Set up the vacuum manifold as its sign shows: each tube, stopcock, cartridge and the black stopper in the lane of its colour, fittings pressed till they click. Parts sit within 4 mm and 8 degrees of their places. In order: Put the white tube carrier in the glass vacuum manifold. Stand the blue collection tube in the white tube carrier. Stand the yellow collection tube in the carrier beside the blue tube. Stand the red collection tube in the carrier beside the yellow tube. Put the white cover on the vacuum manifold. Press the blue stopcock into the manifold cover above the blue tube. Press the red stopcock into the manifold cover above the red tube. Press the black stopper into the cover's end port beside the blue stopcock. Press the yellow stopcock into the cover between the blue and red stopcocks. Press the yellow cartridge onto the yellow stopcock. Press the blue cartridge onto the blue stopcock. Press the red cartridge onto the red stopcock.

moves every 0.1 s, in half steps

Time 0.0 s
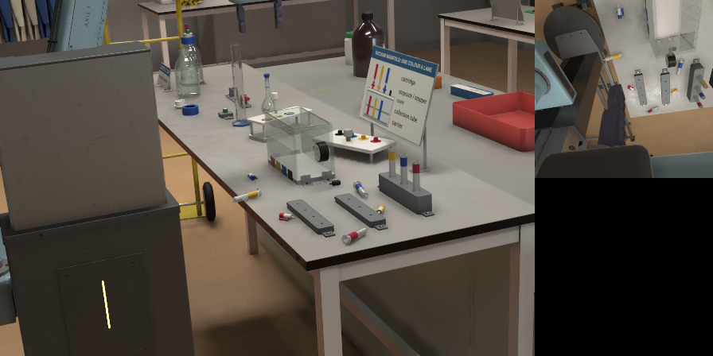C518 R483568718500600500594500533072e417510670

R500500500500500500460
R503510518502500501460
R506524546506500502460
R510536573510500503461
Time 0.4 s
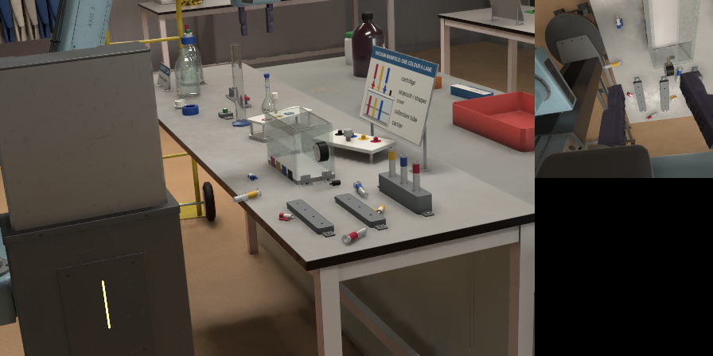C518 R484571725499600503594500533041e419511673

R511542587513500503500
R512546593515500504500
R512548593513500506500
R512548593512500505500
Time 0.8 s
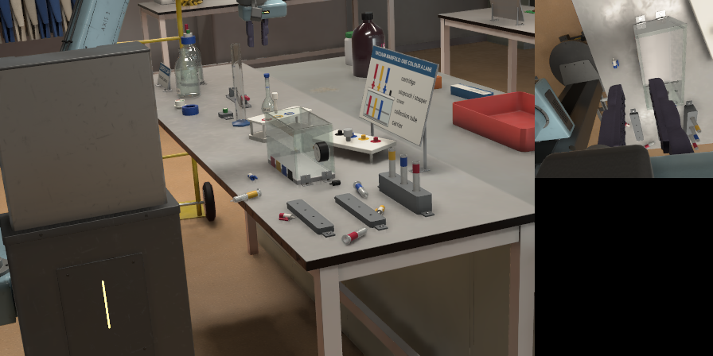C518 R487581744495599513594500534022e426517685

R512548595513500503500
R512546595515502504500
R514546594515500504500
R514548594515500504500
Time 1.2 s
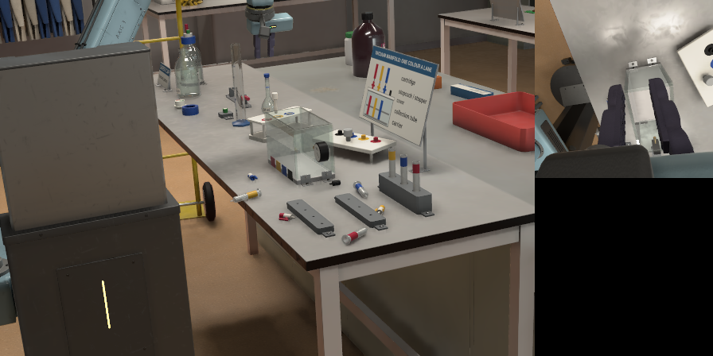C518 R489591765492597522594500534022e434527697

R514546594515500504500
R514546594515500504500
R514548594515502504500
R510550591515502504500
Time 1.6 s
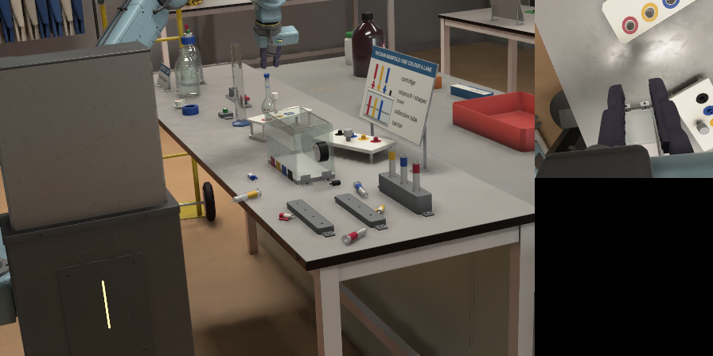C518 R492602785489594532594500533022e442540708

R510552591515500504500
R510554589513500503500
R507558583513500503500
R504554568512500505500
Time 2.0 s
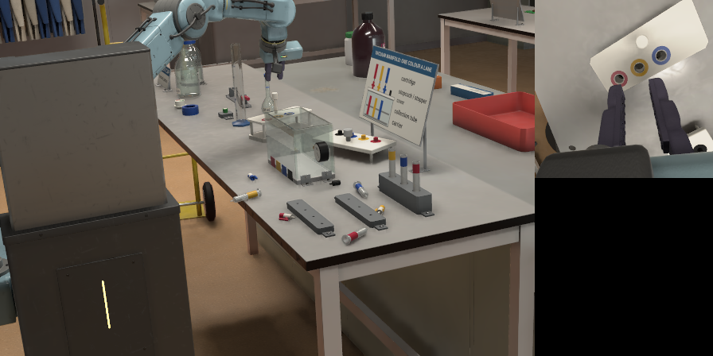C518 R493614804486590541594500534022e449558719

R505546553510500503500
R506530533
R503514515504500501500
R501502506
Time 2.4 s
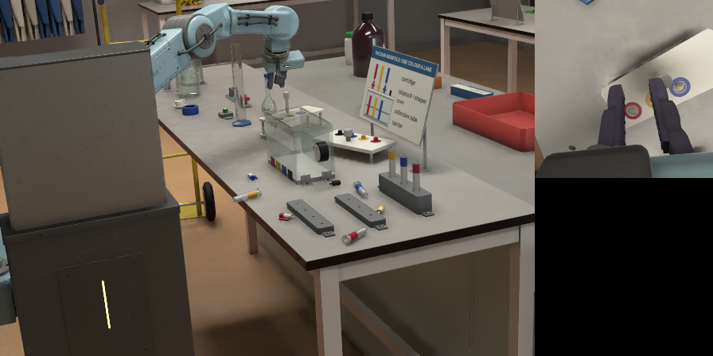C518 R494619810484588544594500534022e452570723

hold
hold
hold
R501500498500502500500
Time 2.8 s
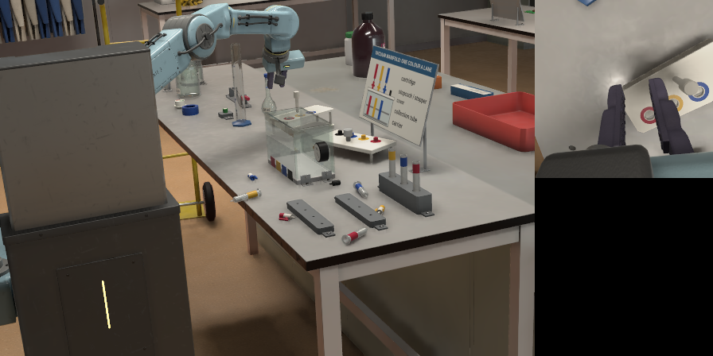C518 R494619810484588545594500534022e452570723

R504500498498512499500
R508500496496522499500
R510500498496528499500
R514500499497532497500
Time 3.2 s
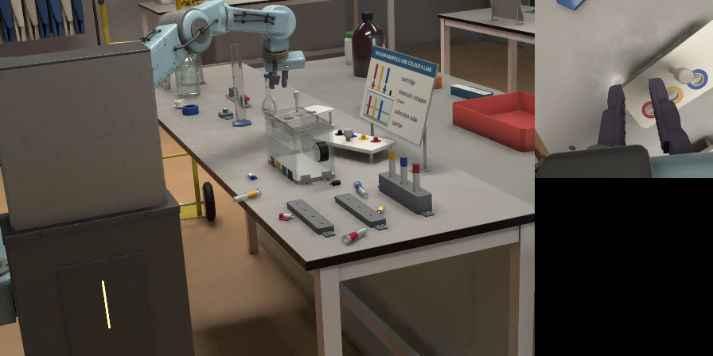C518 R496619809492589544599500517022e450567723

R516498500497536497500
R517498501498536499500
R519500502500536497500
R519498502501536498500
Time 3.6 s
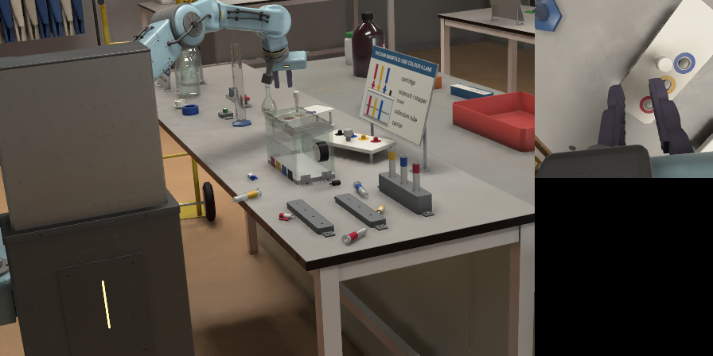C518 R500619810506590544599499490022e446565724

R516498503501534498500
R517500501503534497500
R516500503504534498500
R516498503506534499500
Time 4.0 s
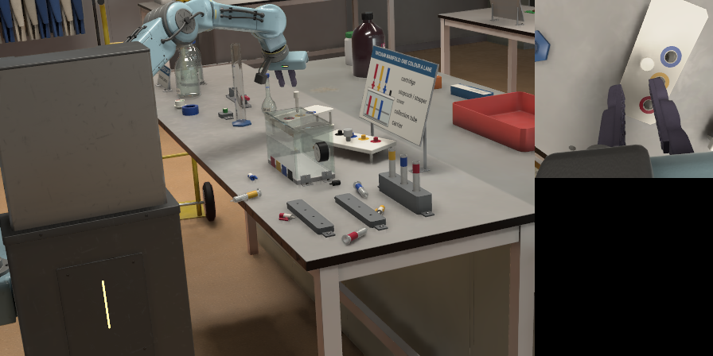C518 R503618810518589543593499464022e442564726

R519502502507534498500
R517502504507532498500
R513502503507526498500
R509502505504520498500
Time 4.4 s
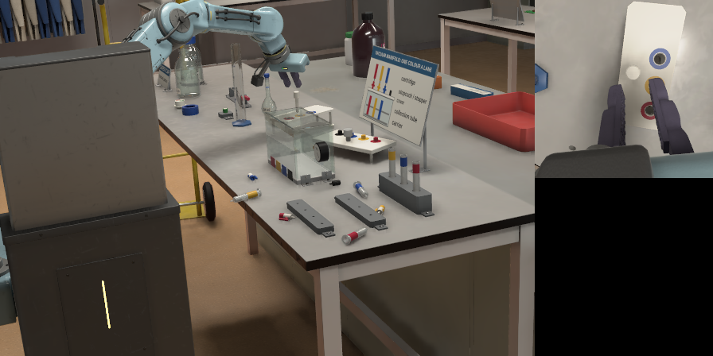C518 R506619811528586542583500445022e439565728

R503500503501512498500
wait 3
R500500500
hold
R502504501
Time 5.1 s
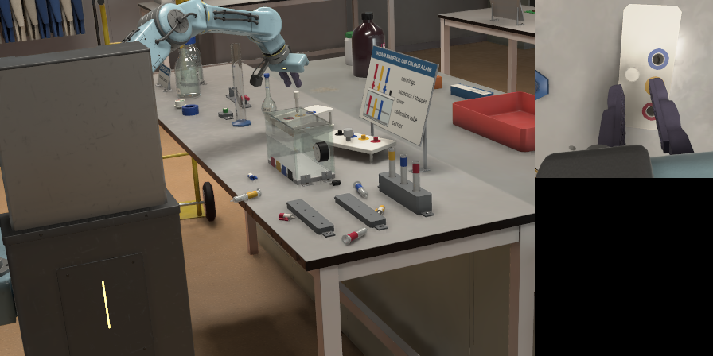C518 R507619811530586541581500442022e438565729

R504520508503500500500
R509538515
R511544515
R510536510
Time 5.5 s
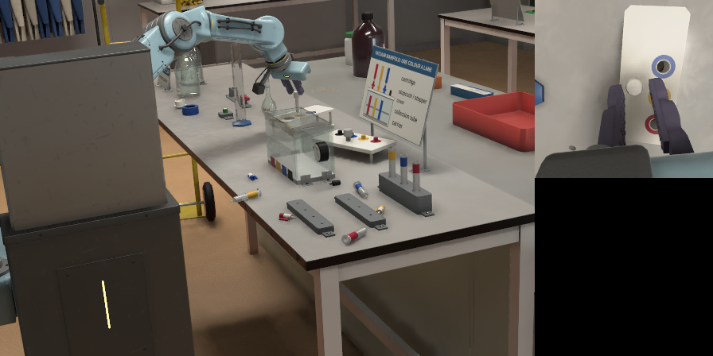C518 R508626814530586542581500442022e440571730

R506520505
hold
hold
R498498499500500500485
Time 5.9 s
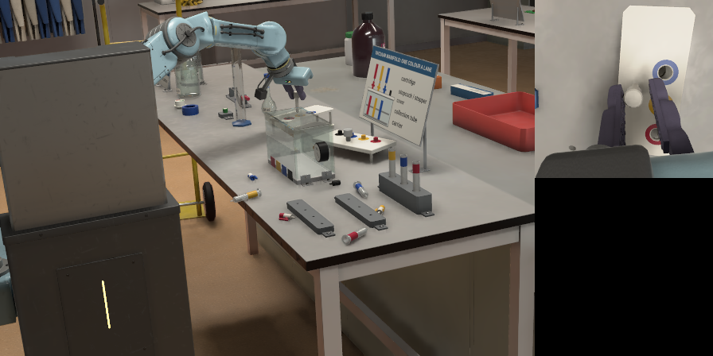C518 R509628814530585542581500442022e441574731

R500500500
R500500500
hold
hold
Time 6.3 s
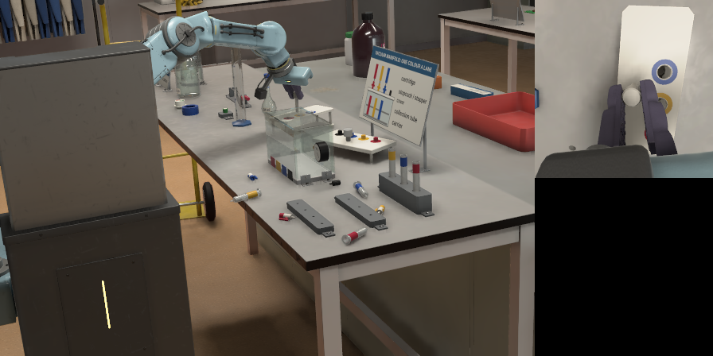C518 R509628814530585543581500442014e441573731

hold
R500484500
R498466499502502501500
R499448492503510503500
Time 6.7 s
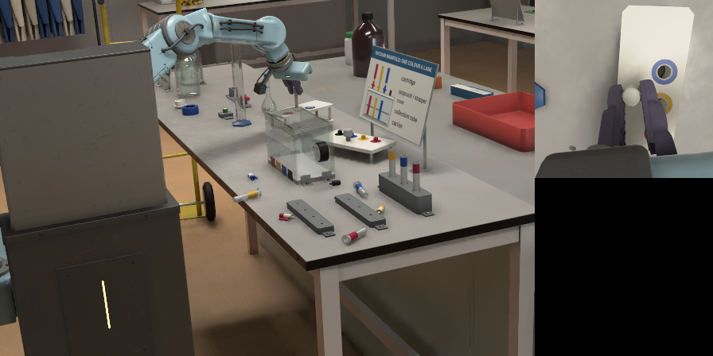C518 R509624814530585543580502441014e441572730

R497438485505520507500
R498426480506528508500
R502418476506532508500
R503420471506534508500
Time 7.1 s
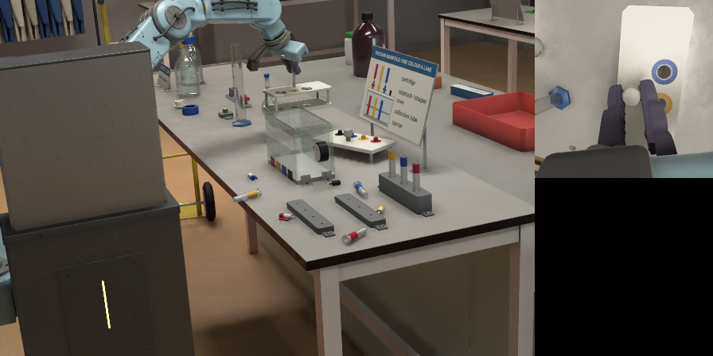C518 R509608809534585540566509425014e438564728

R504424470506534508500
R506432461506534508500e481468492
R507444454504534508500e479468491
R505452447502536510500
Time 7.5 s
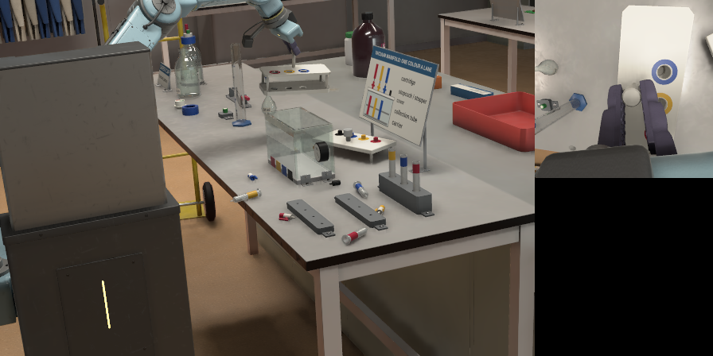C518 R510594800538586533543516411014e434556726

R504462441500536510500
R504474439497534510500
R505480437495534509500
R508484434495534509500
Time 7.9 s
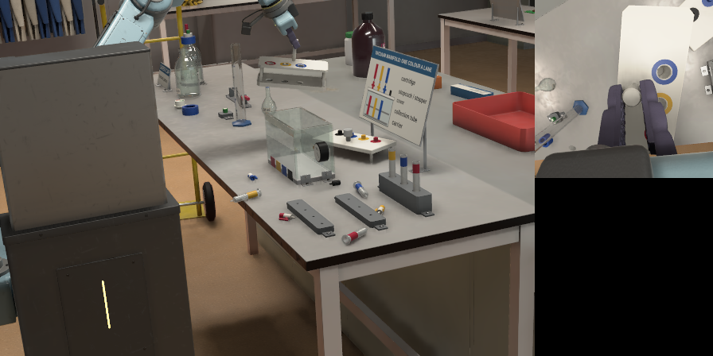C518 R511588787539590521517516403014e430550723

R505488434496534507500
R502492434495536506500
R503494433493536505500
R505494434493536505500
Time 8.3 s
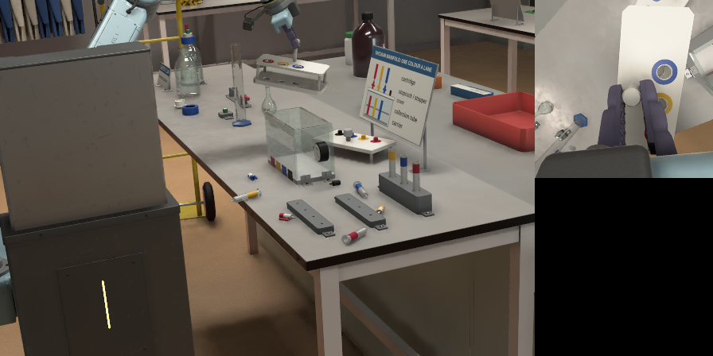C518 R512587772539592508490513401014e427545721

R505498431495536503500
R503500433493536502500
R503500433492536501500
R502500434493534499500
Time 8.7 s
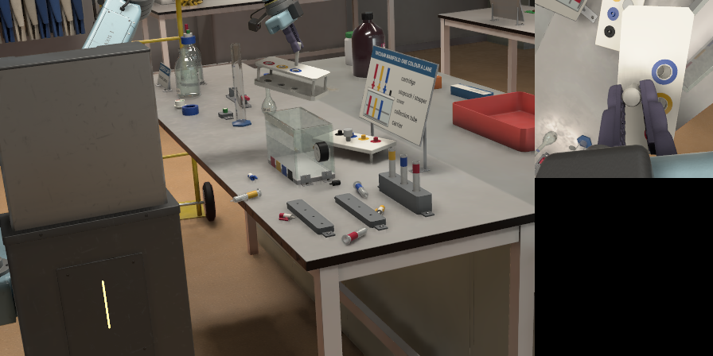C518 R513587758538592493463508407014e424543721

R503500433493534499500
R503500433491536498500
R504504436491536495500e490510512
R502506437491534495500e490514515
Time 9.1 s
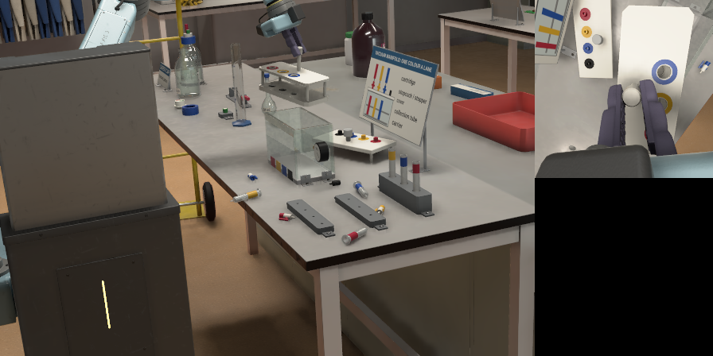C518 R514587743536591478440504420014e421544722

R502508434491534495500
R504512436489534494500
R501516442488532493500
R501522457488526495500
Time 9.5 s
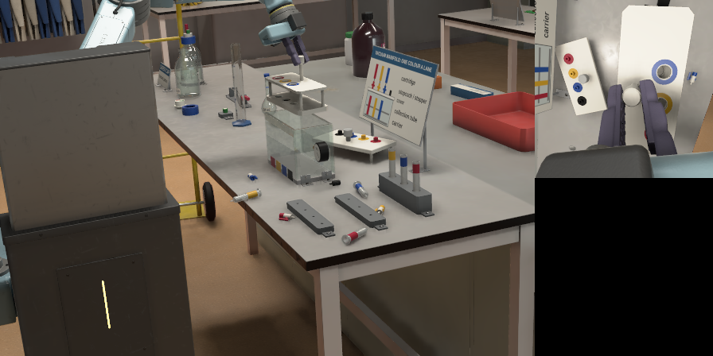C518 R515591730533587462423502437014e420547725

R500522474491518498500
R500516487494510498500
R499506494498504499500
R498502499500502500500
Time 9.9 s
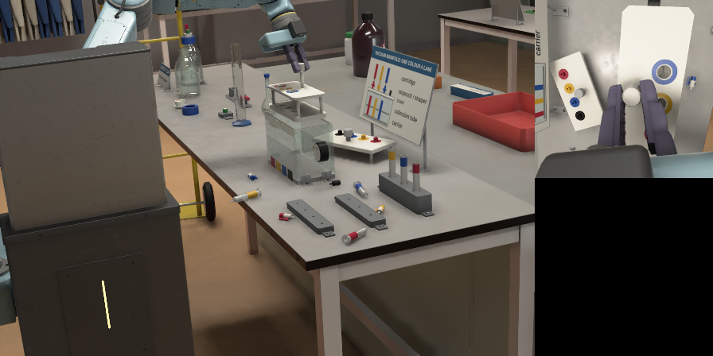C518 R515593728531585457419501442014e420550727

R500500500
hold
hold
R500508503
R499518504500502503500
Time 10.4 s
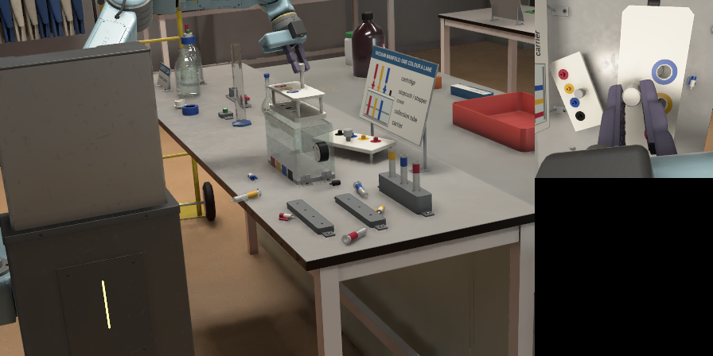C518 R515594728531585457418501442014e421551727

R499526504
R502532501
R500548500
R500564500
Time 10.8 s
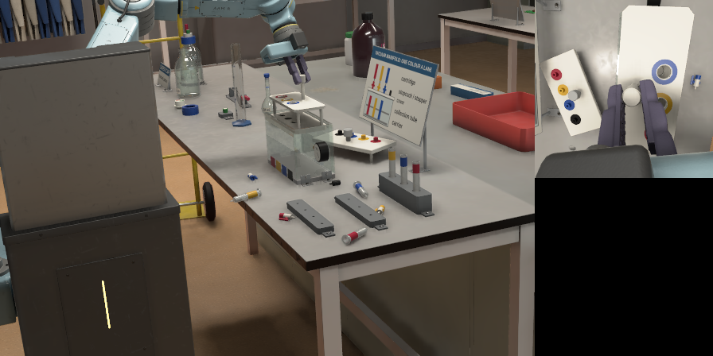C518 R515602728530585457418500443014e421554729

R499574502
R497576500
R498570499
R500562500
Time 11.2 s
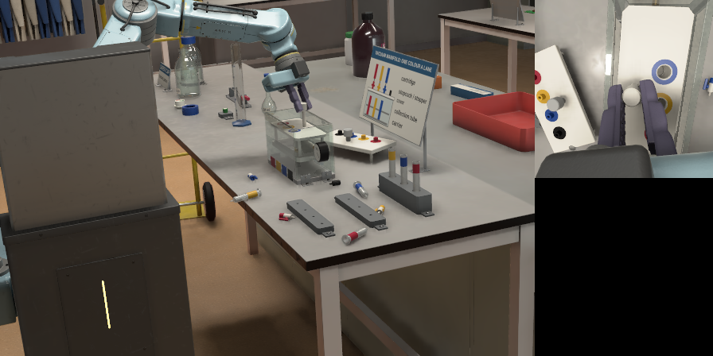C518 R515619728530585457418500443014e421561733

R500546500500500500500
R500530500
R500512500
R498504499
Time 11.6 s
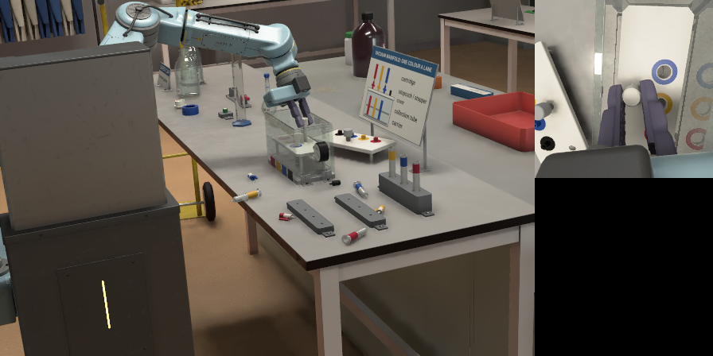C518 R515626728530585457418500443014e422565735

hold
hold
R500500500500500500510
R500500500500500500506
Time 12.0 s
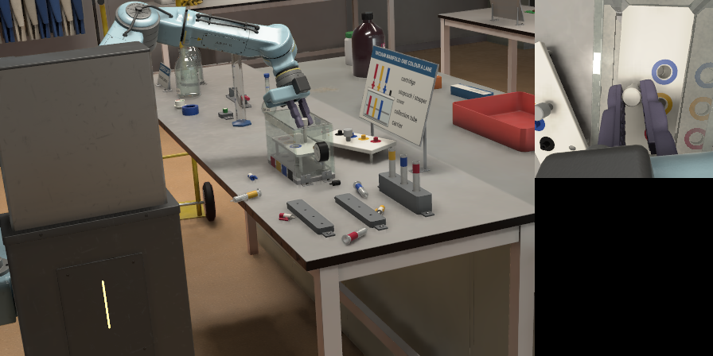C518 R515626728530586458418500443017e421564735

hold
hold
hold
hold
R499476504
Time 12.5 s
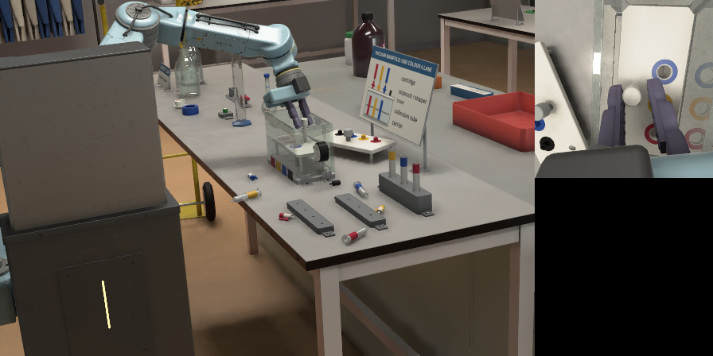C518 R515626728530585457418500443020e421564735

R502454504500498500500
R517444486503490505500
R535450461507482511500
R551466438510476516500
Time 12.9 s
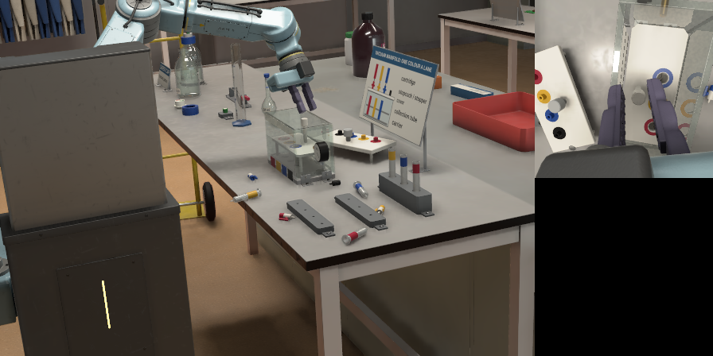C518 R518615725529588462422499437020e425556729

R558484423510474516500e565452442
R564496415510472516500e572462437
R563502417510472516500
R562504419512474517500
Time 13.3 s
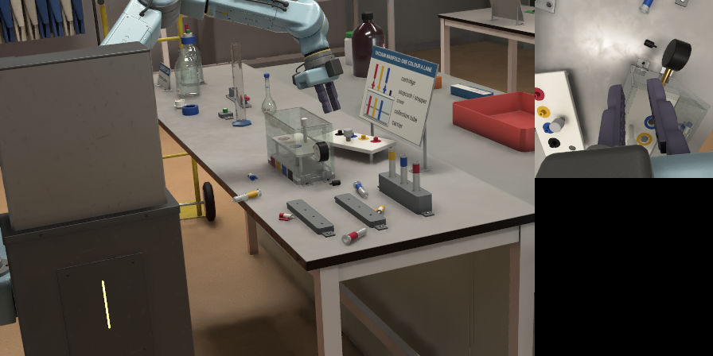C518 R532614708524593474437495422020e440547716

R560506417512474517500
R558506416510472516500
R560506417510472516500
R562510419510472516500
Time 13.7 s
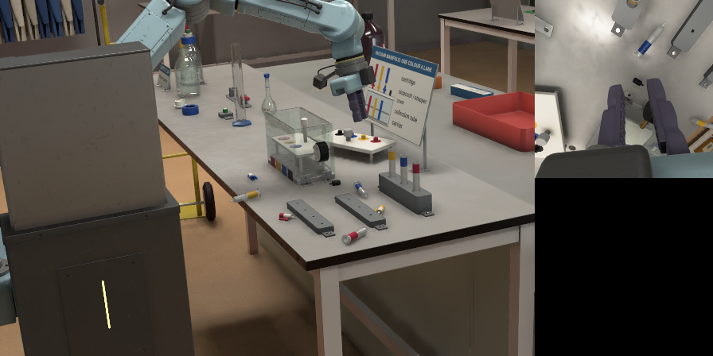C518 R545615690516598486455495411020e458545698

R560514417512474517500
R556518419513474516500
R553524422511474515500
R540530442508478512500
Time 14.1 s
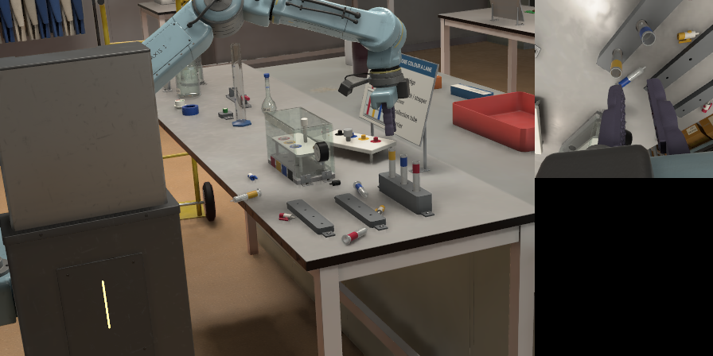C518 R557618672506600497474498403020e475552680

R526534462505484509500
R511522483503492505500
R505510494502496501500
hold
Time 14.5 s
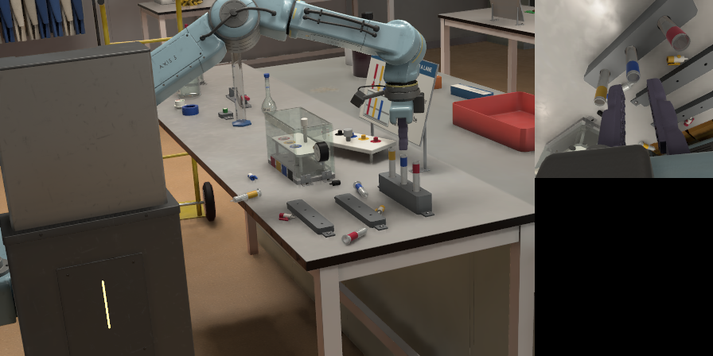C518 R561623667501600500482500402020e481557674

R500502500
hold
hold
R500520500
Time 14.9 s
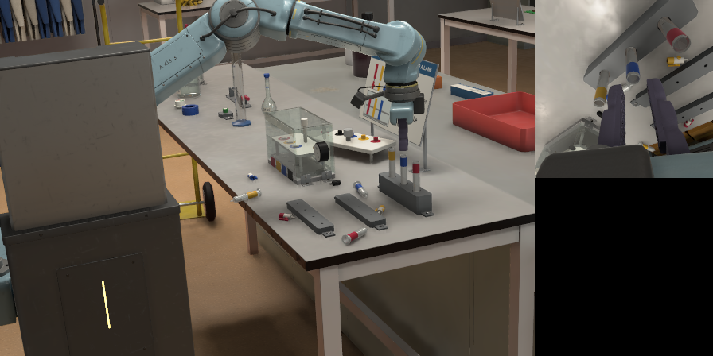C518 R561624667502600500482500402020e481557674

R498542499
R498548499
R498536499
R500520497500502500500
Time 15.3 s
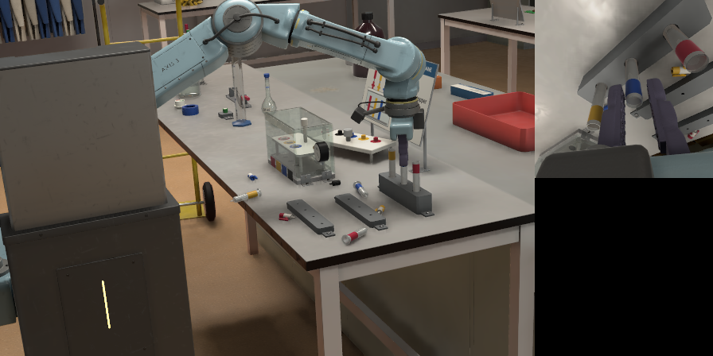C518 R561632666502600500482500402020e482560675

hold
hold
R500500500500500500489
hold
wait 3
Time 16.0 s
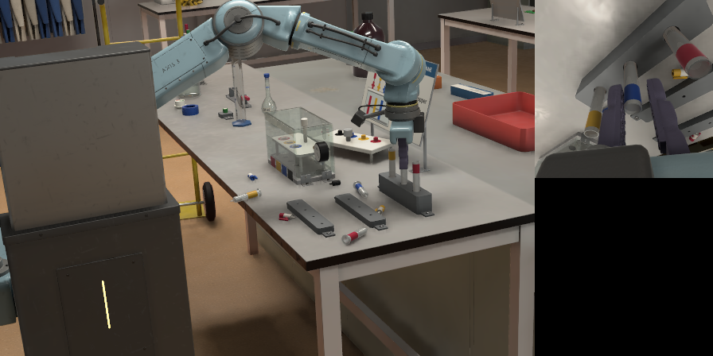C518 R561633666501600500481500402020e482560675

hold
hold
R500500500500500500495
hold
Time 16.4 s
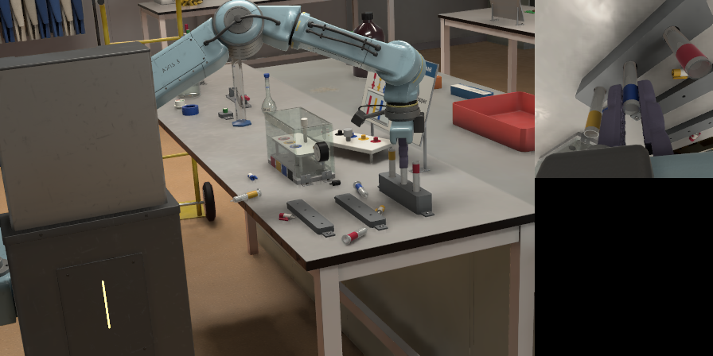C518 R561633666501600500481500402013e482560675

R500500500500500500495
hold
R500500500500500500504
hold
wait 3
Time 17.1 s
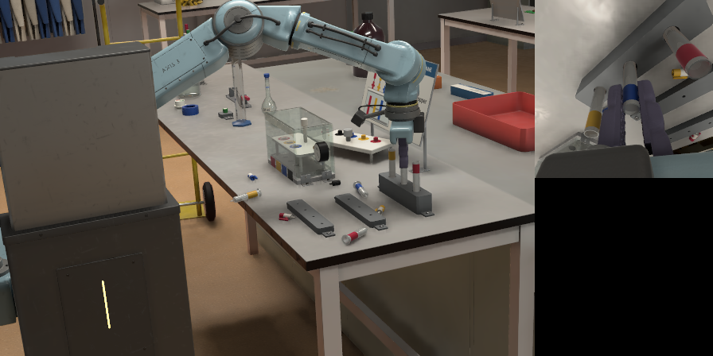C518 R561633666501600500481500402013e482560675

R500482500
R499464502
R497446503500496500500
R494436508500492500500
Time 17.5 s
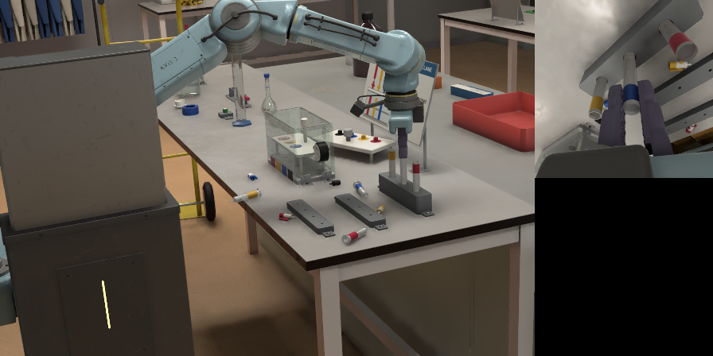C518 R561626666501600500482500402013e481557674

R474434528500482500500
R452438549502470501500
R437446565500464503500e440438536
R433458566499462502500
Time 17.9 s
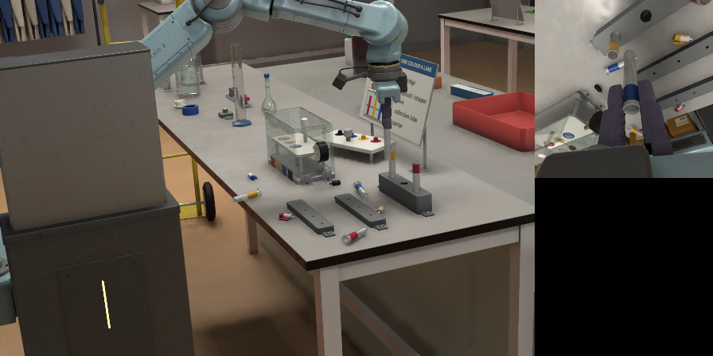C518 R552613675501600500502500400013e471546678

R432464571499462502500
R430468569500464500500
R429470571500464500500
R428470573502464501500
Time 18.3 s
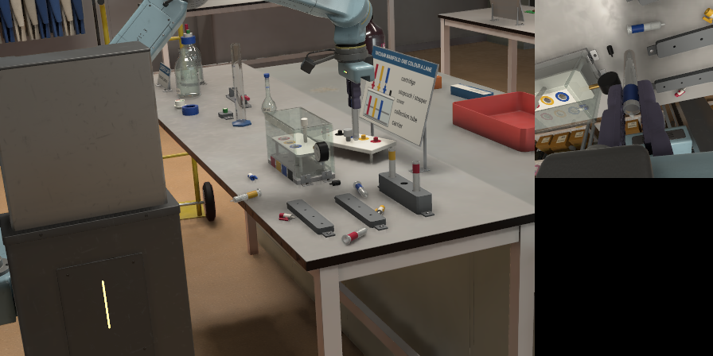C518 R536606691501600500530500404013e457534684

R432472571500464503500
R432474571499464502500
R429476574500462500500
R428478573502462501500
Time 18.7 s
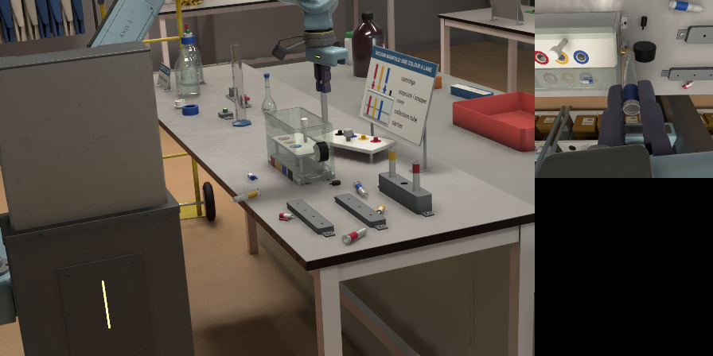C518 R521600707501600500555500416013e445526686

R429486571502464501500
R430500569500466500500
R449536549500474500500
R473568527500482500500
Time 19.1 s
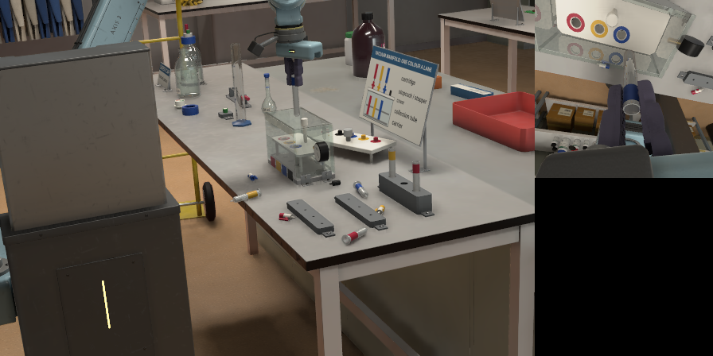C518 R506601720500600501574500433013e436523688

R492572509
R497558503
R500534500
R500516500
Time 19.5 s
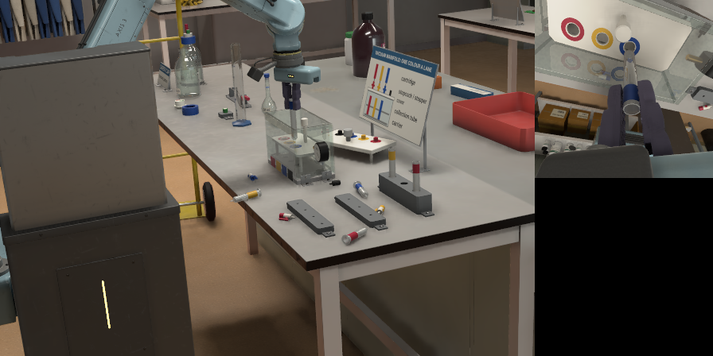C518 R505614722500600501576501435013e439526691

hold
hold
hold
R503510500500500503500
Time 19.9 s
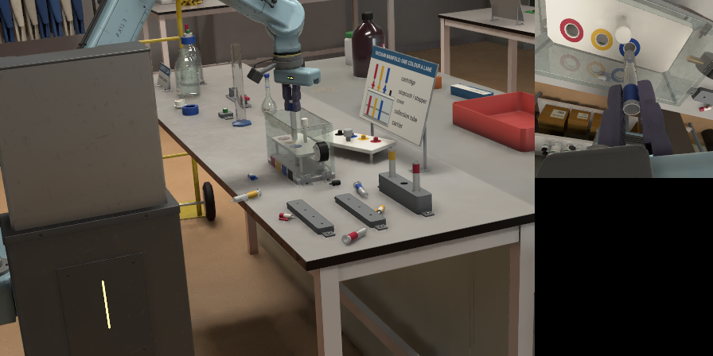C518 R505614722500600501576501435013e439526692

R504522498
R501532498
R498536499
R500546500
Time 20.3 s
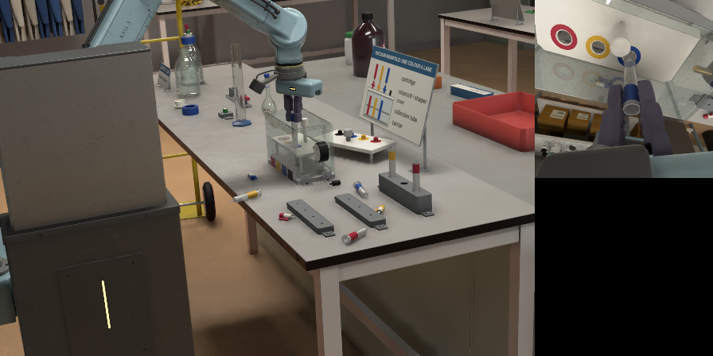C518 R506622721499600501576502435013e441528693

R500554500
R500546500
R500532500
R500516500
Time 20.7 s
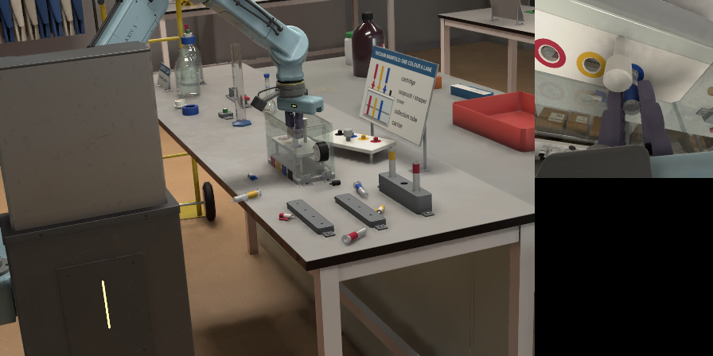C518 R506630722499600501576502435013e445532696

hold
hold
R500504500500500500510
R500504500500500500506
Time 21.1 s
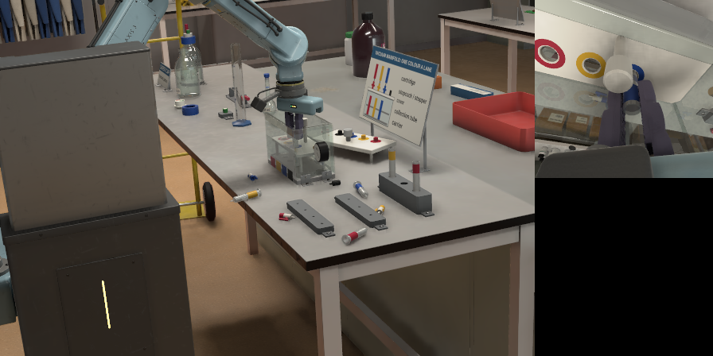C518 R506631722499600501576501435016e445532696

hold
hold
R500498500
hold
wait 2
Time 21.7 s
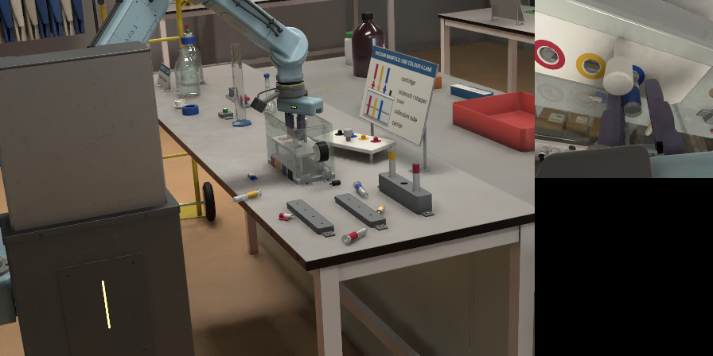C518 R506631722499600501576501435019e445532696

R499476502
R500450500
R508432491500492500500
R522432479500484500503
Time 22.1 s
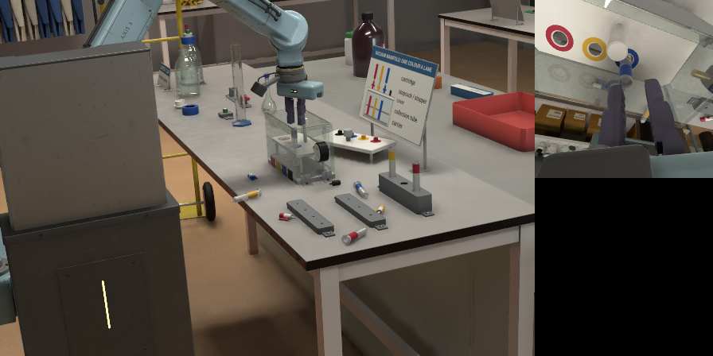C518 R507620720499600501579501438019e442529693

R547448456500476500500
R568472436500470500500
R579490425500466500500
R579498425500464500500
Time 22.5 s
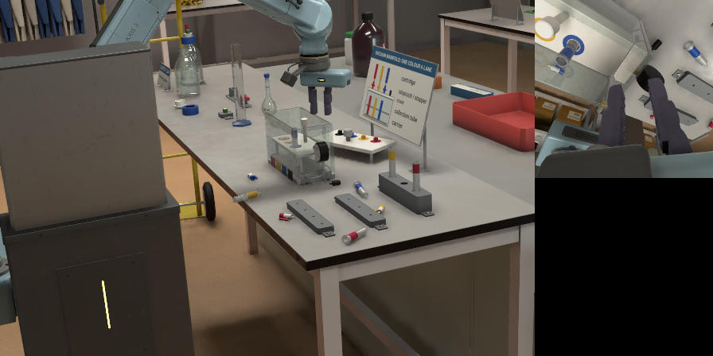C518 R522614707499600501591501458022e449529685

R579504425500466500500
R579506425498466499500
R578510424498466499500
R577512428501466498500
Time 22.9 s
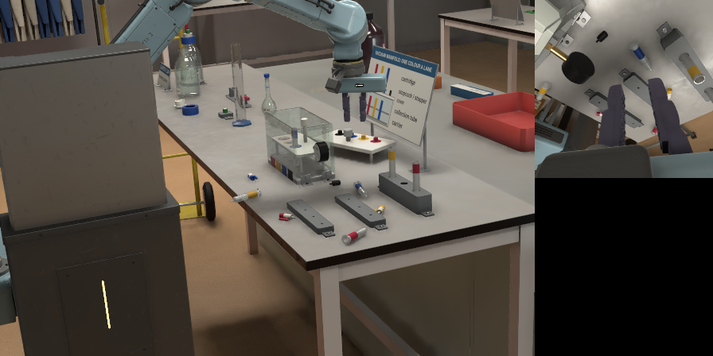C518 R539615690500600500598500482022e462535677

R578518427501466498500
R571524432500468500500
R553532451498474499500
R535534470498480499500
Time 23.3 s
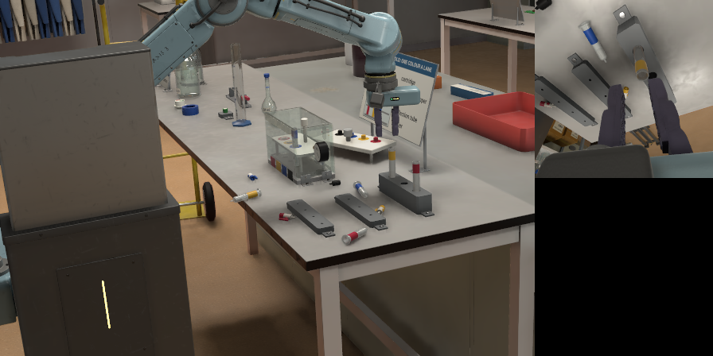C518 R552621678500600500600500504022e474545668

R518522484500488500500
R508512494500496500500
R501502498
hold
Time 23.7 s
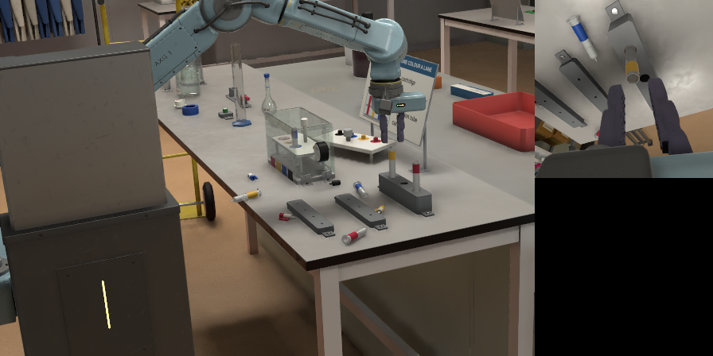C518 R554623676500600499600500508022e477548667

R500500500
hold
R500504500
R500522500
R500542500
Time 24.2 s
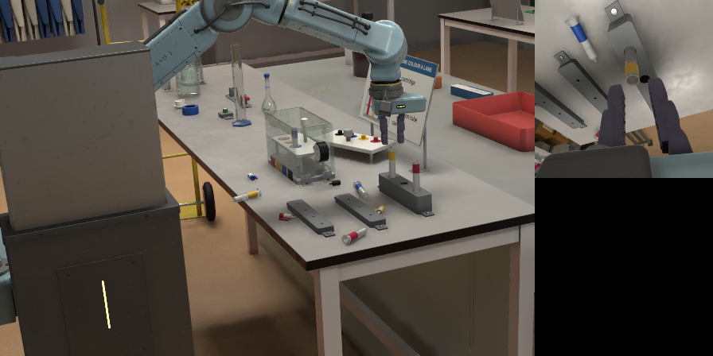C518 R554625676500600499600500508022e477548667

R502546501501500498500
R502536501
R500520500
R500508500
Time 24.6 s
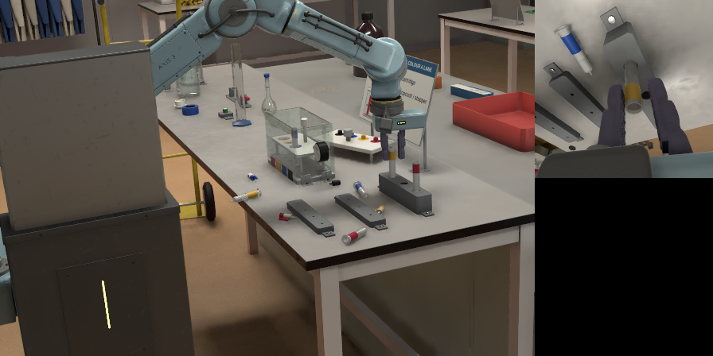C518 R554633676501600500600499508022e479551667

hold
R500500500500500500488
R500500500
hold
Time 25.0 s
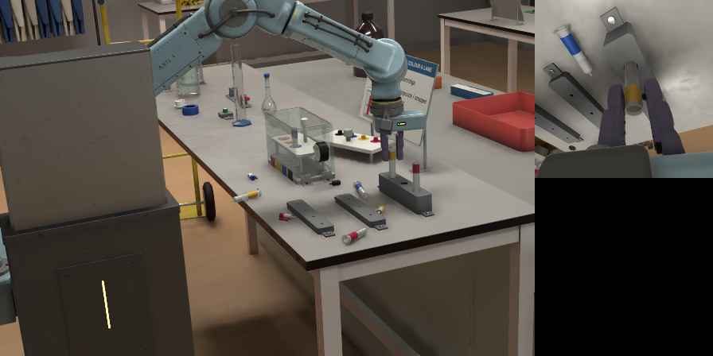C518 R554633676501600500600499508013e479551667

hold
R500500500500500500495
hold
R500500500500500500504
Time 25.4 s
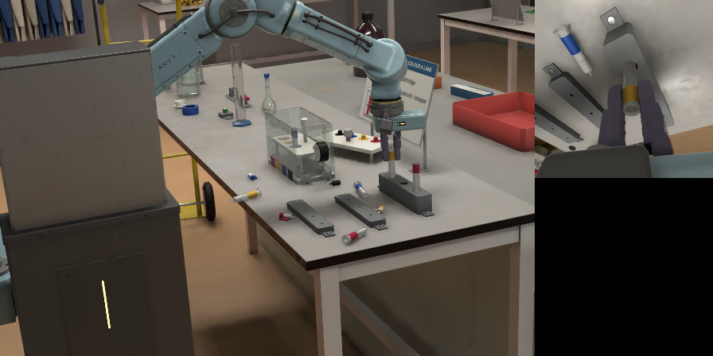C518 R554633676501600500600499508012e479551667

hold
hold
hold
hold
R500484500
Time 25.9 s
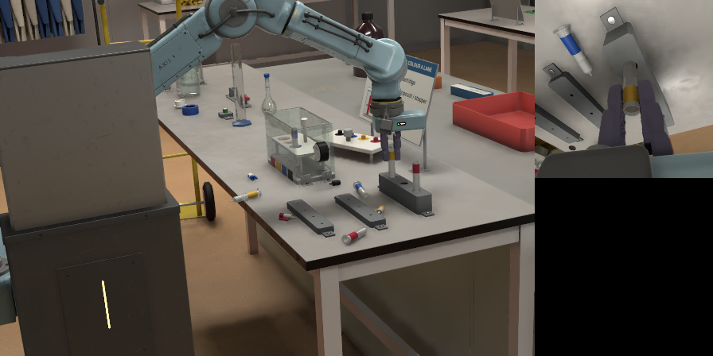C518 R554633676501600500600499508012e479551667

R500464500
R500446500500502500500
R499436502500504500500
R492420509500516500500
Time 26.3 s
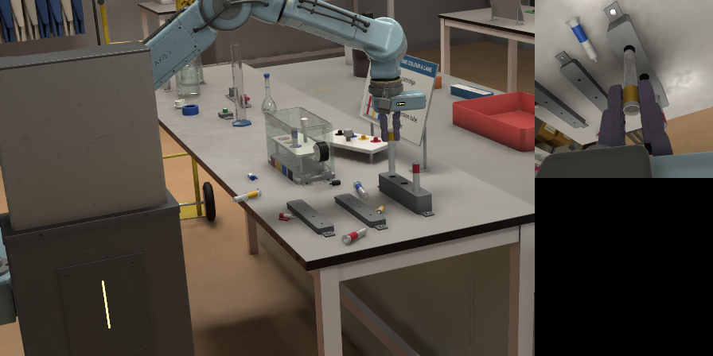C518 R554621677501600500600499505012e477547667

R485408516500526500500
R477406525500532500500
R466414535502532501500
R454428550500532503500
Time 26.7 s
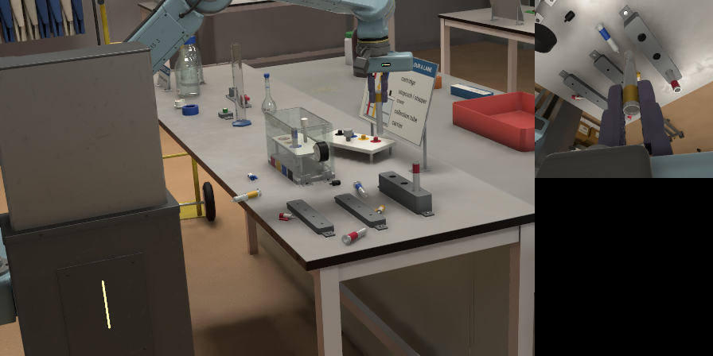C518 R548601683501600501598499481012e469539670

R443448560499532502500
R436466569500532500500
R432478574500532500500
R431486575500532500500e442474543
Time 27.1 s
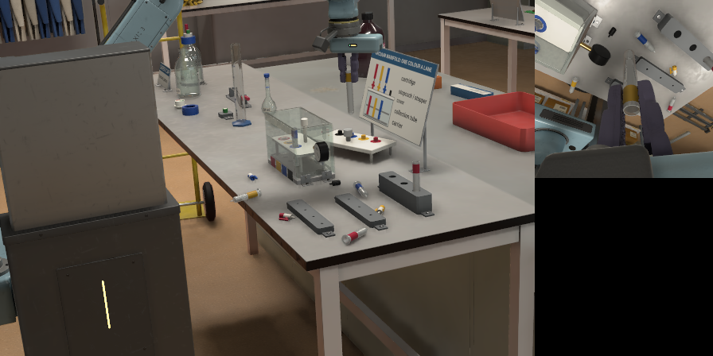C518 R534594698501600500591500458012e457531677

R429492577500532500500
R429496574500532500500
R431500575502534501500
R431506575502532501500
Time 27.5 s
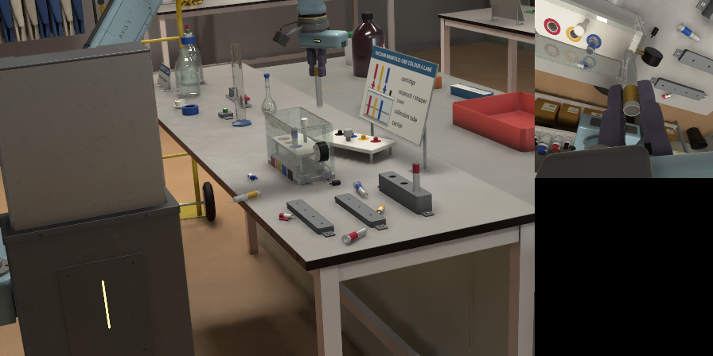C518 R518594714501600501577500437012e445526685

R432510574500532500500
R432518574500532500500
R437530567499532502500
R458556545500524503500
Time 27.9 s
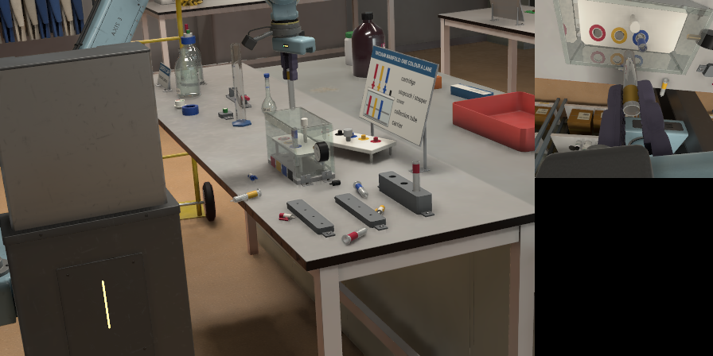C518 R504599730500600500561500421012e435525692

R479578522500514500500
R495576506
R499556502
R500534497
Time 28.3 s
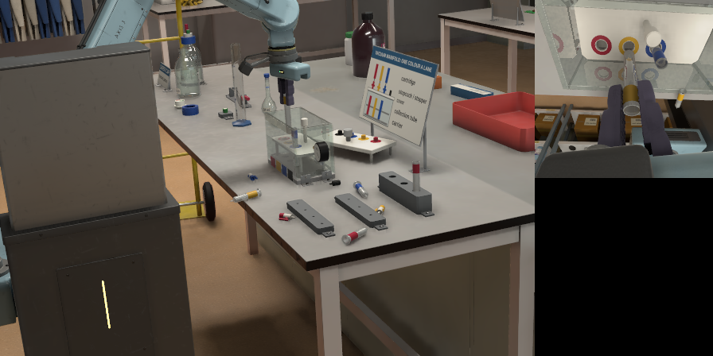C518 R503613731500600500557500418012e436528697

R500514500
R500504500
hold
hold
hold
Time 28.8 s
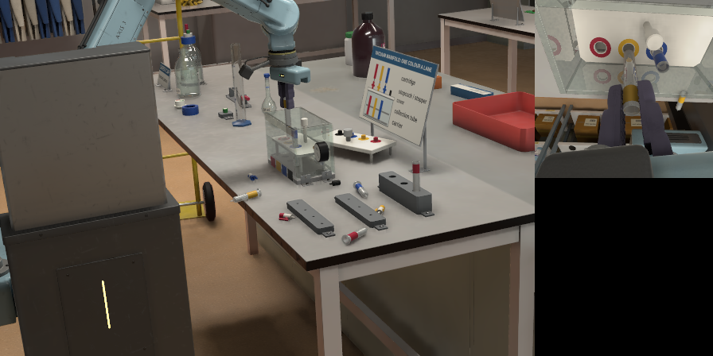C518 R503615731500600501557500418012e437529697

R500510500500500503500
R500522500
R500530500499500502500
R500534500
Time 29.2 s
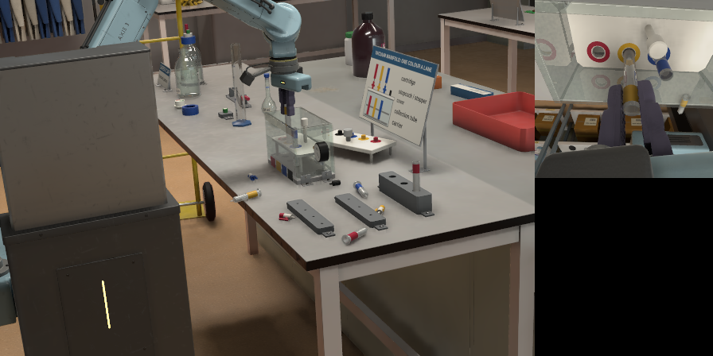C518 R503619731499600500557501418012e438530698

R500546500
R500554500
R500546500
R500532500
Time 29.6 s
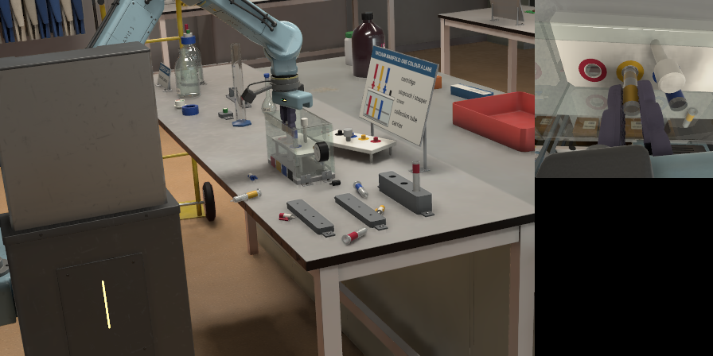C518 R503630731499600500557501418012e441534701

R500516500
hold
hold
R500502500500500500510
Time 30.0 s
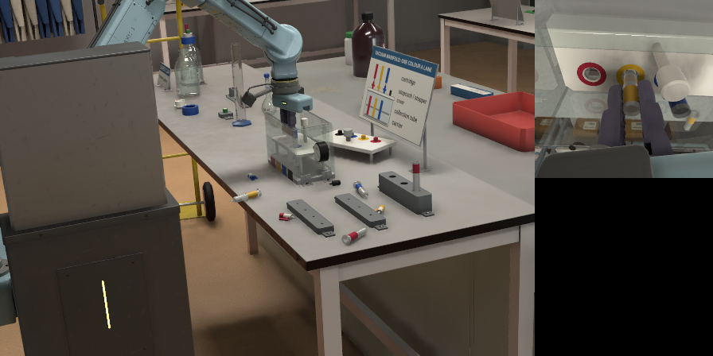C518 R503631731499600500557501418013e442535702

R500502500500500500506
hold
hold
hold
hold
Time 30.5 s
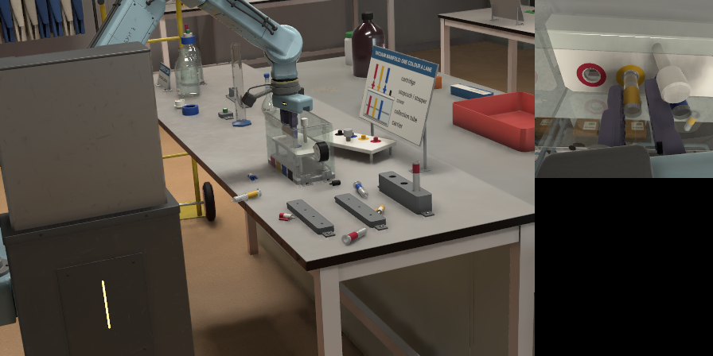C518 R503631731499600500557501418019e442535702

R500476500
R500452500
R506434492500494500500
R518430478500486500503
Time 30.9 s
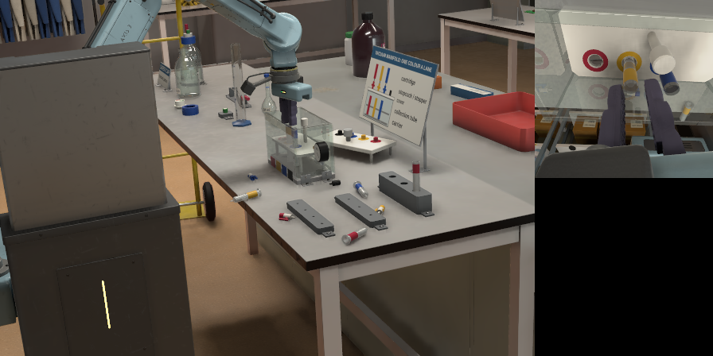C518 R503622731499600500559501419018e440532699

R538446451500478500500
R554470428500472500500
R563488417500470500500
R563494414500470500500
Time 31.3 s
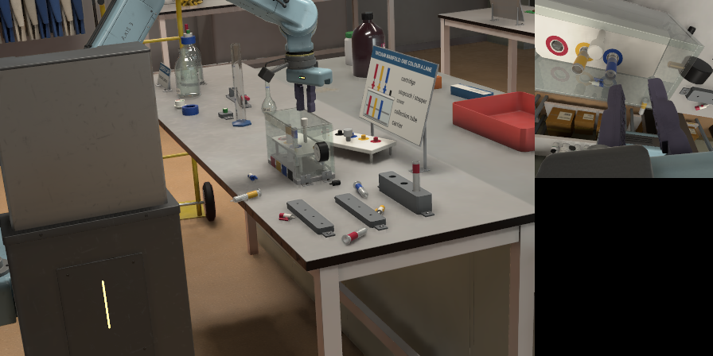C518 R514614717499600500573500432022e445529690

R563500414500470500500
R563502414500470500500
R564504415500470500500
R565504414501470498500
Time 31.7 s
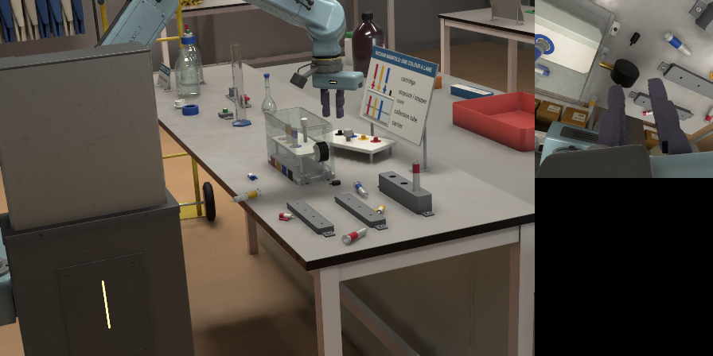C518 R528614698499600500587501450022e455531681

R564504415501470498500
R561502416498470499500
R563504414498470499500
R564506415500470500500
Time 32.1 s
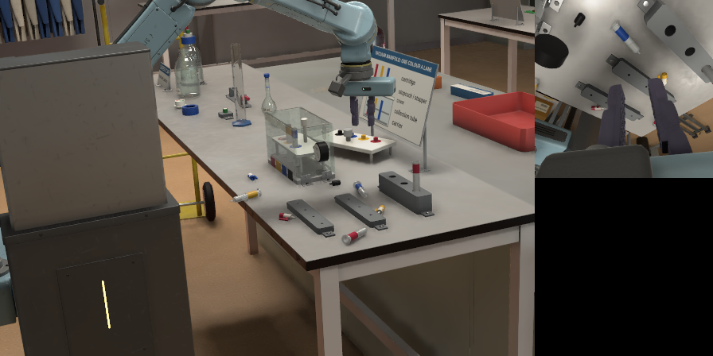C518 R542615679500600499596500471022e465536671

R564508415501470498500
R564512415501470498500
R562516419500470500500
R558522426498472499500
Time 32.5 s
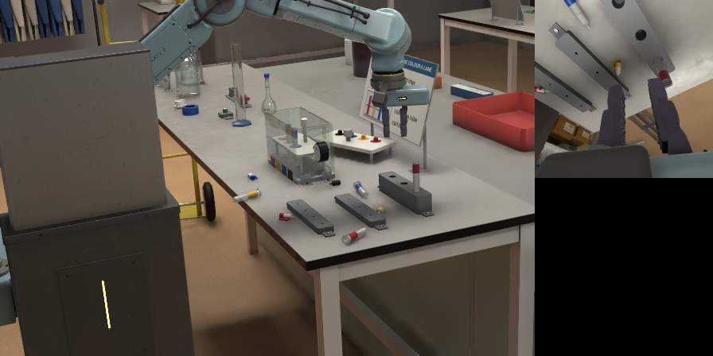C518 R556617661500600500600500494022e477545659

R544530443500476497500
R529532462501482498500
R517524483500490500500
R508512494
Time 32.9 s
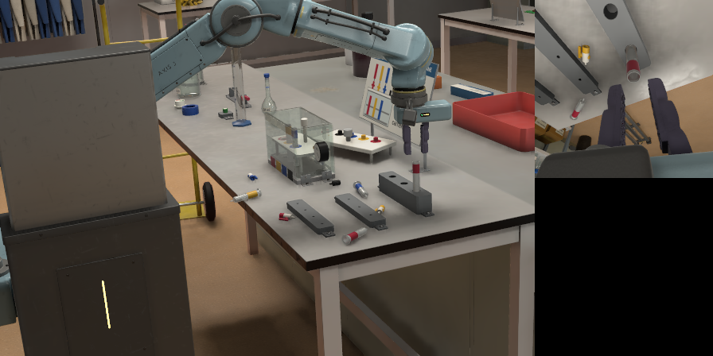C518 R563623652501600500600499507022e483553653

hold
hold
R499522502
R499542502
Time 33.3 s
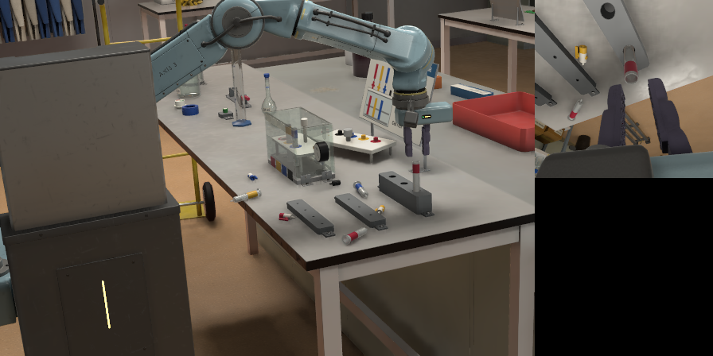C518 R563625652501600500600499508022e483554653

R499548502
R500536500
R500520500
R503506500
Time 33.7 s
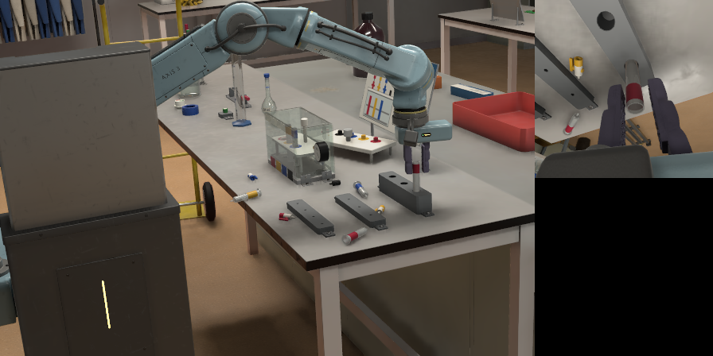C518 R563633652501600500600499507022e485557653

hold
R500500500500500500488
hold
hold
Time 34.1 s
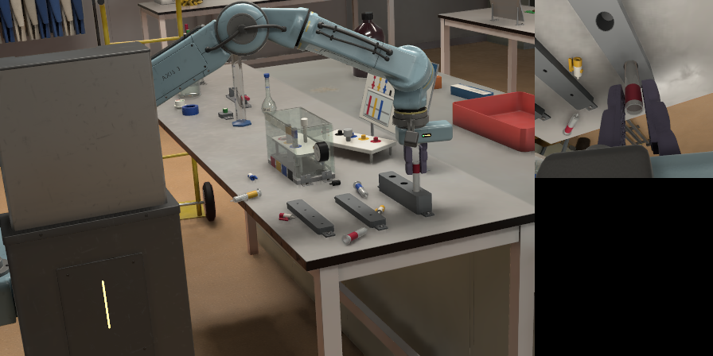C518 R563633652501600500600499507013e485557653

hold
R500500500500500500495
hold
R500500500500500500504
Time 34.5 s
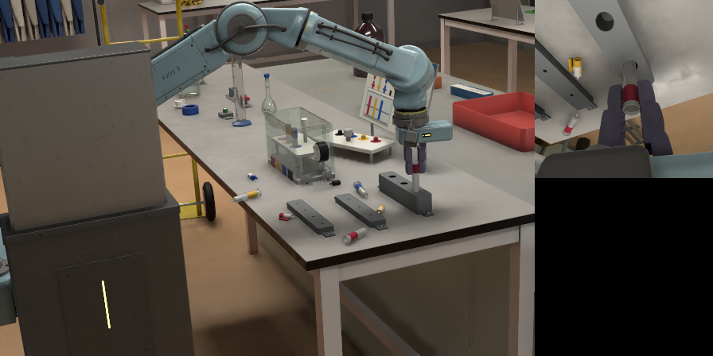C518 R563633652501600500600499507012e485557653

hold
hold
hold
hold
R500484500
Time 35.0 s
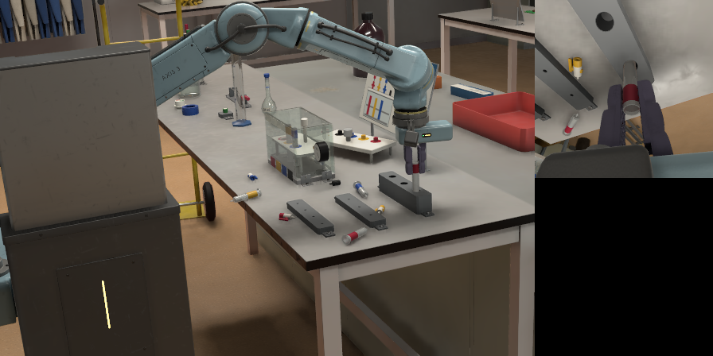C518 R563633652501600500600499507012e485557653

R500464500500498500500
R497444500500496500500
R497432503500494500500
R490416512500484500500
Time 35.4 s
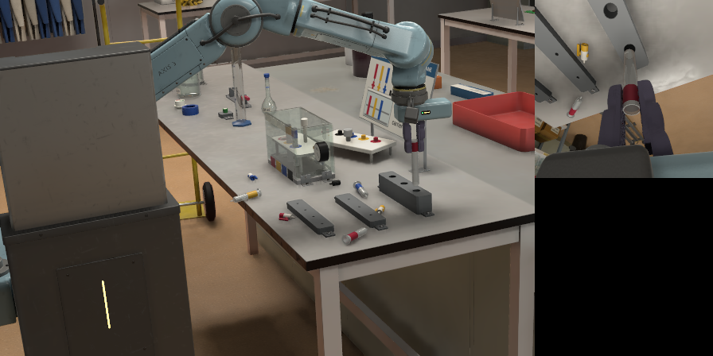C518 R562620652501600500599499512013e482553653

R478408526500472500500
R470408540500468500500
R463416552499468502500
R455434564500468503500
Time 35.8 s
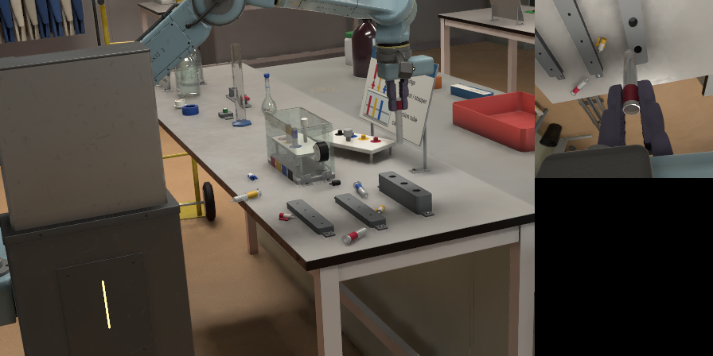C518 R555601662501600500594499535012e475542656

R446452575502468501500
R441468578500468500500
R439478584500468500500
R439486584499468502500
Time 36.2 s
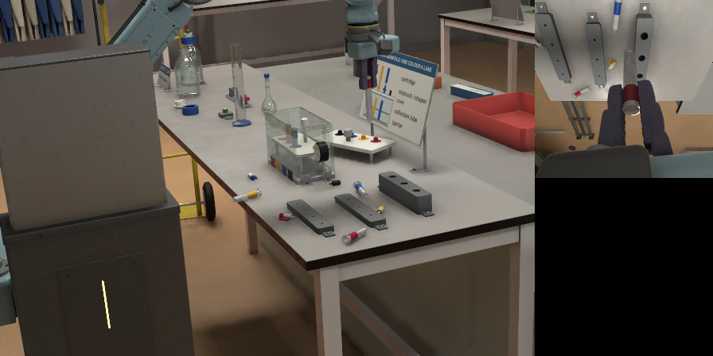C518 R542594680501600500582499557012e464532661

R437492586499466502500
R436496587500466500500
R437498586500468500500
R436498587500468500500
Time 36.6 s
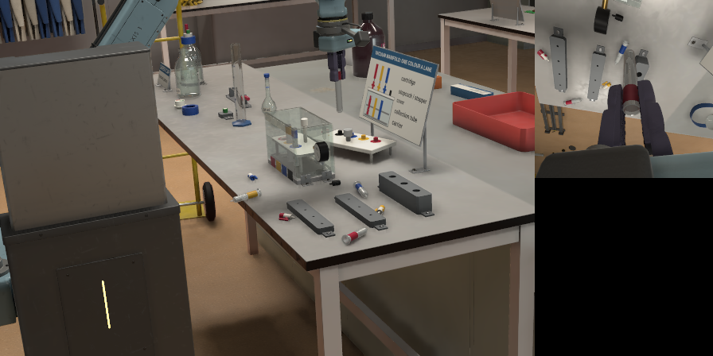C518 R528593698501600500566500575012e455526667

R436500587502468501500
R437500586502468501500
R439502584500468500500
R436504587500468500500
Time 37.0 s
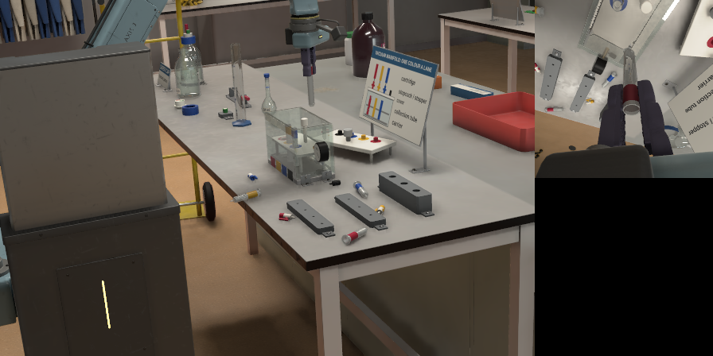C518 R514594717501600500545499589012e448524673

R436508587499468502500
R439518584499466502500
R444530578500468500500
R460554555500476500500
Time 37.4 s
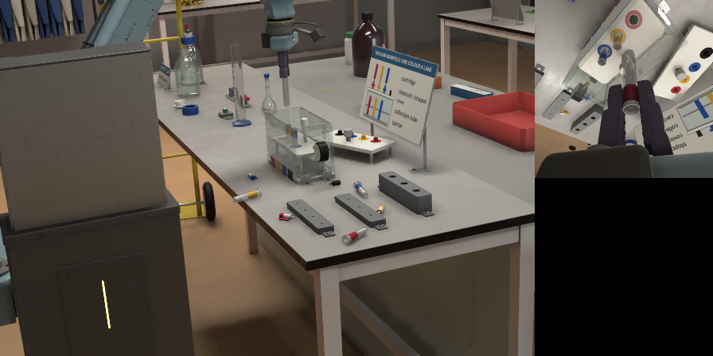C518 R502599734501600500523500597012e445524680

R477578531500484500500
R491576511
R496560502
R500534500
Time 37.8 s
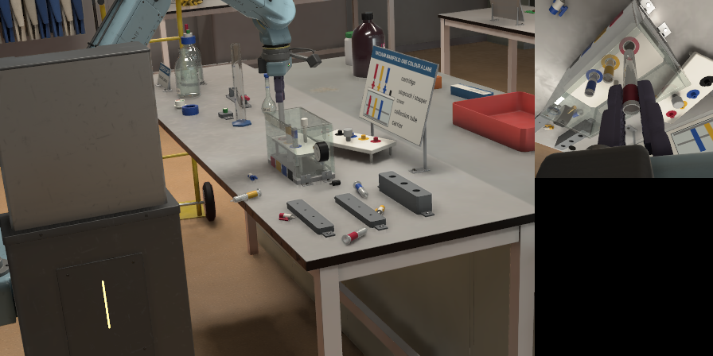C518 R500613737501600499518500598012e448527684

R501516498
hold
hold
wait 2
R502510501502500501500
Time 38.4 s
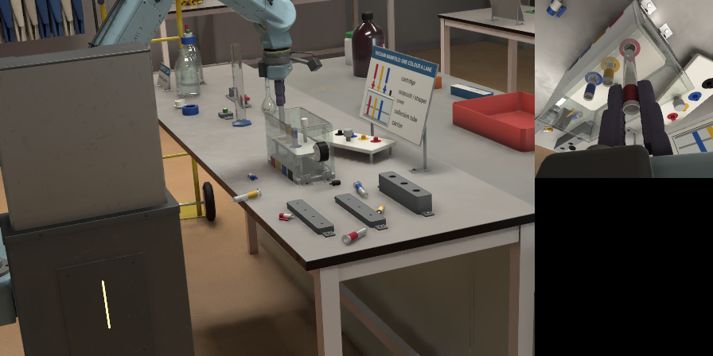C518 R500614737501600500518500598012e448528684

R502522501
R502532501
R500536500
R500546500
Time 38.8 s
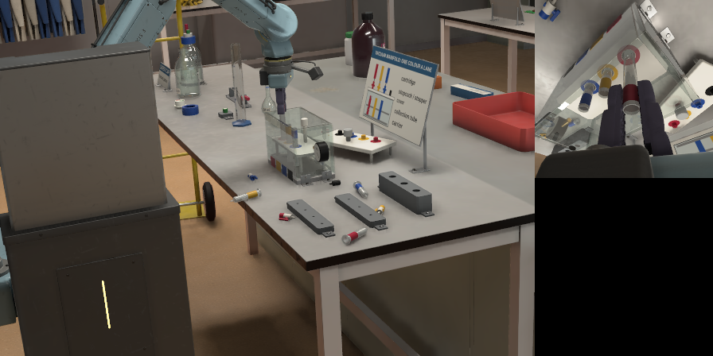C518 R500620737500600500518500598012e451530685

R500554500
R500546500
R500532500
R500516500
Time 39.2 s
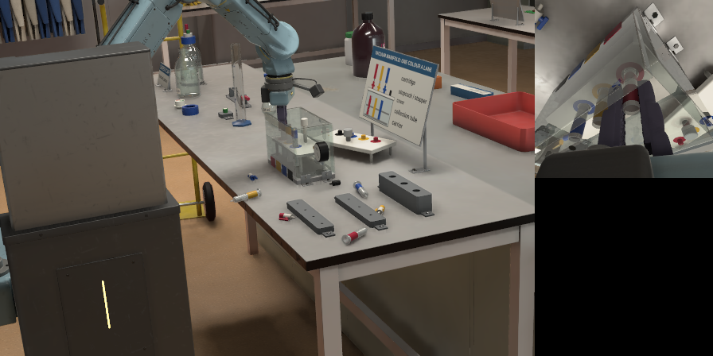C518 R500630737500600500518500598012e454534687

hold
hold
R500504500500500500510
R500504500500500500506
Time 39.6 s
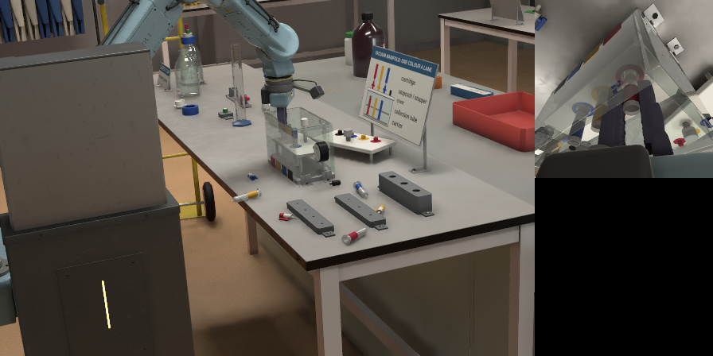C518 R500631737500600500518500598015e454534688

hold
R500498500
hold
hold
hold
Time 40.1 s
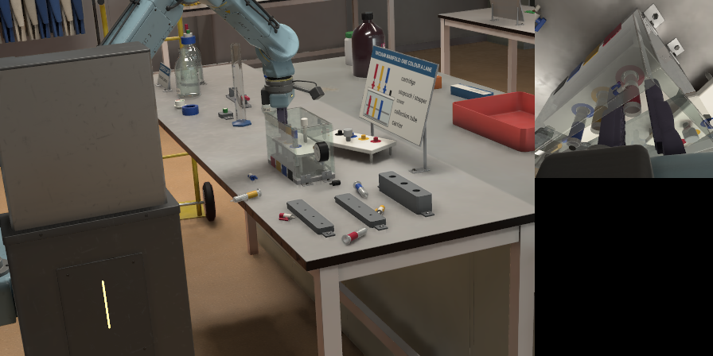C518 R500631737500600500518500598019e454534688

R500476497
R503450497
R516430500500500497500
R536430506498500493511
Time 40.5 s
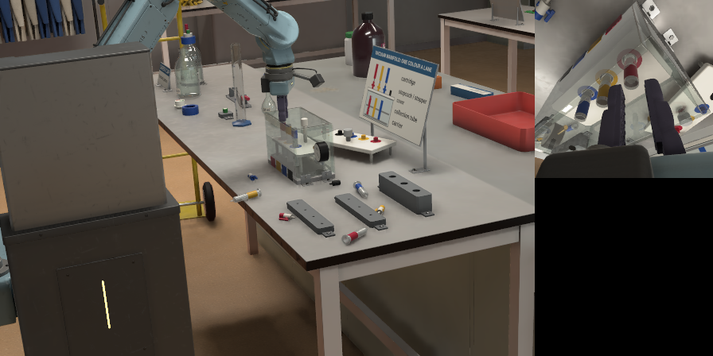C518 R501621737501600500518499598018e451531685

R569450517497500487500
R595476529497500485500
R607500533496500483500
R606514535497500482500
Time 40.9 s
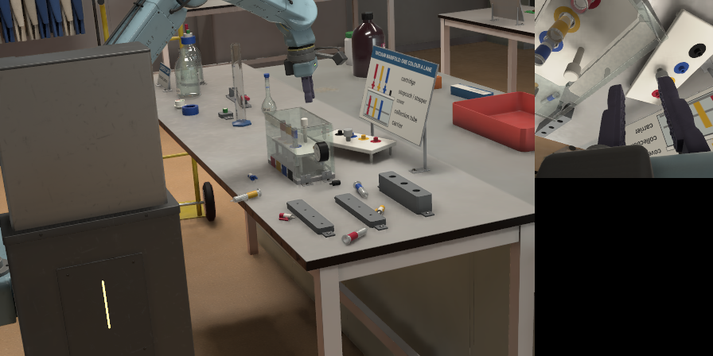C518 R520615742511599498519500598030e457538690

R592538529498500483500
R575562522498500483500
R551568513497500485500
R528558507499498489500
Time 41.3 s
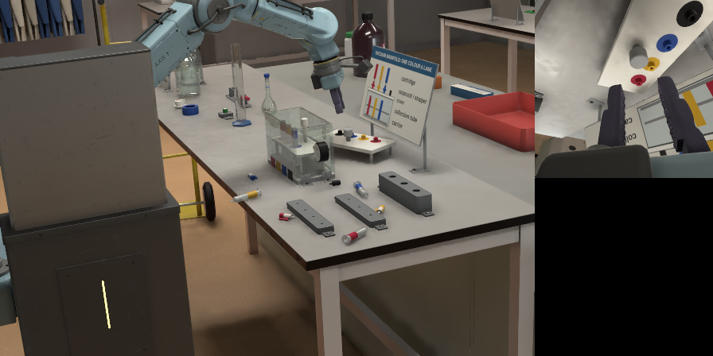C518 R536625747523597496519500598030e465552698

R512536502
R503516500500500497500
hold
hold
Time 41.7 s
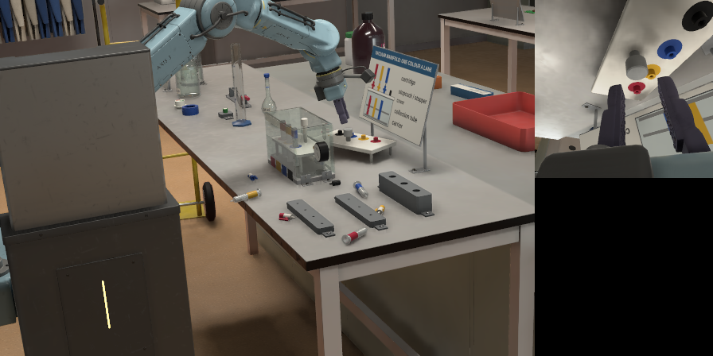C518 R537630747526597496518499598030e466555699

R500500500
hold
R502504501
R504522501
R508540499
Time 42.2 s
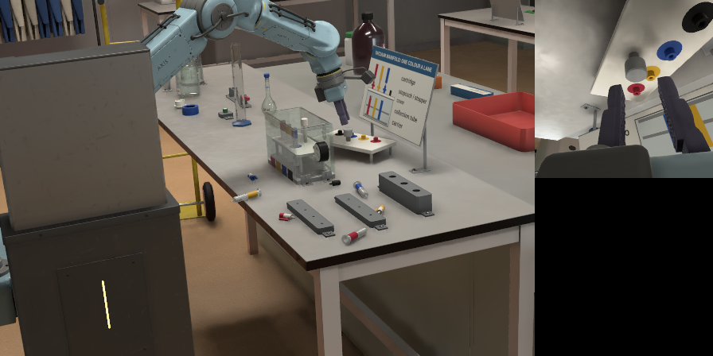C518 R538632747526597496518499598030e466556700

R510546500
R507538501
R504520501
hold
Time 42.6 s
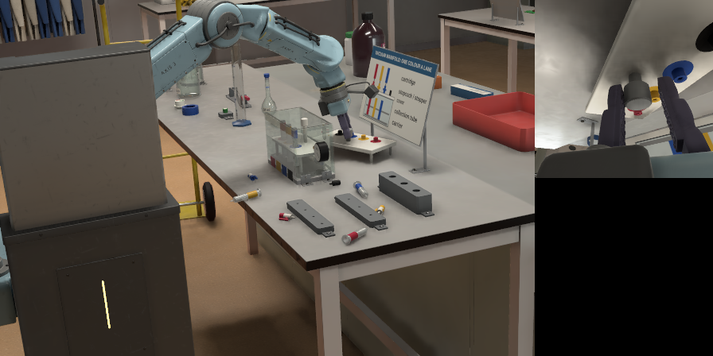C518 R539640747525597496518499598030e468560701

R500500500
R500500500500500500482
hold
hold
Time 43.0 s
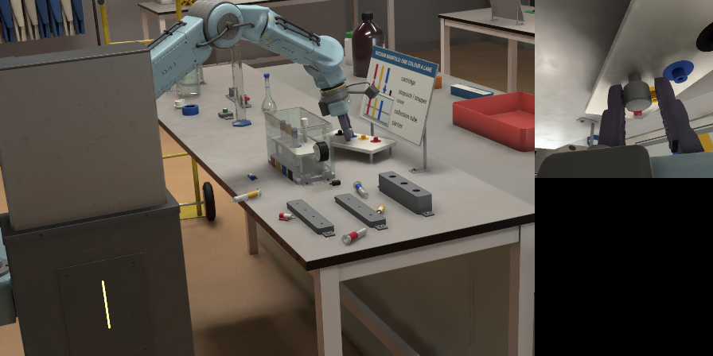C518 R540640747526597496518499598022e468560701

hold
hold
hold
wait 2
R496486499
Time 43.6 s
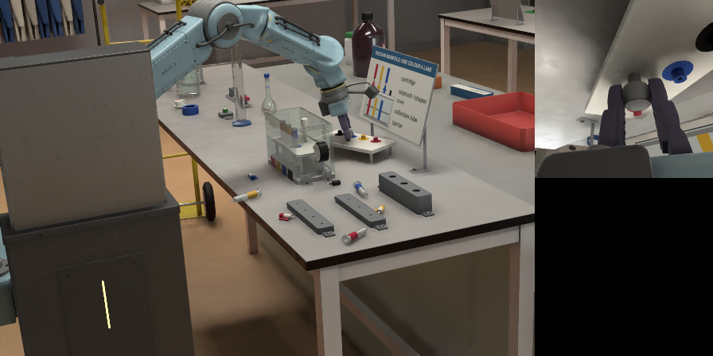C518 R539640747525597496518499598021e468560701

R490474497500504500500
R484474497502508501500
R481486498503512503500
R481492498503514503500
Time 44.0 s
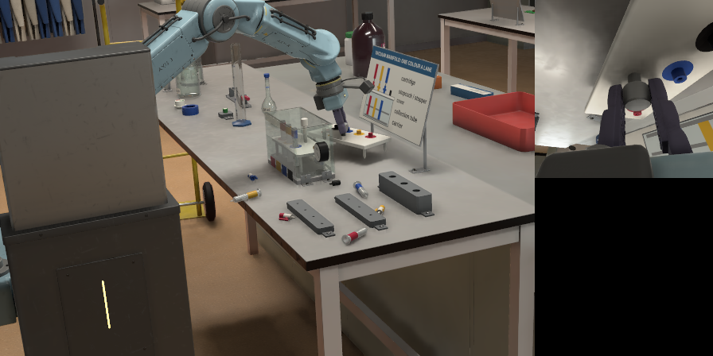C518 R536636747524597495525499597021e466557700

R480492496503514503500
R477488497505516504500
R473482496505520504500
R477470497507528504500
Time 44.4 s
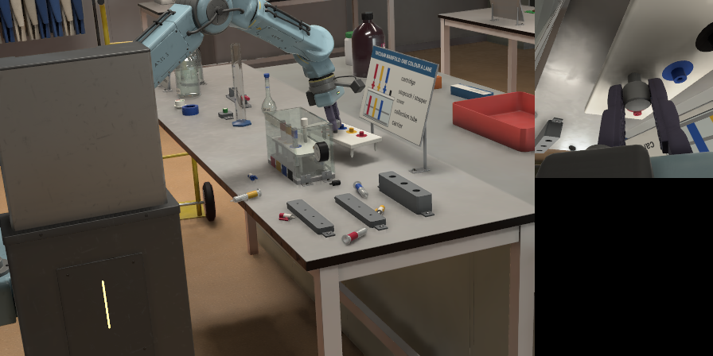C518 R531633746520598495538497592021e464552700

R484460500510532500500
R493452502511534499500
R496450502513536497500
R500450500514536499500
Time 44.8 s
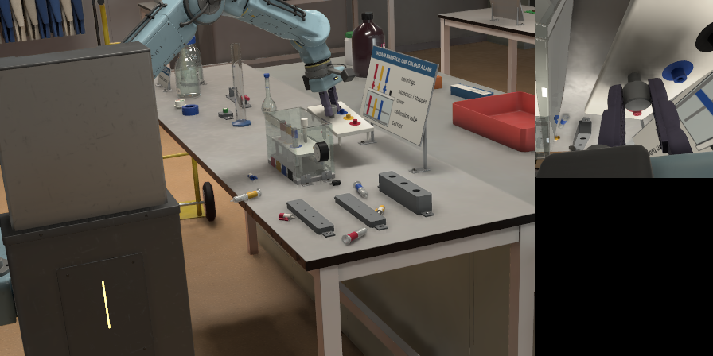C518 R529623746520598498561489578021e460547698

R500450500514536499500
R502452501513536497500
R500450503513536497500
R502448501514534499500
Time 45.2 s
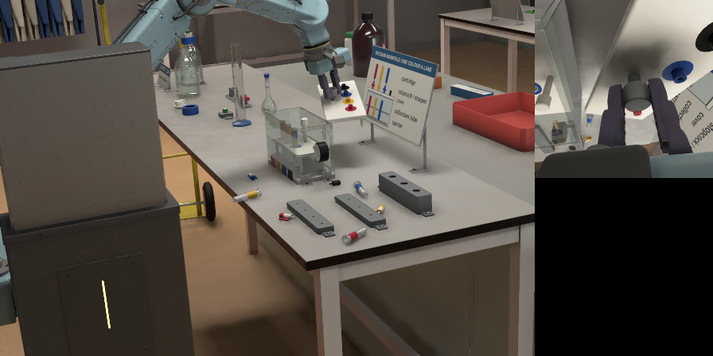C518 R529613746521598503580481557021e457542697

R499452502514534499500
R500452500514536499500
R499450502516534500500
R502450501516534500500
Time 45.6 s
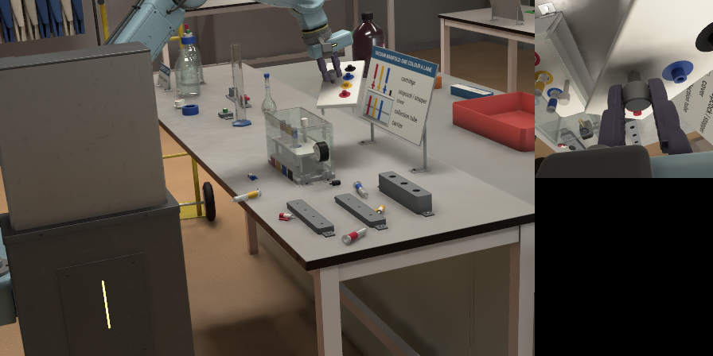C518 R529602746522597508592477532021e454538695

R500450500516534500500
R499452502516534500500
R500450500516536500500
R500450500516536500500
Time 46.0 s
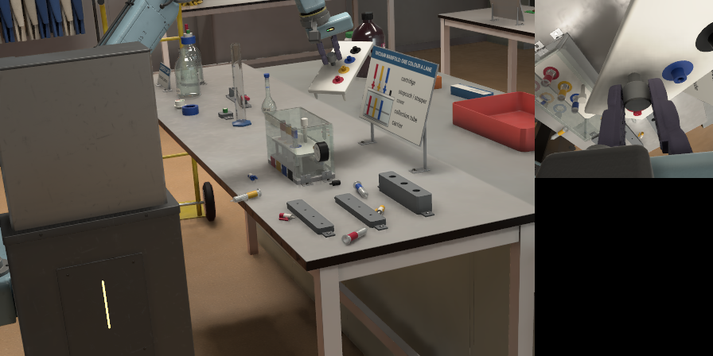C518 R529592747524596513597475503021e451535693

R500450500517534501500
R500448500516532503500
R498450499516532503500
R498450499516534503500
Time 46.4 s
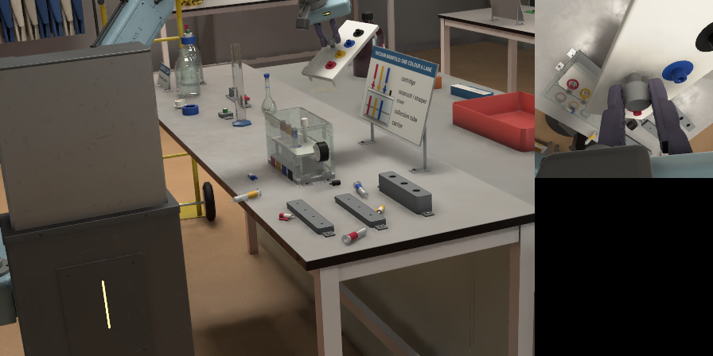C518 R529581747526595519595479476021e448532692

R497450497517534504500
R497452495517534504500
R495450493517534504500
R494448492516534506500
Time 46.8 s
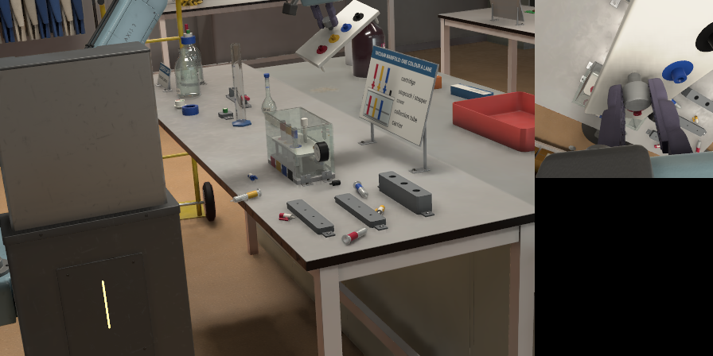C518 R528571745528593524586487450021e445529689

R492454491515532507500
R486456486514532509500
R481460476512534510500
R477476471511534512500
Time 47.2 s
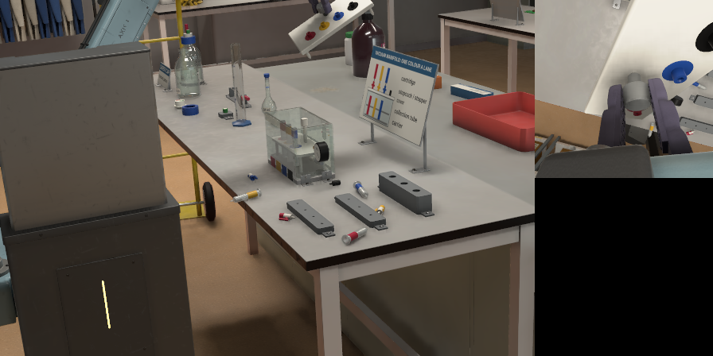C518 R525562742528592527570500429021e442526687

R474490466507534514500
R473506467504532517500
R474520471502532520500
R481530476502530520500
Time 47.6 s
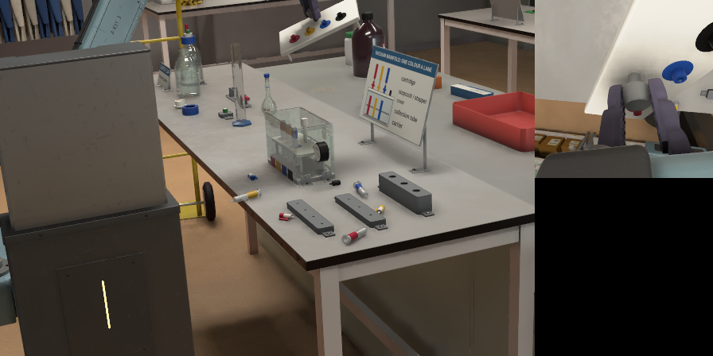C518 R519565735521595524550511414021e437522684

R484536482502532520500
R487540487501532521500
R489542491499532520500
R494542492499530520500
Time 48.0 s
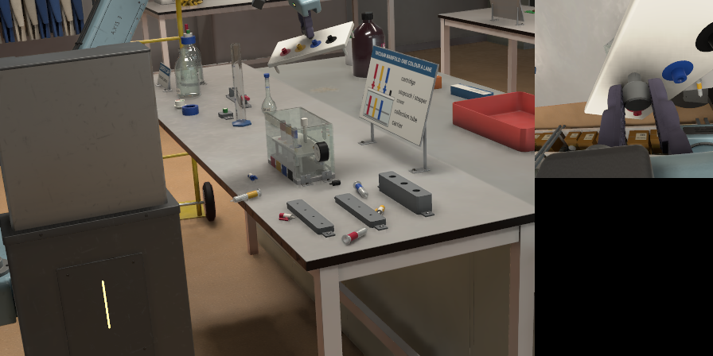C518 R517574732512597520525517405021e437522685

R494542495499530520500
R495544496498532522500
R496544499496532520500
R497544497498532519500
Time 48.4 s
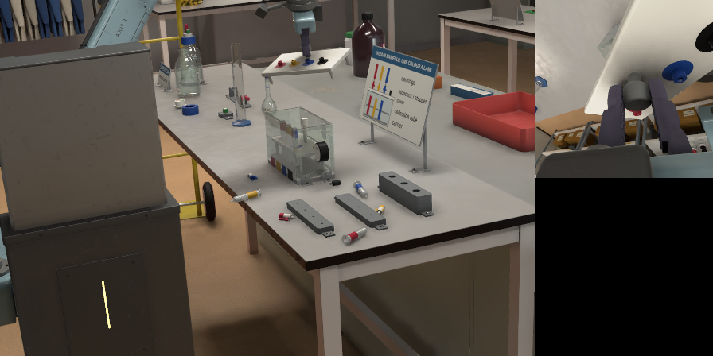C518 R516584732501598518499518402021e441526689

R497542497498532519500
R495542496495534519500
R496542499495532519500
R496544499495532519500
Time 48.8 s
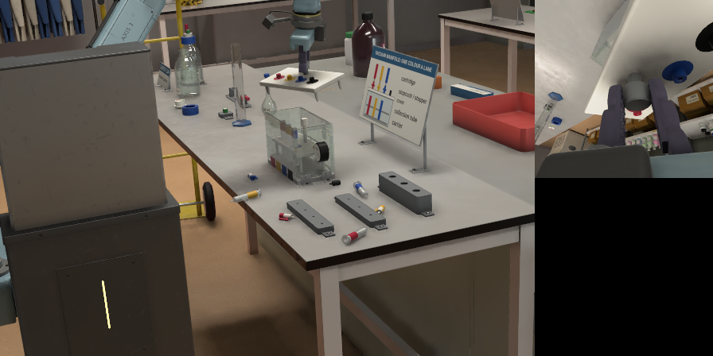C518 R515594731491598516473513405021e444530693

R498542496495532519500
R498542499493532518500
R497538500493530518500
R497532500493526515500
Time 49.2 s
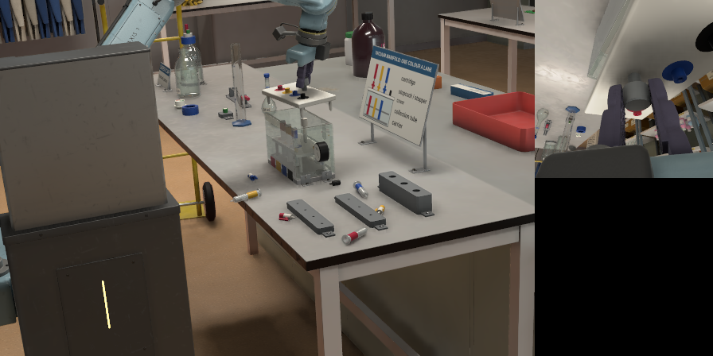C518 R514603731481597514450503414021e448536697

R498524499495520512500
R498512499498510506500
R498504499499504502500
R498500499499502502500
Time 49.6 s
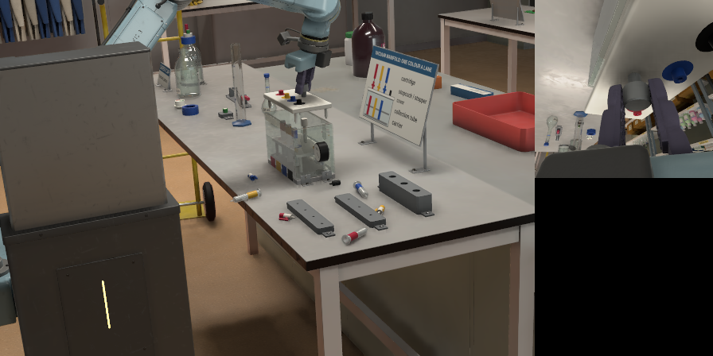C518 R514606731479597514443500418021e450538698

hold
hold
hold
R500508500
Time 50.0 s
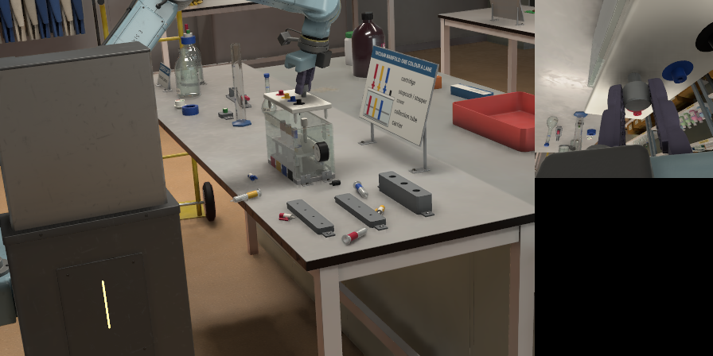C518 R514606731478597514443499418021e450538698

R500520500
R499526502
R499528502
R500526500
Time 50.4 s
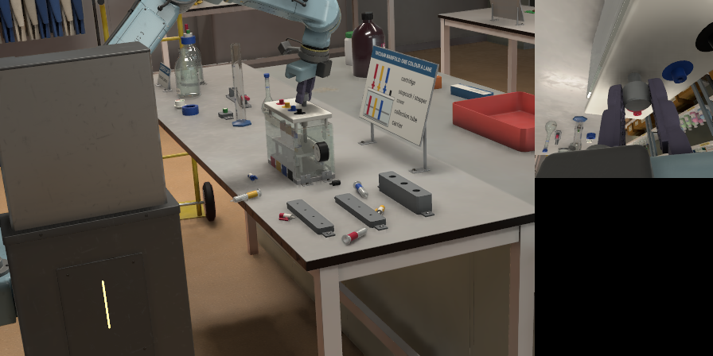C518 R514612731478597514443499418021e451539699

R500524500
R498514499
R498504499500500500500
hold
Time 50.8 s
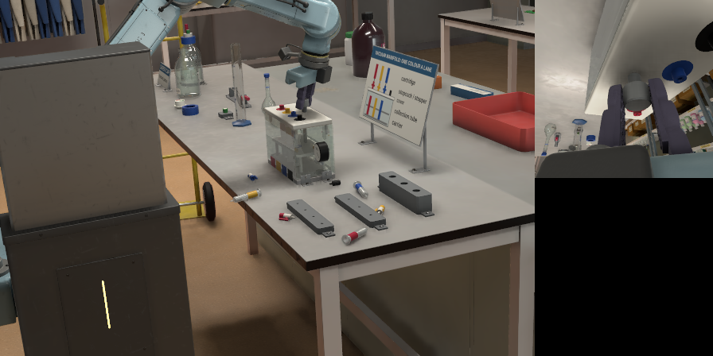C518 R514615731479597514443500418022e451540700

hold
R500502500500500500510
R500502500500500500506
hold
hold
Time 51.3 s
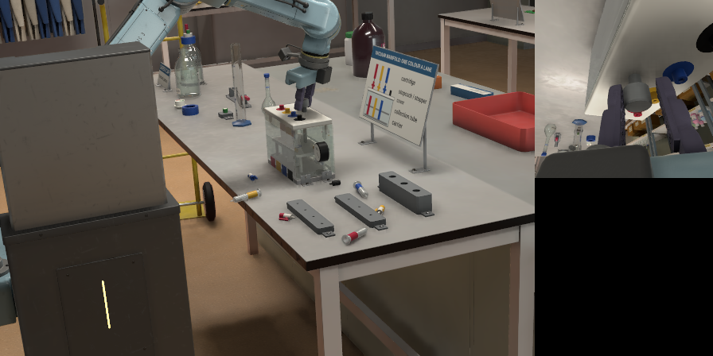C518 R514615731479597514443500418028e451540700

hold
hold
R506478499
R505456497503500500500
R488444483507510501500
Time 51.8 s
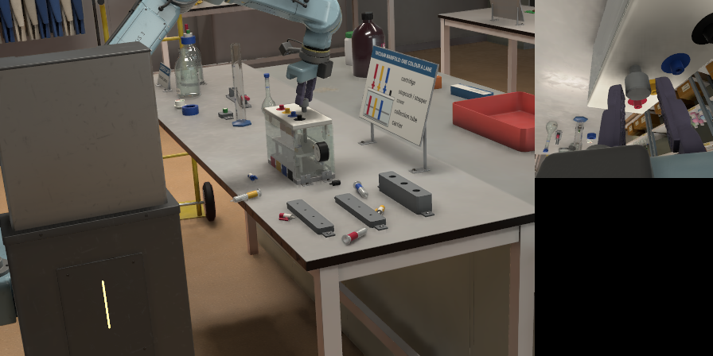C518 R515610731479597515443500418028e451539699

R464446471510520503500
R441464459513526506500
R425488449515528507500
R419510447516530508500
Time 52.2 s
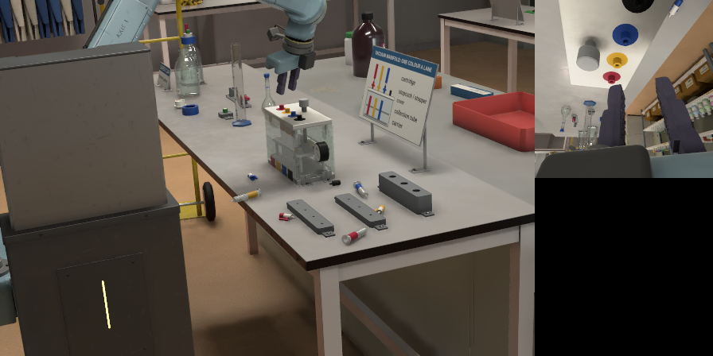C518 R503603722479594528429505429028e440526690

R424528451518528510500
R438556462517526511500
R453576472517528511500
R470590483515528513500
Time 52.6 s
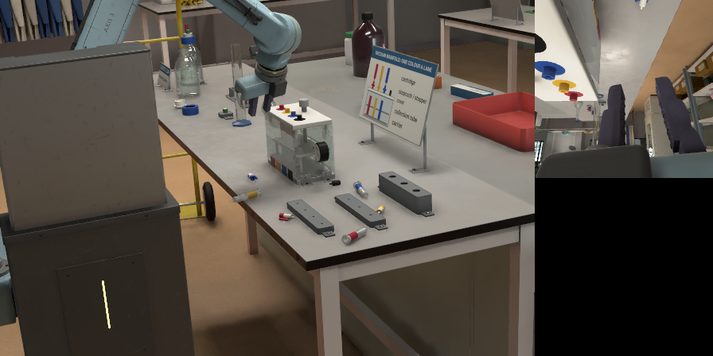C518 R490614714480587545416508447028e435520684

R480596489514526514500
R486596499514524514500
R486590504515522513500e558548530
R488574508514518511500
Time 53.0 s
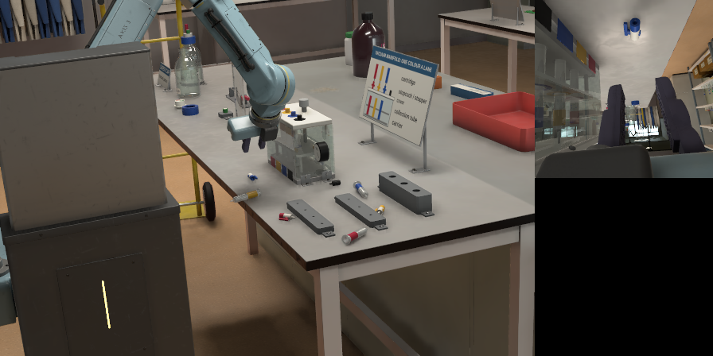C518 R486634713481579558407504464028e446529688

R491554511510514510500
R495530509505508507500
R498512506503504503500
R499502502
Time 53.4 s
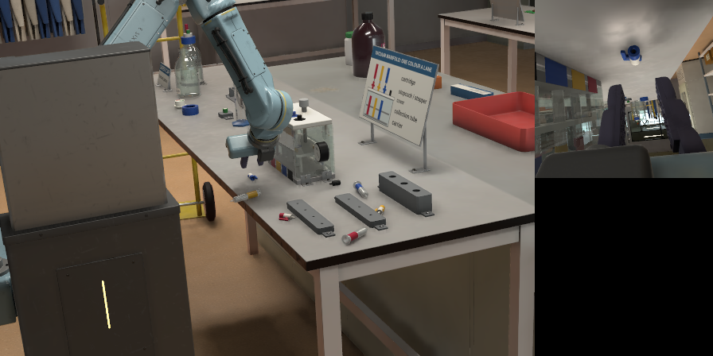C518 R485642715481575563404501471028e452534691

hold
hold
R498520509
R496538520
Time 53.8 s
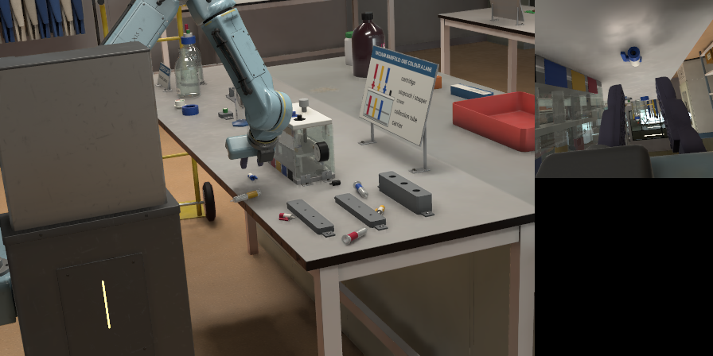C518 R484644716482575564404501471028e453536692

R495542522497502500500
R493530515
R495518509
hold
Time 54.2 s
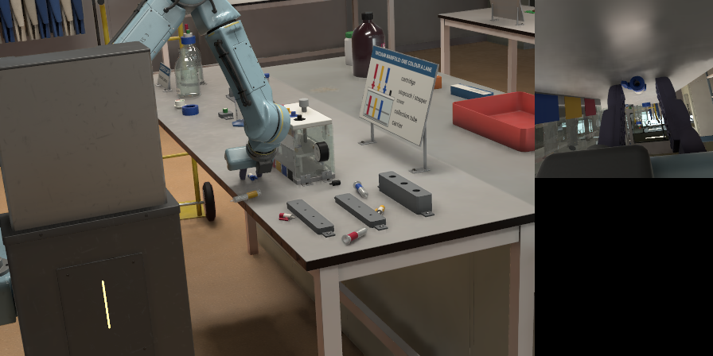C518 R483651719482576563404500472028e455540697

hold
R500502500500500500490
R500502500500500500490
R500502500500500500490
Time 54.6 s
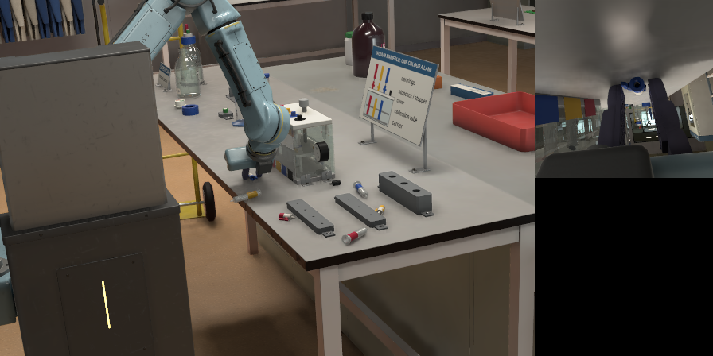C518 R483651719482575563404500472020e455540696

R500502500500500500490
R500502500500500500490
R502502501500500500490
hold
hold
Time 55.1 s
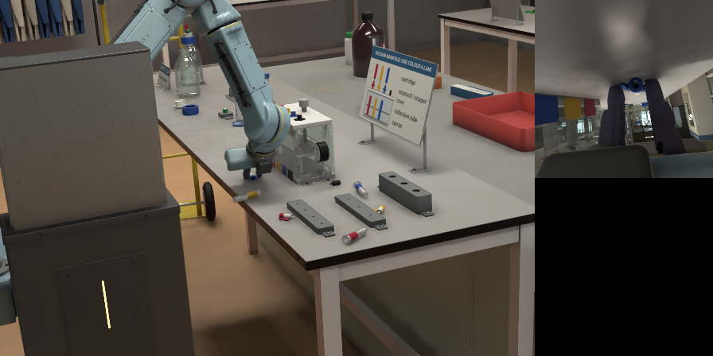C518 R483651719482575563404500472019e455540696

R502486501
R502472501501500496500
R500468500500494487500
R501472498497490479500
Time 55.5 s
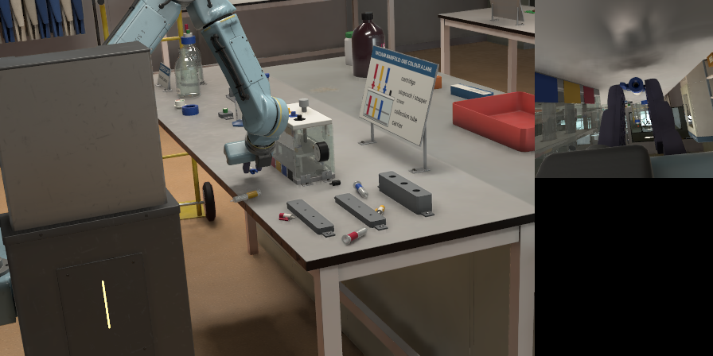C518 R483646719484576563405505470019e451537695

R504470498496488473500
R506466499495484468500
R506466499494482467500
R504466501493482468500
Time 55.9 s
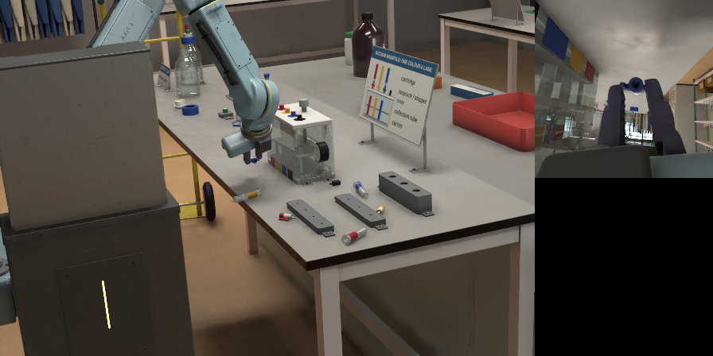C518 R484639719495580559412524459019e443530693

R504464498493484468500
R506464499493482468500
R506466499493482468500
R506466499490482468500
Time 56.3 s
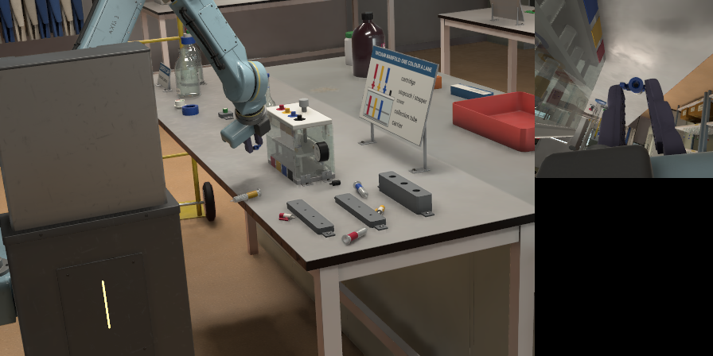C518 R486631719507583555426542447019e434523690

R506464499490482468500
R506464499488482470500
R506466499487482469500
R506466499487482469500
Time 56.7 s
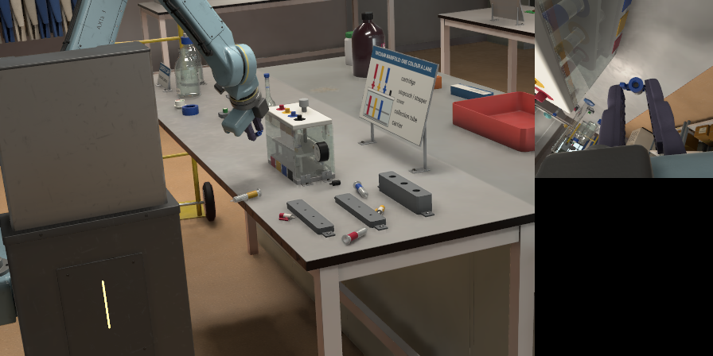C518 R487624719520584549446552434019e425517685

R506466499487482471500
R507464501486482470500
R509464502484482472500
R509464502484482472500
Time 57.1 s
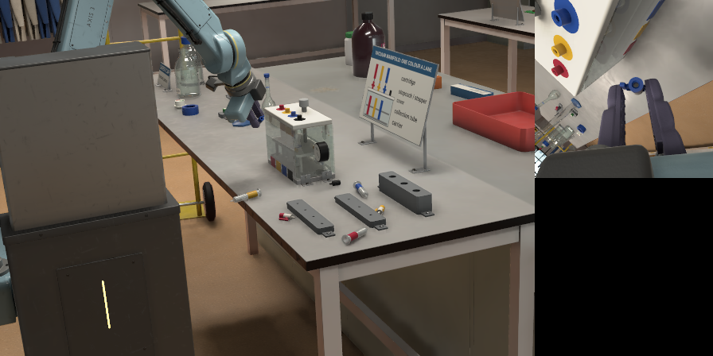C518 R488616719533584544468554422019e418514681

R512464502483482470500
R512466502482484472500
R516468503482484472500
R519468505482482472500
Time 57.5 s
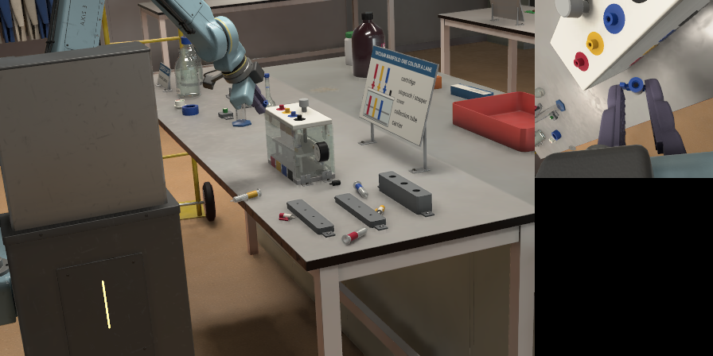C518 R491608719545581538490547412019e413511676

R523470506480484474500
R526476509480484474500
R524486509484488479500
R522494505487492484500
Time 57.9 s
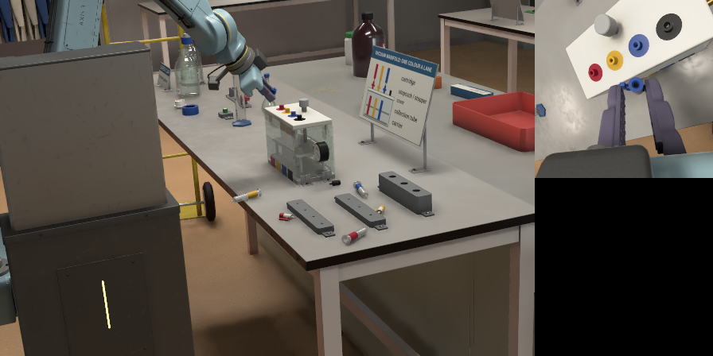C518 R496603721556576533508535407019e412511676

R519498508487492487500e523502488
R521500506487490487500e533500478
R525502507484488482500e537504486
R530508511479486475500e534510502
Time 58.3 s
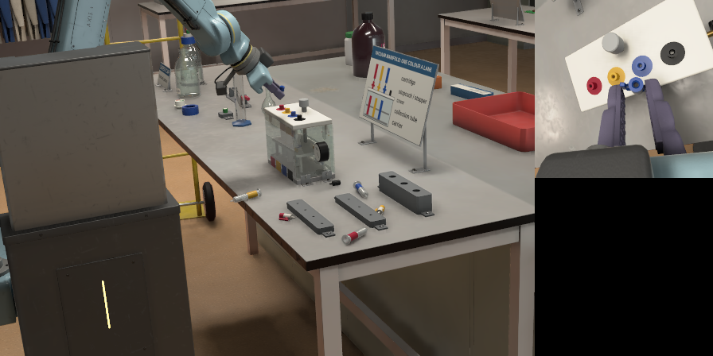C518 R501603722562572530519523404019e419511674

R527516512476486475500e533514514
R521522506477486478500e529514518
R512524502483490483500e522512521
R504522501487492487500e516510515
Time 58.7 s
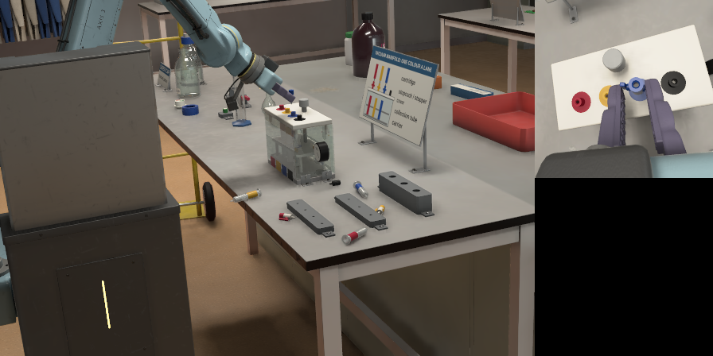C518 R506608724571566525530503405019e425514678

R500512500494496492500
R500504500
R500502500
hold
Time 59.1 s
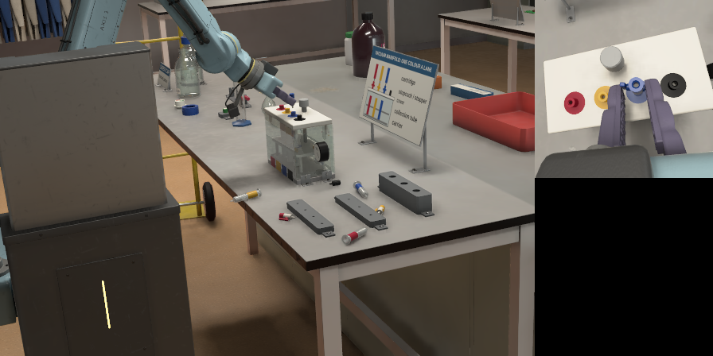C518 R506610724573564524532499405019e426515679

hold
hold
R500506500497500500500
R502510501
R500512503
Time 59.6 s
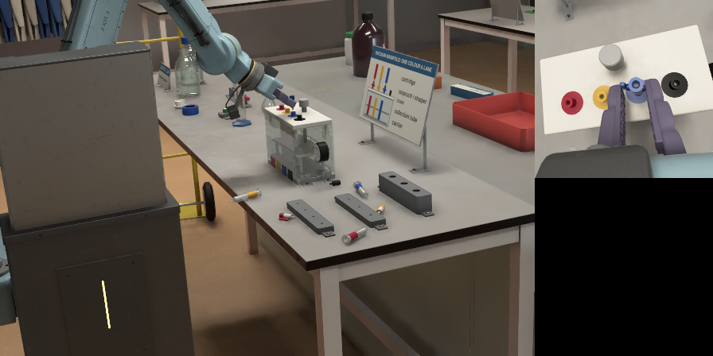C518 R506611724573564523532498405019e427516680

R500510500
R500514500502500501500
R500516500
R500512500
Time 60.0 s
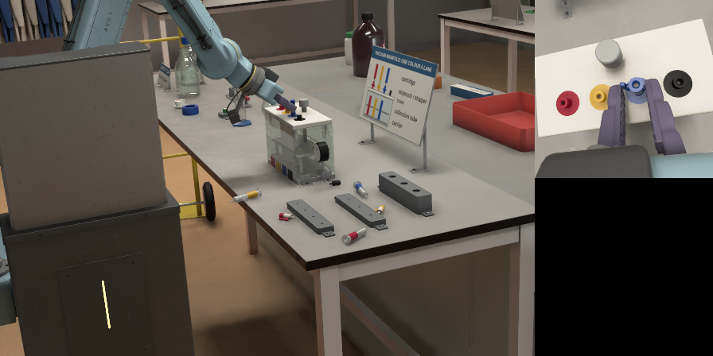C518 R506613724573564524532499405019e429517680

R498506499499500502500
hold
hold
R498508499500500503500
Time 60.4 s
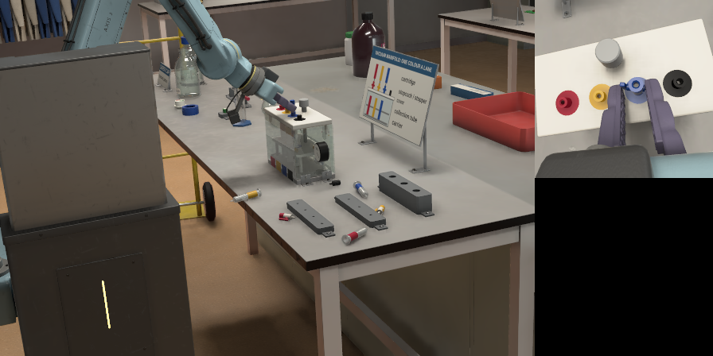C518 R506613724573564524532499405019e429517681

R498512499501500506500
R500514500
R500518500501500506500
R500518500
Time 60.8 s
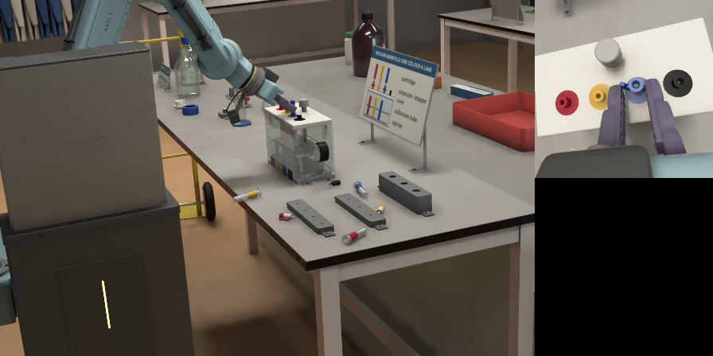C518 R506614724572565524532499405019e429517680

R500520500
hold
R500520500499500507500
hold
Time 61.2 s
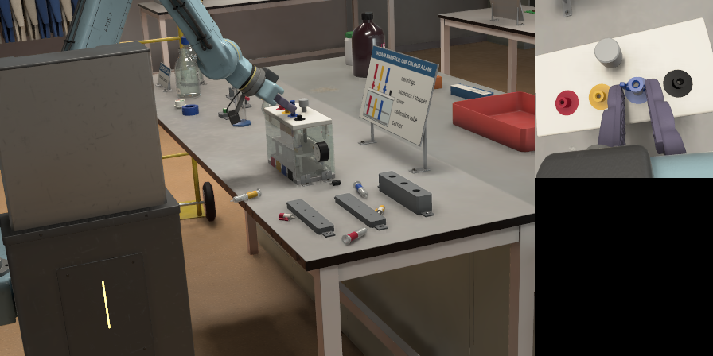C518 R506614724572565524533499405019e429517680

hold
R500512500499500504500
R498504499499500502500
R498498499
R500494500
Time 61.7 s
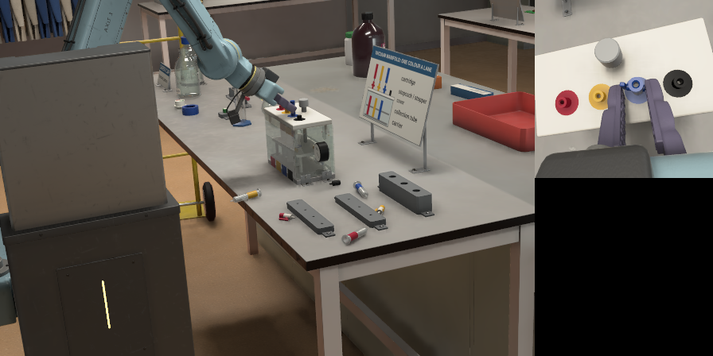C518 R506614724572565524533499405019e429517680

R500492500
R498494499498502499500
hold
hold
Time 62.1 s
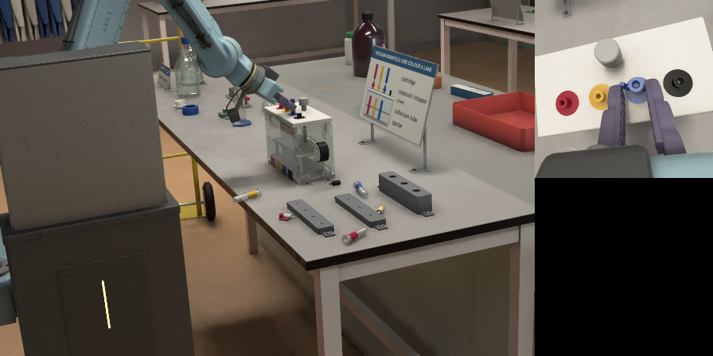C518 R506613724572565523532498405019e428516681

hold
R498504499
R498508499500500500510
R500506500500500500506
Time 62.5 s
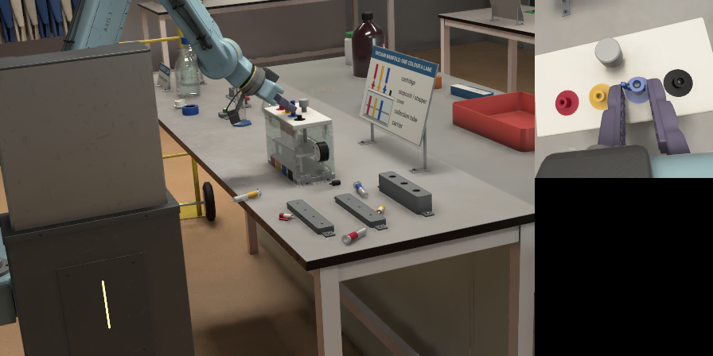C518 R506614724572565523532498405024e428517681

hold
hold
hold
hold
R487482497
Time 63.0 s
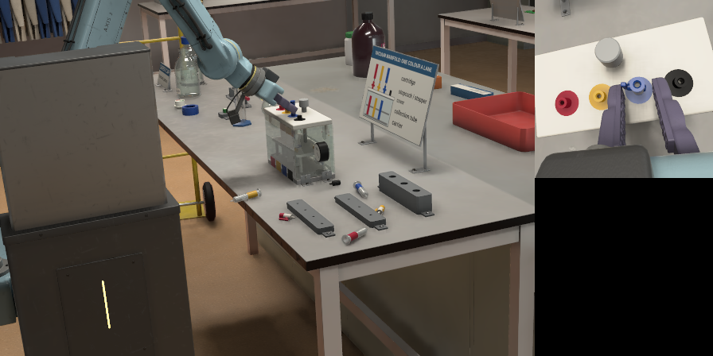C518 R506614724572565523532498405025e429517681

R474464491502500501500
R468468466511504509500
R476486441517508517503
R485506420517514524500
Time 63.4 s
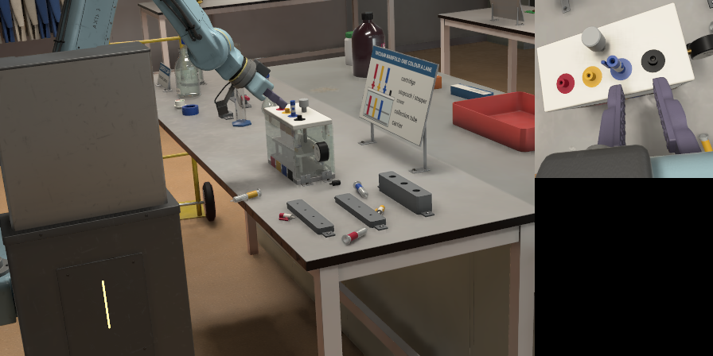C518 R500608715568569526528509404028e422512672

R491524413514518527500
R496534414511520527500
R499536413508522528500
R499536419506524528500
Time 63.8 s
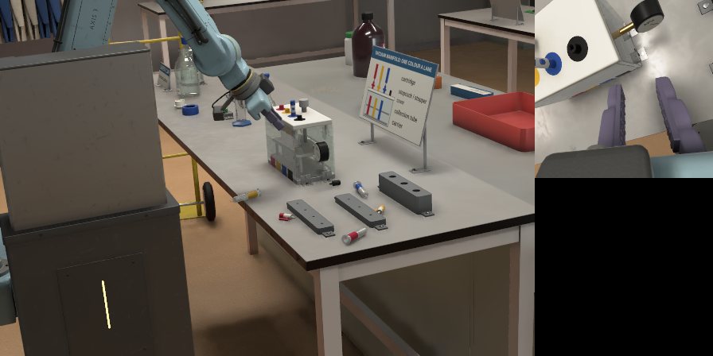C518 R499615696556580522509520403028e425510662

R501538420504526527500
R501538420500526526500
R499538419498526524500
R500538425498526524500
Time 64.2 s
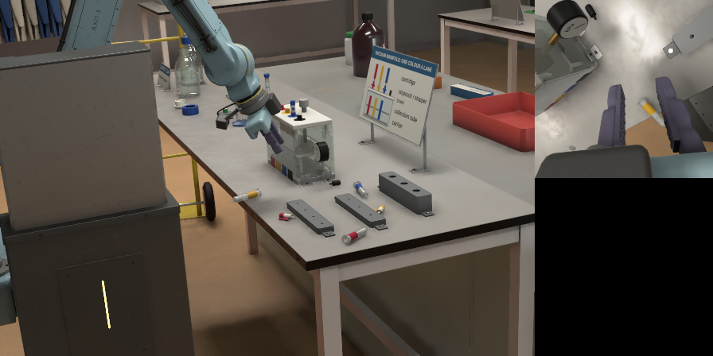C518 R499623679543589513486520403028e429512661

R501540420495528525500
R502540424494528523500
R501542426492528522500
R501546426491526521500
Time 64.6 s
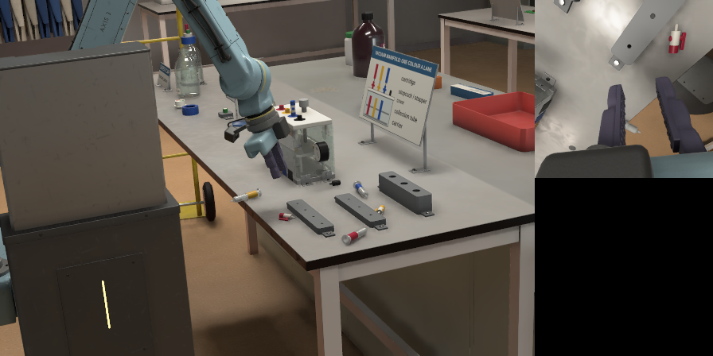C518 R500632662528596501463512408028e437516666

R499546435491524521500
R501544449490520518500
R501540467491514514500
R501526483495508509500
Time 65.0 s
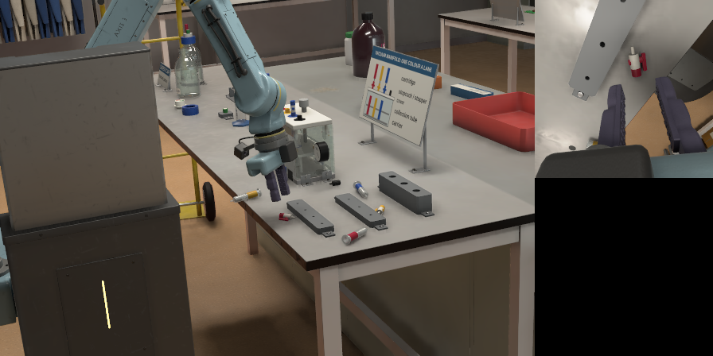C518 R500642652516598492451501413028e448523672

R501512493
hold
hold
hold
R503520500
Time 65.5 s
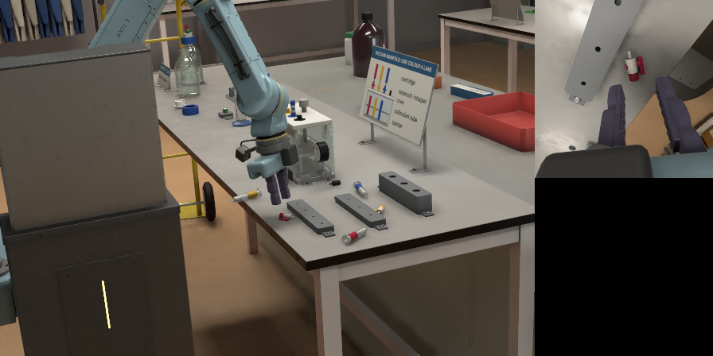C518 R500642652515599492450500413028e450524672

R504542498
R505546494
R502536494500502500500
R501518498
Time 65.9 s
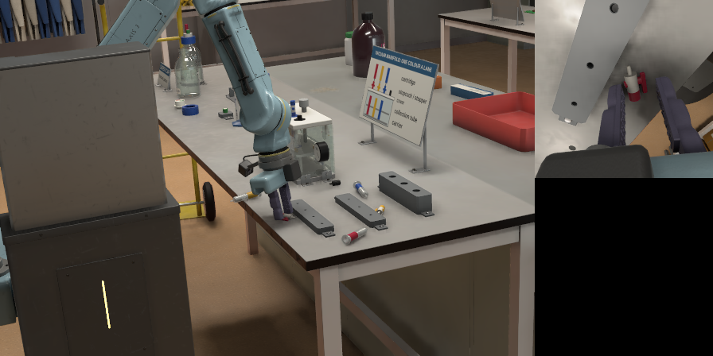C518 R501651651515599491450500414028e457529670

R500506500
hold
R500500500500500500472
hold
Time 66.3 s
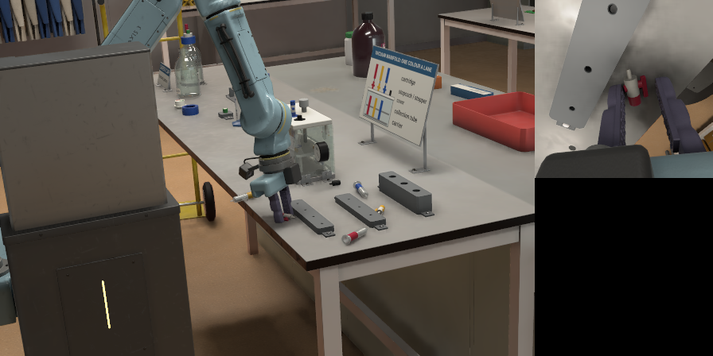C518 R501652651515599491449500414025e458529670

hold
hold
hold
hold
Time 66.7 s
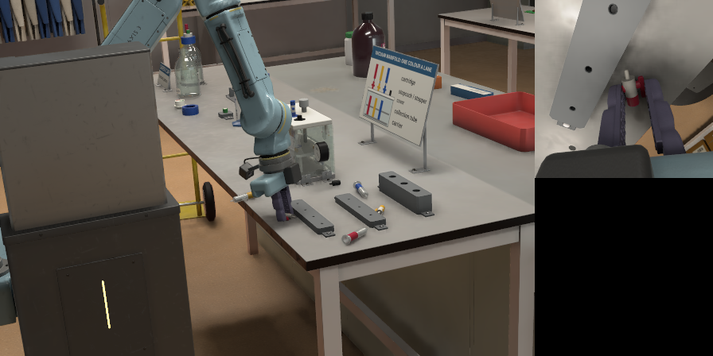C518 R501652651515598491449500414018e458529670

R500484500
R500466500503502500500
R499454504510508500500
R499448507519514502500
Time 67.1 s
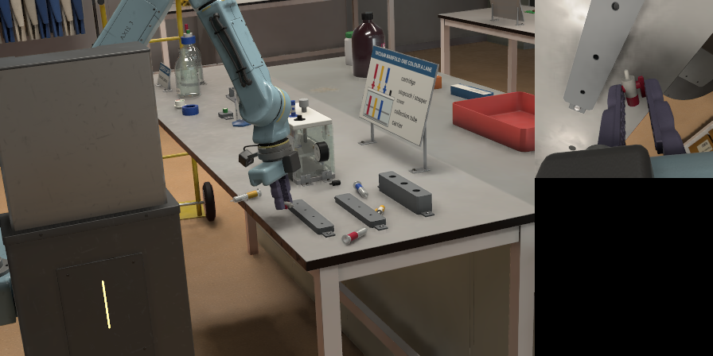C518 R501644652514599496446504416018e453526669

R500438513525518505500
R500428516529522506500
R499426520529522506500
R499426520529522506500
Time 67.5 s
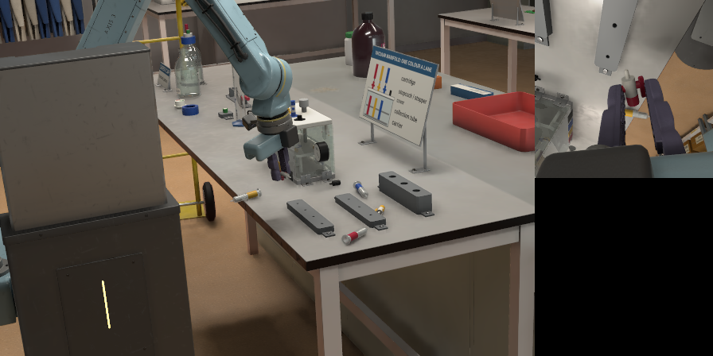C518 R500628655511598514433518428018e443518663

R501426521531522507500
R502426523531522507500
R501426527530522504500
R501428534530524504500
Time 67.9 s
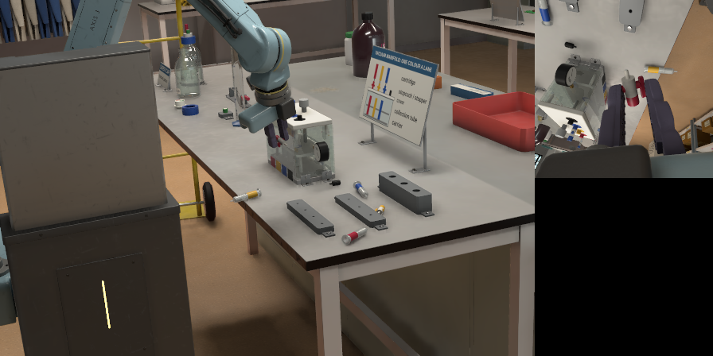C518 R500612661511593534421529446018e434513657

R499436543529522506500
R501442552529522506500
R502450564532522505500
R501458568532522505500
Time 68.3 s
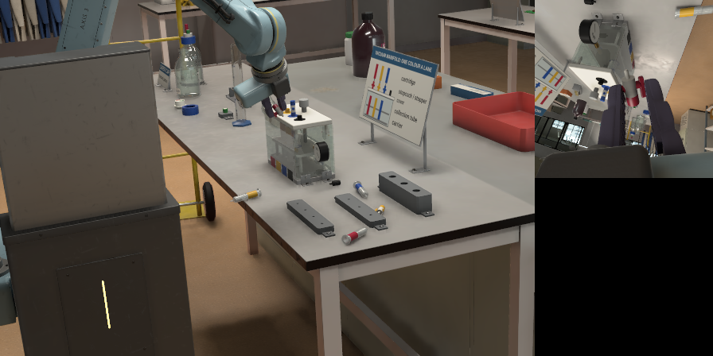C518 R500600673515584552412535468018e427510655

R501466571529522506500
R500474575529524506500
R502482577529524506500
R503486578529522506500
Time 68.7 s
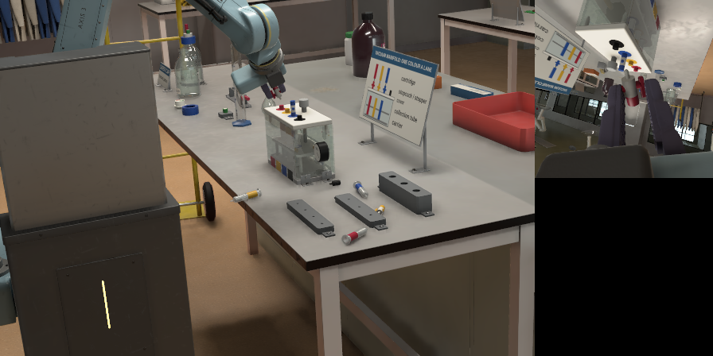C518 R501594689521572566407535492018e424509656

R502492579530522504500
R501496578530524504500
R502496577529524506500
R502498577527522504500
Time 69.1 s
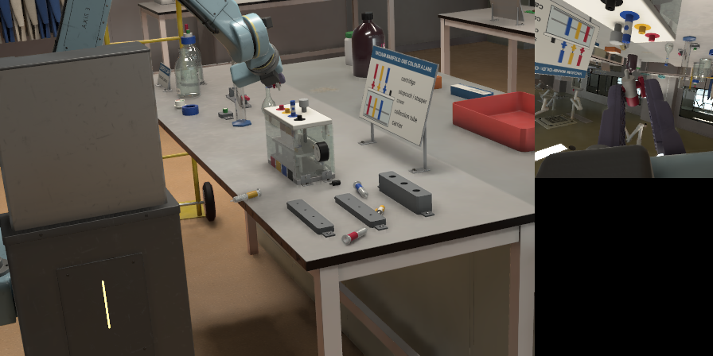C518 R501593707531557576406530516018e424510660

R502500577529522503500
R502500577530522504500
R502504577529522506500
R502506577529522506500
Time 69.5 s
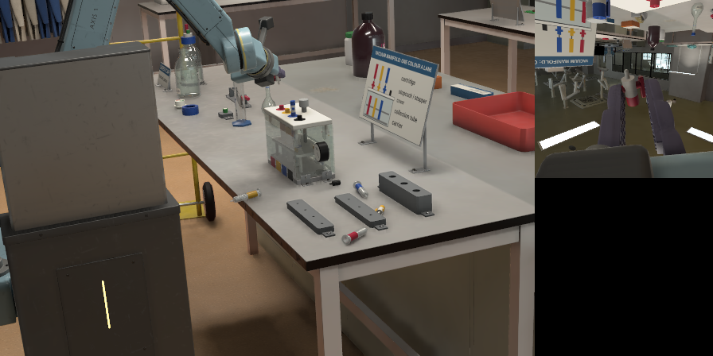C518 R501593724542541581409520537018e426512667

R502514574527524504500
R502524567529524503500
R501540555530522504500
R504552539527522504500
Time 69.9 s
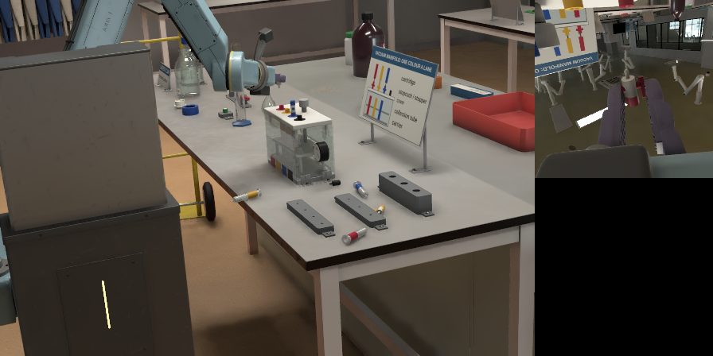C518 R502600737555525580417506555018e431517680

R502550520522518502500
R501542508516512503500
R502524501509506502500
R500510500
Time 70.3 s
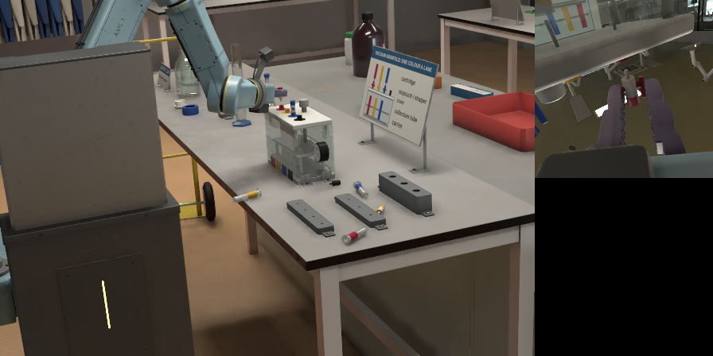C518 R502607739561518577422499562018e437524690

R500502500
R500502500500500500500
hold
hold
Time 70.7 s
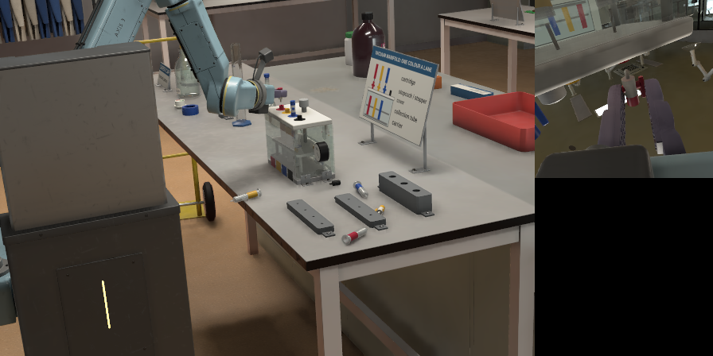C518 R502608739561518577422499562018e437525690

R500504500
R501510498
R501512498
R501512498
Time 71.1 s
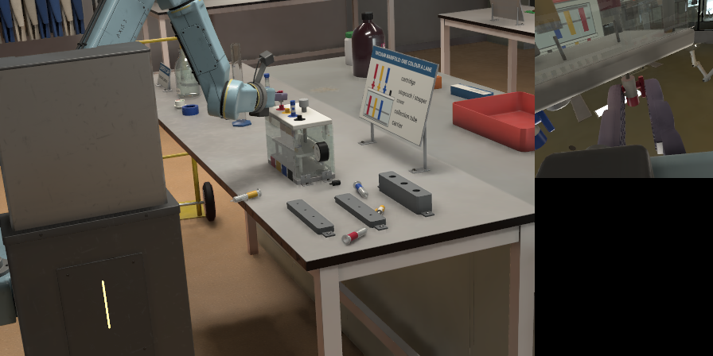C518 R502610739561518577422499562018e438526691

R500512500
R500516500
hold
R500508500
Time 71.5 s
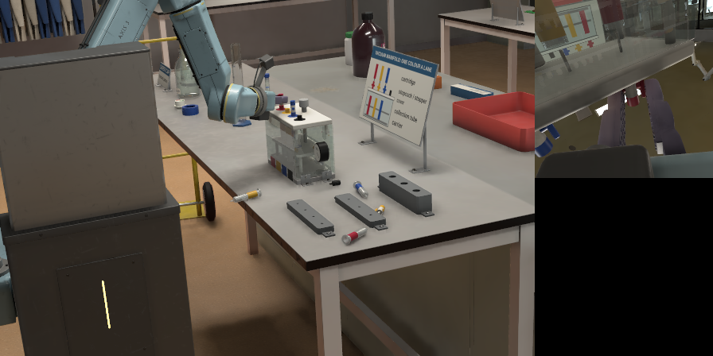C518 R502611739561517577422499562018e439527693

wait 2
R500510500
R500514500496500502500
R500518500
R502522501493500502500
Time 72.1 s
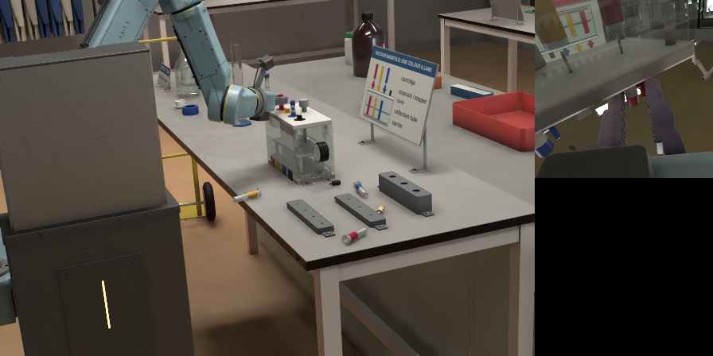C518 R502611739561517577422499562018e440528694

R502524501
R499524502
R499522502
hold
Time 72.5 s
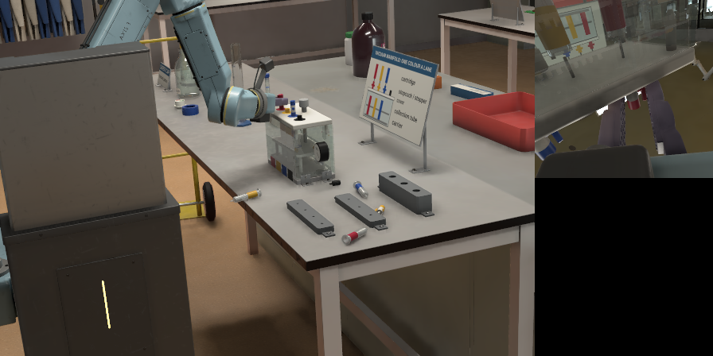C518 R502612739561517577422499562019e440529694

hold
R500512500496500502500
R500504500499500502500
R500498500
R500494500
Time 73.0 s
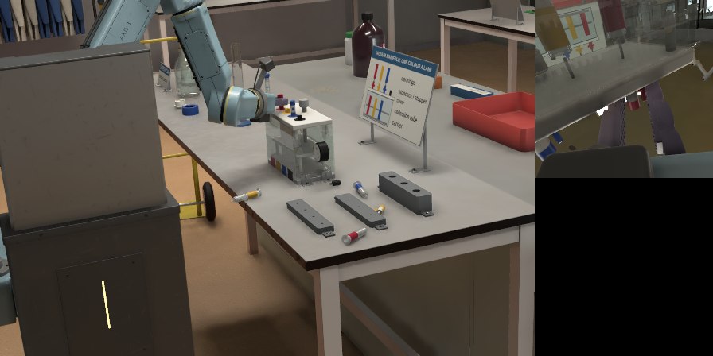C518 R502612739561518577421499562018e440528694

R500492500
hold
hold
hold
R500502500
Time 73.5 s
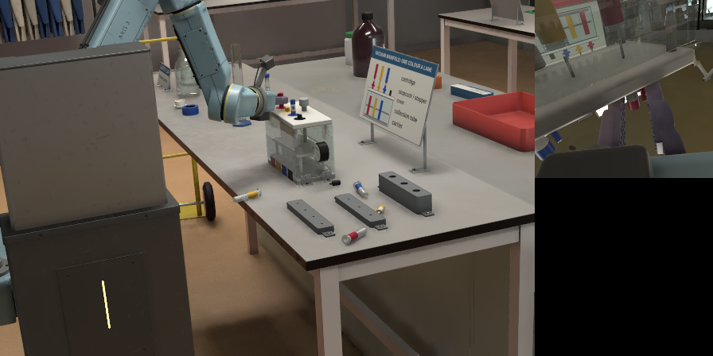C518 R502612739561518577422499562018e439528693

R500506500500500500510
R500506500500500500506
hold
hold
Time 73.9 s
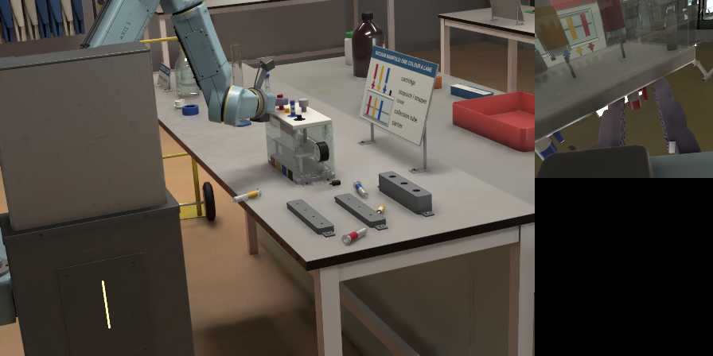C518 R502612739561518577421499562025e440528694

hold
hold
R488488483
R477474468498498499496
R473468460497486495500
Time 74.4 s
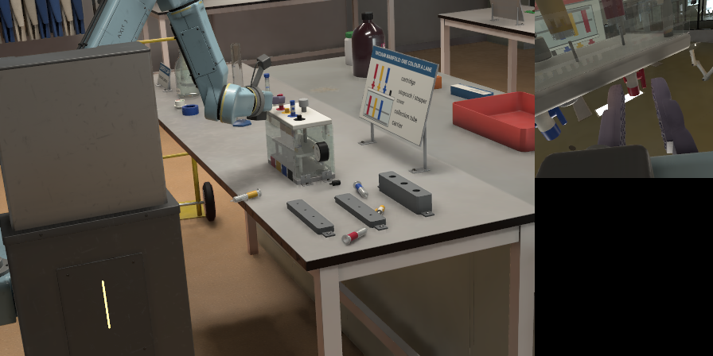C518 R500610735561518578421499562021e438525691

R476474463492474494500
R480480458491466492500
R481482454489464491500
R484486450489464491500
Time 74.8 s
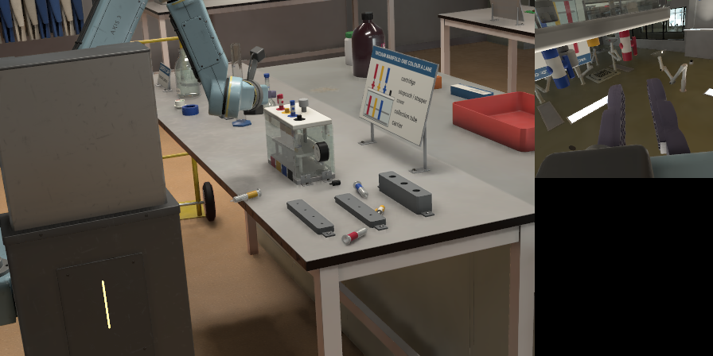C518 R495605726543520588410508542021e439521680

R485486449490464490500
R491488448490462490500
R493490448489462491500
R502492447489462491500
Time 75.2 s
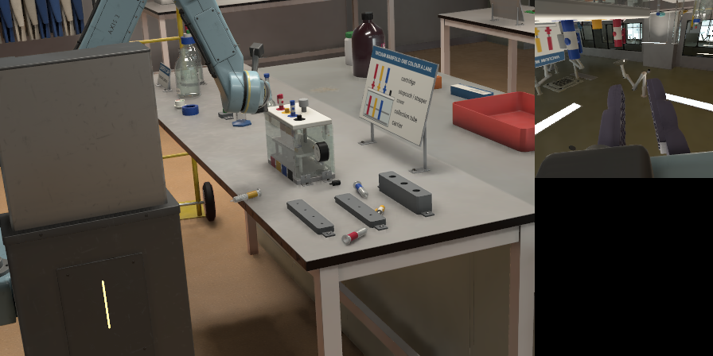C518 R493602715520525595403518516021e442519670

R509494448489464491500
R521496450489464491500
R525498453489462491500
R533500457489462491500
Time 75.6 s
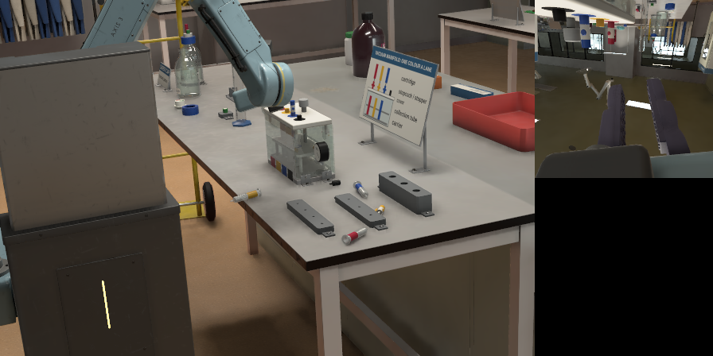C518 R496601704495532594404525487021e448521664

R536500462490464490500
R539502465490464490500
R543506470489464491500
R544510474489466491500
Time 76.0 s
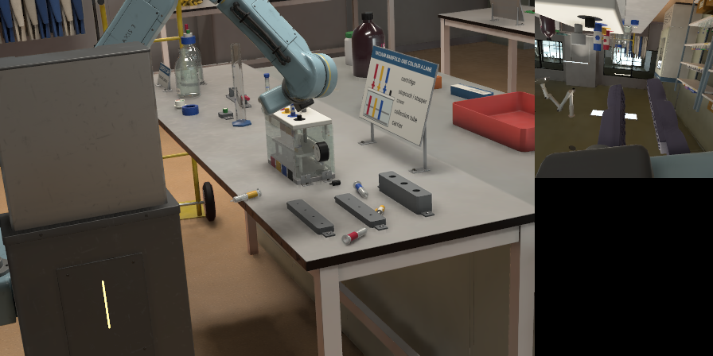C518 R505601696473541587413529459021e458527660

R545516477489466491500
R545522483490464490500
R544528490490464490500
R539534496489464491500
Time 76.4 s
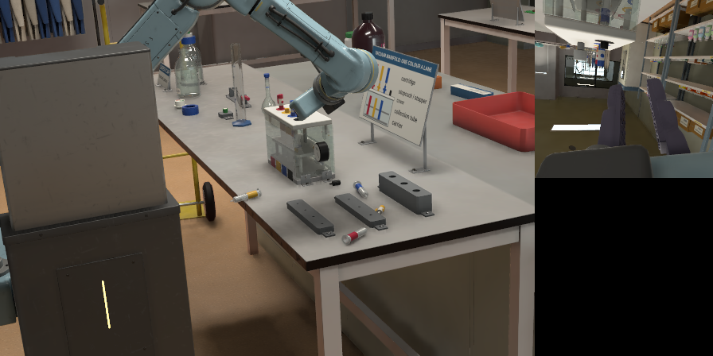C518 R515606692455550574430531436021e469536658

R538538500489464491500
R537542505490466490500
R532544508490466490500
R528546513489464491500
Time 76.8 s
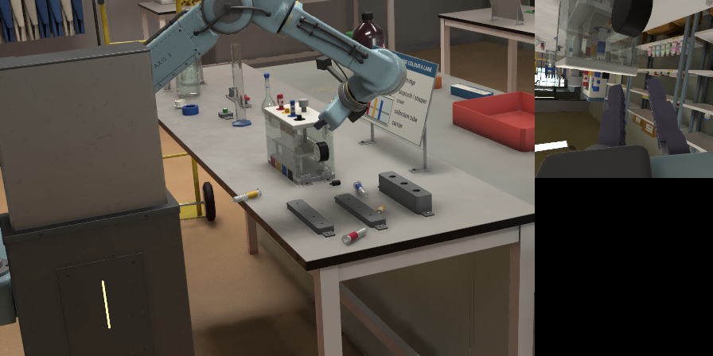C518 R522615693441559555452530418021e479549659

R527548514489464491500
R525548513490464490500
R524548512490464490500
R521550512489466491500
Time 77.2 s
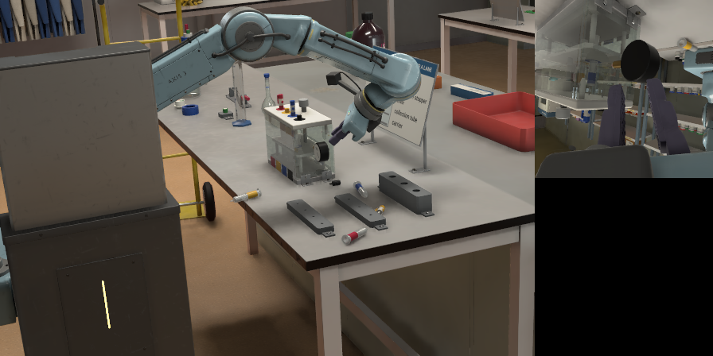C518 R528625695434567533478525406021e487563664

R518552512488466490500
R514552509490466490500
R509550505490466490500
R503542503491472492500
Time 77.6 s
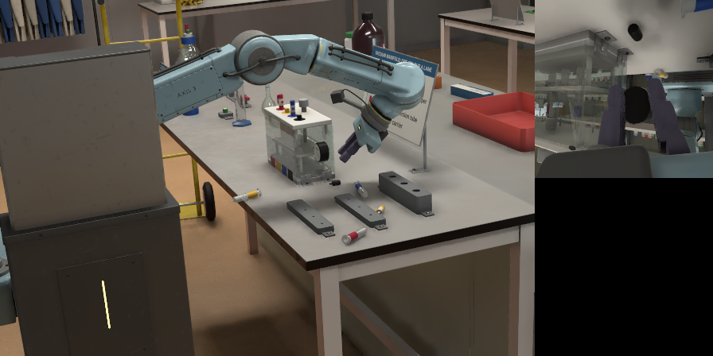C518 R531636697433574510505518402021e490575671

R499532502494480495500
R498520499497488497500
R500508500498494499500
hold
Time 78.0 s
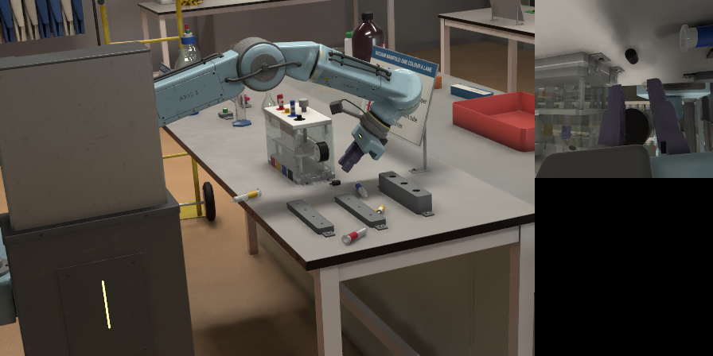C518 R531641697435576501516515402021e490578674

hold
hold
R490520500
R480538499498500499500
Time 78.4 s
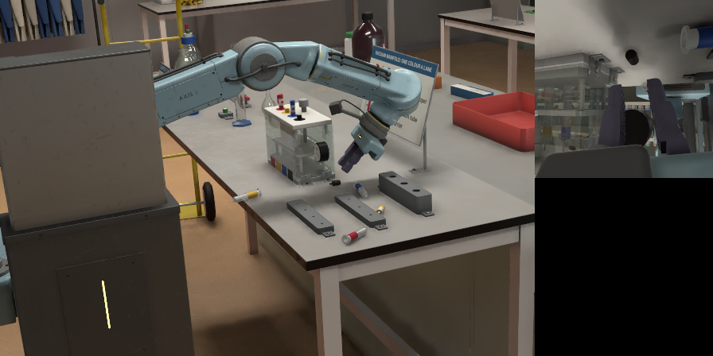C518 R530643697435576501516515402021e490578674

R478540498
R484530497
R491518498
R497506500
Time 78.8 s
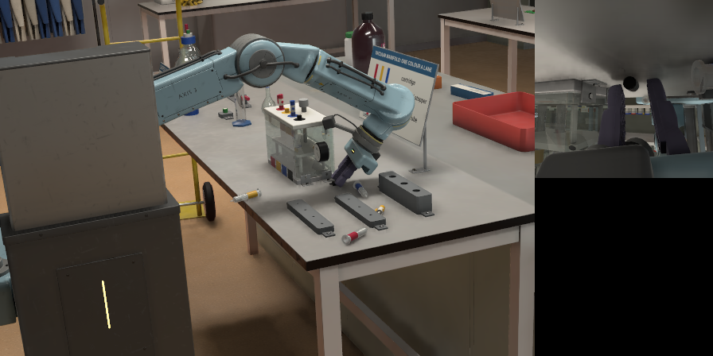C518 R527649697435576500516514402021e489577675

hold
R500500500500500500480
hold
hold
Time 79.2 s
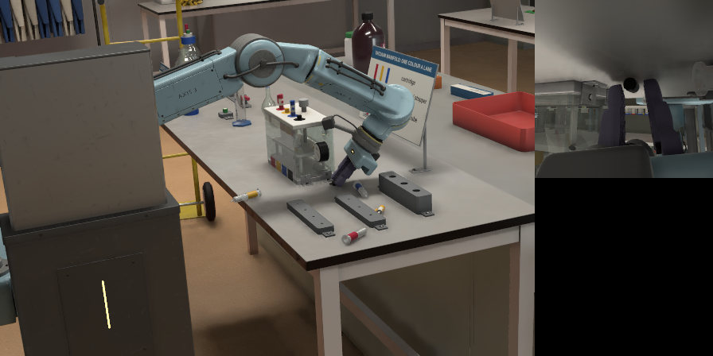C518 R527650697435576500516514402013e489577675

hold
hold
hold
hold
hold
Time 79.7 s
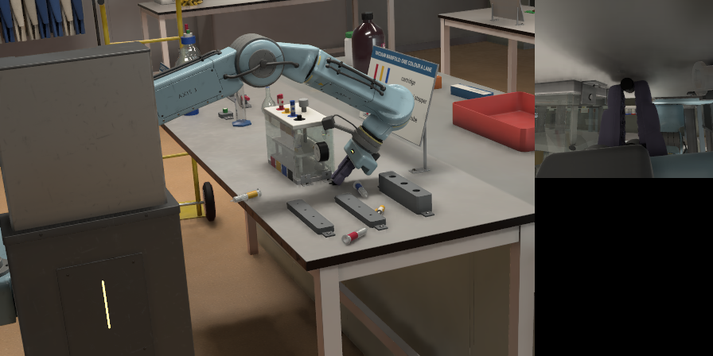C518 R527650697435576500516514402010e489577675

R500484500
R500470500501500498500
R503466500505500488500
R503468500506500479500
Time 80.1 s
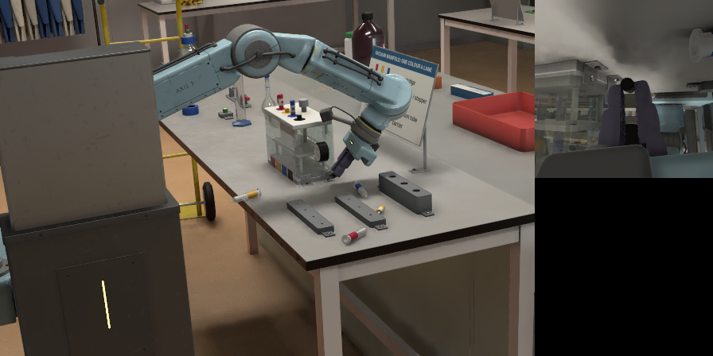C518 R527644697439580502517515403010e488572675

R504462501507498472500
R506456502509498466500
R506452502509498464500
R506452499509498464500
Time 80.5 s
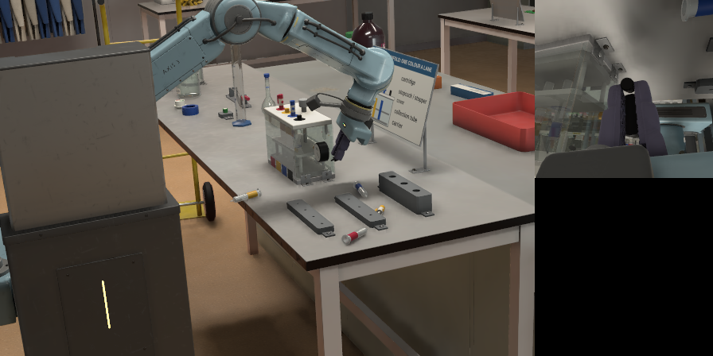C518 R528634697461592507523517404010e479554673

R507454501511498465500
R507452501511498465500
R507450501511498465500
R507452504511498465500
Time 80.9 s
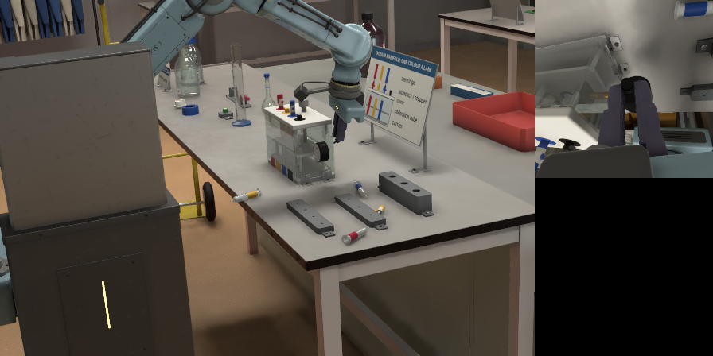C518 R530624698486598514529518406010e469539669

R507452501508500465500e451444478
R506450502508498465500
R505450504511498465500
R502450504511498465500
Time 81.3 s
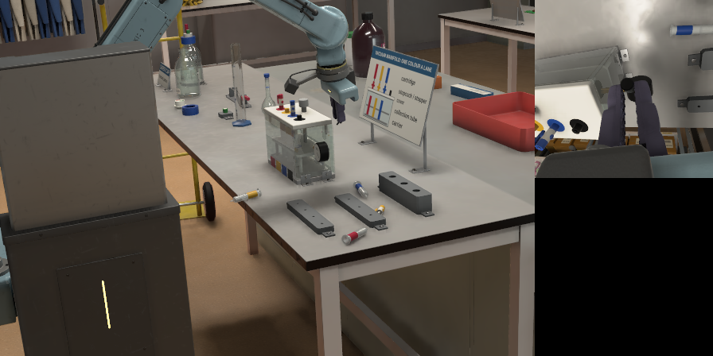C518 R531613698512597522534516407010e458528665

R498450506511498465500
R495450509511498465500
R490454512511498465500
R483458514511498465500
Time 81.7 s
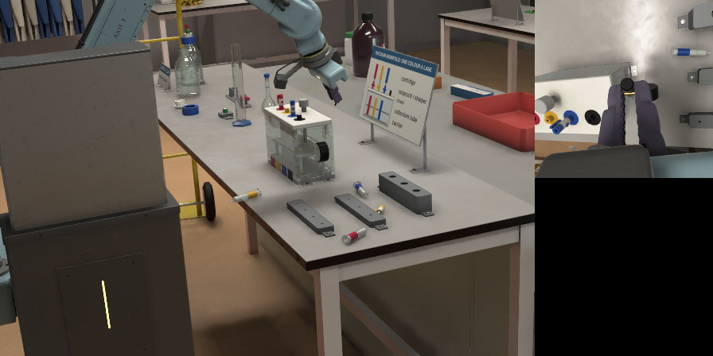C518 R529603701536588530540514409010e446519661

R476464517511498465500
R471472520511498465500
R465480523509498464500
R463486524508498465500
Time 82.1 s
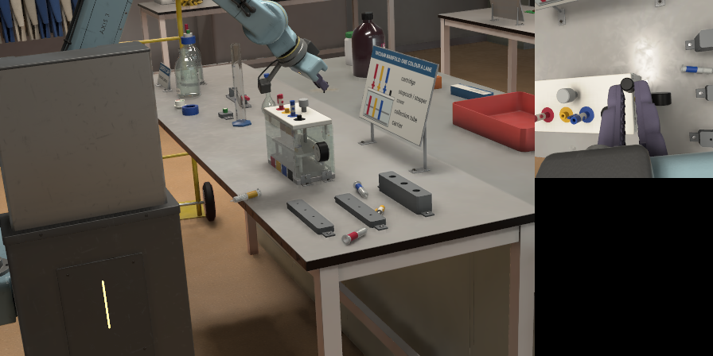C518 R522597705557573536544510411010e435513656

R454492527508498468500
R449500528509498474500
R447522529506500484500
R454544527
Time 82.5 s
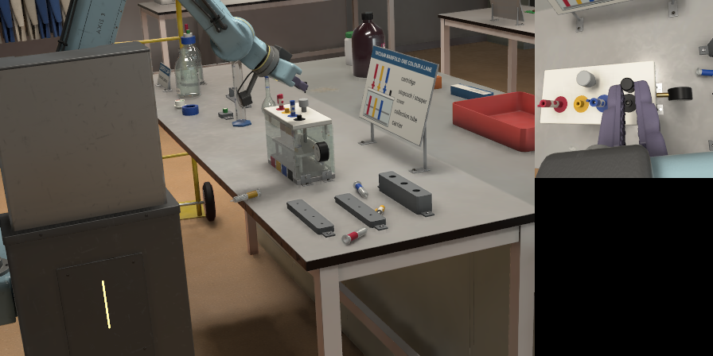C518 R511600711568562540546507411010e431511653

R471556520
R489552504
R498536499
R500516500
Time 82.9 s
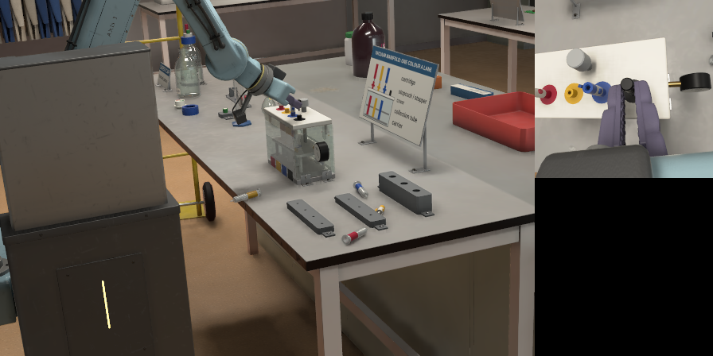C518 R509609712568562540546507411010e438514655

hold
hold
hold
R502504501496500505500
R502510501494500508500
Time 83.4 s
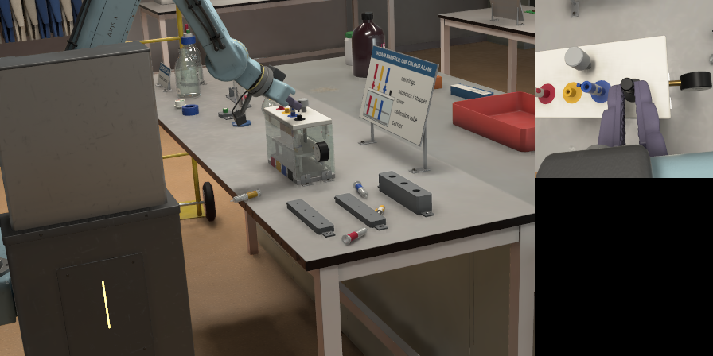C518 R509610713567563539546507411010e438514656

R502510501
R500510500
R500514500
R500516500499500502500
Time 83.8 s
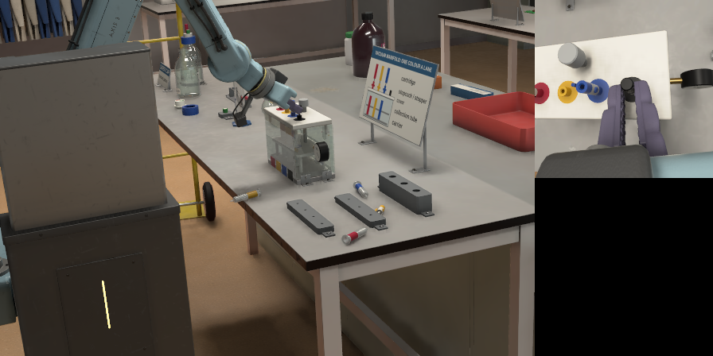C518 R509612713566565538546506411010e440515657

R500512500
hold
hold
R500510500500500503500
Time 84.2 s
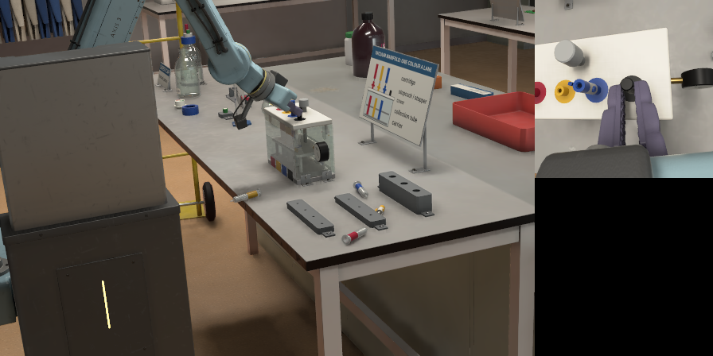C518 R509613713566565538546505411010e440515657

R500514500
R502520501
R502526501499500507500
R502526501
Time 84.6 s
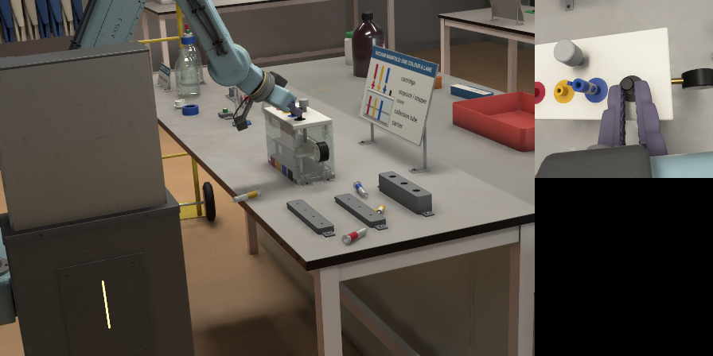C518 R509614713566564539546506411010e441516657

R502526501
hold
R500524500
hold
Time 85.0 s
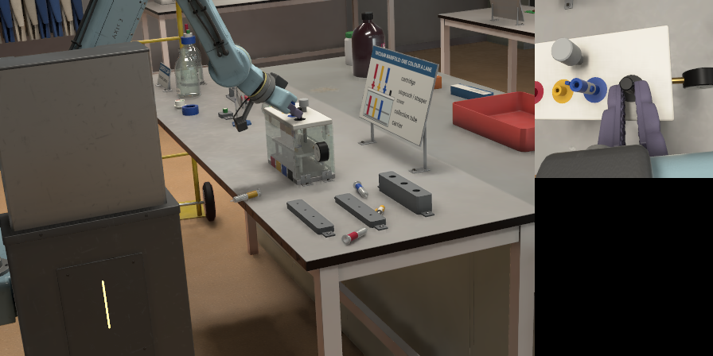C518 R509614713566564539546506411010e442516657

hold
R500512500499500504500
R500504500500500500500
R500498500
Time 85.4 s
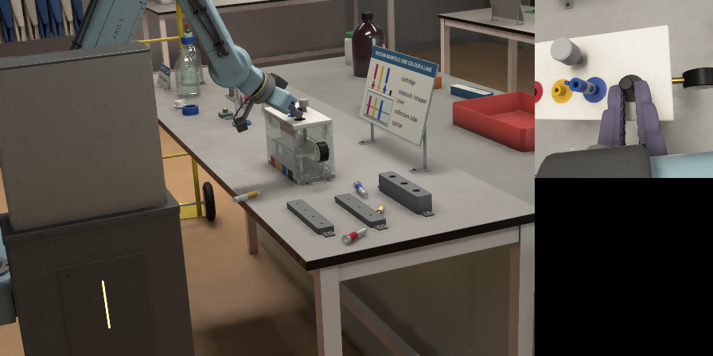C518 R509614713566564539546506411010e442516657

R500494500
R502492501
hold
R500496500
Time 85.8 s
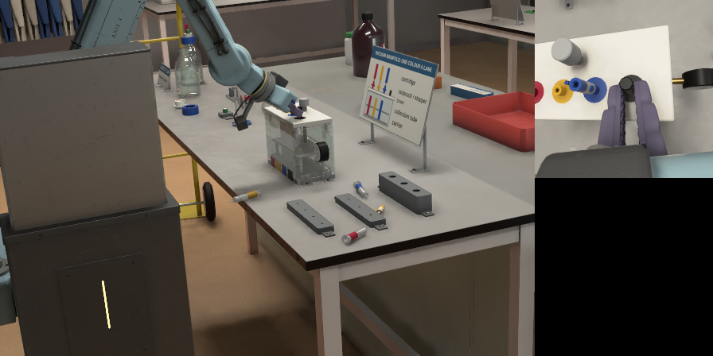C518 R509614713566565538546506411010e441516657

hold
hold
hold
R500502500
R500506500501500498510
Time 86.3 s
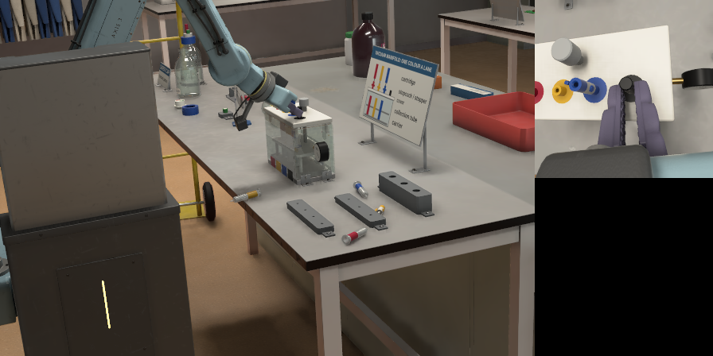C518 R509614713566565538546506411010e441516657

R500506500501500498506
hold
hold
hold
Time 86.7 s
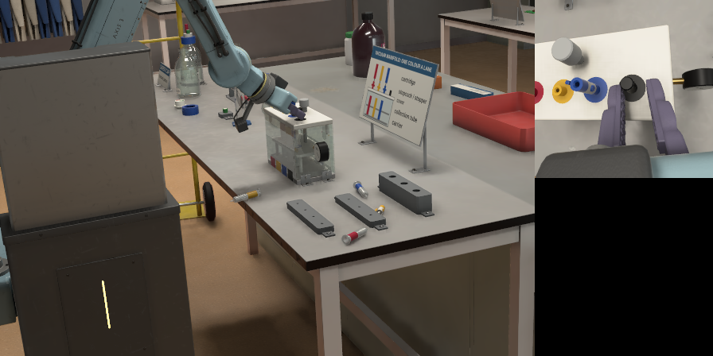C518 R509614713566564539546506411020e442516657

hold
hold
hold
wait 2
R488482495
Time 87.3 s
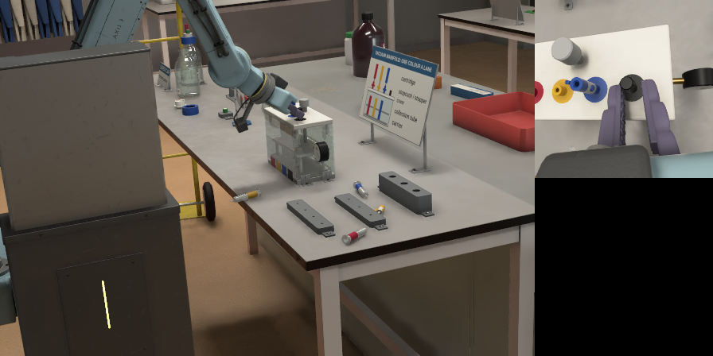C518 R509614713566564539546506411016e442516657

R480466486500500503500
R491468464498498509500
R513486440494498516523
R534508427493500525500
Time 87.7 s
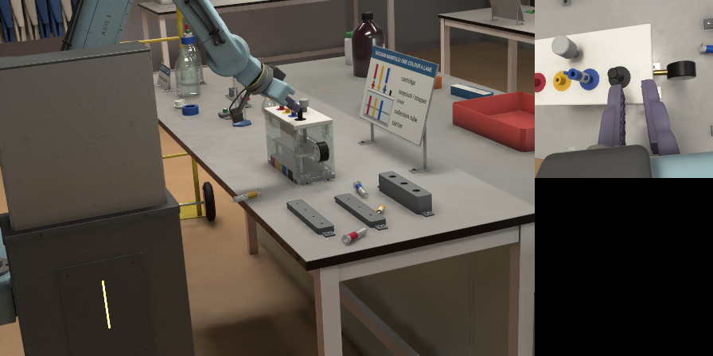C518 R508609705562569538546507412016e435512652

R547526424492502529500
R556538422490502531500
R555540424489500532500
R556542425487500531500
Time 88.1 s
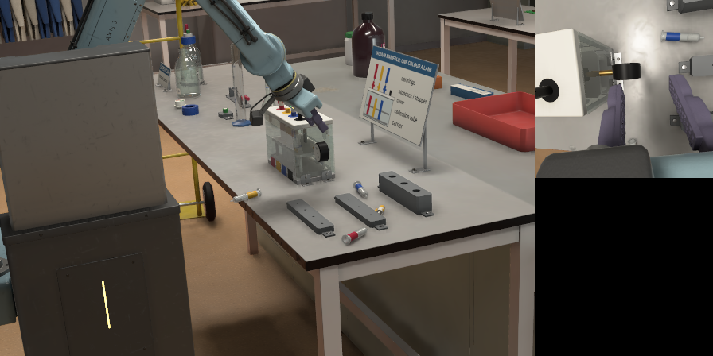C518 R519616689545584532544511411039e444517645

R557544428487502531500
R555544426485504531500
R555544426483504530500
R554544428481504526500
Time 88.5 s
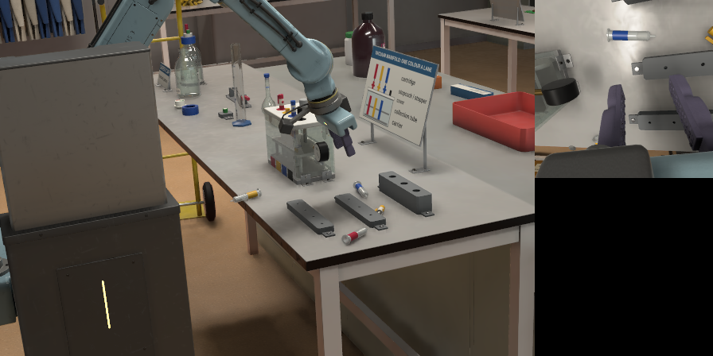C518 R532625673525595521539510409039e458525645

R554546428481508526500
R550552433480510525500
R546554437481510523500
R531548456485510519500
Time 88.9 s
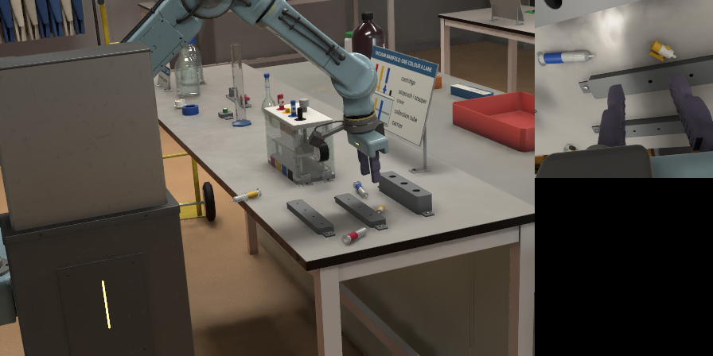C518 R543636658507600506532504405039e472539647

R518540471489508514500
R507526488492504509500
R504512495
R501502498
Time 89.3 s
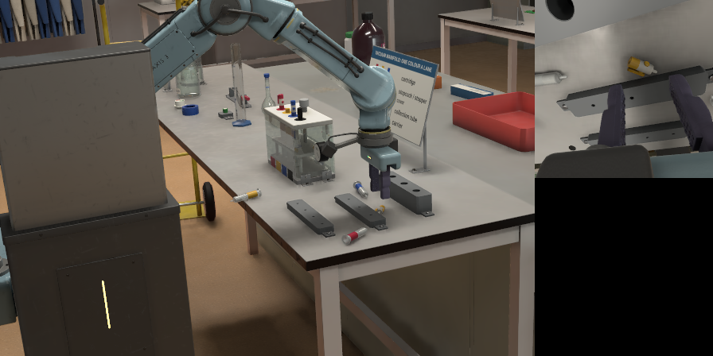C518 R545642654500600500528500404039e478545649

hold
hold
hold
R499522502500496500500
R497542500500492500500
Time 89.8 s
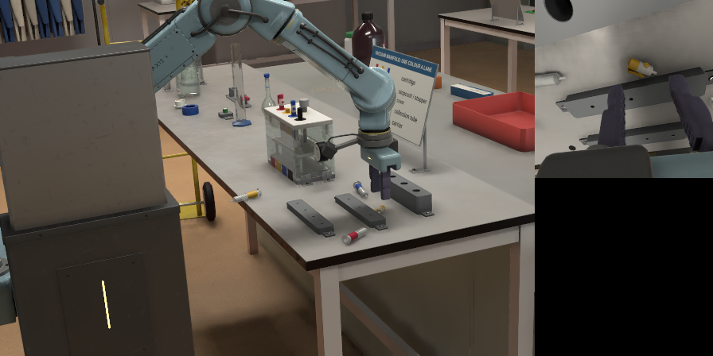C518 R545644654500600500529500404039e478546649

R498548499500492500500
R500536497498494499500
R501520498
hold
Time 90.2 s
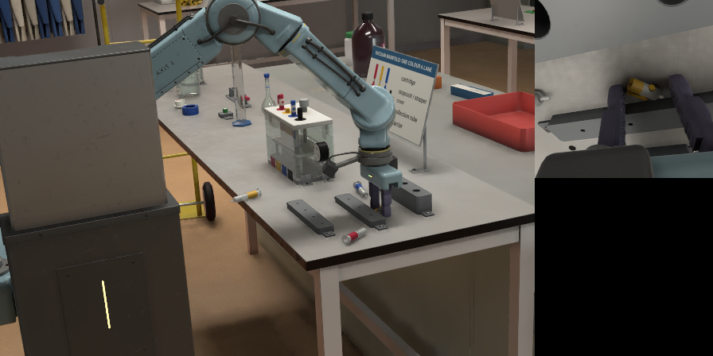C518 R545652653500600500534500406039e481550649

hold
R500500500500500500485
hold
hold
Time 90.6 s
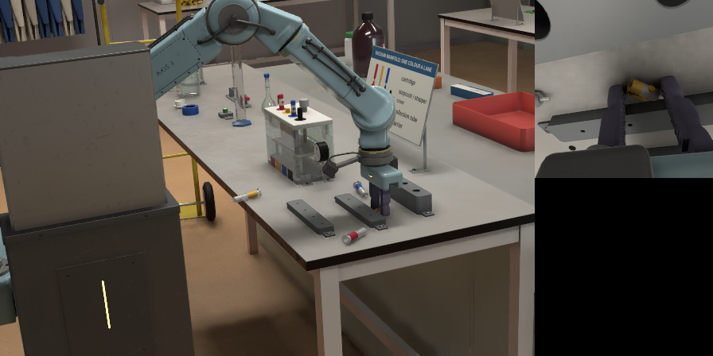C518 R545652653500600500534500406029e481550649

hold
R500500500500500500493
hold
hold
hold
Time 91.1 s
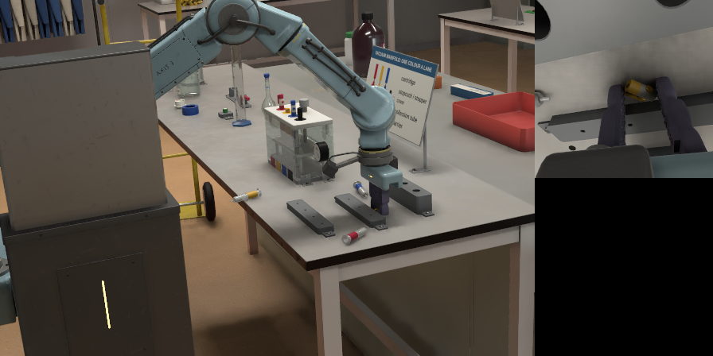C518 R545652653500600500534500406028e481550649

R500484500
R504470495
R519470480500502500500
R536482462500506500500
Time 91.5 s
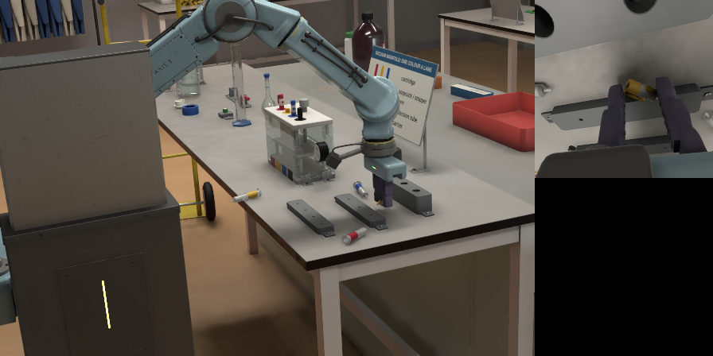C518 R548647650500600500533500405028e480549648

R548498451500506500500
R552510449500506500500
R538524464
R517528483500502500500
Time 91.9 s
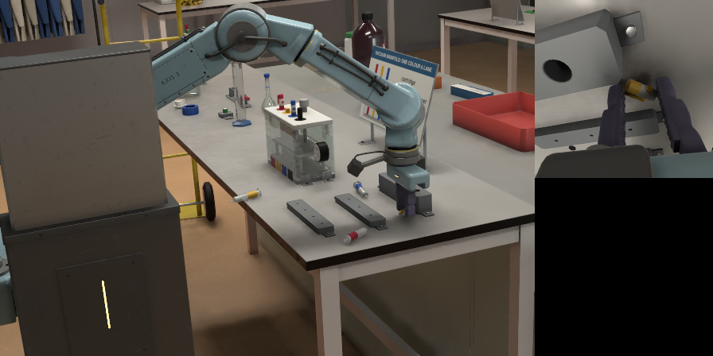C518 R557650642500600500529500404028e486557643

R504520495
R501510498
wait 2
R500500500
hold
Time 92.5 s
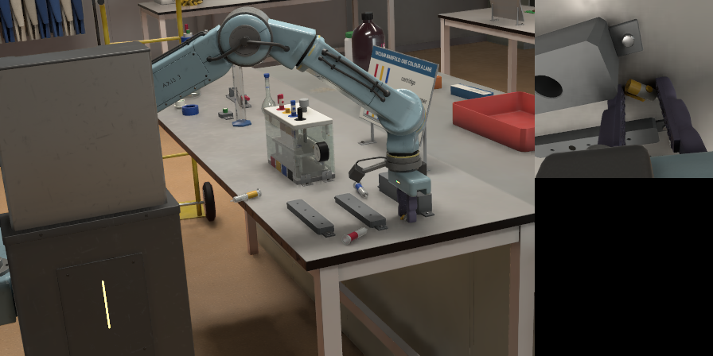C518 R557651641500600500529500404028e487559643

R500500500500500500510
R500500500500500500506
hold
hold
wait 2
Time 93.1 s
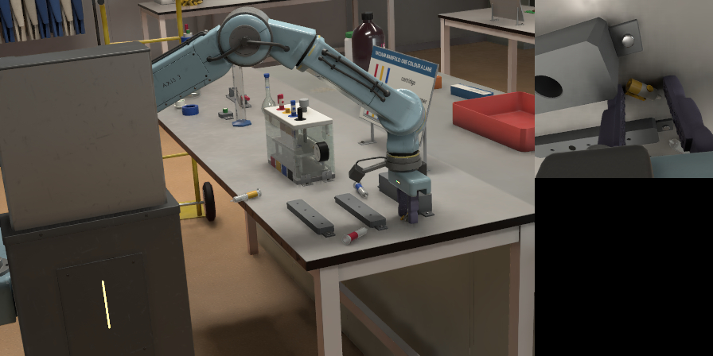C518 R557651641500600500529500404034e487559643

R499476502500502500500
R499456502500504500494
R499460502501516498500
R502478501501528498500
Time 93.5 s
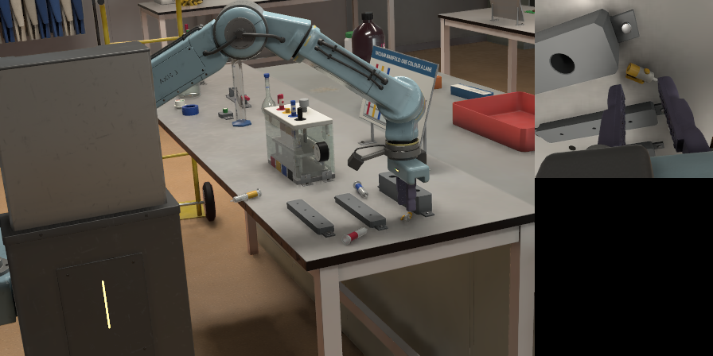C518 R557645642501600500523500403028e485556644

R502486501500536500500
R502484501498538499500
R500484500500538497500
R500484500501538498500
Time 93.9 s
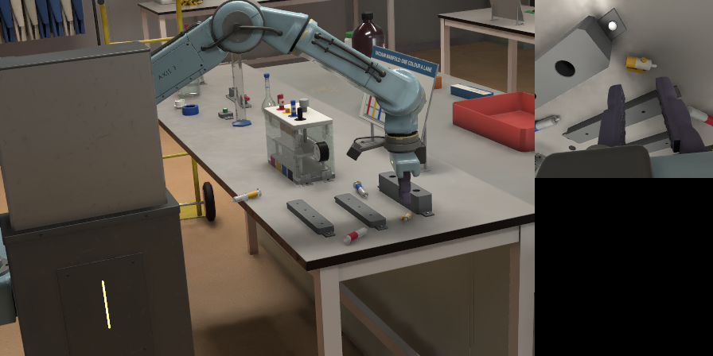C518 R557642642502600500496500400028e484554646

R500484500501540498500
R501484498501538498500
R501484498501538498500
R501484498501538498500
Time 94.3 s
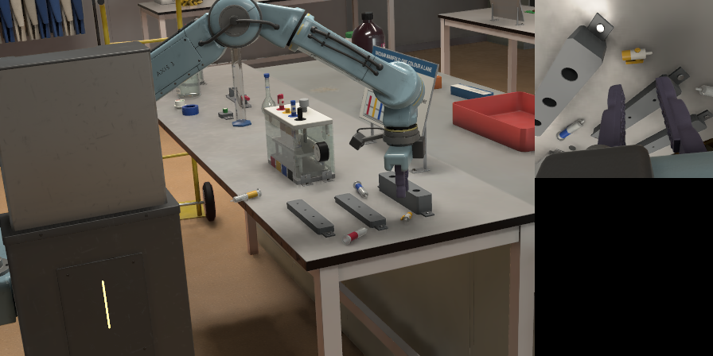C518 R557638641503600500467501406028e483552649

R500484500501538498500
R501484498501538498500
R503486497501538498500
R504486495501538498500
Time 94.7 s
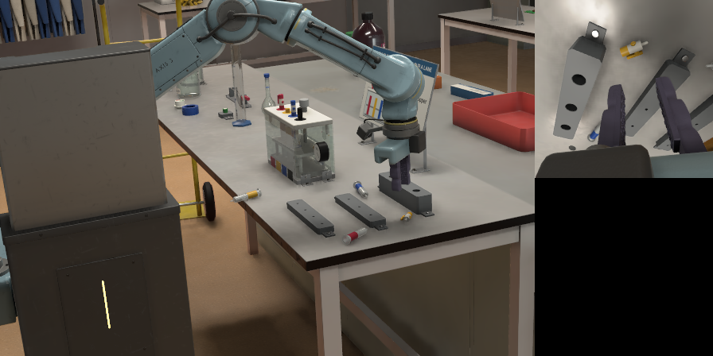C518 R558635641504600500441502419028e482551651

R504486495501538498500
R505488494501538498500
R508492491501538498500
R507498488501538498500
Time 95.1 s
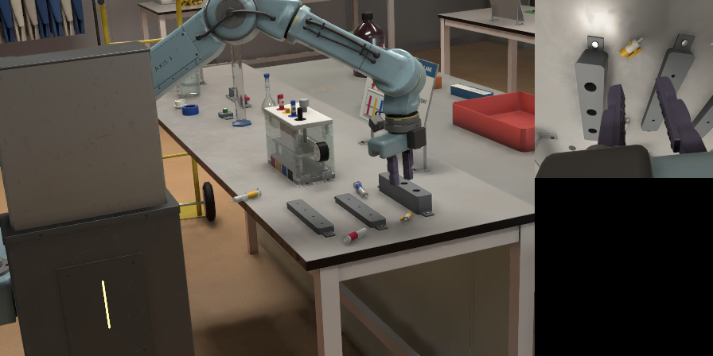C518 R559632640505600500421504439028e482551653

R507504488501538498500
R506508489501538498500
R505512494502538501500
R504514495502538501500
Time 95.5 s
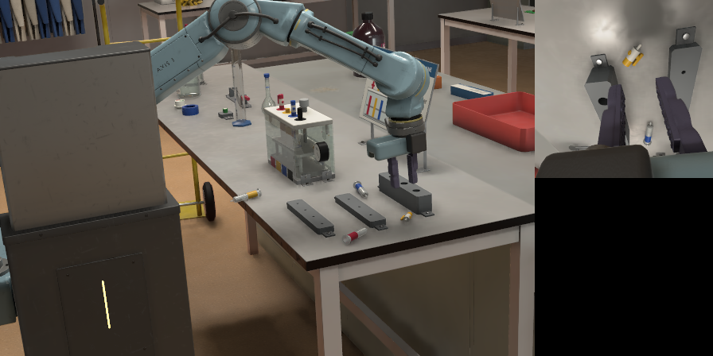C518 R560634638505600499406505465028e483554655

R503514497502538501500
R500514497502538501500
R501516498503538503500
R500516500503538503500e507514501
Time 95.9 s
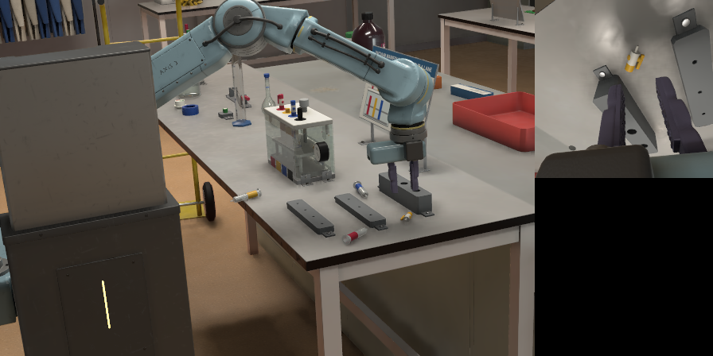C518 R561637637504600500400504494028e485557657

R500516497500538503500
R498516499500538503500
R502516501500538503500
R500512500502536501500
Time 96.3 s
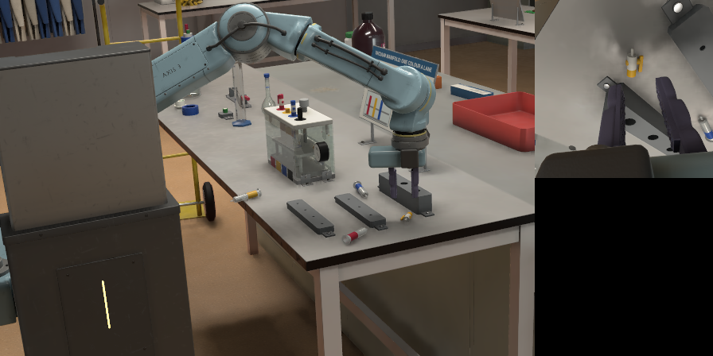C518 R561640637501600500403501522028e486561658

R498512499502530501500
R498510499502522501500
R500506500500512500500
R500502500500504500500
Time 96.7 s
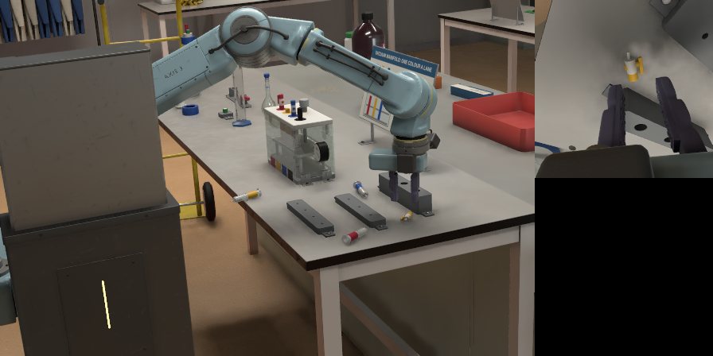C518 R560643637501600500408500539028e487563659

hold
hold
R503522500
R503542500
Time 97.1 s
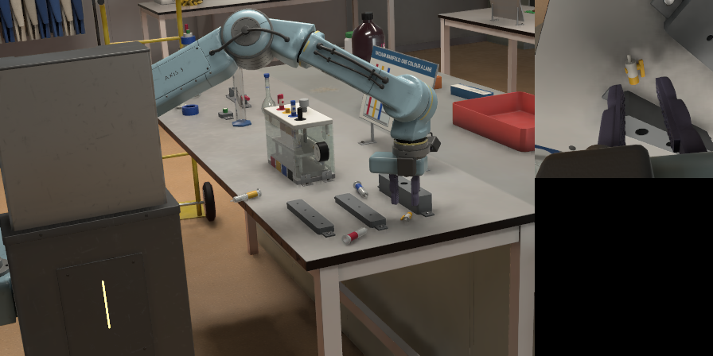C518 R561646637501600501408500539028e488564659

R502546501499502502500
R499534502
R499520502500500500500
hold
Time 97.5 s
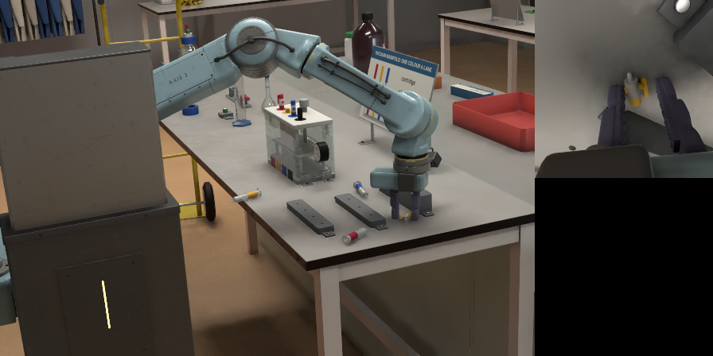C518 R561652637500600500408500540028e489568660

hold
R500500500500500500472
hold
hold
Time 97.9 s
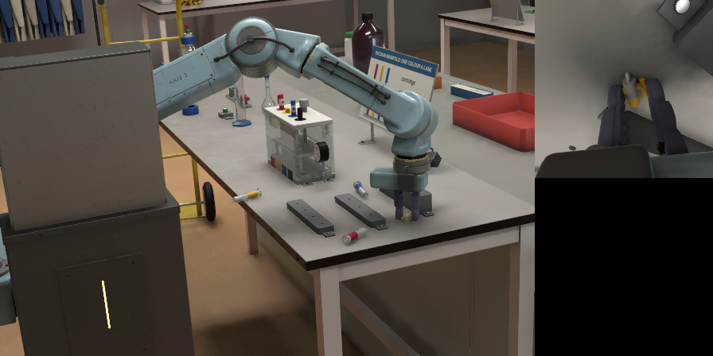C518 R560652637500600500408500540019e489568660

hold
hold
hold
R500484500
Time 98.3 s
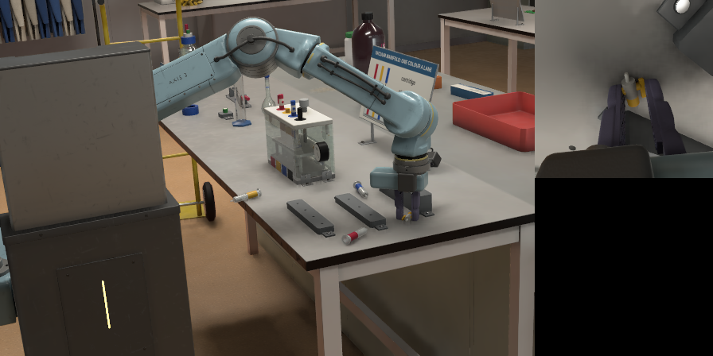C518 R560652637500600500408500540019e489568660

R499464502504500498500
R496444507511502493500
R496430515519504490500
R490414525525504485500
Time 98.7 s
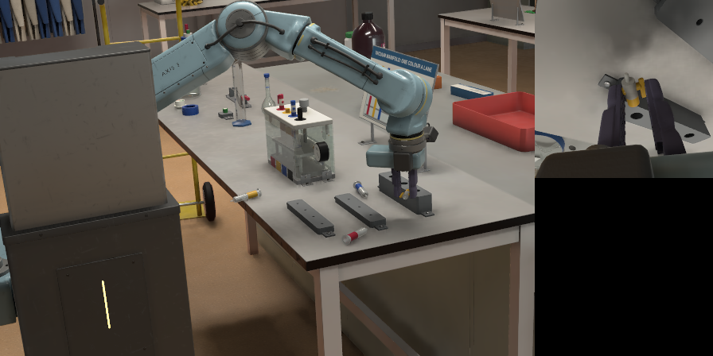C518 R560638640506599510409501541019e486559658

R485404531530504483500
R480400540531506481500
R476402548531506481500
R468416561531504481500
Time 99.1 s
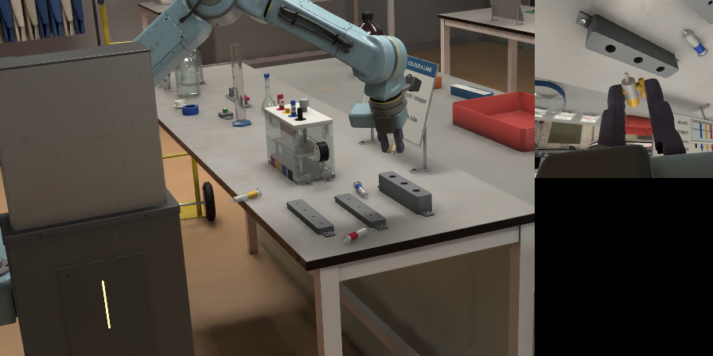C518 R555617649521593532411504546019e474541655

R462428572534504481500
R454444584532506483500
R451458589531506481500e433440494
R445470592531504481500
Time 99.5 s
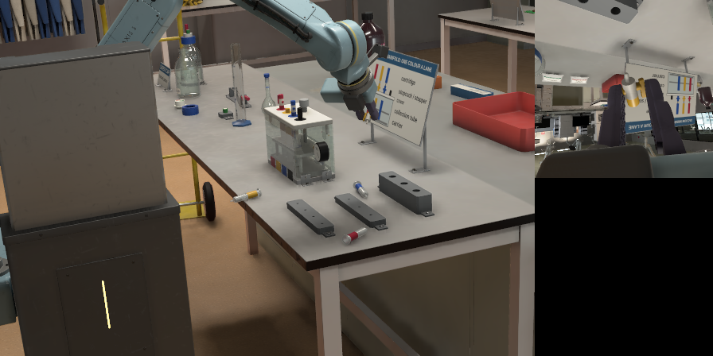C518 R545606667535578551414505550019e459527654

R445478589531504481500
R444486594531504481500
R444490596531506481500
R445492592532506483500
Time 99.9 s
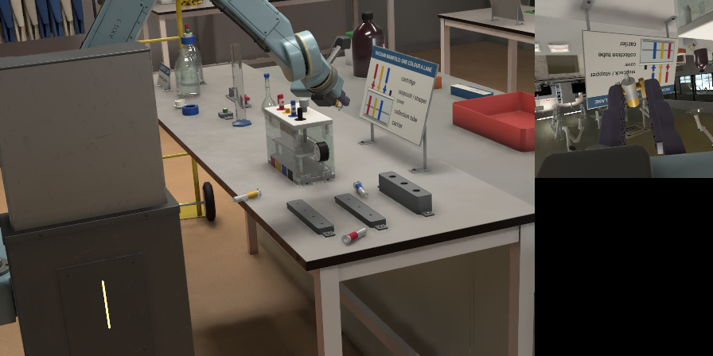C518 R532603688547559566416505555019e448519654

R445494592532504483500
R445494589531504481500
R445494592531506481500
R444496594532506480500
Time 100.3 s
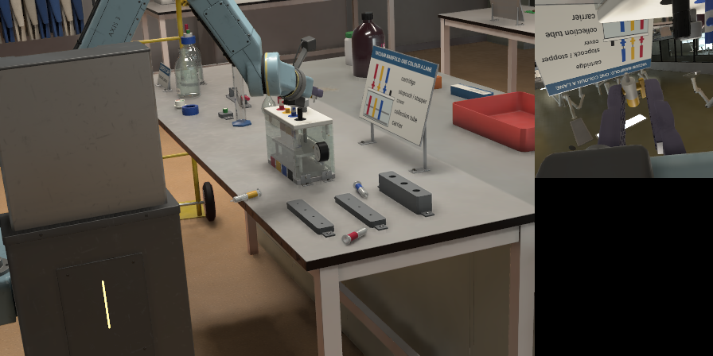C518 R520601708556535575419502559019e444518659

R445498592532506480500
R446506588531506479500e520524548
R447512583529504480500
R462522562523504485500
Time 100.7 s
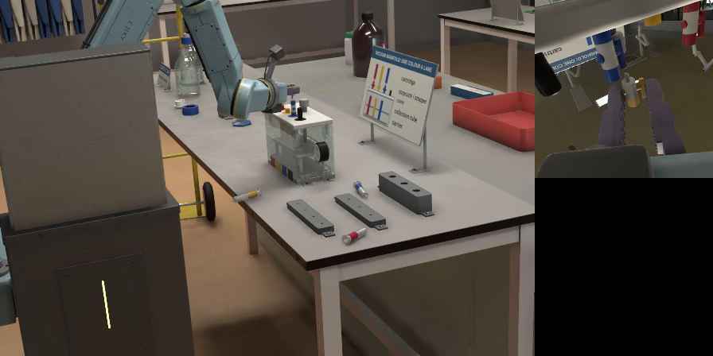C518 R508603726562510578422500562019e448522669

R475530539517504488500
R488526518511502493500
R496512507505500497500
R497502503
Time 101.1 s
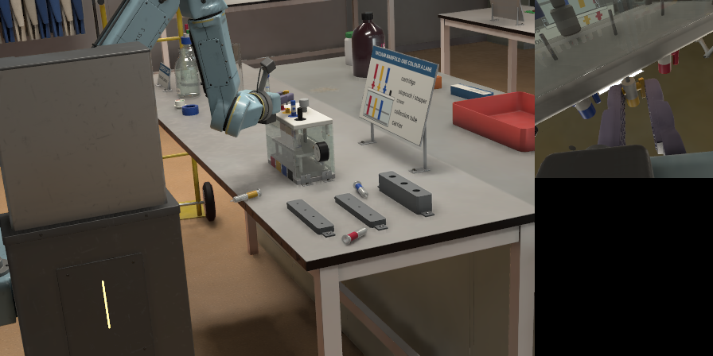C518 R506607730563501577423499563019e454529677

hold
hold
hold
R503504500
R503510500
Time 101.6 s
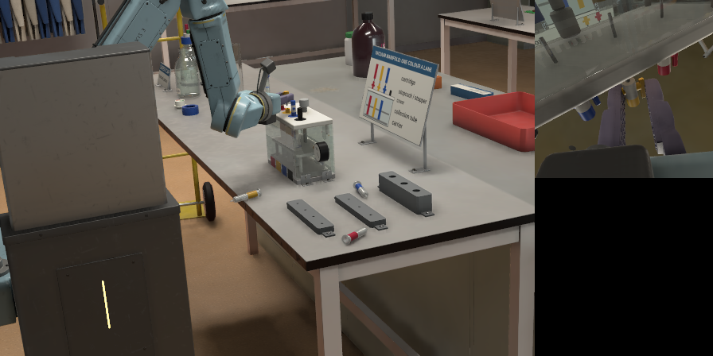C518 R506608730563501577423499563019e454529677

R501512498
R500510500
R500514500
R500516500
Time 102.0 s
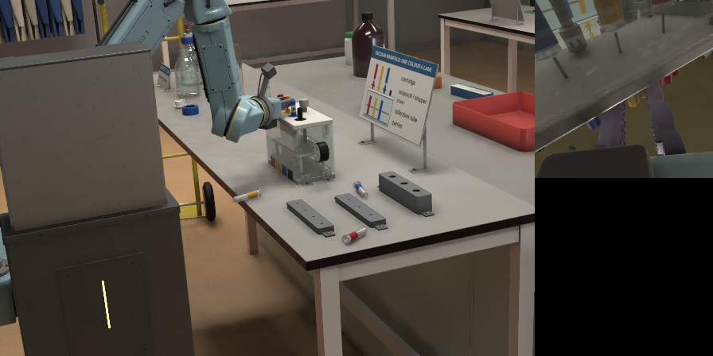C518 R506611730563502577423499563019e456531678

R500510500499500502500
R500506500
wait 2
R500510500
R500514500497500500500
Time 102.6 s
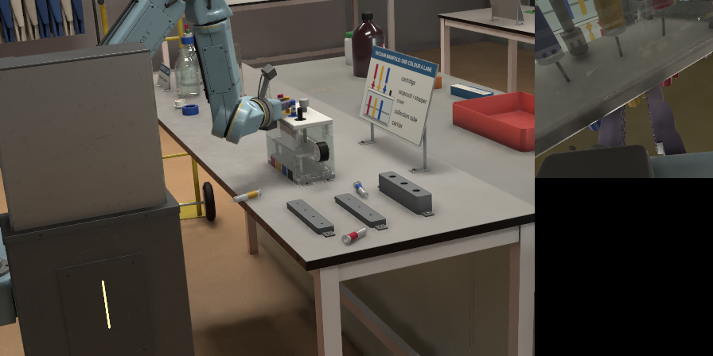C518 R506611730563501577423499563019e457532678

R500520500
R500522500493500502500
R500526500
R500524500
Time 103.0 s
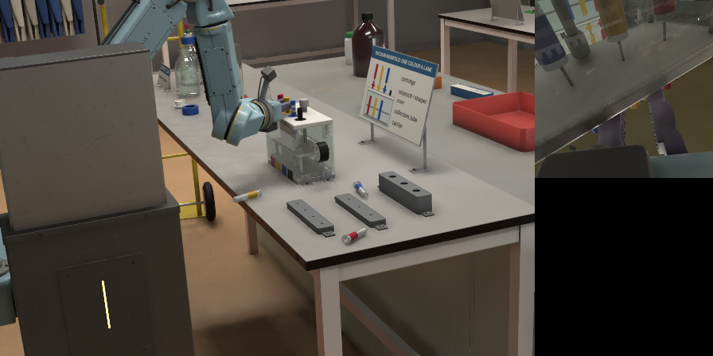C518 R506612730563501577423500563019e458533679

hold
hold
hold
R500510500497500503500
R500504500500500500500
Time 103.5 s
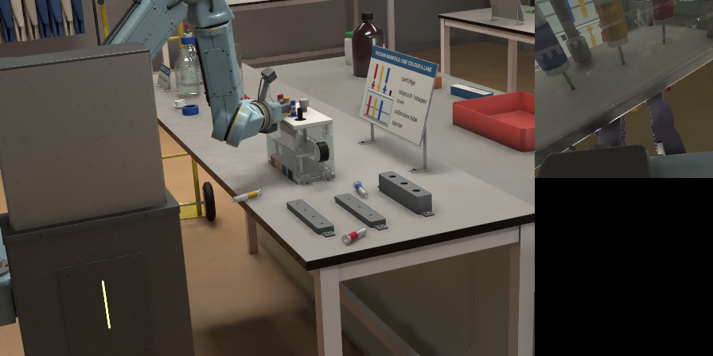C518 R506613730563501578422499563018e458533679

R500498500500500500500
R500494500
R500492500
hold
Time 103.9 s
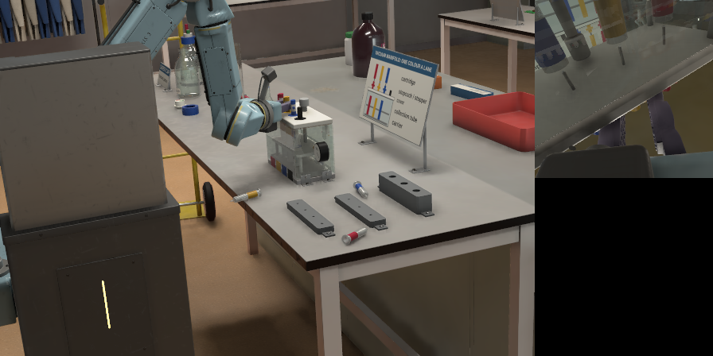C518 R506612730563501578423499563018e457532679

R500496500
hold
hold
hold
R500504500
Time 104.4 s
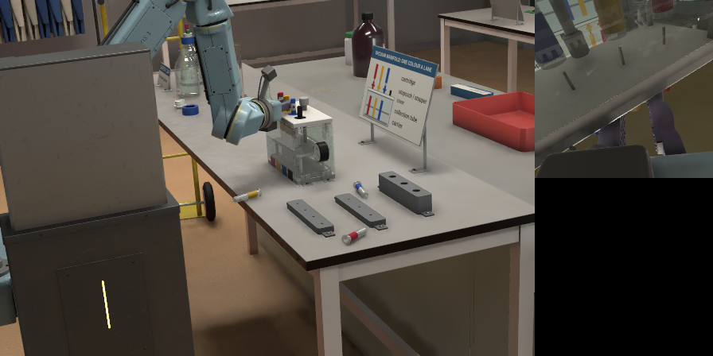C518 R506612730563501578422499563018e457532679

R500508500500500500510
R500506500500500500506
hold
hold
hold
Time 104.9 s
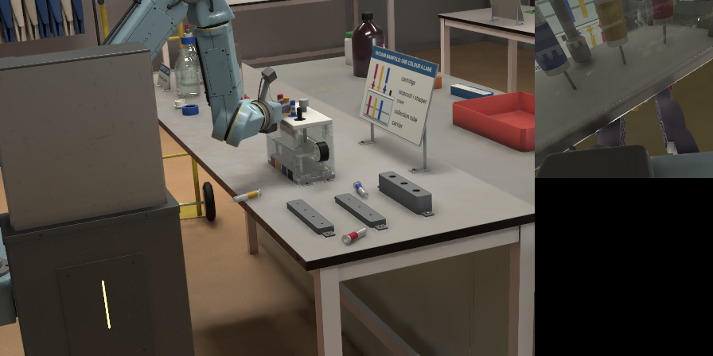C518 R506613730563501577423499563025e458533679

hold
R488490483
R477480465499500502497
R476480460491500511500
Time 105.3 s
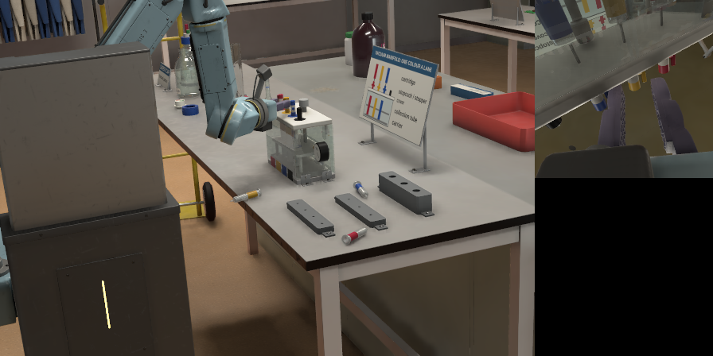C518 R503610725563503578422499563022e456530677

R479488462485500521500
R480492458480502528500
R481496456479502529500e440450451
R483498455477502531500
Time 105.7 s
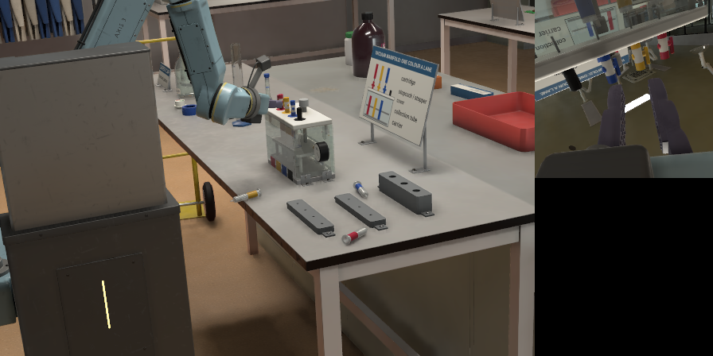C518 R499609716561527575424492564022e444519668

R481500451477504531500
R478502451477504531500
R477504450477504531500
R473504447477506531500
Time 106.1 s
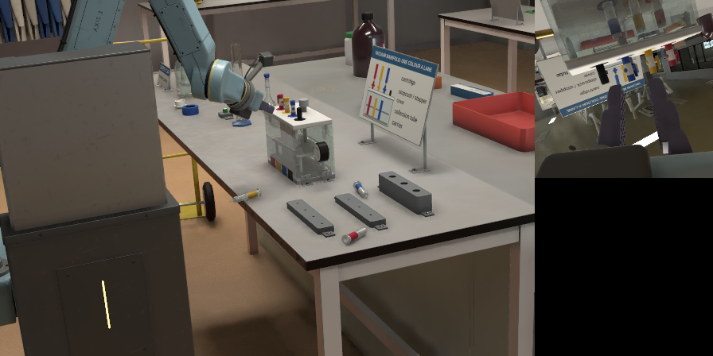C518 R494609705554552567428487568022e430512659

R471508447477506531500
R469512446476506529500
R470518445476506529500
R472522452478506526500
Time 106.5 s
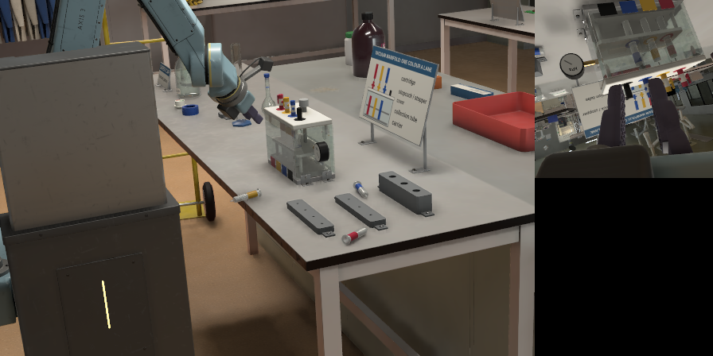C518 R487612693542573553434484574022e421508653

R474528456477508525500
R476536460476508527500
R478544464476508527500
R483552470476510527500
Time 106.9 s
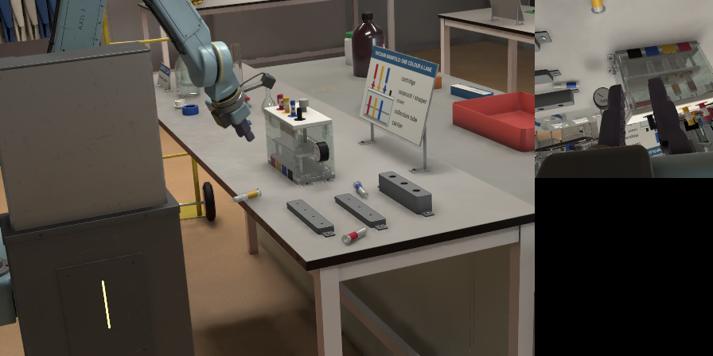C518 R483620685530588537442487580022e421508653

R482556478476510527500
R484558482474510525500
R487558484474510525500
R487556487474508525500
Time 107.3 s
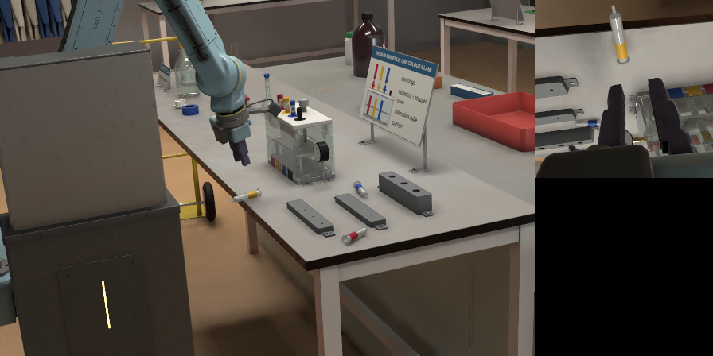C518 R480633681514598517449492586022e430512663

R489554488475508524500
R492544491476508519500
R497534495483508514500
R497520497491504508500
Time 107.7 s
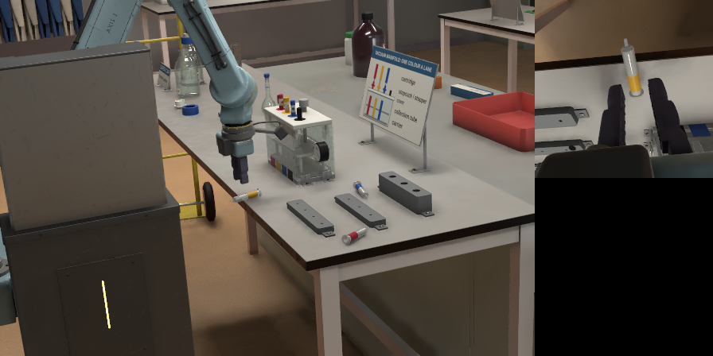C518 R478642679501600502455499589022e437519678

R498508499495502503500
hold
R499502502
hold
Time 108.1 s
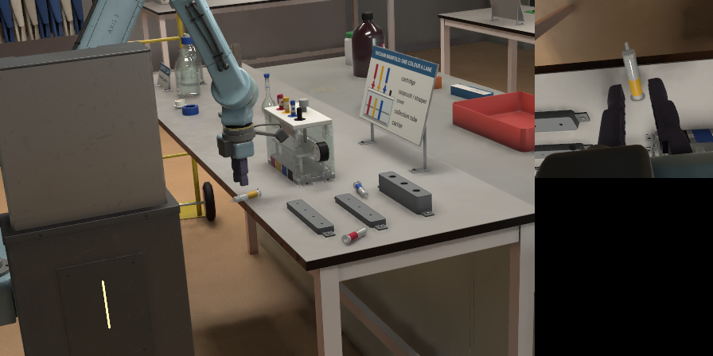C518 R478643679500600500455500590022e438520680

R500500500
R500500500
R500516500
R501538498500498500500
R503546500
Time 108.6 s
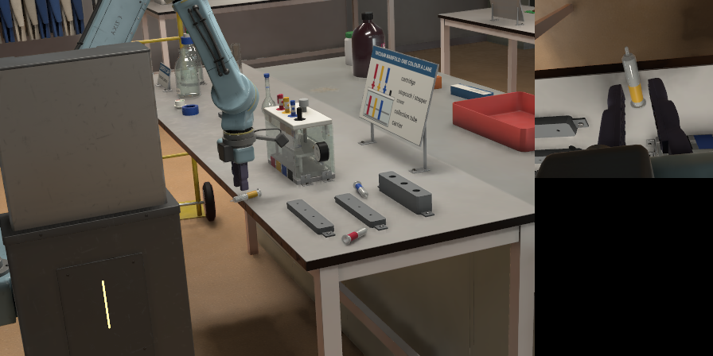C518 R478647679500600500455500589022e441523681

R500538503
R497522503
hold
R500500500
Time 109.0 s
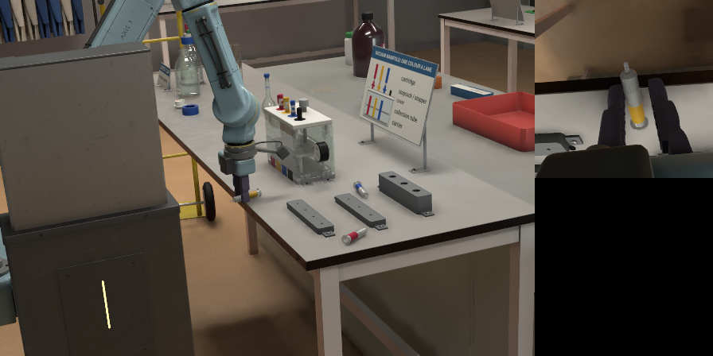C518 R478652679500600500455500589022e446526681

R500500500500500500478
hold
R500500500
hold
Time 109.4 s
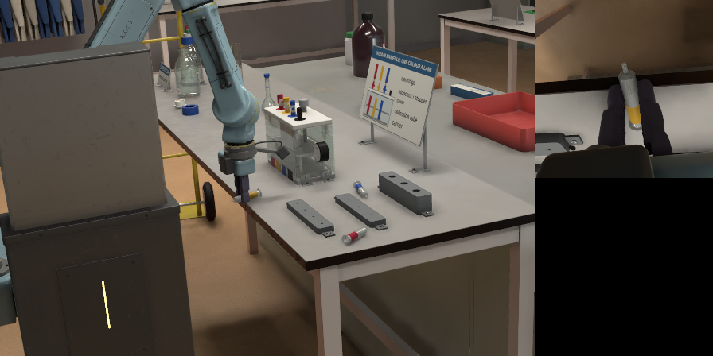C518 R478652679500600500455500589012e446526681

hold
hold
hold
hold
R500484500502500501500
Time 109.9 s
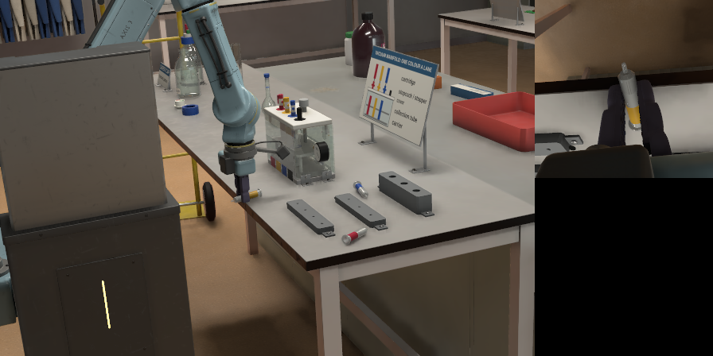C518 R478652679500600500455500589012e446526681

R502466501504498498500
R502452504511494493500
R503448505518490491500
R505438509526488488500
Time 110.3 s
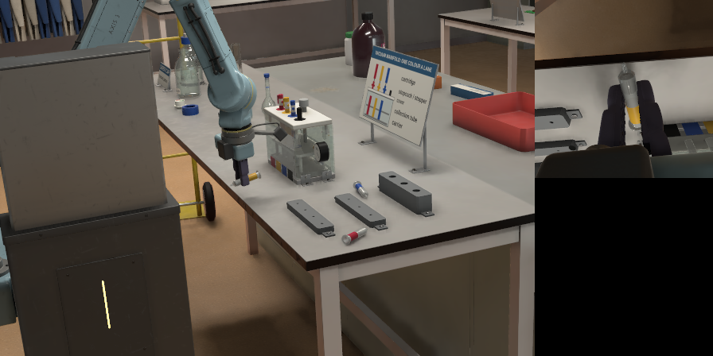C518 R478641680505599511450493586012e439519674

R507428514530486483500
R510422516531486481500
R510424516531486481500
R509424518529484480500
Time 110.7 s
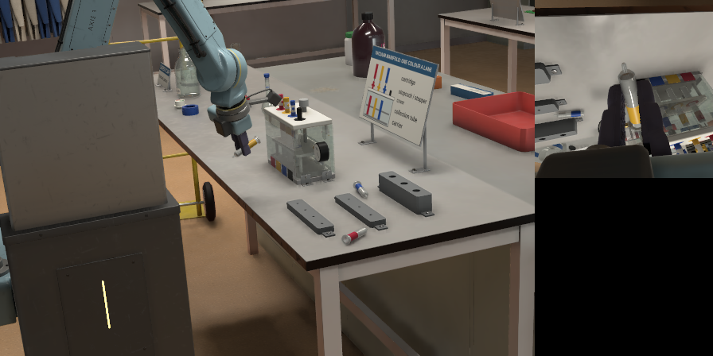C518 R480624684516593534439482577012e428511657

R509424518528486479500
R513424521529486477500
R515426525529486477500
R519430534529486477500
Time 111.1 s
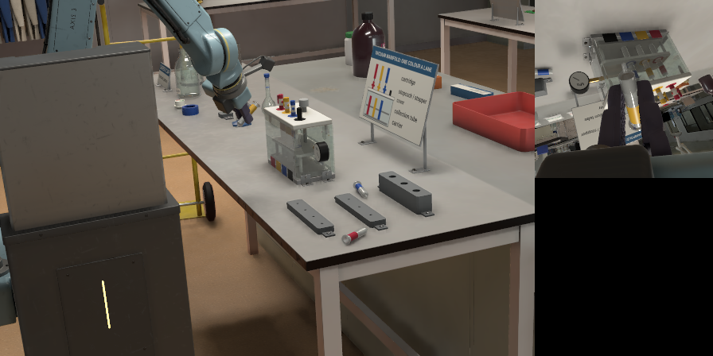C518 R483608689526579555428478566012e416507650

R523436542527488476500
R529444550526490475500
R531452557526490475500
R535464562527490473500
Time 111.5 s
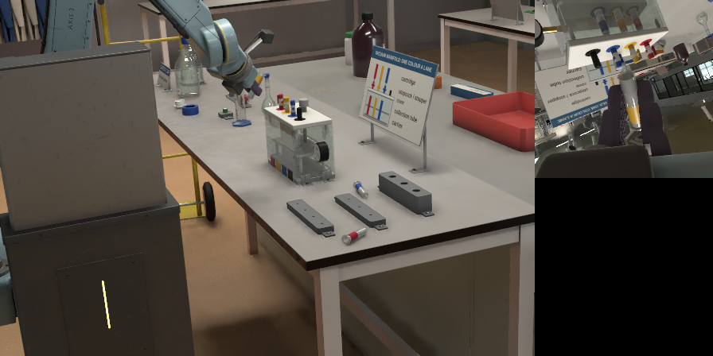C518 R489596700534561571419480556012e415507650

R536474566527490473500
R538484567526492472500
R539492569526492472500e567518519
R539498569527494470500
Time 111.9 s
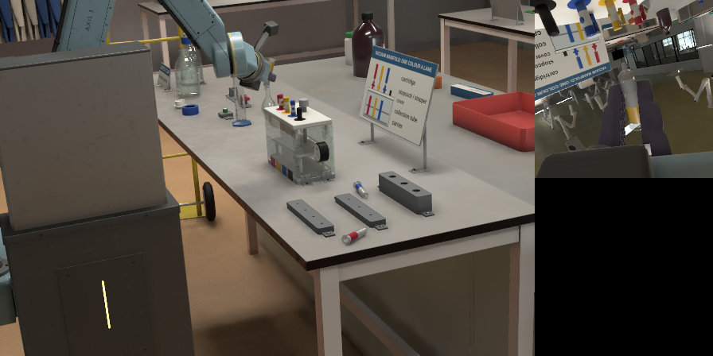C518 R498593715540538584413487547012e426510654

R539502566527494470500
R535508565524496471500
R531516559523496472500
R521526543519498477500
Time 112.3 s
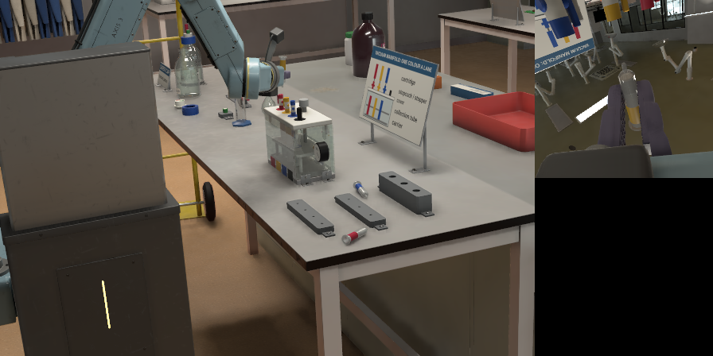C518 R505595728543513589410498543012e443518661

R512530523514498483500
R504520508508498491500
R502510504504500495500
R499502502501500498500
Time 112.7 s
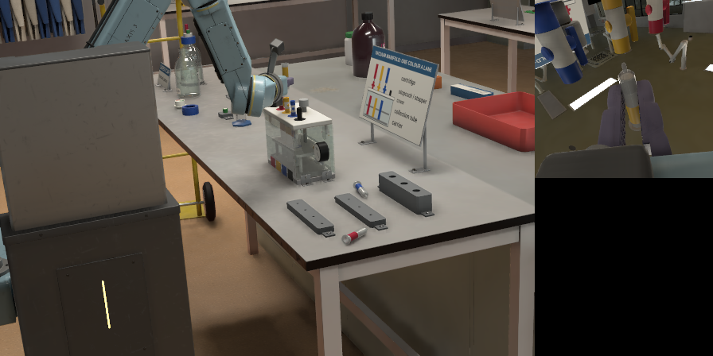C518 R506599730543505590410501543012e452523665

hold
hold
hold
R500506500
R499510502502500501500
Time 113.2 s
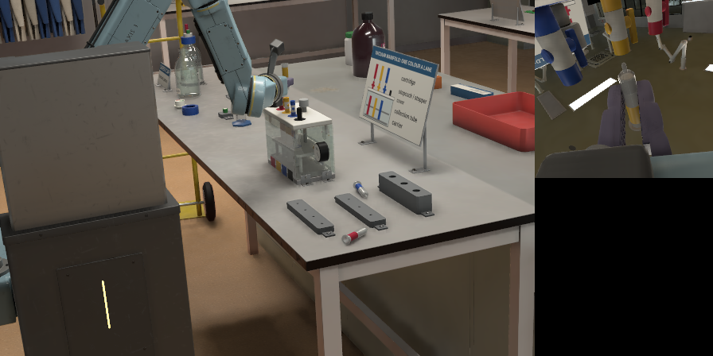C518 R506599730543506590410501543012e452524665

R499512502
R499510502
R500512500
R500516500
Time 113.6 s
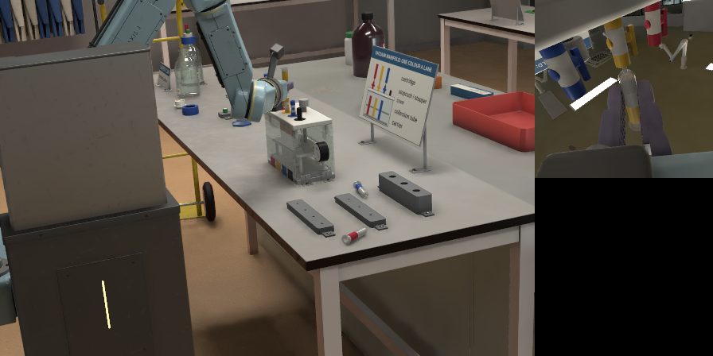C518 R506601731543505590410500543012e454525665

R500516500497500500500
hold
hold
R500516500
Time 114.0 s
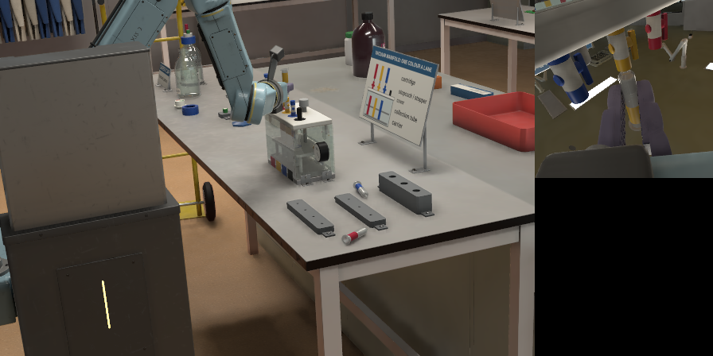C518 R506602731543504590410500543012e455526666

R500522500496500502500e511508496
R500526500493500502500
R500526500
R500528500492500504500
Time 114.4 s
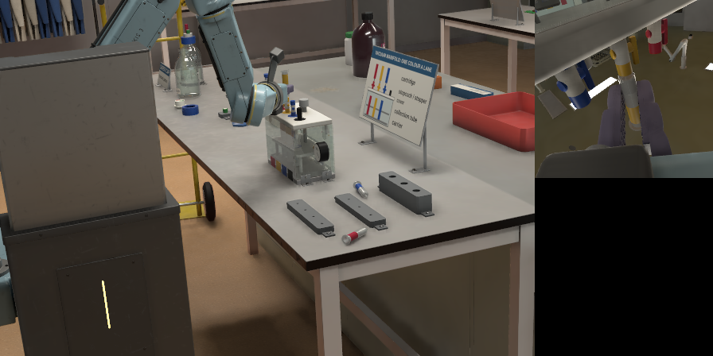C518 R506603731543504590410501543012e456527665

R500530500
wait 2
R500526500
hold
R500524500
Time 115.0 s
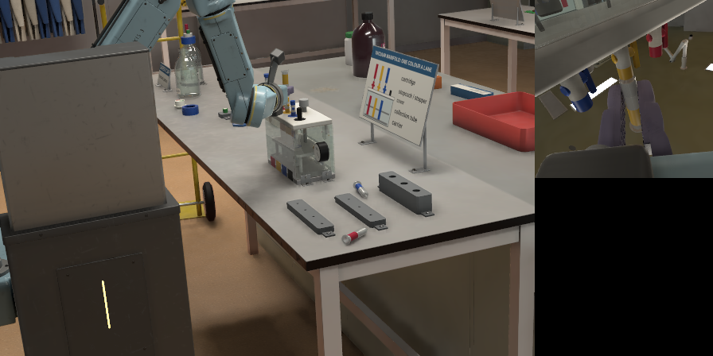C518 R506604731543505590410500543012e456527665

R500514500496500502500
R498504499499500502500
R500498500500500500500
R500492500
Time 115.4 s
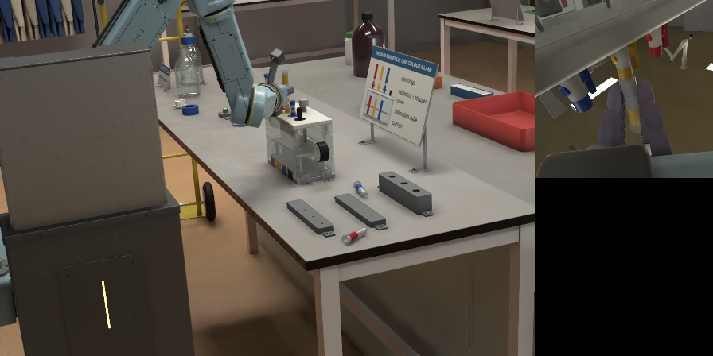C518 R506604731543505590410500543012e456527665

hold
R500494500
hold
hold
hold
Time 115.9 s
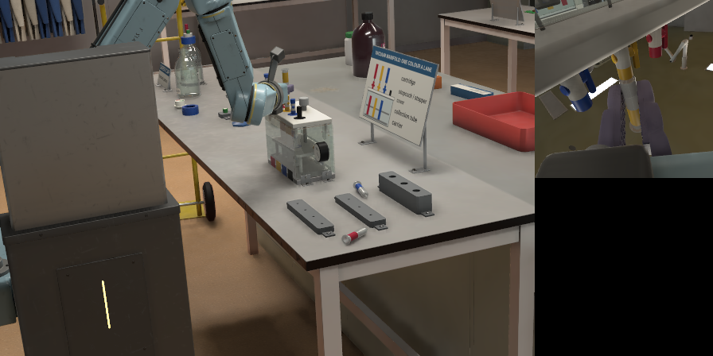C518 R506603731543505590410500543012e455526665

R498502499
R498506499500500500510
R500506500500500500506
hold
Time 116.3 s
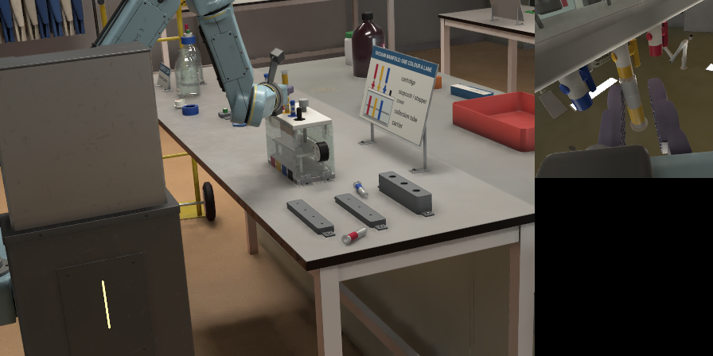C518 R506603731543505590410500543019e456526665

R500502500
hold
hold
R491496480
R483490455499498502500
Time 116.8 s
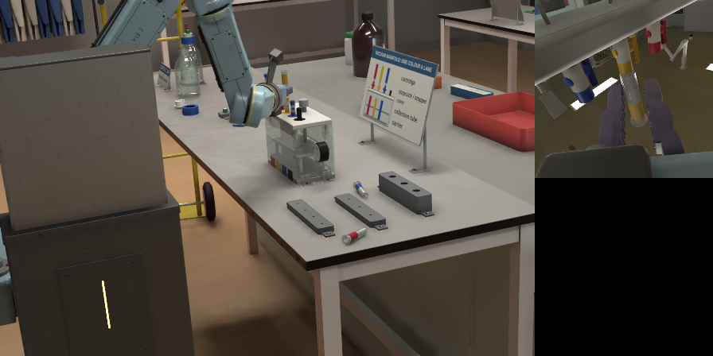C518 R504603728543505590410500543018e455526665

R481484441487496503500
R489480441476492504503
R506472448468488505500
R529466452465488505500
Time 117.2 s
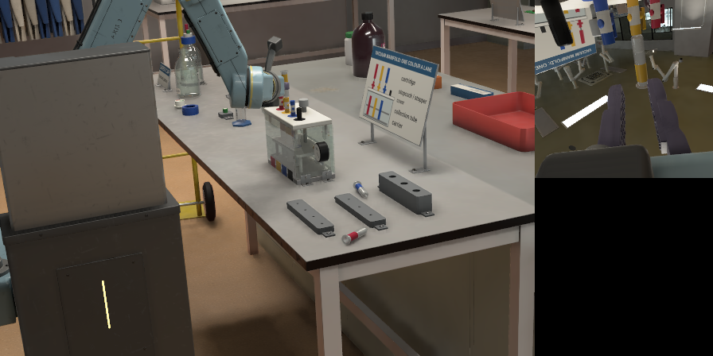C518 R504598716537523590407505536021e445518657

R546474453465488505500
R556486450465488505500
R562496450465490505500
R560502449465490505500
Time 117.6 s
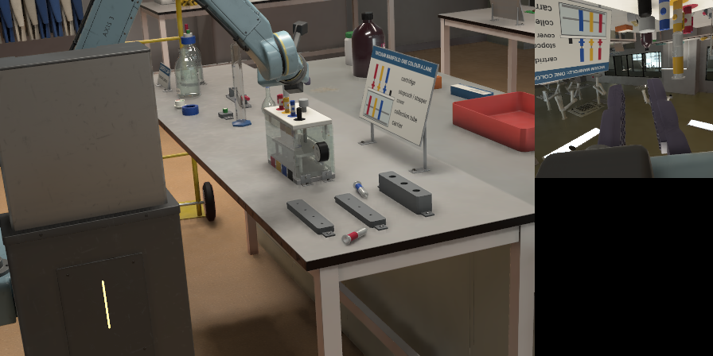C518 R516595705528547583404511526021e441516654

R560506449465488505500
R560508449465488505500e533516498
R557516449462488505500e538520500
R557522449462488505500
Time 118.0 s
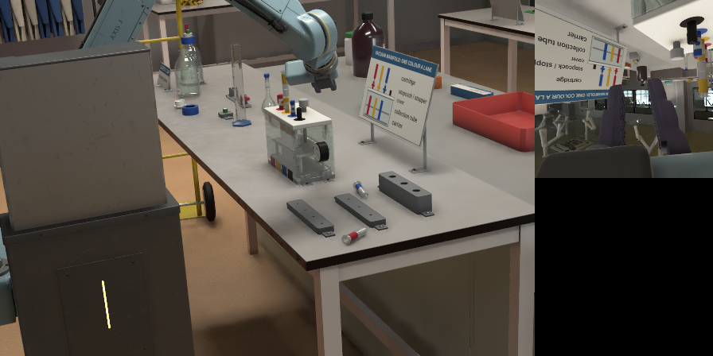C518 R529597693519569570402513514021e448519653

R555536452465488505500
R547548456465488505500
R539558462465488505500
R530568470465490505500
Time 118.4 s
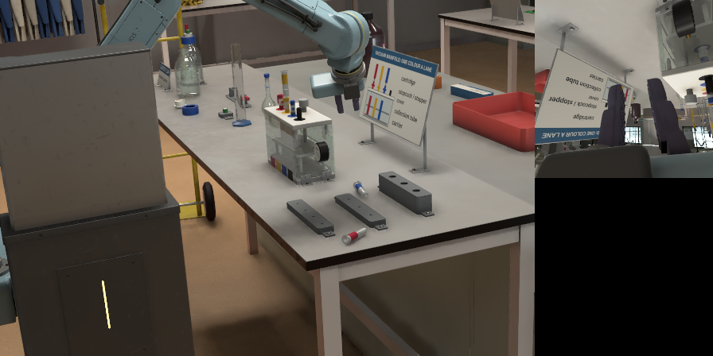C518 R539608684511586550401511502021e459527657

R521574478463490504500
R512578482463488504500
R510580485465488505500
R507578485465488505500
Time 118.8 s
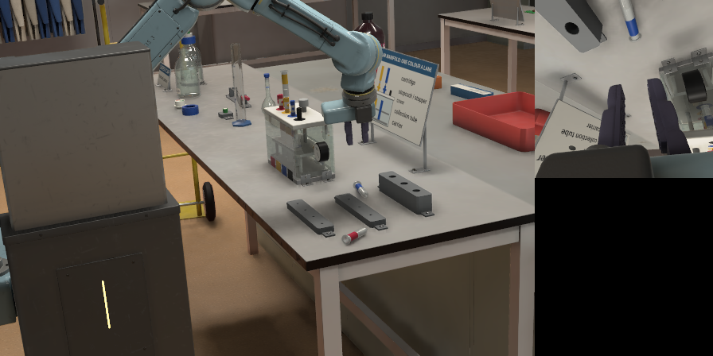C518 R542626680504596526401507491021e467536666

R506578487465488505500
R505572488466490503500
R502562491472492503500
R499544494480492502500
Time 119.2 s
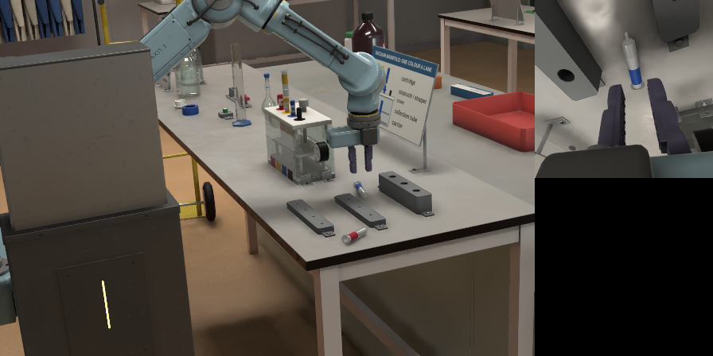C518 R543640678501600504402501482021e472546676

R499526494489496501500
R500512497494498501500
hold
R500500500
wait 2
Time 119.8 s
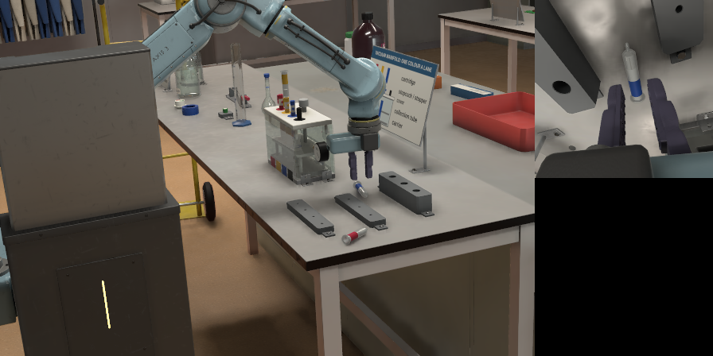C518 R543642678500600500402500481021e473548678

R500522500
R499542502500502500500
R499546502
R497536500
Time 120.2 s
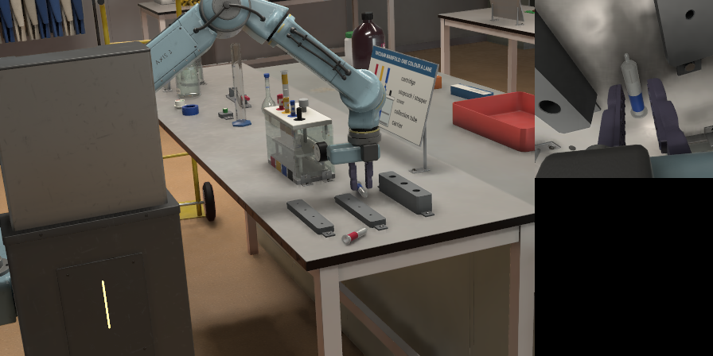C518 R542649678500600500402500482021e475552679

R498520499
hold
hold
R500500500500500500479
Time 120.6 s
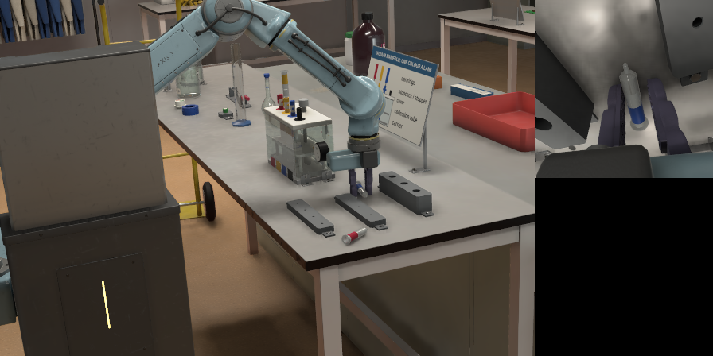C518 R542652678500600500402500482021e476553679

hold
hold
hold
hold
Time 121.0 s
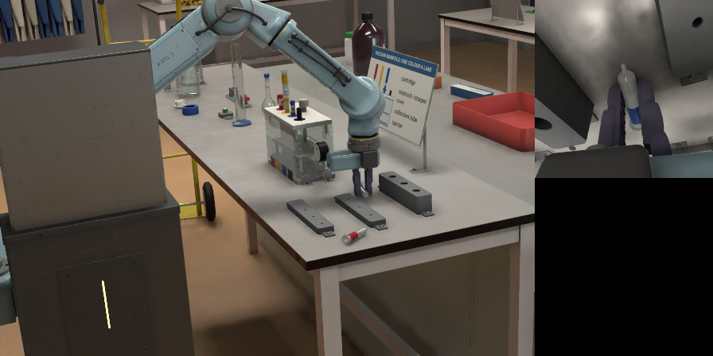C518 R542652678500600500402500482012e476553679

hold
R500484500
R499466502503498503500
R497452503511494506500
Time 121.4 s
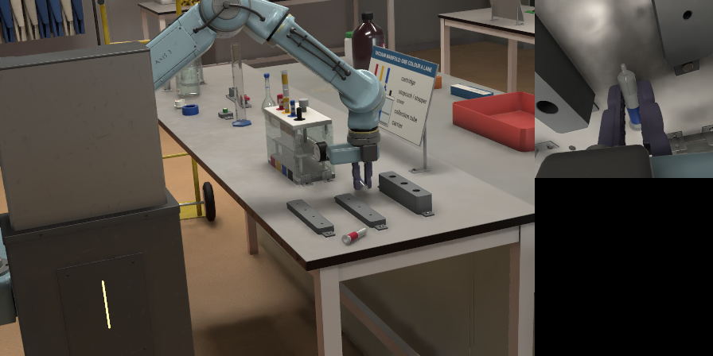C518 R542647678499600502402499481012e475551679

R498446506520492511500e500476453
R494438511526490516500
R490428512529488518500
R489426514532486518500
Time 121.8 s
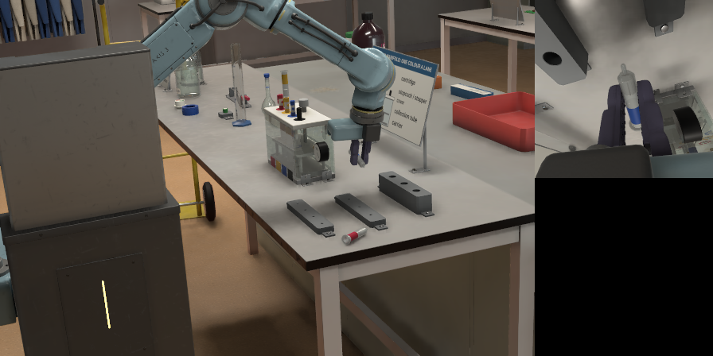C518 R540633680487597520404493472012e475546669

R490422515533486519500
R490424515532488521500
R489424517530488520500
R485424519532486518500
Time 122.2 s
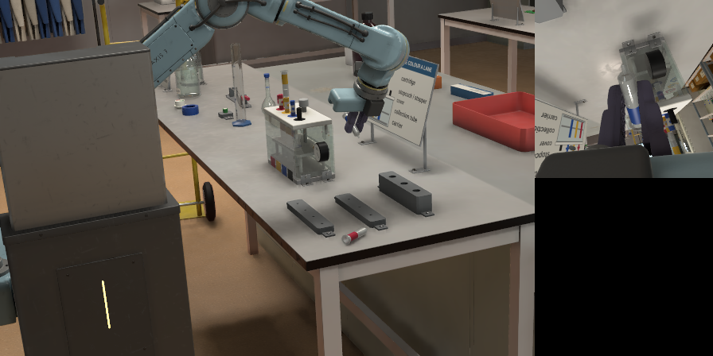C518 R538616683470587540409487460012e476545659

R482426522533486519500
R477430531533486519500
R472436537530486520500
R465444546530486520500
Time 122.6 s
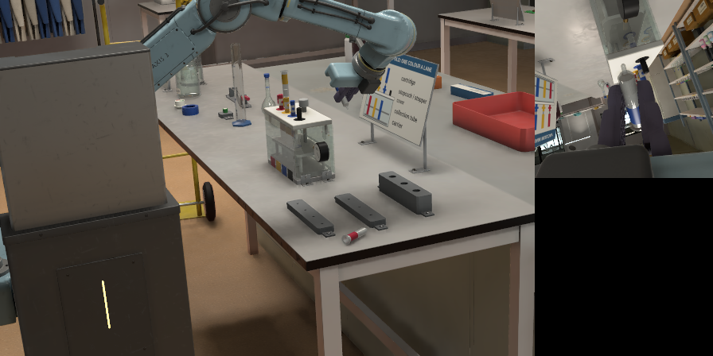C518 R532601690454570555416486448012e477545654

R463454552533488519500
R457464558533488519500
R453474560530486520500
R452484562530486520500
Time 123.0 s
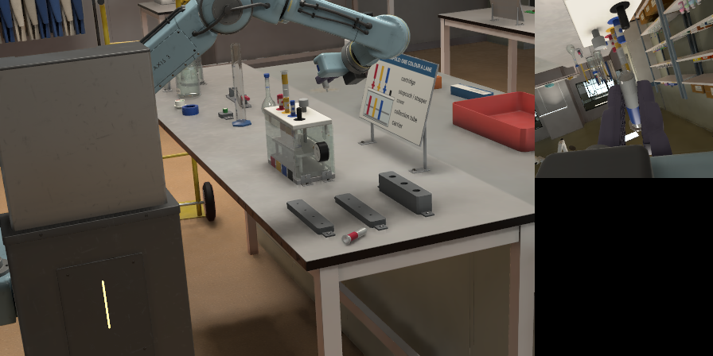C518 R523593703439548563424488437012e477545654

R452490562532486518500
R452496562532488518500
R453502560530488520500e513518506
R456508557530486520500
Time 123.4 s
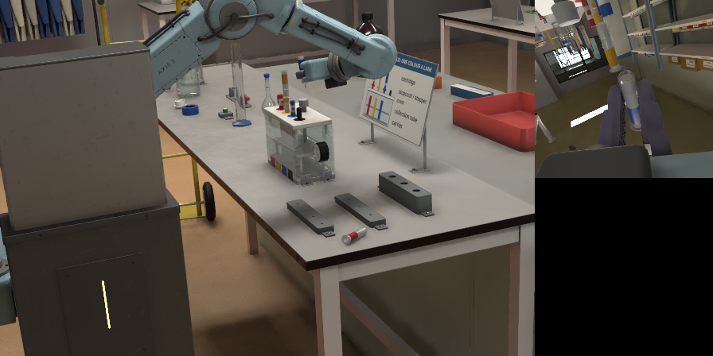C518 R512593716428523565432493427012e479548655

R461516551530488517500
R470526537524490515500
R484530520515492510500
R494520508509496505500
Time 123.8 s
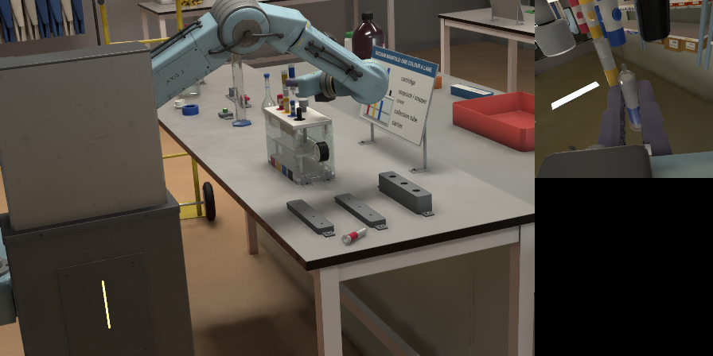C518 R507598723422506562438499422012e483555657

R497508503
hold
R501502498500500500500
R500502500
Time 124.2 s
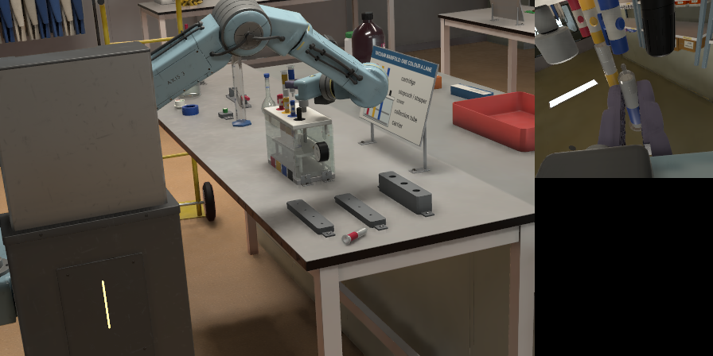C518 R507599723422505562438500422012e484556657

hold
hold
R498506499
R498512499502500501500
R500512500
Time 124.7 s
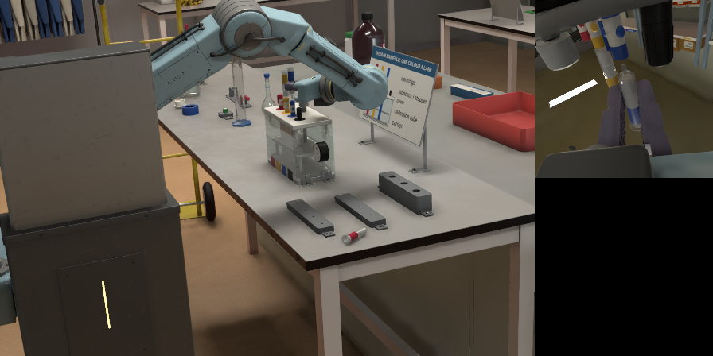C518 R506600723422505562438500422012e484557657

R500510500
R499512502
R500518500
R500516500
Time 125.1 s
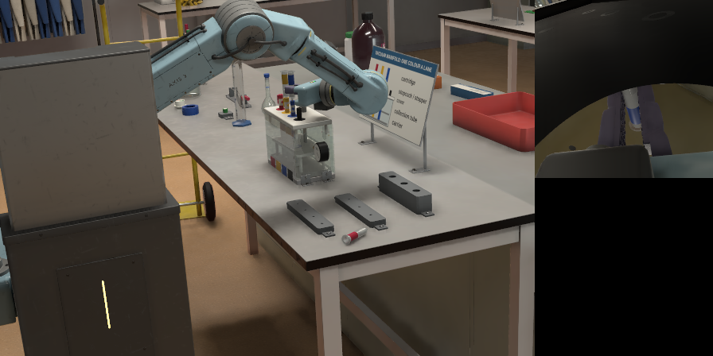C518 R506602723422504562438500422012e485558657

hold
hold
R500518500497500497500
R500522500
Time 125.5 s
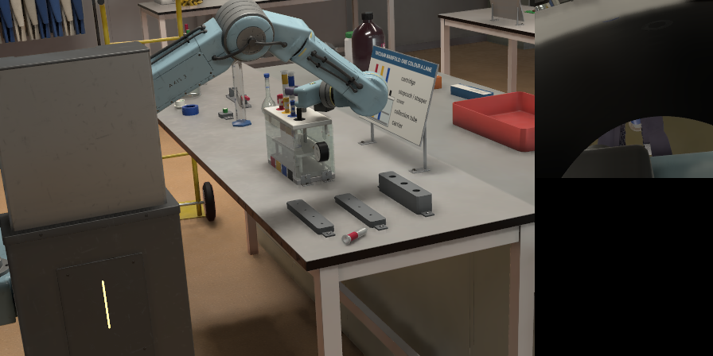C518 R506603723422504562437500422012e485558657

R500526500497500495500
R500526500
R500530500497500495500
R500532500
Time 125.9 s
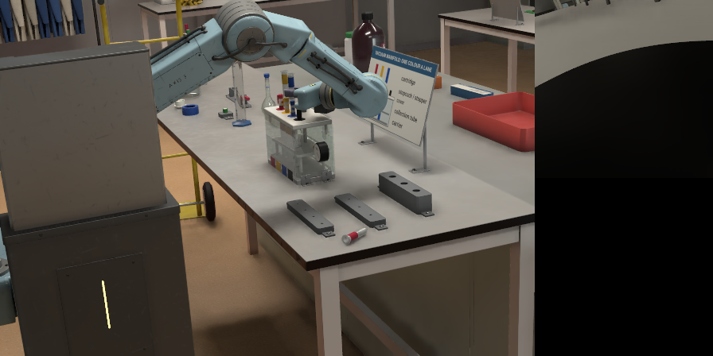C518 R506604723422504563437500422013e485559658

hold
hold
hold
R501514498497498497500
R501504498499498502500
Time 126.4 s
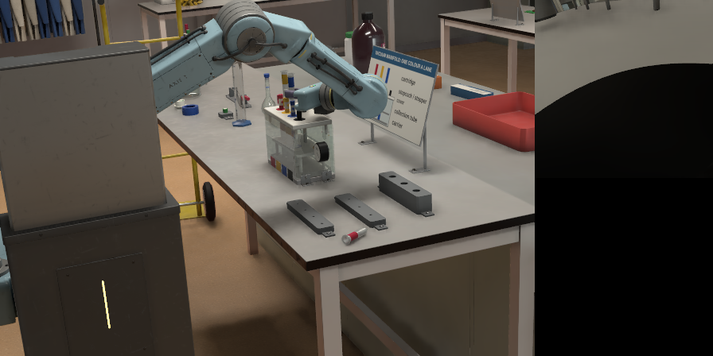C518 R506604723422504562437500422012e486559658

R501498498
R500494500
R500492500
hold
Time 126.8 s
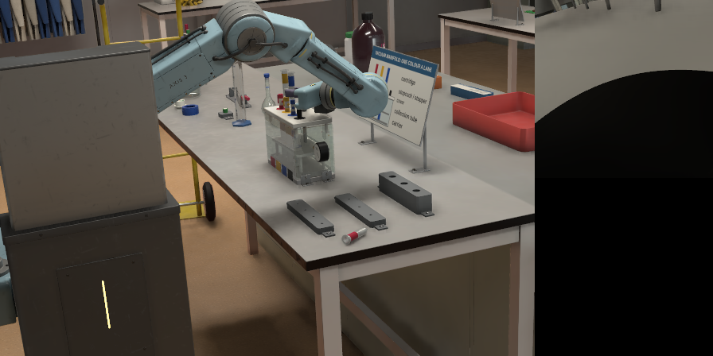C518 R507603723422505562438500422012e485558657

hold
hold
R500502500
R500506500500500500510
R498506499500500500506
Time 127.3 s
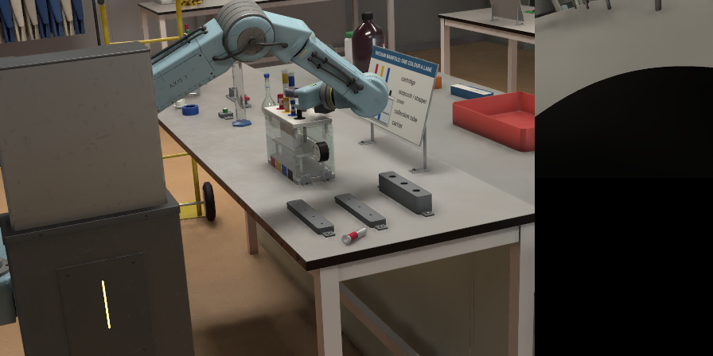C518 R507604723422504562438500422012e485559658

hold
R500500500
hold
hold
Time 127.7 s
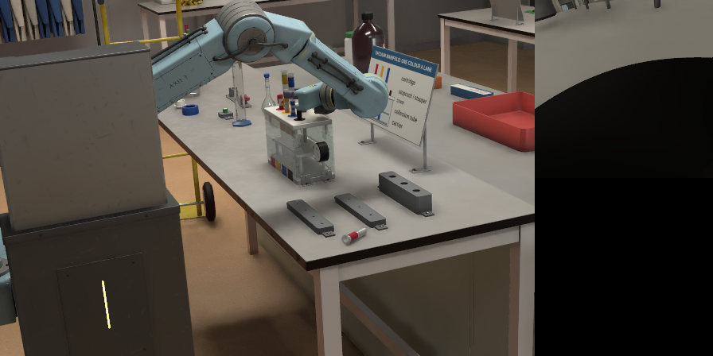C518 R507604723422504562438500422018e486559658

hold
hold
R519496487
R537494471
R541498459502500488500
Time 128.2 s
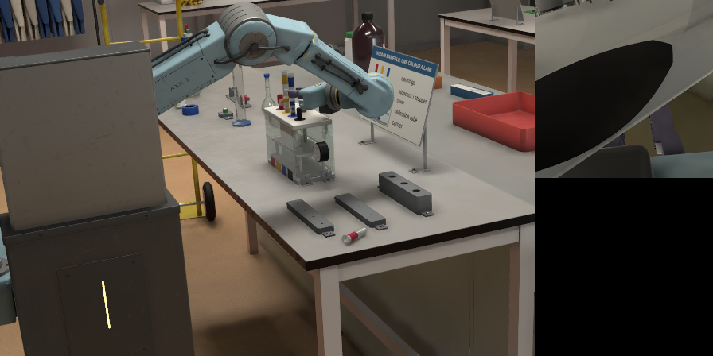C518 R510603720422504562438500422018e487561655

R534504455503498474503
R526510449504496467500
R523516444504496464500
R517516441505494463500
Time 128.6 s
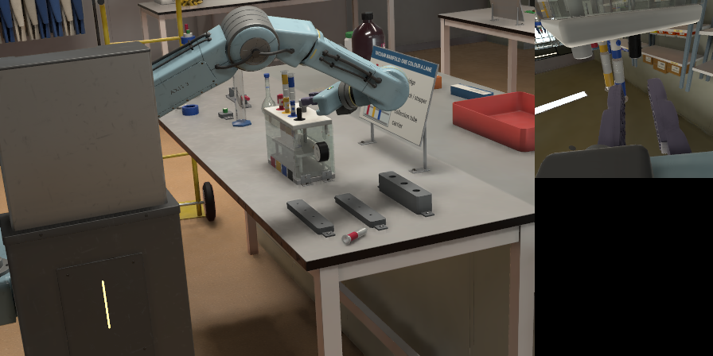C518 R517605709423521561441516421021e487561649

R513518440504492464500
R511522439502492463500
R511520439502490463500
R509520438504488464500
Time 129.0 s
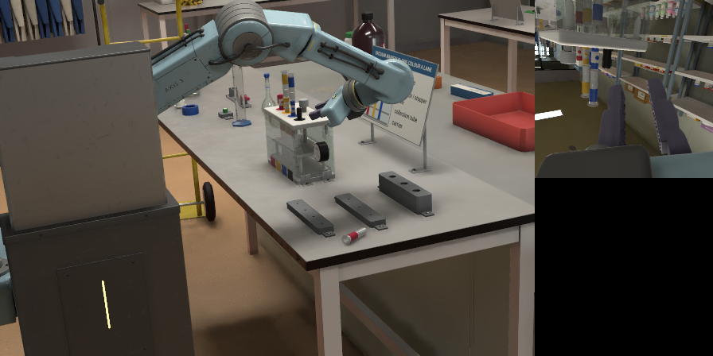C518 R520609696428540557453533418021e485557642

R508522439502488466500
R507522441501488464500
R508522439499486466500
R509522438499484466500
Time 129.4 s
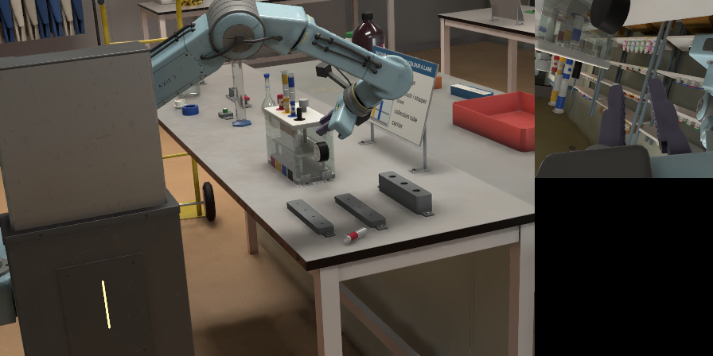C518 R521614682436557551471544415021e482553636

R508522437499484466500e484482466
R507522438500484469500
R507522438498482467500
R508522439497480469500
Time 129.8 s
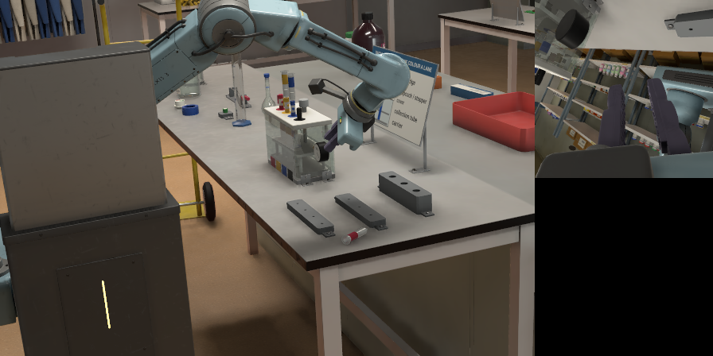C518 R523619669446572544494548413021e479549629

R507520438497480469500
R508522437495478468500
R507520438494478469500
R508520439494478472500
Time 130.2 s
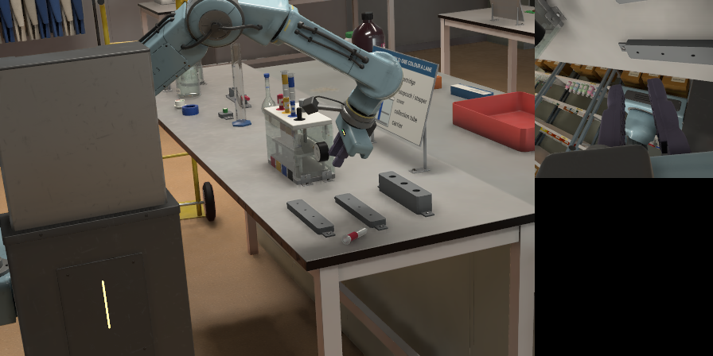C518 R525624655458584533519544412021e474545625

R509522438494478472500
R508522439492478472500
R509522438492476472500
R510522441490476474500
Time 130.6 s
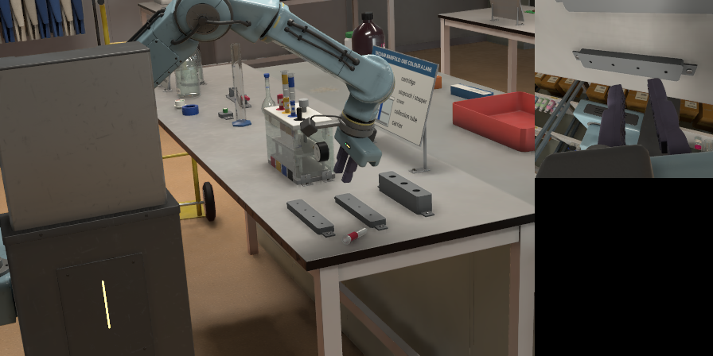C518 R527629642472593523543533416021e471542620

R508524439490476474500e485484496
R507526441489474476500e488484508
R508528442488474477500e491488505
R510532446486474476500e493492502
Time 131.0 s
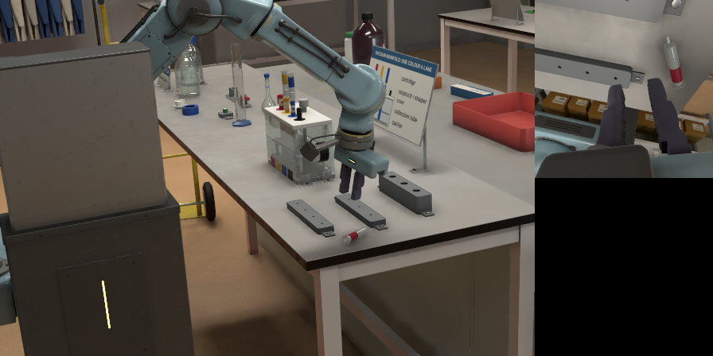C518 R529634629486598511563517424021e468539620

R508532449487476479500e496494505
R506532464488480483500e501498506
R505528478490486487500e502502504
R502518488494492492500e502502501
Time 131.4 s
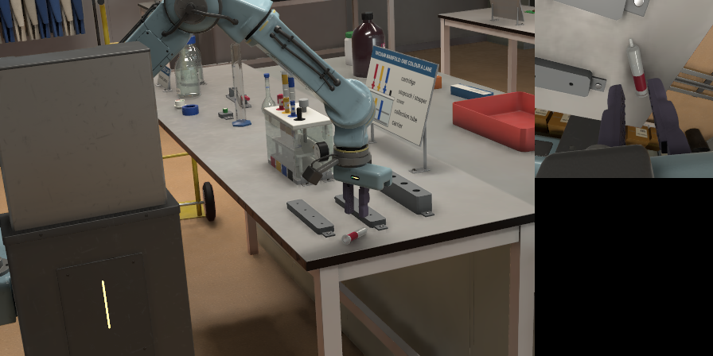C518 R531641621499600501575502434021e468538621

R501508496497496497500e502500501
hold
hold
hold
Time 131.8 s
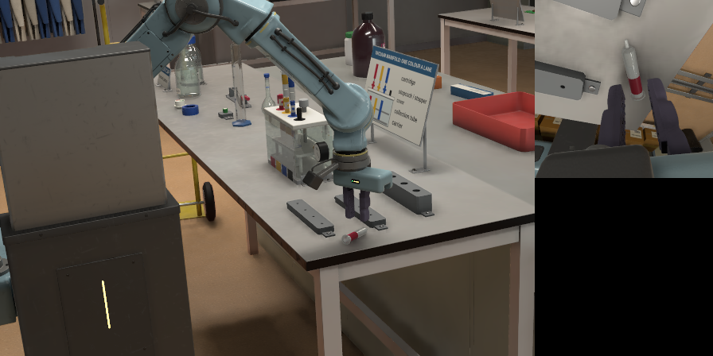C518 R531642620500600500576500435021e468539621

R502522501
R503542503
R504546501
R503536500501500498500
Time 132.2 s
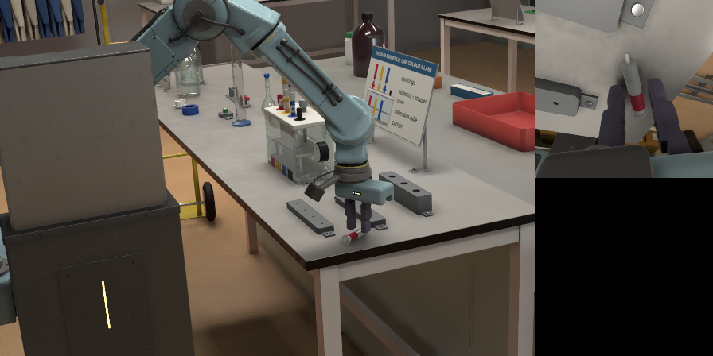C518 R531649620500600500576500435021e471542621

R501520498
hold
hold
R500500500500500500479
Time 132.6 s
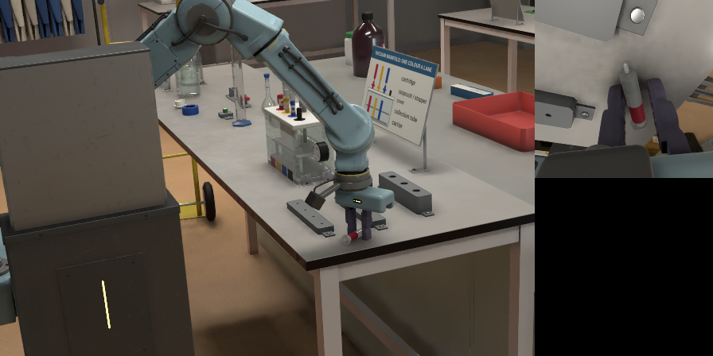C518 R531652620501600500576500435021e472544620

hold
hold
hold
hold
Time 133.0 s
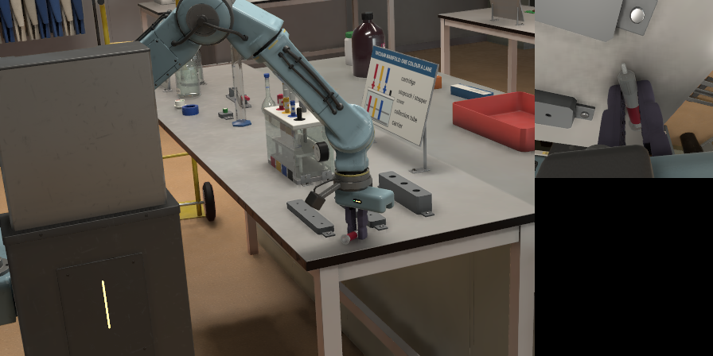C518 R531652620501600500576500435012e472544620

hold
R500484500500498500500
R500464500497498500500
R500444500491492498500
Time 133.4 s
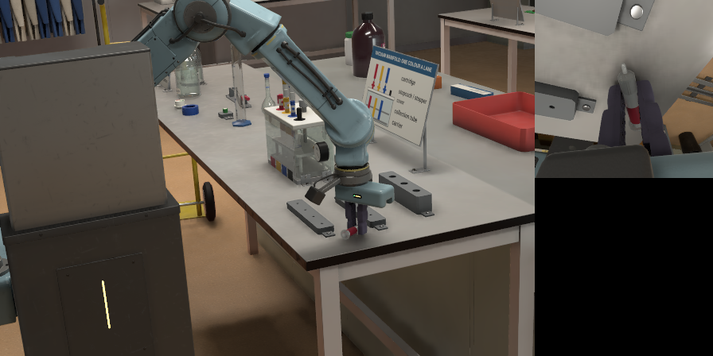C518 R531648620501600500577499436012e471542621

R499432504484486497500
R498412506478482495500
R497400510474478494500
R495396512473478496500
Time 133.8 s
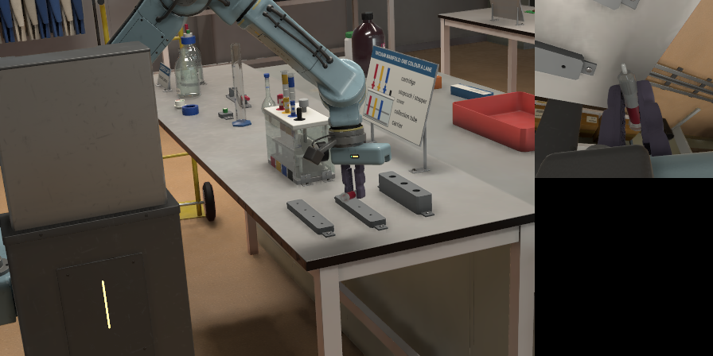C518 R531630621505599485584487448012e463531630

R499394514473478496500
R499394514473476496500e448458538
R497394516473476496500e445460532
R494396523473476496500e445464535
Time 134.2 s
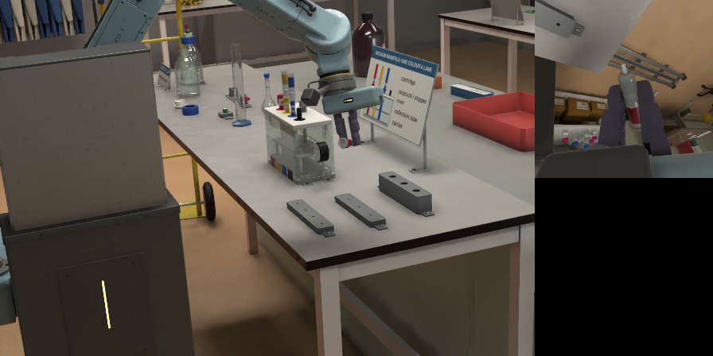C518 R530606625513593467591475467012e451521639

R492402532474478494500
R489406545472478493500
R487414557471476494500
R483428571473476496500
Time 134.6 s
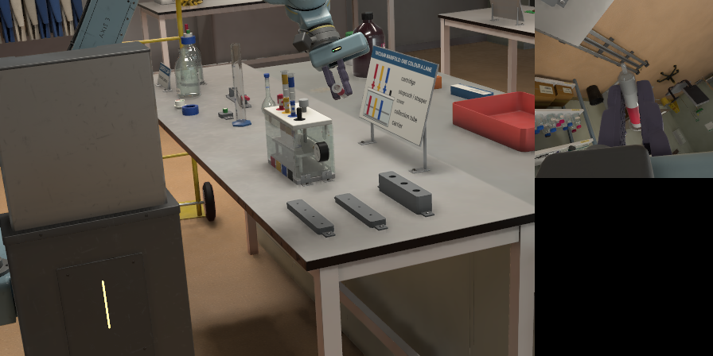C518 R528586634525584451593466490012e439514648

R480442582473478496500
R476458589474478494500
R475470593474478494500
R475480596473476496500
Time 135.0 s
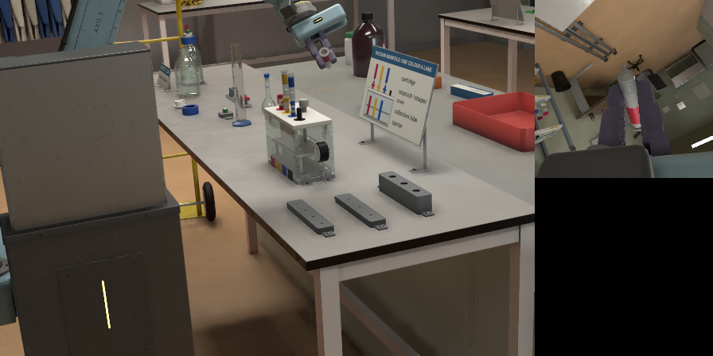C518 R522575653538571441592462513012e431512656

R476490602473476496500e495502532
R475496603474478494500
R474498601474478494500
R474496601473476496500
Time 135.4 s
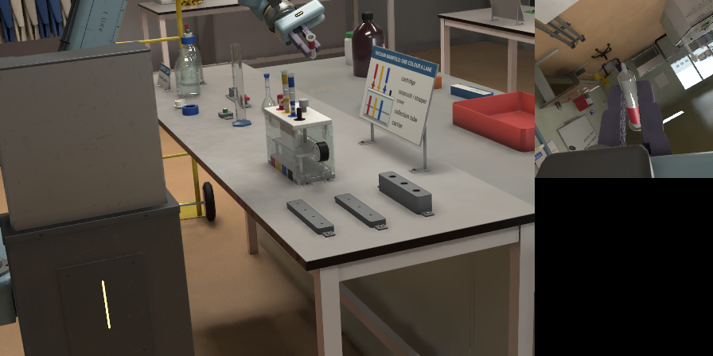C518 R517574675551557436586463536012e430512664

R475496603471476494500
R474498601472478493500
R475498603474478494500
R474502601474478494500e507520555
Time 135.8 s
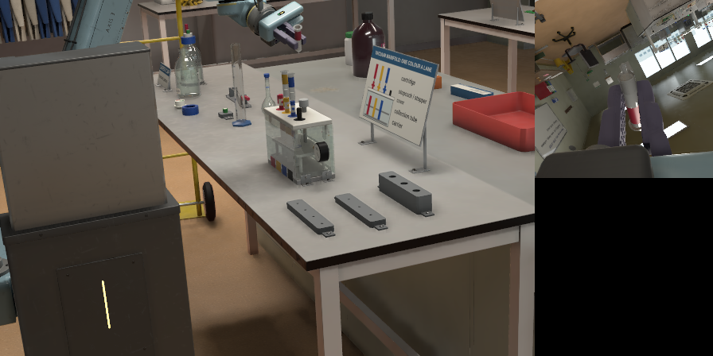C518 R511573698565541436576470557012e430515675

R476506602473476496500e507524558
R475514603473476496500e504528565
R474522601472476493500e501532568
R476538592472476493500
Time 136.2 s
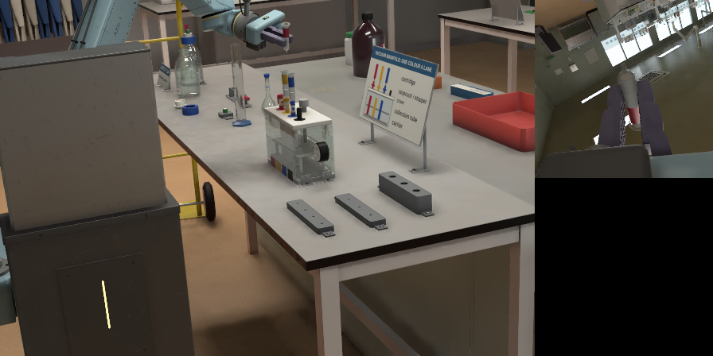C518 R505576720577525441563480575012e431521689

R480556582474478494500
R484572564474478494500
R490582546475478495500
R494574526480482496500e513540544
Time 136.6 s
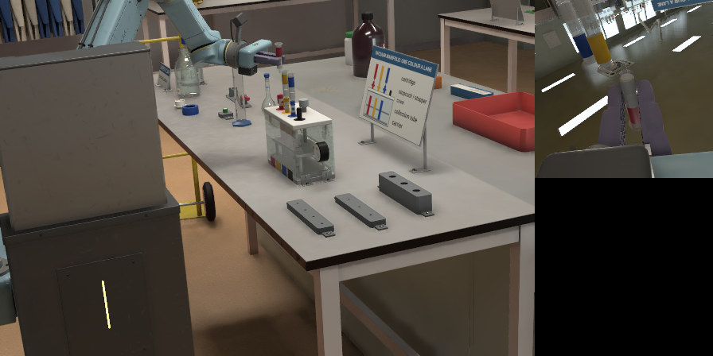C518 R501591735587510452549494587012e432531704

R497556513486488499500e514530530
R499534504493494499500e510518516
R500514503497496500500
R500504500
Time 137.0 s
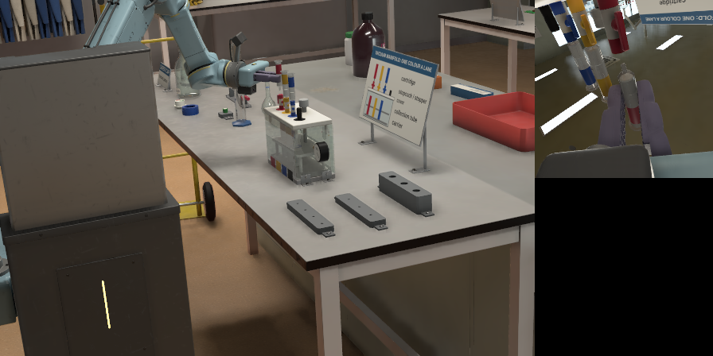C518 R501599737590506457543500590012e434535708

R501500498500500500500
hold
R500500500
hold
R500506500500500497500
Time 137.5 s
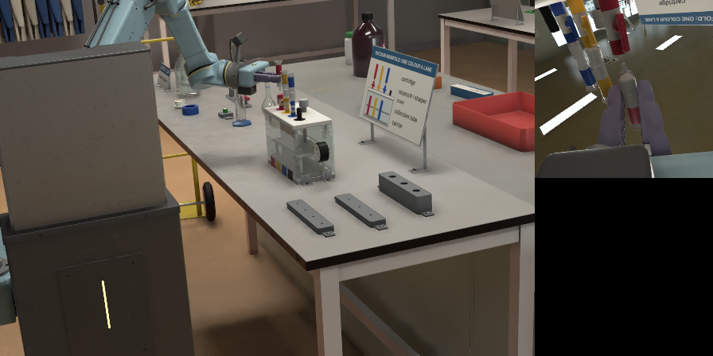C518 R501599737590506457543500590012e434535708

R501512498
R501512498
R500510500
R500512500
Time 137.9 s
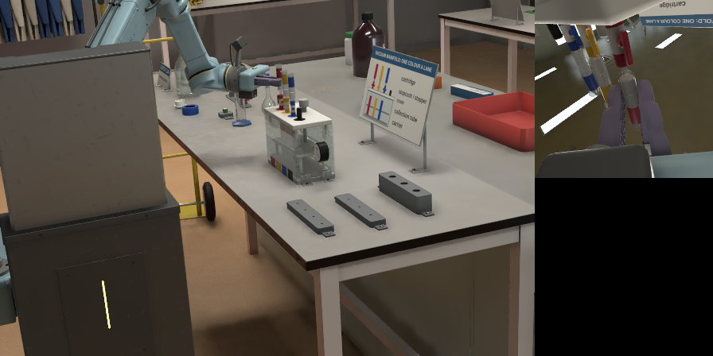C518 R501601737590505457543499590012e435537710

R500516500
R500516500
hold
hold
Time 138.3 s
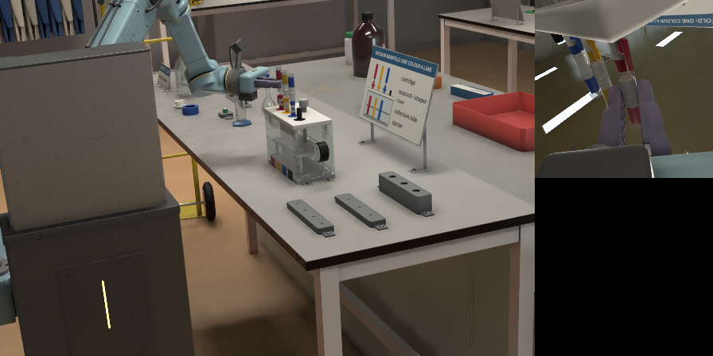C518 R501602737590504457543498590012e435538710

R500518500499500504500
R500524500
R500526500499500507500
R500528500
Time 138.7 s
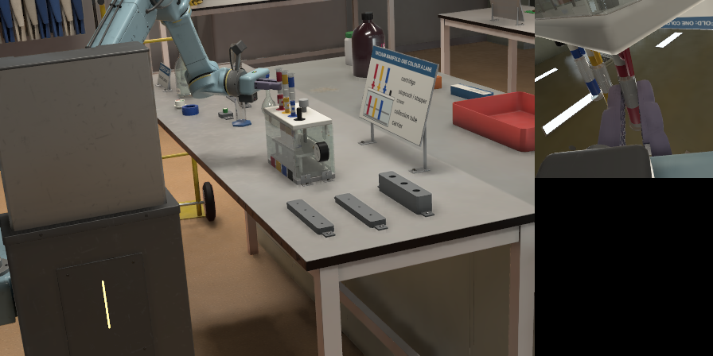C518 R501603737590504457543498590012e435538711

R500530500498500509500
R502530501
hold
hold
hold
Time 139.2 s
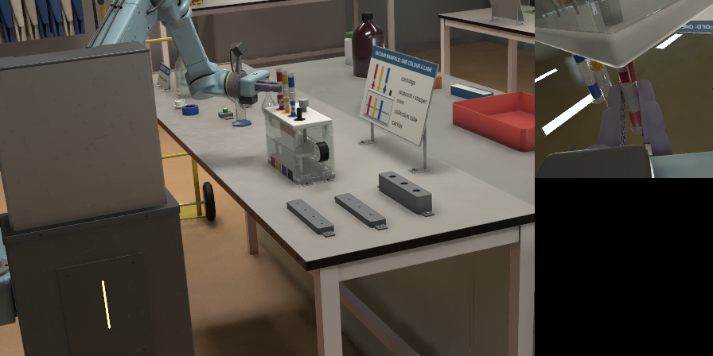C518 R501604737590505457543498590012e435539711

R500512500497500503500
R500504500497500500500
R500498500
R500494500500500500500
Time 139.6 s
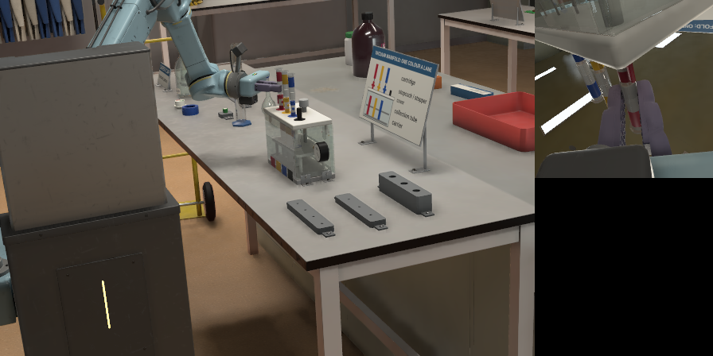C518 R501604737590504457543499590012e435539711

R500492500
hold
hold
hold
R500504500
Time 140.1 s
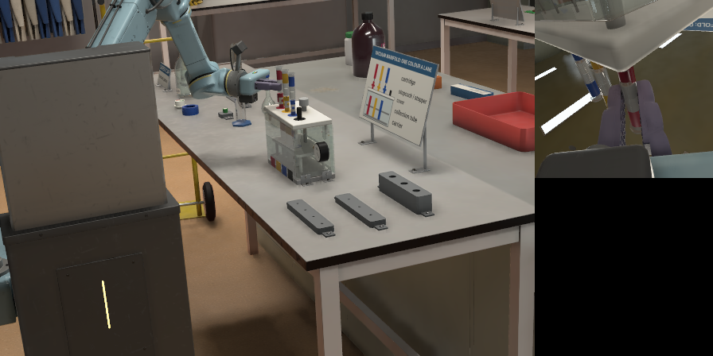C518 R501604737590504457543499590012e435538711

R500508500500500500510
R500506500500500500506
hold
hold
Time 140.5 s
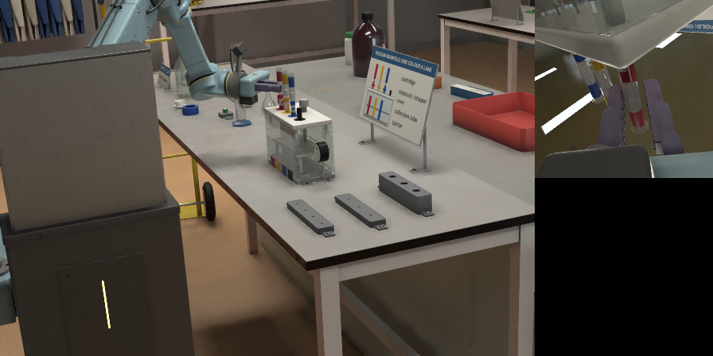C518 R501604737590504457543499590018e435539711

hold
hold
R484496507
R465492515e485494503
R448478522
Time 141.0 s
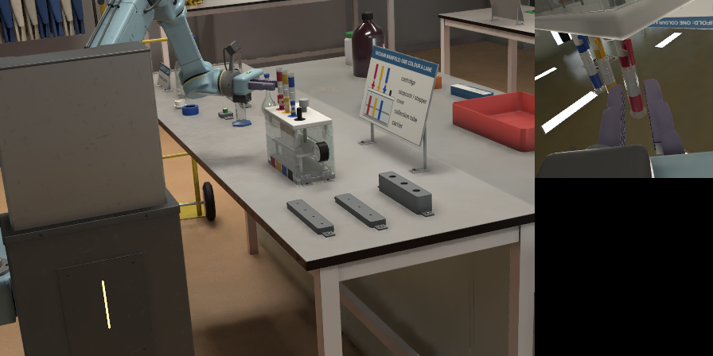C518 R496603739590504457543499590018e433538712

R443464526
R437444529
R442432527500502500522
R450432523
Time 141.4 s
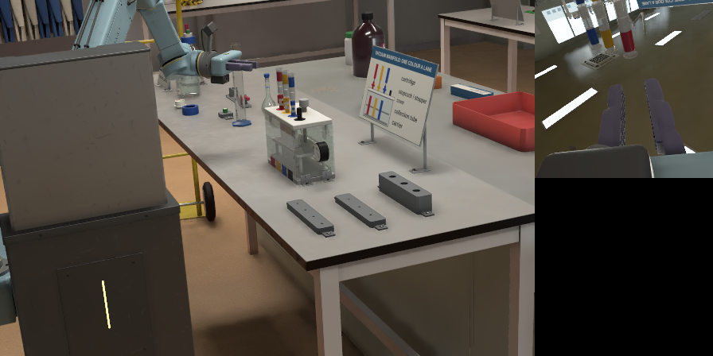C518 R483591744590505457544499590022e423532710

R461446520e470478486
R481470510
hold
R500500500
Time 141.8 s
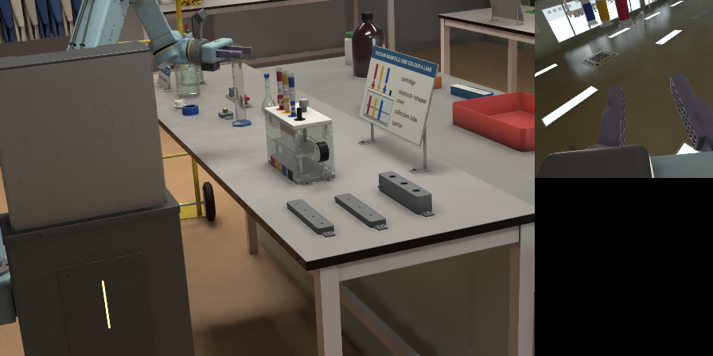C518 R480585746590505456544499590040e419529708

hold
hold
hold
hold
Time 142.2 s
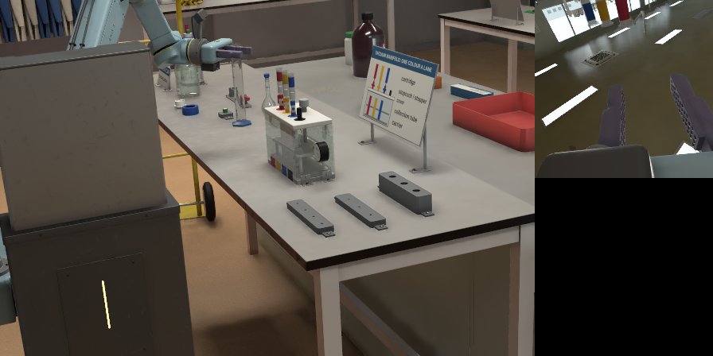C518 R479585746590504456544499590040e419530708

hold
hold
hold
hold
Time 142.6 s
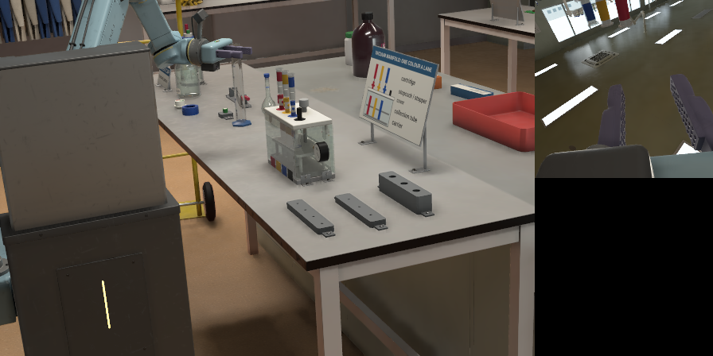C518 R479585746590504456544499590040e419530709

done
